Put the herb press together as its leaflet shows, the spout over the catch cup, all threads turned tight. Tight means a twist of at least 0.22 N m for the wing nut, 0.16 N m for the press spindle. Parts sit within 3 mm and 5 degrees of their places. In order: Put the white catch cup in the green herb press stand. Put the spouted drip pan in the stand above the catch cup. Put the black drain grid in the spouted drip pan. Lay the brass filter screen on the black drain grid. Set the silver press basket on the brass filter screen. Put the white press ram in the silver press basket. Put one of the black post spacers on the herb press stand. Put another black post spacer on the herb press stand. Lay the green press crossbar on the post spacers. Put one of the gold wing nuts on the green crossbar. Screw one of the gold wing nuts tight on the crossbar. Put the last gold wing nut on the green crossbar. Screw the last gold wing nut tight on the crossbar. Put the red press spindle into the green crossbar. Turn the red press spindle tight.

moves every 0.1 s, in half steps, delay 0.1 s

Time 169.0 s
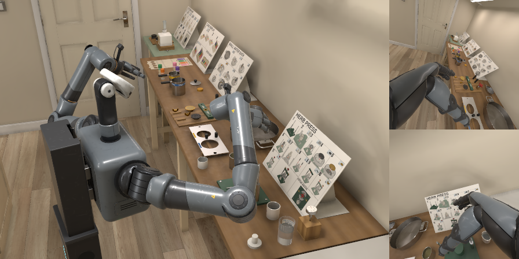C529 R554685590506567574599508485096t517487622i529606624m506607625r482607621e533694480 L438673688580556521536484408096t517513622i529394624m506393625r482393621e355713646

hold
R500496500 L500494500
R500482500e500482500 L500482500e500482500
R500466500e500466500 L500466500e499466498
R499454498e500456500 L499454498e500456500
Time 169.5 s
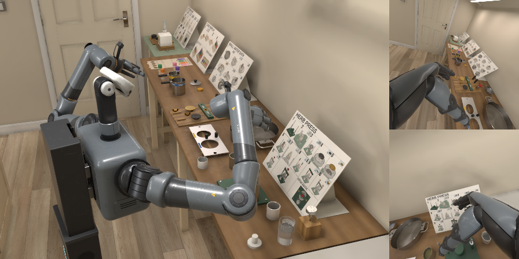C529 R554682590506567574599508485096t517487622i529606624m506607625r482607621e533693480 L438670688580556521536483408096t517513622i529394624m506393625r482393621e355711647

R499446498e501452502 L499446498e503450505
R500448500e501452502 L500448500e502450504
R501456502e500456500 L500456500e500456500
R500460500e500458500 L500460500e499458498
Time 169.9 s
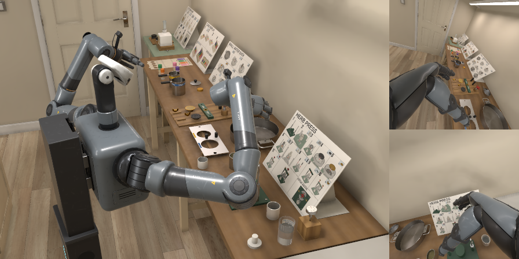C529 R554671590506567574599508485096t517487622i529606624m506607625r482607621e533682481 L438659688580556521536484408096t517513622i529394624m506393625r482393621e355700647

R500460500e499458498 L500460500e499460498
R499468498e498462496 L500468500e497466495
Re498480496 Le496482493
R500498500 L500498500
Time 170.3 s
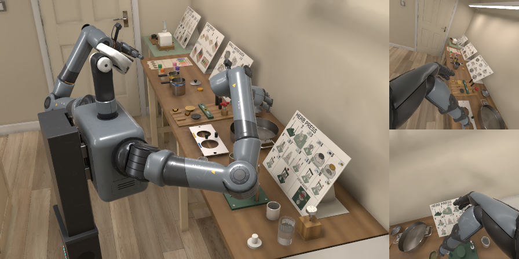C529 R554663590506567574599508485096t517487622i529606624m506607625r482607621e533673480 L438651688580555521536484408096t517513622i529394624m506393625r482393621e355692647

hold
hold
hold
hold
hold
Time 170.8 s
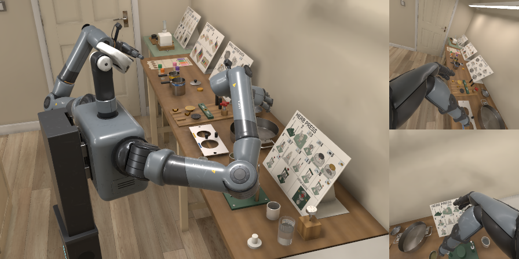C529 R554664590506567574599508485096t517487622i529606624m506607625r482607621e533673480 L438651688580556521536483408096t517513622i529394624m506393625r482393621e355691646

Lr501516502
Lr504543493
Lr505561466
Lr503545449
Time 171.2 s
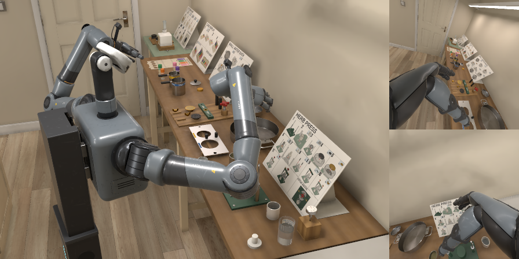C529 R554664590506567574599508485096t517487622i529606624m506607625r482607621e533673480 L438651688580556521536484408096t517513622i529394624m506393625r485427618e355691646

Lr501520460
hold
Lr500501493
Lr500500495
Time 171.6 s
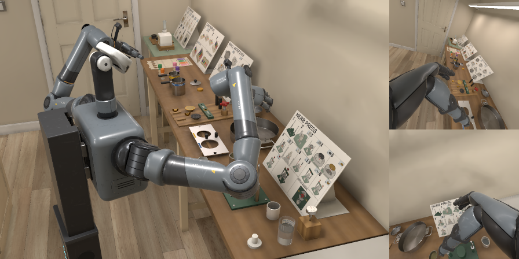C529 R554664590506567574599508485096t517487622i529606624m506607625r482607621e533673480 L438651688580556521536484408096t517513622i529394624m506393625r487460571e355691646

L502500499
L510502497497502495500
L521504494495506489500
L534506488490510485500
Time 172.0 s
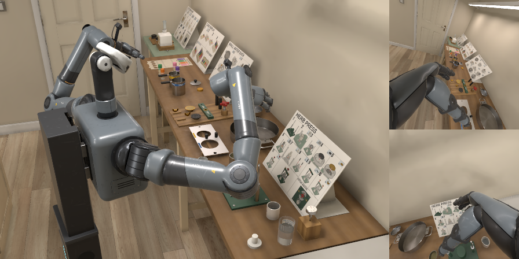C529 R554664590506567574599508485096t517487622i529606624m506607625r482607621e533673480 L440652687582553520534481408096t517513622i529394623m506393625r487460567e355691646

L545506482487512478500e505508502
L556506477481514471500e504510500
L565506470474516466500e509516505
L570504461467520461500e513520505
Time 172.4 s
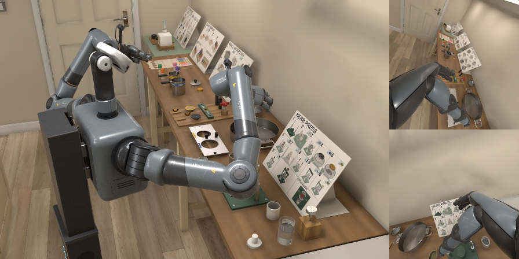C529 R554663590506567574599508485096t517487622i529606624m506607625r482607621e533673480 L451652683592539506520465408096t517513622i529394623m506393625r487460567e356693647

L574500452459522453500e513524503
L578496446448522450500e515526504
L575490440438524448500e521528505
L569482437426524445500e522530505
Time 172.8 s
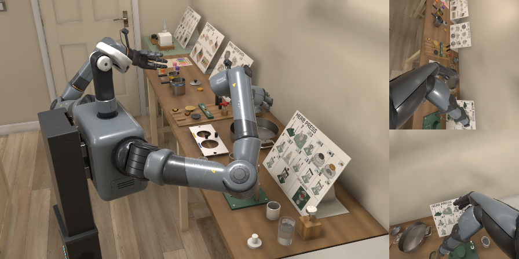C529 R554663590506567574599508485096t517487622i529606624m506607625r482607621e533673480 L469651671599502483489434426096t517513622i529394623m506393625r487460566e360698648

L563474438413526445500e524534504
L556468446400526447500e527534505
L548468456390526450500e528534502
L541470471379528455500e530536503
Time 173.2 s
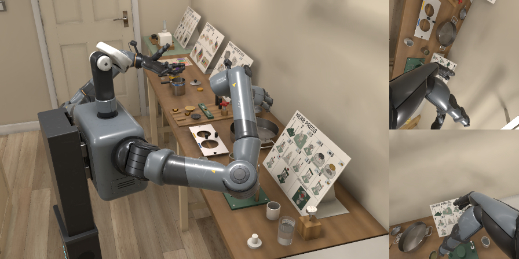C529 R554664590506567574599508485096t517487622i529606624m506607625r482607621e533673480 L482643659585450484448416487096t517513622i529394623m506393625r487460566e365704650

L539474485369530460500e535536503
L539486503363530467500e538534504
L540496518360530474500e538530506
L543510532360528478500e536522509
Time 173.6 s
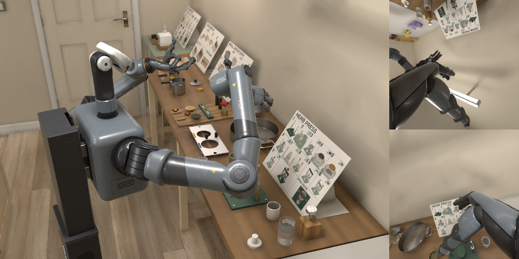C529 R554664590506567574599508485096t517487622i529606624m506607625r482607621e533673480 L490638659568434532435465567096t517513622i529394623m506393625r487460566e372711651

L544524539364524483500
L547540541364522487500
L551556540367518488500e534504514
L553572534369512491500e530498516
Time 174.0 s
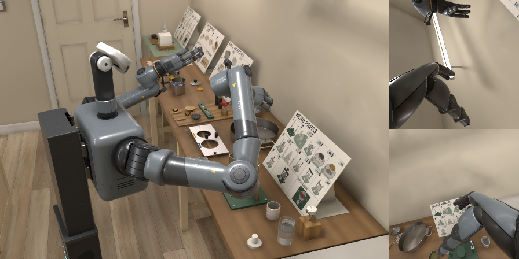C529 R554664590506567574599508485096t517487622i529606624m506607625r482607621e533673480 L501646669572481567450552569096t517513622i529394623m506393625r487460566e380714653

L550584529373506492500e530498516
L546596522378500493500e532500515
L543598514386494496500e537500515
L540598505394488499500e542498517
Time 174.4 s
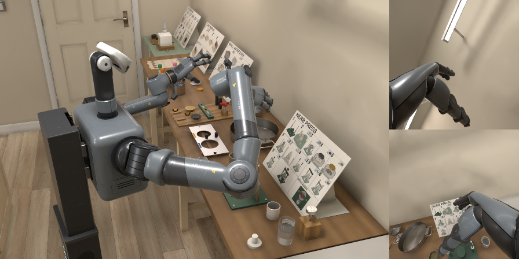C529 R554664590506567574599508485096t517487622i529606624m506607625r482607621e533673480 L512668675575538555456590497096t517513622i529394623m506393625r487460566e387714657

L534596497403482503500e546498515
L528596488411478506500e547498514
L522592480422476510500e546496515
L514584475435474512500e545494514
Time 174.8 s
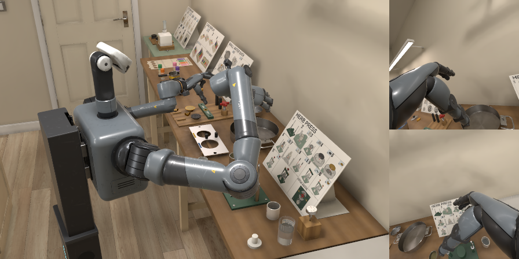C529 R554664590506567574599508485096t517487622i529606624m506607625r482607621e533673480 L519691672568569525461563433096t517513622i529394623m506393625r487460566e396715659

L507578474443472515500e542492513
L500572473451472518500e539490512
L493564472460474518500e535492507
L489554474469476518500e530492507
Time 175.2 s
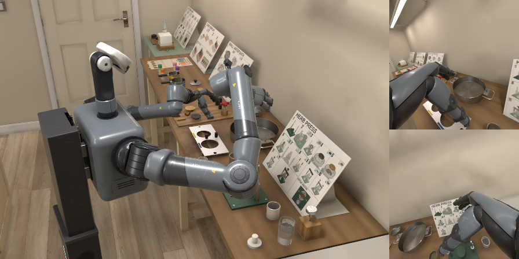C529 R554664590506567574599508485096t517487622i529606624m506607625r482607621e533673480 L520708665557582506473525407096t517513622i529394623m506393625r487460566e405713662

L487546478475476517500e528492506
L486538480481478516500e525492505
L488530484487484513500e520494504
L488522488490486512500e515496504
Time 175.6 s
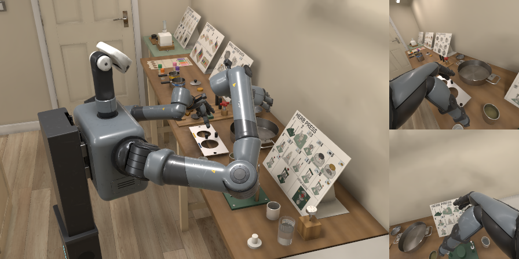C529 R554664590506567574599508485096t517487622i529606624m506607625r482607621e533673480 L517718660547588499488505401096t517513622i529394623m506393625r487460566e411712663

L489514492493490508500e513496503
L495508494496494504500e508496503
L498504496
hold
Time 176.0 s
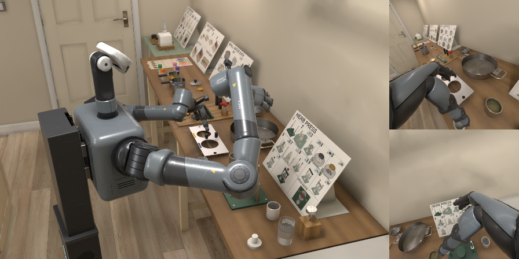C529 R554664590506567574599508485096t517487622i529606624m506607625r482607621e533673480 L515721658543590498495500400096t517513622i529394623m506393625r487460566e414711664

hold
hold
L492518497t500495501i499505501m500506500
L485540492t500489502i499511501m500511500
L479562488t500487502i499507501m500512500
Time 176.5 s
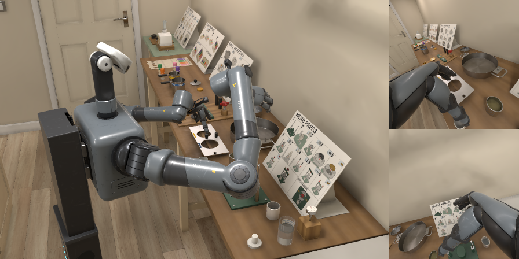C529 R554664590506567574599508485096t517487622i529606624m506607625r482607621e533673480 L514725658542591498495500400096t517511622i529398625m506397625r487460566e413712663

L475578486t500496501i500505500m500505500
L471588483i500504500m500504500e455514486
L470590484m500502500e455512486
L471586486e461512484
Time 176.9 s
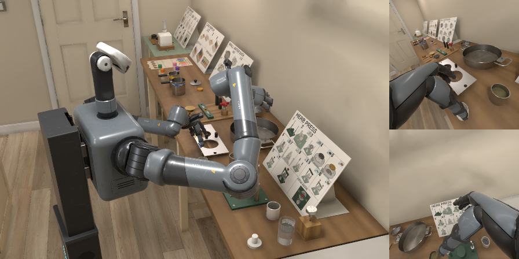C529 R554664590506567574599508485096t517487622i529606624m506607625r482607621e533673480 L508742654542591498495500400080t517503625i528407625m506406625r487460566e404715661

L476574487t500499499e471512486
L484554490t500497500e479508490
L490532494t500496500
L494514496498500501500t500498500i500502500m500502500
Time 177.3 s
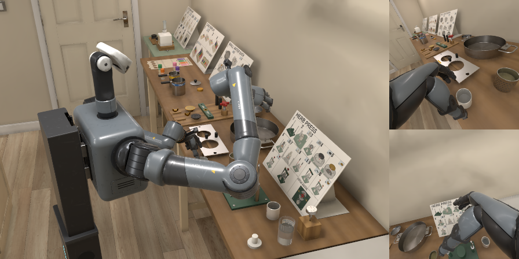C529 R554663590506567574599508485096t517487622i529606624m506607625r482607621e533673480 L504756652543590498495500400078t517502624i528407625m506407625r487460566e397718658

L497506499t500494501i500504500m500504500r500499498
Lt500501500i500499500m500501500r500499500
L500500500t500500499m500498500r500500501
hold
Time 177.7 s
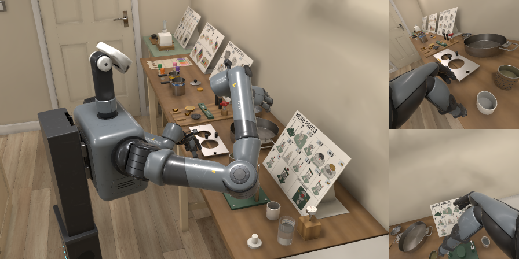C529 R554664590506567574599508485096t517487622i529606624m506607625r482607621e533673480 L503758652542591498495500400074t517499624i528408625m506409625r487459566e396718657

hold
hold
L504490498499502498500
L507482496500506496500
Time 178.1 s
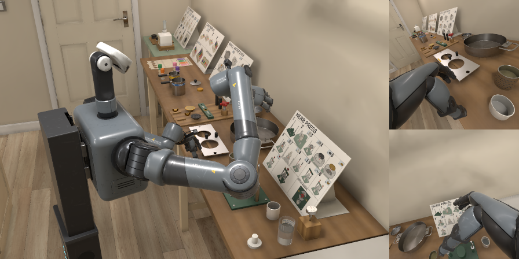C529 R554664590506567574599508485096t517487622i529606624m506607625r482607621e533673480 L503758652542591497495500400076t517499623i528407625m506407625r487460567e396718657

L509488496497516490500
L509500496495524485500
L511508495494526483500
L515512495493528481500
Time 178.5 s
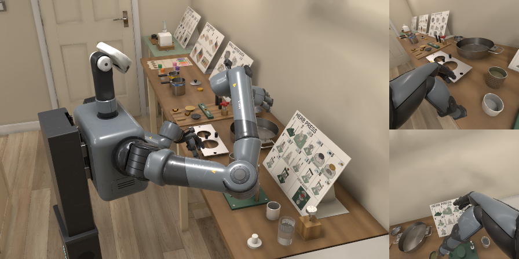C529 R554664590506567574599508485096t517487622i529606624m506607625r482607621e533673480 L506756650549587489481498402076t517499623i528407625m506407625r487460567e392715658

L517514494493530481500
L517514494493528481500e477482503
L517514494495528480500
L514514493494526483500
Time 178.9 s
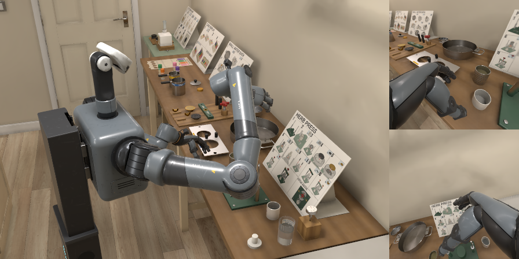C529 R554664590506567574599508485096t517487622i529606624m506607625r482607621e533673480 L510758649556578474460498408076t517499623i528407625m506407625r487460567e386711659

L511510495495522485500
L510506497496516488500
L505506497497510495500
L502502499498504496500
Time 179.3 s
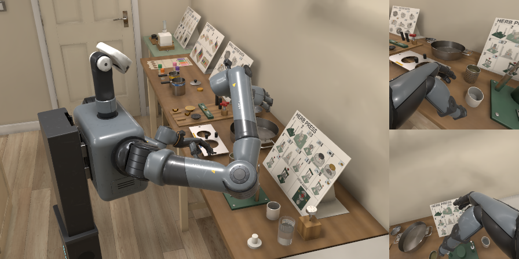C529 R554664590506567574599508485096t517487622i529606624m506607625r482607621e533673480 L513760647559572463447500415076t517499623i528407625m506407625r487460567e384711658

L502500499
hold
L500500500
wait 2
L510492488t500495500i500502500m500503500
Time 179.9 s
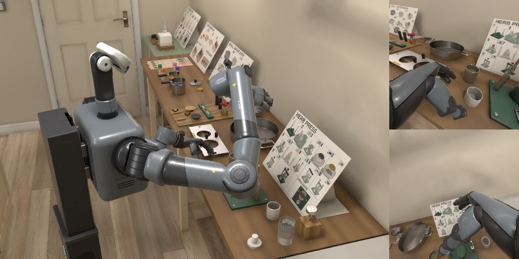C529 R554664590506567574599508485096t517487622i529606624m506607625r482607621e533673480 L513761647559571462446500416076t517499623i528407625m506407625r487460567e384711657

L520486477t500493500i500505500m500505500
L525492474m500505500
L526506476i500505500m500504500e529516499
L524516481t500496500i500501500m500501500e527520496
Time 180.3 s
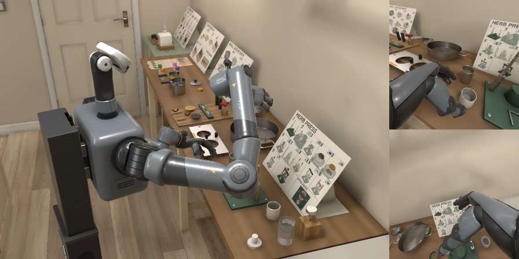C529 R554664590506567574599508485096t517487622i529606624m506607625r482607621e533673480 L516759643559571462446500416066t517493623i527411625m506411625r487460567e387714657

L522522487t500500501i500502500m500502500
L520524486t500501500
L518522487m500501500
L516520488
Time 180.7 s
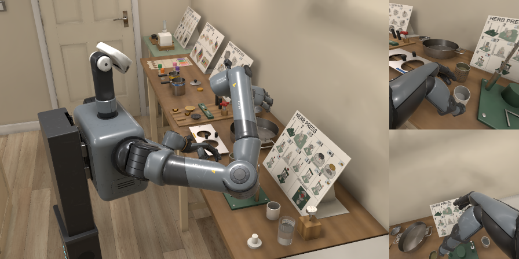C529 R554664590506567574599508485096t517487622i529606624m506607625r482607621e533673480 L522763640559571462446500416062t517492624i527414625m506414625r487460567e393719655

L513516491
L509508496
hold
hold
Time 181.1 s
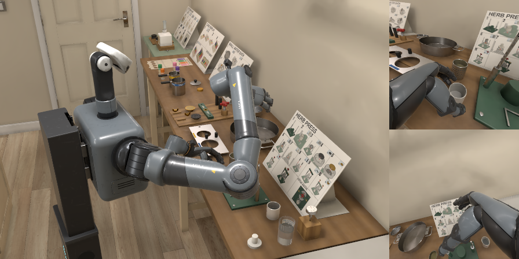C529 R554664590506567574599508485096t517487622i529606624m506607625r482607621e533673480 L525767638559571462446500416062t517493623i527414625m506414625r487460567e396722653

hold
hold
L500500500500502500500t500496500i500503500m500503500
Lt500490500i499508500m500508500
Lt500488500i499512500m500512500
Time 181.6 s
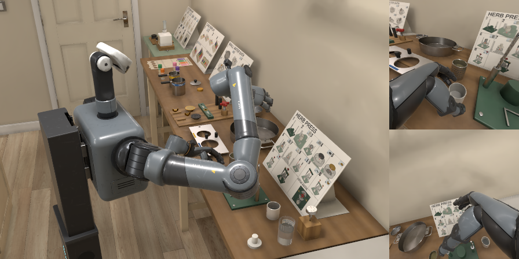C529 R554664590506567574599508485096t517487622i529606624m506607625r482607621e533673480 L525767638559571461445500416058t517491623i527416625m506416625r487460567e396722653

Lt500496500i500501500m500502500
Lt500501500i500501500m500501500
Lt500501500i500502500m500501500
Lt500494499i500506499m500505499r500500499
Lt501488499i499508499m500507499r500500497
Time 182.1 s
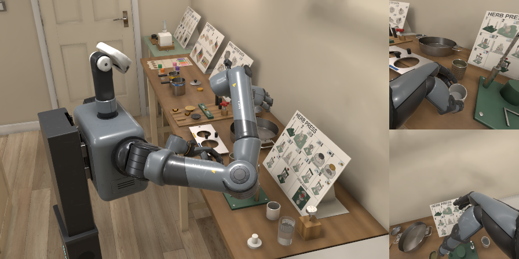C529 R554664590506567574599508485096t517487622i529606624m506607625r482607621e533673480 L525767638559571461445500416045t517485623i526423625m506423625r487460567e396722654

Lt501485498i499508499m500508498
Lr500500497
Lt501485498i499510499m500507499r500500497
Lt501486498r500500497
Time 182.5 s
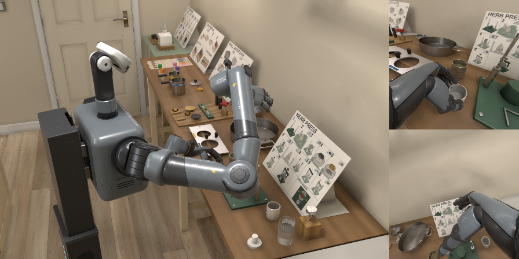C529 R554664590506567574599508485096t517487622i529606624m506607625r482607621e533673480 L525767638559571461445500416040t517482623i526424625m506427624r487460563e396722654

Lt501487498r500500497
L499498498t501490499i499507499m500504499r500500497
L501484493t501492499i500505499m500503499
L505470484500504500500t501494499m500502499r500499498
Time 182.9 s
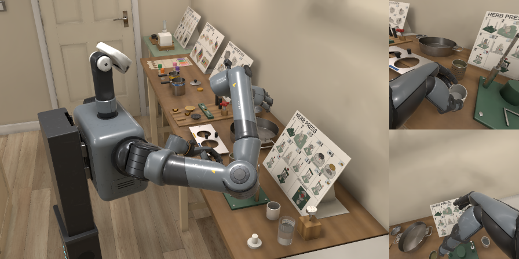C529 R554664590506567574599508485096t517487622i529606624m506607625r482607621e533673480 L525766637559571461445500416039t517482624i526426625m506427625r487460559e395722654

L514468462500516500500i500503500m500504499
L523474437500528500500t500497500i500502500r500499500e534480523
L528480421500534500500t500498500i500501500m500503500r500500502e546482522
L532482415500534500500r500500503e554486518
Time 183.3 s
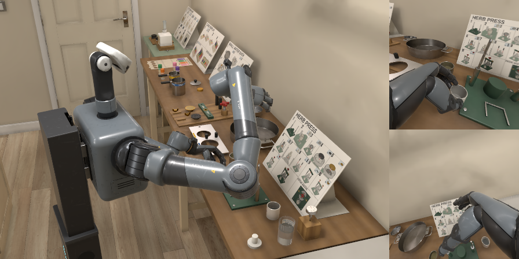C529 R554663590506567574599508485096t517487622i529606624m506607625r482607621e533673480 L528760627553571453434500425036t517481623i526429625m506427625r487459558e400719657

L531482413500534500500t500498500i500499500r500500503
L531482413500536500500t500499500r500500503
L528486421501534502500m500502499r500501503
L523492437501528502500
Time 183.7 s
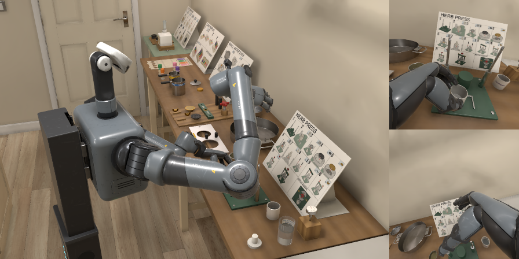C529 R554664590506567574599508485096t517487622i529606624m506607625r482607621e533673480 L535756607539571441416500445037t517481624i526428625m506427625r487459562e412717660

L514502462500516500500r500500502
L505512484
L501510493
L499504498r500500501
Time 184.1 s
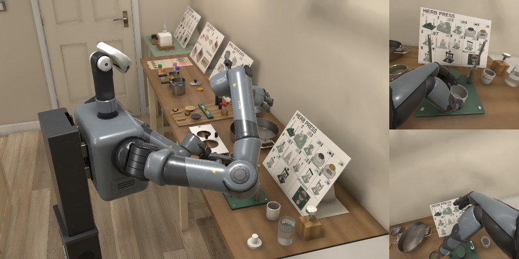C529 R554664590506567574599508485096t517487622i529606624m506607625r482607621e533673480 L537757599532571438411500454037t517482624i526428625m506427625r487459564e420716660

hold
hold
L500502504497502495500
L499504507492502488500
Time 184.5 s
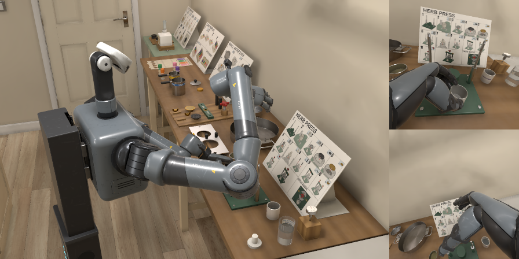C529 R554664590506567574599508485096t517487622i529606624m506607625r482607621e533673480 L538757599533571437411500454037t517482624i526428625m506427625r487459565e420717659

L496508511489500483500
L495510512489500478500
L495512509492500484500
L498514505496500493500
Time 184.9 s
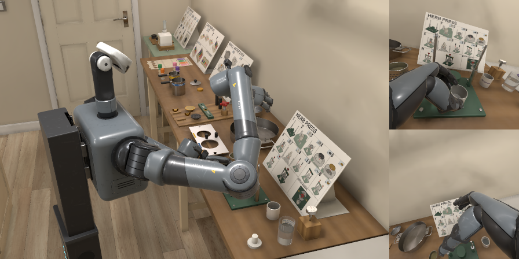C529 R554664590506567574599508485096t517487622i529606624m506607625r482607621e533673480 L537759601541562433411509455037t517482624i526428625m506427625r487459565e413723655

L500514500498500496500
L500514500
L500514500
L500514500
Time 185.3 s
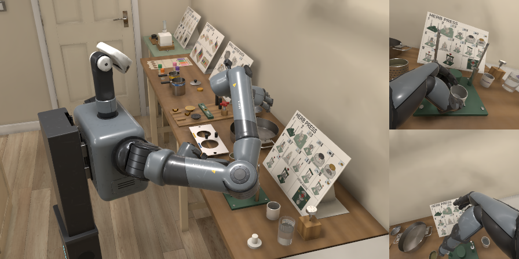C529 R554664590506567574599508485096t517487622i529606624m506607625r482607621e533673480 L537762602542560432412510454037t517482624i526428625m506427625r487459565e411726652

hold
L500502500
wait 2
Lt499499500m500501500
L500500500t500499500
Lt500501500m500499500
Lt500501500i500498500
Lt500502500i500497500m500498500
L498498501t500503500i500497500m500497500
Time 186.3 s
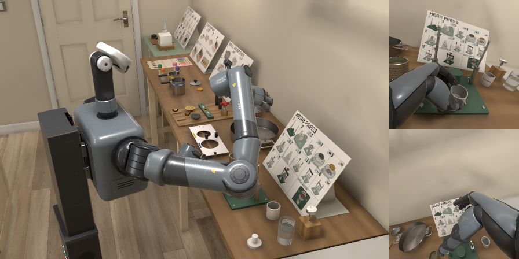C529 R554664590506567574599508485096t517487622i529606624m506607625r482607621e533673480 L537764602542560432412510454039t517482624i526428625m506426625r487459565e411727651

L495492507t500506500i501493500m500494500
L490486516t500509500i501489500m500490500r500500501
L485480523t500506500i501491500
L482478527
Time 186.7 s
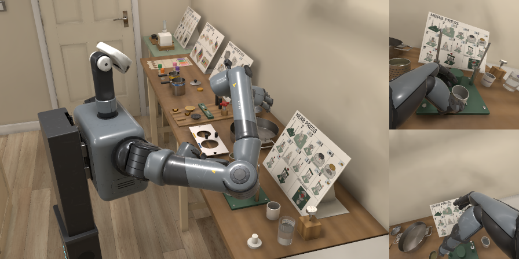C529 R554664590506567574599508485096t517487622i529606624m506607625r482607621e533673480 L536762603542560432412510454052t517488624i527420625m506420625r487459565e410725653

L487482522
L493488512
L496492506
hold
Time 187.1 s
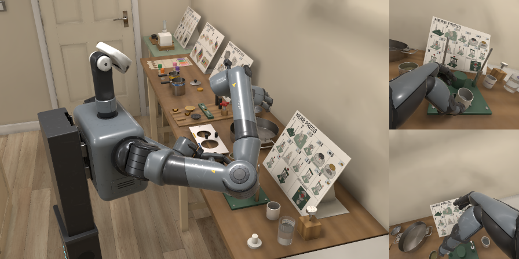C529 R554664590506567574599508485096t517487622i529606624m506607625r482607621e533673480 L533758608542560432412510454060t517491624i527415625m506415625r487459566e406721656

hold
L500500500
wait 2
L500480500e504484513
L503456501e508470525
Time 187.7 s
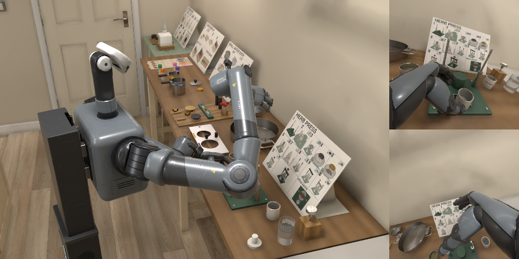C529 R554664590506567574599508485096t517487622i529606624m506607625r482607621e533673480 L533757608542560432412510454060t517491624i527415625m506415625r487459566e406721657

L504432500e511458530
L504414500e513446536
L505404502e516438537
L507400501e518434536
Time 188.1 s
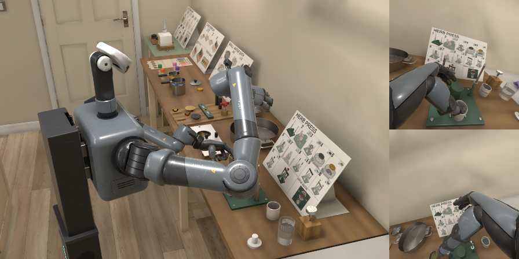C529 R554664590506567574599508485096t517487622i529606624m506607625r482607621e533673480 L534741609542560432412511454060t517491624i527415625m506415625r487459566e408712663

L516402501e526434530
L526404503500498500500e535434525
L546416504e551444517
L567432505e564460508
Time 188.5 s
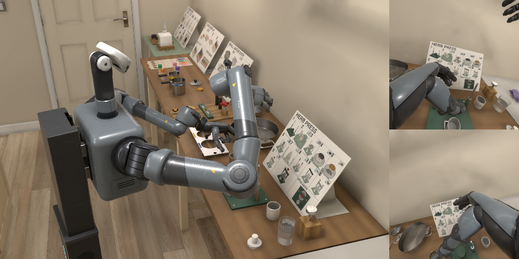C529 R554664590506567574599508485096t517487622i529606624m506607625r482607621e533673480 L538719609543559432412510454060t517491624i527415625m506415625r487459566e414697670

L578454504e571476498
L576474505e565488492
L556490506
L533496504
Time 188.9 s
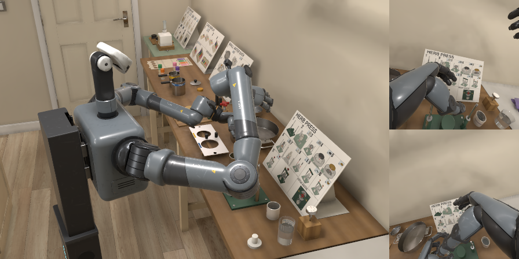C529 R554664590506567574599508485096t517487622i529606624m506607625r482607621e533673480 L555710610542559432412510454060t517491624i527415625m506415625r487459566e429691670

L514500502
L503500501500500500500
hold
hold
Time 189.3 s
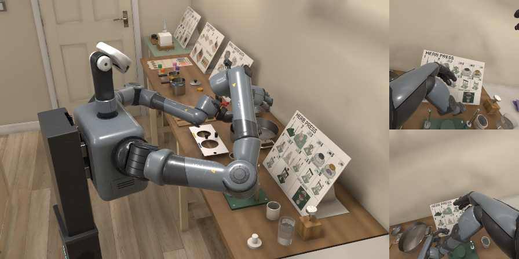C529 R554663590506567574599508485096t517487622i529606624m506607625r482607621e533673480 L558710610542559431412510454060t517491624i527415625m506415625r487459566e433690669

hold
B500500505
B500500513
B500500524
R497500504 B500500534
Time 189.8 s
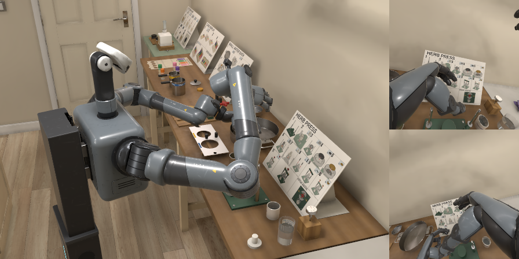C529 R554664592505567575599508487096t517487622i529606624m506607625r482607621e533673482 L557710612543559432412510453060t517491624i527415625m506415625r487459566e431690669

L498500505 B500500543
B500500550
R499498503 B500500556
R498498501 B500500563
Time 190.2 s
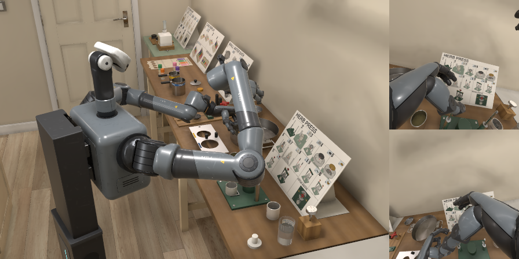C529 R546664609495567574600508499096t517487622i529606623m506607625r482607621e540673497 L547710629551559438419510442060t517491624i527415625m506415625r487459566e415690670

B500500568
L496500502 B500500573
R498500501 B500500577
B500500579
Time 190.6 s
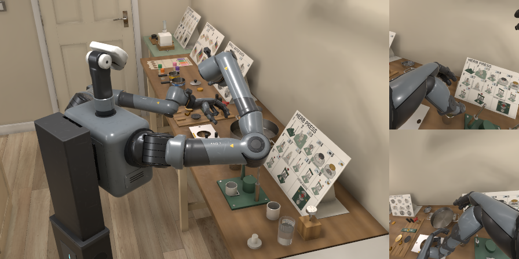C529 R530664633480567572598508520096t517487622i529606623m506607625r482607621e547673523 L526710653563559450432510427060t517491624i527415625m506415625r487459566e389690666

B500500580
B500500580
B500500579
B500500576
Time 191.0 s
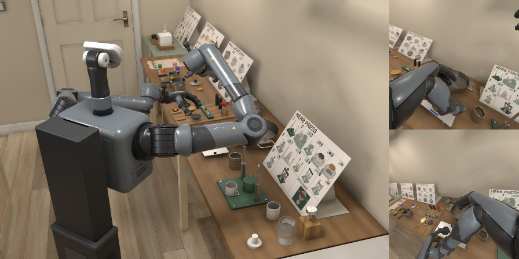C529 R504664658463567565590508543096t517487622i529606623m506607625r482607621e548673555 L496711676573559467452510413060t517491624i527415625m506415625r487459566e360690655

B500500572
B500500567
B500500561
B500500555
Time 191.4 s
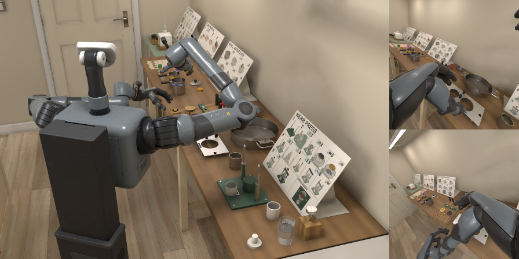C529 R477664674450567555578508562096t517487622i529606623m506607625r482607621e542673583 L464711690579559484473510404060t517491624i527415625m506415625r487459566e336690639

L504498498 B500500547
B500500539
B500500529
R504500498 B500500521
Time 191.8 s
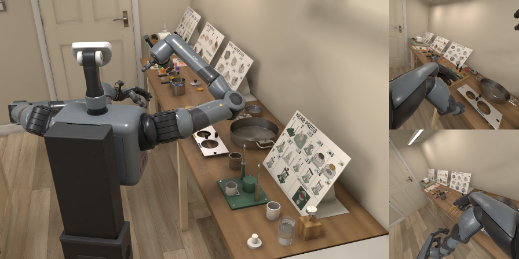C529 R456664681442567547568508573096t517487622i529606623m506607625r482607621e535673601 L442710695580559496487510401060t517491624i527415625m506415625r487459566e323690626

L504500498 B500500511
R504500498 B502500503
B507500499
B515500499
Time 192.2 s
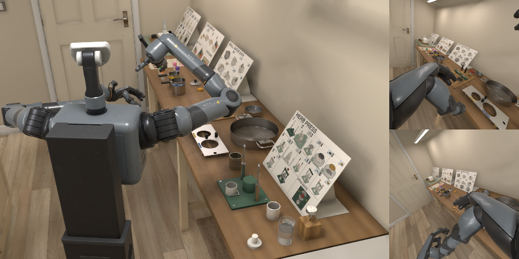C529 R451663682440567545565508576096t517487622i529606623m506607625r482607621e532673606 L436710696581559499492510401060t517491624i527415625m506415625r487459566e320690622

R501502506 B524500499
B532500500
B540500500
B547500500
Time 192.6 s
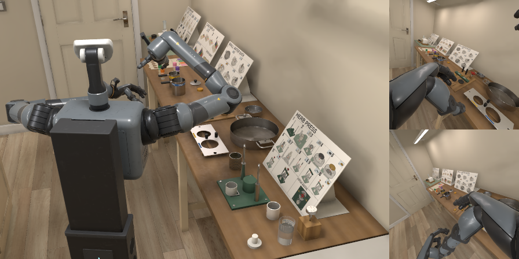C529 R452663692440567545565508575096t517487622i529606623m506607625r482607621e533673615 L437710705581559499492510401060t517491624i527415625m506415625r487459566e321691632

B552500500
L502502504 B557500500
B561500500
B563500500
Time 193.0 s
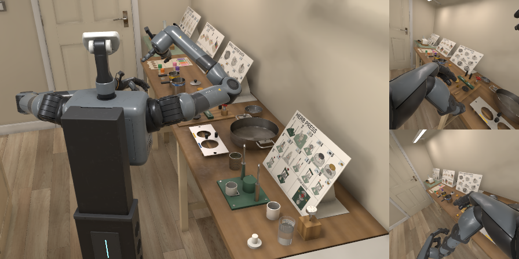C529 R454663715440567545565508575096t517487622i529606623m506607625r482607621e536673638 L439710728581559499492510401060t517491624i527415625m506415625r487459566e323691655

B565500500
B566500500
B565500500
B562500500
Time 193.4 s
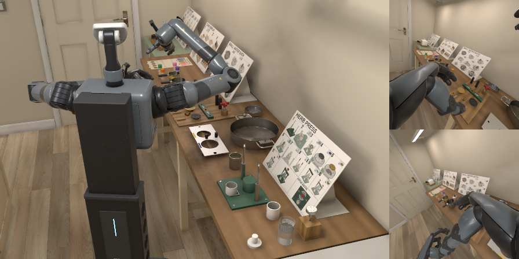C529 R457664744440567545565508575096t517487622i529606623m506607625r482607621e538673667 L442710757581559499492510401060t517491624i527415625m506415625r487459566e326691684

B560500500
B557500500
B551500500
B544500500
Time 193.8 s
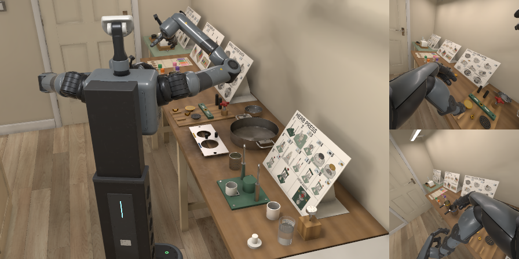C529 R459664771440567545565508575096t517487622i529606623m506607625r482607621e541673694 L445711784580559499491510401060t517491624i527415625m506415625r487459566e328691711

B538500500
B531500500
B522500500
B514500500
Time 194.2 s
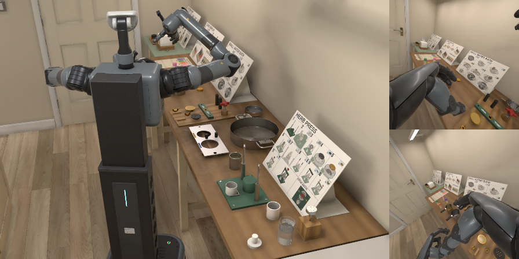C529 R461664788440567544565508575096t517487622i529606623m506607625r482607621e542673711 L446711802580559499491510401060t517491624i527415625m506415625r487459566e330690728

hold
B501500497
B499500491
B499500484
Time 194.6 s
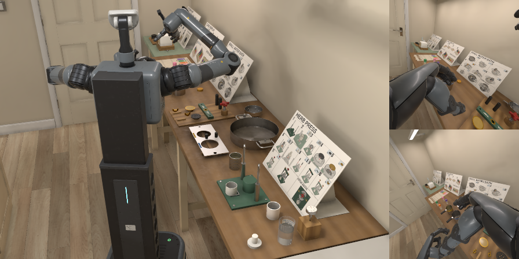C529 R461664792440567545565508575096t517487622i529606623m506607625r482607621e543673714 L447711805581559499491510401060t517491624i527415625m506415625r487459566e330690732

B500500477
R505502502 B500500471
L503500501 B500500465
B500500459
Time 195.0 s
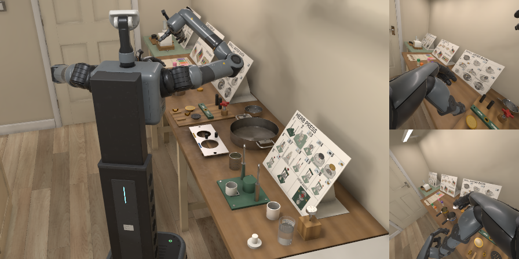C529 R470664789443567548570508571096t517487622i529606623m506607625r482607621e547673706 L456711804580559494485510402060t517491624i527415625m506415625r487459566e335691738

L503498496 B500500454
B500500449
R502500499 B500500445
B500500440
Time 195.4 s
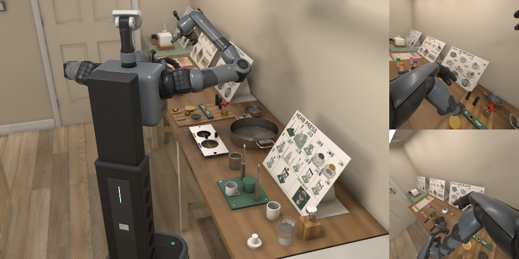C529 R489664781451567556579508561096t517487622i529606623m506607625r482607621e553673689 L478710798579559483471510405060t517491624i527415625m506415625r487459566e349691750

B500500435
R501498497 B500500431
B500500428
B500500425
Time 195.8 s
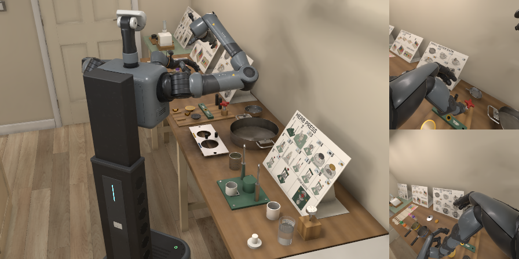C529 R514664767462567564589508544096t517487622i529606623m506607625r482607621e558673664 L505710786574559468453510412060t517491624i527415625m506415625r487459566e369691764

L502500499 B500500422
B500500419
B500500418
L499498498 B500500416
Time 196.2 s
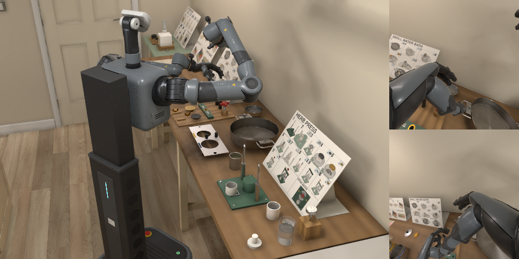C529 R539664744479567571597508522096t517487622i529606623m506607625r482607621e558673633 L535711764564559451434510426060t517491624i527415625m506415625r487459566e398691775

B500500416
B500500416
R499500498 B500500417
B500500416
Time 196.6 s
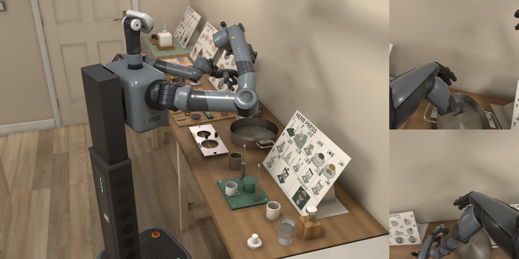C529 R559664713498567575600508496096t517487622i529606623m506607625r482607621e549673601 L560710733549559437417510445060t517491624i527415625m506415625r487459566e430691779

B500500417
B500500419
B500500422
B500500425
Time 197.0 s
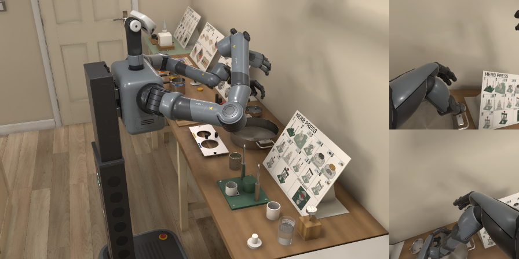C529 R570664678516567573595508471096t517487622i529606623m506607625r482607621e532673573 L576710698532559426406510467060t517491624i527415625m506415625r487459566e462691775

B500500428
B500500432
B500500436
L498500501 B500500441
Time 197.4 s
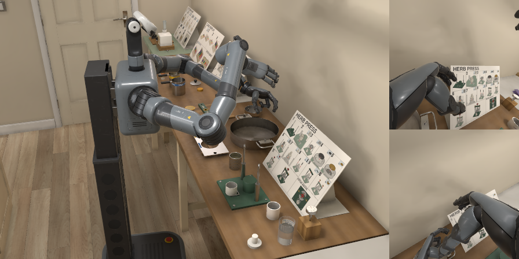C529 R572664646532567567587508451096t517487622i529606623m506607625r482607621e512673552 L583710664515559421401510489060t517491624i527415625m506415625r487459566e488691764

R499498503 B500500445
B500500451
B500500456
R501500502 B500500461
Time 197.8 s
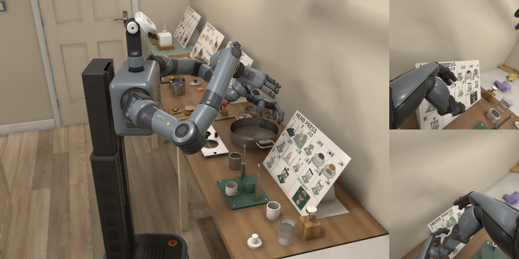C529 R569663622543567561577508437096t517487622i529606623m506607625r482607621e494673539 L583710637501559420401510506060t517491624i527415625m506415625r487459566e507691752

L501500502 B500500467
B500500473
R499500503 B500500480
L500498504 B500500485
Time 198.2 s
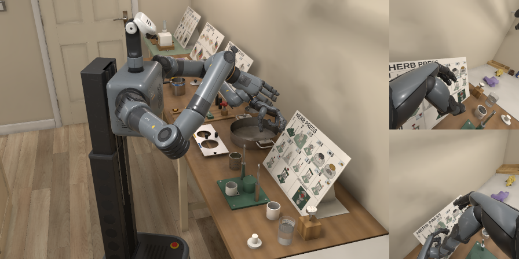C529 R566663608549567556570508429096t517487622i529606623m506607625r482607621e482673533 L580711621492559420402510517060t517491624i527415625m506415625r487459566e517691744

R500500504 B500500492
hold
hold
R505490484 L502506521504504498500t500497500i500502500m500502500 B500500500
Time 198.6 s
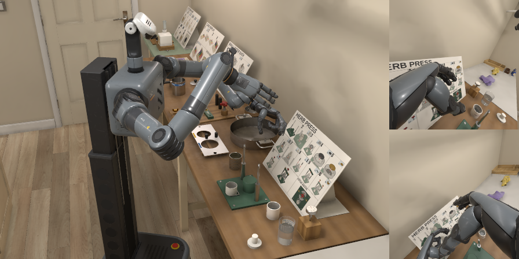C529 R564664604551567554568508427096t517487622i529606623m506607625r482607621e478673532 L579710617490559420402510520060t517491624i527415625m506415625r487459566e520690741

R512478461 L503512546507510496500t500491500i499507500m500507500
R517466440 L504516572513518494500t500487500i499512500m500512500
R523458429 L504520585516522492500t500489500i499512500m500512500
R521464434 L508518579513518494500t500498500i500504500m500504500
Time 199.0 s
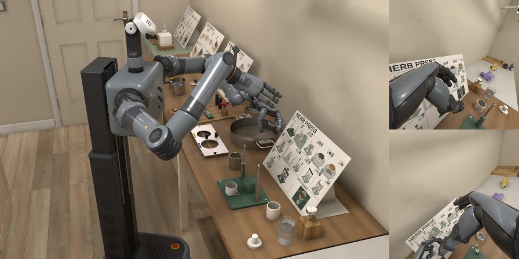C529 R567659596551567554568508427096t517487622i529606623m506607625r482607621e476672530 L580713626486564424405512528045t517483624i526422625m506422625r487459566e517682747

R515472450 L506514562509512496500t500497499i500502500m500502499e487418511
R514478457 L506512553509510496500t500499500i500502500m500503500e489426505
R514476455 L506512553511512495500t500496500i500505500m500504500e490448503
R516470447 L503516561513514496500t499500500i500501500m500499500e484484512
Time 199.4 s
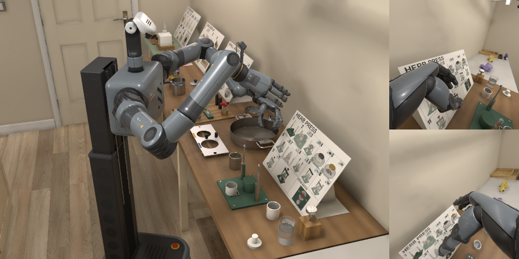C529 R571652584551567554568508427096t517487622i529606623m506607625r482607621e473670529 L581717641482570431409514539033t517478623i526428625m506429624r487459566e513664752

R520466441 L501518569513518496500t500493499i500504499m500503499r500500499
R522464436 L502520577514520493500t500498500i500501500m500502500r500500501
R525458425 L504520589516522492500t501496500i500503500m500503500r500501500
R529452414 L506524598518524491500t500501500i500499500m500499500
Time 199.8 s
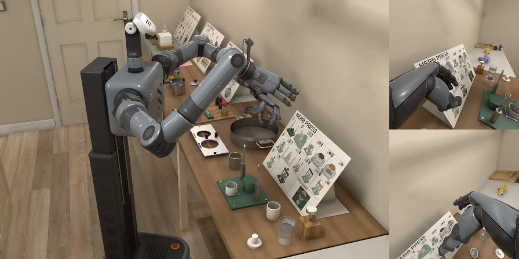C529 R575645571551567555568508427096t517487622i529606623m506607625r482607621e473668529 L582721657478578441415514550025t517473623i525432624m506432624r487459566e509664756

R530450412 L505526600518526491500t500501500m500500501r500500501
R529452414 L506526602518526491500i500499500r500500501
R525458420 L507526604518526491500e492502506
R523464433 L506528602518524491500
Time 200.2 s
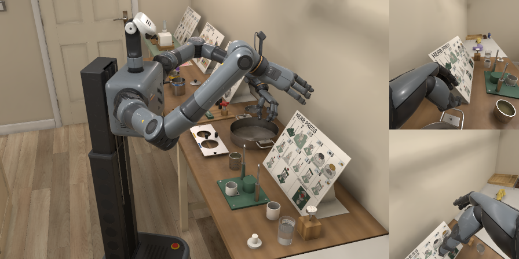C529 R581635551550567555568508427096t517487622i529606623m506607625r482607621e476662531 L583726679475586456426512567026t517474623i525432624m506432625r487460567e504667760

R516474452 L508526601518524491500m500500499
R509484473 L506526602518524491500
R504492489 L506526602520524490500
L506528602520524490500
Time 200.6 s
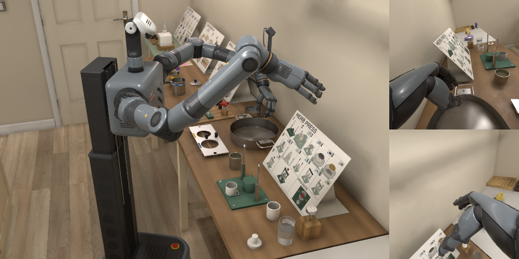C529 R585629540551567555568508427096t517487622i529606623m506607625r482607621e479657534 L585733702475593472440508580026t517474623i525432624m506432624r487460567e503668761

L506526602518524491500
L506526602519524493500e513506491
L507526599518524491500
L507526599520524490500
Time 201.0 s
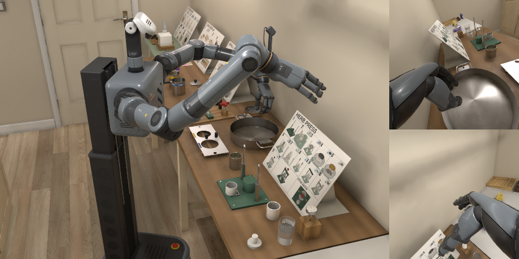C529 R585628540551567554568508427096t517487622i529606623m506607625r482607621e479657534 L586739726479597490456500590026t517474623i525432624m506432624r487460567e504670760

L504526603520524490500
L505526600518524491500
L505528600518524491500
L505530596520524490500
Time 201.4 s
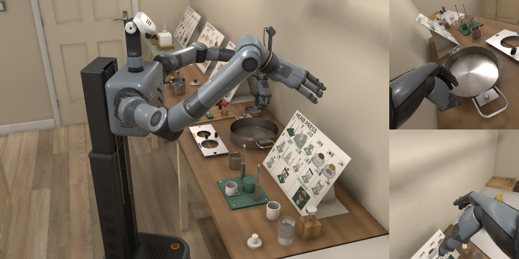C529 R585628540551567554568508427096t517487622i529606623m506607625r482607621e479657534 L588745749486599507473490596026t517474623i525432624m506432624r487460567e507674758

L505538582518522491500
L505544564516520492500
L504538540513514494500
L503526519509508496500
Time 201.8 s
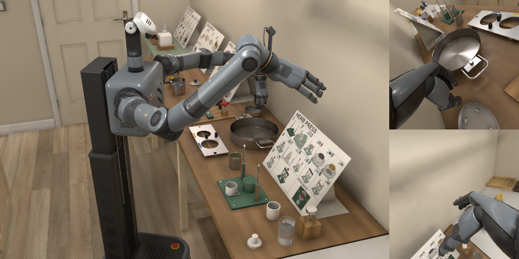C529 R585628540551567554568508427096t517487622i529606623m506607625r482607621e479657534 L589754768495598520488479597026t517474623i525432624m506432624r487460567e513680752

L501512506
L501504502
hold
hold
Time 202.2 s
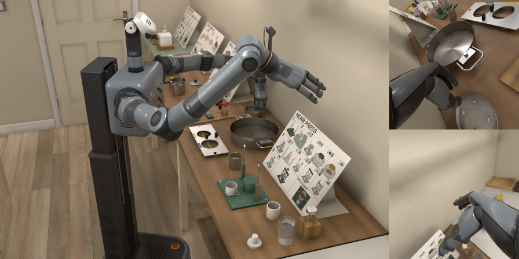C529 R585628540551567554568508427096t517487622i529606623m506607625r482607621e479657534 L589758771498597524491476597026t517474623i525432624m506432624r487460567e514682751

hold
hold
L499514503t500497500i500503500m500503500
L498528505t500496500i500504500m500504500
L499532507t500496500i500504500m500504500
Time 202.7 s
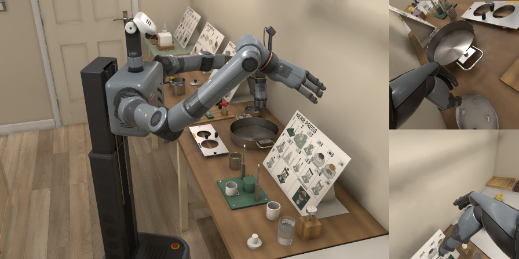C529 R585628540551567554568508427096t517487622i529606623m506607625r482607621e479657534 L589759771498597524491476597025t517474623i525433624m506433624r487460567e515683750

L504530507t500499500i500501500m500501500
L506522504501500497500t500494498i500503499m500503499r500500498e528526462
L503516501t500501500i500499500m500500501r500500499e509526482
L496510504t500496499i500502499m500502499r500500499e503522492
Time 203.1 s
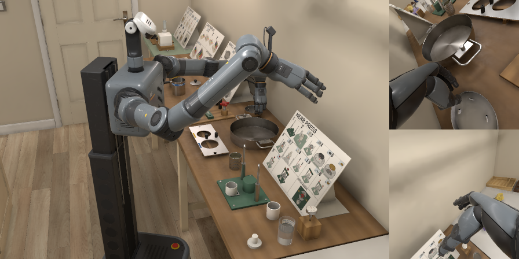C529 R585629540551567554567508427096t517487622i529606623m506607625r482607621e479657534 L590765772498597524491476597016t517469623i525436624m506437624r487460567e520688742

Lt501491498i500504499m500504498r500500497e501510497
Re506508504 L498500501500500500500t501487496i499507498m500506497
Lt499505501i500496501m500498501r500500499e503502501
Lt499507502i500495501m500497502r500500503
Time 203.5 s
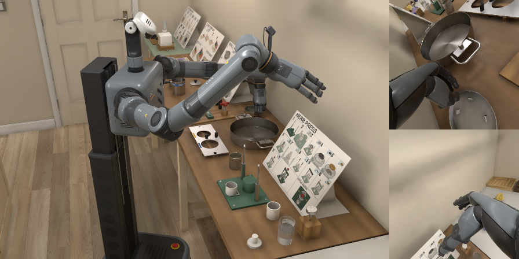C529 R585628540551567554568508427096t517487622i529606623m506607625r482607621e480657534 L589767773498597524491476597003t518460621i525441623m506441622r487460564e519691742

Lt500502501i500498501m500499501r500500502
Lt500503502i500501501m500499501r500500502
Lt500499500i500500501m500501500e495504512
R498506501e497506499 Lt500504501i500500501m500499500e483510524
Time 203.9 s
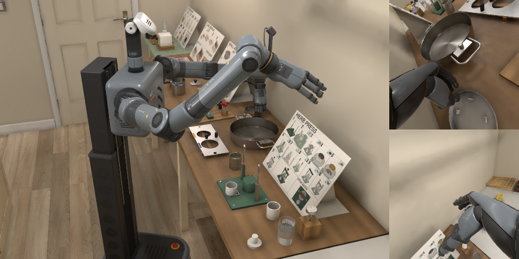C529 R585629540551567554568508427096t517487622i529606623m506607625r482607621e480658534 L589767773498597524491476597011t517465623i525437624m506439624r487460566e520691741

R498516501e497514499 Lm500499500e478516531
R500524500e500524500 Le478520531
R502530499e501530502 L499498498i500500499e480524528
R500534500e500534500 Le483524524
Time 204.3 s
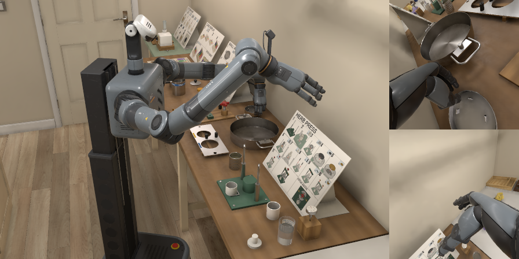C529 R585632540551567554568508427096t517487622i529606623m506607625r482607621e480661534 L589767773498597524491476597015t517469623i525437625m506438624r487460566e516694746

R500532500e500534500 L500500500e487522520
R500528500e501530502 Le491520513
R498522501e499522503 L497500499e494518510
R498516501e500516500 Le496512506
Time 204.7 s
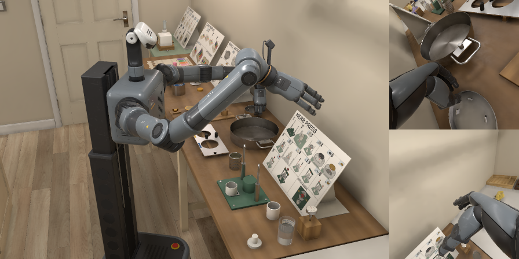C529 R585639540551567554568508427096t517487622i529606623m506607625r482607621e480668534 L589767773498597524491476597015t517469624i525437624m506438624r487460566e512699751

Re500506500
R500500500 L500500500
hold
hold
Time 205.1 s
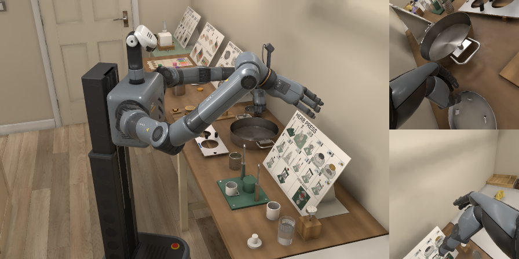C529 R585641540551567554568508427096t517487622i529606623m506607625r482607621e480670534 L589767773498597524491476597015t517469624i525437624m506438624r487460566e511701752

L500502500501500502500
L500504500
L496510502500502500500
L495516507
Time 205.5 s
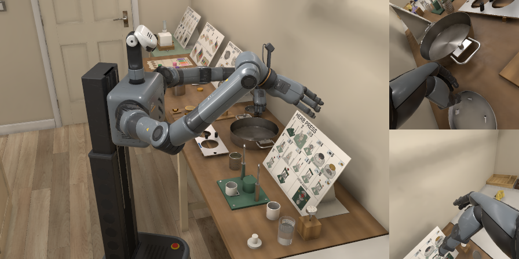C529 R585641540551567554568508427096t517487622i529606623m506607625r482607621e480670534 L589767773498597524491476597015t517469624i525437624m506438624r487460566e512701751

L496516506
L500512504
hold
L500502500
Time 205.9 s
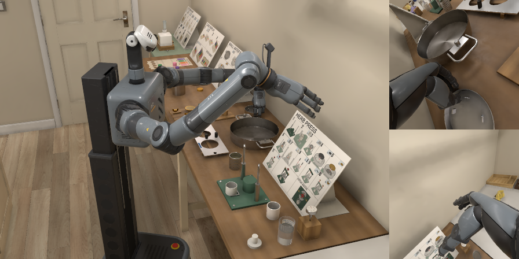C529 R585641540551567554568508427096t517487622i529606623m506607625r482607621e480670534 L588770774498597524492476597015t517469624i525437624m506438624r487460566e513702750

hold
hold
Lt500497500i500502500m500502500
Lt500495500i500504500m500504500
hold
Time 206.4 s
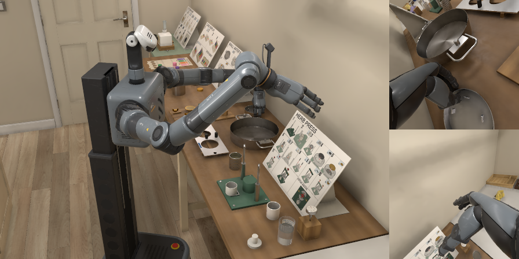C529 R585641540551567554568508427096t517487622i529606623m506607625r482607621e480670534 L588771774498597524492476597014t517469624i525438624m506438624r487460566e513702750

Lt500496500i500504500m500504500
Lt500496500i500504500m500504500
Lt500496500i500504500m500504500
Lt500496500i500504500m500504500
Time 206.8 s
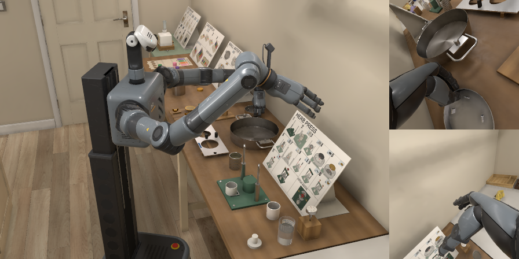C529 R585641540551567554568508427096t517487622i529606623m506607625r482607621e480670534 L588771774498597524492476597004t517463624i524443624m506443624r487460566e513702750

Lt500501500i500504500m500504500
Lt500498499i500500499m500500499
Lt501486495i500505498m500505497r500500499
L500500500t503474489i499509495m500509494r500500497
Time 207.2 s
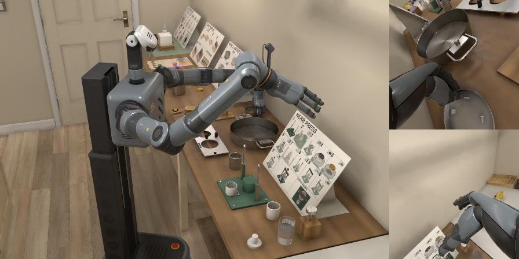C529 R585641540551567554568508427096t517487622i529606623m506607625r482607621e480670534 L588771774498597524492476597000t517462624i524446624m506446624r487460566e513702750

Lt504470485i499513494m500513493
Lt504472486i499513494r500500497
Lr500500497
Lr500500497
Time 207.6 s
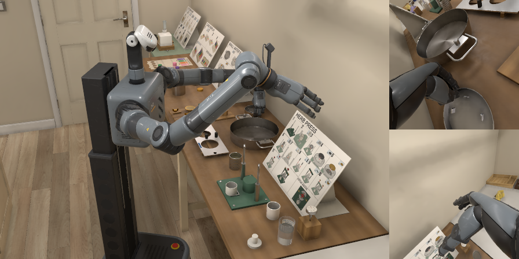C529 R585641540551567554568508427096t517487622i529606623m506607625r482607621e480670534 L588771774498597524492476597000t516459623i524446624m506446624r487460563e513702749

Lr500500497
hold
Lr500499497
hold
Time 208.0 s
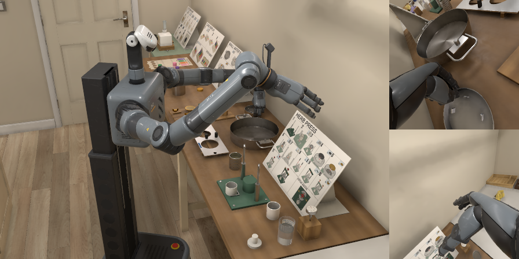C529 R585641540551567554568508427096t517487622i529606623m506607625r482607621e480670534 L588771774498597524492476597000t516459623i524446624m506446624r487460559e513702749

hold
Lt505473487r500499499
hold
hold
hold
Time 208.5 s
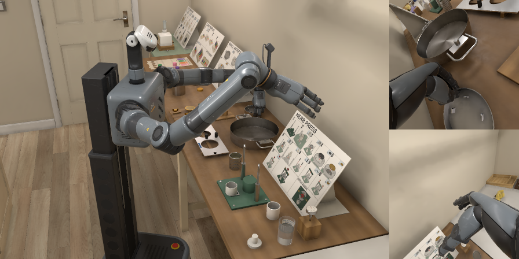C529 R585641540551567554568508427096t517487622i529606623m506607625r482607621e480670534 L588771774498597524492476597000t517459623i524446624m506447624r487458557e513702749

L500480500
L500462500
L497462499
L497472499
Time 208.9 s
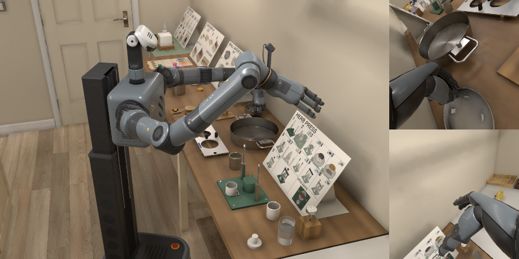C529 R585641540551567554568508427096t517487622i529606623m506607625r482607621e480670534 L588767774498597524492476597000t517459623i524446624m506447624r487458557e512701751

L500484500
L502492499
L500498500501502502500
hold
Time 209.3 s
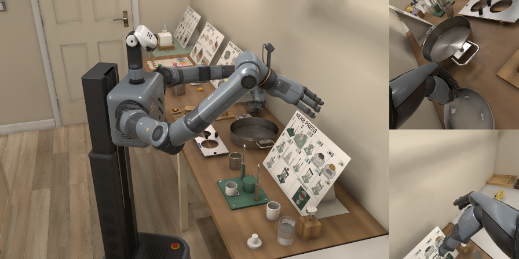C529 R585641540551567554568508427096t517487622i529606623m506607625r482607621e480670534 L588763774498597524492476597000t517459623i524446624m506447624r487458557e511700753

hold
hold
L498478492502496499500e485486519
L496456484502494499500
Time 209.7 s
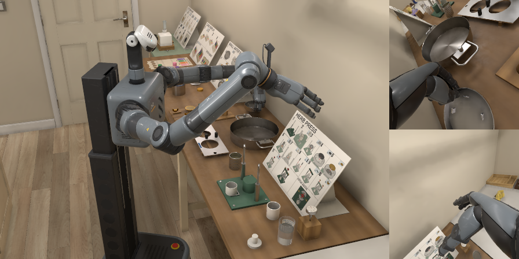C529 R585641540551567554568508427096t517487622i529606623m506607625r482607621e480670534 L588763774498597524493476597000t517459623i524446624m506447624r487458557e512700752

L491434473500490500500
L490420458500486500500
L489418443500484500500
L489426428500484500500
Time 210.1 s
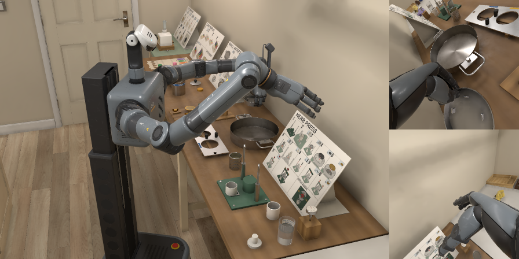C529 R585641540551567554568508427096t517487622i529606623m506607625r482607621e480670534 L587750768496597524485475596000t517459623i524446624m506447624r487458557e504694760

L487442415500484500500e473466522
L487456406500484500500e477470516
L487470402498486501500e483480511
L488480399498486501500
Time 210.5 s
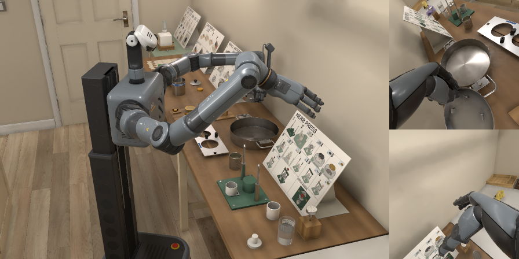C529 R585641540551567554568508427096t517487622i529606623m506607625r482607621e480670534 L584737750493597524474475593000t517459623i524446624m506447624r487458557e497687765

L487484397500486500500
L487484397500486500500
L487484397500486500500
L487486397500486500500
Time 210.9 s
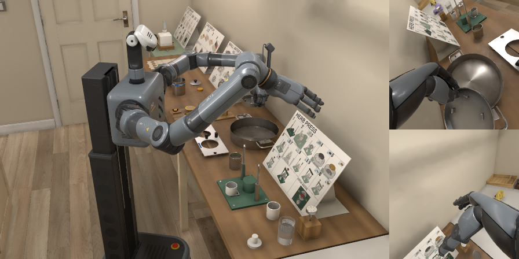C529 R585641540551567554568508427096t517487622i529606623m506607625r482607621e480670534 L582733727490597523464475590000t517459623i524446624m506447624r487458557e496686765

L485486398499486498500
L485484398499488498500
L483484399500488500500e530508480
L482484397500486500500
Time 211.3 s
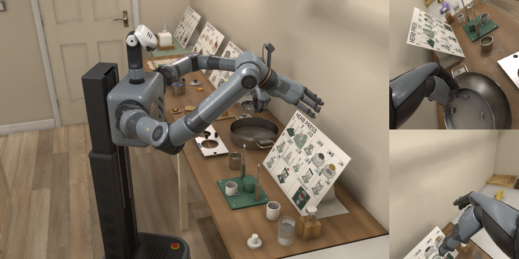C529 R585641540551567554568508427096t517487622i529606623m506607625r482607621e480670534 L578729704489597522455475586000t517459623i524446624m506447624r487458557e501688763

L481484398500486500500
L477484400500486500500
L475484401499486498500
L474484399499486498500
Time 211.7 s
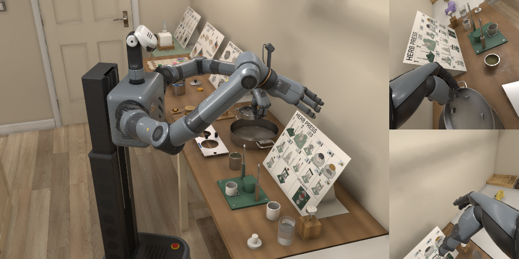C529 R585641540551567554567508427096t517487622i529606623m506607625r482607621e480670534 L574726682486597521446475581000t517459623i524446624m506447624r487458557e509691756

L473484400500486500500
L471486401500486500500
L469484402500486500500
L467484402500488500500e544496436
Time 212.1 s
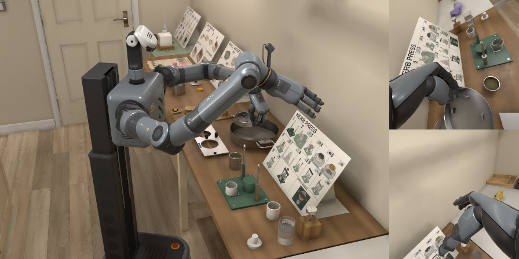C529 R585641540551567554567508427096t517487622i529606623m506607625r482607621e480670534 L568723659484597519438475574000t517459623i524446624m506447624r487458557e519694745

L465484403499488498500
L464484404499486498500
L464484404500486500500
L462484405500486500500
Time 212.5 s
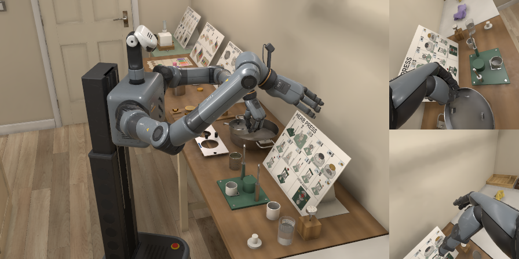C529 R585641540551567554567508427096t517487622i529606623m506607625r482607621e480670534 L560720637482597517430475568000t517459623i524446624m506447624r487458557e528694730

L462486405500486500500
L461486403499488498500
L460484406499488498500
L460484406500486500500
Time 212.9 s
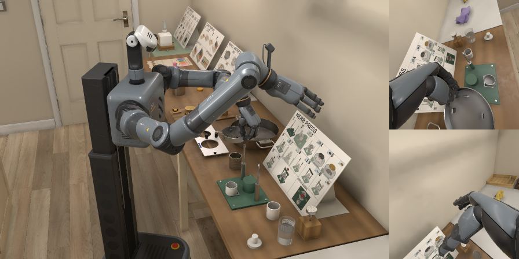C529 R585641540551567554567508427096t517487622i529606623m506607625r482607621e480670534 L552717616481597515424475560000t517459623i524446624m506447624r487458557e534692710

L462486405500486500500
L464494409500486500500e494476411
L472518429499488498500
L483542453499490498500
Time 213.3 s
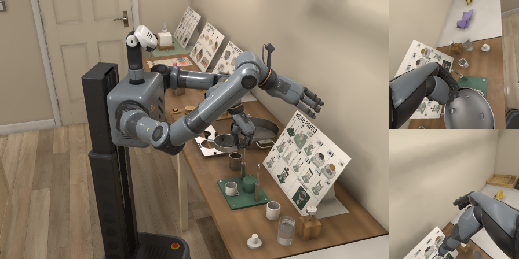C529 R585641540551567554567508427096t517487622i529606623m506607625r482607621e480670534 L543715595479597514418475551000t517459623i524446624m506447624r487458557e534687689

L493546477
L497532495498498501500
L498516501
hold
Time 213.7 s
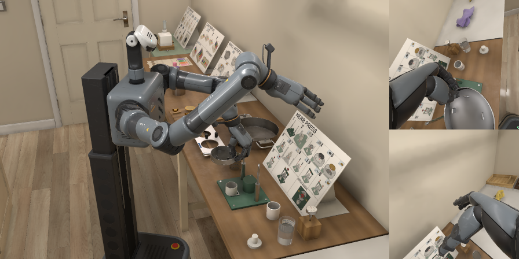C529 R585641540551567554567508427096t517487622i529606623m506607625r482607621e480670534 L541723588478597512415475547000t517459623i524446624m506447624r487458557e533690684

hold
hold
L501496502
R500490500e500492500 L501488502e501488502
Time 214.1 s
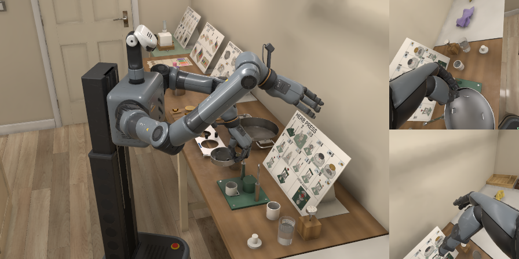C529 R585641540551567554568508427096t517487622i529606623m506607625r482607621e480670534 L540724588479597512415475547000t517459623i524446624m506447624r487458557e533691684

R498476501e500478500 L501474502m500513492r500499500e501474502
R496460502e501464502 L498460501e500462500
R496450502e504454504 L498450501e499458498
R499452503e502456504 L498452501e499458498
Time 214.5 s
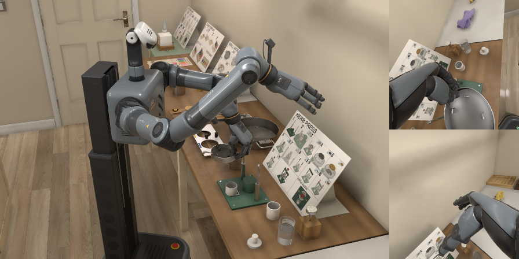C529 R585636540551567554568508427096t517487622i529606623m506607625r482607621e480665534 L541719588478597512415475547000t517459623i524446624m506447623r486457557e533686684

R501460502e500460500 L500458500e500460500
R500460500e500460500 L500458500e500460500
R500462500e499462498 L500462500e500462500
R500462500e499462498 L498462501e500460500
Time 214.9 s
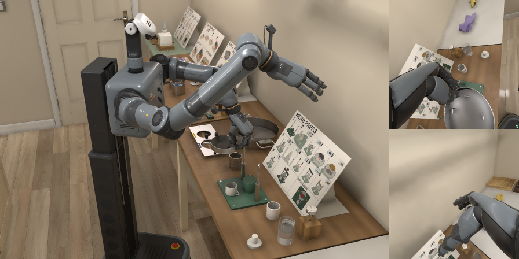C529 R585626540551567554568508427096t517487622i529606623m506607625r482607621e480656535 L541709588479597512415475547000t517459623i524446624m506447623r486457557e533676684

R498460501e499460498 L498460501e500458500
R498468501e496466496 L500468500e501462502
R498484501 L500484500
hold
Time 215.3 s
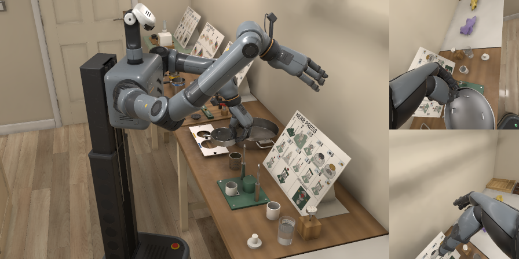C529 R585618540551567554567508427096t517487622i529606623m506607625r482607621e480647534 L540701588479597512415475547000t517459623i524446624m506447623r486457557e533668684

hold
hold
hold
hold
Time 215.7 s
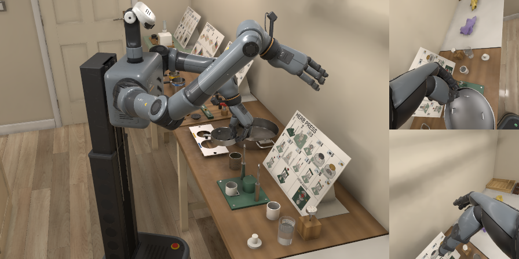C529 R585618540551567554567508427096t517487622i529606623m506607625r482607621e480647534 L541701588478597512415475547000t517459623i524446624m506447623r486457557e533667684

B500500497
B500500489
R500500500 B500500479
R498500496 B500500469
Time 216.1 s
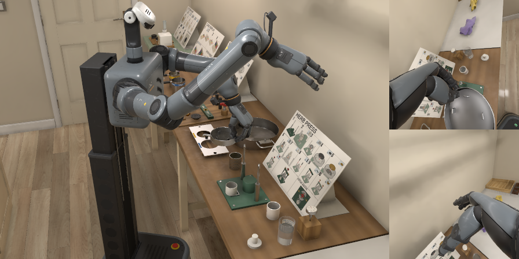C529 R584618539552567554567508426096t517487622i529606623m506607625r482607621e479647534 L540701587479597512416475548000t517459623i524446624m506447623r486457557e533667683

R495500494 B500500461
L496498497 B500500453
R495498498 L496498497 B500500447
B500500441
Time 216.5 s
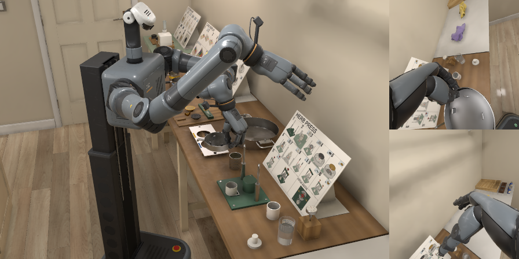C529 R570618521557567548558508419096t517487622i529606623m506607625r482607621e465647529 L532701574480597515422475557000t517459623i524446624m506447623r486457557e536667671

B500500435
R497498499 B500500429
B500500425
L496496500 B500500423
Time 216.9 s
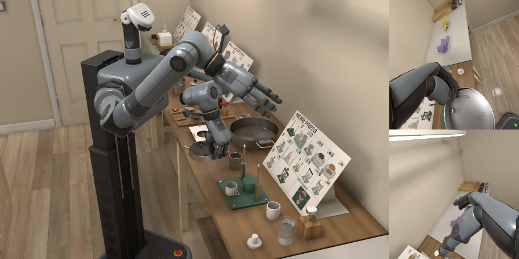C529 R542618496566567535541508409096t517487622i529606623m506607625r482607621e440647524 L515701556483597518435475572000t517459623i524446624m506447623r486457557e538667649

R496498502 B500500420
B500500419
B500500420
B500500421
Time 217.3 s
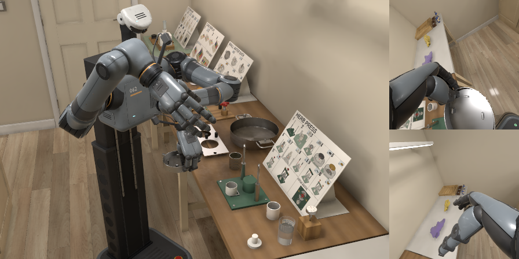C529 R500618473572567519518508402096t517487622i529606623m506607625r482607621e409647525 L489701538488597522454475585000t517459623i524446624m506447623r486457557e534667623

B500500423
B500500425
B500500430
B500500435
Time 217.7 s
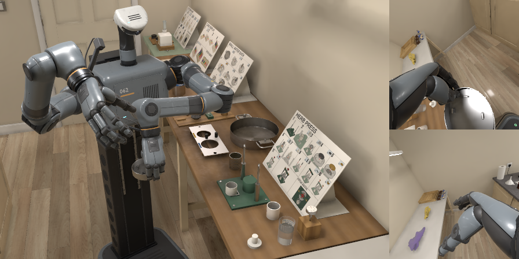C529 R456618462575567501494508400096t517487622i529606623m506607625r482607621e380647534 L460701527494597524475475594000t517459623i524446624m506447623r486457557e524667599

B500500442
L503498501 B500500448
R505500502 B500500456
B500500464
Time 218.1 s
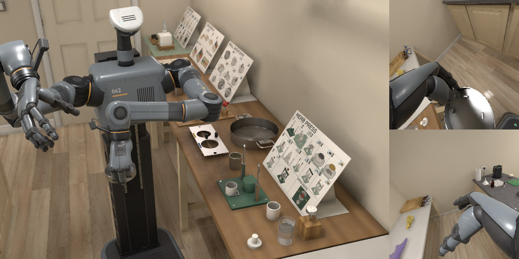C529 R421618460574567487476508403096t517487622i529606623m506607625r482607621e359647545 L437701523498597525493475597000t517459623i524446624m506447623r486457557e513667583

B500500473
R505498502 L504498500 B500500482
L505498502 B500500491
R507498501 B503500497
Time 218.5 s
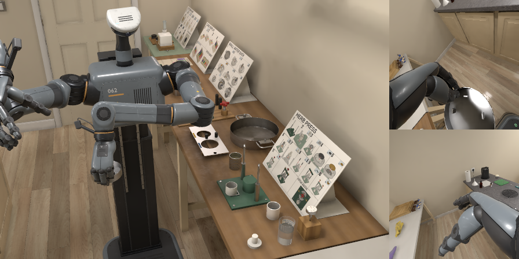C529 R404618461572566481467508406096t517487622i529606623m506607625r482607621e350647552 L425701523501597525501475597000t517459623i524446624m506447623r486457557e506667576

B511500500
B522500501
B533500501
R502508486 B542500500
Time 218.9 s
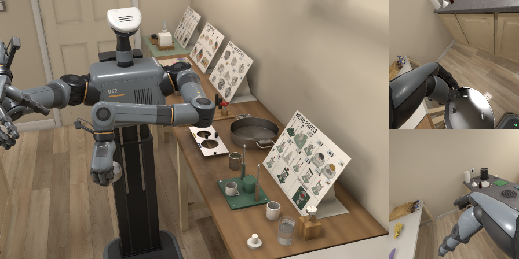C529 R405617459572566480467507406096t517487622i529606623m506607625r482607621e351647547 L426700520501597524502476597000t517459623i524446624m506447623r486457557e508667570

B550500500
B555500500
B558500499
B558500499
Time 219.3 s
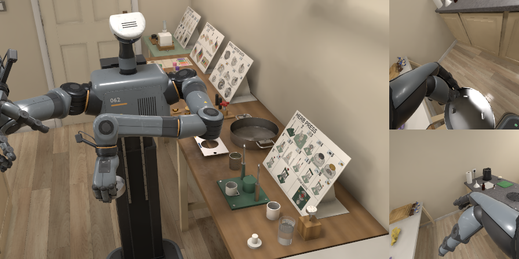C529 R411618436572567480467508406096t517487622i529606623m506607625r482607621e357647527 L432701498501597525502475597000t517459623i524446624m506447623r486457557e514667550

B555500499
B550500500
L499498503 B543500500
B535500500
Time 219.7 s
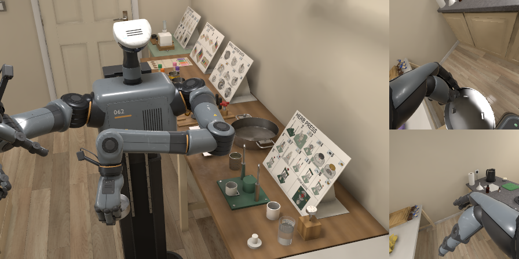C529 R418618412572567480467508406096t517487622i529606623m506607625r482607621e363647504 L439701474501597525502475597000t517459623i524446624m506447623r486457557e520667527

B525500500
B513500500
B504500501
B500500505
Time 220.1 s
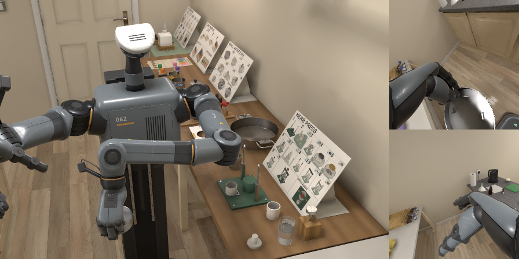C529 R421619401572567481467508406096t517487622i529606623m506607625r482607621e366647493 L442701463500597525502475597000t517459623i524446624m506447623r486457557e523667516

B499500512
B499500519
B500500526
R509502496 L507500496 B500500532
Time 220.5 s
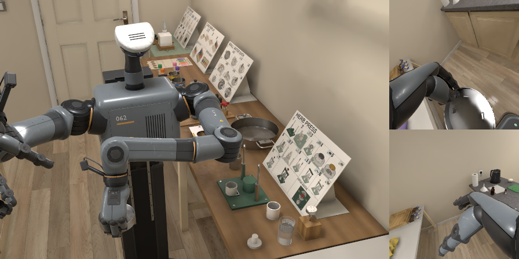C529 R426617402573566482470508405096t517487622i529606623m506607625r482607621e369647490 L445700464500597524499476597000t517459623i524446624m506447623r486457557e526667518

R506500499 B500500537
B500500541
B500500546
R502498504 B500500551
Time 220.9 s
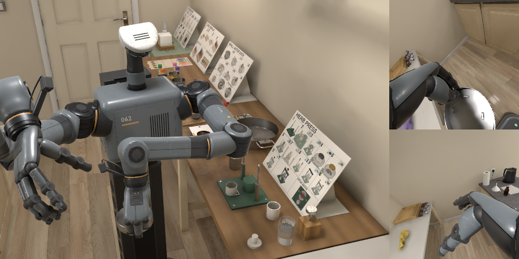C529 R448618400574567491480508402096t517487622i529606623m506607625r482607621e381647482 L460701464497597525489475596000t517459623i524446624m506447623r486457557e534667527

B500500556
B500500561
B500500565
L502498504 B500500569
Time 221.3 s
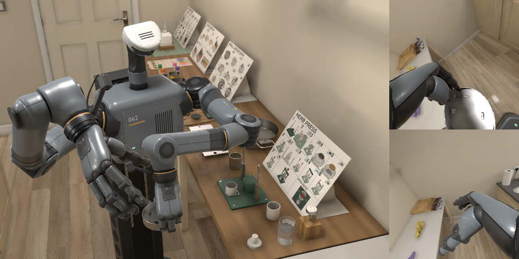C529 R480618403575567503497508400096t517487622i529606623m506607625r482607621e401647473 L482701469493597524472475593000t517459623i524446624m506447623r486457557e543667543

R502498504 B500500572
B500500576
L501498502 B500500579
B500500580
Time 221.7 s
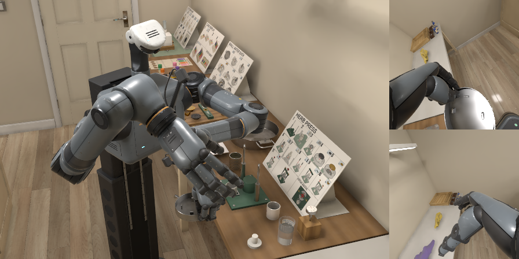C529 R521618415572567520519508402096t517487622i529606623m506607625r482607621e428647466 L508701479488597522453475585000t517459623i524446624m506447623r486457557e552667565

B500500582
B500500584
B500500585
B500500585
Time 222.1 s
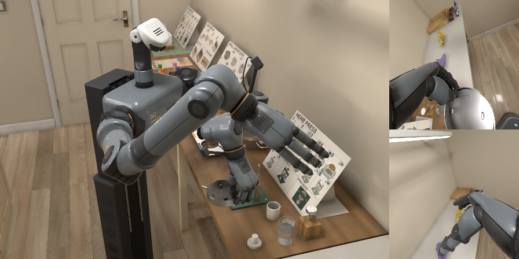C529 R563618439565567537543508410096t517487622i529606623m506607625r482607621e460647465 L534701498483597518433475570000t517459623i524446624m506447623r486457557e555667593

R499498503 B500500584
B500500584
B500500582
B500500580
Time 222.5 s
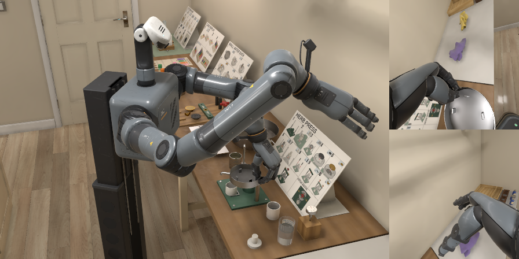C529 R598618474553567552564508424096t517487622i529606623m506607625r482607621e493647473 L556701524479597513417475551000t517459623i524446624m506447623r486457557e552667621

B500500579
B500500578
B500500574
B500500570
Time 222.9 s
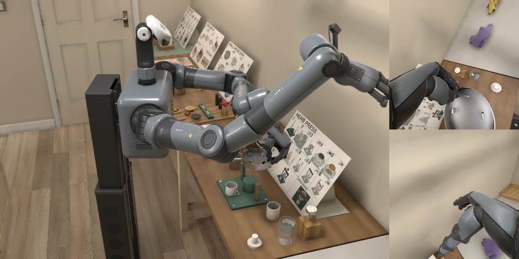C529 R622618515539567564581508442096t517487622i529606623m506607625r482607621e520647488 L569701553476597507408475529000t517459623i524446624m506447623r486457557e542667645

B500500566
R496498497 B500500562
B500500558
B500500554
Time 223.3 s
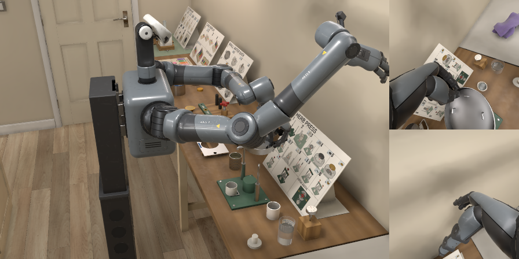C529 R635618553525567570591508460096t517487622i529606623m506607625r482607621e540647505 L574701579475597502404475509000t517459623i524446624m506447623r486457557e529667664

L499498498 B500500549
R497500499 B500500543
B500500538
R498498496 B500500532
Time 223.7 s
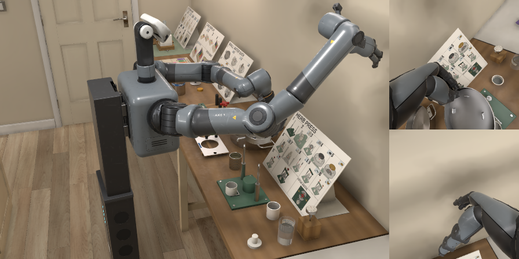C529 R638618582514567573596508474096t517487622i529606623m506607625r482607621e552647520 L575701598475597498403475495000t517459623i524446624m506447623r486457557e517667675

R498498496 B500500526
L499498498 B500500520
B500500515
R500500496 L500498496 B500500509
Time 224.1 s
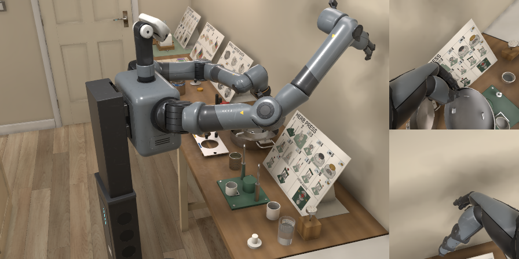C529 R638618598508567574598508482096t517487622i529606623m506607625r482607621e558647530 L574701609476597496404475486000t517459623i524446624m506447623r486457557e509667681

hold
L499498498
hold
hold
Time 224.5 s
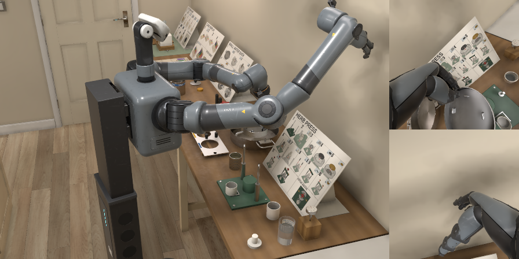C529 R638618601507567574598508484096t517487622i529606623m506607625r482607621e559647531 L574701611476597496404475485000t517459623i524446624m506447623r486457557e508667682

hold
L498486496500502500500
L496480488
L495518480498504501500
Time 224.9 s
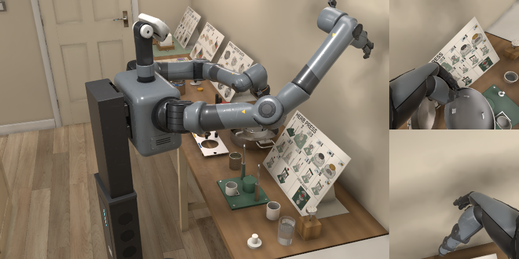C529 R638618601507567574598508484096t517487622i529606623m506607625r482607621e559647531 L573700610476597496404476485000t517459623i524446624m506447623r486457557e508667681

L494566479499504503500
L492592479501504502500
L494596479498504501500
L494596483498504501500
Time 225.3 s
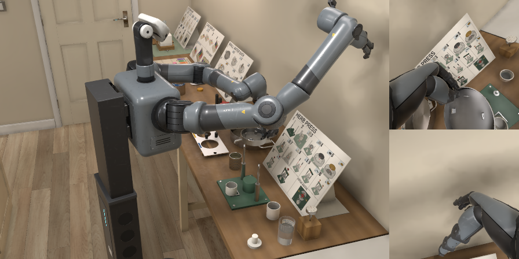C529 R638618600507567574598508484096t517487622i529606623m506607625r482607621e559647531 L572711606475597497404475488000t517459623i524446624m506447623r486457557e508672679

L493598486500504500500e494538492
L496598491499504498500e491536495
L496596493497504499500e488542495
L498586496498504501500e490536494
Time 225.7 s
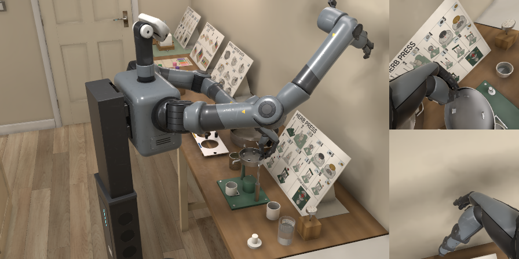C529 R638618600507567574598508484096t517487622i529606623m506607625r482607621e559647531 L571733603475597498404475491000t517459623i524446624m506447623r486457557e507681678

L499572498e492528493
L499548498500502500500e493520495
L497528499e495512498
L498512501e496504502
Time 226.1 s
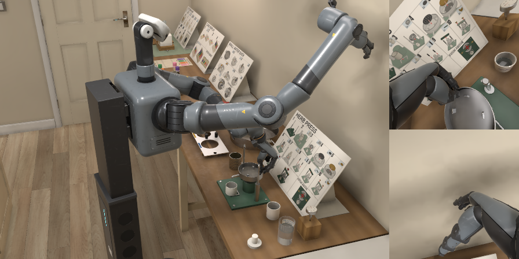C529 R638618601507567574598508484096t517487622i529606623m506607625r482607621e559647531 L571749602475597498403475493000t517459623i524446624m506447623r486457557e505688676

L500504500
L500500500
hold
hold
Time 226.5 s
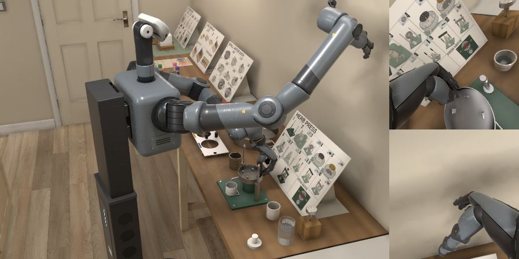C529 R638618601507567574598508484096t517487622i529606623m506607625r482607621e559647531 L571751602475597498403475493000t517459623i524446624m506447623r486457557e505689675

L500500504495502498500
L500502509491506495500
L500506509493506495500
L499508507496504496500
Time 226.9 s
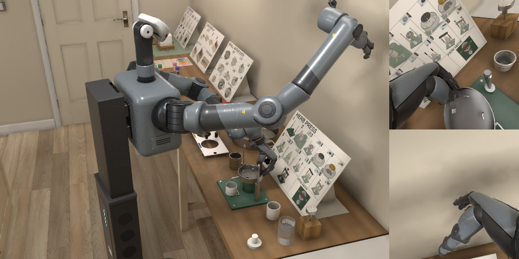C529 R638618600507567574598508484096t517487622i529606623m506607625r482607621e559647531 L571752603477597495403477497000t517459623i524446624m506447623r486457557e504689678

L499512503
L500514500498500501500
L501512497
L500510500
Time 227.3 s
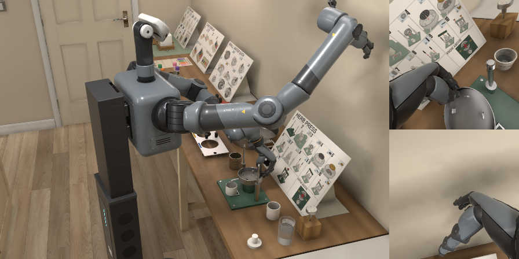C529 R638618601507567574598508484096t517487622i529606623m506607625r482607621e559647531 L572755604479597493402479498000t517459623i524446624m506447623r486457557e502691679

L498506501
hold
hold
hold
L499498498500500500500t504480492i499511496m500510495
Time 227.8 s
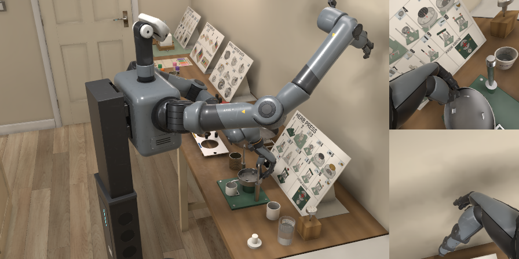C529 R638618601507567574598508484096t517487622i529606623m506607625r482607621e559647531 L572756604479597493402479498000t517459623i524446624m506447623r486457557e502692679

Lt501493498i500504499m500503499
L500498500t500501500i500499500m500499500
L501496502m500498500
L504480503t500501500i500498500m500498500
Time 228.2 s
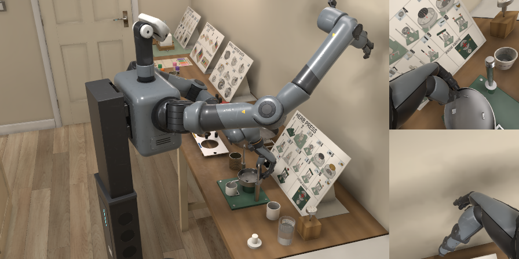C529 R638618601507567574598508484096t517487622i529606623m506607625r482607621e559647531 L572756603479598493402479498000t517461624i524445624m506446624r486457557e502692679

L506466504t500501500i500498500m500497500
L508466503t500505499i500495500m500495500r500501501
L505474502t500506500r500501505
L503484501m500496501r500502506
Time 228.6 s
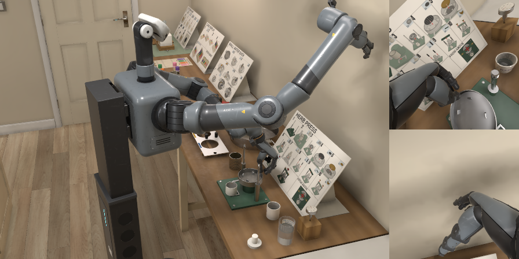C529 R638618601507567574598508484096t517487622i529606623m506607625r482607621e559647531 L573750604479598493402479498006t517464623i525441624m506442623r487458557e503690680

Lr500502506
Li500499501r500501505
hold
Lr500500502
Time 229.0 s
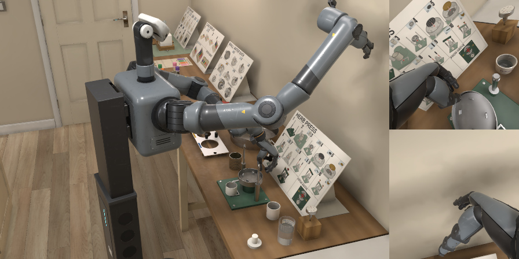C529 R638618601507567574598508484096t517487622i529606623m506607625r482607621e559647531 L573748604479597493402479498012t517467623i525439625m506439624r487460565e503689680

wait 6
Lt500502500i500498500
Lt499511502i501487502m500507494
Lt500526502i503472502m500518476
Lt500537499i503465499m500515463
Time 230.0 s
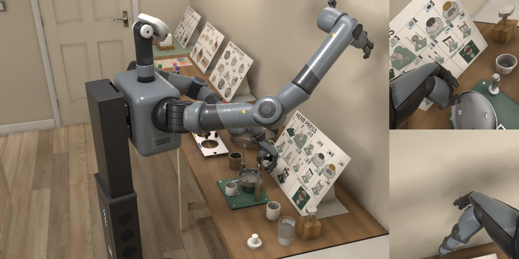C529 R638618601507567574598508484096t517487622i529606623m506607625r482607621e559647531 L573748604479597493402479498021t516474625i526430627m506444620r487460566e503689680

L501500502t501531497i503472496m500506464
Lt501521496i502484496m500501479
Lt500510498m500502491
Li500497500m500500495
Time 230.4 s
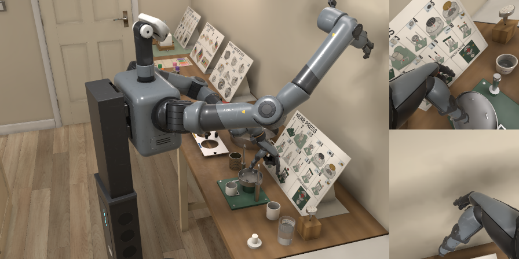C529 R638618601507567574598508484096t517487622i529606623m506607625r482607621e559647531 L573748604479597493402479498068t517511622i529396624m506456579r487460566e503689680

hold
Lm500499498
L498498501t500496502i499507502
L495484509502498499500t500492502i499510502
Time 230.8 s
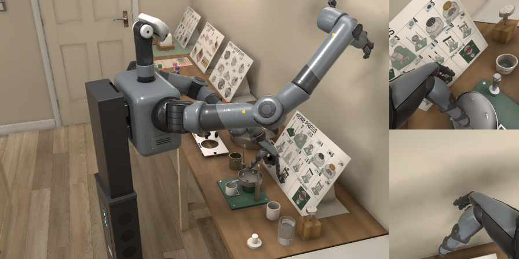C529 R638618601507567574598508484096t517487622i529606623m506607625r482607621e559647531 L573748604479597493402479498071t517513622i529395624m506456575r487460566e503689680

L490466521502496499500t500495502i499508501e496480524
L484450539501492497500t500494501i500504500
L479442562501490497500t500493501i500503501m500500499
L475454580501488497500t500499500i500501500m500501500
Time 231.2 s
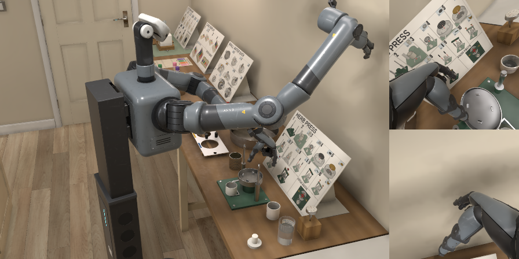C529 R638618600507567574598508484096t517487622i529606623m506607625r482607621e559647531 L571740611481598493402481494058t517504624i528405625m506456575r487460566e502686685

L472474592504488498500t500499500i500502500m500501500
L471492599504488498500t500492501i500509500m500500498r500500498e446488567
L470506606504488500500t495485501i499517501m500500497r500500497e439490566
R496498506 L467512613502492499500t493510498i500496499m500499501r500500501e428492567
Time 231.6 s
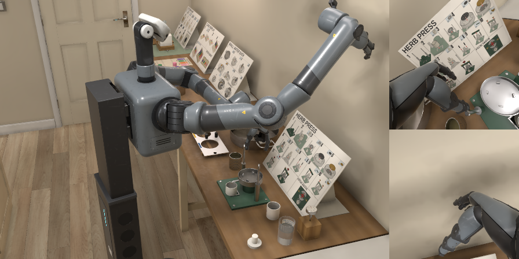C529 R639618599507566574598508484096t517487622i529606623m506607625r482607621e559647531 L566735630484598494403483483043t521494625i527412626m506457573r487460565e492683699

R493496512 L469508609501492497500t497510498i501490499m500500502
L470510602501490497500
L472512597504488498500t499504499
R504502489 L475510593504490498500
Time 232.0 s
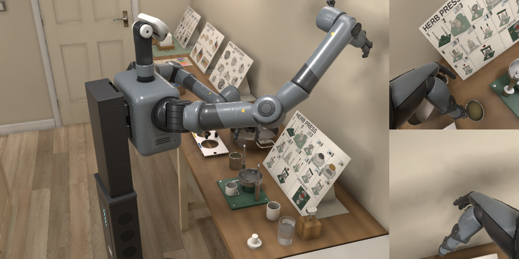C529 R638618602507567574598508484096t517487622i529606623m506607625r482607621e559647531 L559737655487599493404486476054t517502624i528406625m506456575r487460567e476681712

L474508596504490498500e430476535
R498498501 L468510598501490497500e429474528
L464510598501490497500e431474523
L462510599504488498500
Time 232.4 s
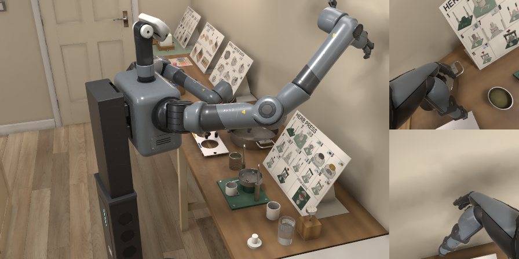C529 R638618600507567574598508484096t517487622i529606623m506607625r482607621e559647531 L553740676489599494406488468055t517502623i528405625m506456575r487460567e460677720

L463508596504488498500
L463508592503490496500
L459510594503490496500
L455508594501488497500
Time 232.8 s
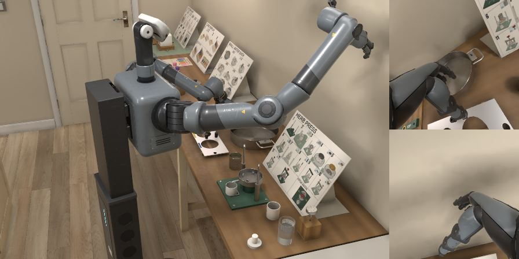C529 R638618600507567574598508484096t517487622i529606623m506607625r482607621e559647531 L544742697492600496409491460055t517503623i528405625m506456575r487460567e444671723

L452510593501488497500
L451510591503488496500
L451508591503488496500e453460494
L449508590504490498500
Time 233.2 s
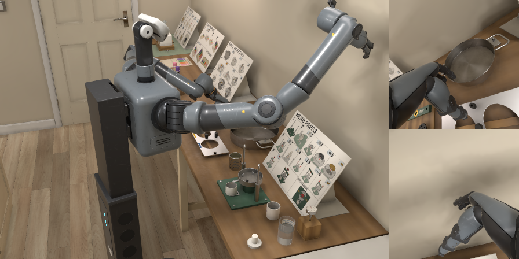C529 R638618601507567574598508484096t517487622i529606623m506607625r482607621e559647531 L534744718495600497412494452055t517503623i528405625m506456575r487460567e431664723

L448510588504490498500
L445512587501488497500
L445510587501488497500
L443508588503490496500
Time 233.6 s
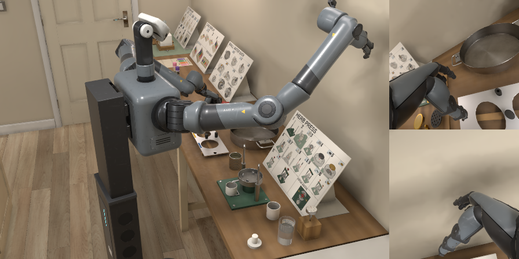C529 R638618601507567574598508484096t517487622i529606623m506607625r482607621e559647531 L522746738497600498417496445055t517503623i528405625m506456575r487460567e422657721

L443508588503490496500
L445508587503488496500
L446512585504488498500
L453524577504490498500
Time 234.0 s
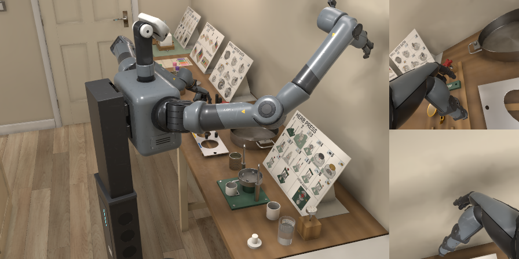C529 R638618601507567574598508484096t517487622i529606623m506607625r482607621e559647531 L510748758500600500421500438055t517503623i528405625m506456575r487460567e417653719

L462536563501490497500
L476536541501492497500
L489528523
L497514508502498499500
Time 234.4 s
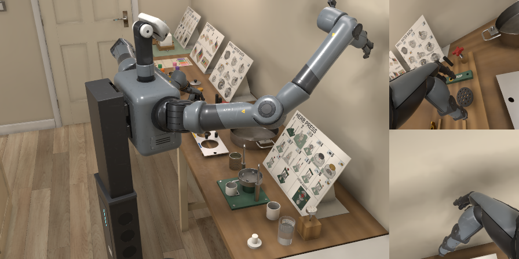C529 R638618601507567574598508484096t517487622i529606623m506607625r482607621e559647531 L503755770501600501425501433055t517503623i528405625m506456575r487460567e417656719

L499504503
L500500500
hold
hold
hold
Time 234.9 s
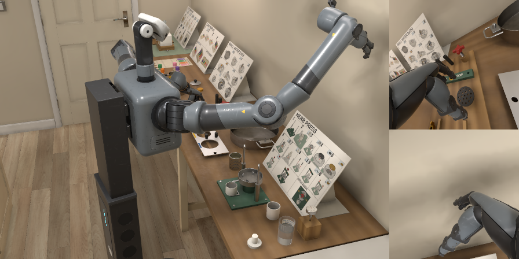C529 R638618601507567574598508484096t517487622i529606623m506607625r482607621e559647531 L503756771502600501426502433055t517503623i528405625m506456575r487460567e417658720

L501518502t500494500i500504500
L502538504
L504544503t500495500i500504500
L502538504
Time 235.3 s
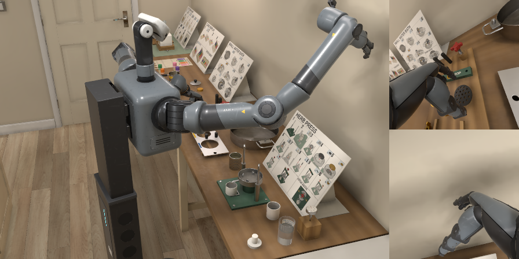C529 R638618600507567574598508484096t517487622i529606623m506607625r482607621e559647531 L503761771502600501426502433048t517497624i528409625m506456575r487460567e418661720

L501532502t500492500i499508500m500500498r500500498
L500524500t500498500i500501500m500499500r500499500
L499514498t500501500m500500501r500500501
Li500498500r500500501
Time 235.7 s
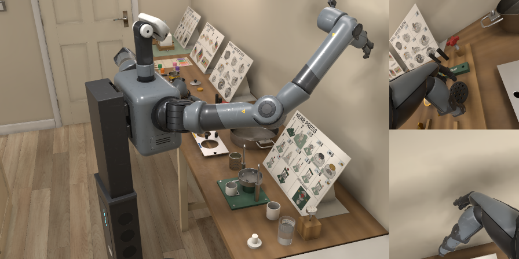C529 R638618601507567574598508484096t517487622i529606623m506607625r482607621e559647531 L503768771502600501426502433042t517493624i527413625m506456574r487459566e420667721

L500500500
hold
Lt500501500
hold
Lt500498500i500502500
L498500501t500496500i500504500
L497500504
Lt500497500i500504500
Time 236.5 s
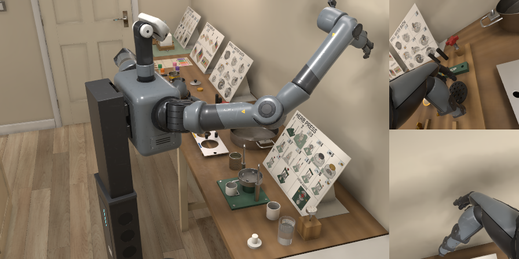C529 R638618601507567574598508484096t517487622i529606623m506607625r482607621e559647531 L503768771502600501426502433042t517494624i527414625m506456575r487460567e420668720

Lt500497500i500504500
Lt500497500
Lt500501500i500501500
Lt500497500i500504500m500500498r500500498
Lm500500497r500500497
Li500504500m500500497r500500497
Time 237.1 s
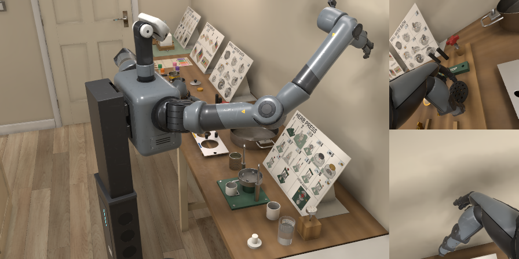C529 R638618601507567574598508484096t517487622i529606623m506607625r482607621e559647531 L503768772502600501426502433037t517491624i527419625m506456575r487460566e420668720

Lt500496500i500504499m500500497r500500497
Lm500500497
Lr500499498
Li500503500
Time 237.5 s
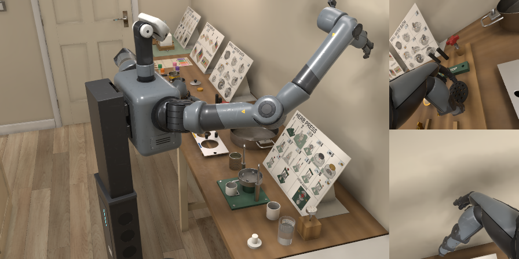C529 R638618601507567574598508484096t517487622i529606623m506607625r482607621e559647531 L503768772502600501426502433035t517490624i527420625m506456570r487460562e420668720

hold
L499496498t501497500
L502480495r500500501
L508464485i500503500e499466503
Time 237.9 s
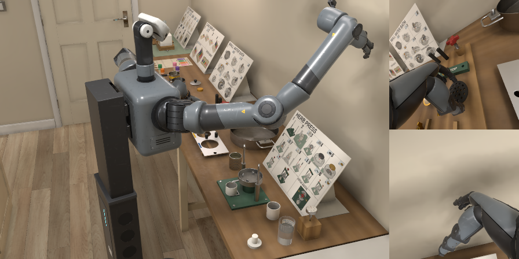C529 R638618601507567574598508484096t517487622i529606623m506607625r482607621e559647531 L503768772502600501426502433035t517490624i527420625m506456570r487459561e420668720

L525462456500504500500m500500501
L539466429500506500500
L548470416500506500500
L550472413500506500500
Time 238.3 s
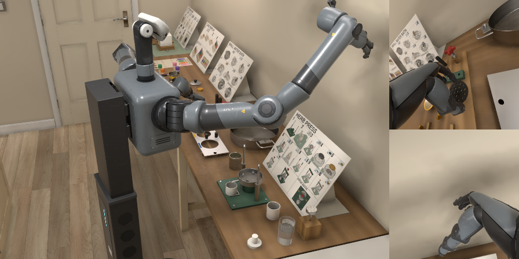C529 R638618601507567574598508484096t517487622i529606623m506607625r482607621e559646531 L508760763502600501424502435035t517490624i527420625m506456570r487459562e419662720

L550472413500508500500
L550470413500508500500
L552470412498506501500
L550472413498506501500
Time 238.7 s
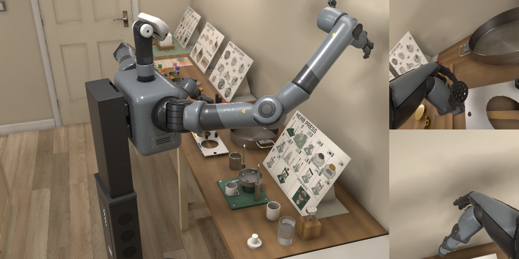C529 R638618601507567574598508484096t517487622i529606623m506607625r482607621e559646531 L519754743502600502421503439035t517490624i527420625m506456570r487459562e420661721

L551472414500508500500t500498500r500501501e529514508
L552472412500508500500e538516508
L549472413500506500500
L548470412500506500500
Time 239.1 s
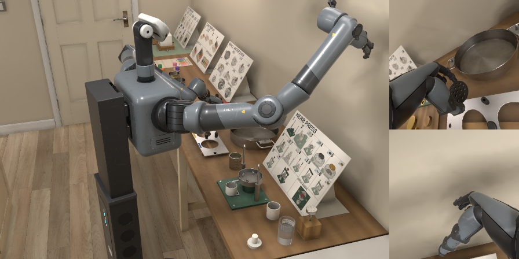C529 R638618601507567574598508484096t517487622i529606623m506607625r482607621e559647531 L531748724502600501418502443035t517490624i527420625m506456570r487460563e426665722

L545470411500508500500
L544470409500508500500
L540472409500508500500
L536470406500508500500e559526498
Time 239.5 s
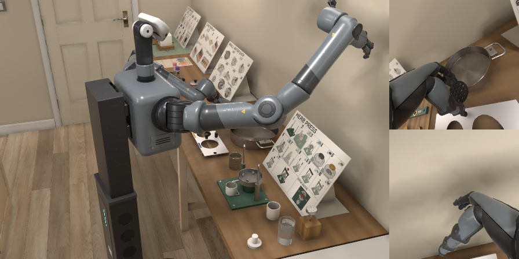C529 R638618601507567574598508484096t517487622i529606623m506607625r482607621e559647531 L541741704502600501415502447035t517490624i527420625m506456570r487460563e436672723

L533468405500506500500e564524495
L529468405500506500500e567522491
L525470403500508500500
L524470403500508500500
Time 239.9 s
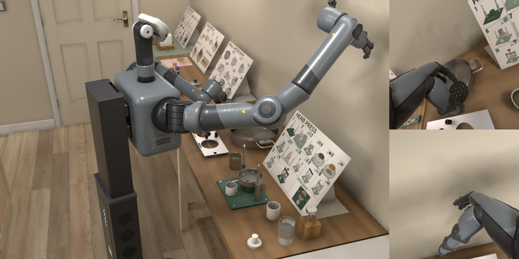C529 R638618601507567574598508484096t517487622i529606623m506607625r482607621e559647531 L548734683502600501412502452035t517490624i527420625m506456570r487460563e450677722

L521470403500506500500
L516470403500506500500
L514468402500508500500e577510466
L510468399500508500500e579504461
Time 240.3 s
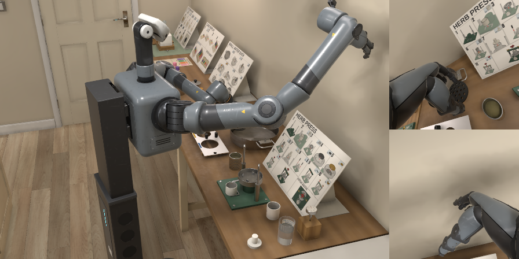C529 R638618601507567574598508484096t517487622i529606623m506607625r482607621e559647531 L553728661502600501410502456035t517490624i527420625m506456570r487460563e466683716

L508468400500506500500e578504455
L508470400498506501500e577502448
L507470403500506500500
L508472400500508500500
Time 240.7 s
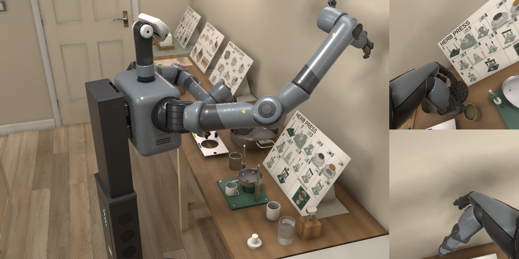C529 R638618601507567574598508484096t517487622i529606623m506607625r482607621e559647531 L555721638501600501408502461035t517490624i527420625m506456570r487460563e484684706

L508488400500508500500
L508506404499508498500
L509540420499508498500e537510444
L509572437499510498500e520518459
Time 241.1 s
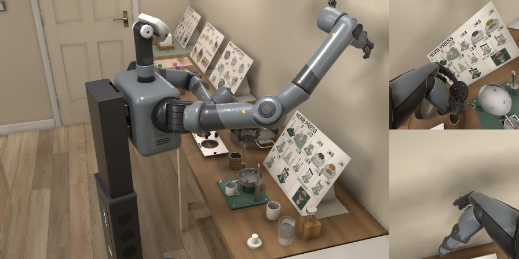C529 R638618600507567574598508484096t517487622i529606623m506607625r482607621e559647531 L557718616502600501406502466035t517490624i527420625m506456570r487460563e498685691

L507590461497510499500e503528474
L506598477498508501500e496532482
L505592484e493530486
L503578487499504498500
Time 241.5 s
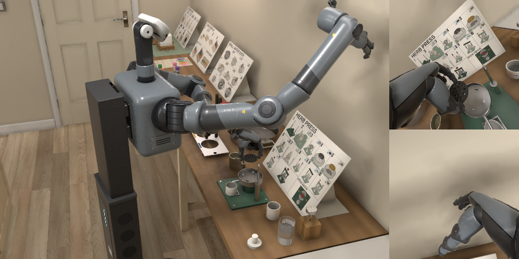C529 R638618601507567574598508484096t517487622i529606623m506607625r482607621e559647531 L559737606501600501404502473035t517490624i527420625m506456570r487460563e500690684

L501556493499504498500
L499536498
L498516501
L499506503
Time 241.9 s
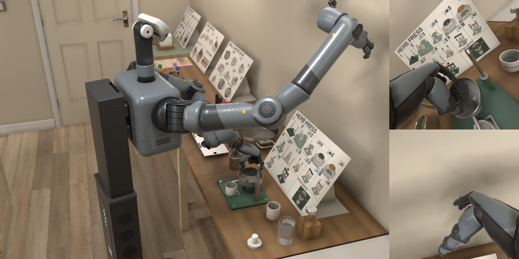C529 R638618600507567574598508484096t517487622i529606623m506607625r482607621e559647531 L559749604502600501403502475035t517490624i527420625m506456570r487460563e499695682

hold
hold
hold
L500506500498500501500
L498514501497500504500
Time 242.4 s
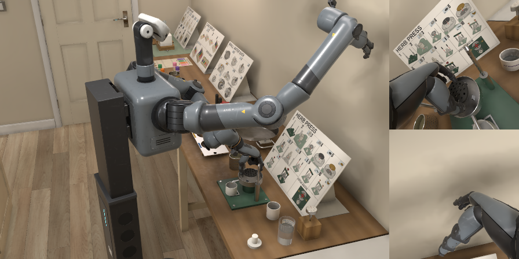C529 R638618601507567574598508484096t517487622i529606623m506607625r482607621e559647531 L559750604502600501403502475035t517490624i527420625m506456570r487460563e499695682

L499516503
L501512502498500501500
L500512500
L498514501
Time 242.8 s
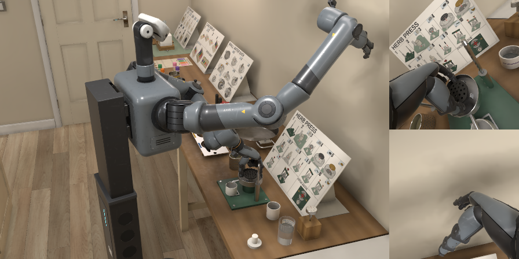C529 R638618601507567574598508484096t517487622i529606623m506607625r482607621e559647531 L559753604500600499403500475035t517490624i527420625m506456570r487460563e498696682

L497512499
L500512500
L500508500
hold
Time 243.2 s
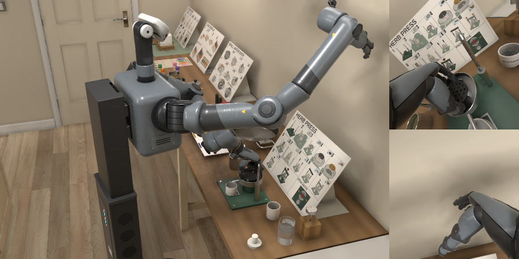C529 R638618601507567574598508484096t517487622i529606623m506607625r482607621e559647531 L559756604500600499403500474035t517490624i527420625m506456570r487460563e497698681

hold
Lt501498500i500501500
L500500500t500499500
Lt500501500i500499500
L500498500t500502500i500499500
L500488500t500502500i500498500e505490502
L500476500t500502500i500498500e508486503
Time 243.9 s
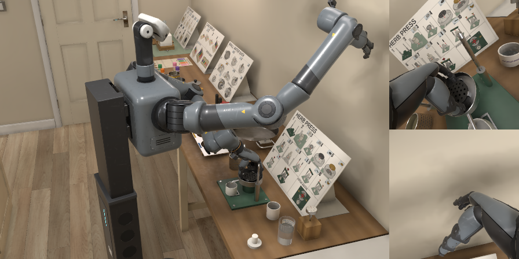C529 R638618601507567574598508484096t517487622i529606623m506607625r482607621e559647531 L559756604500600499403500475038t517492624i527419625m506456570r487460563e497698681

L498466501t500501500i500497500m500500501r500500501e505486506
L498460501t500499500m500500503r500500502
L500468500t500499500i500498500m500500503r500500503
L500480500m500500503
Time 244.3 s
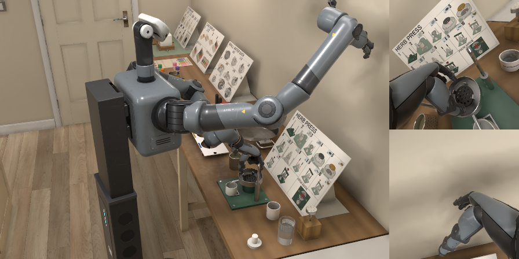C529 R638618601507567574598508484096t517487622i529606623m506607625r482607621e559647531 L559748604501600499403500475040t517492624i527416625m506456572r487460565e499695683

hold
L500496500
L500498500
hold
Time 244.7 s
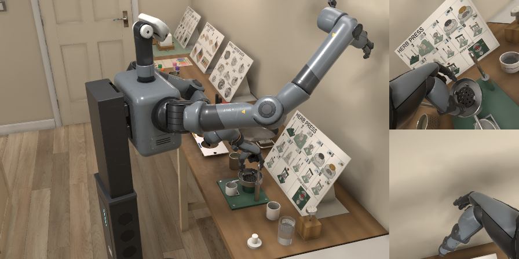C529 R638618601507567574598508484096t517487622i529606623m506607625r482607621e559647531 L559747604500600499403500475040t517492624i527416625m506456575r487460566e499694683

hold
L498480505500498500500t500506500i500494500
L496454511500496500500t500510500i501490500
L494430514500494500500e506474513
L495412521502492499500e509468513
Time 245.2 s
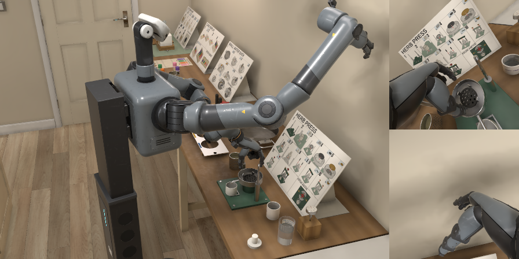C529 R638618601507567574598508484096t517487622i529606623m506607625r482607621e559647531 L559742605500600498404500473048t516497624i528410625m506456575r487460566e499693684

L492404533502490499500e504466521
L491410549501488502500i500499500
L491432572501486502500
L491456589500488500500
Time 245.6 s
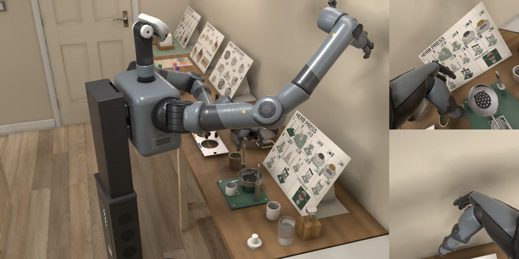C529 R638618600507567574598508484096t517487622i529606623m506607625r482607621e559647531 L557722612501600499406500466054t516502624i528405625m506456575r487460566e499686689

L491482598500488500500
L491504603501488502500e440494563
L492518605503490501500e433492562
L492522605503490501500e426494559
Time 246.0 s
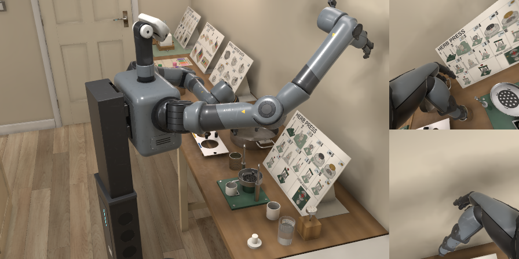C529 R638618601507567574598508484096t517487622i529606623m506607625r482607621e559647531 L555717634501600499409500457055t517502624i528405625m506456575r487460566e488684703

L491524603500490500500e425494551
L490524601500490500500
L488524602500490500500
L485524601500490500500
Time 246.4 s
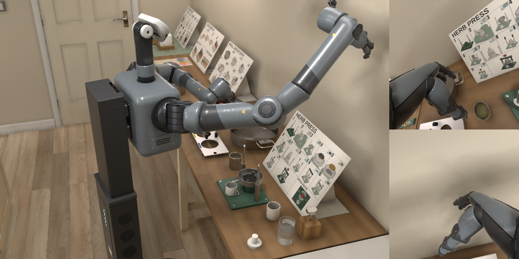C529 R638618601507567574598508484096t517487622i529606623m506607625r482607621e559647531 L553722657501600500413501451055t517502624i528405625m506456575r487460566e471683714

L481524601500492500500
L477524598502492499500e425476524
L475524597502490499500e429470519
L471524599500490500500
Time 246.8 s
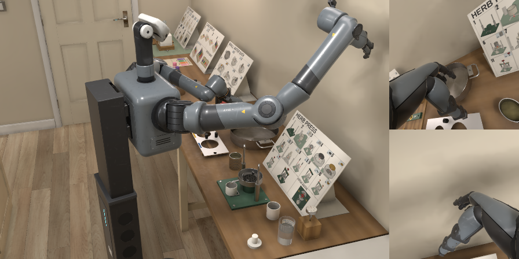C529 R638618601507567574598508484096t517487622i529606623m506607625r482607621e559647531 L549728679501600500416501445055t517502624i528405625m506456575r487460566e454679721

L468524598500490500500
L466524597501490502500
L463522596500490500500
L459522594500490500500
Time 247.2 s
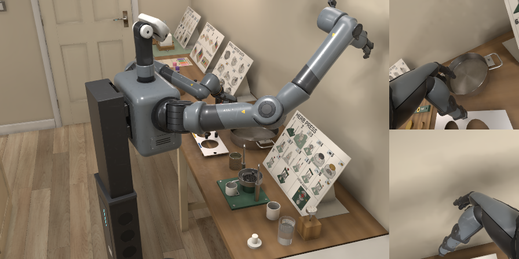C529 R638618601507567574598508484096t517487622i529606623m506607625r482607621e559647531 L543733701501600500421501439055t517502624i528405625m506456575r487460566e439673723

L456522596502490499500e452462497
L453522595502490499500e456458497
L452524593500490500500
L452522588500490500500
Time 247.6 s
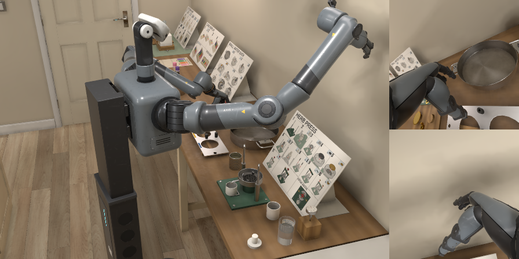C529 R638618601507567574598508484096t517487622i529606623m506607625r482607621e559647531 L533738723501600501426501433055t517502624i528405625m506456575r487460566e428664723

L451522591500490500500
L451522591500490500500
L451522591500490500500
L451522591500490500500
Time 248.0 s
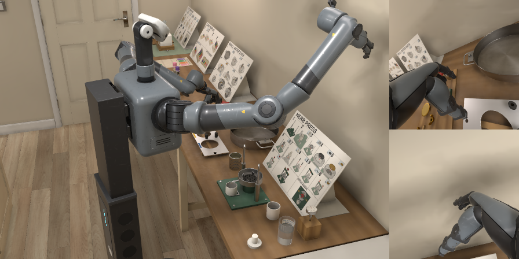C529 R638618601507567574598508484096t517487622i529606623m506607625r482607621e559647531 L522743743501600501431501428055t517502624i528405625m506456575r487460566e421659721

L452522593502490499500
L451522591502492499500
L451522591500492500500
L450524592500490500500
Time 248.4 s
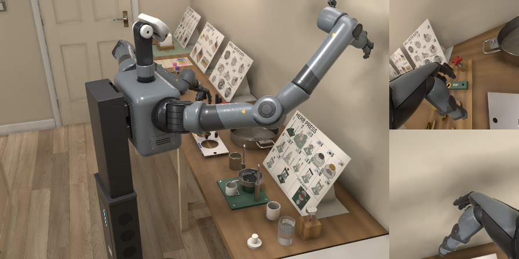C529 R638618601507567574598508484096t517487622i529606623m506607625r482607621e559647531 L512748763501600501436502423055t517502624i528405625m506456575r487460566e418658720

L453522590502490499500
L453520590503490501500
L457520584501490502500
L461518575500492500500e519516506
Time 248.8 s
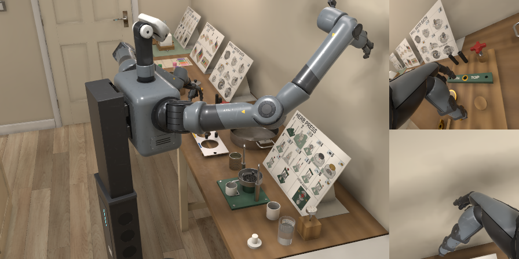C529 R638618601507567574598508484096t517487622i529606623m506607625r482607621e559647531 L501753784501600501442502419055t517502624i528405625m506456575r487460566e419661721

L473512554502494499500
L485504532
L491504513
hold
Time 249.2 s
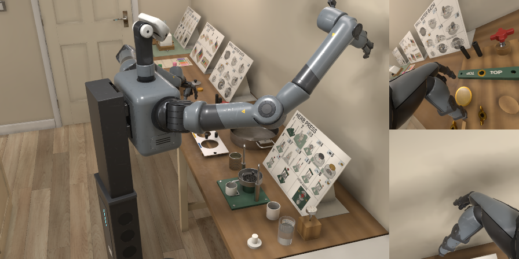C529 R638618601507567574598508484096t517487622i529606623m506607625r482607621e559647531 L495756796501600501445502416055t517502624i528405625m506456575r487460566e423664721

L500498500
hold
hold
L500500500
L500504500t500497500i500503500
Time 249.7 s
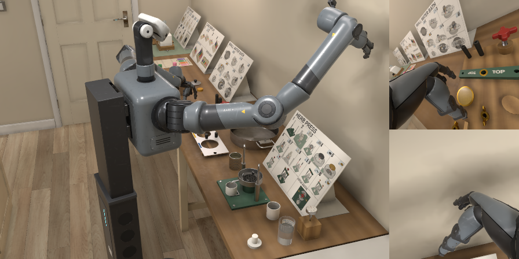C529 R638618601507567574598508484096t517487622i529606623m506607625r482607621e559647531 L494756797501600502445502416055t517502624i528405625m506456575r487460566e423665721

L500518504t500495500i499505500
L501534506
L502542504t500499500i500501500
L502540504t500496500i499504500m500500498r500500499
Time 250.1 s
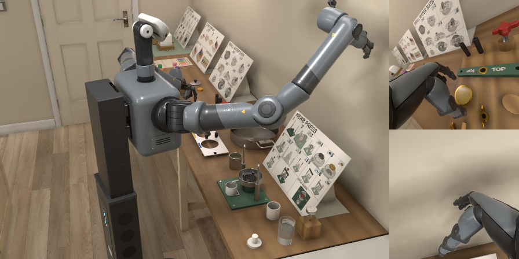C529 R638618600507567574598508484096t517487622i529606623m506607625r482607621e559647531 L494761798501600502445502416048t517497624i528409625m506456575r487460566e424668722

L499532503t500499500i500502500m500499500r500500501
L498524501t500496500i500504500m500500499r500500499
L500514500t500501500i500499500m500500501r500500501
Lt500501500i500499500
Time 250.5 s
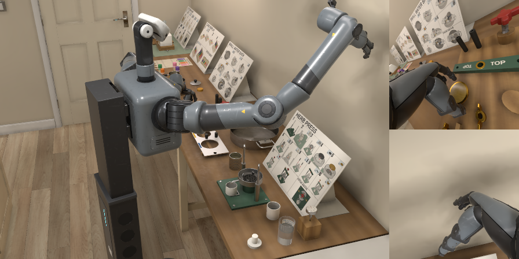C529 R638618601507567574598508484096t517487622i529606623m506607625r482607621e559647531 L494768798501600502446502416044t517495624i527413625m506456574r487460566e426673722

Lt500501500i500499500m500500501
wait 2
L499500498t500497500i499505500
hold
L499500498t500497500i499505500
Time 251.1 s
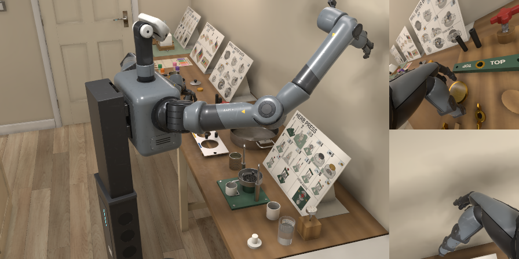C529 R638618601507567574598508484096t517487622i529606623m506607625r482607621e559647531 L494769798501600502446502416043t517494624i527414625m506456575r487460567e427674722

Lt500497500i500504500
hold
Lt500497500
hold
Lt500497500
Lt500499500i500504500m500500499r500500499
Lt500499500m500500497r500500497
Lt500498500i499505500
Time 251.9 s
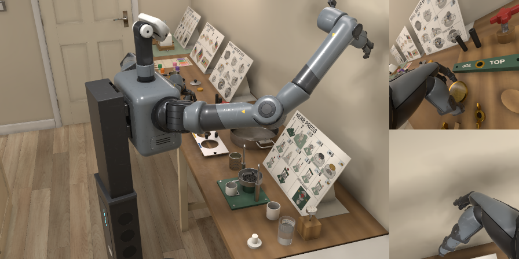C529 R638618601507567574598508484096t517487622i529606623m506607625r482607621e559647531 L494769798501600502446502416036t517490624i527419625m506456575r487460567e426674721

Lt501496500m500500497r500500497
Lm500500497r500500497
Lr500499498
L500496500t500497500
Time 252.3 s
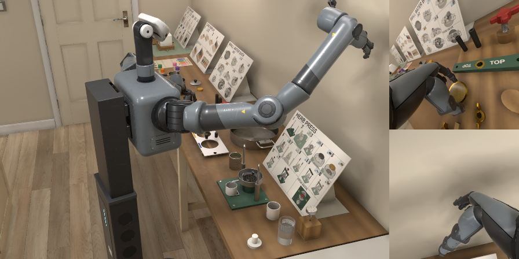C529 R638618601507567574598508484096t517487622i529606623m506607625r482607621e559647531 L494769798501600502446502416036t517491624i526421625m506456570r487460563e426674721

L503480492
L509464482
L521462456500504500500t500498500i500503500m500500501
L537468426500508500500r500500501
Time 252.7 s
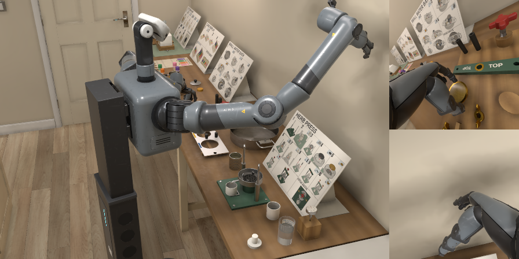C529 R638618601507567574598508484096t517487622i529606623m506607625r482607621e559647531 L495764796501600502446502416036t517491624i526421625m506456569r487459562e424671721

L543474412500510500500i500502500
L546474408498510501500m500500501
L548474407498510501500
L549474409500510500500r500501501e497478499
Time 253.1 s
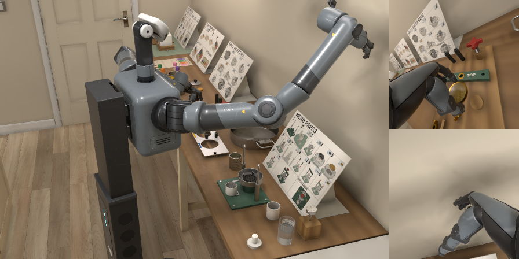C529 R638618601507567574598508484096t517487622i529606623m506607625r482607621e559647531 L504758778501600502440502420036t516491624i527420625m506456570r487459563e420665721

L547476410499508498500
L546474408497508499500
L546476408498510501500
L549474409500510500500
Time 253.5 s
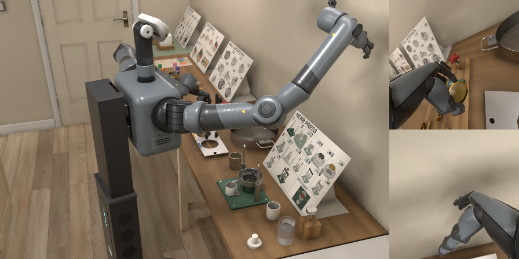C529 R638618601507567574598508484096t517487622i529606623m506607625r482607621e559647531 L515752758502600502435502424036t516491624i527420625m506456571r487460564e419662721

L548476407500510500500
L549474409498510501500
L549474409498510501500
L547474410500510500500e532520506
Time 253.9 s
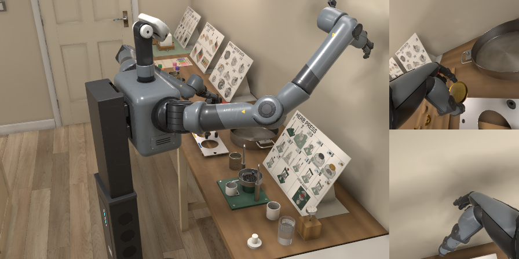C529 R638618601507567574598508484096t517487622i529606623m506607625r482607621e559647531 L526746737501600502429502429036t516491624i527420625m506456571r487460564e423665721

L546476408500508500500e537522506
L546474408500508500500
L545474406498510501500
L541474408498510501500
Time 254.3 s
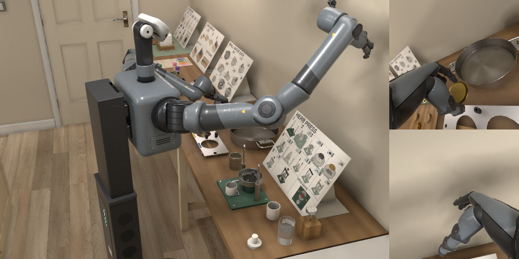C529 R638618601507567574598508484096t517487622i529606623m506607625r482607621e559647531 L536741717502600502425502434036t516491624i527420625m506456571r487460564e431670723

L538474405500510500500
L537472404500510500500e558532496
L533472401500510500500e565526492
L530474403500510500500e568524489
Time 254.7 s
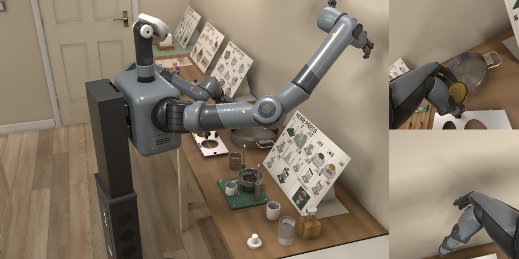C529 R638618601507567574598508484096t517487622i529606623m506607625r482607621e559647531 L545735695501600501420502440036t516491624i527420625m506456571r487460564e443678722

L524474401500510500500e570526483
L522472400500510500500e571522481
L520472401500508500500
L517472400500508500500
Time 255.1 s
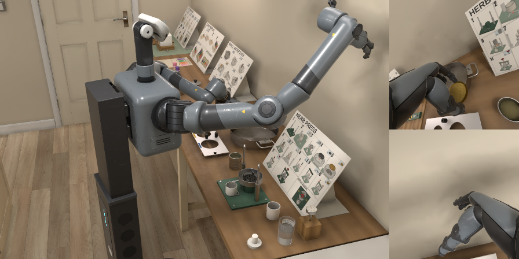C529 R638618601507567574598508484096t517487622i529606623m506607625r482607621e559647531 L551729673501600501416502446036t516491624i527420625m506456571r487460564e458683719

L515472399500510500500
L512472398499510498500e575510458
L508474400500510500500e575504454
L508474398500510500500e575500449
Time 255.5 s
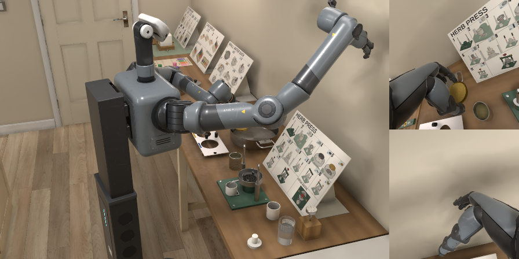C529 R638618601507567574598508484096t517487622i529606623m506607625r482607621e559647531 L554723650502600501412502452036t516491624i527420625m506456571r487460564e476687710

L508472398499510498500e574498441
L508474398500510500500e567498438
L508488398500510500500e562500431
L508508400499510498500e552502434
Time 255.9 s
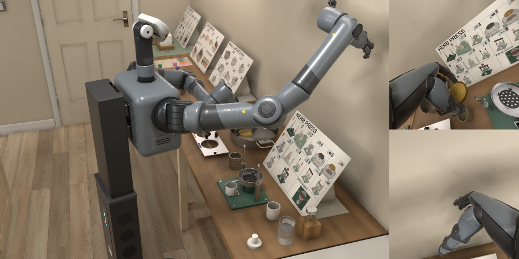C529 R638618601507567574598508484096t517487622i529606623m506607625r482607621e559647531 L556717628502600501409502459036t516491624i527420625m506456571r487460564e492687698

L509540415497512499500
L509570437498512501500
L506592459500512500500
L505600475499510498500e495528485
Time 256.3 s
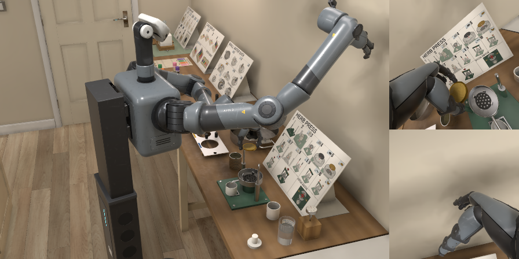C529 R638618600507567574598508484096t517487622i529606623m506607625r482607621e559647531 L558725609501600501406502467036t516491624i527420625m506456571r487460564e500689685

L505594484497508499500e491524491
L505580487497508499500
L501558493
L499536498
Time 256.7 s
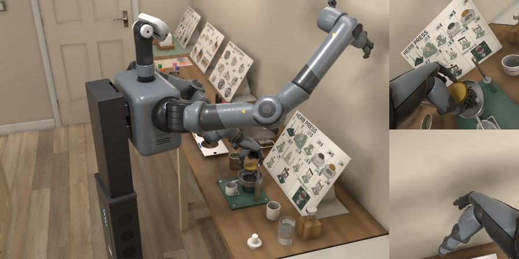C529 R638618601507567574598508484096t517487622i529606623m506607625r482607621e559647531 L559745604502600501404502473036t516491624i527420625m506456571r487460564e499695681

L500518500
hold
hold
hold
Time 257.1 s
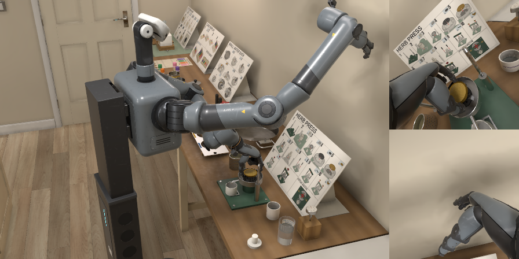C529 R638618601507567574598508484096t517487622i529606623m506607625r482607621e559647531 L559750603502600500404502474036t516491624i527420625m506456571r487460564e498697681

L499508503
L500516504
L500516504
L500514500
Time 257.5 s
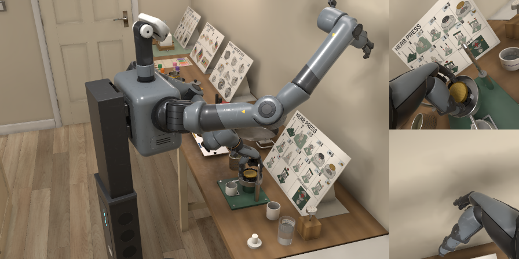C529 R638618601507567574598508484096t517487622i529606623m506607625r482607621e559647531 L559752604502600500404502474036t516491624i527420625m506456571r487460564e497698681

L500514500
L500514500
L500512500
L498512501
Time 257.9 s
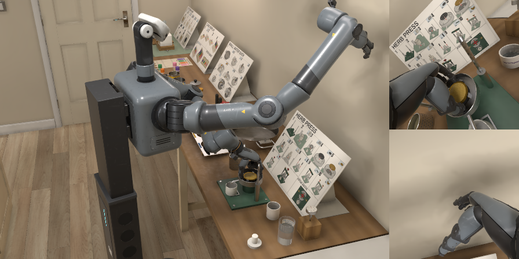C529 R638618601507567574598508484096t517487622i529606623m506607625r482607621e559647531 L559755604502600500404502474036t516491624i527420625m506456571r487460564e497699681

L498508501
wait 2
Lt501498500m500500501
Lt501499500
L500504500502500499500t500499500i500501500m500500499
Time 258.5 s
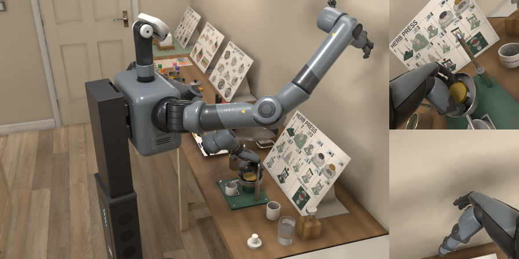C529 R638618601507567574598508484096t517487622i529606623m506607625r482607621e559647531 L559756604502600500404502474036t516491624i527420625m506456571r487460564e497699680

L500502500t500501500i500499500m500500499
Lt500501500i500498500e504494500
L498500501t500502500i500498500
L498490501t500503500i500498500
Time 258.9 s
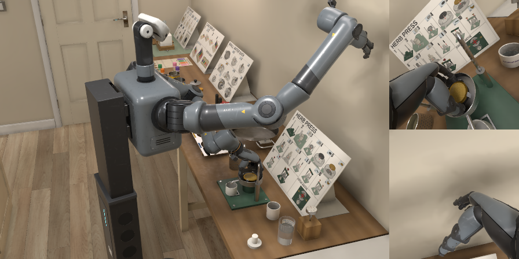C529 R638618601507567574598508484096t517487622i529606623m506607625r482607621e559647531 L559756604502600500404502474038t516492623i527419625m506456571r487460564e497699680

L498478501
L500466500t500501500i500497500m500500501r500500501
L500460500t500498500m500500503r500500502
L499468498m500500503r500500502
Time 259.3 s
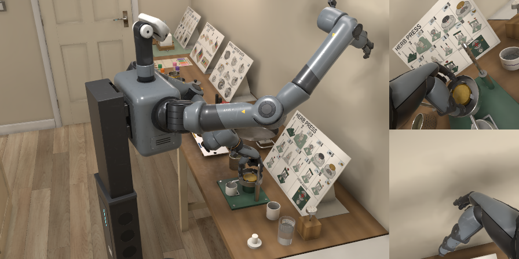C529 R638618601507567574598508484096t517487622i529606623m506607625r482607621e559647531 L559751604502600501404502474041t516494623i527416625m506456571r487460564e498698681

L498482501r500500502
L500490500m500500501
Lm500500501
hold
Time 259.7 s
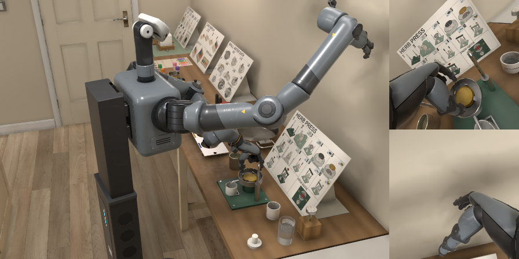C529 R638618601507567574598508484096t517487622i529606623m506607625r482607621e559647531 L559747604502600500404502474040t516492623i527415625m506456574r487460566e498696682

hold
Lt500501500i500499500m500500501
Lt500505501i501494501m500499512
Lt500512501i501486500m500490532
Lt501516499i501486499m500462545
Lt501515497i501487497m500441534
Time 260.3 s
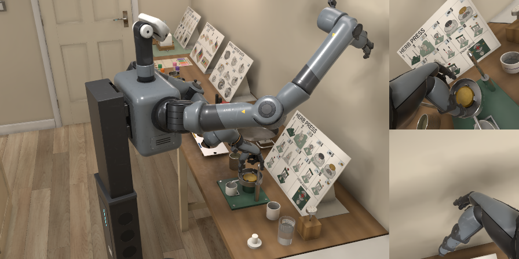C529 R638618601507567574598508484096t517487622i529606623m506607625r482607621e559647531 L559747604502600501404502474057t516501625i528404626m506452600r487460566e498696681

Li501492498m500457516
Lm500475501
Lm500489499
hold
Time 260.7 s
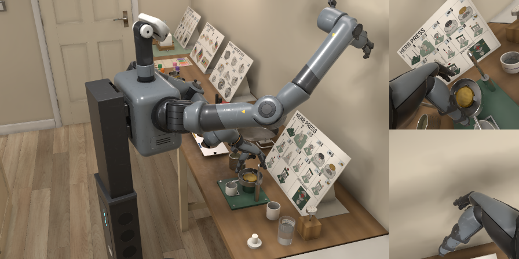C529 R638618601507567574598508484096t517487622i529606623m506607625r482607621e559647531 L559747604502600501404502474096t517513622i529394623m506398625r487460566e498696681

hold
L498478505496502500500t500491502i500502501m500503500
L496454511489504501500i500504501m500505500e495482529
L497430517484506499500i500505501m500505500e488476544
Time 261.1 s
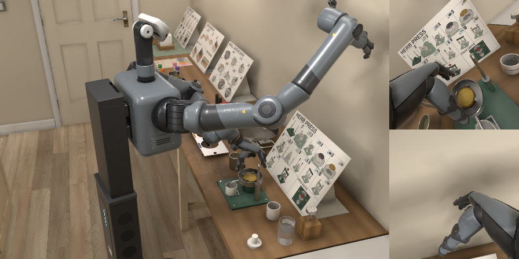C529 R638618600507567574598508484096t517487622i529606623m506607625r482607621e559647531 L559744604502600498403502475096t517509623i529395624m506395625r487460566e498696683

L495412522479510497500i500504500m500505500e477476554
L491410536472512498500i500499499m500501500e460478567
L489424550469512500500t500496501m500501500r500500499
L488460566466512499500t499500500m500502500r500500501
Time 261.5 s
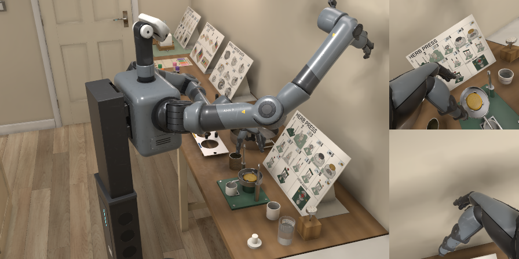C529 R638618600507567574598508484096t517487622i529606623m506607625r482607621e559647531 L558725610503598480402500482086t517504624i528404626m506400624r487460566e492691695

L486500580466512499500t500499500m500501500r500500501
L483536587469512500500t500497500m500502500r500500499
L482558585472512498500r500500497
L484568584474510497500t500503499m500501500r500500501
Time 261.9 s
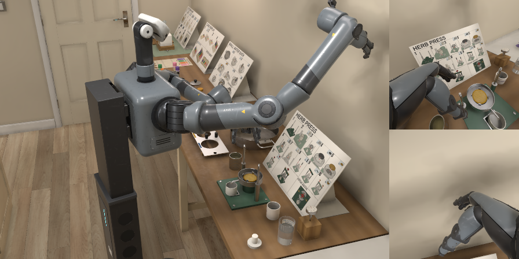C529 R638618601507567574598508484096t517487622i529606623m506607625r482607621e559647531 L554727627501590457400498492081t517501624i528404626m506402624r487460566e470692711

L485574581475508499500i500498498r500500501
L485572579475510499500t500504500i500503500
L485570579475510499500t500501500i500497498e464456522
L487560569479508499500i501495498
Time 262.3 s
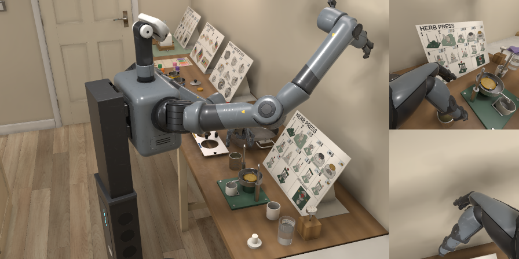C529 R638618601507567574598508484096t517487622i529606623m506607625r482607621e559647531 L551743645499580440400498500083t517505623i528409627m506402624r487460566e451690718

L491548558484506499500
L493540548487504500500i501495498e499490503
L495528534491502500500i500496498e491518495
L493520517494504501500i500496498e494516496
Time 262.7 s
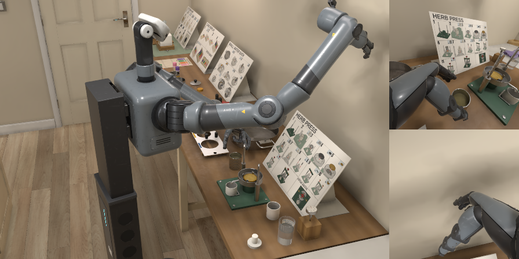C529 R638618601507567574598508484096t517487622i529606623m506607625r482607621e559647531 L549753657497573431400500504083t517504623i528406627m506402624r487460566e449682721

L495508509i500496498e499508498
L499502503i500495498
L501502502500500500500i500495498
L500500500i500496498
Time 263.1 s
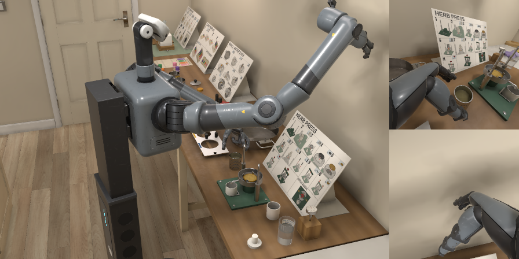C529 R638618601507567574598508484096t517487622i529606623m506607625r482607621e559647531 L548754659496571430400500505083t517504623i528406627m506402624r487460566e448685720

Li500496498
Li500496498
L501504497t500495500i501495498m500505500
L503518487t500489500i500501498m500510500
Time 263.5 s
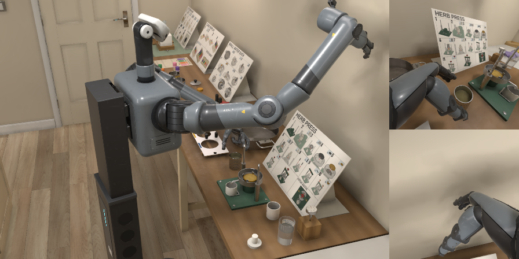C529 R638618601507567574598508484096t517487622i529606623m506607625r482607621e559647531 L548754659496571430400500505083t517504623i528406627m506402624r487460566e448685720

L503528479t500487500i500503498m500512500
L502530472t500488500m500512500
L501526475t500495500i500506499m500506500
L499522480t500496500i499509499m500505500
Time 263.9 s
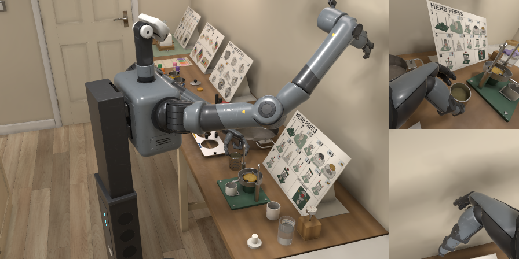C529 R638618601507567574598508484096t517487622i529606623m506607625r482607621e559647531 L549760654496571430400500505060t517489624i528410625m506417625r487460566e450688719

L497516486t500502500i499510500m500504500
L498508492t500497500i500497500m500502500
Lt500489499i500498500m500504499r500500498
Lt501481498i500502500m500507498r500500497
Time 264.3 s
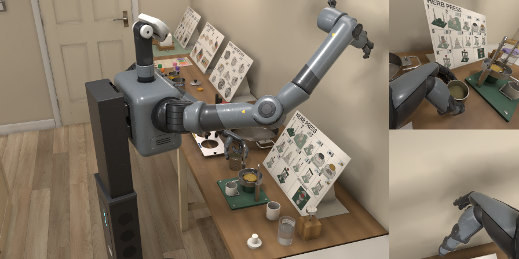C529 R638618601507567574598508484096t517487622i529606623m506607625r482607621e559647531 L549763651496571430400500505055t517489624i527415625m506420625r487460566e452691717

Lt501481498i500506500m500508498r500500497
Lt501480497i499509499m500514497r500500497
Lr500500497
Li500507500m500514498r500500497
Lt501482498m500512498r500500497
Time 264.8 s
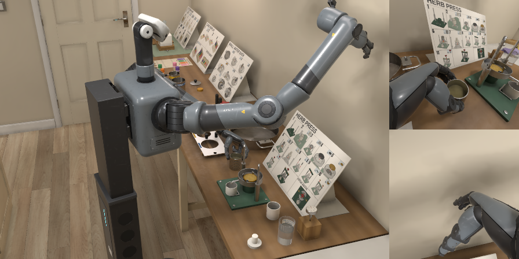C529 R638618601507567574598508484096t517487622i529606623m506607625r482607621e559647531 L549763651496571430400500505051t517486623i527417624m506419624r487460561e451691718

Lt501484498i500505500
Lr500499498
L500492500t501485498i500504500m500511498r500499498
L502472499
L503446496500504500500t501486498r500499499
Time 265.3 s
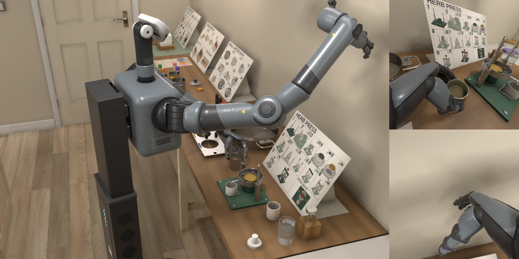C529 R638618601507567574598508484096t517487622i529606623m506607625r482607621e559647531 L549763651496571430400500505052t517486624i527417625m506419625r487459558e451690718

L504420489500510500500e504458513
L504404485500514500500e509452513
L506396481500518500500
L509394478500520500500
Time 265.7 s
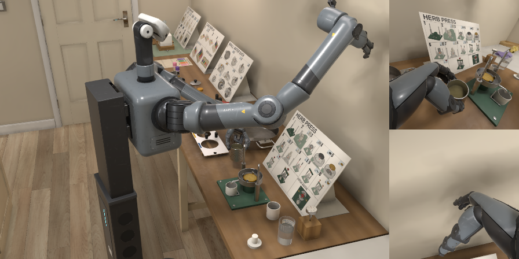C529 R638618601507567574598508484096t517487622i529606623m506607625r482607621e559647531 L549747649492571430401500511052t517486624i527417625m506419625r487458557e452682720

L509396469500520500500
L511398459500520500500
L514406448500520500500e545472496
L516414438498518501500
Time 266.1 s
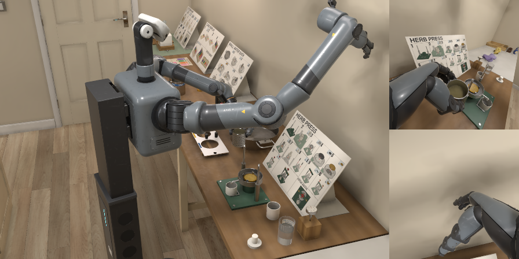C529 R638618601507567574598508484096t517487622i529606623m506607625r482607621e559647531 L551724642482572433403500526052t517486624i527417625m506419625r487458557e456675721

L518420429498518501500
L520424423500520500500
L521432420500520500500
L522452418500522500500
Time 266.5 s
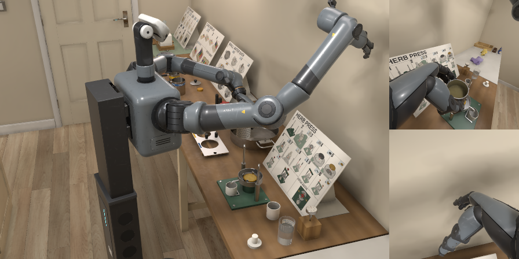C529 R638618601507567574598508484096t517487622i529606623m506607625r482607621e559647531 L554706627472571436409500540052t517486624i527417625m506419625r487458557e470671717

L521494416500528500500e582510448
L517540427499530498500e574530441
L513578454499526498500e548548449
L508600476500522500500e531550458
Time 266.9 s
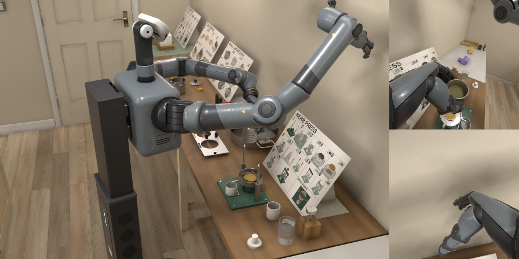C529 R638618600507567574598508484096t517487622i529606623m506607625r482607621e559647531 L558704609459571443419500559052t517486624i527417625m506419625r487458557e487674707

L504606485500520500500
L501600488499518498500
L502590490499514498500
L502574490500510500500
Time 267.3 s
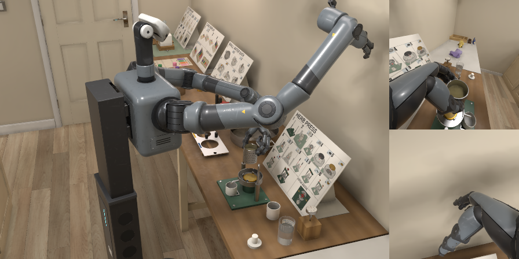C529 R638618601507567574598508484096t517487622i529606623m506607625r482607621e559647531 L560726605450571450429500571052t517486624i527417625m506419625r487458557e493686697

L501550493500506500500
L499528498
L499512503
hold
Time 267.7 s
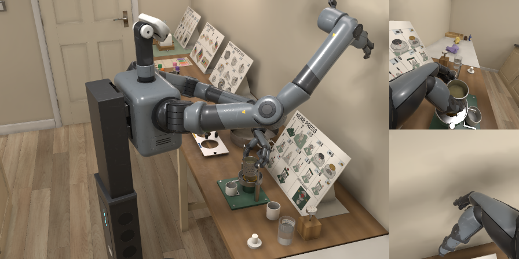C529 R638618600507567574598508484096t517487622i529606623m506607625r482607621e559647531 L560739604448571453433500574052t517486624i527417625m506419625r487458557e494692691

hold
hold
L504506500501500497500
L505512502502500495500
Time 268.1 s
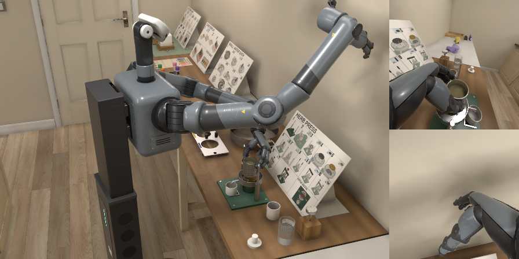C529 R638618601507567574598508484096t517487622i529606623m506607625r482607621e559647531 L560739604448571453433500574052t517486624i527417625m506419625r487458557e494692691

L503514501
L500512500
L498514501
L500512500e501500497
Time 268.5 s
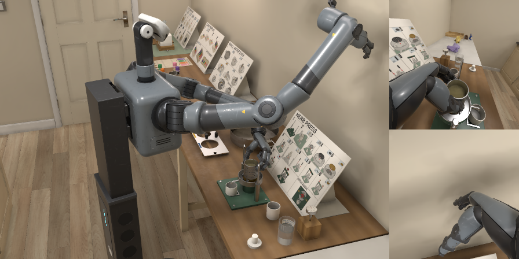C529 R638618601507567574598508484096t517487622i529606623m506607625r482607621e559647531 L561742604450573453433501574052t517486624i527417625m506419625r487458557e494693690

L500508500e502496499
hold
hold
hold
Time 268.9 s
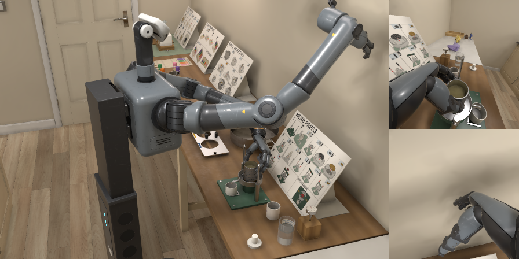C529 R638618601507567574598508484096t517487622i529606623m506607625r482607621e559647531 L561744604450573453433501574052t517486624i527417625m506419625r487458557e494693690

Lt500492499i500502500m500505499
L500496500t499500500i500501500m500501500
Lt500501500i500499500m500499500
L501496502t501501500i500498500m500498500
L505490506t501501500i500497500m500498500
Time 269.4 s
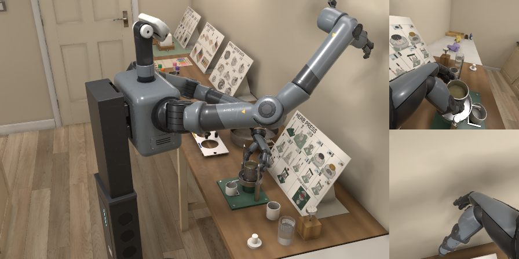C529 R638618601507567574598508484096t517487622i529606623m506607625r482607621e559647531 L561744604450573453433501574054t516488624i527417625m506418625r487458557e494693690

L513482513t500502500i500497500m500497500
L521472519t500508500i501493500m500493500r500501504
L523468520i500495500r500502506
L517474516i500498500r500502506
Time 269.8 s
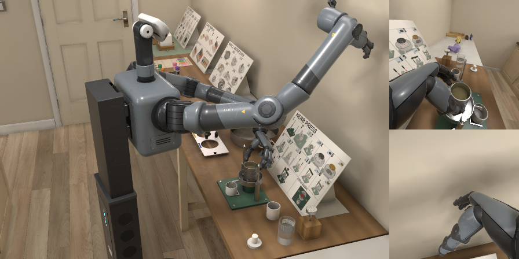C529 R638618601507567574598508484096t517487622i529606623m506607625r482607621e559647531 L563740607450573453433501574062t517491624i527412625m506414625r487458558e495691690

L510484511r500501505
L505492506r500500504
hold
L500500500
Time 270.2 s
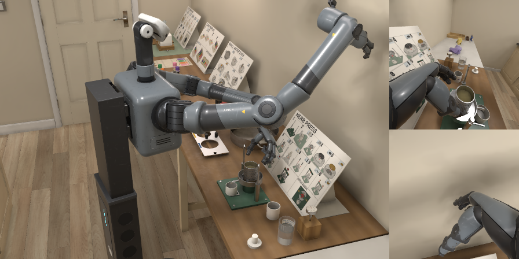C529 R638618601507567574598508484096t517487622i529606623m506607625r482607621e559647531 L566736609450573453433501574070t517497624i528410625m506410625r487460565e496690690

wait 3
Rr501492501
Rr503463497
Rr505438472
Rr504448451
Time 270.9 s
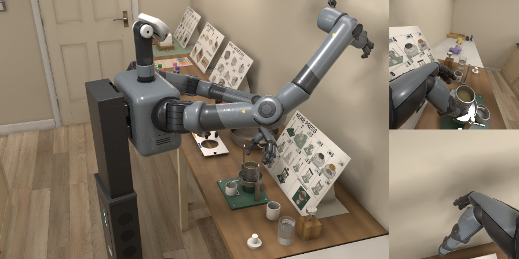C529 R638618601507567574598508484096t517487622i529606623m506607625r483592622e559647531 L566736609450573453433501574070t517497623i528410625m506410625r487460566e496690690

Rr501475457
Rr500495478
Rr500499493
Rr500500495
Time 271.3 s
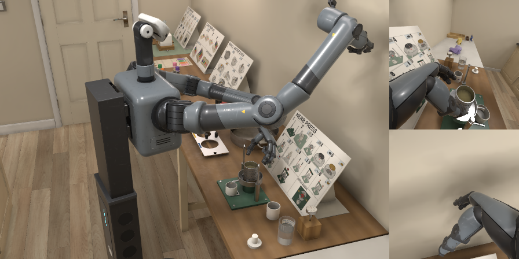C529 R638618601507567574598508484096t517487622i529606623m506607625r487540573e559647531 L566736609450573453433501574070t517497624i528410625m506410625r487460566e496690690

Rr500501496 L502488504
Rr500501497 L505468511
L512444521
L519420529e507460514
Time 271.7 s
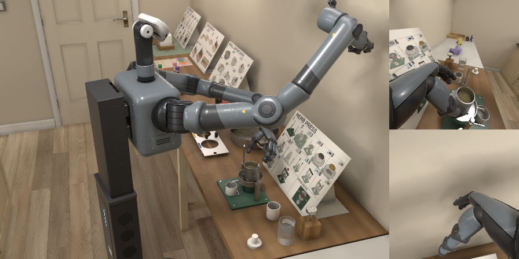C529 R638618601507567574598508484096t517487622i529606623m506607625r487540567e559647531 L567733610450573453433501574070t517497623i528410625m506410625r487460566e497688691

L517408539e505452520
L511406550e498454523
L494422563
L473446580
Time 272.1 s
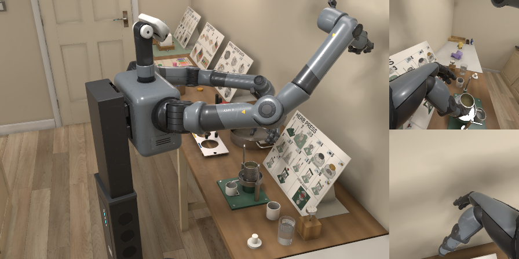C529 R638618600507567574598508484096t517487622i529606623m506607625r487540567e559647531 L570714619450573453433502574070t517497624i528410625m506410625r487460566e497679695

L457478588
L444506590
L435524586e430508553
L434532582e426506548
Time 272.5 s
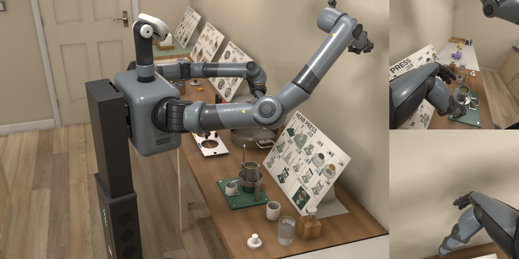C529 R638618601507567574598508484096t517487622i529606623m506607625r487540567e559647531 L562708637450573453433502574070t517497624i528410625m506410625r487460566e486678707

L434536582e427506541
L434536579e432502534
L436534578
L443530573499500503500
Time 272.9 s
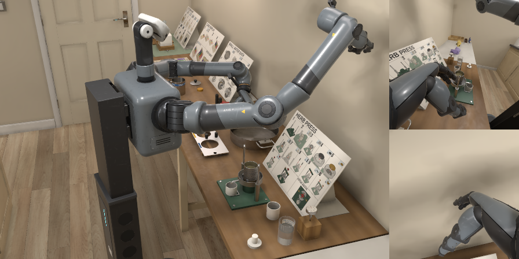C529 R638618601507567574598508484096t517487622i529606623m506607625r487540567e559647531 L547715656450573453433502574070t517497624i528410625m506410625r487460566e470678716

L453526559
L469518540
L481510521
hold
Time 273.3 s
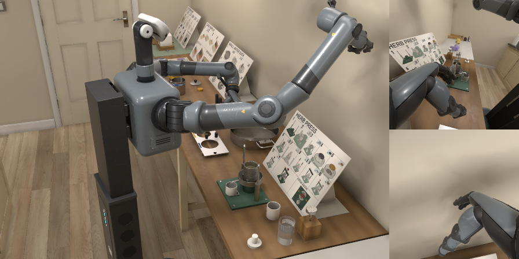C529 R638618601507567574598508484096t517487622i529606623m506607625r487540567e559647531 L537720669450573453432502574070t517497624i528410625m506410625r487460566e459679720

hold
hold
hold
hold
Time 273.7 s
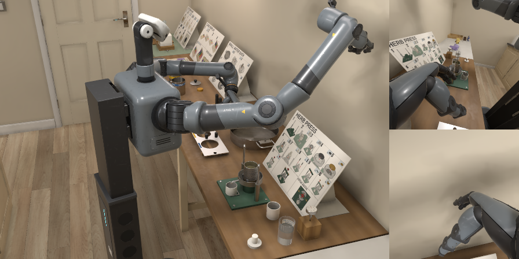C529 R638618601507567574598508484096t517487622i529606623m506607625r487540567e559647531 L536721670450573453433501574070t517497624i528410625m506410625r487460566e458679720

R497498504503500501500
R495496507506498499500 L500500500
R492492511511496499500
R490488516514496502500e496504493
R486484521519494502500e498502492
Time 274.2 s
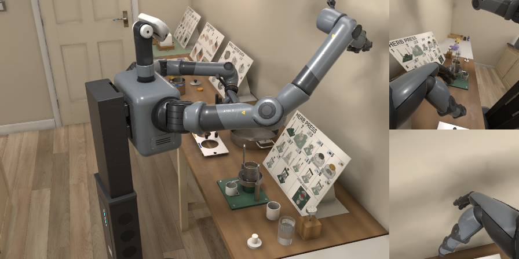C529 R637617602506563577599508486096t517487622i529606623m506607625r487540567e559648531 L536721670450573453433501574070t517497624i528410625m506410625r487460566e458679720

R480480523523492502500e497510490
R477476525529492504500e500510491
R475472526532490506500e500510491
R469466527536488509500e500510491
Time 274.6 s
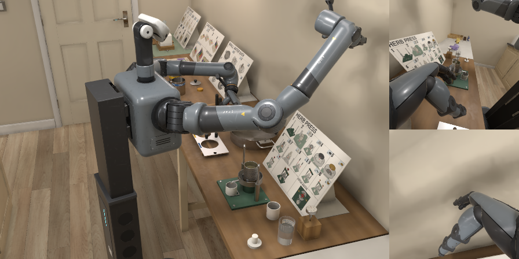C529 R633612608500549587599512493096t517487622i529606623m506607625r487540567e558649529 L536721670450573453433501574070t517497624i528410625m506410625r487460566e458679720

R465462524542488513500e499516489
R461458521546486515500e497516486
R461454517548486521500e494518483
R461450511551486526500e493518481
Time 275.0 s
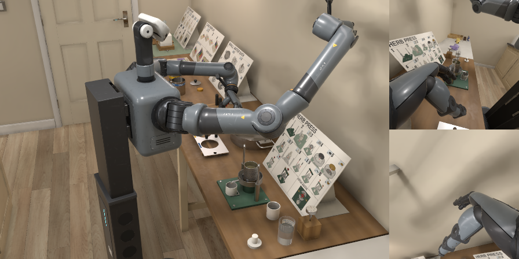C529 R625603614489520597597521507096t517487622i529606623m506607625r487540567e558652526 L536721670450573453433501574070t517497624i528410625m506410625r487460566e458679720

R463448503553484530500e494520483
R467446492557482534500e492522479
R473448482559482542500e493524481
R485450474560482549500e491522478
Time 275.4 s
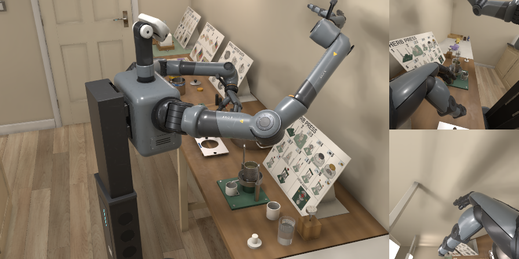C529 R617589615478475594589536530096t517487622i529606623m506607625r487540567e556656522 L536721670450573453433501574070t517497624i528410625m506410625r487460566e458679720

R497454466561482555500e490520480
R510464457562482561500e488522479
R527478451561482568500e489522478
R543494447559482574500e488518477
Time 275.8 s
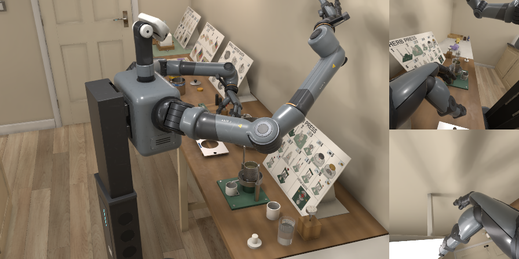C529 R616578606488429569565547559096t517487622i529606623m506607625r487540567e554660517 L536721670450573453433501574070t517497624i528410625m506410625r487460566e458679720

R557516447559484578500e484522477
R569540446560486584500e487524478
R579566448557488588500e484524477
R584598449552494591500
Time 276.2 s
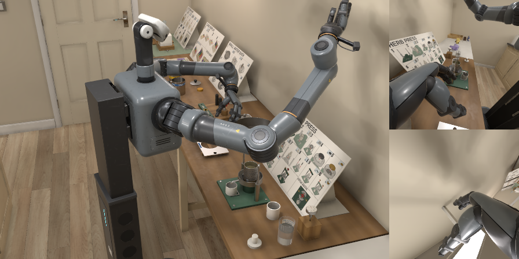C529 R630580593533411532528542587096t517487622i529606623m506607625r487540567e551664512 L536721670450573453433501574070t517497624i528410625m506410625r487460566e458679720

R584634449547500595500
R574668446543506595500e473542473
R552696443533510593500e470556475
R524710446520512590500e462560472
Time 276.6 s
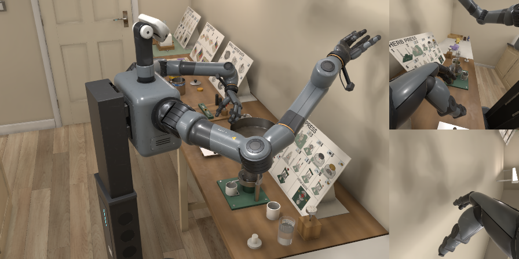C529 R650610580586449504506517598096t517487622i529606623m506607625r487540567e546671506 L536721670450573453433501574070t517497624i528410625m506410625r487460566e458679720

R496710446510512584500e456554470
R469700446503508579500e451548469
R446688449497504575500e446544469
R422674451493498571500e445538469
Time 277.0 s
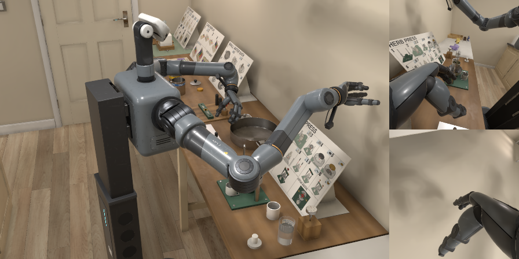C529 R650659568599511494505510599096t517487622i529606623m506607625r487540567e536683499 L536721670450573453433501574070t517497624i528410625m506410625r487460566e458679720

R404656454493494566500e440532469
R390638454491492563500e438526470
R379618455488488557500e437520473
R373600456489484555500e436512474
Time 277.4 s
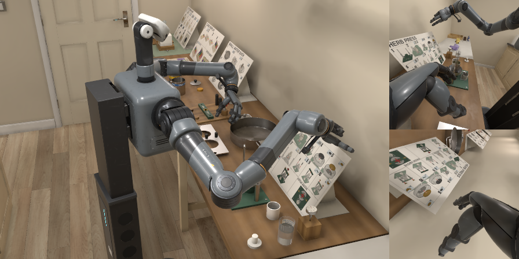C529 R628696557581558495495515599096t517487622i529606623m506607625r487540567e522691492 L536721670450573453433501574070t517497624i528410625m506410625r487460566e458679720

R370582458489482550500e437506476
R370564458490480547500e439500477
R370550459490478543500e440496478
R376536461491478540500e441492480
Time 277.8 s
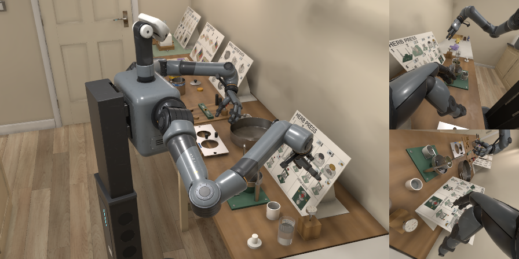C529 R598716548554584499475517595096t517487622i529606623m506607625r487540567e506694486 L536721670450573453433501574070t517497624i528410625m506410625r487460566e458679720

R381526463492478538500e447488484
R389518466492478533500e448486486
R399508467495478529500e454484487
R407502470495480527500e457484490
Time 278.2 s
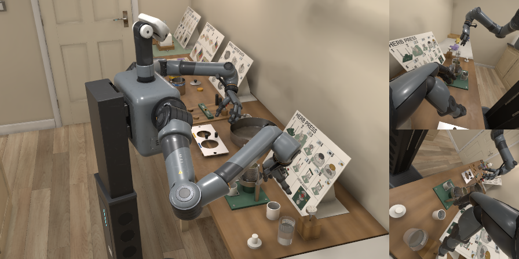C529 R570723540529596501455513588096t517487622i529606623m506607625r487540567e493692483 L536721670450573453433501574070t517497624i528410625m506410625r487460566e458679720

R417498472496480524500e462484492
R428496476497482521500e467482492
R438494479497486517500e471486495
R448494481496488515500e475486495
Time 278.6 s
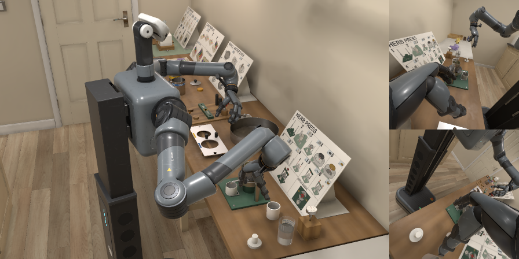C529 R550723534511599501441505580096t517487622i529606623m506607625r487540567e483689481 L536721670450573453433501574070t517497624i528410625m506410625r487460566e458679720

R459494485497488513500e482486495
R471494490500492509500e487490497
R480496492499494507500
R488498495
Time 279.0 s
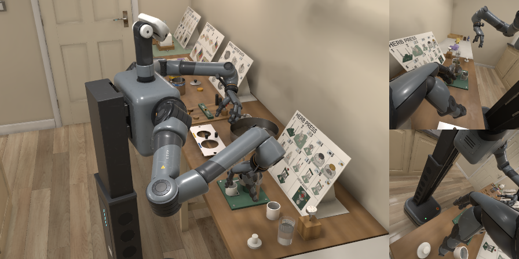C529 R539721531502600501434501575096t517487622i529606623m506607625r487540567e478686480 L536721670450573453433501574070t517497624i528410625m506410625r487460566e458679720

hold
hold
hold
hold
R510516497t500503501i500498501m500497500e506482495
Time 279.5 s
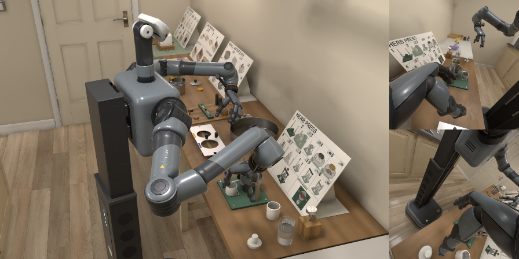C529 R538721530500600500433500574096t517487622i529606623m506607625r487540567e478686480 L536721670450573453433501574070t517497624i528410625m506410625r487460566e458679720

R519536493t500508502i499492501m500492500e511470490
R530556488t500512501i499489501m500488500e521480494
R538572486t500511501i499488500m500488500e528496497
R541580484t500511500i499489500m500488500
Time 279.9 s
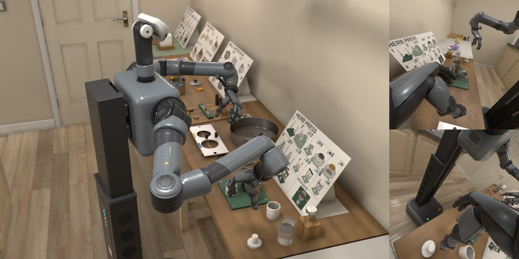C529 R542731528499600500433500574082t517497624i528596625m506597625r487540567e481682479 L536721670450573453433501574070t517497624i528410625m506410625r487460566e458679720

R541582484t500511500i499488500m500488500
R538576486t500511500i499490500m500489500
R534564488t500504500i500495500m500495500
R525546492t500503500i500497500m500497500
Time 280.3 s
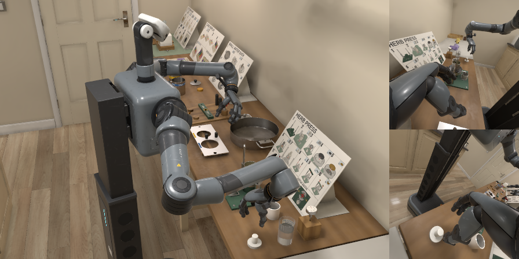C529 R551748524499600500433499574055t517510624i527582625m506582625r487540567e489684479 L536721670450573453433501574070t517497624i528410625m506410625r487460566e458679720

R513528496t500499500i500499500m500499500
R505512497t500505500i500497500m500497500r500500499
Rt500501500i500499500m500499500r500499500
R500500500t500503500i500498500m500498500r500499500
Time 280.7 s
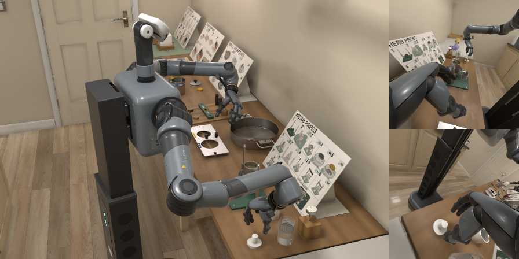C529 R554754523500600500433500574050t517513624i526579625m506580625r487540566e493686480 L536721670450573453433501574070t517497624i528410625m506410625r487460566e458679720

Rt500501500i500501500m500501500r500500501
Rr500501500
Rm500501500
R498502501t500502500i500497500m500497500
R496514502t500505500i500495500m500495500
R496528502i500495500m500495500
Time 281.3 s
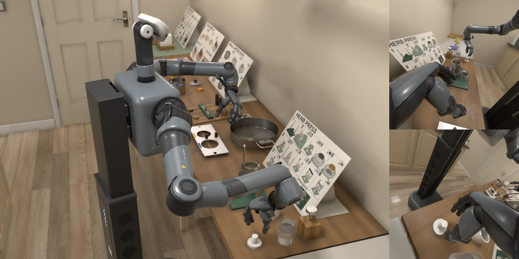C529 R554754523500600500433500574049t517514624i526579625m506580625r487541567e493686480 L536721670450573453433501574070t517497624i528410625m506410625r487460566e458679720

R498534501t500505500i499495500m500495500
R498534501t499504500i499495500m500495500
R498532501t499504500i499495500m500495500
R498530501t500505500i499494500m500495500
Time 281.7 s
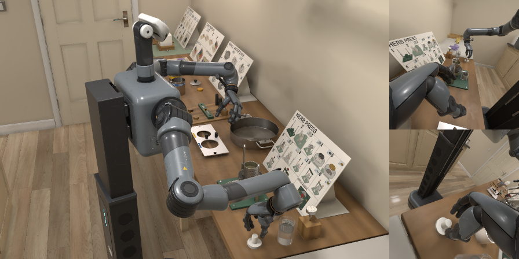C529 R553761524500600500433500574036t517520624i526572625m506573625r487541567e493689481 L536721670450573453433501574070t517497624i528410625m506410625r487460566e458679720

R498524501t500505500i499494500m500495500
R500518500t500505500i499494500m500495500
R500510500t500505500i499494500m500495500
Rt500505500i499494500m500495500
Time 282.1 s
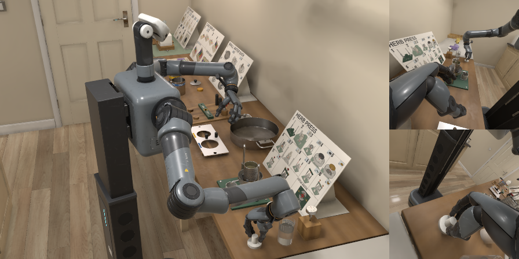C529 R553767524500600500433500574024t517525624i525565625m506566625r487541567e494691482 L536721670450573453433501574070t517497624i528410625m506410625r487460566e458679720

R500500500t500506500i499494500m500495500
Rt500501500i500498500m500495500
Rt500504499i500496499m500498499
Rt501511497i499494498m500497498r500500498
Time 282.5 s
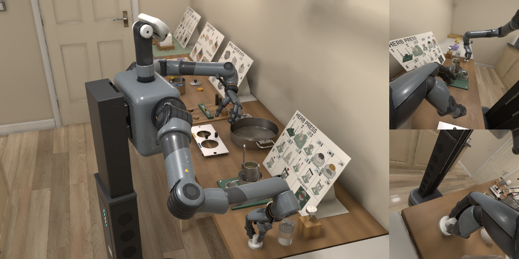C529 R553767524500600500433500574016t516528625i525560626m506561625r487541567e494691482 L536721670450573453433501574070t517497624i528410625m506410625r487460566e458679720

Rt502515496i499493498m500496498r500500497
Rm500495498r500500497
R500496500i499492498m500494498r500500497
R499478503i499492497r500500497e499486494
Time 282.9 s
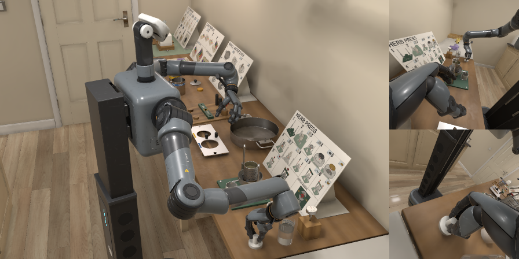C529 R553767524500600500433500574014t517530624i525560625m506561625r487541564e494691482 L536721670450573453433501574070t517497624i528410625m506410625r487460566e458679720

R499458507t501514496r500500497e498478492
R499436521500498500500
R501420538500494500500r500500497
R502418553500492500500t502515496i499491497m500493497
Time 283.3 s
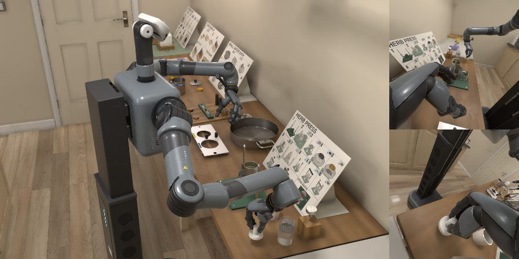C529 R553756527500600500432500573014t516530624i525559625m506561625r487541560e494687481 L536721670450573453433501574070t517497624i528410625m506410625r487460566e458679720

R503420565501494502500t503517495r500501498
R504428576501494502500t503518495i499490497m500492497r500501498
R504436581500494500500e550486506
R503438583500494500500r500501499e559482511
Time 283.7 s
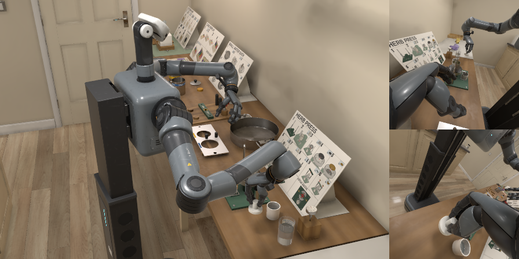C529 R554739542500600500428500570013t516530624i525559625m506561625r487542557e500684481 L536721670450573453433501574070t517497624i528410625m506410625r487460566e458679720

R503438583501494502500
R504438585503494501500
R506438584502494499500
R506438584502492499500
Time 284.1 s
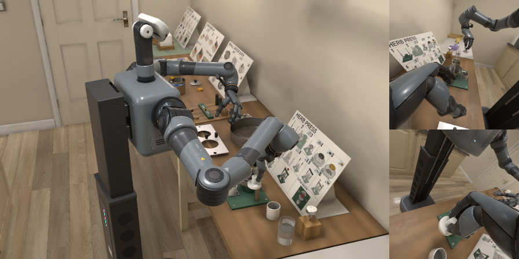C529 R555725561500600499425501566013t517530624i525559625m506561625r486542556e513681484 L536721670450573453433501574070t517497624i528410625m506410625r487460566e458679720

R504438585503494501500
R504438585503494501500
R506442584503494501500
R507458590503494501500
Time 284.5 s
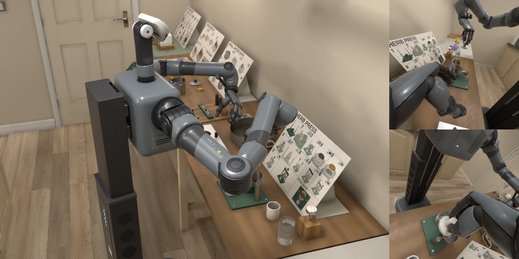C529 R556711580500600499421501562013t517530624i525559625m506561625r486542556e530678493 L536721670450573453433501574070t517497624i528410625m506410625r487460566e458679720

R505484591502492499500
R506532575502492499500
R504572554503492501500
R502584535502494499500
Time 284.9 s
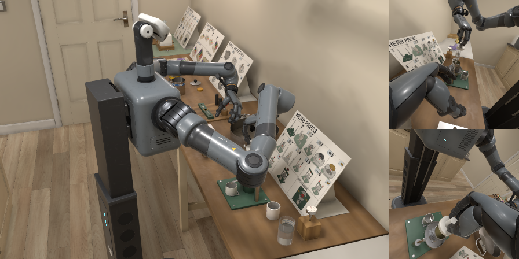C529 R557713597500600499418500557013t517530624i525559625m506561625r486542556e544683508 L536721670450573453433501574070t517497624i528410625m506410625r487460566e458679720

R502576521502496499500
R500556513
R501534506502498499500
R501516502
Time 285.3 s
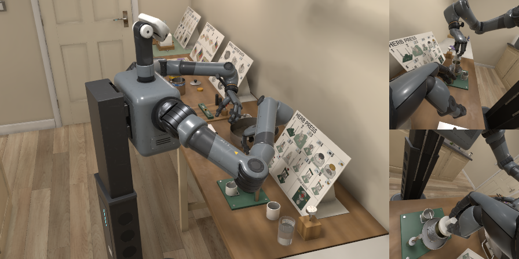C529 R558727602499600500416500555013t517530624i525559625m506561625r486542556e544691513 L536721670450573453433501574070t517497624i528410625m506410625r487460566e458679720

R500506500
hold
hold
R500508500501500502500
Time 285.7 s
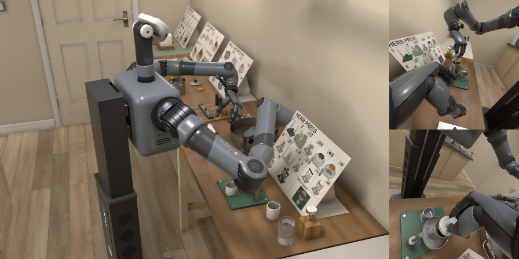C529 R558729602500600500416500554013t517530624i525559625m506561625r486542556e544691513 L536721670450573453433501574070t517497624i528410625m506410625r487460566e458679720

R501514502502500504500
R501514502
R500512500
R500514500
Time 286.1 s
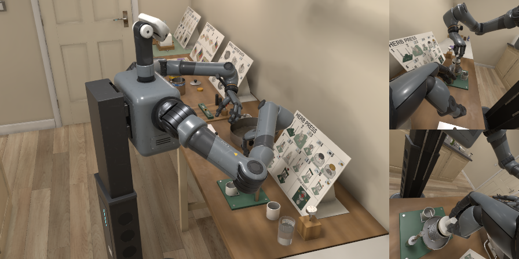C529 R558731602498600501416498554013t517530624i525559625m506561625r486542556e544693513 L536721670450573453433501574070t517497624i528410625m506410625r487460566e458679720

R500514500
R500512500
R500512500
R499512498
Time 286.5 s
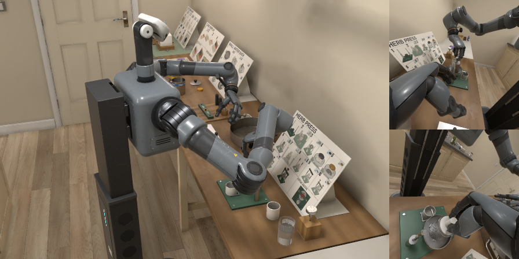C529 R558734602498600501416498554013t517530624i525559625m506561625r486542556e543694513 L536721670450573453433501574070t517497624i528410625m506410625r487460566e458679720

R499512498
R500512500
R500512500
R500508500
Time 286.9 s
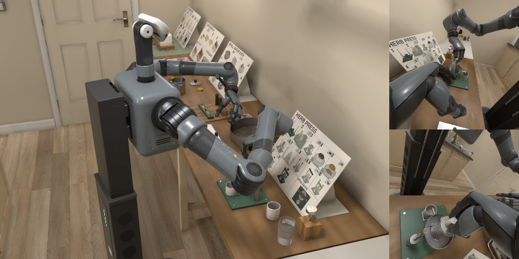C529 R558737602498600501416498554013t517530624i525559625m506561625r486542556e543695513 L536721670450573453433501574070t517497624i528410625m506410625r487460566e458679720

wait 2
Rt501509498i500495498m500496498
R500498500t500501500i500499500m500499500
Rt500499500i500501500m500501500
Rt500499500i500502500m500502500
Rt500498500i500502500m500502500
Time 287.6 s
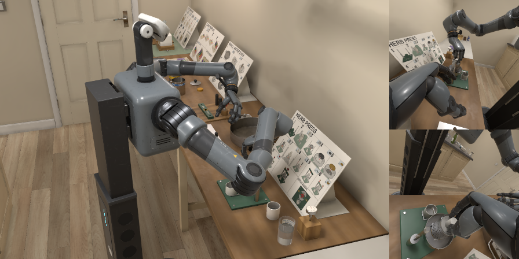C529 R558738602498600501416498554017t516528624i525561626m506562625r486542556e542695513 L536721670450573453433501574070t517497624i528410625m506410625r487460566e458679720

R500498500t500498500i500503500m500503500
R500488500t500493499i501510499m500508499r500499504
R500476500i501510499m500508499r500498506
R500466500r500498507
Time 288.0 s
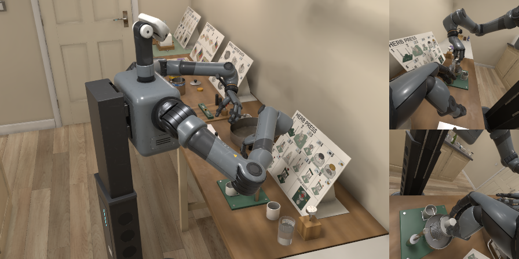C529 R558736602498600501416498554028t516524624i525568625m506568625r487542559e543694513 L536721670450573453433501574070t517497624i528410625m506410625r487460566e458679720

R500462500r500499505
R499468498t501500500r500500504
R500480500
R500490500
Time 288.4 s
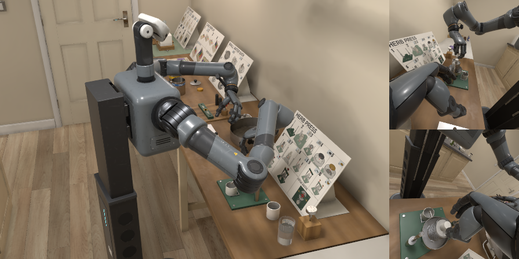C529 R558729602498600501416498554035t517521623i526573625m506572624r487540566e544692513 L536721670450573453433501574070t517497624i528410625m506410625r487460566e458679720

Ri500499500
hold
hold
R501488493498508501500 L500502513500494500500t500494500i500504500m500506500
R505474482498516501500 L498506528503486501500t500489500i499509500m500511500
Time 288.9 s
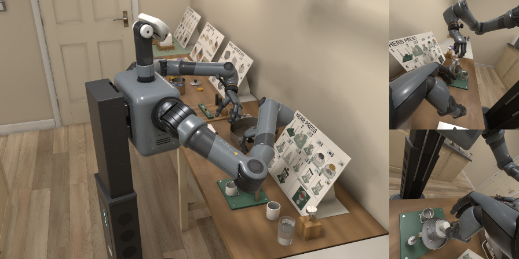C529 R558728602498600501416498554034t517521623i526572625m506572624r487540566e544692513 L536721670450573453433501574070t517497624i528410625m506410625r487460566e458679720

R508468467500522500500 L496508542504476503500t500495500i499510500m500505500
R510468453500528500500 L495510554504470503500t500496500i500503500m500505500
R515476437500534500500 L494512561505466502500t500501500m500501500e452478511
R520488428500536500500 L495514563505464502500t500495500i500501500m500504500e453472510
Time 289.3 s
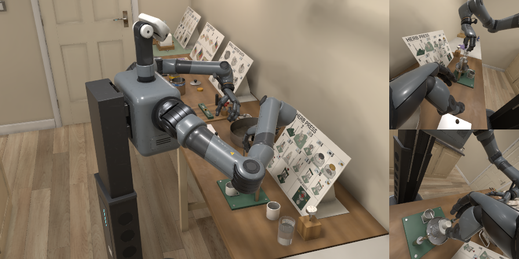C529 R560722595498600500426498568034t517521623i526572625m506572624r487540566e540687504 L536723679457573447421499562054t517489624i527419625m506418625r487460566e451677722

R521496425500534500500e441450435 L496514564505464502500t500499500m500501500e456478506
R521500425500534500500 L496514564506464504500t500496500m500503500
R523500424498536501500 L496512564506464504500t500490499i500506499m500505499r500500498
R522500422498536501500 L495514563505462502500t500499500i500501500m500499500r500500501
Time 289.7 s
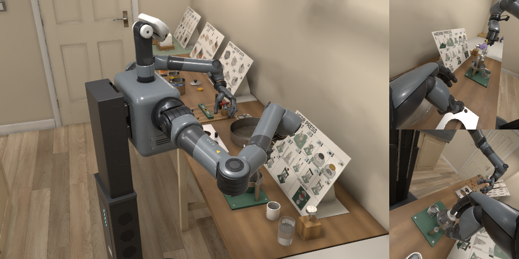C529 R564720579499600501448498585034t517521623i526572625m506572624r487540566e526676490 L536726693471574440407495538049t517486624i527420625m506421625r487460566e442672723

R522500422500534500500 L495514563505462502500r500500501
R522498422500534500500 L495514563506464504500m500497500
R522498422498536501500 L495514563506464504500
R522500422498536501500 L495514563506464504500
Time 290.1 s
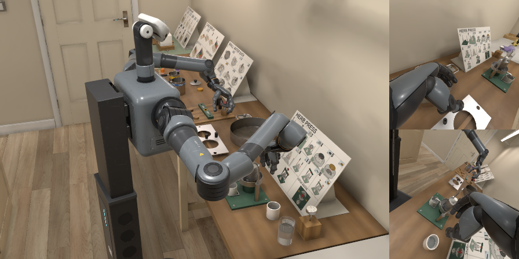C529 R569719561499600502473498596034t517521623i526572625m506572624r487540566e512676483 L536729707487576437401491509047t517485624i526421625m506421625r487460567e434668723

R521500420498536501500e447514488 L495514563506464504500
R521500420497536499500e454510492 L495512563507464501500
R522500422497534499500e459508494 L494514561505464502500
R522498422498534501500 L497514562506462504500
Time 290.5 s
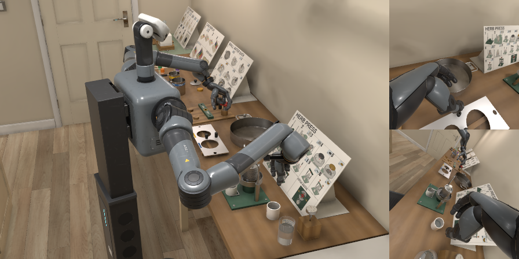C529 R574719544499600501500499600034t517521623i526572625m506572624r487540566e499680480 L535732721503579439402489482048t517485624i526421625m506421624r487460567e429664723

R524498421498536501500 L497514562506464504500
R522500422498536501500 L497512562508464503500
R522500422500536500500 L497514562508462503500
R523498424499534498500e477500498 L498512559505464502500
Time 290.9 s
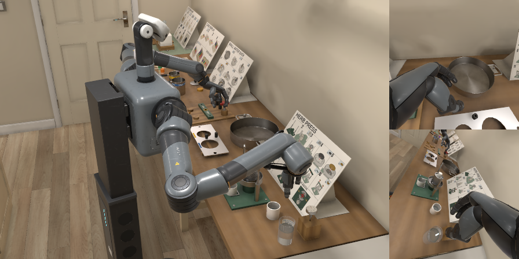C529 R579719526499600501528499596034t517521623i526572625m506572624r487540566e491682479 L535735735517582445412488455048t517485624i526421625m506421624r487460567e426661722

R523498424497534499500 L497514562506464504500
R521500425498536501500 L498514563506462504500
R522504427500536500500 L497514562508462503500e503498501
R519510430499534498500 L497514562508464503500e505504502
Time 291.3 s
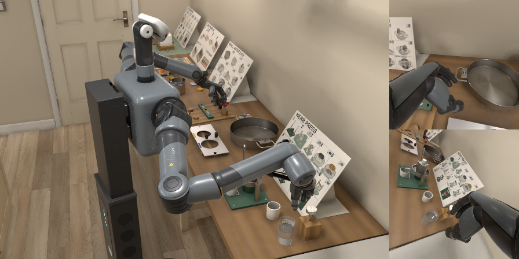C529 R584719509500600501553500585034t517521623i526572625m506572624r487540566e487683479 L535738750529584455428488431048t517485624i526421625m506421624r487460567e426660722

R515522444497532499500 L500512558507464501500e505514502
R511532459498528501500 L499514561505462502500
R508526476500518500500 L499514561506462504500
R505518488499512498500 L500514563508462503500
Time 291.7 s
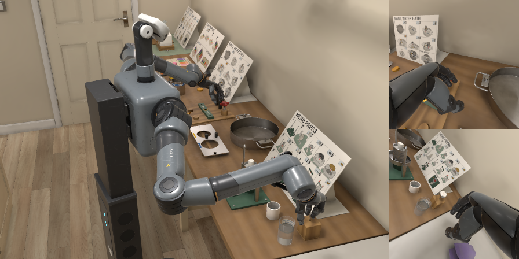C529 R587723496499600500572500570034t517521623i526572625m506572624r487540566e484684479 L534741763538587468450490414048t517485624i526421625m506421624r487460567e427663722

R503510496 L499514561508464503500
L500512563506464504500
L500512563506462504500
L501512560507462501500
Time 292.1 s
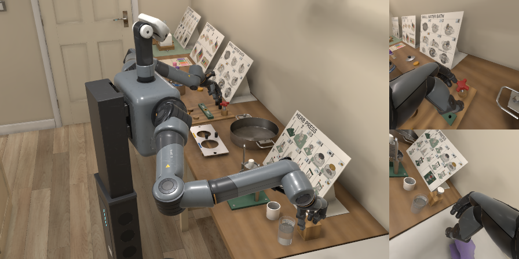C529 R588726495500600500575500566034t517521623i526572625m506572624r487540566e483685479 L534744778543589483476493403048t517485624i526421625m506421624r487460567e431670723

L501514560508462503500
L501514560506464504500
L502510555506468504500
L501508547505472502500e545520496
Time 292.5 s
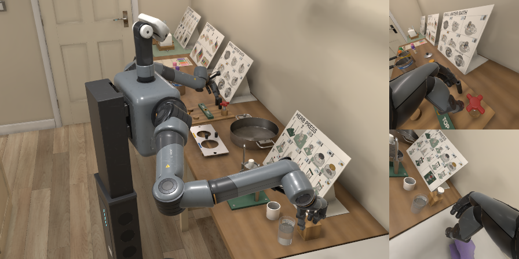C529 R588726495500600500575500566034t517521623i526572625m506572624r487540566e483685479 L534748792543590499504497400048t517485624i526421625m506421624r487460567e439678722

L502506530505480502500
L499504516503488501500
L499502507
hold
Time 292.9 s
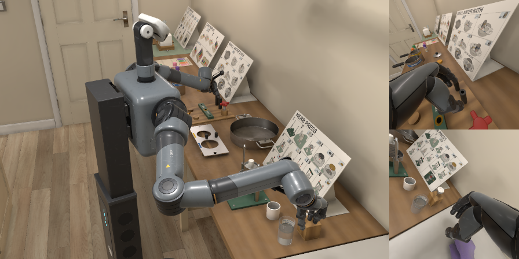C529 R588726495500600500575500566034t517521623i526572625m506572624r487540566e483685479 L534749799542591508520499402048t517485624i526421625m506421624r487460567e446681721

hold
hold
L508518503t500494500i499506500m500505500
L514534506
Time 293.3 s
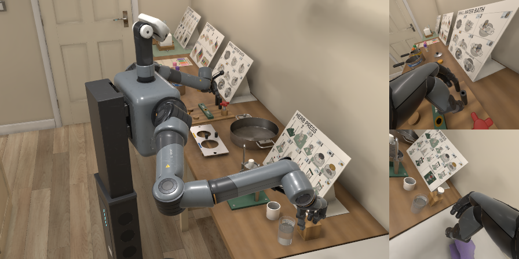C529 R588726495500600500575500566034t517521623i526572625m506572624r487540566e483685479 L534750800542591508521500402048t517485624i526421625m506421624r487460567e447681721

R500500500 L517538507t500495500i499506499m500505500
L517536507t500496500i499507499m500505500
L515530504t500496500m500505500
L510524502t500496500i500504500m500505500
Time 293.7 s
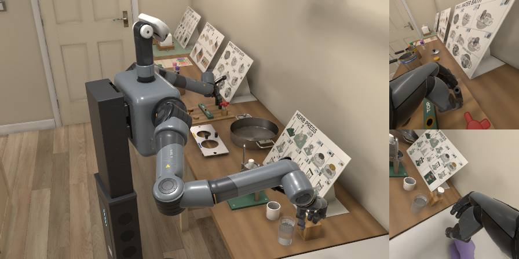C529 R588726495500600500575500566034t517521623i526572625m506572624r487540566e483685479 L538758801541591508520499402033t517478624i526430624m506428624r487460567e454687718

L505512502t500496500i500503500m500505500
L503504501t500496500i500504500m500505500
Lt500495500i500504500m500505500
Lt500495500i500504500m500505500
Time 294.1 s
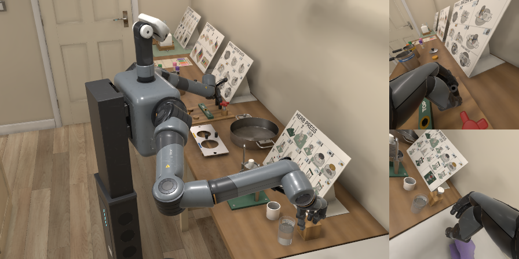C529 R588726495500600500575500566034t517521623i526572625m506572624r487540566e483685479 L539761801541591508521499402022t517474624i525435624m506435624r487460567e458690717

Lt500495500i500504500m500505500
Lt500495500i500504500m500505500
Lt500500499i500504500m500501500
Lt500497499i500500499m500501499
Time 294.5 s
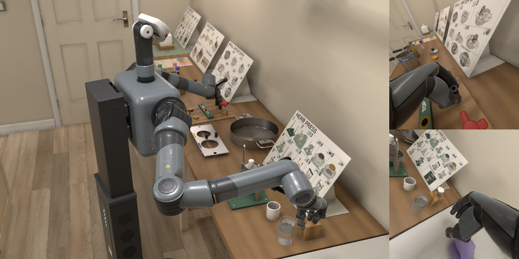C529 R588726495500600500575500566034t517521623i526572625m506572624r487540566e483685479 L539761801541591508521500402014t517470624i525439625m506439625r487460567e458690716

Lt500491498i500502499m500504498r500500498
Lt501486497i500503499m500506498r500500497
L500496500t501486496i500505498m500507497r500500497
L499476498i499507498r500500497
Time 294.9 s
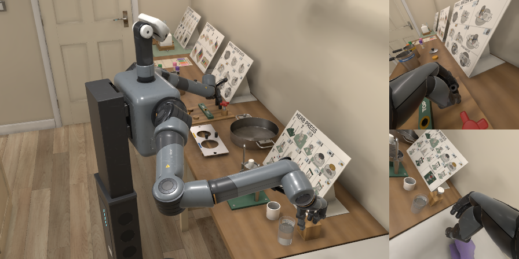C529 R588726495500600500575500566034t517521623i526572625m506572624r487540566e483685479 L539761801541591508521500402012t517468624i525439624m506439625r487460565e458690716

L499454494500502500500m500508497r500500497
L500430487500512500500r500500497e456454524
L501412475500522500500r500500497e444442526
L502404463500526500500e439436521
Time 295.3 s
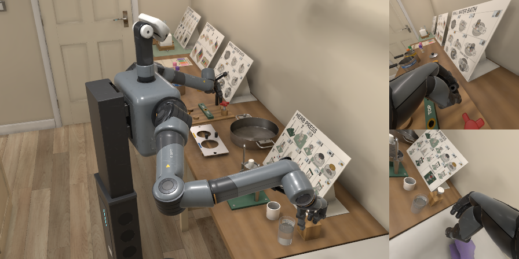C529 R588726495500600500575500566034t517521623i526572625m506572624r487540566e483685479 L539749799542591506515500401012t517468623i525440624m506439625r487460561e452684720

L504410449498530501500r500499497
L507430429498530501500
L511450410498530501500
L512470398498530501500r500499499
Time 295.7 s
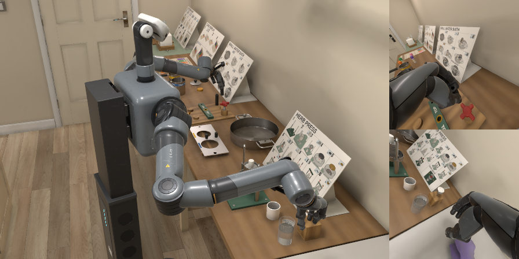C529 R588726495500600500575500566034t517521623i526572625m506572624r487540566e483684479 L541731786542591498493501400012t517468623i525440624m506439625r487459558e439671723

L513482395497530499500
L512486394497528499500
L512486394498528501500e477472498
L512486394498528501500e481474498
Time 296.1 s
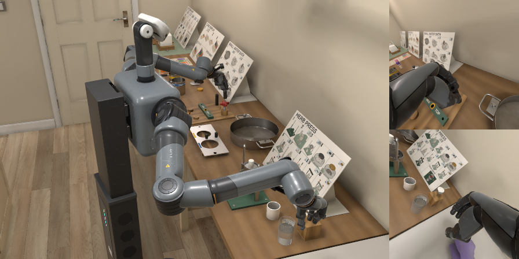C529 R588726495500600500575500566034t517521623i526572625m506572624r487540566e483684479 L543726762541591489472501404012t517468623i525440624m506439625r487458557e430665723

L513486391498528501500e489478496
L515486390498528501500e490486498
R500500500e499496498 L515484395497528499500
L514484393497528499500
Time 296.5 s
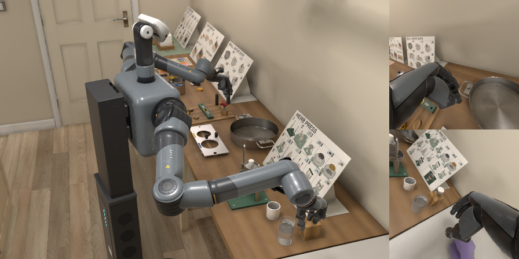C529 R588726495500600500575500566034t517521623i526572625m506572624r487540566e483685479 L546723738537591480452500412012t517468623i525440624m506439625r487458557e427660722

L513484395498528501500
L514486393498528501500t501492498i500504499m500506498r500499499
L515484395500528500500
L515486395500528500500
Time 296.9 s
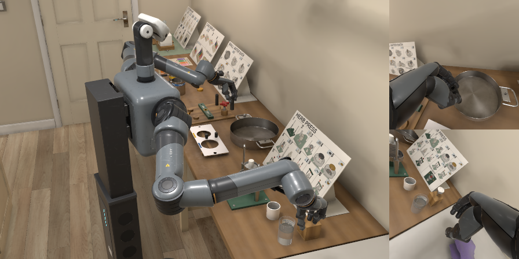C529 R588726495500600500575500566034t517521623i526572625m506572624r487540566e483684479 L549719714532591473435500424012t517468623i525439624m506439625r486457556e428660723

L514486393498528501500m500506497
L514484393498526501500
L515484395499526498500
L513484395499528498500e539516503
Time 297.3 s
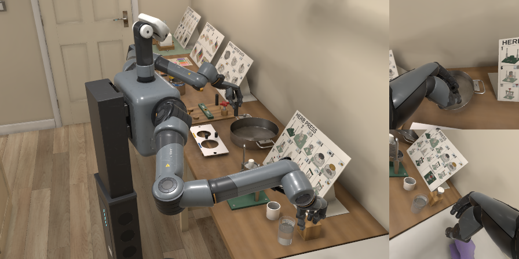C529 R588726495500600500575500566034t517521623i526572625m506572624r487540566e483684479 L552716690526591466421500439012t517468624i525439624m506440625r486457556e433663723

L512484394500528500500t501490498e552512501
L514484393500528500500
L515484395498526501500t501489497
L515486395498526501500m500506497
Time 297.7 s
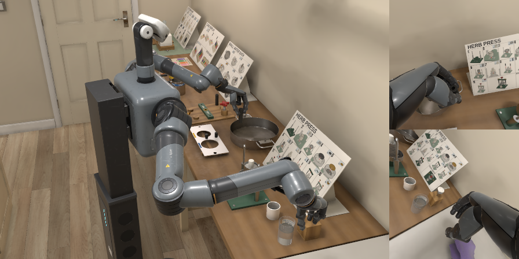C529 R588726495500600500575500566034t517521623i526572625m506572624r487540566e483684479 L555713666518591462410500457012t517468624i525439624m506440625r486457556e444668724

L514484393500528500500
L514484393500528500500t501488496i500506498m500507497
L515486395500526500500t501487496e578510477
L515484395500526500500
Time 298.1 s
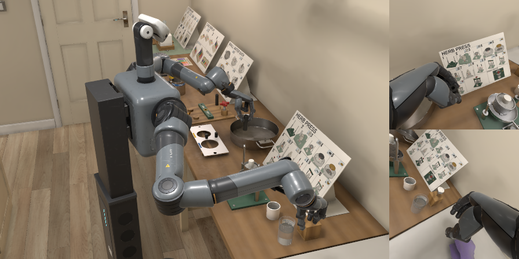C529 R588726495500600500575500566034t517521623i526572625m506572624r487540566e483684479 L557709642509591459403500477012t517468624i525440624m506440624r486457556e460673721

L513484395500528500500
L513486395499528498500
L515484395499526498500e579498452
L515484395500526500500e575492449
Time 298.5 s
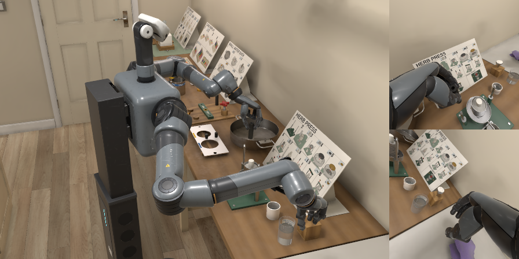C529 R588726495500600500575500566034t517521623i526572625m506572624r487540566e483684479 L560706618501591458400500498012t517468624i525440624m506439624r486457556e478675713

L515484395500526500500e574492441
L512486394497526499500e567492438
L512492398497526499500
L511516419500526500500
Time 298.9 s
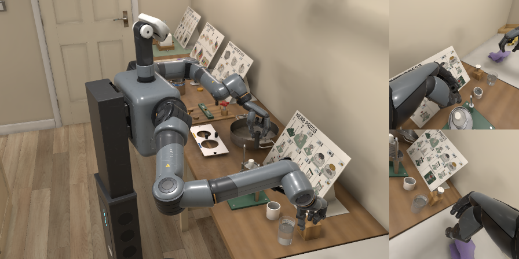C529 R588726495500600500575500566034t517521623i526572625m506572624r487540566e483684479 L563703594492591458402500518012t517468624i525440624m506439624r486457556e495673700

L508542445500522500500
L505544471497512499500
L501532493
L499516503499500498500t500490497i500505499
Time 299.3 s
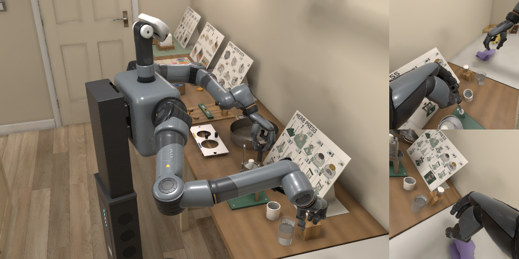C529 R588726495500600500575500566034t517521623i526572625m506572624r487540566e483684479 L564710583486591460405499531012t517468624i525440624m506439624r486457556e502675690

L498506501t499492498i500504499m500506498
L500502500
Lt500491498
hold
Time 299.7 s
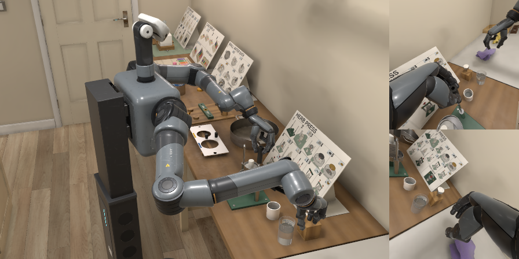C529 R588726495500600500575500566034t517521623i526572625m506572624r487540566e483684479 L564712583487591460405500531012t516468624i525440624m506439625r486457556e502677690

hold
L500504500504500498500
L500508500507500496500t501490497
L500508500505500497500
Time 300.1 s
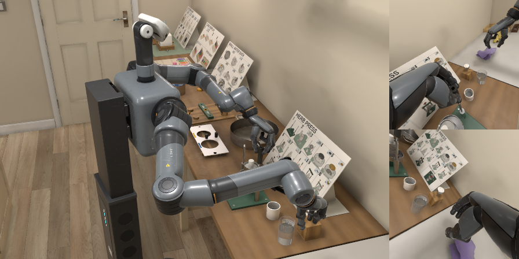C529 R588726495500600500575500566034t517521623i526572625m506572624r487540566e483684479 L564713583488591461405500531012t516468624i525440624m506439625r486457556e502676690

L502506499504500498500t501489497
hold
hold
hold
L496504502501500497500
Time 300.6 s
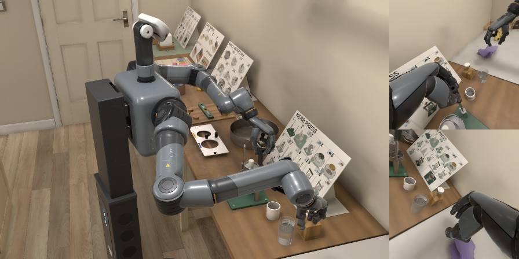C529 R588726495500600500575500566034t517521623i526572625m506572624r487540566e483684479 L565714583489592464405501531012t516468624i525440624m506439625r486457556e502676689

L496508500503500496500
L496514500
L498522501t502489497m500507497
L498542501t502488496i500505498
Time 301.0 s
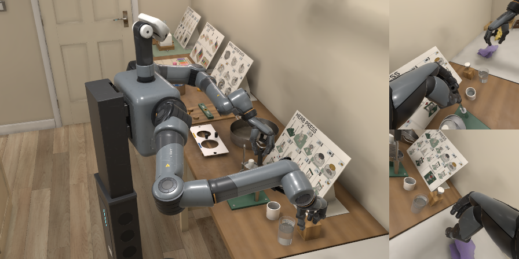C529 R588726495500600500575500566034t517521623i526572625m506572624r487540566e483684479 L564715583491593464405502531012t517468624i525440624m506439625r486457556e502677689

L498562501i500505498m500508497e496526496
L498570501t499490497m500507498e495528494
L498574501t497491497m500510496
L500560500t497492498i500501500m500508497
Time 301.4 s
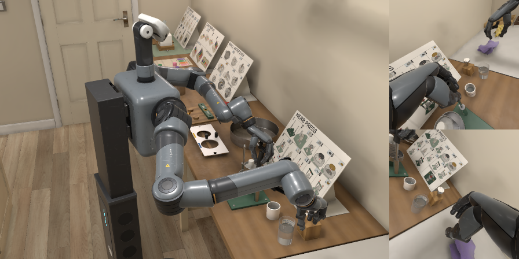C529 R588726495500600500575500566034t517521623i526572625m506572624r487540566e483684479 L564726583490593465405502531008t519466623i524442623m506439625r486457556e501682688

L501558502t498490497
L503542501t498489497m500508497
L503526501
R501500502 L502510504
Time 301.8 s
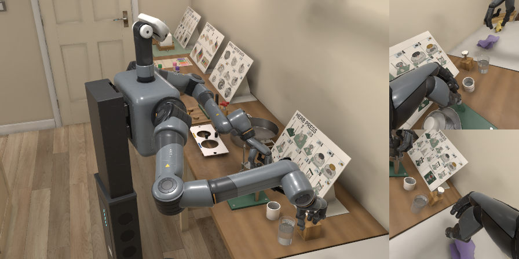C529 R588726495500600500575500566034t517521623i526572625m506572624r487540566e483684479 L564737583490593465405502531010t518467623i524443623m506440624r486457556e499689687

hold
hold
Lt499491498m500506498
L502498504t500497499m500502499
L501498502t500501500i500499500m500499500
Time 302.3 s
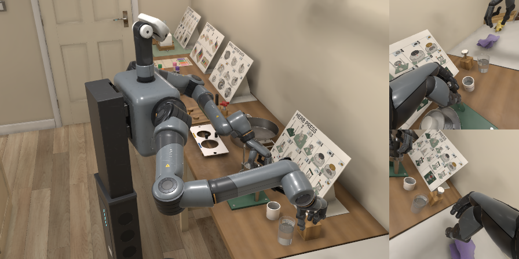C529 R588726495500600500575500566034t517521623i526572625m506572624r487540566e483684479 L564739583490593465405502531010t517468624i524443623m506440625r486457556e499689687

Lt500501500i500498500m500499500
Lt500502500i500498500m500498500
L501494502t500502500i500497500m500498500
L504482507t500505500i501494501m500494500r500501502
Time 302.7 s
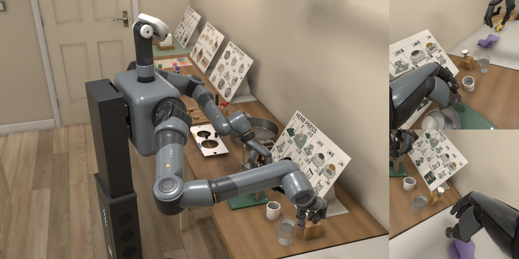C529 R588726495500600500575500566034t517521623i526572625m506572624r487540566e483684479 L564739583490593465405502531014t518470624i525441623m506438625r486457556e499689687

L504468512t499508500i501490501m500491500r500501505
L502468513i501491501r500501505
L501476511r500501505
L500484504i500497500r500501505
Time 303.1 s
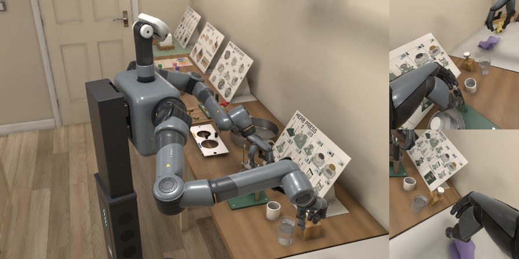C529 R588726495500600500575500566034t517521623i526572625m506572624r487540566e483684479 L565733585490593465405502531030t517477624i526431625m506429625r487458560e499686689

Lr500501505
L500500500
hold
hold
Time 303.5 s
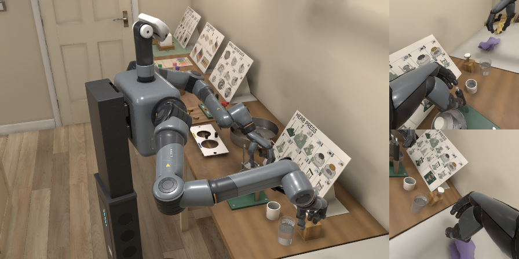C529 R588726495500600500575500566034t517521623i526572625m506572624r487540566e483684479 L565731586490593465405502531034t517479624i526428625m506428625r487460566e499685689

L499478507499496498500t500502500i500498500m500498500e500486509
L496454515497488499500t500507500i501493500m500493500
L494434532496480497500
L490424547496476496500
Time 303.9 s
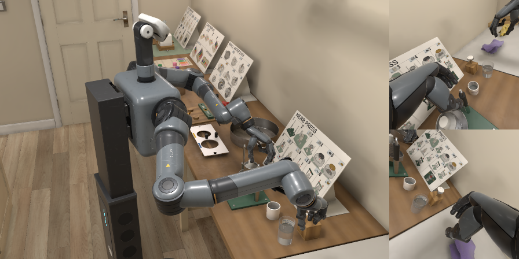C529 R588726495500600500575500566034t517521623i526572625m506572624r487540566e483684479 L565725588493593463403503525042t517483624i526424625m506424625r487460566e499683691

R498498501 L485430568493470495500
L480446586493468495500
L479472597493470495500e434498560
L479494602494472496500e421502561
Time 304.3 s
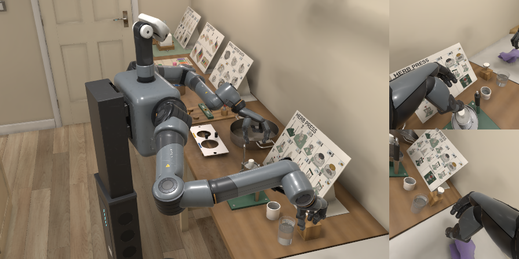C529 R588726495500600500575500566034t517521623i526572625m506572624r487540566e483684479 L562711604506591458400508502048t517485624i526421625m506421625r487460566e490682702

L480510604496474496500e415510553
L480520604496474496500e409510547
L480524604494474496500e404506541
L479524602494476496500e405500534
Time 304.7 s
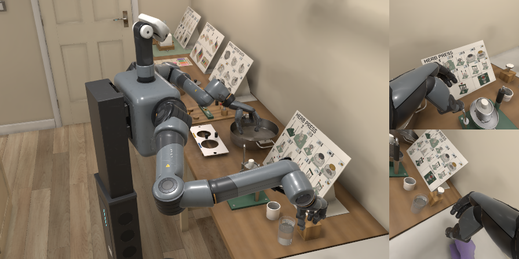C529 R588726495500600500575500566034t517521623i526572625m506572624r487540566e483684479 L558713628518588457402511481048t517486624i526421625m506421625r487460566e471683714

L479524602496476496500e406496527
L480524604496474496500e408490521
L479522602496474496500
L480522599495476498500
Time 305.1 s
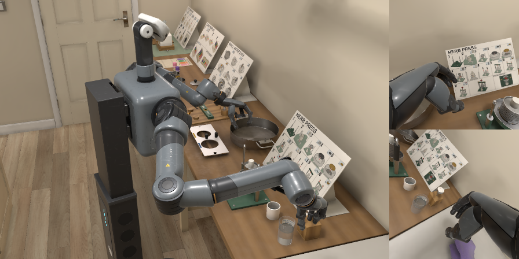C529 R588726495500600500575500566034t517521623i526572625m506572624r487540566e483684479 L554718651530586458408513462048t517486624i526421625m506421625r487460566e450682721

L482524603494476496500
L482524603496474496500
L479524602496474496500
L481522601496474496500e443474497
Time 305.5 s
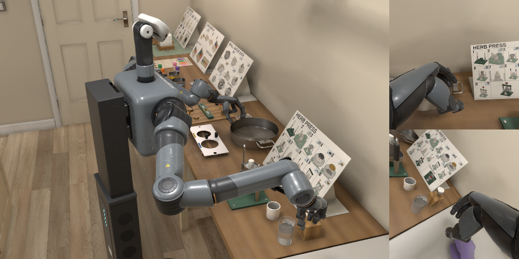C529 R588726495500600500575500566034t517521623i526572625m506572624r487540566e483684479 L550723674540583462418514445048t517486624i526421625m506421625r487460566e432678722

L481522601496474496500
L481524601496476496500
L481524601494476496500
L481522601494474496500
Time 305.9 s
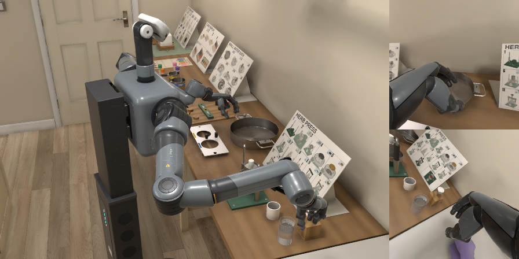C529 R588726495500600500575500566034t517521623i526572625m506572624r487540566e483684479 L545728697549580467430514430048t517486624i526421625m506421625r487460566e421673720

L482522603496474496500e479498493
L482524603496474496500e481500494
L483522600496474496500
L483522600496476496500
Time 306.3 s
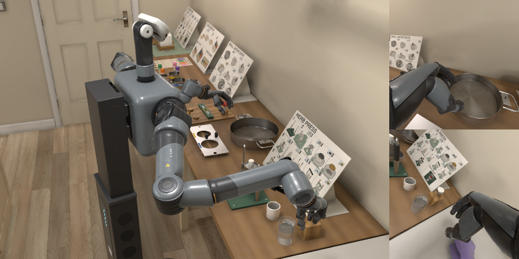C529 R588726495500600500575500566034t517521623i526572625m506572624r487540566e483684479 L541733720558577474446513417048t517486624i526421625m506421625r487460566e416672719

L481524601496476496500
L483522600496474496500
L483522600496474496500e500524496
L482522598496474496500e503524496
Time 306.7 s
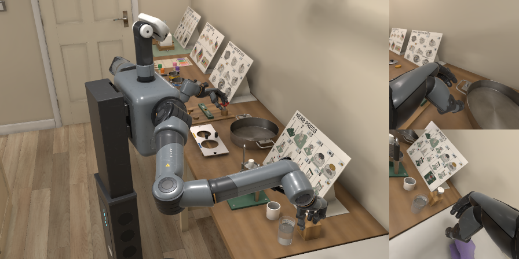C529 R588726495500600500575500566034t517521623i526572625m506572624r487540566e483684479 L538738743564574482463510408048t517486624i526421625m506421625r487460566e413677717

L483520600497474495500e507528496
L482522603497474495500e512530496
L483522600496474496500
L483522600496474496500
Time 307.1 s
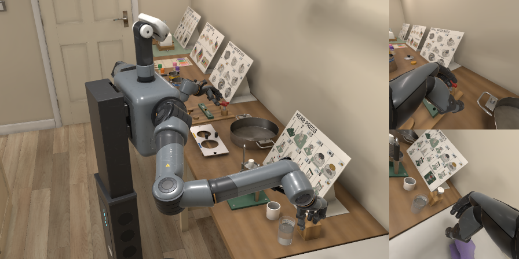C529 R588726495500600500575500566034t517521623i526572625m506572624r487540566e483684479 L533743766570571493481508402048t517486624i526421625m506421625r487460566e415682717

L483522600496474496500
L483522600496474497500
L483520600496474497500e544522503
L484520599496476496500e553520503
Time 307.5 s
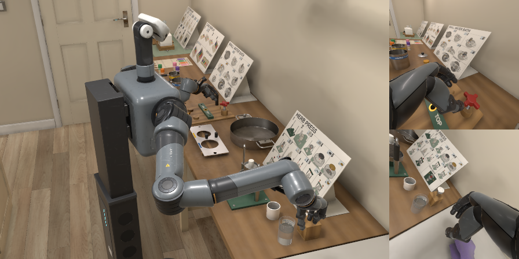C529 R588726495500600500575500566034t517521623i526572625m506572624r487540566e483684479 L529748788572569503501504400048t517486624i526421625m506421625r487460566e422689716

L484518595496476496500
L487516582496478497500
L492510560499484498500
L495506536500490500500
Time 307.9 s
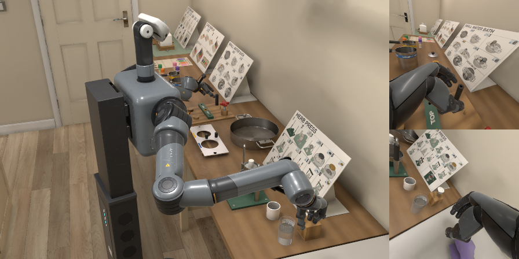C529 R588726495500600500575500566034t517521623i526572625m506572624r487540566e483684479 L526752808573567513517500401048t517486624i526421625m506421625r487460566e434694717

L497502517500494500500
L499500507
hold
hold
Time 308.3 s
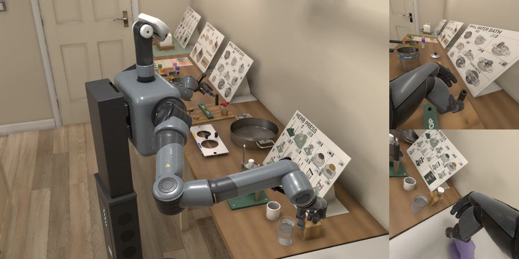C529 R588726495500600500575500566034t517521623i526572625m506572624r487540566e483684479 L525753812573567515520500402048t517486624i526421625m506421625r487460566e439695716

hold
L512514505t500492500i500505500m500505500
L521526512
L526530512t500493500i500505500m500505500
L525528510t500495500i500505500m500505500
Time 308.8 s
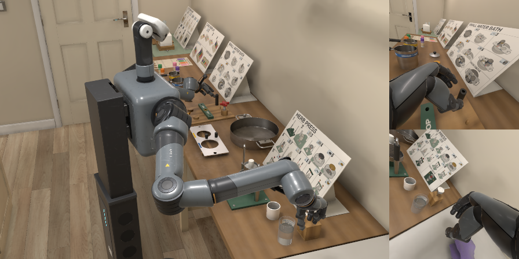C529 R588726495500600500575500566034t517521623i526572625m506572624r487540566e483684479 L528756813573567515520500402038t517480624i526425625m506425625r487460566e445697715

L523522506t500495500i500505500m500505500
L518514505t500495500i500505500m500505500
L510504502t500495500i500505500m500505500
Lt500495500i500505500m500505500
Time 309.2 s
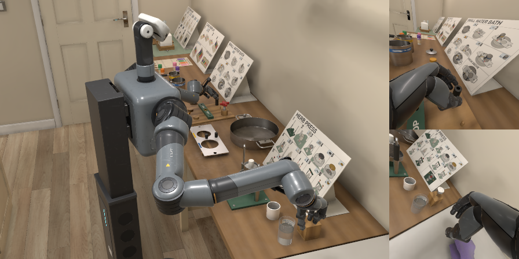C529 R588726495500600500575500566034t517521623i526572625m506572624r487540566e483684479 L533761814573567515520500402026t517474624i526431625m506431625r487460566e459700711

Lt500495500i500505500m500505500
Lt500494500i500505500m500506500
Lt500494500i500505500m500506500
Lt500496499i500501500m500502499
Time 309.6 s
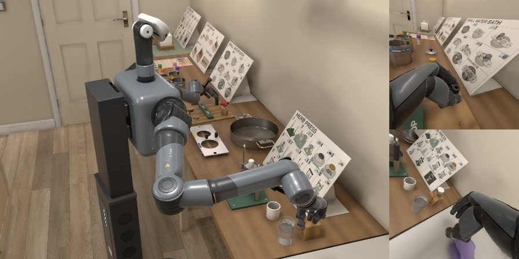C529 R588726495500600500575500566034t517521623i526572625m506572624r487540566e483684479 L533761814573567515520500402016t517469624i525437625m506437625r487460566e460700711

L500502500t501491497i500503499m500503498r500500499
Lt501486495i500505498m500505497r500500497
Lt501485495i499507498m500507497
Lt501487496r500500497
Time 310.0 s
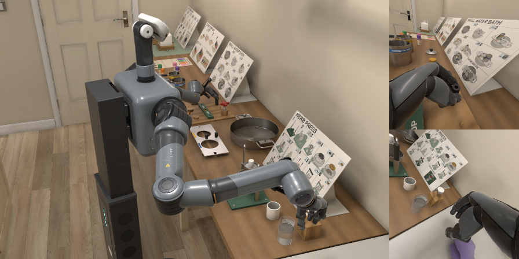C529 R588726495500600500575500566034t517521623i526572625m506572624r487540566e483684479 L533761815573567515521500402013t517467624i525437625m506437625r487459565e460700710

Lr500500497
Lr500500497
L500502500
Lr500500497
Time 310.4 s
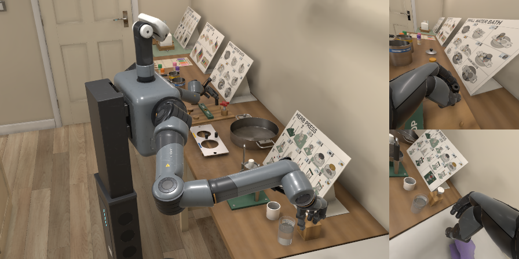C529 R588726495500600500575500566034t517521623i526572625m506572624r487540566e483684479 L533761814573567515521500402013t517467624i525437625m506437625r487459561e460700710

hold
hold
L499482498r500499498
L500458496500502500500
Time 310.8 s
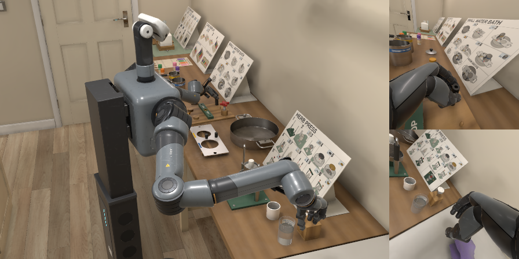C529 R588726495500600500575500566034t517521623i526572625m506572624r487540566e483684479 L533761814573567515521500402013t517467624i525437625m506438625r487459558e461700710

L499430489500510500500
L500414478500518500500r500498499e418426545
L500408464500522500500
L500412451498524501500
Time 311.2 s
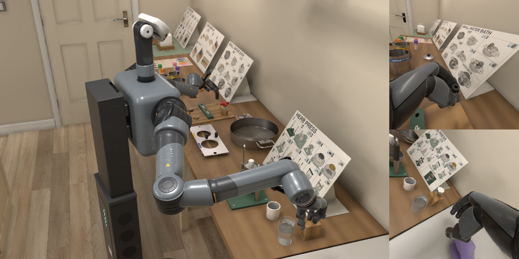C529 R588726495500600500575500566034t517521623i526572625m506572624r487540566e483684479 L534747812574567511514501401013t517467624i525438625m506437625r487458557e444691718

L506430432498526501500
L511452414498528501500
L515468403497526499500
L516480398497524499500
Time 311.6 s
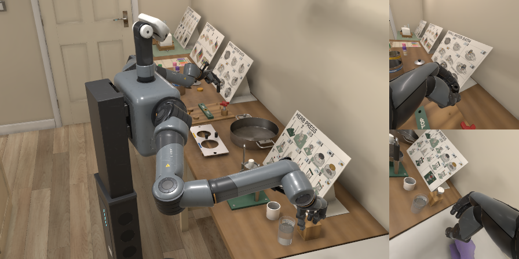C529 R588726495500600500575500566034t517521623i526572625m506572624r487540566e483684479 L535731797574567497495501400013t517467624i525438625m506437625r486457556e430675722

L517488395499526498500
L516488398500526500500
L517488395498524501500e475474495
L518486397499524498500e483474497
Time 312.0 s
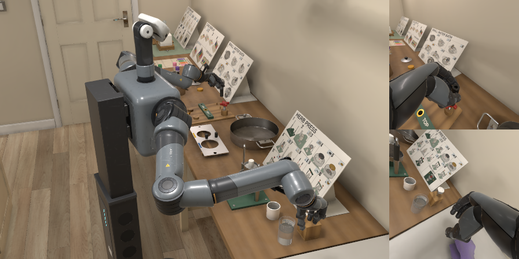C529 R588726495500600500575500566034t517521623i526572625m506572624r487540566e483684479 L539728774572567484478500403013t517467624i525438625m506437625r486457556e421670721

L516488398499524498500e485482496
L516488396497524499500
L516486398498524501500
L518488397500524500500
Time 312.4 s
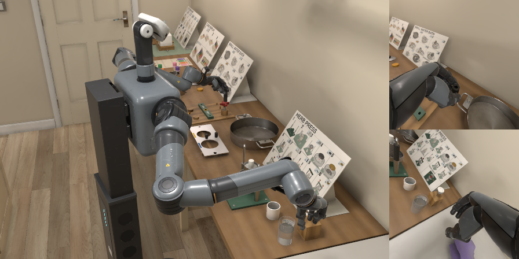C529 R588726495500600500575500566034t517521623i526572625m506572624r487540566e483683479 L542725751568567471461500408013t517467624i525438625m506437625r486457556e417666720

L517488400499522498500
L516488398497522499500
L516486398500524500500
L516486398500524500500e514490506
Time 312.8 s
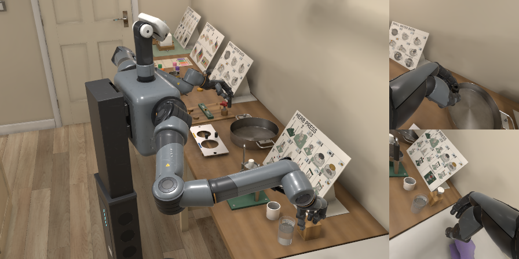C529 R588726495500600500575500566034t517521623i526572625m506572624r487540566e483684479 L546722728563567460446500416013t517467624i525438625m506437625r486457556e417665720

L518488397498524501500
L517488400500522500500
L518488397500522500500
L518486397500524500500
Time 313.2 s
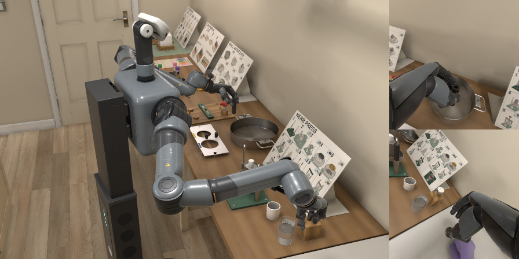C529 R588726495500600500575500566034t517521623i526572625m506572624r487540566e483683479 L550719704555567450432500426013t517467624i525438625m506437625r486457556e421664721

L516488398500524500500
L516488398500522500500
L515486399498522501500e546512506
L512486398498522501500e546510506
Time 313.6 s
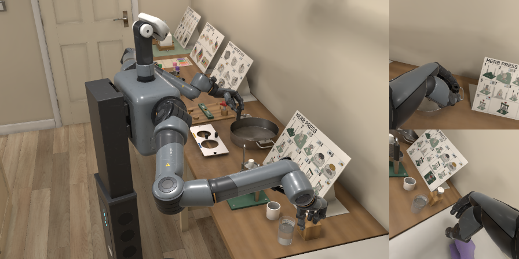C529 R588726495500600500575500566034t517521623i526572625m506572624r487540566e483683479 L554717681545567441420500439013t517467624i525438625m506437625r486457556e428669722

L510488399500522500500e548520503
L507488396500524500500e554522500
L504488395500524500500e555520499
L500488397500522500500e558520496
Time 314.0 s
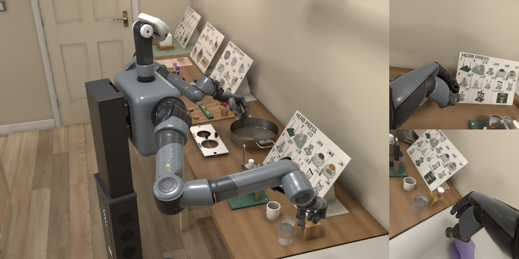C529 R588726495500600500575500566034t517521623i526572625m506572624r487540566e483684479 L555714657534567434411500454013t517467624i525438625m506437625r486457556e439672723

L498486396500522500500e561520492
L496488397500522500500e564520489
L496490406500520500500
L498492419500518500500
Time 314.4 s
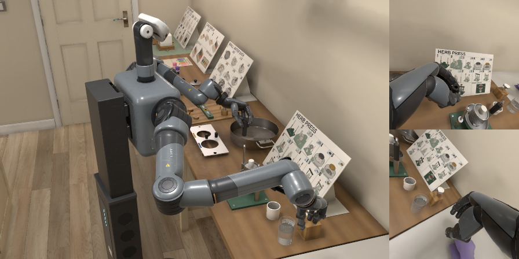C529 R588726495500600500575500566034t517521623i526572625m506572624r487540566e483684479 L555711634522567429405500470013t517467624i525438625m506437625r486457556e453677721

L498504447500512500500
L498514479
L497512495
L499506498
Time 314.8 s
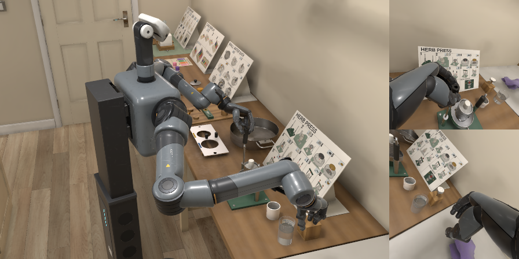C529 R588726495500600500575500566034t517521623i526572625m506572624r487540566e483684479 L554712621516567428402500479013t517467624i525438625m506437625r486457556e461681718

L500502500500502500500
L500500500
hold
hold
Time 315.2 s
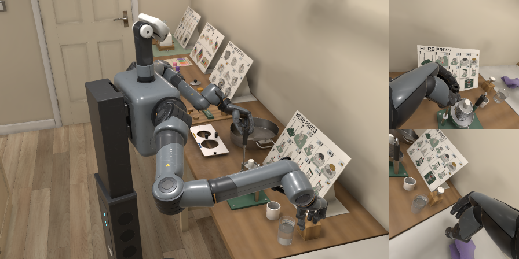C529 R588726495500600500575500566034t517521623i526572625m506572624r487540566e483684479 L554713621515567427402500480013t517467624i525438625m506437625r486457556e461682718

hold
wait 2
L500498500
hold
hold
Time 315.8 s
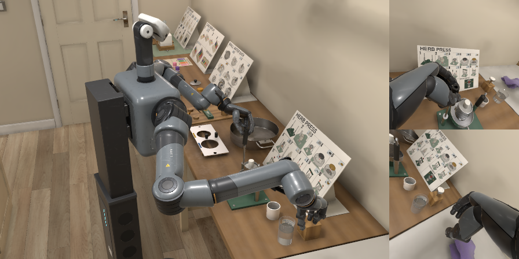C529 R588726495500600500575500566034t517521623i526572625m506572624r487540566e483684479 L554713621515567427402500480013t517467624i525438625m506437625r486457556e461682718

Lt502488496i499508497
hold
L499500503501500497500
L498500505505500493500
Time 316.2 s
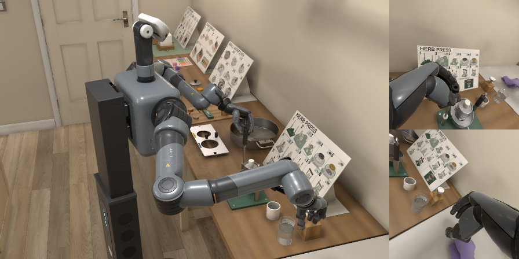C529 R588726495500600500575500566034t517521623i526572625m506572624r487540566e483684479 L554713621515567428402500480013t517467624i525438624m506438625r486457556e461682718

L496502504508500494500
L497502504504500496500
L499500503503500496500
hold
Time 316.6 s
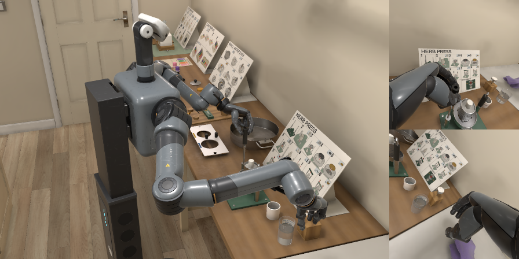C529 R588726495500600500575500566034t517521623i526572625m506572624r487540566e483684479 L554713623518569430402505480013t517467624i525438624m506438625r486457556e460683718

hold
hold
L499502498504500503500
L499504498506500504500
L502506499505500502500
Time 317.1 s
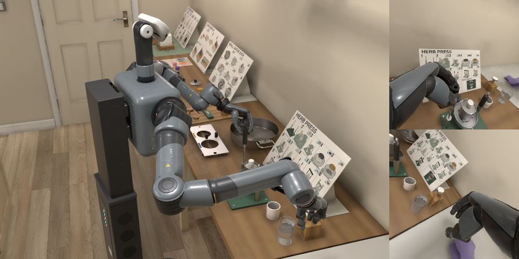C529 R588726495500600500575500566034t517521623i526572625m506572624r487540566e483684479 L554713623518571432402505480013t517467624i525438624m506438625r486457556e461682718

L502512499
L500518500
L498526501e498510496
L500538500
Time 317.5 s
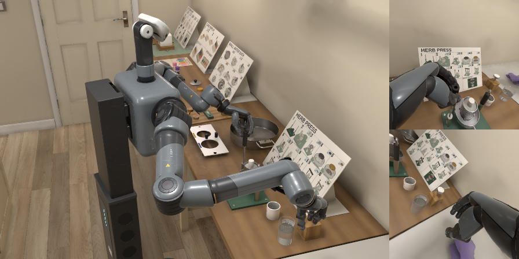C529 R588726495500600500575500566034t517521623i526572625m506572624r487540566e483684479 L554716622517572433402504480013t517468624i525438624m506438625r486457556e461683718

L500552500
L500558500
L500556500
L500554500
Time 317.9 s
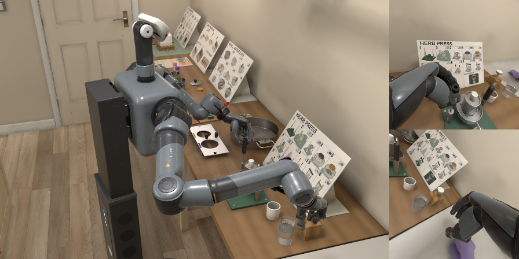C529 R588726495500600500575500566034t517521623i526572625m506572624r487540566e483684479 L554727622517572433402505480013t517468624i525439624m506438624r486457556e460689716

L502550499
L502536499
L500520500i500505499m500505498
L500510500
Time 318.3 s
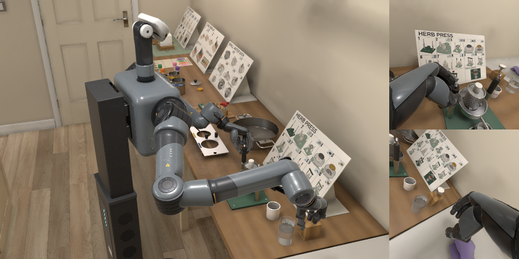C529 R588726495500600500575500566034t517521623i526572625m506572624r487540566e483684479 L554737623517572433402505480013t517468624i525439624m506438624r486457556e458696713

hold
hold
L502498499t501490497i500504498m500504498
Lt500497499i500502499m500501499e508492503
Lt500501500i500499500m500499500
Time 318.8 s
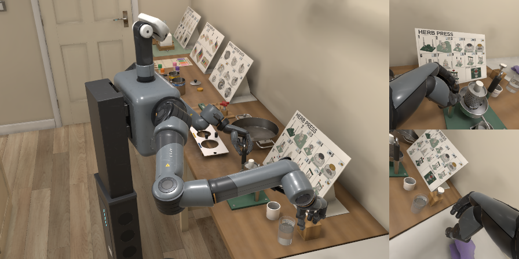C529 R588726495500600500575500566034t517521623i526572625m506572624r487540566e483684479 L554738623517572433402505479013t517468624i525439624m506438624r486457556e457697713

L501496502i500498500m500499500
L496486511t501501500i500498500m500498500
L494476523t501502500i500497500m500497500
L493476526t500506499i501495500m500494500r500501502
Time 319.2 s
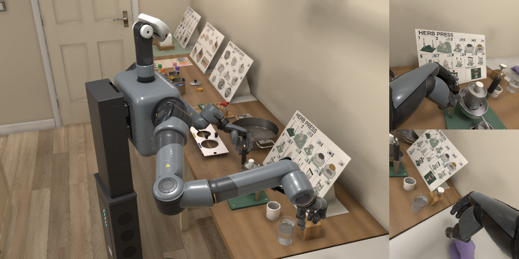C529 R588726495500600500575500566034t517521623i526572625m506572624r487540566e483684479 L554737623517572433402505480017t517470624i525437624m506437624r486457556e458695714

L494480519t500508499i501492500m500492500r500502505
L496488511t500506500r500503506
L499496503r500502506
Lr500501505
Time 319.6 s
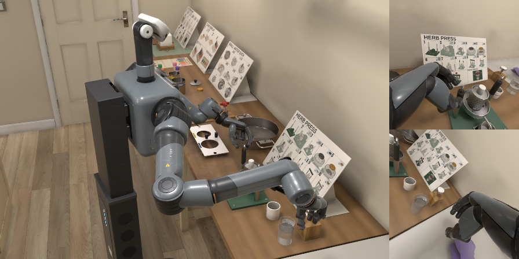C529 R588726495500600500575500566034t517521623i526572625m506572624r487540566e483684479 L553732628518572433402505480032t517477623i526429624m506429624r487459561e455690717

Lr500500504
hold
hold
L501482502
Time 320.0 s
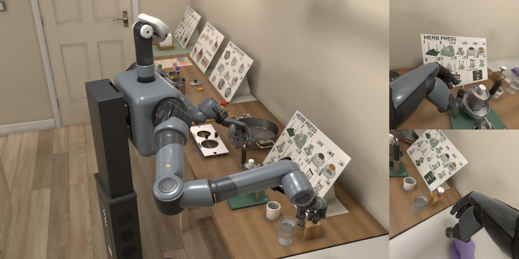C529 R588726495500600500575500566034t517521623i526572625m506572624r487540566e483684479 L553732628517572433402505480034t517479624i526428624m506428624r487460566e455690717

L501462502
L500446500
L500440500
L500450500
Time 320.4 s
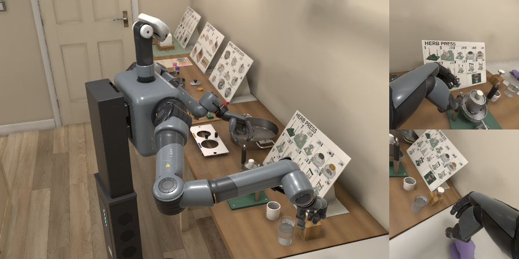C529 R588726495500600500575500566034t517521623i526572625m506572624r487540566e483684479 L553723628517572433402505480034t517479624i526428624m506428624r487460566e456686718

L500468500
L500486500e504482504
L500496500e504488503
Le502498499
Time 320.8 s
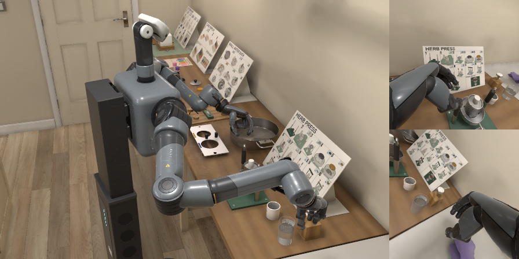C529 R588726495500600500575500566034t517521623i526572625m506572624r487540566e483684479 L553718628517572433402505480034t517479624i526428624m506428624r487460566e457680720

hold
hold
L502500504
L508498512504498498500e497504499
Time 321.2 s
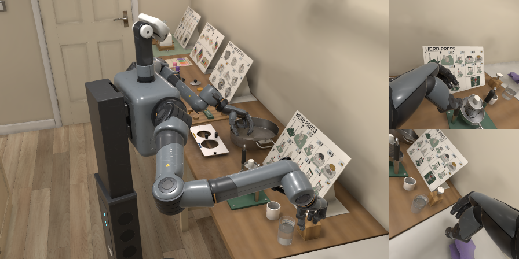C529 R588726495500600500575500566034t517521623i526572625m506572624r487540566e483684479 L553717628517572433402505480034t517479624i526428624m506428624r487460566e457680720

L517496525507496496500e493510499
L525494541511494495500e488514499
L531492558514494493500e486516498
L536490572519492493500e481520498
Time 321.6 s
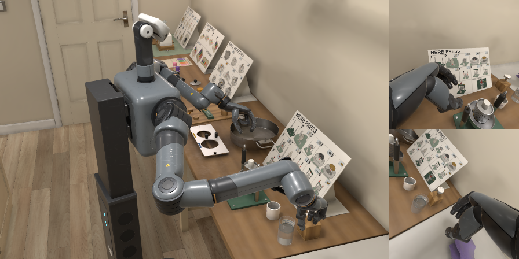C529 R588726495500600500575500566034t517521623i526572625m506572624r487540566e483684479 L557716635522576439403509477034t517479624i526428624m506428624r487460566e456681720

L536492587521490494500e479522497
L534492604522488496500e473528495
L527494623525488497500e466530495
L517496637527488500500e463530494
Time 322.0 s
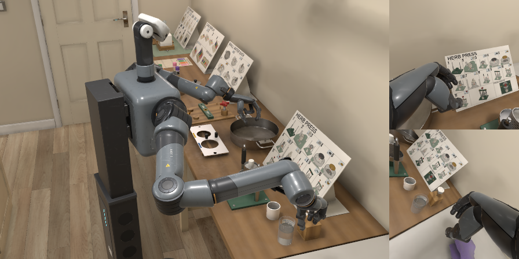C529 R588726495500600500575500566034t517521623i526572625m506572624r487540566e483684479 L565715657529584453406517472034t517479624i526428624m506428624r487460566e451686719

L503500650529486504500e461528493
L487504658527486509500e458526492
L468506665526488512500e454526489
L450510665524492513500e449526487
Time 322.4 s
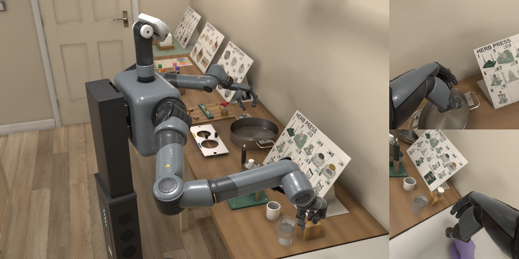C529 R588726495500600500575500566034t517521623i526572625m506572624r487540566e483684479 L564715692529592474408519466034t517479624i526428624m506428624r487460566e442692718

L433512663521494516500e451522486
L418512654519494520500e451518486
L406512643516498519500e451514486
L397512629513500518500e451510486
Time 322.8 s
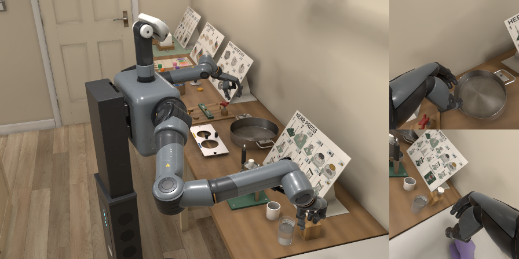C529 R588726495500600500575500566034t517521623i526572625m506572624r487540566e483684479 L548718727518598489407513465034t517479624i526428624m506428624r487460566e431697715

L392510616511502517500e453506486
L393508600510502515500e457504486
L398506582507504514500e460502486
L406504567505504511500e465500488
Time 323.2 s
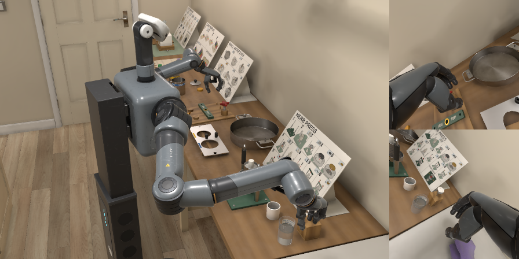C529 R588726495500600500575500566034t517521623i526572625m506572624r487540566e483684479 L523721752507600497406505467034t517479624i526428624m506428624r487460566e420699711

L419502553504504509500e471498490
L434500542504504507500e479498493
L450498529503504505500e484498495
L469498518
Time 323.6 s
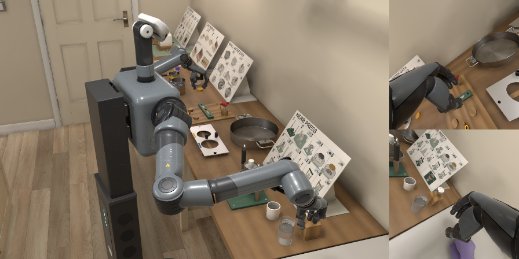C529 R588726495500600500575500566034t517521623i526572625m506572624r487540566e483684479 L506721763502600500405501470034t517479624i526428624m506428624r487460566e413699709

L486500507
L496500502501500502500
hold
hold
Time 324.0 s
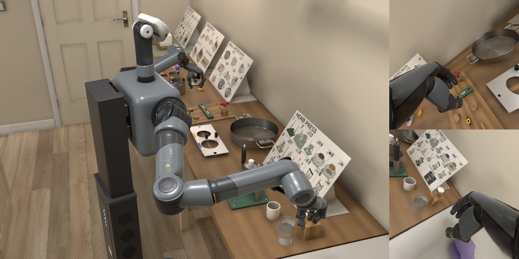C529 R588726495500600500575500566034t517521623i526572625m506572624r487540566e483684479 L503721765500600500404500471034t517479624i526428624m506428624r487460566e411699708

L507514510t500506500i501494500m500494500
L513532522t500512500i501488500m500489500
L520548535t500512500i501489500m500489500
L525562546
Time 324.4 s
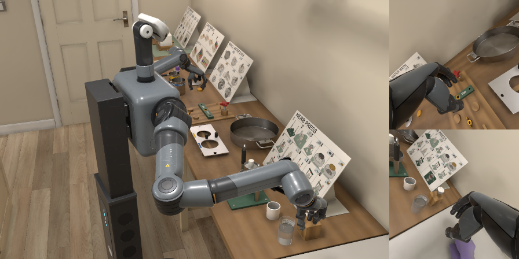C529 R588726495500600500575500566034t517521623i526572625m506572624r487540566e483684479 L505726768500600500404500471051t517486624i527419624m506420624r487460566e413699709

L529570550
L531574554
L531572554
L531572554
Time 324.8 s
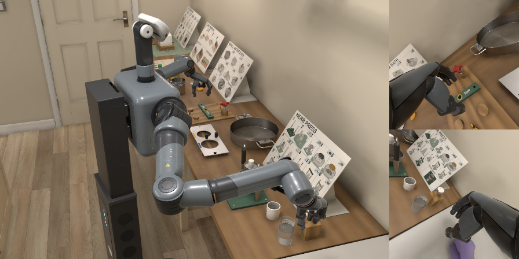C529 R588726495500600500575500566034t517521623i526572625m506572624r487540566e483684479 L511741779500600499404500471059t517491624i527416624m506415624r487460566e424701711

L527566549
L523556542
L517538530
L511522517
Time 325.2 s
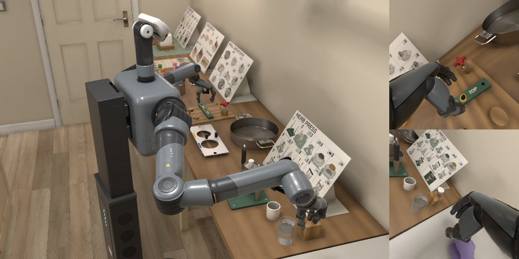C529 R588726495500600500575500566034t517521623i526572625m506572624r487540566e483684479 L517755789500600499404500471060t517491624i527416624m506415624r487460566e440701713

L504510509
hold
hold
hold
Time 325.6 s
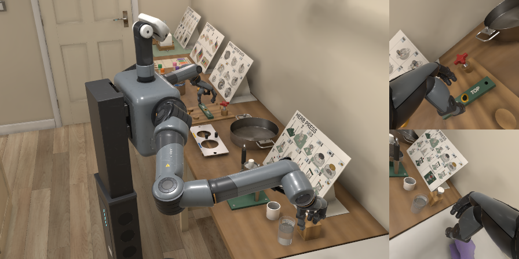C529 R588726495500600500575500566034t517521623i526572625m506572624r487540566e483684479 L518757791500600500404500471060t517491624i527416624m506415624r487460566e445700714

L498516501t500493500i499507500m500505500
L496530500t500487500i499512500m500511500
L497536499t500487500i499512500m500512500
L498534501t500489500i499511500m500512500
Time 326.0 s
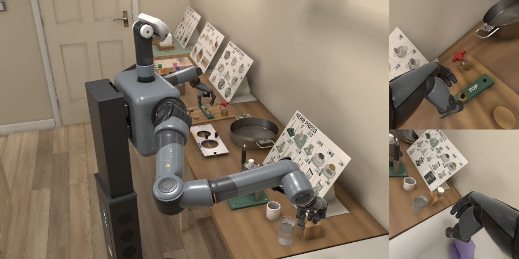C529 R588726495500600500575500566034t517521623i526572625m506572624r487540566e483684479 L517762791500600500404500471042t517483624i526424624m506423624r487460566e445701713

L498532501t500497500i500500501m500504500
L500530500t500495499i500503500m500503499r500500499
L500526500t500499500m500502500r500500501
L500520500t500497500i500505500m500504500
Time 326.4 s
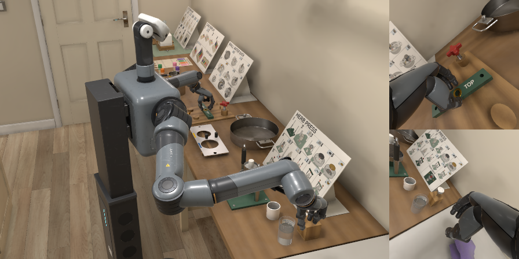C529 R588726495500600500575500566034t517521623i526572625m506572624r487540566e483684479 L517769791500600500404500471028t517475623i526430625m506431624r487460566e449701712

L500512500t500494499i500503500m500502500r500500499
Lt501491498m500502499r500500497
Lt501488498i500504499m500504499
Lt501488498i500505499m500505499r500500497
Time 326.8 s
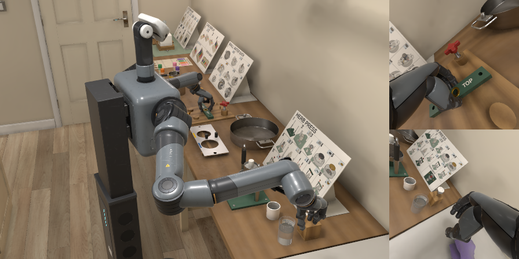C529 R588726495500600500575500566034t517521623i526572625m506572624r487540566e483684479 L517770791500600500404500471028t517476624i525431625m506431624r487460565e450702712

Lt501487497i500506498
Lt501486497i499507498m500506498r500500498
Lt502485497r500499498
Lm500507498r500499498
L500500500t502483496i499508499r500499498
L501484497t502482495i499508498r500499498
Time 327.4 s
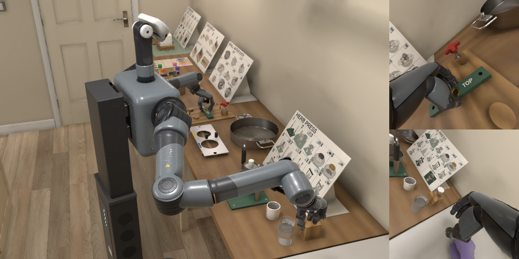C529 R588726495500600500575500566034t517521623i526572625m506572624r487540566e483684479 L517770791500600500404500471027t517475624i525432625m506432624r487459561e450702712

L503460492i499509498m500508497r500499498
L505430479r500499498
L509416460t502483496r500499498
L515420439t502484496
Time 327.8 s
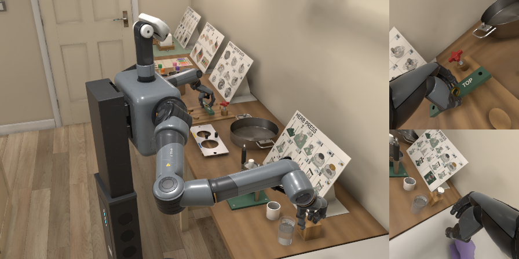C529 R588726495500600500575500566034t517521623i526572625m506572624r487540566e483684479 L518760788500600500404500471027t517475624i525431625m506432625r487457558e443703712

L523436420i499509498r500500499
L528456408i499508498
L533470404t502485496m500507498
L533476401
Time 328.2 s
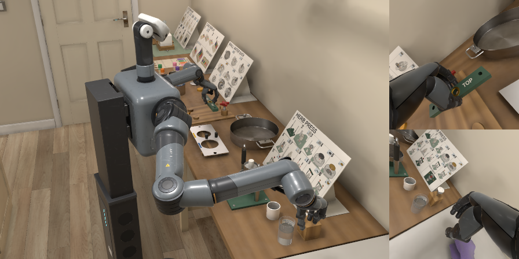C529 R588726495500600500575500566034t517521623i526572625m506572624r487540566e483684479 L523748770500600501404500471027t517475624i525431625m506432624r486457557e431706710

L533476399t501485496
L533476399498502501500
L533476401
L533476401500502500500
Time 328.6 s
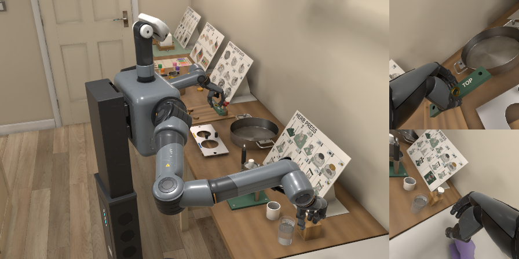C529 R588726495500600500575500566034t517521623i526572625m506572624r487540566e483684479 L530743748500600500404500471027t517475624i525431625m506432625r486457557e427710706

L532476402
L532476402
L532474402
L532476402
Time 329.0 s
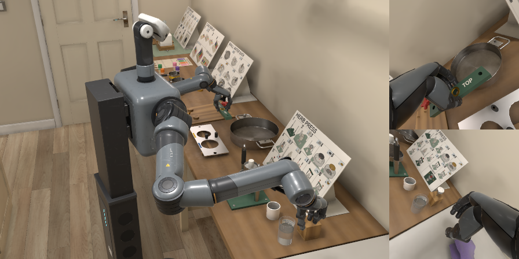C529 R588726495500600500575500566034t517521623i526572625m506572624r487540566e483684479 L538738726500600501404500472027t517475624i525431625m506432625r486457557e429713703

L532476402499502498500
L532476402
L532476402
L529476401
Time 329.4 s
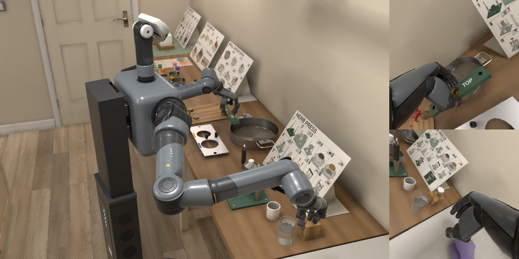C529 R588726495500600500575500566034t517521623i526572625m506572624r487540566e483684479 L545733704500600500404500473027t517475624i525431625m506431625r486457557e436717701

L526474400498502501500
L524474401
L522476400
L519476399500502500500
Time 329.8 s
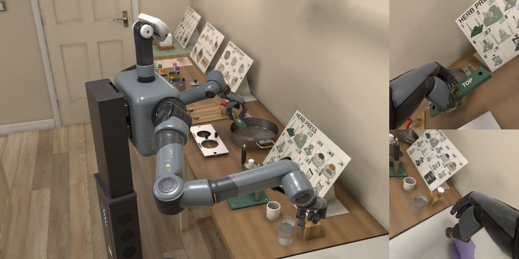C529 R588726495500600500575500566034t517521623i526572625m506572624r487540566e483684479 L551728682500600500404500473027t517475624i525431625m506431625r486457557e448719697

L517476400
L516476398
L514476397
L510476399
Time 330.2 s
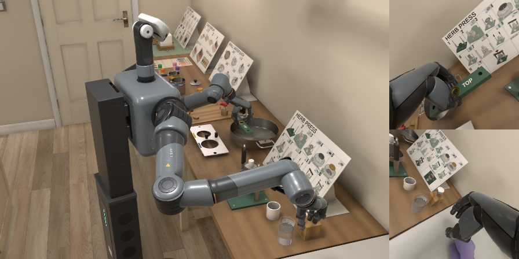C529 R588726495500600500575500566034t517521623i526572625m506572624r487540566e483684479 L555723659500600500403500474027t517475624i525431625m506431625r486457557e461720691

L509476397499502498500
L508476398e562490458
L506474399e563486455
L505474397e565476459
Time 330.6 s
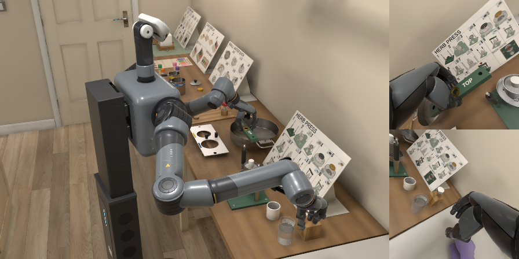C529 R588726495500600500575500566034t517521623i526572625m506572624r487540566e483684479 L557718636500600500403500475027t517475624i525431625m506431625r486457557e475719682

L507476396e571456476
L508480398500502500500e575438485
L506486403e571434485
L505512424e549446491
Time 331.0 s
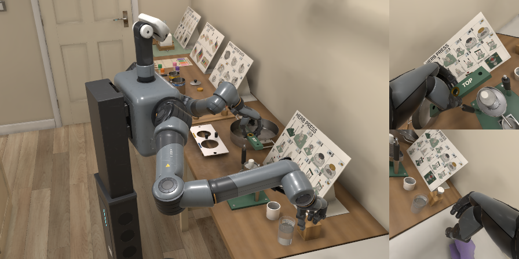C529 R588726495500600500575500566034t517521623i526572625m506572624r487540566e483684479 L559713613500600500403500476027t517475624i525431625m506431625r486457557e490710675

L506540448e526464503
L504542476e512480510
L502530495e504488513
L499516503e502488513
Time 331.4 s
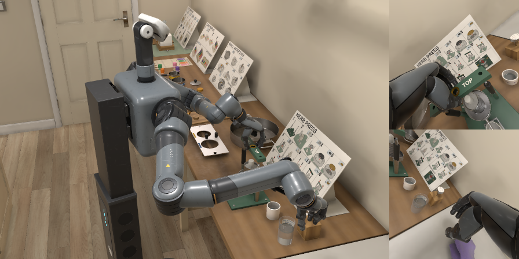C529 R588726495500600500575500566034t517521623i526572625m506572624r487540566e483684479 L560720603500600500403500476027t517475624i525431625m506431625r486457557e498701675

Le503488510
L500500500
L500498500t503485497m500508497
hold
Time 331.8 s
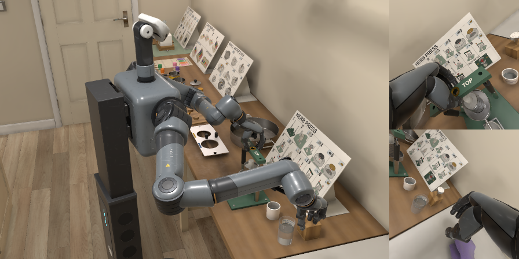C529 R588726495500600500575500566034t517521623i526572625m506572624r487540566e483684479 L560722603500600500403500476027t517475624i525431625m506431625r486457557e499699677

hold
L497506499
L494514496501500502500t501486496
L495514498i499507498m500507497
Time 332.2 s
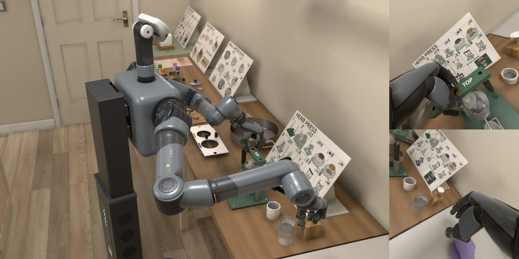C529 R588726495500600500575500566034t517521623i526572625m506572624r487540566e483684479 L559723603500600500403500476027t518475624i525431625m506432624r486457557e498700677

L497514499
L498520501t501485496
L498532501t501482495i499509498m500508497
L498536501t502479494i499511497m500510497
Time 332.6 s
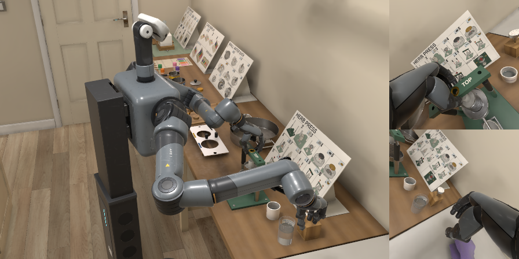C529 R588726495500600500575500566034t517521623i526572625m506572624r487540566e483684479 L559725603500600500403500476027t517475623i525431625m506432624r486457557e498701677

L500532500t502477493i499513497m500512496
Lt503476493
Li499512497
L497496499t503477493i499511497m500511496
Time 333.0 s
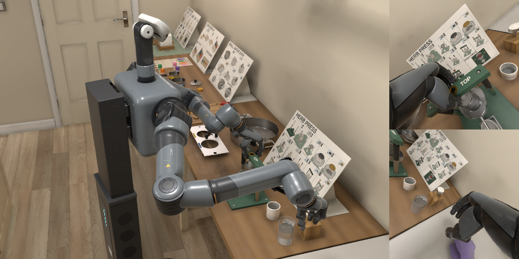C529 R588726495500600500575500566034t517521623i526572625m506572624r487540566e483684479 L559731603499600500403499476026t516475623i525432625m506432624r486457557e496703677

Lt503479494i499510497m500510496
Lt503480495i499509498m500509497
Lt503481495
L500488500t502482496i499508498m500508497
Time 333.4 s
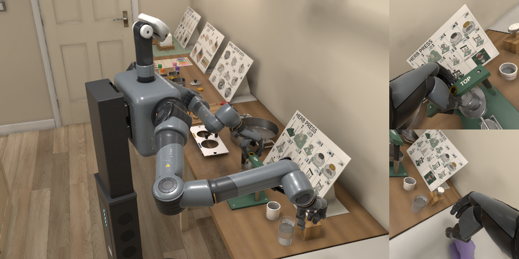C529 R588726495500600500575500566034t517521623i526572625m506572624r487540566e483684479 L559731603499600500403499476027t517475623i525432625m506432624r486457557e496702677

L500470500
L500460500t502483496e511484499
L500464500e512482501
L500474500t502484496m500507498
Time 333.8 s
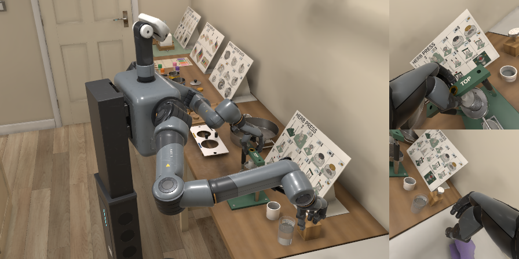C529 R588726495500600500575500566034t517521623i526572625m506572624r487540566e483684479 L559724603499600500403499476027t517475624i525432625m506432624r486457557e497701677

L498488501i499508498
L500494500
hold
hold
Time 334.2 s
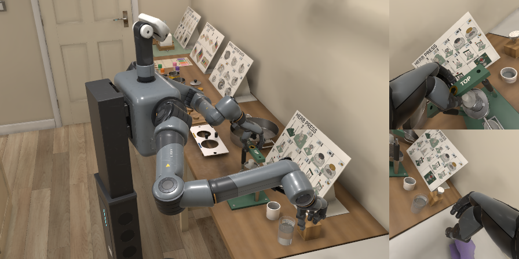C529 R588726495500600500575500566034t517521623i526572625m506572624r487540566e483684479 L559722603499600500403499476027t517475624i525432625m506432624r486457557e499699677

L498498501
hold
L498502501502502499500
L498510501503504496500t502485496i499507498
L498514501
L498514501
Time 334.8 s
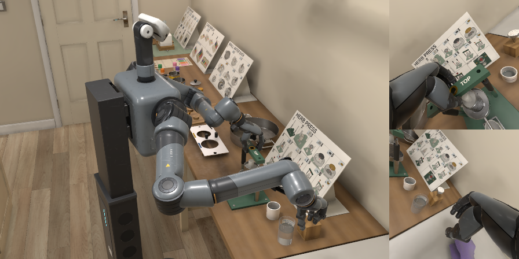C529 R588726495500600500575500566034t517521623i526572625m506572624r487540566e483684479 L559724603501600501403501478027t517475624i525432625m506432624r486457557e498699677

L498512501t502484496i499508498
L498514501t502483496i499509498m500508497
L498518501t501482495
L500524500
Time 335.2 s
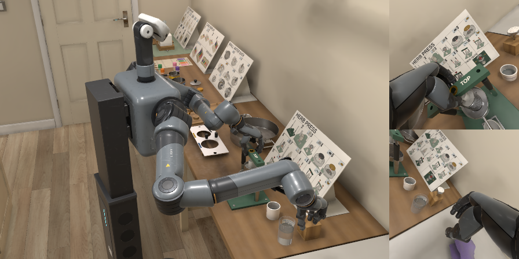C529 R588726495500600500575500566034t517521623i526572625m506572624r487540566e483684479 L559727603501600501403501478027t517475624i525431625m506432624r486457557e497701678

L500524500
L498520501
L498512501
hold
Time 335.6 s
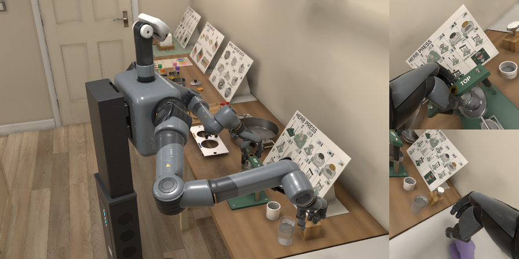C529 R588726495500600500575500566034t517521623i526572625m506572624r487540566e483684479 L559733603501600501403501477027t517475624i525432625m506432624r486457557e496702678

hold
Lt501487497i500507498m500506498
Lt500496499i500502499m500502499
Lt500501500i500499500m500499500
L500496500t500501500i500499500m500499500
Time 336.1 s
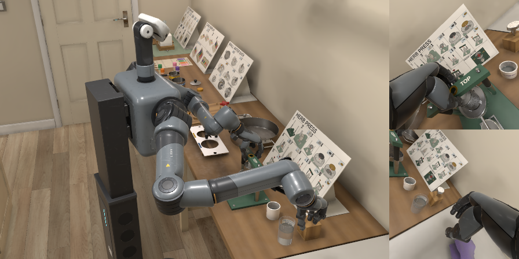C529 R588726495500600500575500566034t517521623i526572625m506572624r487540566e483684479 L559733603501600501403501477028t517476624i526431625m506431624r486457557e496703678

L500480500t500501500i500498500m500498500
L499466498t500502500i500498500m500498500
L499466498t500505500i501494500m500495500r500501501
L500472500t500506500i501494500m500494500r500501505
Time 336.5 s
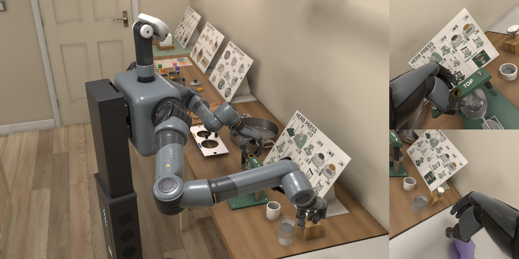C529 R588726495500600500575500566034t517521623i526572625m506572624r487540566e483684479 L559728603501600501403501477033t517478624i526428625m506429624r486457557e496702678

L498484501r500501505
L498494501r500501506
L500498500r500501505
Lr500501504
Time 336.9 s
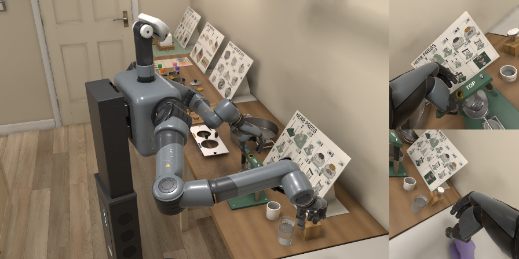C529 R588726495500600500575500566034t517521623i526572625m506572624r487540566e483684479 L558725603501600501403501477044t517483624i526423625m506424624r487459563e497701677

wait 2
Lt500501500i500499500
Lt500507501i501492502m500509497
Lt500517501i501484502m500524481
Lt500522499i502478499m500531461
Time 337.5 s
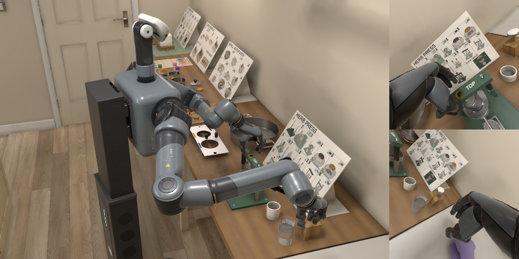C529 R588726495500600500575500566034t517521623i526572625m506572624r487540566e483684479 L559725603501600501403501477046t516486624i527420626m506426623r487460566e497701677

Lt501521497i502481497m500519463
Lm500506474
Lm500501489
Lm500501494
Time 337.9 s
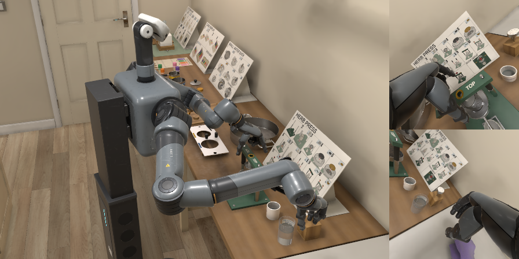C529 R588726495500600500575500566034t517521623i526572625m506572624r487540566e483684479 L559725603501600501403501477069t517510622i529395624m506455581r487460566e497701677

hold
hold
L497484513t500491502i500503501e500490513
L492468529499502498500t499485502i499508502
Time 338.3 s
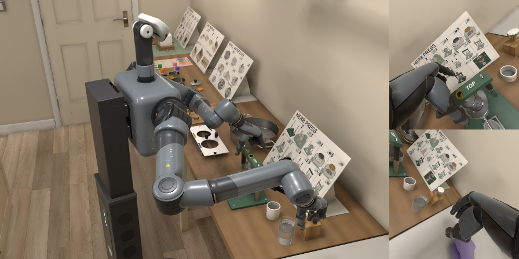C529 R588726495500600500575500566034t517521623i526572625m506572624r487540566e483684479 L559725603501600501403501477071t517513622i529394624m506456575r487460566e497701677

L490472556500504500500t500483501i499511501
L487486582501504502500t500488500i499512500
L488500597500504500500t500489500i499510500
L491512603500506500500t500490500i499511500
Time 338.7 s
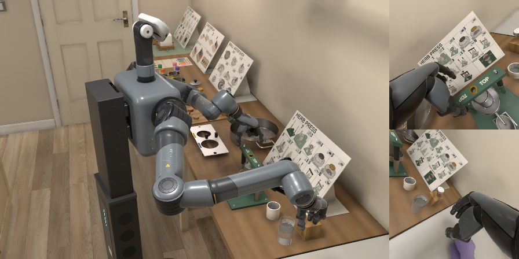C529 R588726495500600500575500566034t517521623i526572625m506572624r487540566e483684479 L557720614501600501402502480047t517495624i528407625m506456575r487460566e493699687

L491518603t500490500i499511500e426494577
L490518601498504501500t500495500i499510500
L491518603498504501500t500499500i500504500
L490518601501504502500t499500500i500504500
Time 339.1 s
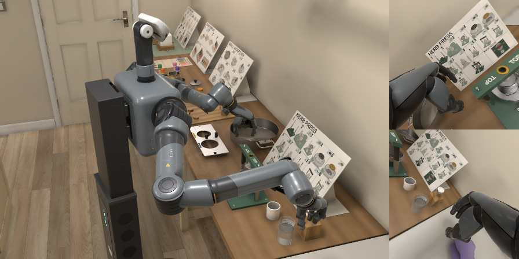C529 R588726495500600500575500566034t517521623i526572625m506572624r487540566e483684479 L555723637502600501401502483029t517484624i526421625m506456575r487460566e476699704

L489518604501504502500t500499500
L488518602500504500500t500497500i499507499
L484518602500506500500t500499500i500501500
L481518601e418460534
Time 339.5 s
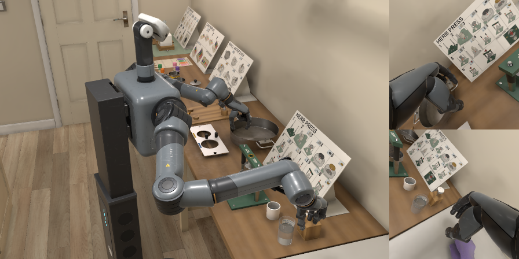C529 R588726495500600500575500566034t517521623i526572625m506572624r487540566e483684479 L552727660501600501401501487025t517483624i526426625m506456575r487460566e458695714

L476520601500504500500
L474520600500504500500
L470518597500504500500
L467518596500504500500
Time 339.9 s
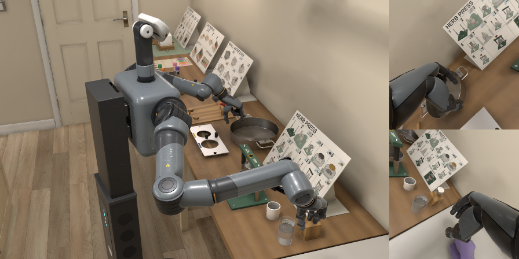C529 R588726495500600500575500566034t517521623i526572625m506572624r487540566e483684479 L547731683502600501400502491025t517482624i526425625m506456575r487460566e440686720

L463520596500504500500
L459518594498504501500
L457518593498504501500
L452518593500504500500
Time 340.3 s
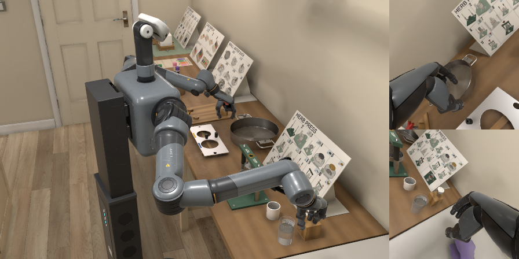C529 R588726495500600500575500566034t517521623i526572625m506572624r487540566e483684479 L539735704502600500400502494025t517482624i526425625m506456575r487460566e426675721

L450520592500504500500
L446520589500504500500
L445518587500504500500
L444518586500504500500
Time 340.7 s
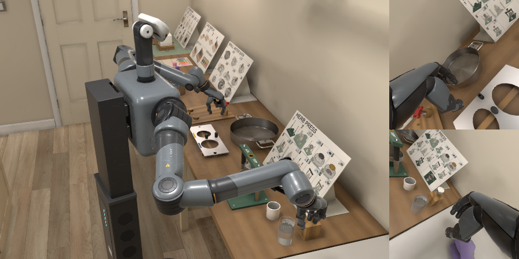C529 R588726495500600500575500566034t517521623i526572625m506572624r487540566e483684479 L528739725502600500400502498025t517482624i526425625m506456575r487460566e418662720

L442518587498506501500
L442518587499506503500
L444516586501504502500
L443518584500504500500
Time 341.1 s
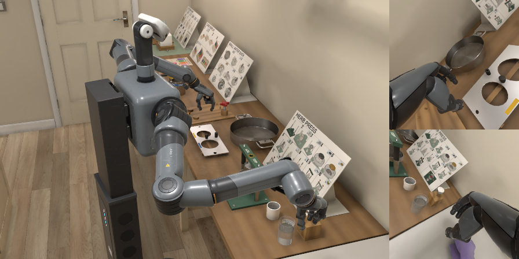C529 R588726495500600500575500566034t517521623i526572625m506572624r487540566e483684479 L516743744502600500400502501025t517482624i526425625m506456575r487460566e416656719

L442518585498506501500
L444518586498506501500
L446518585500506500500
L446522585e512540505
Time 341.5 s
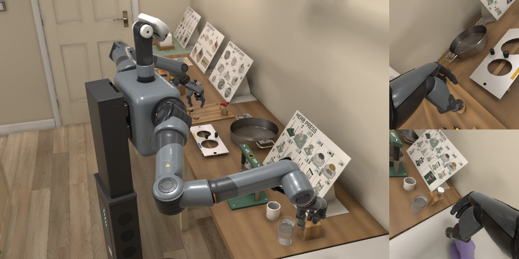C529 R588726495500600500575500566034t517521623i526572625m506572624r487540566e483684479 L503747763502600499400502505025t517482624i526425625m506456575r487460566e415660719

L455532576501504502500
L466540562501506502500
L477536538
L490526521
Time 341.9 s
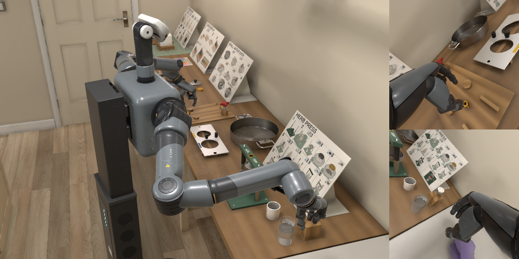C529 R588726495500600500575500566034t517521623i526572625m506572624r487540566e483684479 L493754780502600499400502508025t517482624i526425625m506456575r487460566e420672720

L497514508502500499500
hold
hold
hold
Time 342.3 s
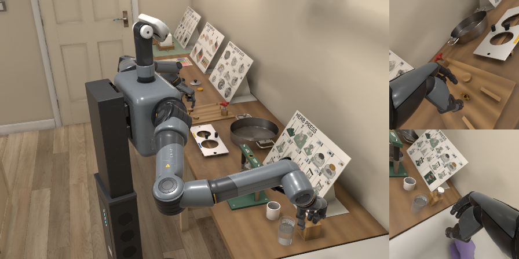C529 R588726495500600500575500566034t517521623i526572625m506572624r487540566e483684479 L491758782502600500400502509025t517482624i526425625m506456575r487460566e422676720

hold
L501514502500498500500t500495500i499506500
L502528504500494500500
L501534502t500495500
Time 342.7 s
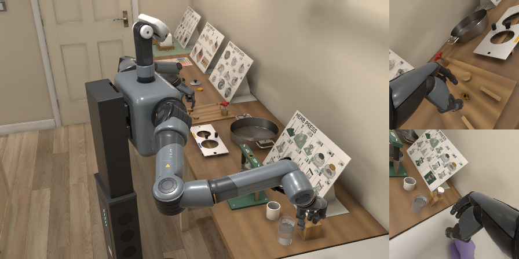C529 R588726495500600500575500566034t517521623i526572625m506572624r487540566e483684479 L491760782502600500400502508022t517480624i526428625m506456575r487460566e422677720

L501534502500498500500i500504499
L501534502500498500500t500494499i499507498m500500498r500500499
L501530502t500499500i500500499m500501500r500500501
L500524500i500497501m500500501r500500501
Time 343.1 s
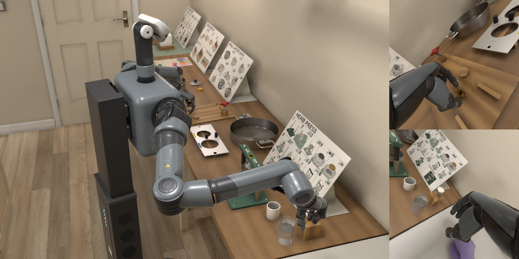C529 R588726495500600500575500566034t517521623i526572625m506572624r487540566e483684479 L491768783502600499400502505012t517475623i525435624m506456574r487460566e425682720

L502518499
hold
L499506498
hold
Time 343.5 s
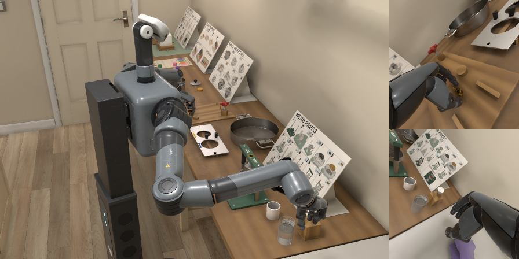C529 R588726495500600500575500566034t517521623i526572625m506572624r487540566e483684479 L492770783502600500400502505016t517476624i526431625m506456575r487460567e427684719

hold
L497504499t500494500i499506500
L494502496
Li499507500
Lt501495500i500506500
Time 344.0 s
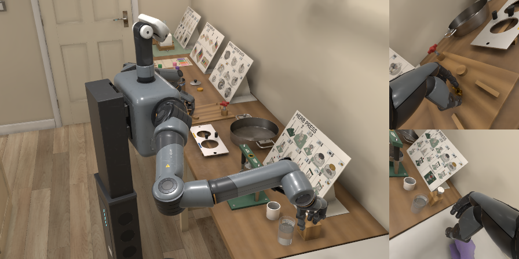C529 R588726495500600500575500566034t517521623i526572625m506572624r487540566e483684479 L491770783502600500400502505011t516473624i525435625m506456575r487460567e426684719

Lt501495500
L502502499t501498499i500503499
Lt501495498i499506497m500500498r500500498
Lt501494498m500500497r500500497
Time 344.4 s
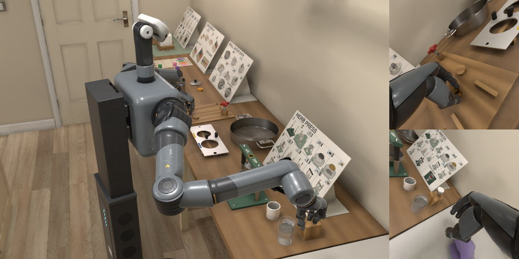C529 R588726495500600500575500566034t517521623i526572625m506572624r487540566e483684479 L491770783502600500400502505006t516470624i525440626m506456575r487460567e425684719

Lt501493498i499506498m500500497r500500497
Lm500500497r500500497
L500500500m500500497r500500497
Lm500500497r500500497
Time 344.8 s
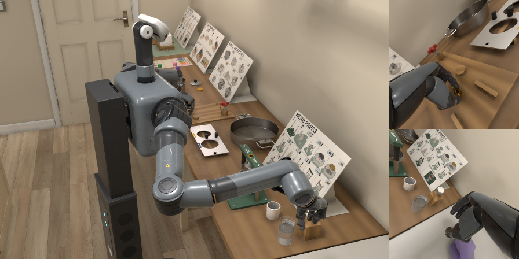C529 R588726495500600500575500566034t517521623i526572625m506572624r487540566e483684479 L491771782502600500400502505005t516470623i525441625m506456572r487460563e426684719

L500496500m500500497r500500497
L501478497m500500497
L503456492500502500500m500500497r500499498e483462506
L513442471500506500500
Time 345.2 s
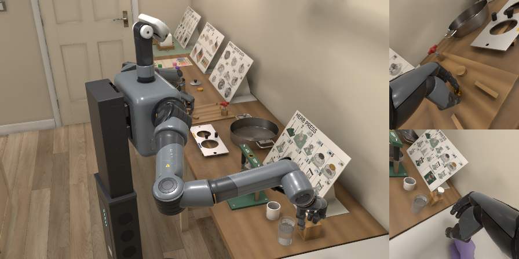C529 R588726495500600500575500566034t517521623i526572625m506572624r487540566e483684479 L491769782502600500400502505005t516470623i525441625m506456568r487460560e424683719

L528436448500510500500
L541450426500514500500
L552468416498514501500
L557480412498514501500
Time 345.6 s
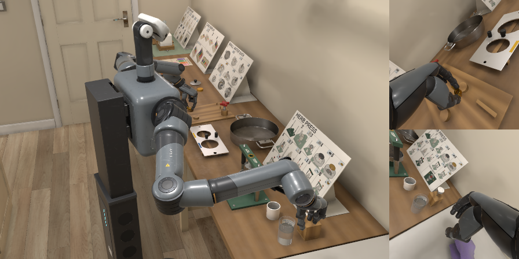C529 R588726495500600500575500566034t517521623i526572625m506572624r487540566e483684479 L497756772502600500401502513005t516469623i525441625m506456566r487459559e418670720

L559478413500514500500
L558478411500514500500e506476504
L557476412499514498500
L558476411499514498500
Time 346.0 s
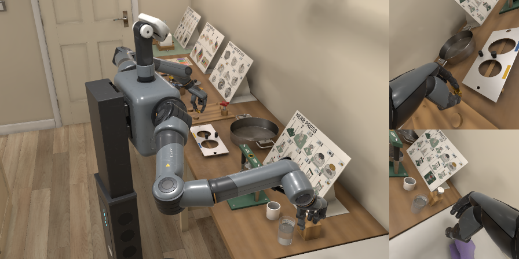C529 R588726495500600500575500566034t517521623i526572625m506572624r487540566e483684479 L510751752501600500403501523005t516469623i525441625m506456566r487459559e418665720

L558478411500514500500
L559478413500514500500
L558476411497514499500
L556476410497514499500
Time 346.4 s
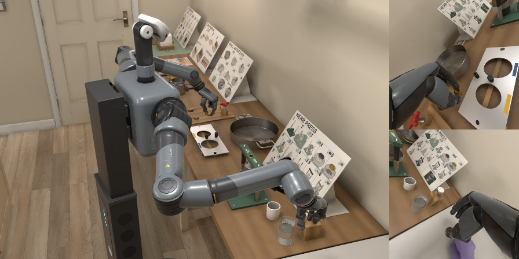C529 R588726495500600500575500566034t517521623i526572625m506572624r487540566e483684479 L523746732502600500406502534005t516469623i525441625m506456566r487459559e421665721

L552476412500514500500e532516506
L550478408502514499500e534518505
L549476404499514498500e538526504
L546476404499514498500e544526503
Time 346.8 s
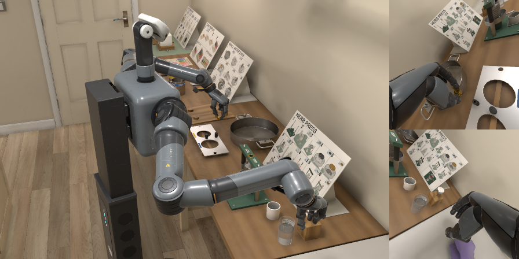C529 R588726495500600500575500566034t517521623i526572625m506572624r487540566e483684479 L535741712502600499410502544005t516469623i525441625m506456566r487459559e428669722

L541476404500514500500
L539476403500514500500
L538476401499514498500
L535476400499514498500
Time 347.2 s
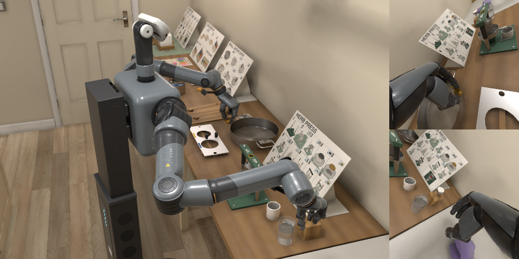C529 R588726495500600500575500566034t517521623i526572625m506572624r487540566e483684479 L545736690501600499415502553005t516469623i525441625m506456566r487459559e438675723

L531478400500514500500
L528476399500516500500
L525476396500516500500
L523476397499514498500e569514481
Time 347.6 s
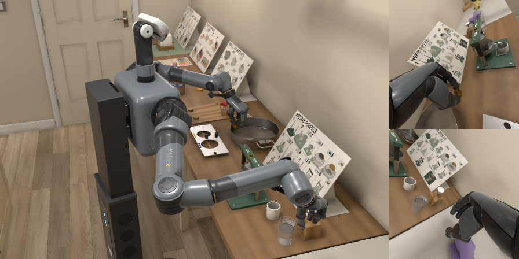C529 R588726495500600500575500566034t517521623i526572625m506572624r487540566e483684479 L552730667501600498422502563005t516469623i525441625m506456566r487459559e452682720

L520476396499514498500
L516476396500514500500
L514478397500512500500
L516478396499514498500
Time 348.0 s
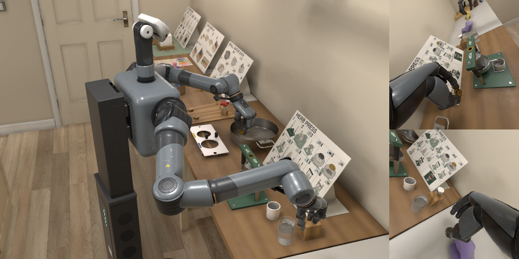C529 R588726495500600500575500566034t517521623i526572625m506572624r487540566e483684479 L556725644501600498430502571005t516469623i525441625m506456566r487459559e468685715

L515476395499514498500
L514476397500514500500
L513476395500514500500
L513476395499514498500
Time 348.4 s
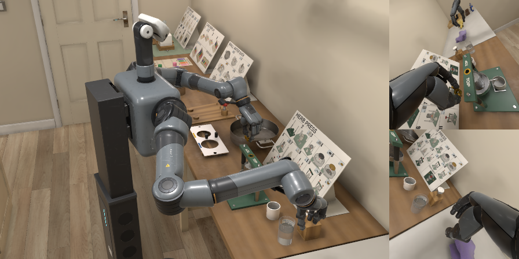C529 R588726495500600500575500566034t517521623i526572625m506572624r487540566e483684479 L560720620501600498438502578005t516469623i525441625m506456566r487459559e484686705

L515476395499514498500
L514478397499512498500e562482431
L513484400499514498500e557480430
L514512420499514498500
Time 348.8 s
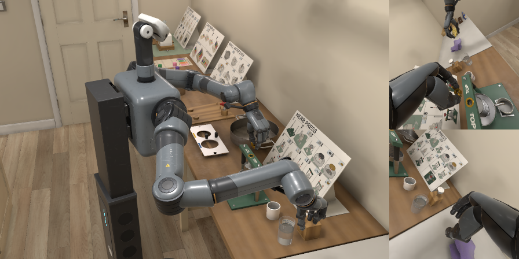C529 R588726495500600500575500566034t517521623i526572625m506572624r487540566e483684479 L563715597501600498446502584005t516469623i525441625m506456566r487459559e499684690

L513540445499512498500
L509544473
L502532495
L498516501
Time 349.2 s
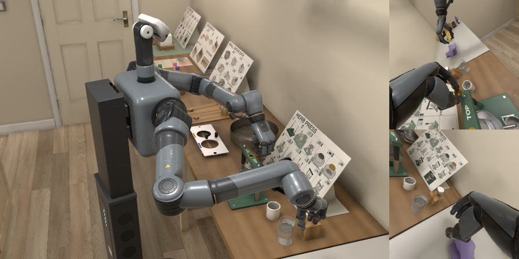C529 R588726494500600500575500566034t517521623i526572625m506572624r487540566e483684479 L565721583501600498453502588005t516469623i525441625m506456566r487459559e505684680

L499506503500500500500
L500502500
hold
hold
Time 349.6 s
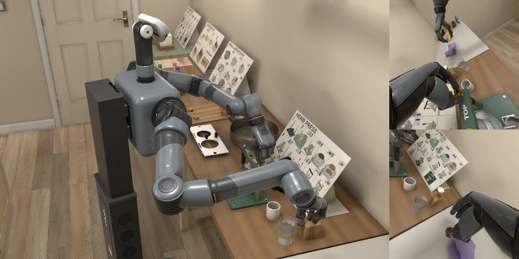C529 R588726495500600500575500566034t517521623i526572625m506572624r487540566e483684479 L565723583501600498453502588005t516469623i525441625m506456566r487459559e504686680

L501500502
L499500503
L496504502499500498500
L496508500500500496500
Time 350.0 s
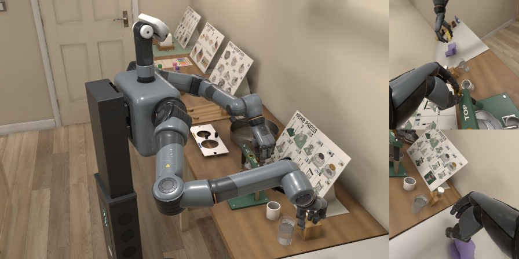C529 R588726495500600500575500566034t517521623i526572625m506572624r487540566e483684479 L565723583501600498453502588005t516469623i525441625m506456566r487459559e504686680

L496510500
L498510501
L500508500
L500510500
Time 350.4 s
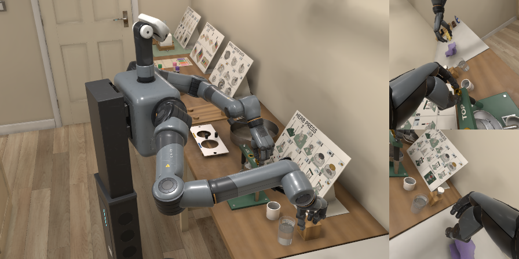C529 R588726495500600500575500566034t517521623i526572625m506572624r487540566e483684479 L565725583503600498453503588004t516469623i525441625m506456566r487459559e504687680

L501510502
L501510502
hold
hold
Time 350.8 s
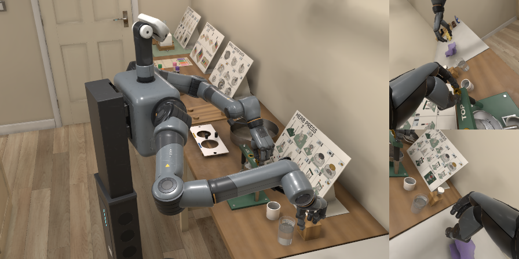C529 R588726495500600500575500566034t517521623i526572625m506572624r487540566e483684479 L565725583503600498453503588004t516469623i525441625m506456566r487459559e504687680

hold
L500508504
L498508505
L498510505
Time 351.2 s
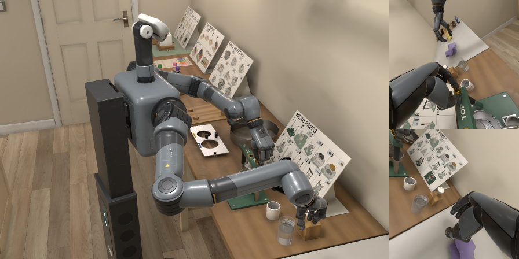C529 R588726495500600500575500566034t517521623i526572625m506572624r487540566e483684479 L565726583503600498453504588004t516469623i525440625m506456566r487459559e503687680

L500512504
hold
Lt502495500i499507498r500499499
hold
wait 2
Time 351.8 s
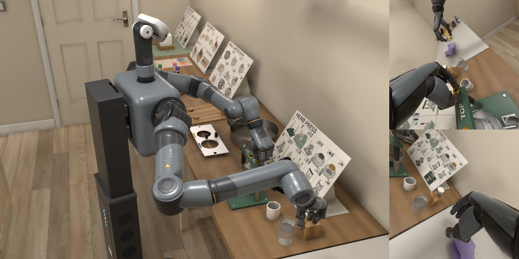C529 R588726495500600500575500566034t517521623i526572625m506572624r487540566e483684479 L565726583503600498453504588004t516469623i525440625m506456566r487458558e503688681

hold
L500510504
hold
L500510504
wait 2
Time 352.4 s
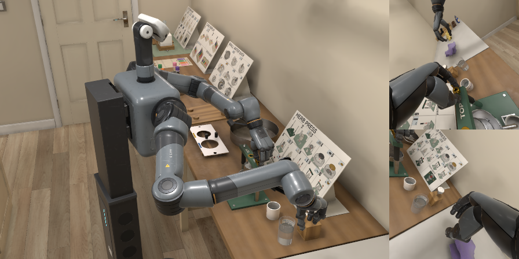C529 R588726495500600500575500566034t517521623i526572625m506572624r487540566e483684479 L565727584503600498453504588004t516469623i525440625m506456566r487458558e503688681

L501498502
L500488500
L501482497
L500484496
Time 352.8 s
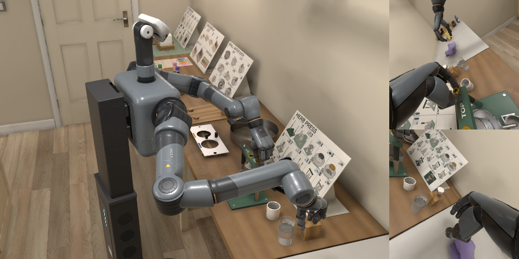C529 R588726495500600500575500566034t517521623i526572625m506572624r487540566e483684479 L565725584503600498453503588005t516469624i525441625m506456566r487458558e503687681

L498490496
L500496500
hold
hold
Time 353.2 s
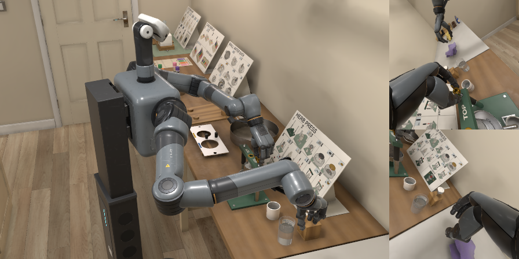C529 R588726495500600500575500566034t517521623i526572625m506572624r487540566e483684479 L565723583503600498453503588005t516470624i525441625m506456566r487458558e504686680

hold
hold
L496506502499500498500
L495512503
L496512502
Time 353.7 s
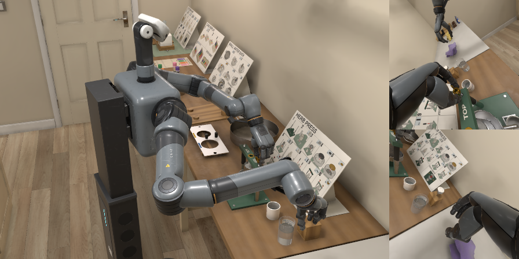C529 R588726495500600500575500566034t517521623i526572625m506572624r487540566e483684479 L565724583504600498453503588005t516470624i525441625m506456566r487458558e503687681

L498510501
L500510500
L500510500
L500508500
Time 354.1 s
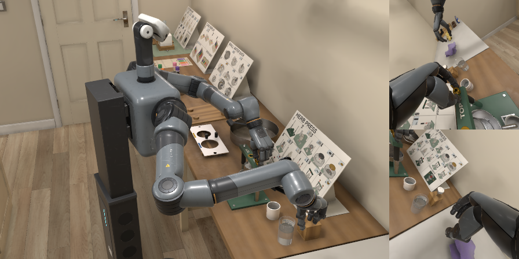C529 R588726495500600500575500566034t517521623i526572625m506572624r487540566e483684479 L564726583504600498453504588005t516470624i525441625m506456566r487458558e503688681

hold
hold
L501508502
hold
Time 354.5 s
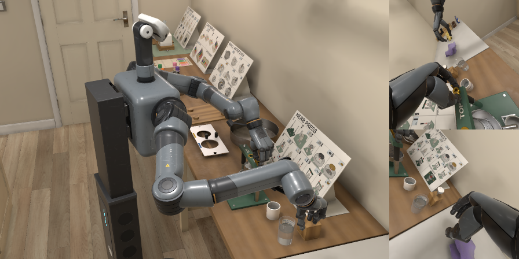C529 R588726495500600500575500566034t517521623i526572625m506572624r487540566e483684479 L564727583504600498453504588005t516470624i525441625m506456566r487458558e503688681

L499510503
L501512502
hold
hold
hold
L502514504
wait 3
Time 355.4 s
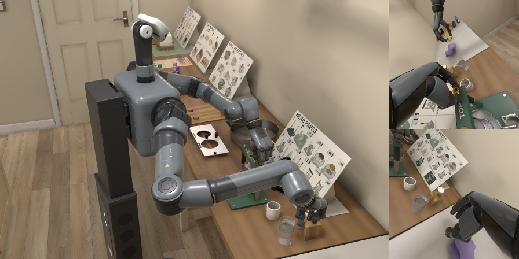C529 R587726495500600500575500566034t517521623i526572625m506572624r487540566e483684479 L564727584504600498453504588004t516469624i525441625m506456566r487458558e503688681

hold
L501504502
L501496502
L500490500
L498486501
L497488499
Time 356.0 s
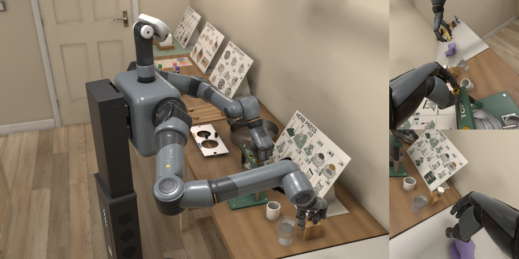C529 R588726495500600500575500566034t517521623i526572625m506572624r487540566e483684479 L565725584504600498453504588005t516470624i525441625m506456566r487458558e503688681

hold
L500498500
hold
hold
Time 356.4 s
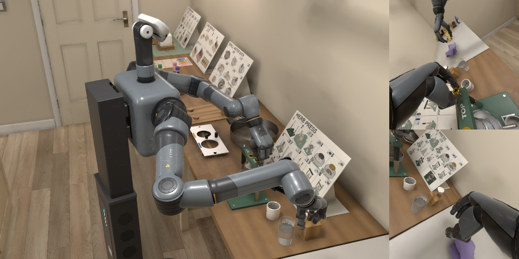C529 R588726495500600500575500566034t517521623i526572625m506572624r487540566e483684479 L564724584504600498453504588005t516470624i525441625m506456566r487458558e503687681

hold
L500504500496500502500
L503510501496500504500
L503512501
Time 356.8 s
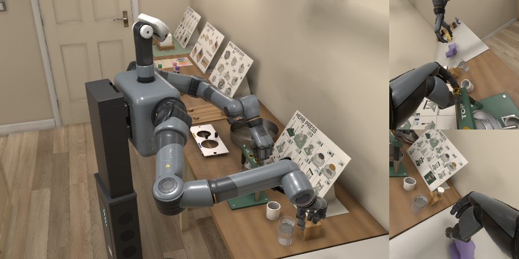C529 R588726495500600500575500566034t517521623i526572625m506572624r487540566e483684479 L564725584503600496453505588005t516470624i525441625m506456566r487458558e503688681

L500510500
L500510500
L500508500
L498510501
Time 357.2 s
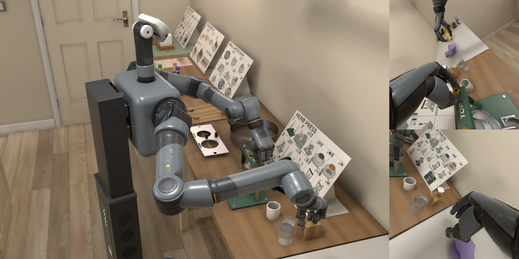C529 R588726495500600500575500566034t517521623i526572625m506572624r487540566e483684479 L565727584502600496453505588005t516470624i525441625m506456566r487458558e503688681

hold
L500510500
hold
hold
L500512500
L500516500
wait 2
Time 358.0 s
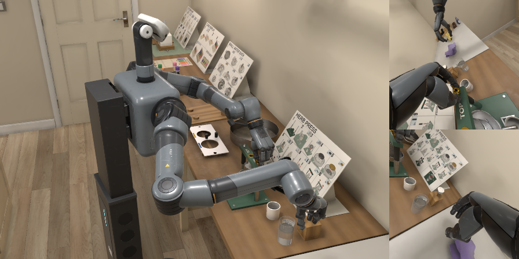C529 R588726495500600500575500566034t517521623i526572625m506572624r487540566e483684479 L565727584502600496453505588005t516470624i525441625m506456566r487458558e503688681

hold
hold
L500518500
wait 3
L500508500
L500498500
L500492500
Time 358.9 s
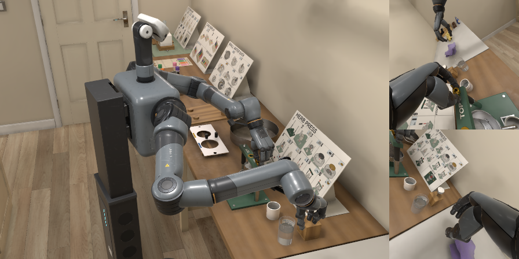C529 R588726495500600500575500566034t517521623i526572625m506572624r487540566e483684479 L565727584502600496453504588005t516469624i525441625m506456566r487458558e503688681

L498488501t502493498i500505499
L498490501
hold
L501498502
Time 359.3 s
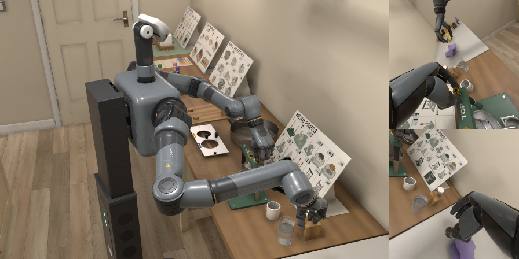C529 R588726495500600500575500566034t517521623i526572625m506572624r487540566e483684479 L565725583502600496453504588005t516469623i525440625m506456566r487458558e503688681

hold
L500500500
hold
hold
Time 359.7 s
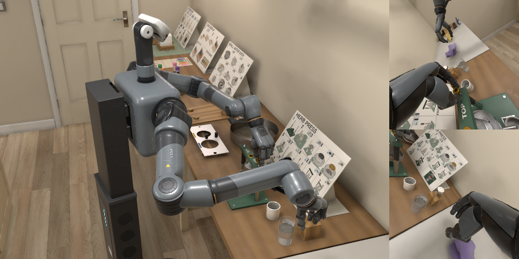C529 R588726495500600500575500566034t517521623i526572625m506572624r487540566e483684479 L565725584502600496453505588005t516469623i525440625m506456566r487458558e503688681

hold
L499500503495500503500
L499502503488500504500
L499504503485500505500
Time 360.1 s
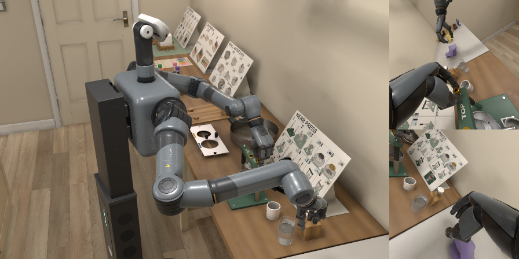C529 R588726495500600500575500566034t517521623i526572625m506572624r487540566e483684479 L565725584501600493453507588005t516469623i525440625m506456566r487458558e503688681

L500502504485500505500
L500502504491500504500
L500502500495500503500
hold
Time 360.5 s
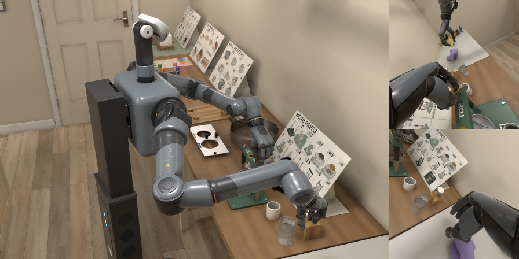C529 R588726495500600500575500566034t517521623i526572625m506572624r487540566e483684479 L564725584497599484453513587005t516469623i525440625m506456566r487458558e500691683

L500500500
hold
hold
L500502504
hold
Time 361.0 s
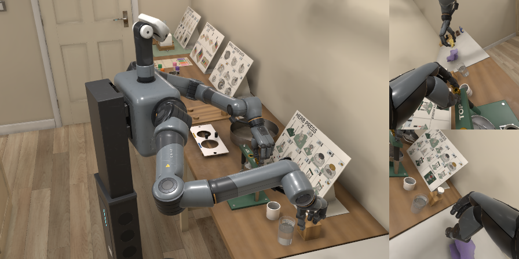C529 R588726495500600500575500566034t517521623i526572625m506572624r487540566e483684479 L565725584497599483453513587005t516469623i525440625m506456566r487458558e500692683

L501502502
hold
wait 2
L500502500
L500506500
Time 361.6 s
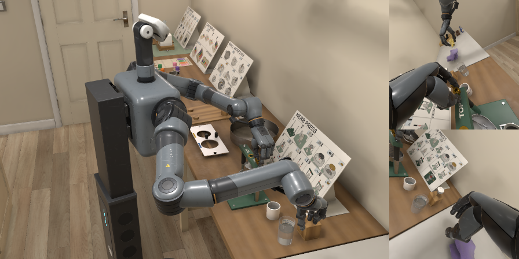C529 R588726495500600500575500566034t517521623i526572625m506572624r487540566e483684479 L565726584497599483453513587005t516469623i525440625m506456566r487458558e500692683

L500506500
L498506501
L498508501
hold
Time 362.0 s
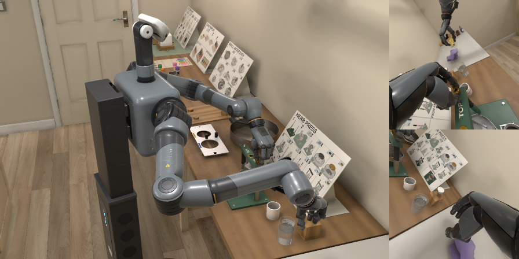C529 R588726495500600500575500566034t517521623i526572625m506572624r487540566e483684479 L565726584497599483453513587004t516469623i525440625m506456566r487458558e500692683

hold
L500504500
L500502500
hold
hold
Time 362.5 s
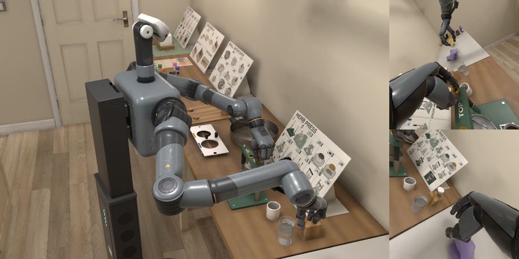C529 R588726495500600500575500566034t517521623i526572625m506572624r487540566e483684479 L565726584497599483453513587004t516469623i525440625m506456566r487458558e500692683

L498500501t500497500i500504499
Lt500499500i500501500
L500500500t500501500i500499500
Lt500502500i500498500
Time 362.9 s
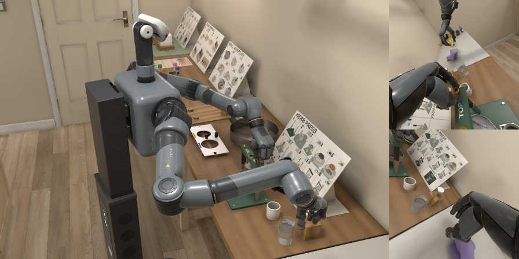C529 R588726495500600500575500566034t517521623i526572625m506572624r487540566e483684479 L565726584497599483453513587005t516469623i525439626m506456566r487458558e500692683

Lt500503500i500498500
Lt500504500i500498500
Lt500505500i500497500
Lt500505500
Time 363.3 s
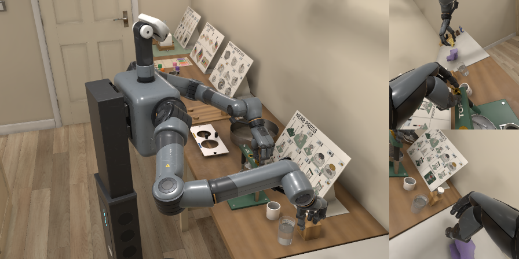C529 R588726495500600500575500566034t517521623i526572625m506572624r487540566e483684479 L565726584497599483453513587009t516472623i525436626m506456566r487458558e500692683

Lt500505500
Lt501504500
L500498500t500504500i500497499m500500501r500501501
L500494500508500498500t501510500i501492499m500500505r500501505
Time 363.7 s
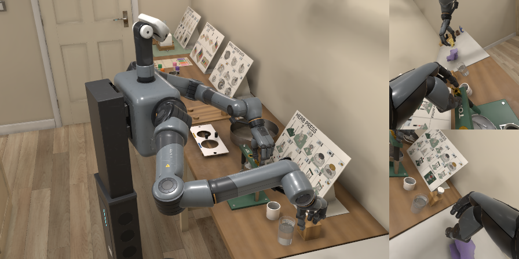C529 R588726495500600500575500566034t517521623i526572625m506572624r487540566e483684479 L565726584497599483453513587014t517476623i525434626m506456566r487458558e500692683

L501490497519500497500t500513500i501488499m500500506r500501505
L500488496522500496500t500507500i501491500m500500506r500501506
L500490496521498496500t500501500m500500504r500501504e521464488
Lm500500503r500500503e513476491
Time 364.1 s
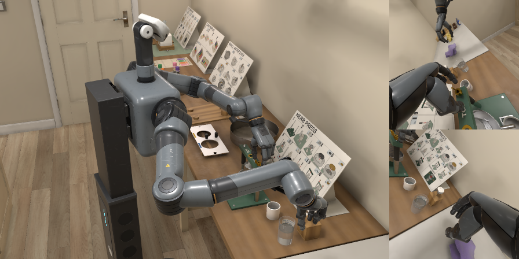C529 R588726495500600500575500566034t517521623i526572625m506572624r487540566e483684479 L565724584499600497453503588031t517487623i526423625m506456573r487460564e503688681

L501498502504500498500
L510496511r500500501
L519494520
L520496526
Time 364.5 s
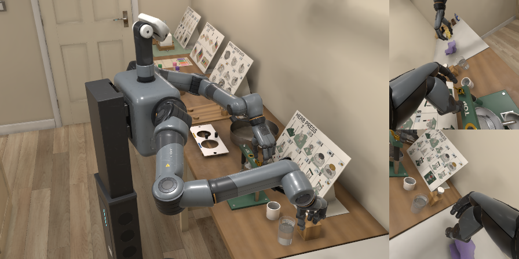C529 R588726495500600500575500566034t517521623i526572625m506572624r487540566e483684479 L567724585500600500452500588029t517485623i526422625m506456575r487460566e505684680

L517500530
L500500531500496500500
L485500528500492500500
L479500504500492500500
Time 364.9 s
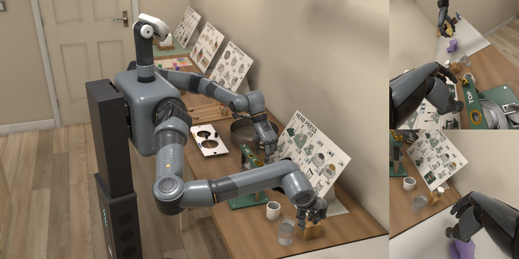C529 R588726495500600500575500566034t517521623i526572625m506572624r487540566e483684479 L568723592500600500451500587029t517485623i526422625m506456575r487460567e503684683

L480500478500490500500
L478500469500490500500
L471500472500492500500
L462500487500492500500
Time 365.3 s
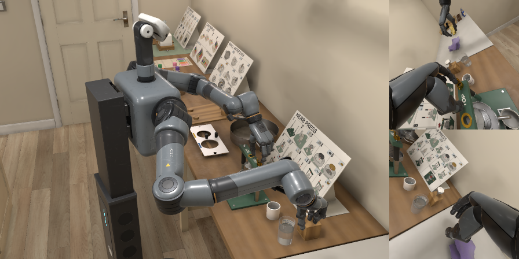C529 R588726495500600500575500566034t517521623i526572625m506572624r487540566e483684479 L564723589500600500444500583028t517485623i526425625m506456575r487460567e502686684

L459500503498492501500i500497500
L467500519500492500500
L479500530501492502500i500503500
L496502533501490502500i500505500
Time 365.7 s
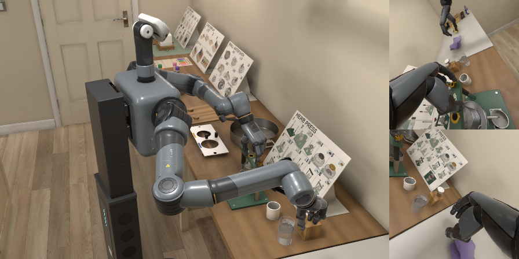C529 R588726495500600500575500566034t517521623i526572625m506572624r487540566e483684479 L557723590500600500439500579032t517485623i527417625m506456575r487460567e499688687

L513502531500490500500i499507500
R501500502 L527500522500490500500i499507500
L535500512500490500500i499506500
L534500497500490500500
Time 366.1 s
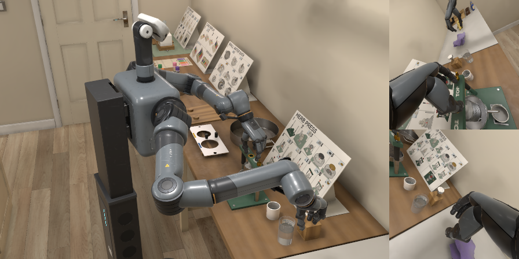C529 R587726495500600500575500566034t517521623i526572625m506572624r487540566e483684479 L560723595500600499433500575028t517485623i526425625m506456575r487460567e497688690

L528502480500490500500i500499500
L514502469502490499500i500497500
L499502462502490499500i501494500
R499500498 L482500464500490500500i501493500
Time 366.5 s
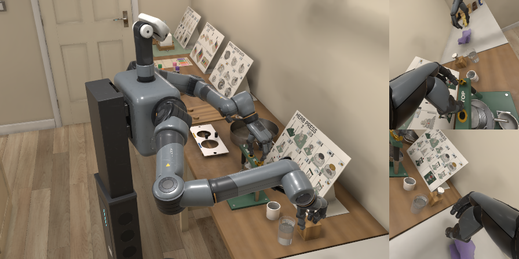C529 R588726495500600500575500566034t517521623i526572625m506572624r487540566e483684479 L564724591500600500428500569026t517485623i526430624m506456575r487460567e500688686

L469500473500490500500i501491501
L462500486498492501500i501491501
L459500498498494501500i501492501
L462502510500494500500i501494500
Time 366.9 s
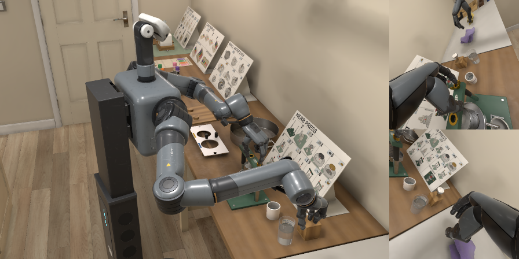C529 R588726495500600500575500566034t517521623i526572625m506572624r487540566e483684479 L559723588500600499422500563030t517485623i527420625m506456575r487460567e500690684

L475502521501492502500i500501500
L493502530501492502500i500505500
R499498503 L510502533500492500500i499509500
R500498504 L524502526500490500500i499511500e499492507
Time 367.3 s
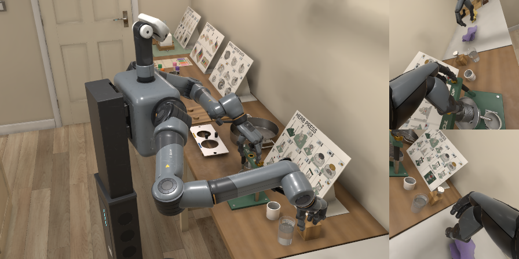C529 R588726494500600500575500566034t517521623i526572625m506572624r487540566e483684479 L556723592500600499419500558034t517485623i527413625m506456575r487460567e497692687

R502500504 L531504514501490502500i499512500
L529502495501490502500i499510499
L523500480502490499500i500503500
L511500468502490499500i500498500
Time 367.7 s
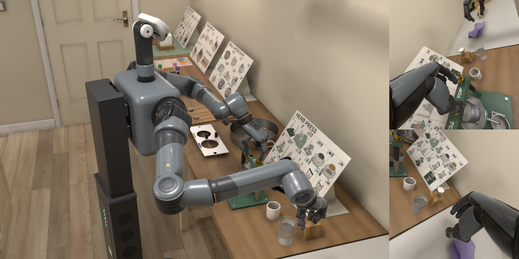C529 R588726495500600500575500566034t517521623i526572625m506572624r487540566e483684479 L562724593499600499414500552028t517485623i526425624m506456575r487460567e498691686

L496500464500490500500
R497498499 L482498469499492498500
L471500477499492498500
L463500489500492500500i500499500
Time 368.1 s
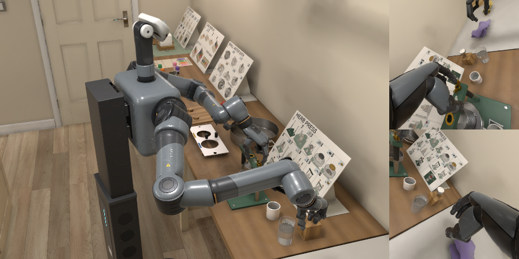C529 R588726495500600500575500566034t517521623i526572625m506572624r487540566e483684479 L560724587499600499411500545029t517485623i526422625m506456575r487460567e501692680

L462498501500492500500
L467500514500492500500
L478500527500492500500i500505500
L495500534500490500500i499507500
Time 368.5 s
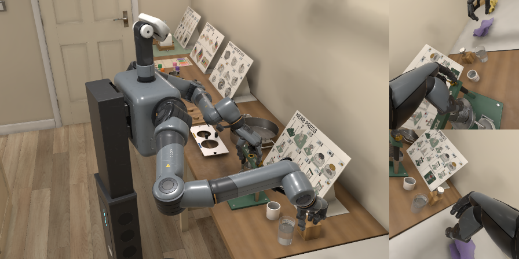C529 R588726494500600500575500566034t517521623i526572625m506572624r487540566e483684479 L554724587500600499408500539032t517485623i527417625m506456575r487460567e500694681

L511500535500490500500i499508500
R502500504 L524502526501490502500
L533504513501490502500
L535502494500490500500
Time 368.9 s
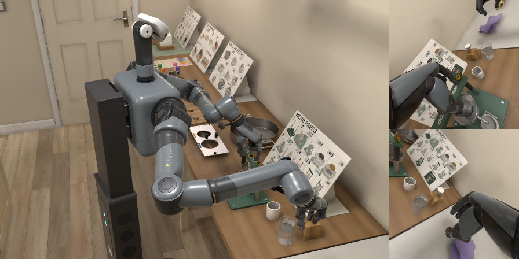C529 R588726495500600500575500566034t517521623i526572625m506572624r487540566e483684479 L556724593499600499405500533027t517485623i526427625m506456575r487460567e498695684

L528502480500490500500i500497500e520492472
L514500469500490500500i501494501e520494468
R499500498 L501500462500490500500i501492501e516500465
L484500463500490500500i501491501e512502470
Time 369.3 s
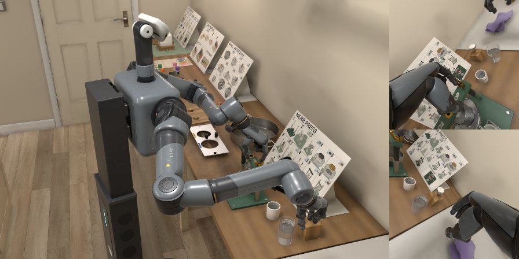C529 R588726495500600500575500566034t517521623i526572625m506572624r487540566e483684479 L561724588499600499403499525026t517485623i526429624m506456575r487460567e501693678

L472500471499492498500i501489501
L466502481499494498500i501490501
L462502490498494501500
L465502502499494503500i501494500
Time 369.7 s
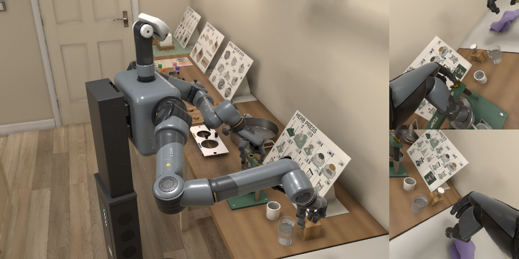C529 R588726496500600500575500566034t517521623i526572625m506572624r487540566e483684479 L556724586500600499401500517030t517485623i527420625m506456575r487460567e502694675

R499502494 L475504512501494502500i500500499
R498500496 L491504522501494502500i500505500
L505502529501492502500i499511500
L520502523501492502500i499510500
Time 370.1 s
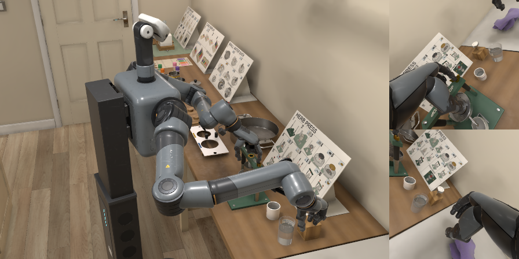C529 R588726494500600500575500566034t517521623i526572625m506572624r487540566e483684479 L553724589500600499401500511033t517485623i527415625m506456575r487460567e500696677

R501498506 L531502514501490502500i499506500
L533502495500490500500i500501500
L530502479500490500500i500498500
L515502468500490500500i501495500
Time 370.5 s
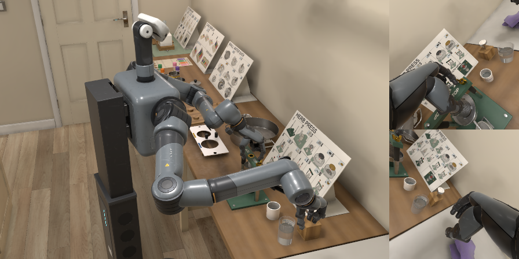C529 R588726495500600500575500566034t517521623i526572625m506572624r487540566e483684479 L559724590499600499400499504026t517485623i526428624m506456575r487460567e501696675

L501500462500492500500i501494501
R499500498 L485500465i501494501
R498500496 L475500472i500496500e505498487
L479500484i500499500
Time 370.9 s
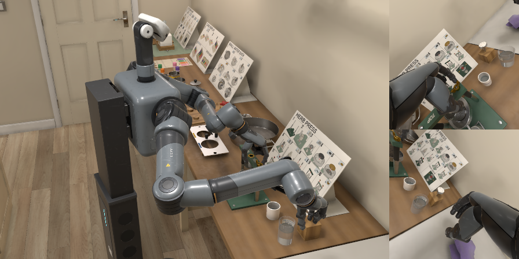C529 R588726495500600500575500566034t517521623i526572625m506572624r487540566e483684479 L559725584499600499400499498030t517485623i527420625m506456575r487460567e504696668

hold
Li500503500
Li500505500
Li500506500
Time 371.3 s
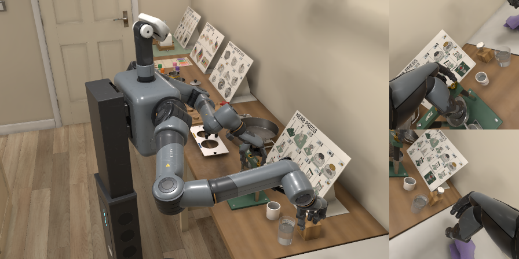C529 R588726495500600500575500566034t517521623i526572625m506572624r487540566e483684479 L557725582499600499400499499032t517485623i527417625m506456575r487460567e504696668

Li499507500
L507500501
L521500507i500506499
L530502512
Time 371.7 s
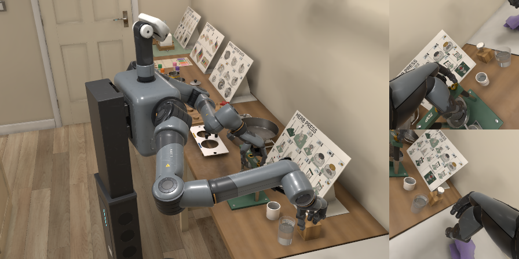C529 R588726495500600500575500566034t517521623i526572625m506572624r487540566e483684479 L558725582499600499400499499029t517485623i526423625m506456575r487460567e504695668

L534502514i500499500
R501500502 L524502513
R501500502 L510500506i500497500
hold
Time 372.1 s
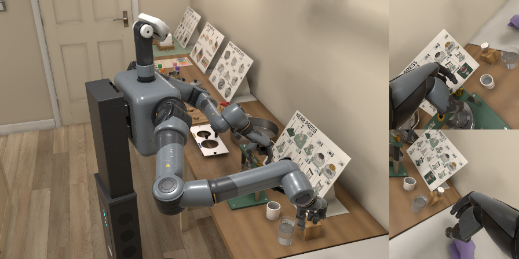C529 R588726495500600500575500566034t517521623i526572625m506572624r487540566e483684479 L564725585499600499400499499029t517485623i526424625m506456575r487460567e504694668

Li500499500
hold
L491498495
R499500498 L477494489
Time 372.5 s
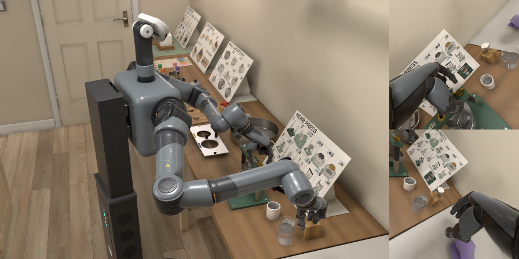C529 R588726495500600500575500566034t517521623i526572625m506572624r487540566e483684479 L564725585499600499400499499029t517485623i526422625m506456575r487460567e504694668

L472494485
L479496486
L479500490
L473500495
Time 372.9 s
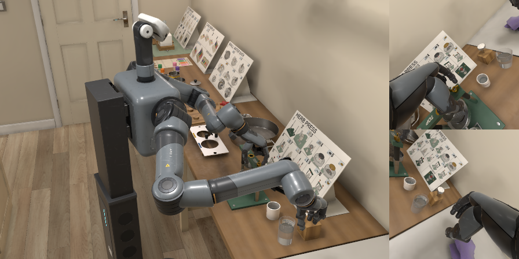C529 R588726495500600500575500566034t517521623i526572625m506572624r487540566e483684479 L559724582499600499400499499029t517485623i526422625m506456575r487460567e504695667

L470500503
L469502509e498494519
L475502517i500504500e503478530
L483500524i500505500e501480533
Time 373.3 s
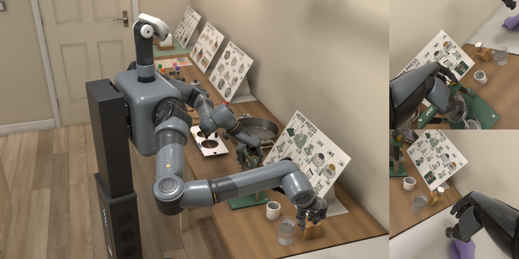C529 R588726494500600500575500566034t517521623i526572625m506572624r487540566e483684479 L553724583499600499400499499031t517485623i527419625m506456575r487460567e504696669

R499498503 L495500529i499506500e495490529
L504500531i500506500
L515500530500498500500
R502500504 L525500523
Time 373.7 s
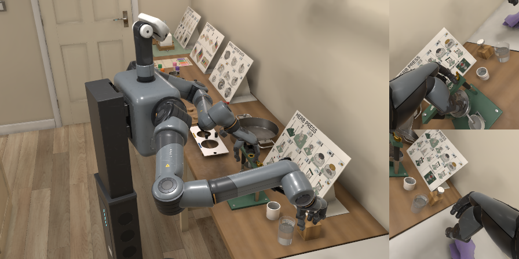C529 R588726494500600500575500566034t517521623i526572625m506572624r487540566e483684479 L552724588499600499400499500028t517485623i526426625m506456575r487460567e503693675

L532500511i500499500
L532500497i500497500
L527500487i501495500
R499500498 L520500477i501492500
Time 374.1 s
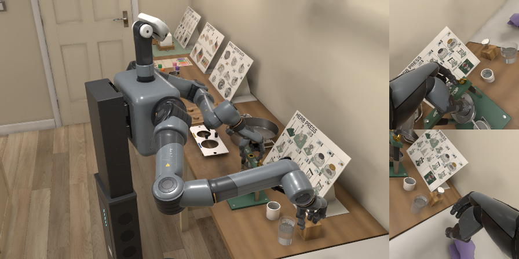C529 R588726495500600500575500566034t517521623i526572625m506572624r487540566e483684479 L558724590499600499400499499026t517485623i526429624m506456575r487460567e503692676

L510500471i501491501
L502500468i501490501
L492500470i501488501
L481500471i501486501
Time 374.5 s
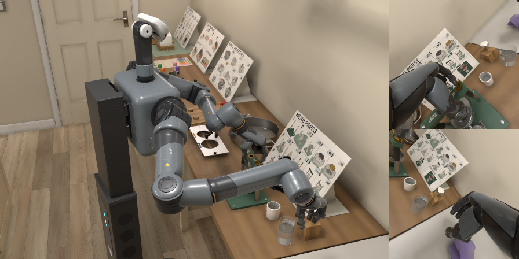C529 R588725496500600500575500566034t517521623i526572625m506572624r487540566e483684479 L559724586499600500400499498026t517485623i526430624m506456575r487460567e505692671

L490502476i501486501
R500504491 L512504483i501488501
L528506488i501487501e505490502
L537506493
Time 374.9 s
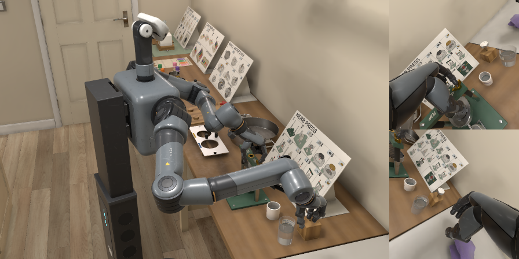C529 R587725496500600500575500566034t517521623i526572625m506572624r487540566e483684479 L559724585499600499400499497025t517485623i526430624m506456575r487460567e505692669

L533506495i502479502
L522506496i502485501
R504502500 L505500502i500504500
R499496507 L495498507i499509500
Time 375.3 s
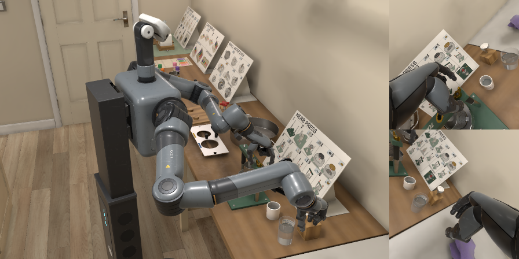C529 R588727494500600500575500566034t517521623i526572625m506572624r487540566e483684479 L565725583499600499400499499034t517485623i527412625m506456575r487460567e506690669

L495498507i499508500
R500498504
hold
R503502496 L500500500500490500500
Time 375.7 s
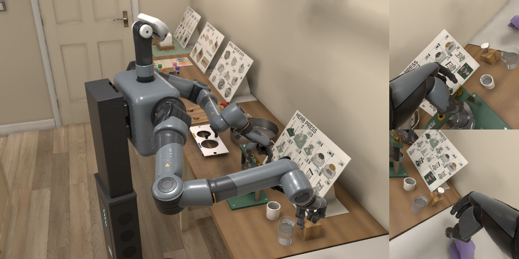C529 R588726495500600500575500566034t517521623i526572625m506572624r487540566e483684479 L564725585499600499400499499030t517485623i526422625m506456575r487460567e506690670

L496500504500474500500
L494498505500466500500
L495498503500464500500e511488477
R497500499 L498500501500474500500e515474486
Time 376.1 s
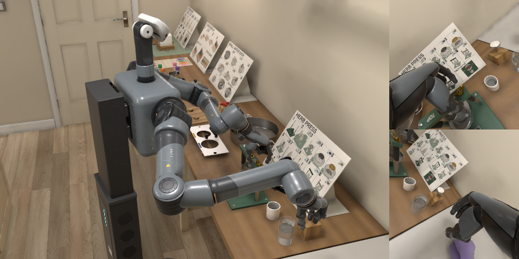C529 R588726495500600500575500566034t517521623i526572625m506572624r487540566e483684479 L563725586499600498402499479030t517485623i526422625m506456575r487460567e506692667

R498502496
hold
L498500501500500500500
Lt500501500i500500499
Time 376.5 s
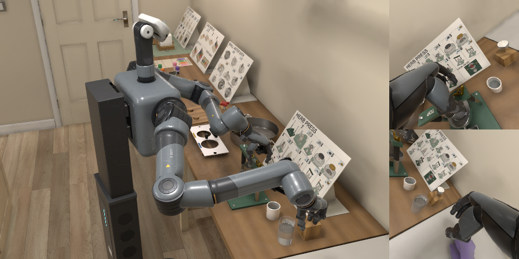C529 R588726495500600500575500566034t517521623i526572625m506572624r487540566e483684479 L563725585499600498404499471030t517485623i526422625m506456575r487460567e508689665

Lt502486501i499509500
Lt502484501i499506501
Li500506501
L500500500i499507500
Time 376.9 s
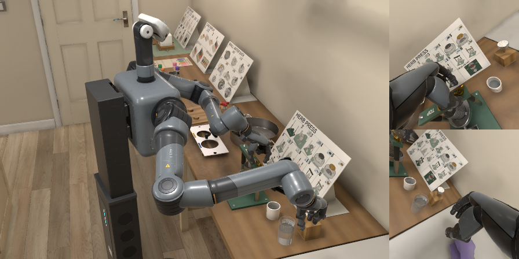C529 R588726495500600500575500566034t517521623i526572625m506572624r487540566e483684479 L563725585499600498404499471014t519473624i526428626m506456575r487460567e508689665

Li499509500
Li499509499
Li499507499
hold
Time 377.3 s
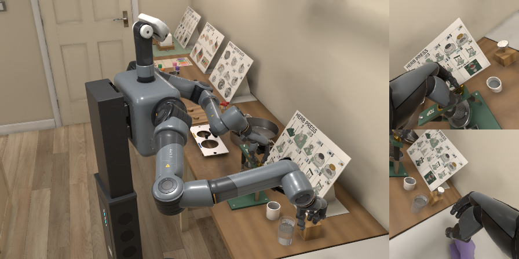C529 R588726495500600500575500566034t517521623i526572625m506572624r487540566e483684479 L563725585499600498404499471006t519470624i525438626m506456575r487460567e508689665

hold
hold
L503502496500516500500i500502499
L505506493500530500500
L503504496500536500500i500502499
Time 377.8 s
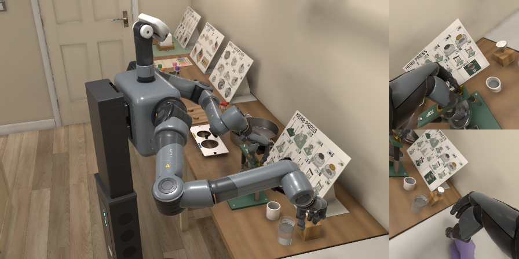C529 R588726495500600500575500566034t517521623i526572625m506572624r487540566e483684479 L563725585499600498403499476004t519469624i525441625m506456575r487460567e508688666

L500502500500538500500i500501499
L500502500500538500500
L499502498500536500500i500499500
L500502500500536500500t500501499i500500501e495488527
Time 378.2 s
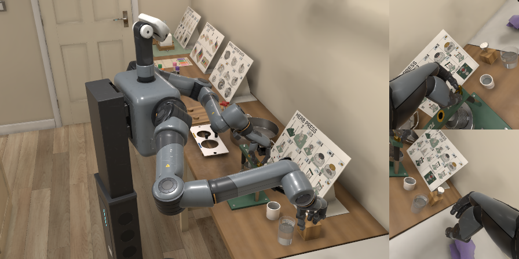C529 R588726495500600500575500566034t517521623i526572625m506572624r487540566e483684479 L564726585499600499400500504004t519469624i525441624m506456575r487460567e507687672

L500502500498536501500i500501501
L499502498498538501500i500503500
L499500498500538500500i500504500
L499500498500536500500t500498500i500506499
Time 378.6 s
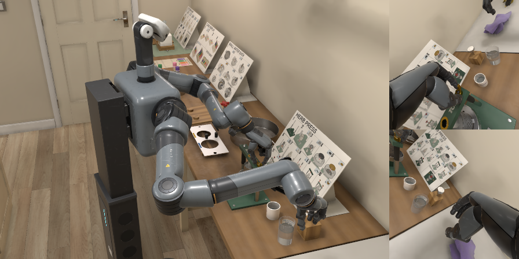C529 R588726495500600500575500566034t517521623i526572625m506572624r487540566e483684479 L564726585500600499405500532006t519471623i525439625m506456575r487460567e506685677

L496502497500536500500t500497501i500507498
L496502497501538502500t500496501i500504498
L496502497501538502500t500495501i500502499
L496502497500536500500t500495500i500502499
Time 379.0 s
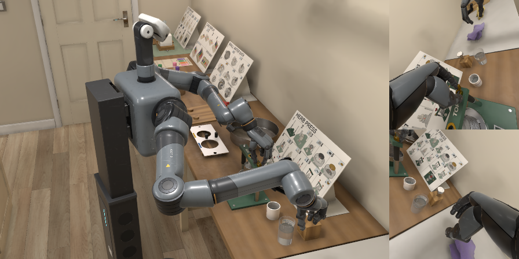C529 R588726495500600500575500566034t517521623i526572625m506572624r487540566e483684479 L565726584500600499418500557006t520471625i525440626m506456575r487460567e505683681

L496502497500536500500
L496504497500538500500
L496504497501538502500
L496502497501538502500e506478499
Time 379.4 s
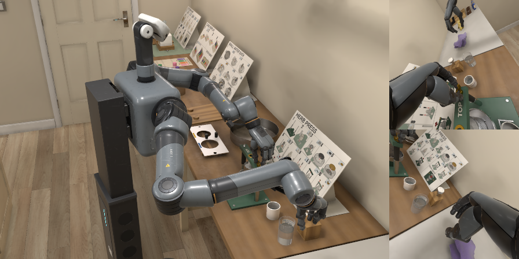C529 R588726495500600500575500566034t517521623i526572625m506572624r487540566e483684479 L565726584501600499437501577006t522469625i525438626m506456575r487460567e505680682

L496504496501538502500
L494504496500540500500t497501497
L494504496500540500500t496504497
L494502496501540502500t496504496
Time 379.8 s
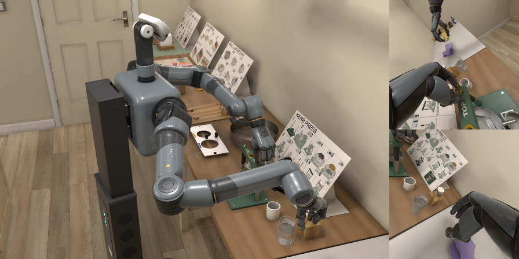C529 R588726495500600500575500566034t517521623i526572625m506572624r487540566e483684479 L565725584501600499461501592007t523470625i525438626m506456575r487460567e507676682

R498498501 L493502499501538502500t496502497
L491502500501538502500t496499499
R497496504 L490500503501540502500t496497500
L490500503503540501500
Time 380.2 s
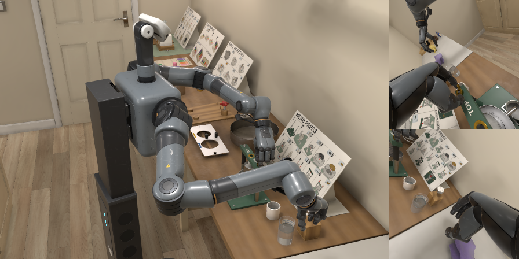C529 R588726494500600500575500566034t517521623i526572625m506572624r487540566e483684479 L566726583501600498488502599010t524474621i525439625m506456575r487460567e508676678

L490500503503538501500
L490500503503524501500
R496498502
L489502505501506502500
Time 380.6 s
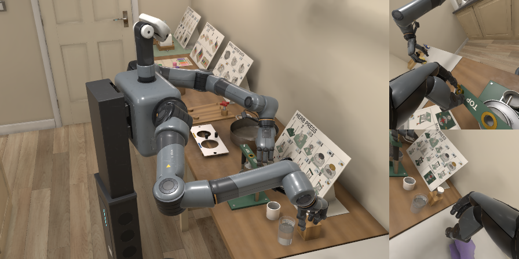C529 R588726495500600500575500566034t517521623i526572625m506572624r487540566e483684479 L566726583502600498510502599010t526474622i525438626m506456575r487460567e510677673

hold
hold
L488502504503520501500
L488500504503534501500
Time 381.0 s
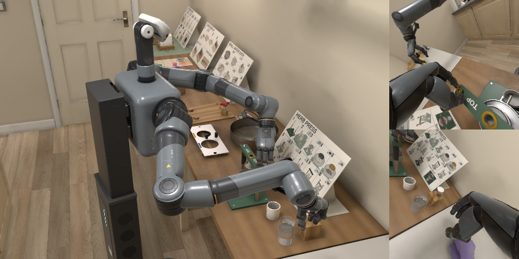C529 R588726495500600500575500566034t517521623i526572625m506572624r487540566e483684479 L566726583502600498511502599010t526473622i525438626m506456575r487460567e510677673

L488500504503540501500
L488500504503540501500
R494496501 L488500504503526501500
hold
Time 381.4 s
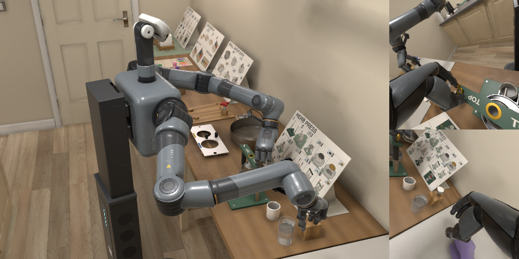C529 R588726495500600500575500566034t517521623i526572625m506572624r487540566e483684479 L566726582502600497535502594010t528474622i525438626m506456575r487460567e512677667

hold
R497496504
L490500507504504503500
L490500507504492503500
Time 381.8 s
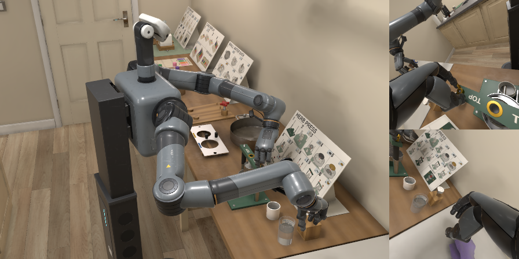C529 R588726494500600500575500566034t517521623i526572625m506572624r487540566e483684479 L566726582502600497537502593011t528474622i525438626m506456575r487460567e512676666

L490502507503478501500
L490502507501472502500e492496533
L490500507501470502500e495494529
L492502506501470502500
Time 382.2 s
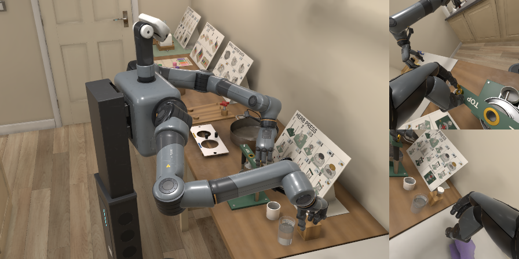C529 R588726495500600500575500566034t517521623i526572625m506572624r487540566e483684479 L565726583502600498519502598010t524474622i525438625m506456575r487460567e511676670

L494502505501470502500
L494500505501468502500t499498499
L496502504501466502500
L496502504501466502500t499499500
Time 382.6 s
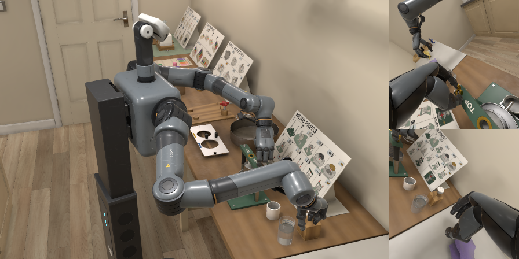C529 R588726495500600500575500566034t517521623i526572625m506572624r487540566e483684479 L565726583501600498495502600008t521472622i525439625m506456575r487460567e509676676

L497498504501470502500t499500500
L499482503503480501500i500503499e499480512
L498460501
L498438501
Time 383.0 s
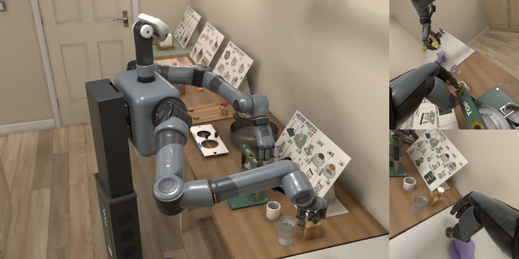C529 R588726495500600500575500566034t517521623i526572625m506572624r487540566e483684479 L565723583500600500477501597006t520471621i525441625m506456575r487460567e508674680

L501424502
L501418502
L500424500
L499442498
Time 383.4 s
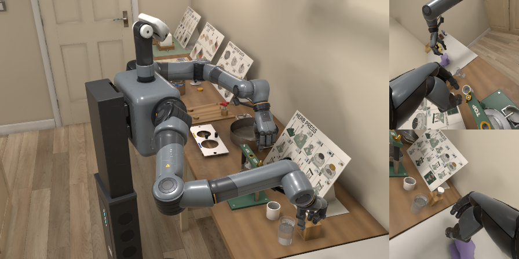C529 R588726495500600500575500566034t517521623i526572625m506572624r487540566e483684479 L565706584501600500477501597006t520471621i524442624m506456575r487460567e509667680

L500464500
L500484500
hold
hold
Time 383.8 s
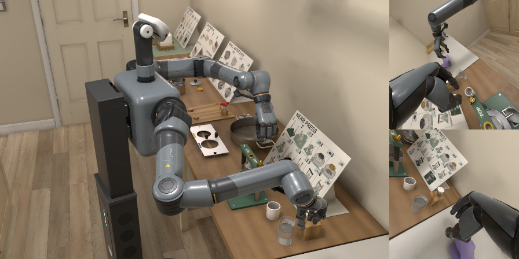C529 R588726495500600500575500566034t517521623i526572625m506572624r487540566e483684479 L565700583500600500477500597006t520471621i524442624m506456575r487460567e509663680

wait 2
L501498502498500501500
L504494507496498502500
L508490516492496502500
L512486525489494501500e489524519
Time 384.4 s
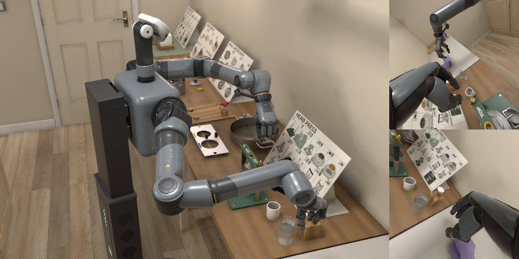C529 R588726495500600500575500566034t517521623i526572625m506572624r487540566e483684479 L565699584499600498476502597006t520471621i524442624m506456575r487460567e509664680

L517482534485490501500e487534522
L522480545481488503500e480542528
L528480560479486504500e475548530
L531482576479482502500e468554534
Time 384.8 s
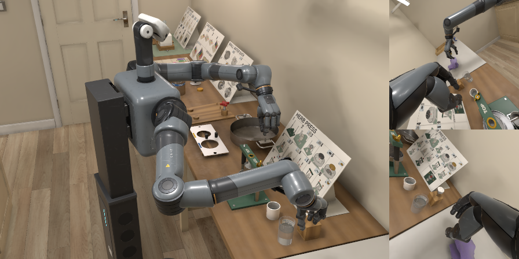C529 R588726495500600500575500566034t517521623i526572625m506572624r487540566e483684479 L570695593499599485468514594006t520471621i524442624m506456575r487460567e506670685

L533484593479478502500e459558538
L532492614477474503500e452564537
L529502635477470503500e441568538
L521512655477466503500e432568538
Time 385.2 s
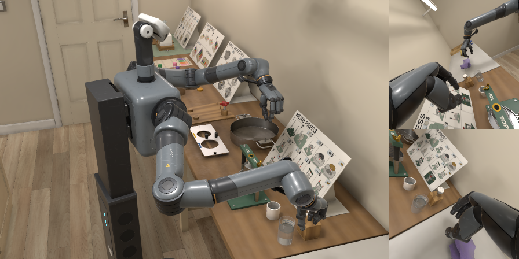C529 R588726495500600500575500566034t517521623i526572625m506572624r487540566e483684479 L577692615502595468451529582006t520471621i524442624m506456575r487460567e497683693

L508524670479464504500e422568536
L494538686485462505500e413564532
L477550697487460506500e406560527
L456560705490456507500e397554522
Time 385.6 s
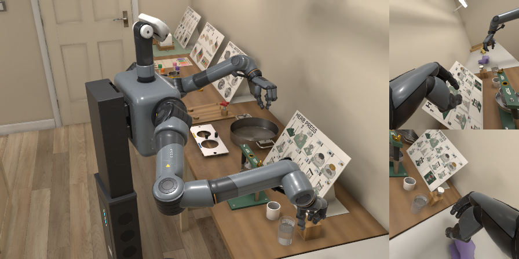C529 R588726495500600500575500566034t517521623i526572625m506572624r487540566e483684479 L578698654510589456430538560006t520471621i524442624m506456575r487460567e479698702

L434568709495454509500e388546517
L411572707500454509500e386536514
L388572703502454513500e382526509
L371566691504456513500e384514504
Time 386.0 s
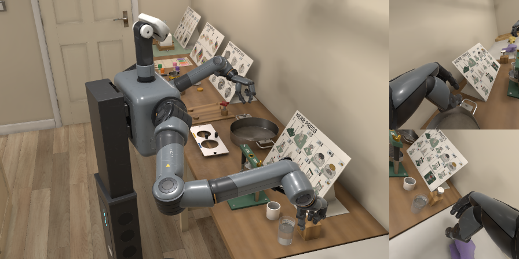C529 R588726495500600500575500566034t517521623i526572625m506572624r487540566e483684479 L562714701520589458411534530006t520471621i524442624m506456575r487460567e455709705

L359558675509458513500e386504500
L347548660512460516500e389494497
L341534643515462517500e396484493
L343520625516466519500
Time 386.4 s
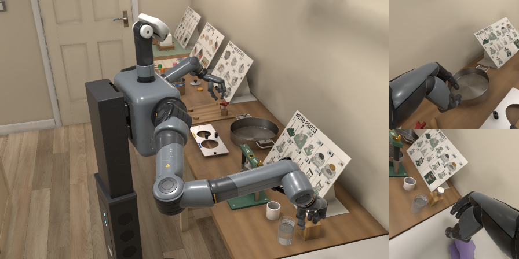C529 R588726495500600500575500566034t517521623i526572625m506572624r487540566e483684479 L529726740522593471403523501006t520471621i524442624m506456575r487460567e429711705

L350510608516472519500
L360498592516476519500
L372488575515478517500e431466492
L387482560514482515500e440466492
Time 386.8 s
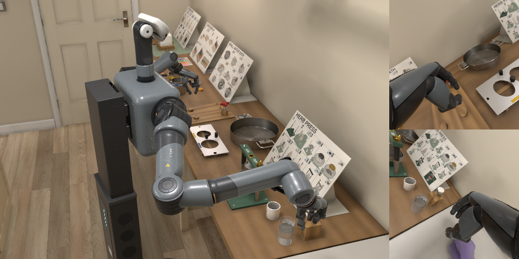C529 R588726495500600500575500566034t517521623i526572625m506572624r487540566e483684479 L495728763514598487402511482006t520471621i524442624m506456575r487460567e410706703

L403480548513484513500e452468493
L420480537512488512500e461472493
L438482528510492511500e471476495
L454484520507494510500e480480496
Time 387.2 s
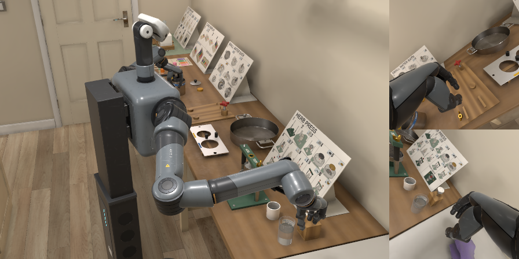C529 R588726495500600500575500566034t517521623i526572625m506572624r487540566e483684479 L474723773506600498404505472006t520471621i524442624m506456575r487460567e399699701

L470488512505496506500e487488497
L486494507e493494499
hold
hold
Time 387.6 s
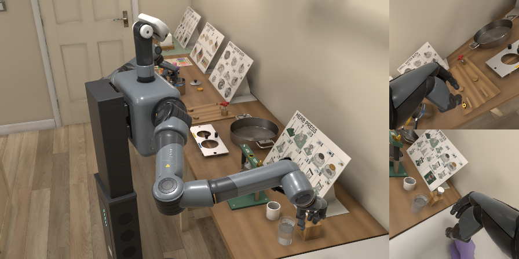C529 R588726495500600500575500566034t517521623i526572625m506572624r487540566e483684479 L469721776502600501405502470006t520471621i524442624m506456575r487460567e395696700

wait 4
L499500498
hold
hold
hold
L503518510t497505502i501489501
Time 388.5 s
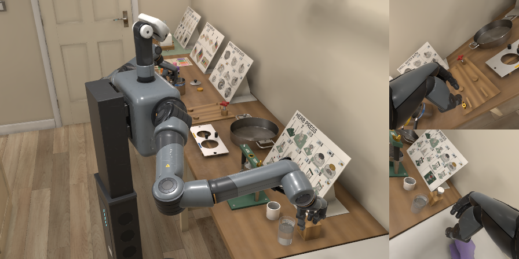C529 R588726495500600500575500566034t517521623i526572625m506572624r487540566e483684479 L469721776502600501405502470006t520471621i524442624m506456575r487460567e395696700

L506538521t497511502i502483501
L510560533t498515502i502480501
L511578544t499516501i502482500
L511588548
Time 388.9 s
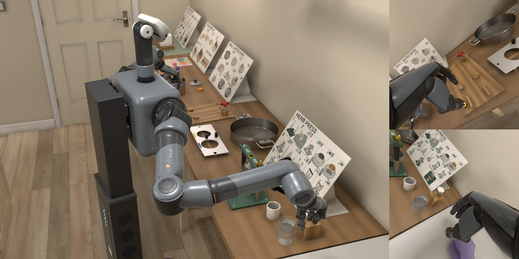C529 R588726495500600500575500566034t517521623i526572625m506572624r487540566e483684479 L470731781502600500405502470028t517484624i526423625m506456575r487460567e398697702

L511586548
L511582546i500499500
L511572539
L507552528
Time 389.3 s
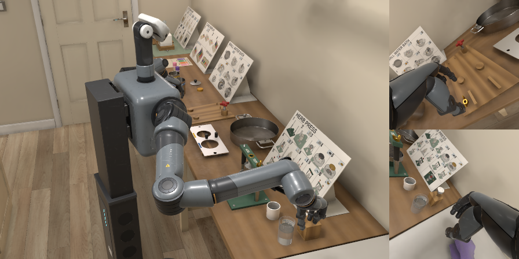C529 R588726495500600500575500566034t517521623i526572625m506572624r487540566e483684479 L473750791502600500405502470040t517492624i527415625m506456575r487460567e409700706

L504530516
L502514508
L499504503
hold
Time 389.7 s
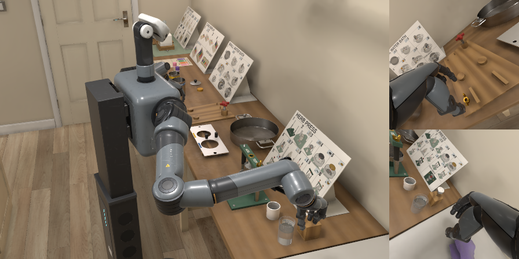C529 R588726495500600500575500566034t517521623i526572625m506572624r487540566e483684479 L474756795502600500405502470040t517492624i527415625m506456575r487460567e416702708

L500500500
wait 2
L496518504500496500500t500497500i499504500
L490538507500494500500
L492544506500496500500i499504500
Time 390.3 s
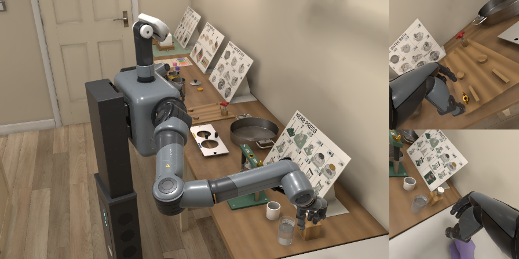C529 R588726495500600500575500566034t517521623i526572625m506572624r487540566e483684479 L473759795502600500405502468038t517491624i527417625m506456575r487460567e416702708

L496540504t500498500i500503500
L498534501
L500526500t500498500
L500516500t500497500
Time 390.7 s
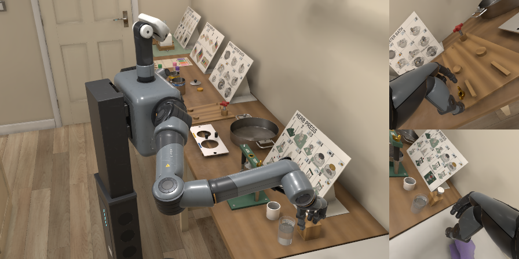C529 R588726495500600500575500566034t517521623i526572625m506572624r487540566e483684479 L472768796502600500406502467034t517489624i526421625m506456575r487460567e419704708

Lt500499500i500504500
L500500500t500494499i499508499m500500498r500500498
Lt500499500i500501500m500500501r500500501
Li500496500m500500501r500500501
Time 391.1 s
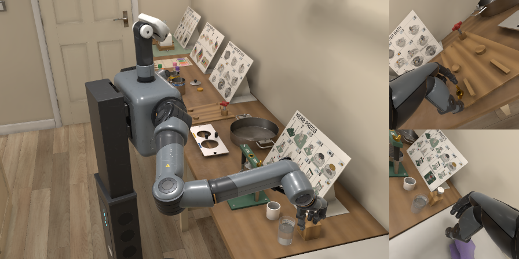C529 R588726495500600500575500566034t517521623i526572625m506572624r487540566e483684479 L472769796502600501406502467027t517485624i526426625m506456574r487460566e420704708

L500500500r500500501
Lt500497500i500504500
L499500498t500494500
L496500497
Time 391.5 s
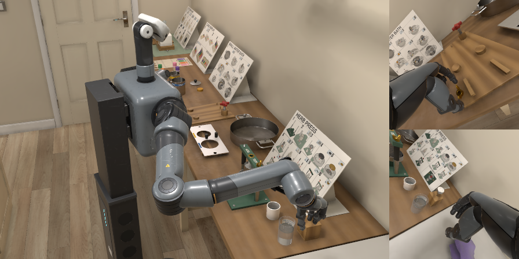C529 R588726495500600500575500566034t517521623i526572625m506572624r487540566e483684479 L472769796502600501406502467027t517484624i526425625m506456575r487460567e420704708

Lt500499500i500501500
Lt500496499i499505499m500500499r500500499
Lt500498500i500502500m500500499r500500499
Lt500497500i500503500
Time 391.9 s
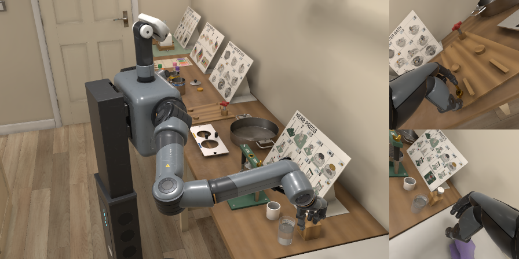C529 R588726495500600500575500566034t517521623i526572625m506572624r487540566e483684479 L471769796502600501406502467021t517480624i526429625m506456575r487460566e420705708

Lt501494499i500506499m500500497r500500498
Lr500500497
Lm500500497r500500497
Lt500497500i499504500m500500497r500500497
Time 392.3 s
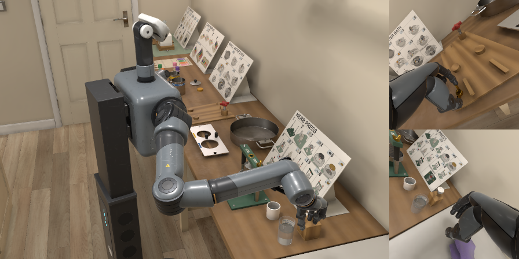C529 R588726495500600500575500566034t517521623i526572625m506572624r487540566e483684479 L472769796502600501406502467019t517479623i526430625m506456572r487460564e420705708

Li500503500r500499498
Lt500498500i500502500m500501500r500499500
L501496497m500500501r500500501
L505480493t501498500m500500502r500500502
L512466483500502500500m500500502
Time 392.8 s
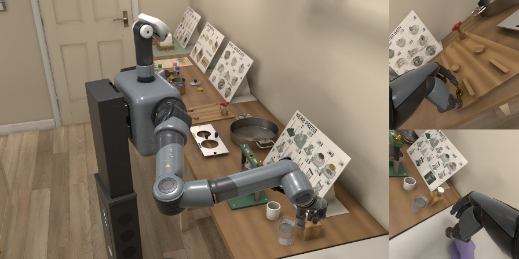C529 R588726495500600500575500566034t517521623i526572625m506572624r487540566e483684479 L472769795502600501406502467020t516479624i526429625m506456570r487459562e419705708

L532464457500506500500m500500502r500500502
L551470432500508500500t500498500i500501500
L560474419500510500500m500500501
L561476416500512500500i500501499m500500501
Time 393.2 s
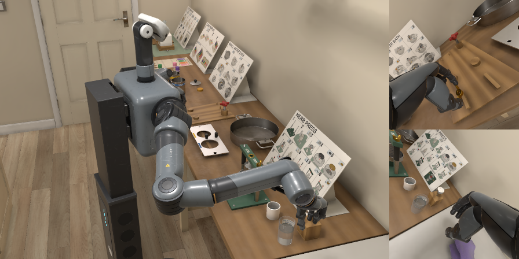C529 R588726495500600500575500566034t517521623i526572625m506572624r487540566e483684479 L478762787502600501405502470020t517480624i526429625m506456572r487459564e413706704

L563478415497512499500r500500501
L564478417497512499500
L563476420500512500500
L562476418500512500500
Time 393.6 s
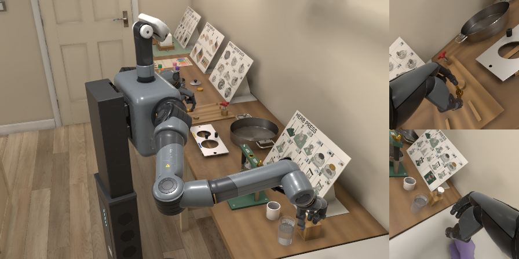C529 R588726495500600500575500566034t517521623i526572625m506572624r487540566e483684479 L492756768502600501402502479020t516480624i526429625m506456573r487459565e408709700

L561476416497510499500
L563476415497510499500i500502500
L564476417499512498500
L562476418500512500500
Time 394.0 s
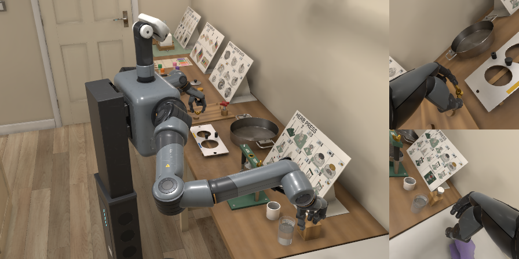C529 R588726495500600500575500566034t517521623i526572625m506572624r487540566e483684479 L507751750502600500401502487020t516479624i526429625m506456573r487459565e409711698

L562476418500512500500
L562476418499512498500
L560474414499512498500
L558474413500510500500
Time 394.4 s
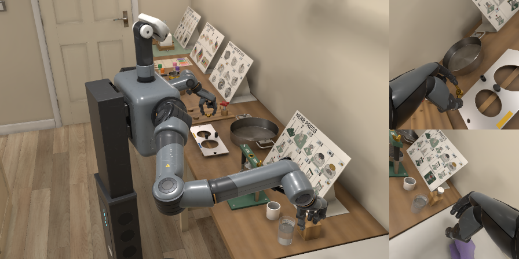C529 R588726495500600500575500566034t517521623i526572625m506572624r487540566e483684479 L521745731502600500400502496020t516480624i526429625m506456573r487459565e414713699

L553476413500510500500
L551474410499512498500
L549474409499512498500
L546476408500512500500
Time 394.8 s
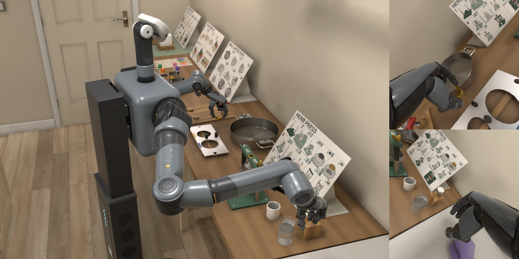C529 R588726495500600500575500566034t517521623i526572625m506572624r487540566e483684479 L533740712502600500400502505020t516480624i526429625m506456573r487459565e423715700

L540476404500512500500
L534474403499512498500
L532474402497512499500
L529476401498512501500
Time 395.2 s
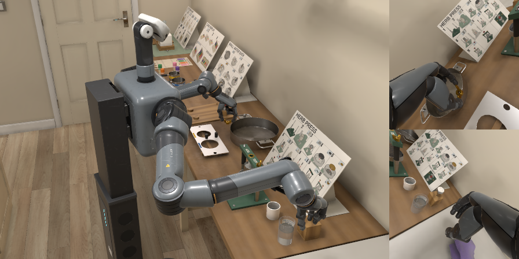C529 R588726495500600500575500566034t517521623i526572625m506572624r487540566e483684479 L542734690502600500401502514020t516480624i526429625m506456573r487459565e434717700

L524476401500512500500
L522476400500510500500
L516476398500510500500
L514476397499512498500
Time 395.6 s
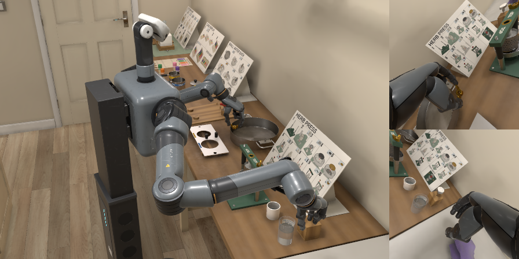C529 R588726495500600500575500566034t517521623i526572625m506572624r487540566e483684479 L548729668502600500402502522020t516480624i526429625m506456573r487459566e446718698

L512476398499512498500
L512476398500512500500
L514476397500512500500
L514478397498510501500
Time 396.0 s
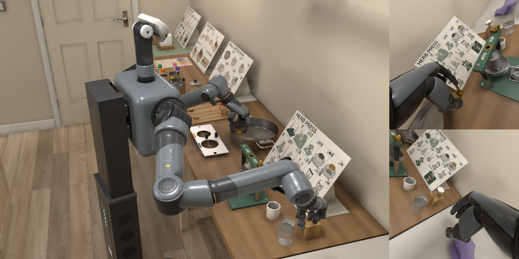C529 R588726495500600500575500566034t517521623i526572625m506572624r487540566e483684479 L551724645502600500405502531020t516480624i526429625m506456573r487459565e460719693

L511478405498510501500
L509482420499510498500
L506498448
L502512477
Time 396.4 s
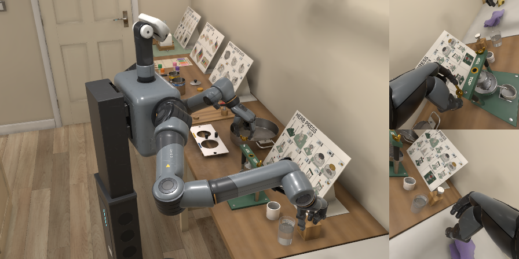C529 R588726495500600500575500566034t517521623i526572625m506572624r487540566e483684479 L554719624502600499408502538020t516480624i526429625m506456573r487459566e474718686

L501512493
L499506498500502500500
hold
hold
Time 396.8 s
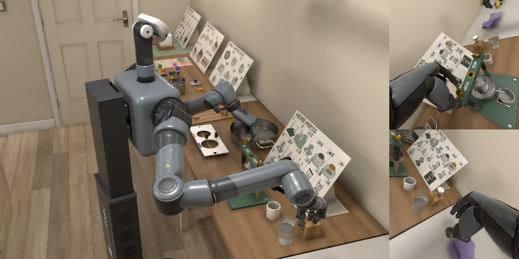C529 R588726495500600500575500566034t517521623i526572625m506572624r487540566e483684479 L554721620502600499408502539020t516480624i526429625m506456573r487459566e474718684

hold
L500502509498500501500
L501506515
L500508513499500503500
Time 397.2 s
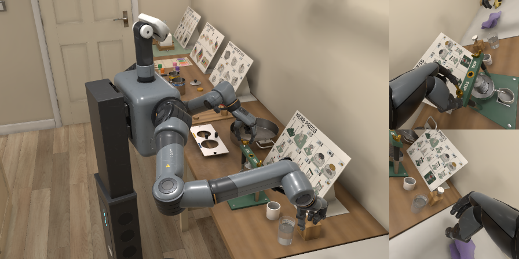C529 R588726495500600500575500566034t517521623i526572625m506572624r487540566e483684479 L555721621502600499408502539020t516480624i526429625m506456573r487459566e474718684

L501508511
hold
hold
L500500500
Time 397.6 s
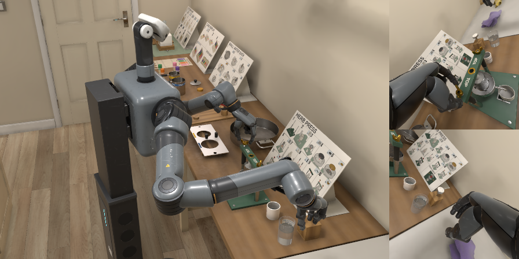C529 R588726495500600500575500566034t517521623i526572625m506572624r487540566e483684479 L555723623501600498408501539020t516480624i526429625m506456573r487459566e473719685

hold
hold
L500504500
L500508500
L501508502
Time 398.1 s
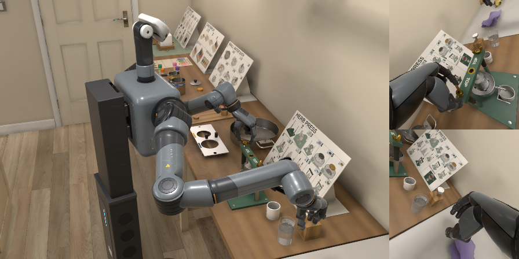C529 R588726495500600500575500566034t517521623i526572625m506572624r487540566e483684479 L555724623501600498408501539020t516480624i526429625m506456573r487459566e473719685

L500506500
L500504500i500501500m500500501
hold
hold
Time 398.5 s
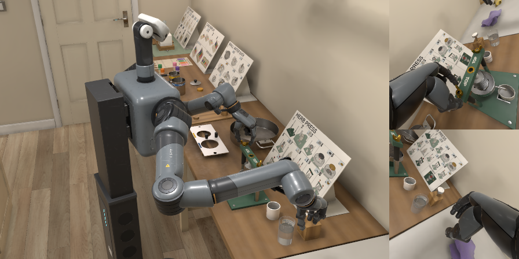C529 R588726495500600500575500566034t517521623i526572625m506572624r487540566e483684479 L555725623501600498408501539020t516480624i526429625m506456574r487459566e472719685

hold
Lt500499500
Lt500499500i500499500
Lt500501500
Lt500502500i500498500
Lt500503500i500497500
Lt500503500i500497500
Lt500504500i500495500
Lr500500501
Lm500500501
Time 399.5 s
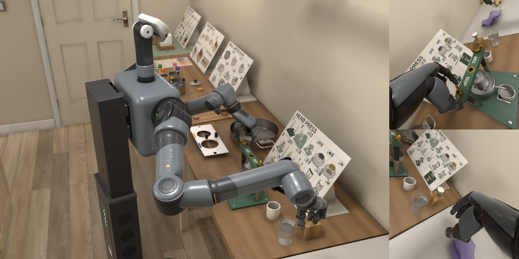C529 R588726495500600500575500566034t517521623i526572625m506572624r487540566e483684479 L555725623501600498408501539028t516484624i526424625m506456574r487459566e472719685

hold
L501500506
L502498517r500501500
L496496524
L488498526
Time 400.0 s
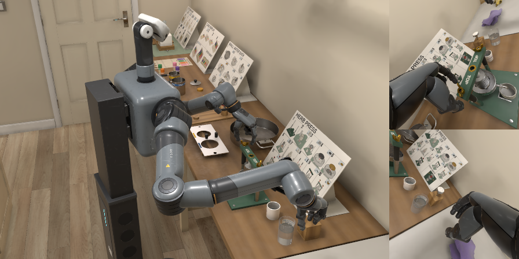C529 R588726495500600500575500566034t517521623i526572625m506572624r487540566e483684479 L555725626501600498408501539030t516485624i526422625m506456575r487460566e471719686

L483500511498498501500
L482498487t501500500
L479500475500498500500
L474500475
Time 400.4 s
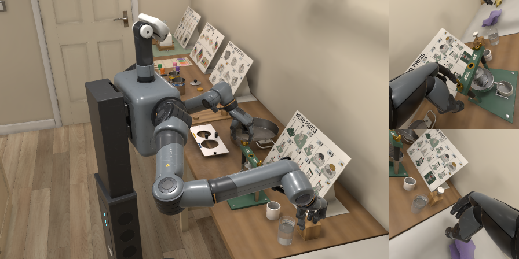C529 R588726495500600500575500566034t517521623i526572625m506572624r487540566e483684479 L552724626501600498408501538030t517486624i526422625m506456575r487460566e468720687

L470500484500498500500
L465500497500498500500
L469500513501498502500i500503500
L477500525501498502500i500505499
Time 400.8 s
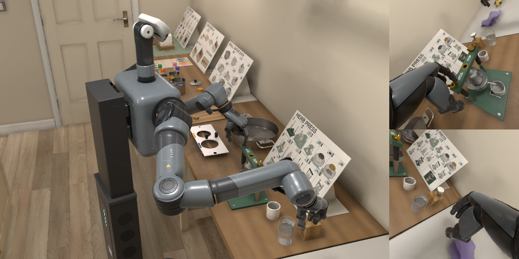C529 R588726495500600500575500566034t517521623i526572625m506572624r487540566e483684479 L545725624501600498407502536032t517486624i527418625m506456575r487460566e465721687

L491502531i500507499
L507502537500496500500i499509499
R501498506 L520500532
L531500522501496502500
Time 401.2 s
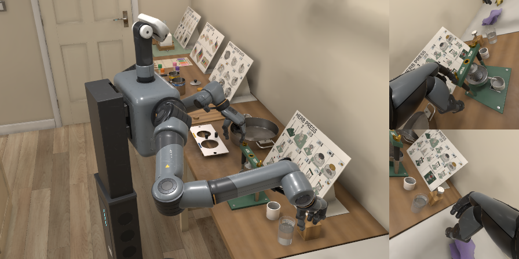C529 R588726494500600500575500566034t517521623i526572625m506572624r487540566e483684479 L544725630501600498406501535028t517486624i526425624m506456575r487460566e461721689

L534502505500496500500
R502502499 L531502487500496500500i500497501
R500502496 L522502473i501495501
L510502466502496499500i501493501
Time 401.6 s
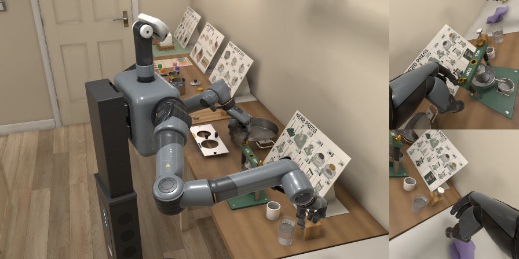C529 R588726495500600500575500566034t517521623i526572625m506572624r487540566e483684479 L551725630500600498406501533026t517485624i526429624m506456575r487460566e465720689

L497502466i501492501
L482502469500498500500i501492501
L471502478i501493501
L464500491500498500500
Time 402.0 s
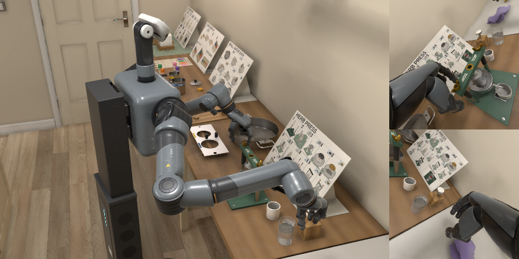C529 R588726495500600500575500566034t517521623i526572625m506572624r487540566e483684479 L549725624500600498405501530031t517485624i527419625m506456575r487460566e468721685

L465498506500498500500i500501500
L472500520i500504500
L486500529500498500500i500507499
R499498503 L500500536500496500500i499509499
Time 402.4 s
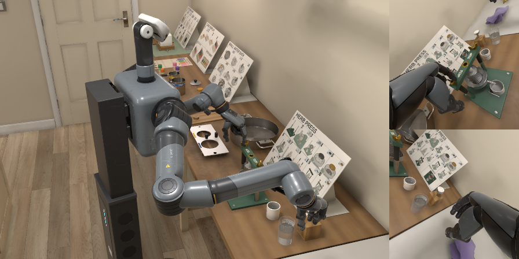C529 R588726494500600500575500566034t517521623i526572625m506572624r487540566e483684479 L543725625501600498405501530034t517486624i527414626m506456575r487460566e463722687

R500498504 L516500541i499511499
R503498510 L528502538501494502500i500507500
L534504519501494502500
L535502498502494499500
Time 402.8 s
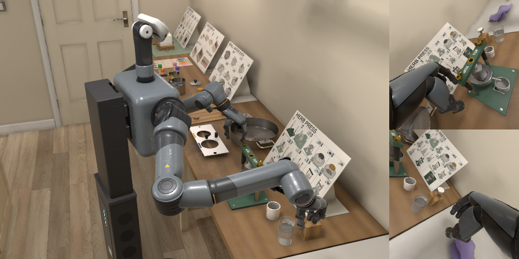C529 R588726495500600500575500566034t517521623i526572625m506572624r487540566e483684479 L546725631500600498404501528027t517486624i526427624m506456575r487460566e462722689

R502502495 L528502480i500496500
R498502492 L516500465500498500500i501494500
L502500463500498500500i501493501
L488500468500498500500i501493501
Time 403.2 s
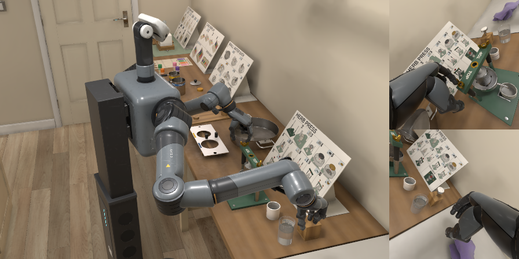C529 R588726495500600500575500566034t517521623i526572625m506572624r487540566e483684479 L551725627500600498403501525027t517485624i526427624m506456575r487460566e467721686

L476500474500498500500i501494501
L467500483500498500500
L465500497498498501500
L468500512498498501500i500503500
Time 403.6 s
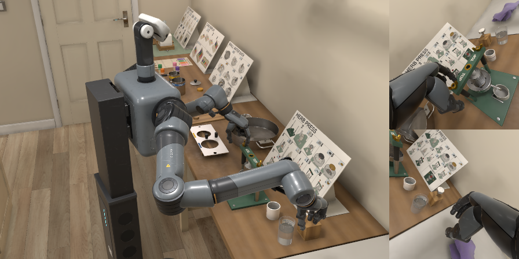C529 R588726495500600500575500566034t517521623i526572625m506572624r487540566e483684479 L547725623501600498403501523032t517485624i527417625m506456575r487460566e467722684

L477500525500498500500i500506499
R499498503 L490500534i499508499
R500498504 L506500539503496501500i499511499
R502498508 L521500543502492499500i499510499
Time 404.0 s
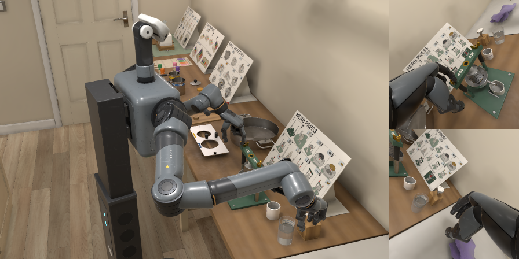C529 R587726494500600500575500566034t517521623i526572625m506572624r487540566e483684479 L543725626501600498403501523031t517486624i527420625m506456575r487460566e462723686

L529502528500494500500
L536502509i500502500
L531502487500496500500i500498501
R500502496 L522502471i501495501
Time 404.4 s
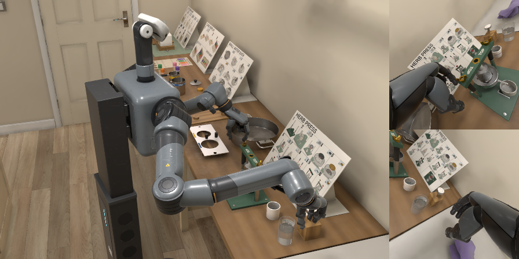C529 R588726496500600500575500566034t517521623i526572625m506572624r487540566e483684479 L549725631500600498402501519026t517486624i526429624m506456575r487460566e464722687

L509502464500496500500i501493501
R499500498 L496502464i501493501
L482500469500498500500i501493501
L471500477i501494501
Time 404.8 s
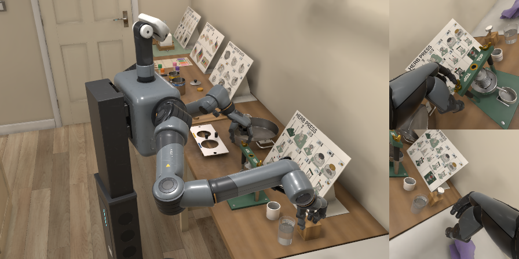C529 R588726495500600500575500566034t517521623i526572625m506572624r487540566e483684479 L550726624500600498401501516029t517485624i526423625m506456575r487460566e468722683

L466500490500498500500
L465500506
L471500519i500504500
L483500529501498502500i499507500
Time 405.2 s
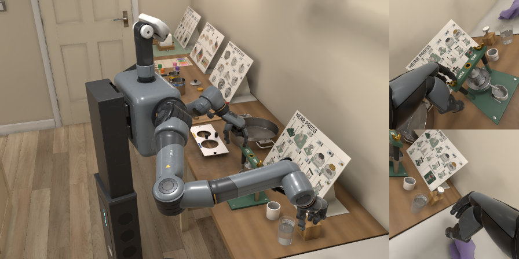C529 R588726494500600500575500566034t517521623i526572625m506572624r487540566e483684479 L544726623501600498401501515033t517485624i527414625m506456575r487460566e465724683

R499498503 L498500537501496502500i499510500
R500498504 L513502545i499513499
R503498510 L527502545502492499500i499510499
R504498512 L532504524500492500500i500504499
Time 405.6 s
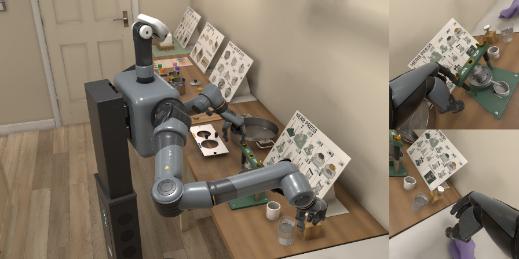C529 R587726494500600500575500566034t517521623i526572625m506572624r487540566e483684479 L544725628500600498401501515029t517486624i526424625m506456575r487460566e462724686

L533502499
R500502496 L529500477502496499500i501495501
R497502490 L518500464i501494501
L504500462500498500500i501492501
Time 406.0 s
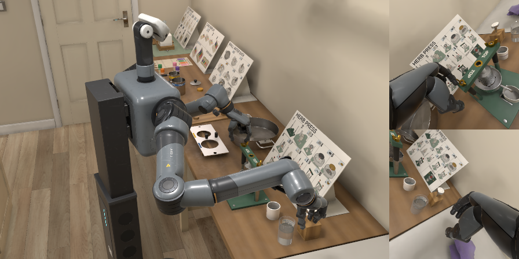C529 R588726495500600500575500566034t517521623i526572625m506572624r487540566e484684479 L550726628501600498401501511026t517485624i526429624m506456575r487460566e466723684

L488500470i501493501
L475500477i501494500
R500500500 L483500484500500500500
L505502493i500501500
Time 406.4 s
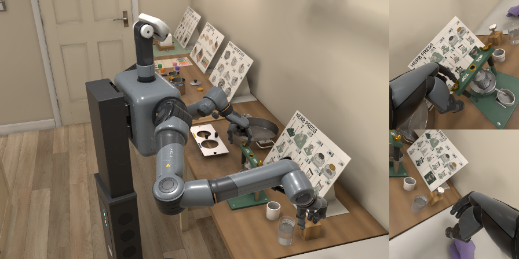C529 R588726495500600500575500566034t517521623i526572625m506572624r487540566e483684479 L548726623501600498400501509032t517485624i527417625m506456575r487460566e468723681

L524502499i500504500
L534502505i500504500
L527502509i500503500
L512500505
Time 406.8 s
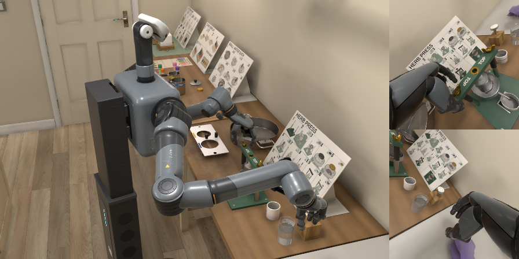C529 R588726494500600500575500566034t517521623i526572625m506572624r487540566e483684479 L554726623500600498400500510030t517486624i526421625m506456575r487460566e471722680

R499498503 L501500502
hold
R500500500 L498500501
L498498501500492500500
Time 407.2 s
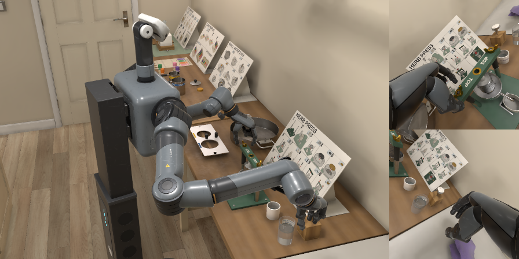C529 R588726495500600500575500566034t517521623i526572625m506572624r487540566e483684479 L554726623500600498400501510030t517486624i526422625m506456575r487460566e472722680

L498498501500476500500
L498498501500466500500
L497498499500464500500
R498500496 L499498498500472500500
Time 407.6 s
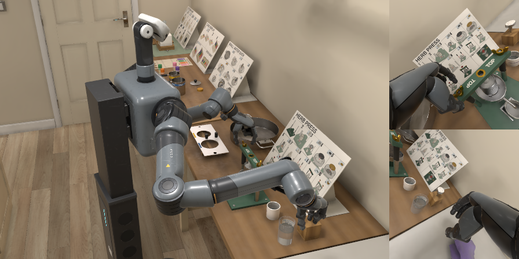C529 R588726495500600500575500566034t517521623i526572625m506572624r487540566e483684479 L554726624501600498400500491030t517486624i526422625m506456575r487460566e472723677

R499500498
L500500500
L498500501500500500500
hold
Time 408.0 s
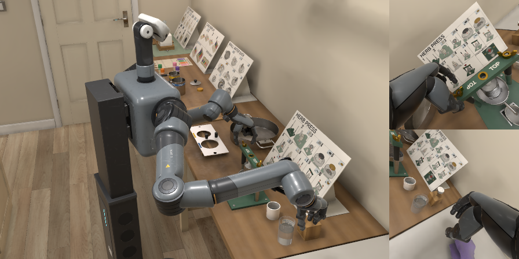C529 R588726495500600500575500566034t517521623i526572625m506572624r487540566e483684479 L554726623501600498402500482030t517486624i526422625m506456575r487460566e474724674

L500500500t502484500i499507501
Li499506501
Li499506501
Li499508500
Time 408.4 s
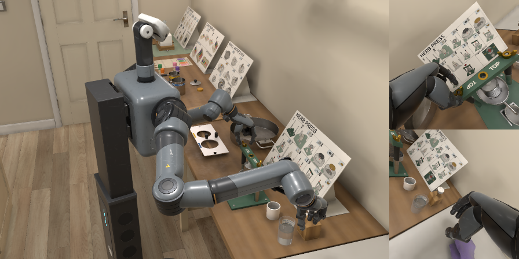C529 R588726495500600500575500566034t517521623i526572625m506572624r487540566e483684479 L554726623501600498402500482014t519472624i526428626m506456575r487460566e473724674

Li499509499
Li499510499
hold
Li500504499
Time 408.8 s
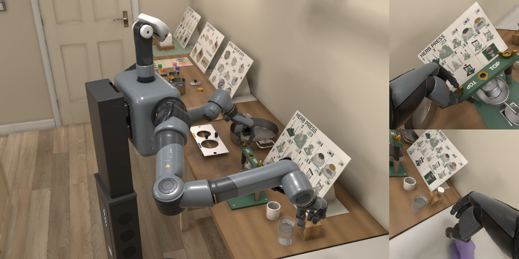C529 R588726495500600500575500566034t517521623i526572625m506572624r487540566e483684479 L554726623501600498402500482006t519470624i525439625m506456575r487460566e473724674

hold
hold
L500500500500516500500
L500500500500532500500
L500500500500536500500
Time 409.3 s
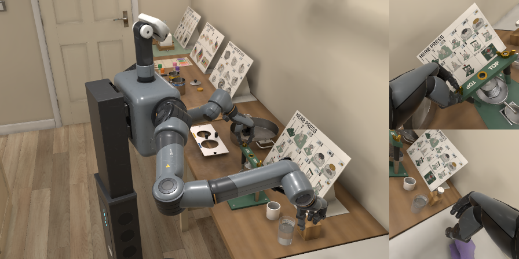C529 R588726495500600500575500566034t517521623i526572625m506572624r487540566e483684479 L554726623501600498401500487004t519470624i525441625m506456575r487460566e473723675

L500502500500536500500
L501502502500536500500
L502500499500538500500e496486529
L502500499500538500500
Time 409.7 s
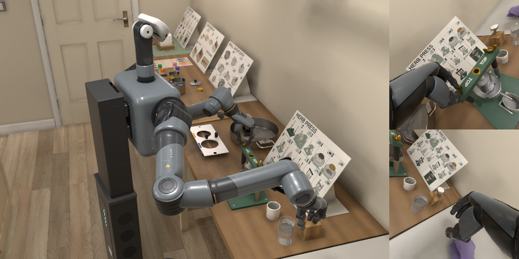C529 R588726495500600500575500566034t517521623i526572625m506572624r487540566e483684479 L554726623500600498401501515004t519470624i525441625m506456575r487460566e471722681

L500500500500536500500
L499500498500536500500i500501500
L499500498498536501500t500500499i500502500
L499500498498536501500i500504500
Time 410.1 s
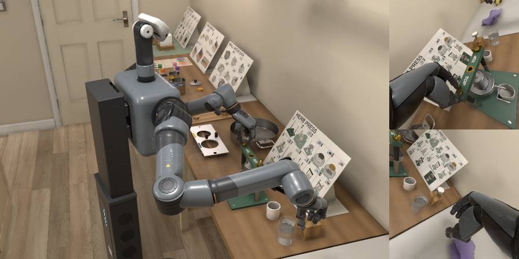C529 R588726495500600500575500566034t517521623i526572625m506572624r487540566e483684479 L555726623500600499409501542006t520470624i525440625m506456575r487460566e471719686

L499500498500538500500t499499499i499505499
L497502499500538500500i499506498
L497502499500536500500t499497500
L497502499501536502500
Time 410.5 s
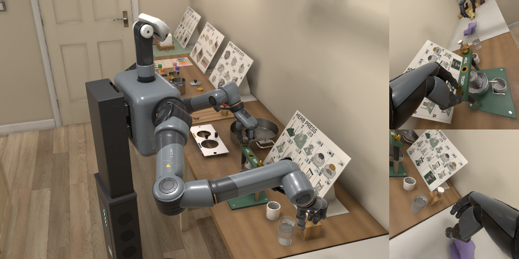C529 R588726495500600500575500566034t517521623i526572625m506572624r487540566e483684479 L555726623500600498425502566006t520471623i525440625m506456575r487460566e473716689

L497502499501538502500
L496502500500538500500
L496502500500538500500
L496502500501538502500t498498500i500502499
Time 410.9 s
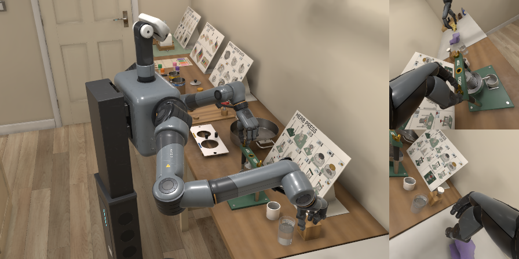C529 R588726495500600500575500566034t517521623i526572625m506572624r487540566e483684479 L555726622500600498446502584006t521471624i525440625m506456575r487460566e476712691

R498498501 L496502500501538502500i500503498
L496502500501538502500t498497499
L496502500501538502500t497496499i499507498
L494502501500538500500i499510497
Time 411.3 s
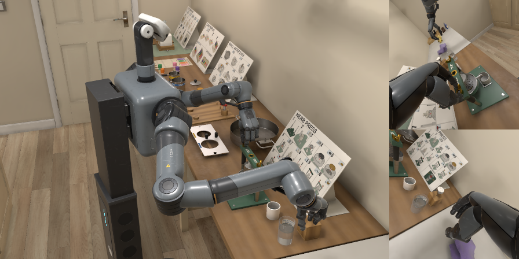C529 R588726495500600500575500566034t517521623i526572625m506572624r487540566e483684479 L556726622500600498471502596007t523471624i525438625m506456575r487460566e481708691

L494502501500538500500t496496499i499509498
L493502499501540502500
L494502501501540502500
L493502504503540501500
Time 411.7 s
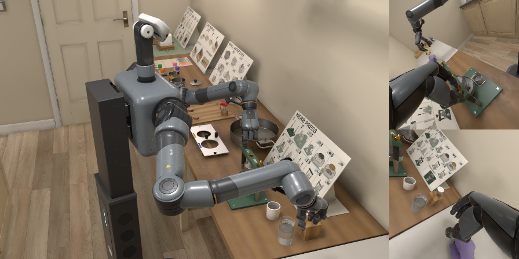C529 R588726495500600500575500566034t517521623i526572625m506572624r487540566e483684479 L556726621500600498499502600007t524471624i525439625m506456575r487460566e486705690

L493502504503538501500
L491502504501524502500t494498500i500504499
L492502506501510502500i500506498
Lt493496499i499508497
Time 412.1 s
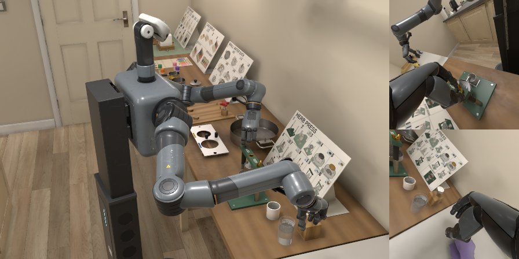C529 R588726494500600500575500566034t517521623i526572625m506572624r487540566e483684479 L556726621500600498522502598008t526472624i525438625m506456575r487460566e490702688

Lt493495499i499510497
L492502506503506501500t493495498i499512496
L492502506503514501500t493494498
L494502505503524501500
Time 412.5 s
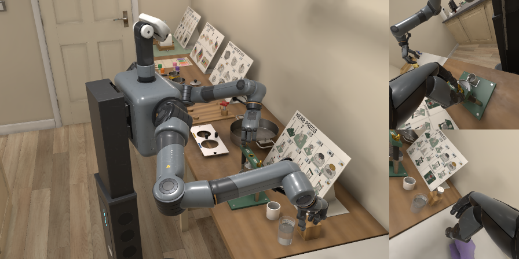C529 R588726494500600500575500566034t517521623i526572625m506572624r487540566e483684479 L556726621500600498523502597007t526471624i525439625m506456575r487460566e491701687

L494502505503528501500
L494502505501526502500
L495502507501518502500
L495502507503510501500
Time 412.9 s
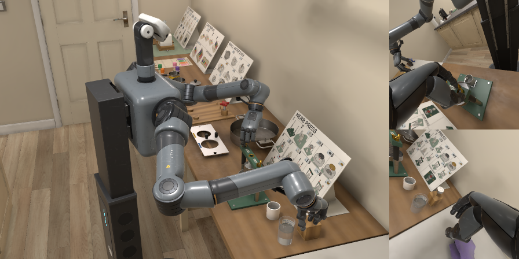C529 R588726494500600500575500566034t517521623i526572625m506572624r487540566e483684479 L556726620500600498538502593008t527472624i525439625m506456575r487460566e494699685

hold
L495502507
L495502507503506501500
L495502507503514501500
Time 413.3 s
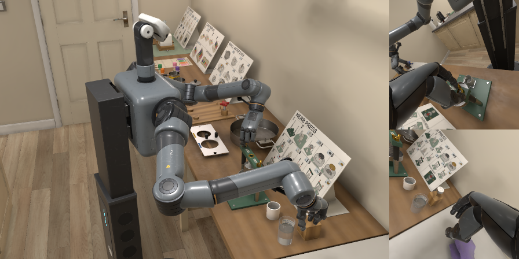C529 R588726494500600500575500566034t517521623i526572625m506572624r487540566e483684479 L556726620500600498540502592008t528472624i525439625m506456575r487460566e495699685

L495502507503524501500e515482495
L493502508501530502500e518472500
L494502510501528502500t490497500i500502500e517474498
L494502510503518501500t490496500i500503499
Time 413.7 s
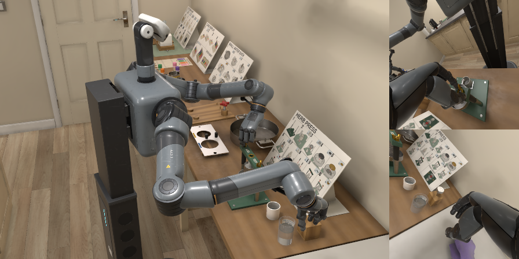C529 R588726494500600500575500566034t517521623i526572625m506572624r487540566e483684479 L555726620500600498553502585008t529472624i525439625m506456575r487460566e497695684

Lt490494500i500506499
Lt490493500i499508498
Li499511496
Lt492494499i499508497
L495504512503492501500t498498499i500502499
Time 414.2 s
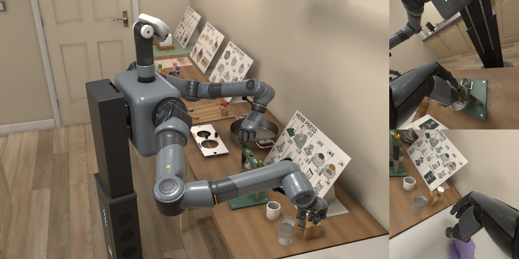C529 R588726494500600500575500566034t517521623i526572625m506572624r487540566e483684479 L556725620500600498556502583008t529472625i525439625m506456575r487460566e498694684

L495504512503478501500t500501499i500499500
L494502510501474502500t500502500i500498501
L493502508501472502500t500503500i500498500
L495504507502470499500t500503500i500497500
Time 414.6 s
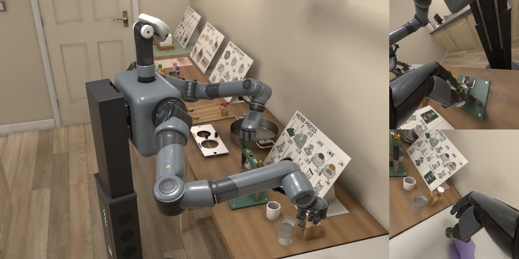C529 R588726495500600500575500566034t517521623i526572625m506572624r487540566e483684479 L556726620500600498541502591009t529473624i525437626m506456575r487460566e496696686

L496502504502470499500t498505500i501493500
L495502503501468502500t493509500i501487500
L498502501501468502500t491512499i502482498
L501502502500468500500t492511499i501487499
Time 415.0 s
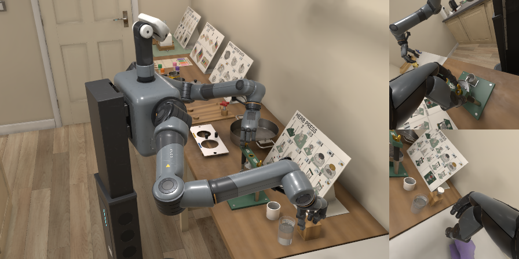C529 R588726495500600500575500566034t517521623i526572625m506572624r487540566e483684479 L555726621499600499518501598022t525480625i526427625m506456575r487460566e491699690

L501496502500470500500t495506499i501494500
L499480507500482500500t497503500i500500501
L498468514502490499500t498501500
L498476532502482499500
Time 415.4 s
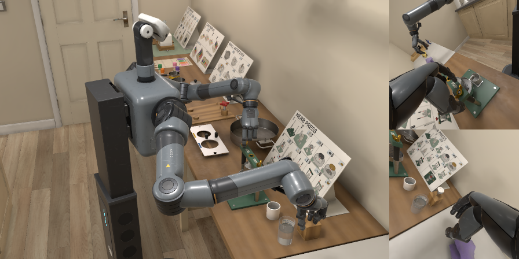C529 R588726495500600500575500566034t517521623i526572625m506572624r487540566e483684479 L555723622499600499501501600035t518489624i527418625m506456575r487460566e487700692

L495490549500472500500
L494502563498466501500
L494510570500464500500
L495512572500462500500
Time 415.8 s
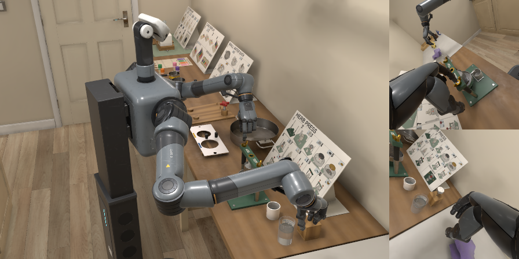C529 R588726495500600500575500566034t517521623i526572625m506572624r487540566e483684479 L554721634499600499478501598035t517489624i527419625m506456575r487460566e480701699

L495510572500462500500
R499500498 L494510570500464500500
L494510570500464500500
L495510572502462499500
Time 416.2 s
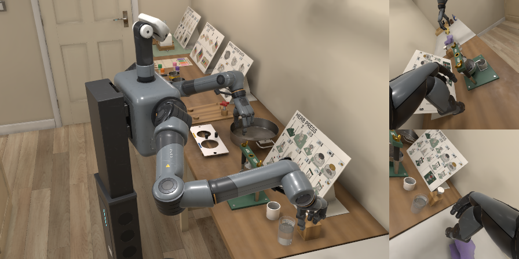C529 R588726495500600500575500566034t517521623i526572625m506572624r487540566e483684479 L553724650500600499452501587035t517489624i527419625m506456575r487460566e468703705

L495510572502462499500
L494510570500464500500
L495512572500464500500
L497512571501464502500
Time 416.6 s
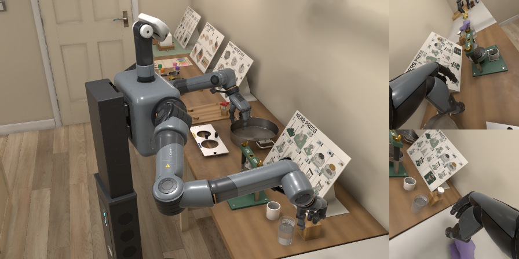C529 R588726495500600500575500566034t517521623i526572625m506572624r487540566e483684479 L552726666500600499428501570035t517489624i527419625m506456575r487460566e456704709

L496510569501462502500
L495510572502462499500
L494510570502464499500
L495510572502464499500
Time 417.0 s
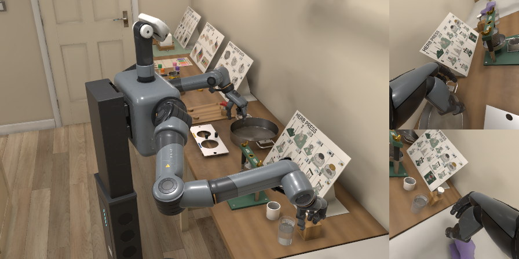C529 R588726495500600500575500566034t517521623i526572625m506572624r487540566e483684479 L551729682500600499411500547035t517489624i527419625m506456575r487460566e447704711

L495510572500462500500
L495510572500462500500
L497510571502462499500
L496510569502462499500
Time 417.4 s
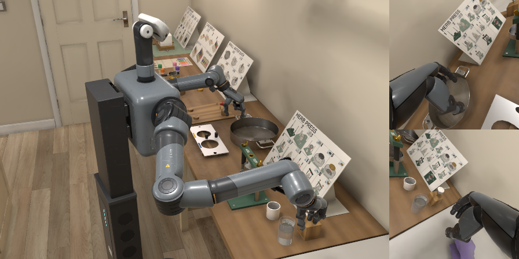C529 R588726495500600500575500566034t517521623i526572625m506572624r487540566e483684479 L550731698500600499402500519035t517489624i527419625m506456575r487460566e441704711

L495510572502462499500
L495510572500464500500
L495510572501464502500
L495510572503462501500
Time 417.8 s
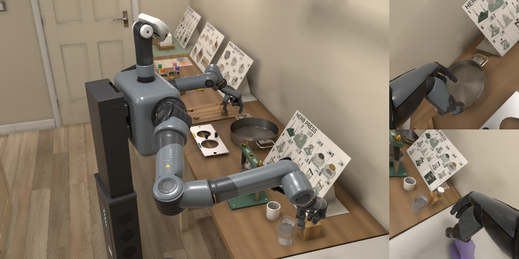C529 R588726495500600500575500566034t517521623i526572625m506572624r487540566e483684479 L549733714500600499400500490035t517489624i527419625m506456575r487460566e437704711

L495510572502462499500
L495510572502464499500
L495510572502464499500
L497510571502462499500
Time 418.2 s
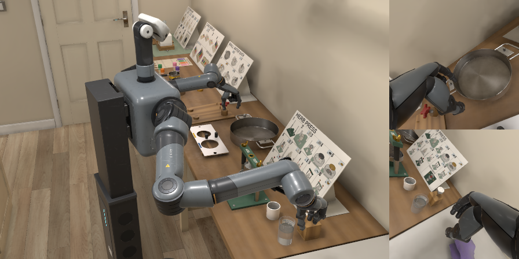C529 R588726495500600500575500566034t517521623i526572625m506572624r487540566e483684479 L548735730500600499407500462035t517489624i527419625m506456575r487460566e437705710

L497510571502462499500
L495510572501462502500
L495510572501462502500
L497508571502464499500
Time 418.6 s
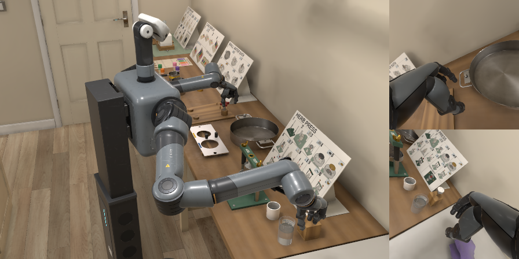C529 R588726495500600500575500566034t517521623i526572625m506572624r487540566e483684479 L547738746500600499422499437035t517489624i527419625m506456575r487460566e441706710

L495510572502464499500
L495510572502462499500
L497508571503462501500
L496508573503462501500
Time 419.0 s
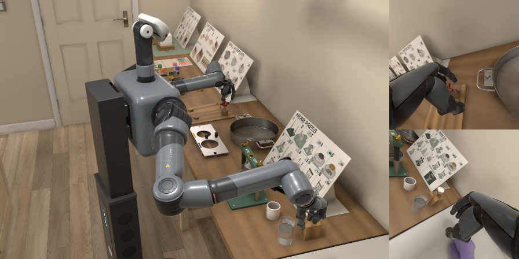C529 R588726495500600500575500566034t517521623i526572625m506572624r487540566e483684479 L545740762500600499443499418035t517489624i527419625m506456575r487460566e447706710

L495508572502464499500
L496508564502466499500
L497506557503470501500
L497504539503480501500
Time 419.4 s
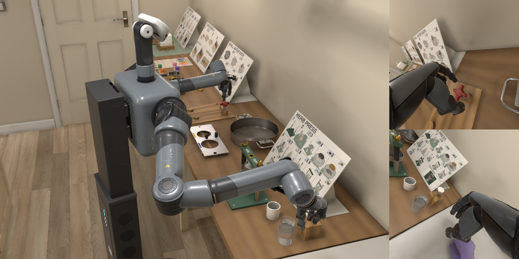C529 R588726495500600500575500566034t517521623i526572625m506572624r487540566e483684479 L545742777500600499468499405035t517489624i527419625m506456575r487460566e456703710

L499502521502488499500
L500502509
L500500504
hold
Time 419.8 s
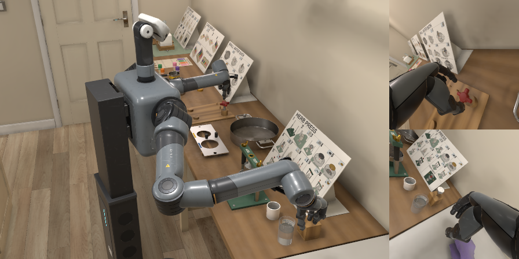C529 R588726495500600500575500566034t517521623i526572625m506572624r487540566e483684479 L544743782500600500475500403035t517489624i527419625m506456575r487460566e461701709

hold
hold
L496520502500502500500t499495500i499505500
L491538504500504500500t500489500i499511500
L490544503t500489500i499512500
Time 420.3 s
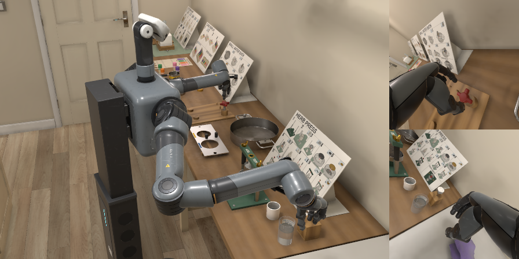C529 R588726495500600500575500566034t517521623i526572625m506572624r487540566e483684479 L544745782500600500474500403033t517488624i527420625m506456575r487460566e461701709

L495538503t500490500i499513500
L498534501t500491500i500507500
L500528500t500494500i500504499
L500516500t500498499i499507498m500500499
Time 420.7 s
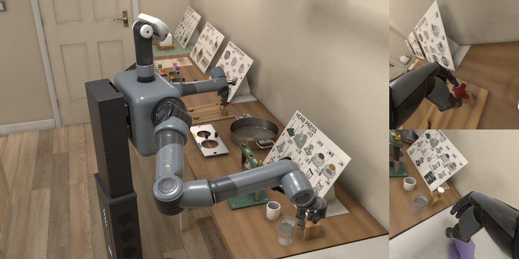C529 R588726495500600500575500566034t517521623i526572625m506572624r487540566e483684479 L543753782500600500473500404013t517475624i525435626m506456575r487460566e461704708

Lt501496498i499511497m500500497r500499498
L500504500t501494498r500500497
Lt501490498i499509498m500500497r500500497
Lt501489498i499509498m500500497r500500497
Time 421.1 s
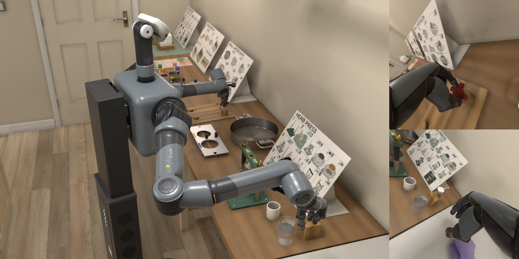C529 R588726495500600500575500566034t517521623i526572625m506572624r487540566e483684479 L543755782500600500473500404012t516476623i525438625m506456573r487460565e461704707

Lt502488498i499510497m500500497r500500497
Lt502487497i499512496m500500497r500500497
hold
Lt503487497m500500497r500499497
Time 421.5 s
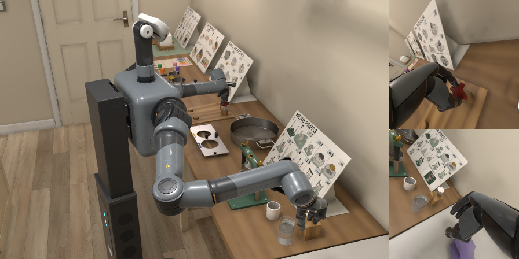C529 R588726495500600500575500566034t517521623i526572625m506572624r487540566e483684479 L543755782500600500473500404011t516474623i525438625m506456568r487460560e461704707

hold
L499500498i499513496m500500497r500499498
L499482498
L500460496500502500500
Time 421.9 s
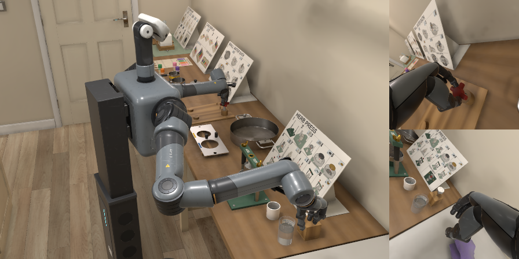C529 R588726495500600500575500566034t517521623i526572625m506572624r487540566e483684479 L543755782500600500473500404011t516474623i525438625m506456565r487459558e461704707

L501444479500506500500m500499499r500499499e478490513
L502444454498512501500e466496512
L505452424498520501500
L507462405498526501500
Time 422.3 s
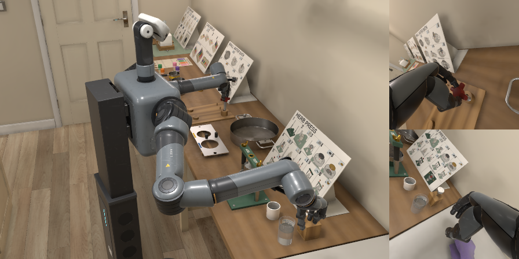C529 R588726495500600500575500566034t517521623i526572625m506572624r487540566e483684479 L543744775500600500467500406011t516475623i525438625m506455564r486458557e456703709

L511468396498530501500
L511468396498530501500
L509468397498530501500
L508468395498530501500
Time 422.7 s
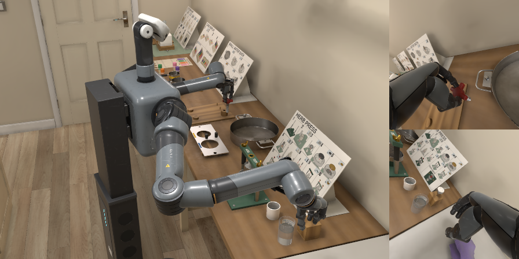C529 R588726495500600500575500566034t517521623i526572625m506572624r487540566e483684479 L546736753500600500447500415012t516475623i525438625m506455564r486458557e447707708

L508468395498530501500e484502499
L510468394498530501500
L511466396498530501500
L511468396498530501500
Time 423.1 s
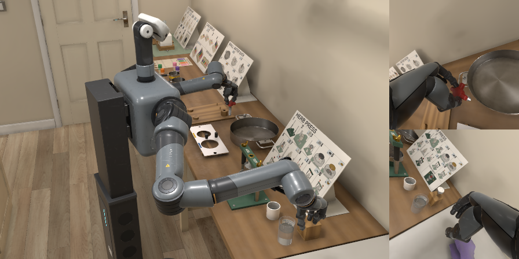C529 R588726495500600500575500566034t517521623i526572625m506572624r487540566e483684479 L547729730500600501429500429012t516475623i525438625m506455564r486458557e444708708

L511466396498532501500
L510466394498530501500
L510466394498530501500
L510466399498530501500
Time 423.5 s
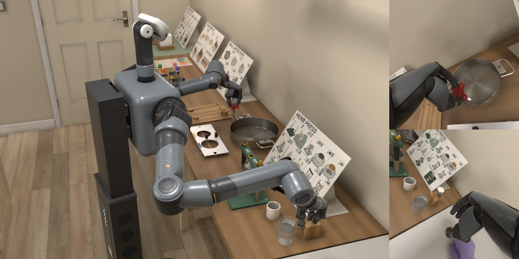C529 R588726495500600500575500566034t517521623i526572625m506572624r487540566e483684479 L550722707500600500415500447012t516475623i525438625m506455564r486458557e446710707

L509468397498530501500e532496497
L509468397498530501500e537494497
L510466399499530498500
L510466399499528498500
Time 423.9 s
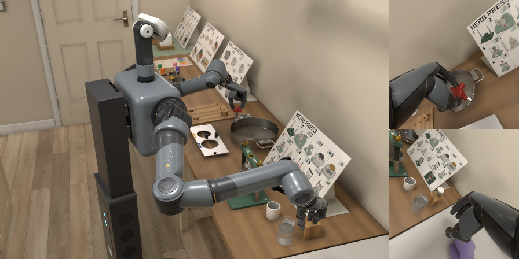C529 R588726495500600500575500566034t517521623i526572625m506572624r487540566e483684479 L552715684500600500405500468012t516475623i525438625m506455564r486458557e453709706

L509468397498530501500
L510468399498530501500
L510466399500528500500t504487497
L508468398500528500500
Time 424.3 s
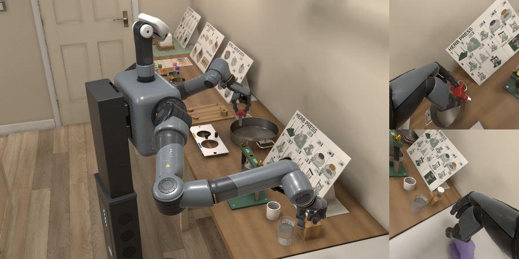C529 R588726495500600500575500566034t517521623i526572625m506572624r487540566e483684479 L554707661500600500400500491012t516475623i525438625m506455564r486458557e465708702

L508468398498530501500
L510468399498530501500
L510468399500530500500
L510468399500530500500
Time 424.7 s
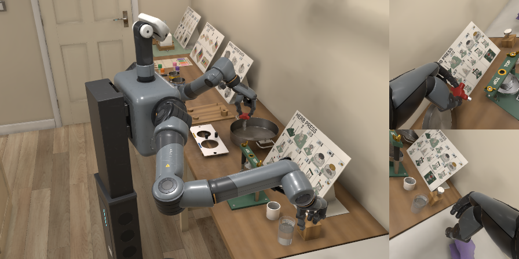C529 R588726495500600500575500566034t517521623i526572625m506572624r487540566e483684479 L557700638500600500401499513012t517475623i525438625m506455564r486458557e480705696

L510468399497528499500
L508472400497528499500
L507498405500532500500
L507528411500534500500
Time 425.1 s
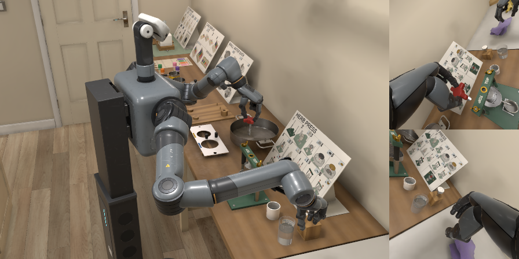C529 R588726495500600500575500566034t517521623i526572625m506572624r487540566e483684479 L559694615500600500407500536012t517475623i525438625m506455564r486458557e493699686

L506552435497530499500
L503564461497524499500
L500554482497514499500
L500534496
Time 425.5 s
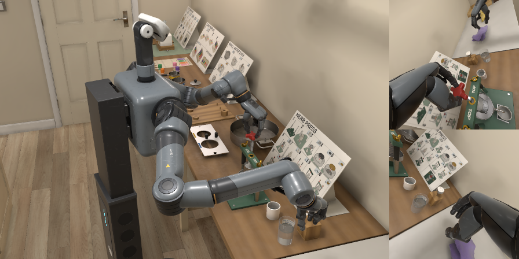C529 R588726495500600500575500566034t517521623i526572625m506572624r487540566e483684479 L560706602499600500416499554012t517475623i525438625m506455564r486458557e495701681

L500518500
hold
L500502500
hold
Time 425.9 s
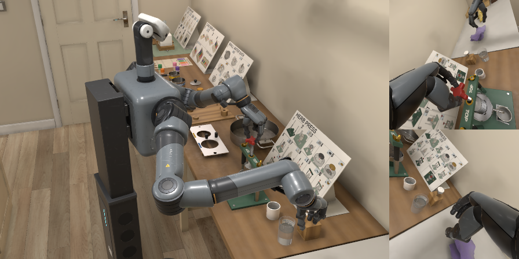C529 R588726495500600500575500566034t517521623i526572625m506572624r487540566e483684479 L560709602500600500416500555012t517475623i525438625m506455564r486458557e494703681

hold
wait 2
L501504506
L504508512
L502510508
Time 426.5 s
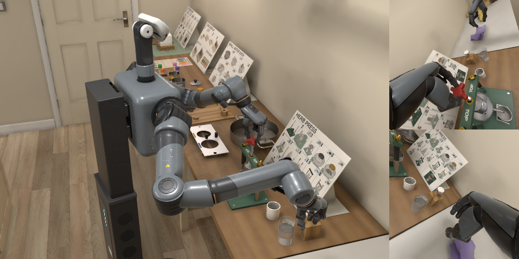C529 R588726495500600500575500566034t517521623i526572625m506572624r487540566e483684479 L560710603500600500416500555012t517475623i525438625m506455564r486458557e493703681

L500510504
L500506500
hold
hold
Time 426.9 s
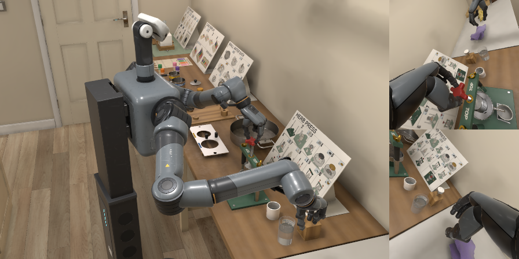C529 R588726495500600500575500566034t517521623i526572625m506572624r487540566e483684479 L560711603500600499416500555012t517475623i525438625m506455564r486458557e492704682

Lt501490498i499509497
Lt501497499i500503499
Lt500501500i500499500
Lt500501500i500499500
Lt500501500i500498500
Lt500502500i500498500
Lt501505500i501493500m500500502r500501502
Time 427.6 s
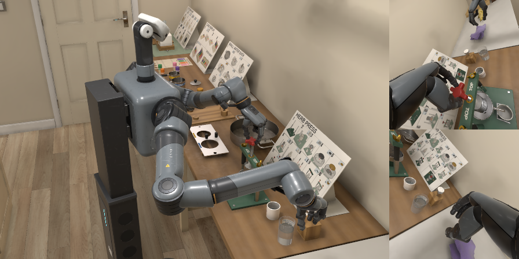C529 R588726495500600500575500566034t517521623i526572625m506572624r487540566e483684479 L560712603500600500416500555015t517478623i525436625m506455564r486458557e492704682

L500500500t500510500i501487500m500501505r500501505
Lt500511500i501486500m500500506r500501505
Lt500506500m500500506r500501506
Lt500501500m500500505r500501505
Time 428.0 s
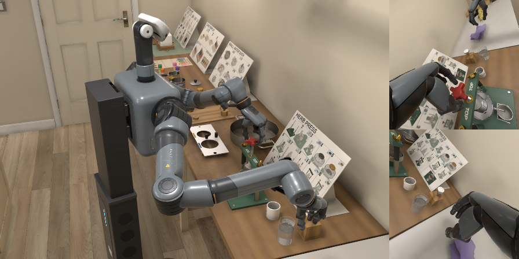C529 R588726495500600500575500566034t517521623i526572625m506572624r487540566e483684479 L560712603500600500416500554030t517487624i526424625m506456568r487459561e492704682

Lm500501504
L498500501r500500502
L487498506
L478498509m500500501
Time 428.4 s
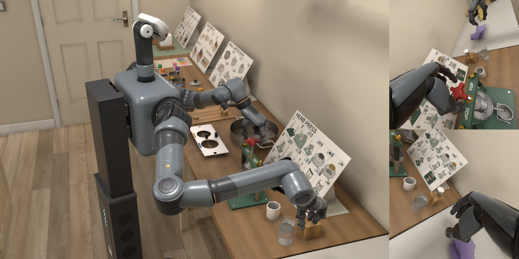C529 R588726495500600500575500566034t517521623i526572625m506572624r487540566e483684479 L560712603500600500416500555033t517488624i527420625m506457574r487460566e492704682

L467500501
L461500493
L456500497
L455502509
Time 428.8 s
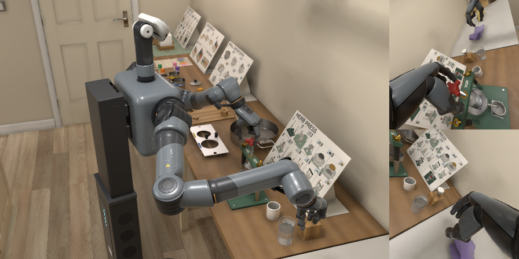C529 R588726495500600500575500566034t517521623i526572625m506572624r487540566e483684479 L554712604500600500416500554034t517488624i527419625m506457575r487460566e489706684

L464502527499498503500i500503500
L478502542
L498500546500498500500
L515500544i500504499
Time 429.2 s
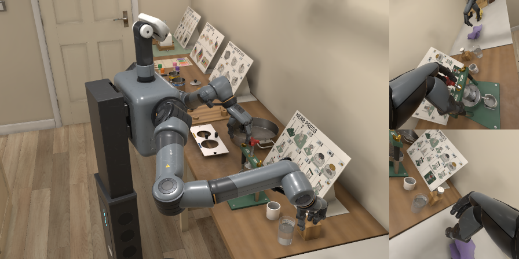C529 R588726494500600500575500566034t517521623i526572625m506572624r487540566e483684479 L546712609499600499415500553034t517488624i527418625m506457575r487460566e483709688

R501500502 L533502535500498500500
L544502521501496502500
L547502499
L545502482i500498501
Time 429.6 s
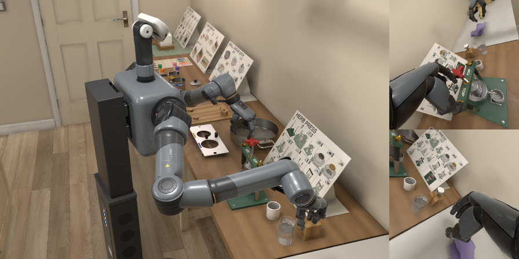C529 R588726495500600500575500566034t517521623i526572625m506572624r487540566e483684479 L552712616499600499415500552031t517488624i526423624m506457575r487460566e482708691

L533502468500498500500i500497501
L517502458i500496501
L499502453501498497500i500496500
R499500498 L482502455i500496500
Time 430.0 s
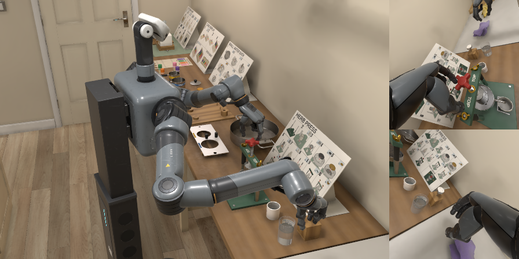C529 R588726495500600500575500566034t517521623i526572625m506572624r487540566e483684479 L560713610499600499414499551031t517488624i526423625m506457575r487460566e489705685

L465500466499498498500i500496500
L454500480
L451500500500498500500
L455500518i500502500
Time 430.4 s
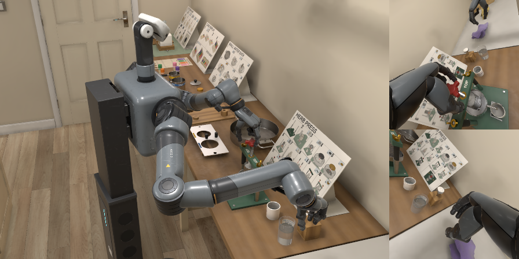C529 R588726495500600500575500566034t517521623i526572625m506572624r487540566e483684479 L553713602500600499413500550034t517488624i527417625m506457575r487460566e489707683

L468502534i500503500
L481502543499498503500i500504500
L499502547i500505500
R501500502 L518502545500498500500i500506500
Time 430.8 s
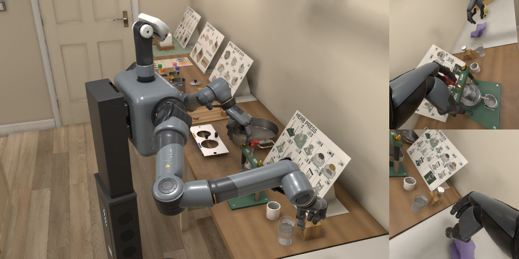C529 R588726495500600500575500566034t517521623i526572625m506572624r487540566e483684479 L546713608500600499412500548035t517488624i527416625m506457575r487460566e483710688

L534500532
R501500502 L545502518500496500500
L547502499
L543502479i500498500
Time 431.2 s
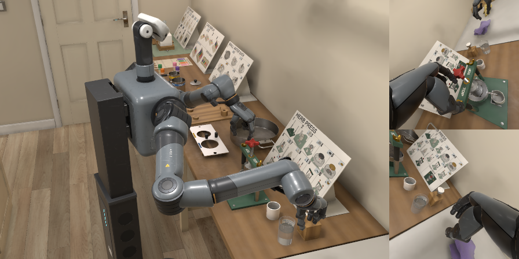C529 R588726495500600500575500566034t517521623i526572625m506572624r487540566e483684479 L552714616500600499412500547031t517488624i526423625m506457575r487460566e482708690

R499500498 L531502463502498499500i500497500
L515502454i500496500
L497502453500498500500i501495500
L479500457
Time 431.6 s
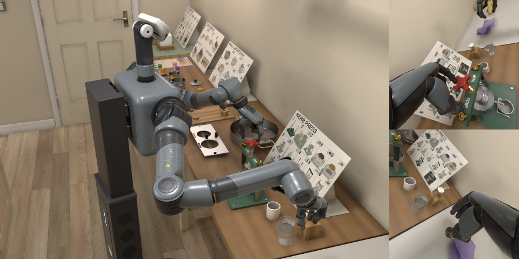C529 R588726495500600500575500566034t517521623i526572625m506572624r487540566e483684479 L559714609499600500411500546031t517488624i526423625m506457575r487460566e488706685

L464500469499498498500i500497500
L454500485
L453502503500498500500
L458500519
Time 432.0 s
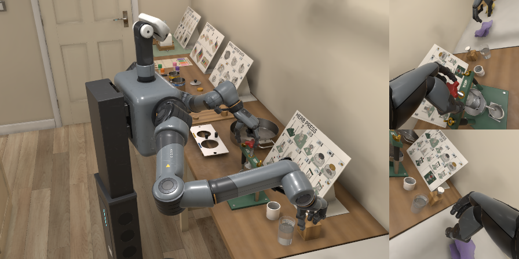C529 R588726495500600500575500566034t517521623i526572625m506572624r487540566e483684479 L553714602500600499410500544034t517488624i527417625m506457575r487460566e488708682

L470502535501498502500i500503500
L484502544
R501500502 L502500548500498500500i500505500
L520500544
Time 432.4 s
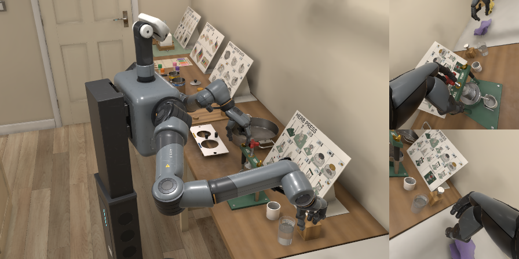C529 R588726495500600500575500566034t517521623i526572625m506572624r487540566e483684479 L546715608500600499410500543034t517488624i527417625m506457575r487460566e482710687

L536502531501498502500i500504500
L546502515
L547502495500498500500i500499500
L542502477500496500500
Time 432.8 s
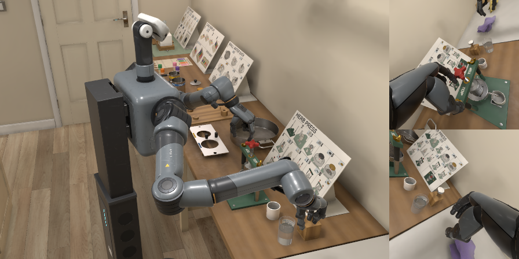C529 R588726495500600500575500566034t517521623i526572625m506572624r487540566e483684479 L552715615499600500409500542031t517488624i526423625m506457575r487460566e482709689

R499500498 L529502463i500496500
L513502454499498498500
L493502454499498498500i501495500
L477500458e513500485
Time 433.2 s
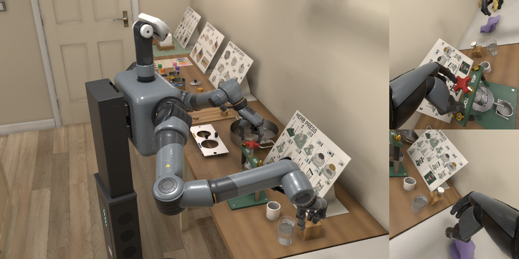C529 R588726495500600500575500566034t517521623i526572625m506572624r487540566e483684479 L559715608499600499408499540032t517488624i526422625m506457575r487460566e488707683

L463500471500498500500
L454500485500498500500
L453502503
L457502521500498500500i500502500
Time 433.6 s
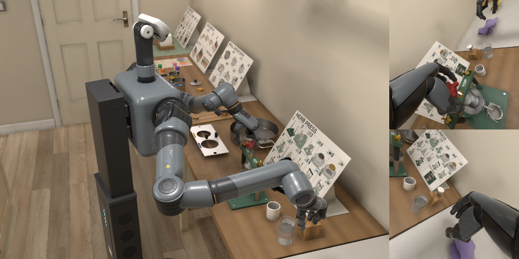C529 R588726495500600500575500566034t517521623i526572625m506572624r487540566e483684479 L552715602499600499408500538034t517488624i527417625m506457575r487460566e489709681

L469500537i500503501
L485500546i500504501
R501500502 L505502547500498500500i500505500
L523502542i500505500
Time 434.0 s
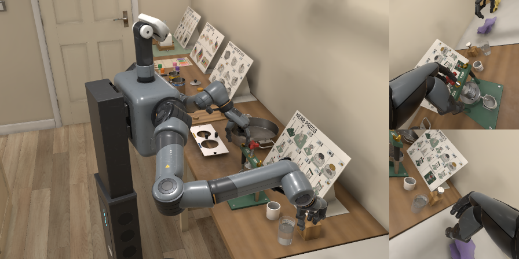C529 R588726495500600500575500566034t517521623i526572625m506572624r487540566e483684479 L545716608500600499407500538034t517488624i527417626m506457575r487460566e482711687

R501500502 L537502529501498502500
L546502513501496502500i500501500
L547502495
R501500497 L541502475i500497500
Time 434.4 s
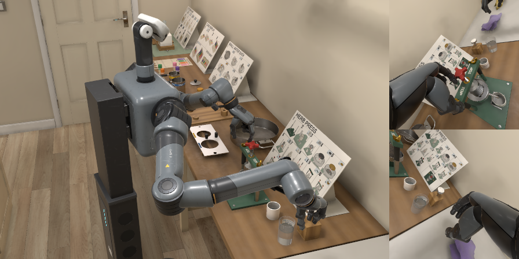C529 R588726495500600500575500566034t517521623i526572625m506572624r487540566e483684479 L552716615499600499407500536031t517488624i526424625m506457575r487460566e482709689

L527502460i500496500
L511502454499498498500i501495500
L491502455
L478500464i500496500
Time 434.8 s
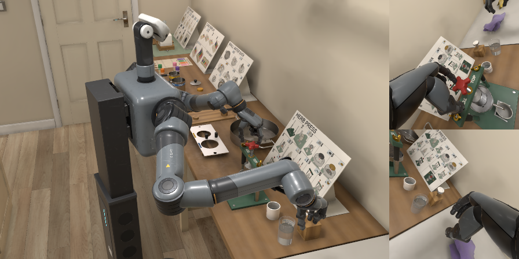C529 R588726495500600500575500566034t517521623i526572625m506572624r487540566e483684479 L559717608499600499406500535032t517488624i526422625m506457575r487460566e488708683

L488500481
L505500497500500500500i500500499
L515500504i500502499
L518500505i500502500
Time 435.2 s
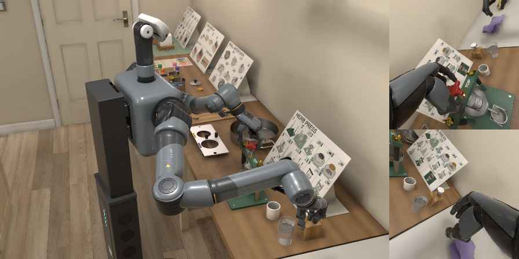C529 R588726495500600500575500566034t517521623i526572625m506572624r487540566e483684479 L557717603500600499406500534034t517488624i527418625m506457575r487460566e490708680

L511500504
hold
hold
R499500503 L499500503
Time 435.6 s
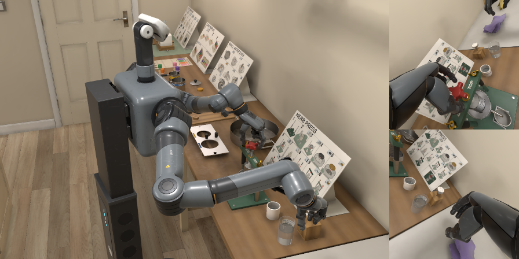C529 R588726495500600500575500566034t517521623i526572625m506572624r487540566e483684479 L560717604499600499406500534033t517488624i527419625m506457575r487460566e490708680

hold
hold
Lt501491500i499509500
hold
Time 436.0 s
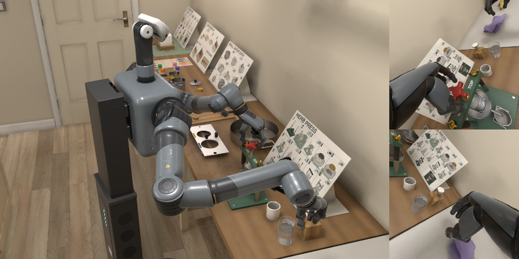C529 R588726495500600500575500566034t517521623i526572625m506572624r487540566e483684479 L559717604500600499406500534033t517487624i527420625m506457575r487460566e490708680

Li499509500
R499500498 Li499506500
Li500503500
hold
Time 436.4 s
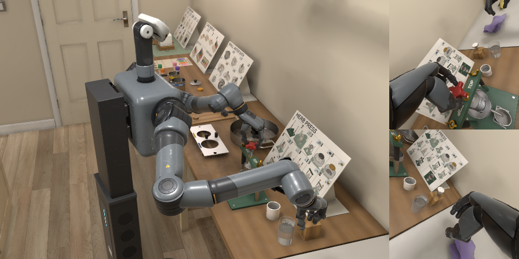C529 R588726495500600500575500566034t517521623i526572625m506572624r487540566e483685479 L559717604500600499406500534019t518479624i525431625m506457575r487460566e490708680

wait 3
L499502498500514500500
L501502497500530500500
L502502499500534500500i500501500
L500500500500534500500
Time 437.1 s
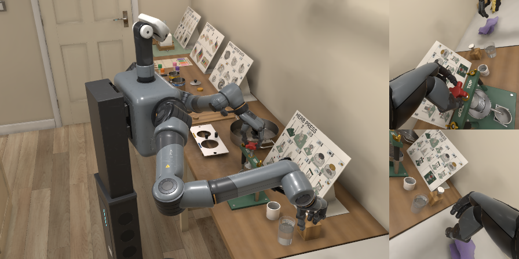C529 R588726495500600500575500566034t517521623i526572625m506572624r487540566e483685479 L560717604500600499410500544018t518479624i525431625m506457575r487460566e490707682

L499500498500534500500i500502499
L498500496500532500500t499499500i500503498
L498500496500534500500i500504498
L498500496500534500500t499498500i500505499
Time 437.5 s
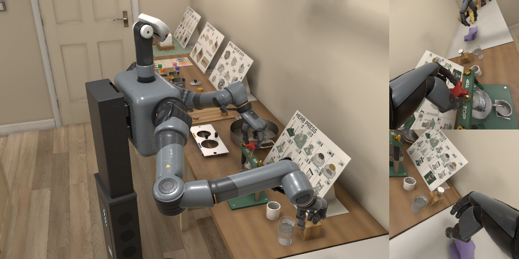C529 R588726495500600500575500566034t517521623i526572625m506572624r487540566e483685479 L560717604500600500424500565019t520479624i526431624m506457575r487460566e490705684

L496500497500534500500t499497500i500506499
L496500497500536500500t498496500i499507500
L496500497498536501500
L496500497498532501500
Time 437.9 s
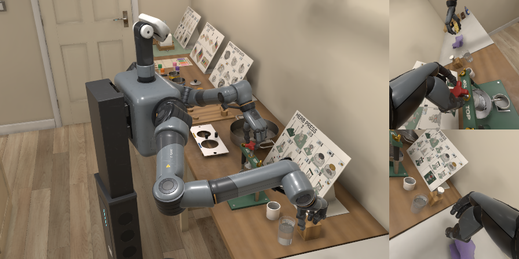C529 R588726495500600500575500566034t517521623i526572625m506572624r487540566e483685479 L560717603500600500443500582019t521480624i525431625m506457575r487460566e492702685

L495502498500522500500t496497499i500501499
hold
Lt493495498
Lt493494498i500504498
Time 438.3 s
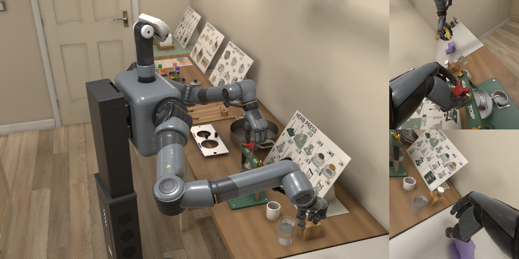C529 R588726495500600500575500566034t517521623i526572625m506572624r487540566e483685479 L561717603501600499455501589021t526481624i526430625m506457575r487460566e493701685

L492500497501502502500t496496499i500504499
L492500497501494502500t498499500i500501500
L492500497500486500500t500501501i500500501
L492500497500482500500t500502501i500498501
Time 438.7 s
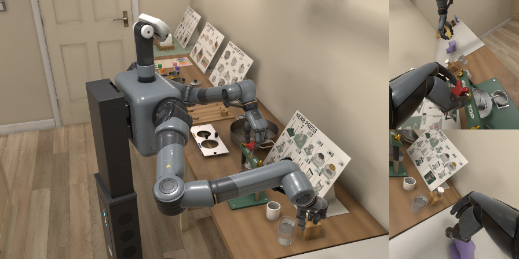C529 R588726495500600500575500566034t517521623i526572625m506572624r487540566e483685479 L561717603500600500452500588020t526480623i526430624m506457575r487460566e493701686

L493496499500482500500t500503500i500497500
L496480500500488500500t500503500i500496500
L496460504498496501500t499506500i501492500
L494442528491500500500t495510500i501487500
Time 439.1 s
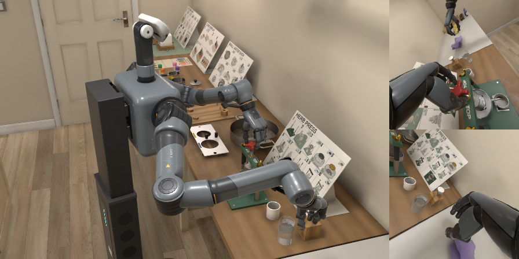C529 R588726495500600500575500566034t517521623i526572625m506572624r487540566e483685479 L560715604500600500441501581025t525483624i526426625m506457575r487460566e492702686

L491436554481500498500t494515500i502484500
R500498504 L486440576473500495500t494511500
L485448588471500496500
L486454585471500496500
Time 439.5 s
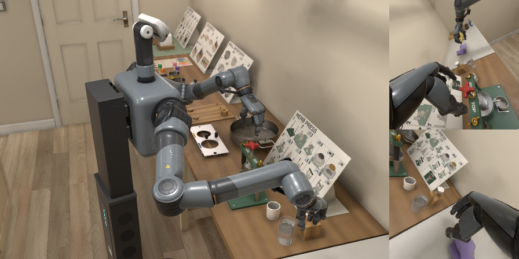C529 R588726494500600500575500566034t517521623i526572625m506572624r487540566e483685479 L558702613503599487442512580047t520497624i527410625m506457575r487460566e487702692

L490460574474500497500t499501500
L493472553481500498500
R499500498 L496482529488500499500t499500500
R499500498 L500492513494500501500
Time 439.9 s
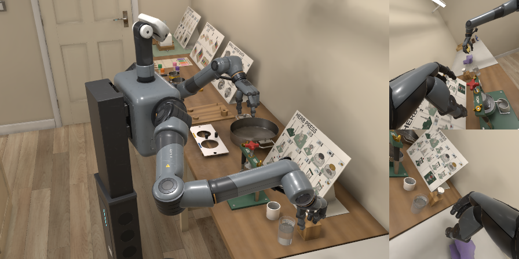C529 R588726495500600500575500566034t517521623i526572625m506572624r487540566e483685479 L556693629506595468442529576050t518499624i528409625m506457575r487460566e476705699

L500498504
hold
hold
hold
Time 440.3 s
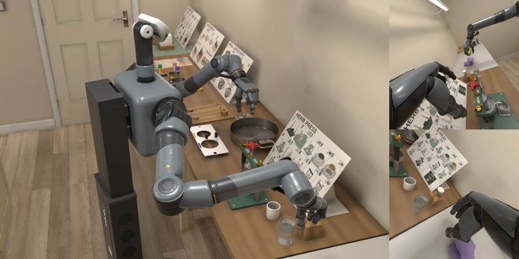C529 R588726495500600500575500566034t517521623i526572625m506572624r487540566e483685479 L556692631506594466442531575050t517499624i528409625m506457575r487460566e475706699

hold
hold
hold
hold
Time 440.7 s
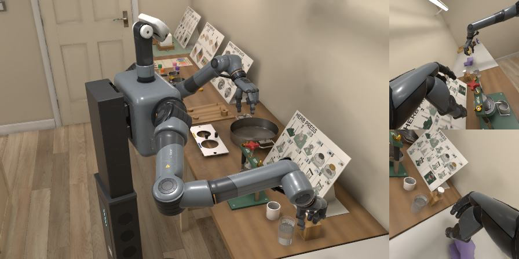C529 R588726495500600500575500566034t517521623i526572625m506572624r487540566e483685479 L556692631505594466442531575050t517499624i528409625m506457575r487460566e475706699

hold
hold
hold
hold
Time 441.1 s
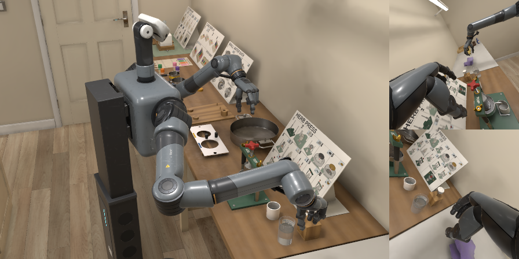C529 R588726495500600500575500566034t517521623i526572625m506572624r487540566e483685479 L556692631505594466442531575050t517499624i528409625m506457575r487460566e475706699

done
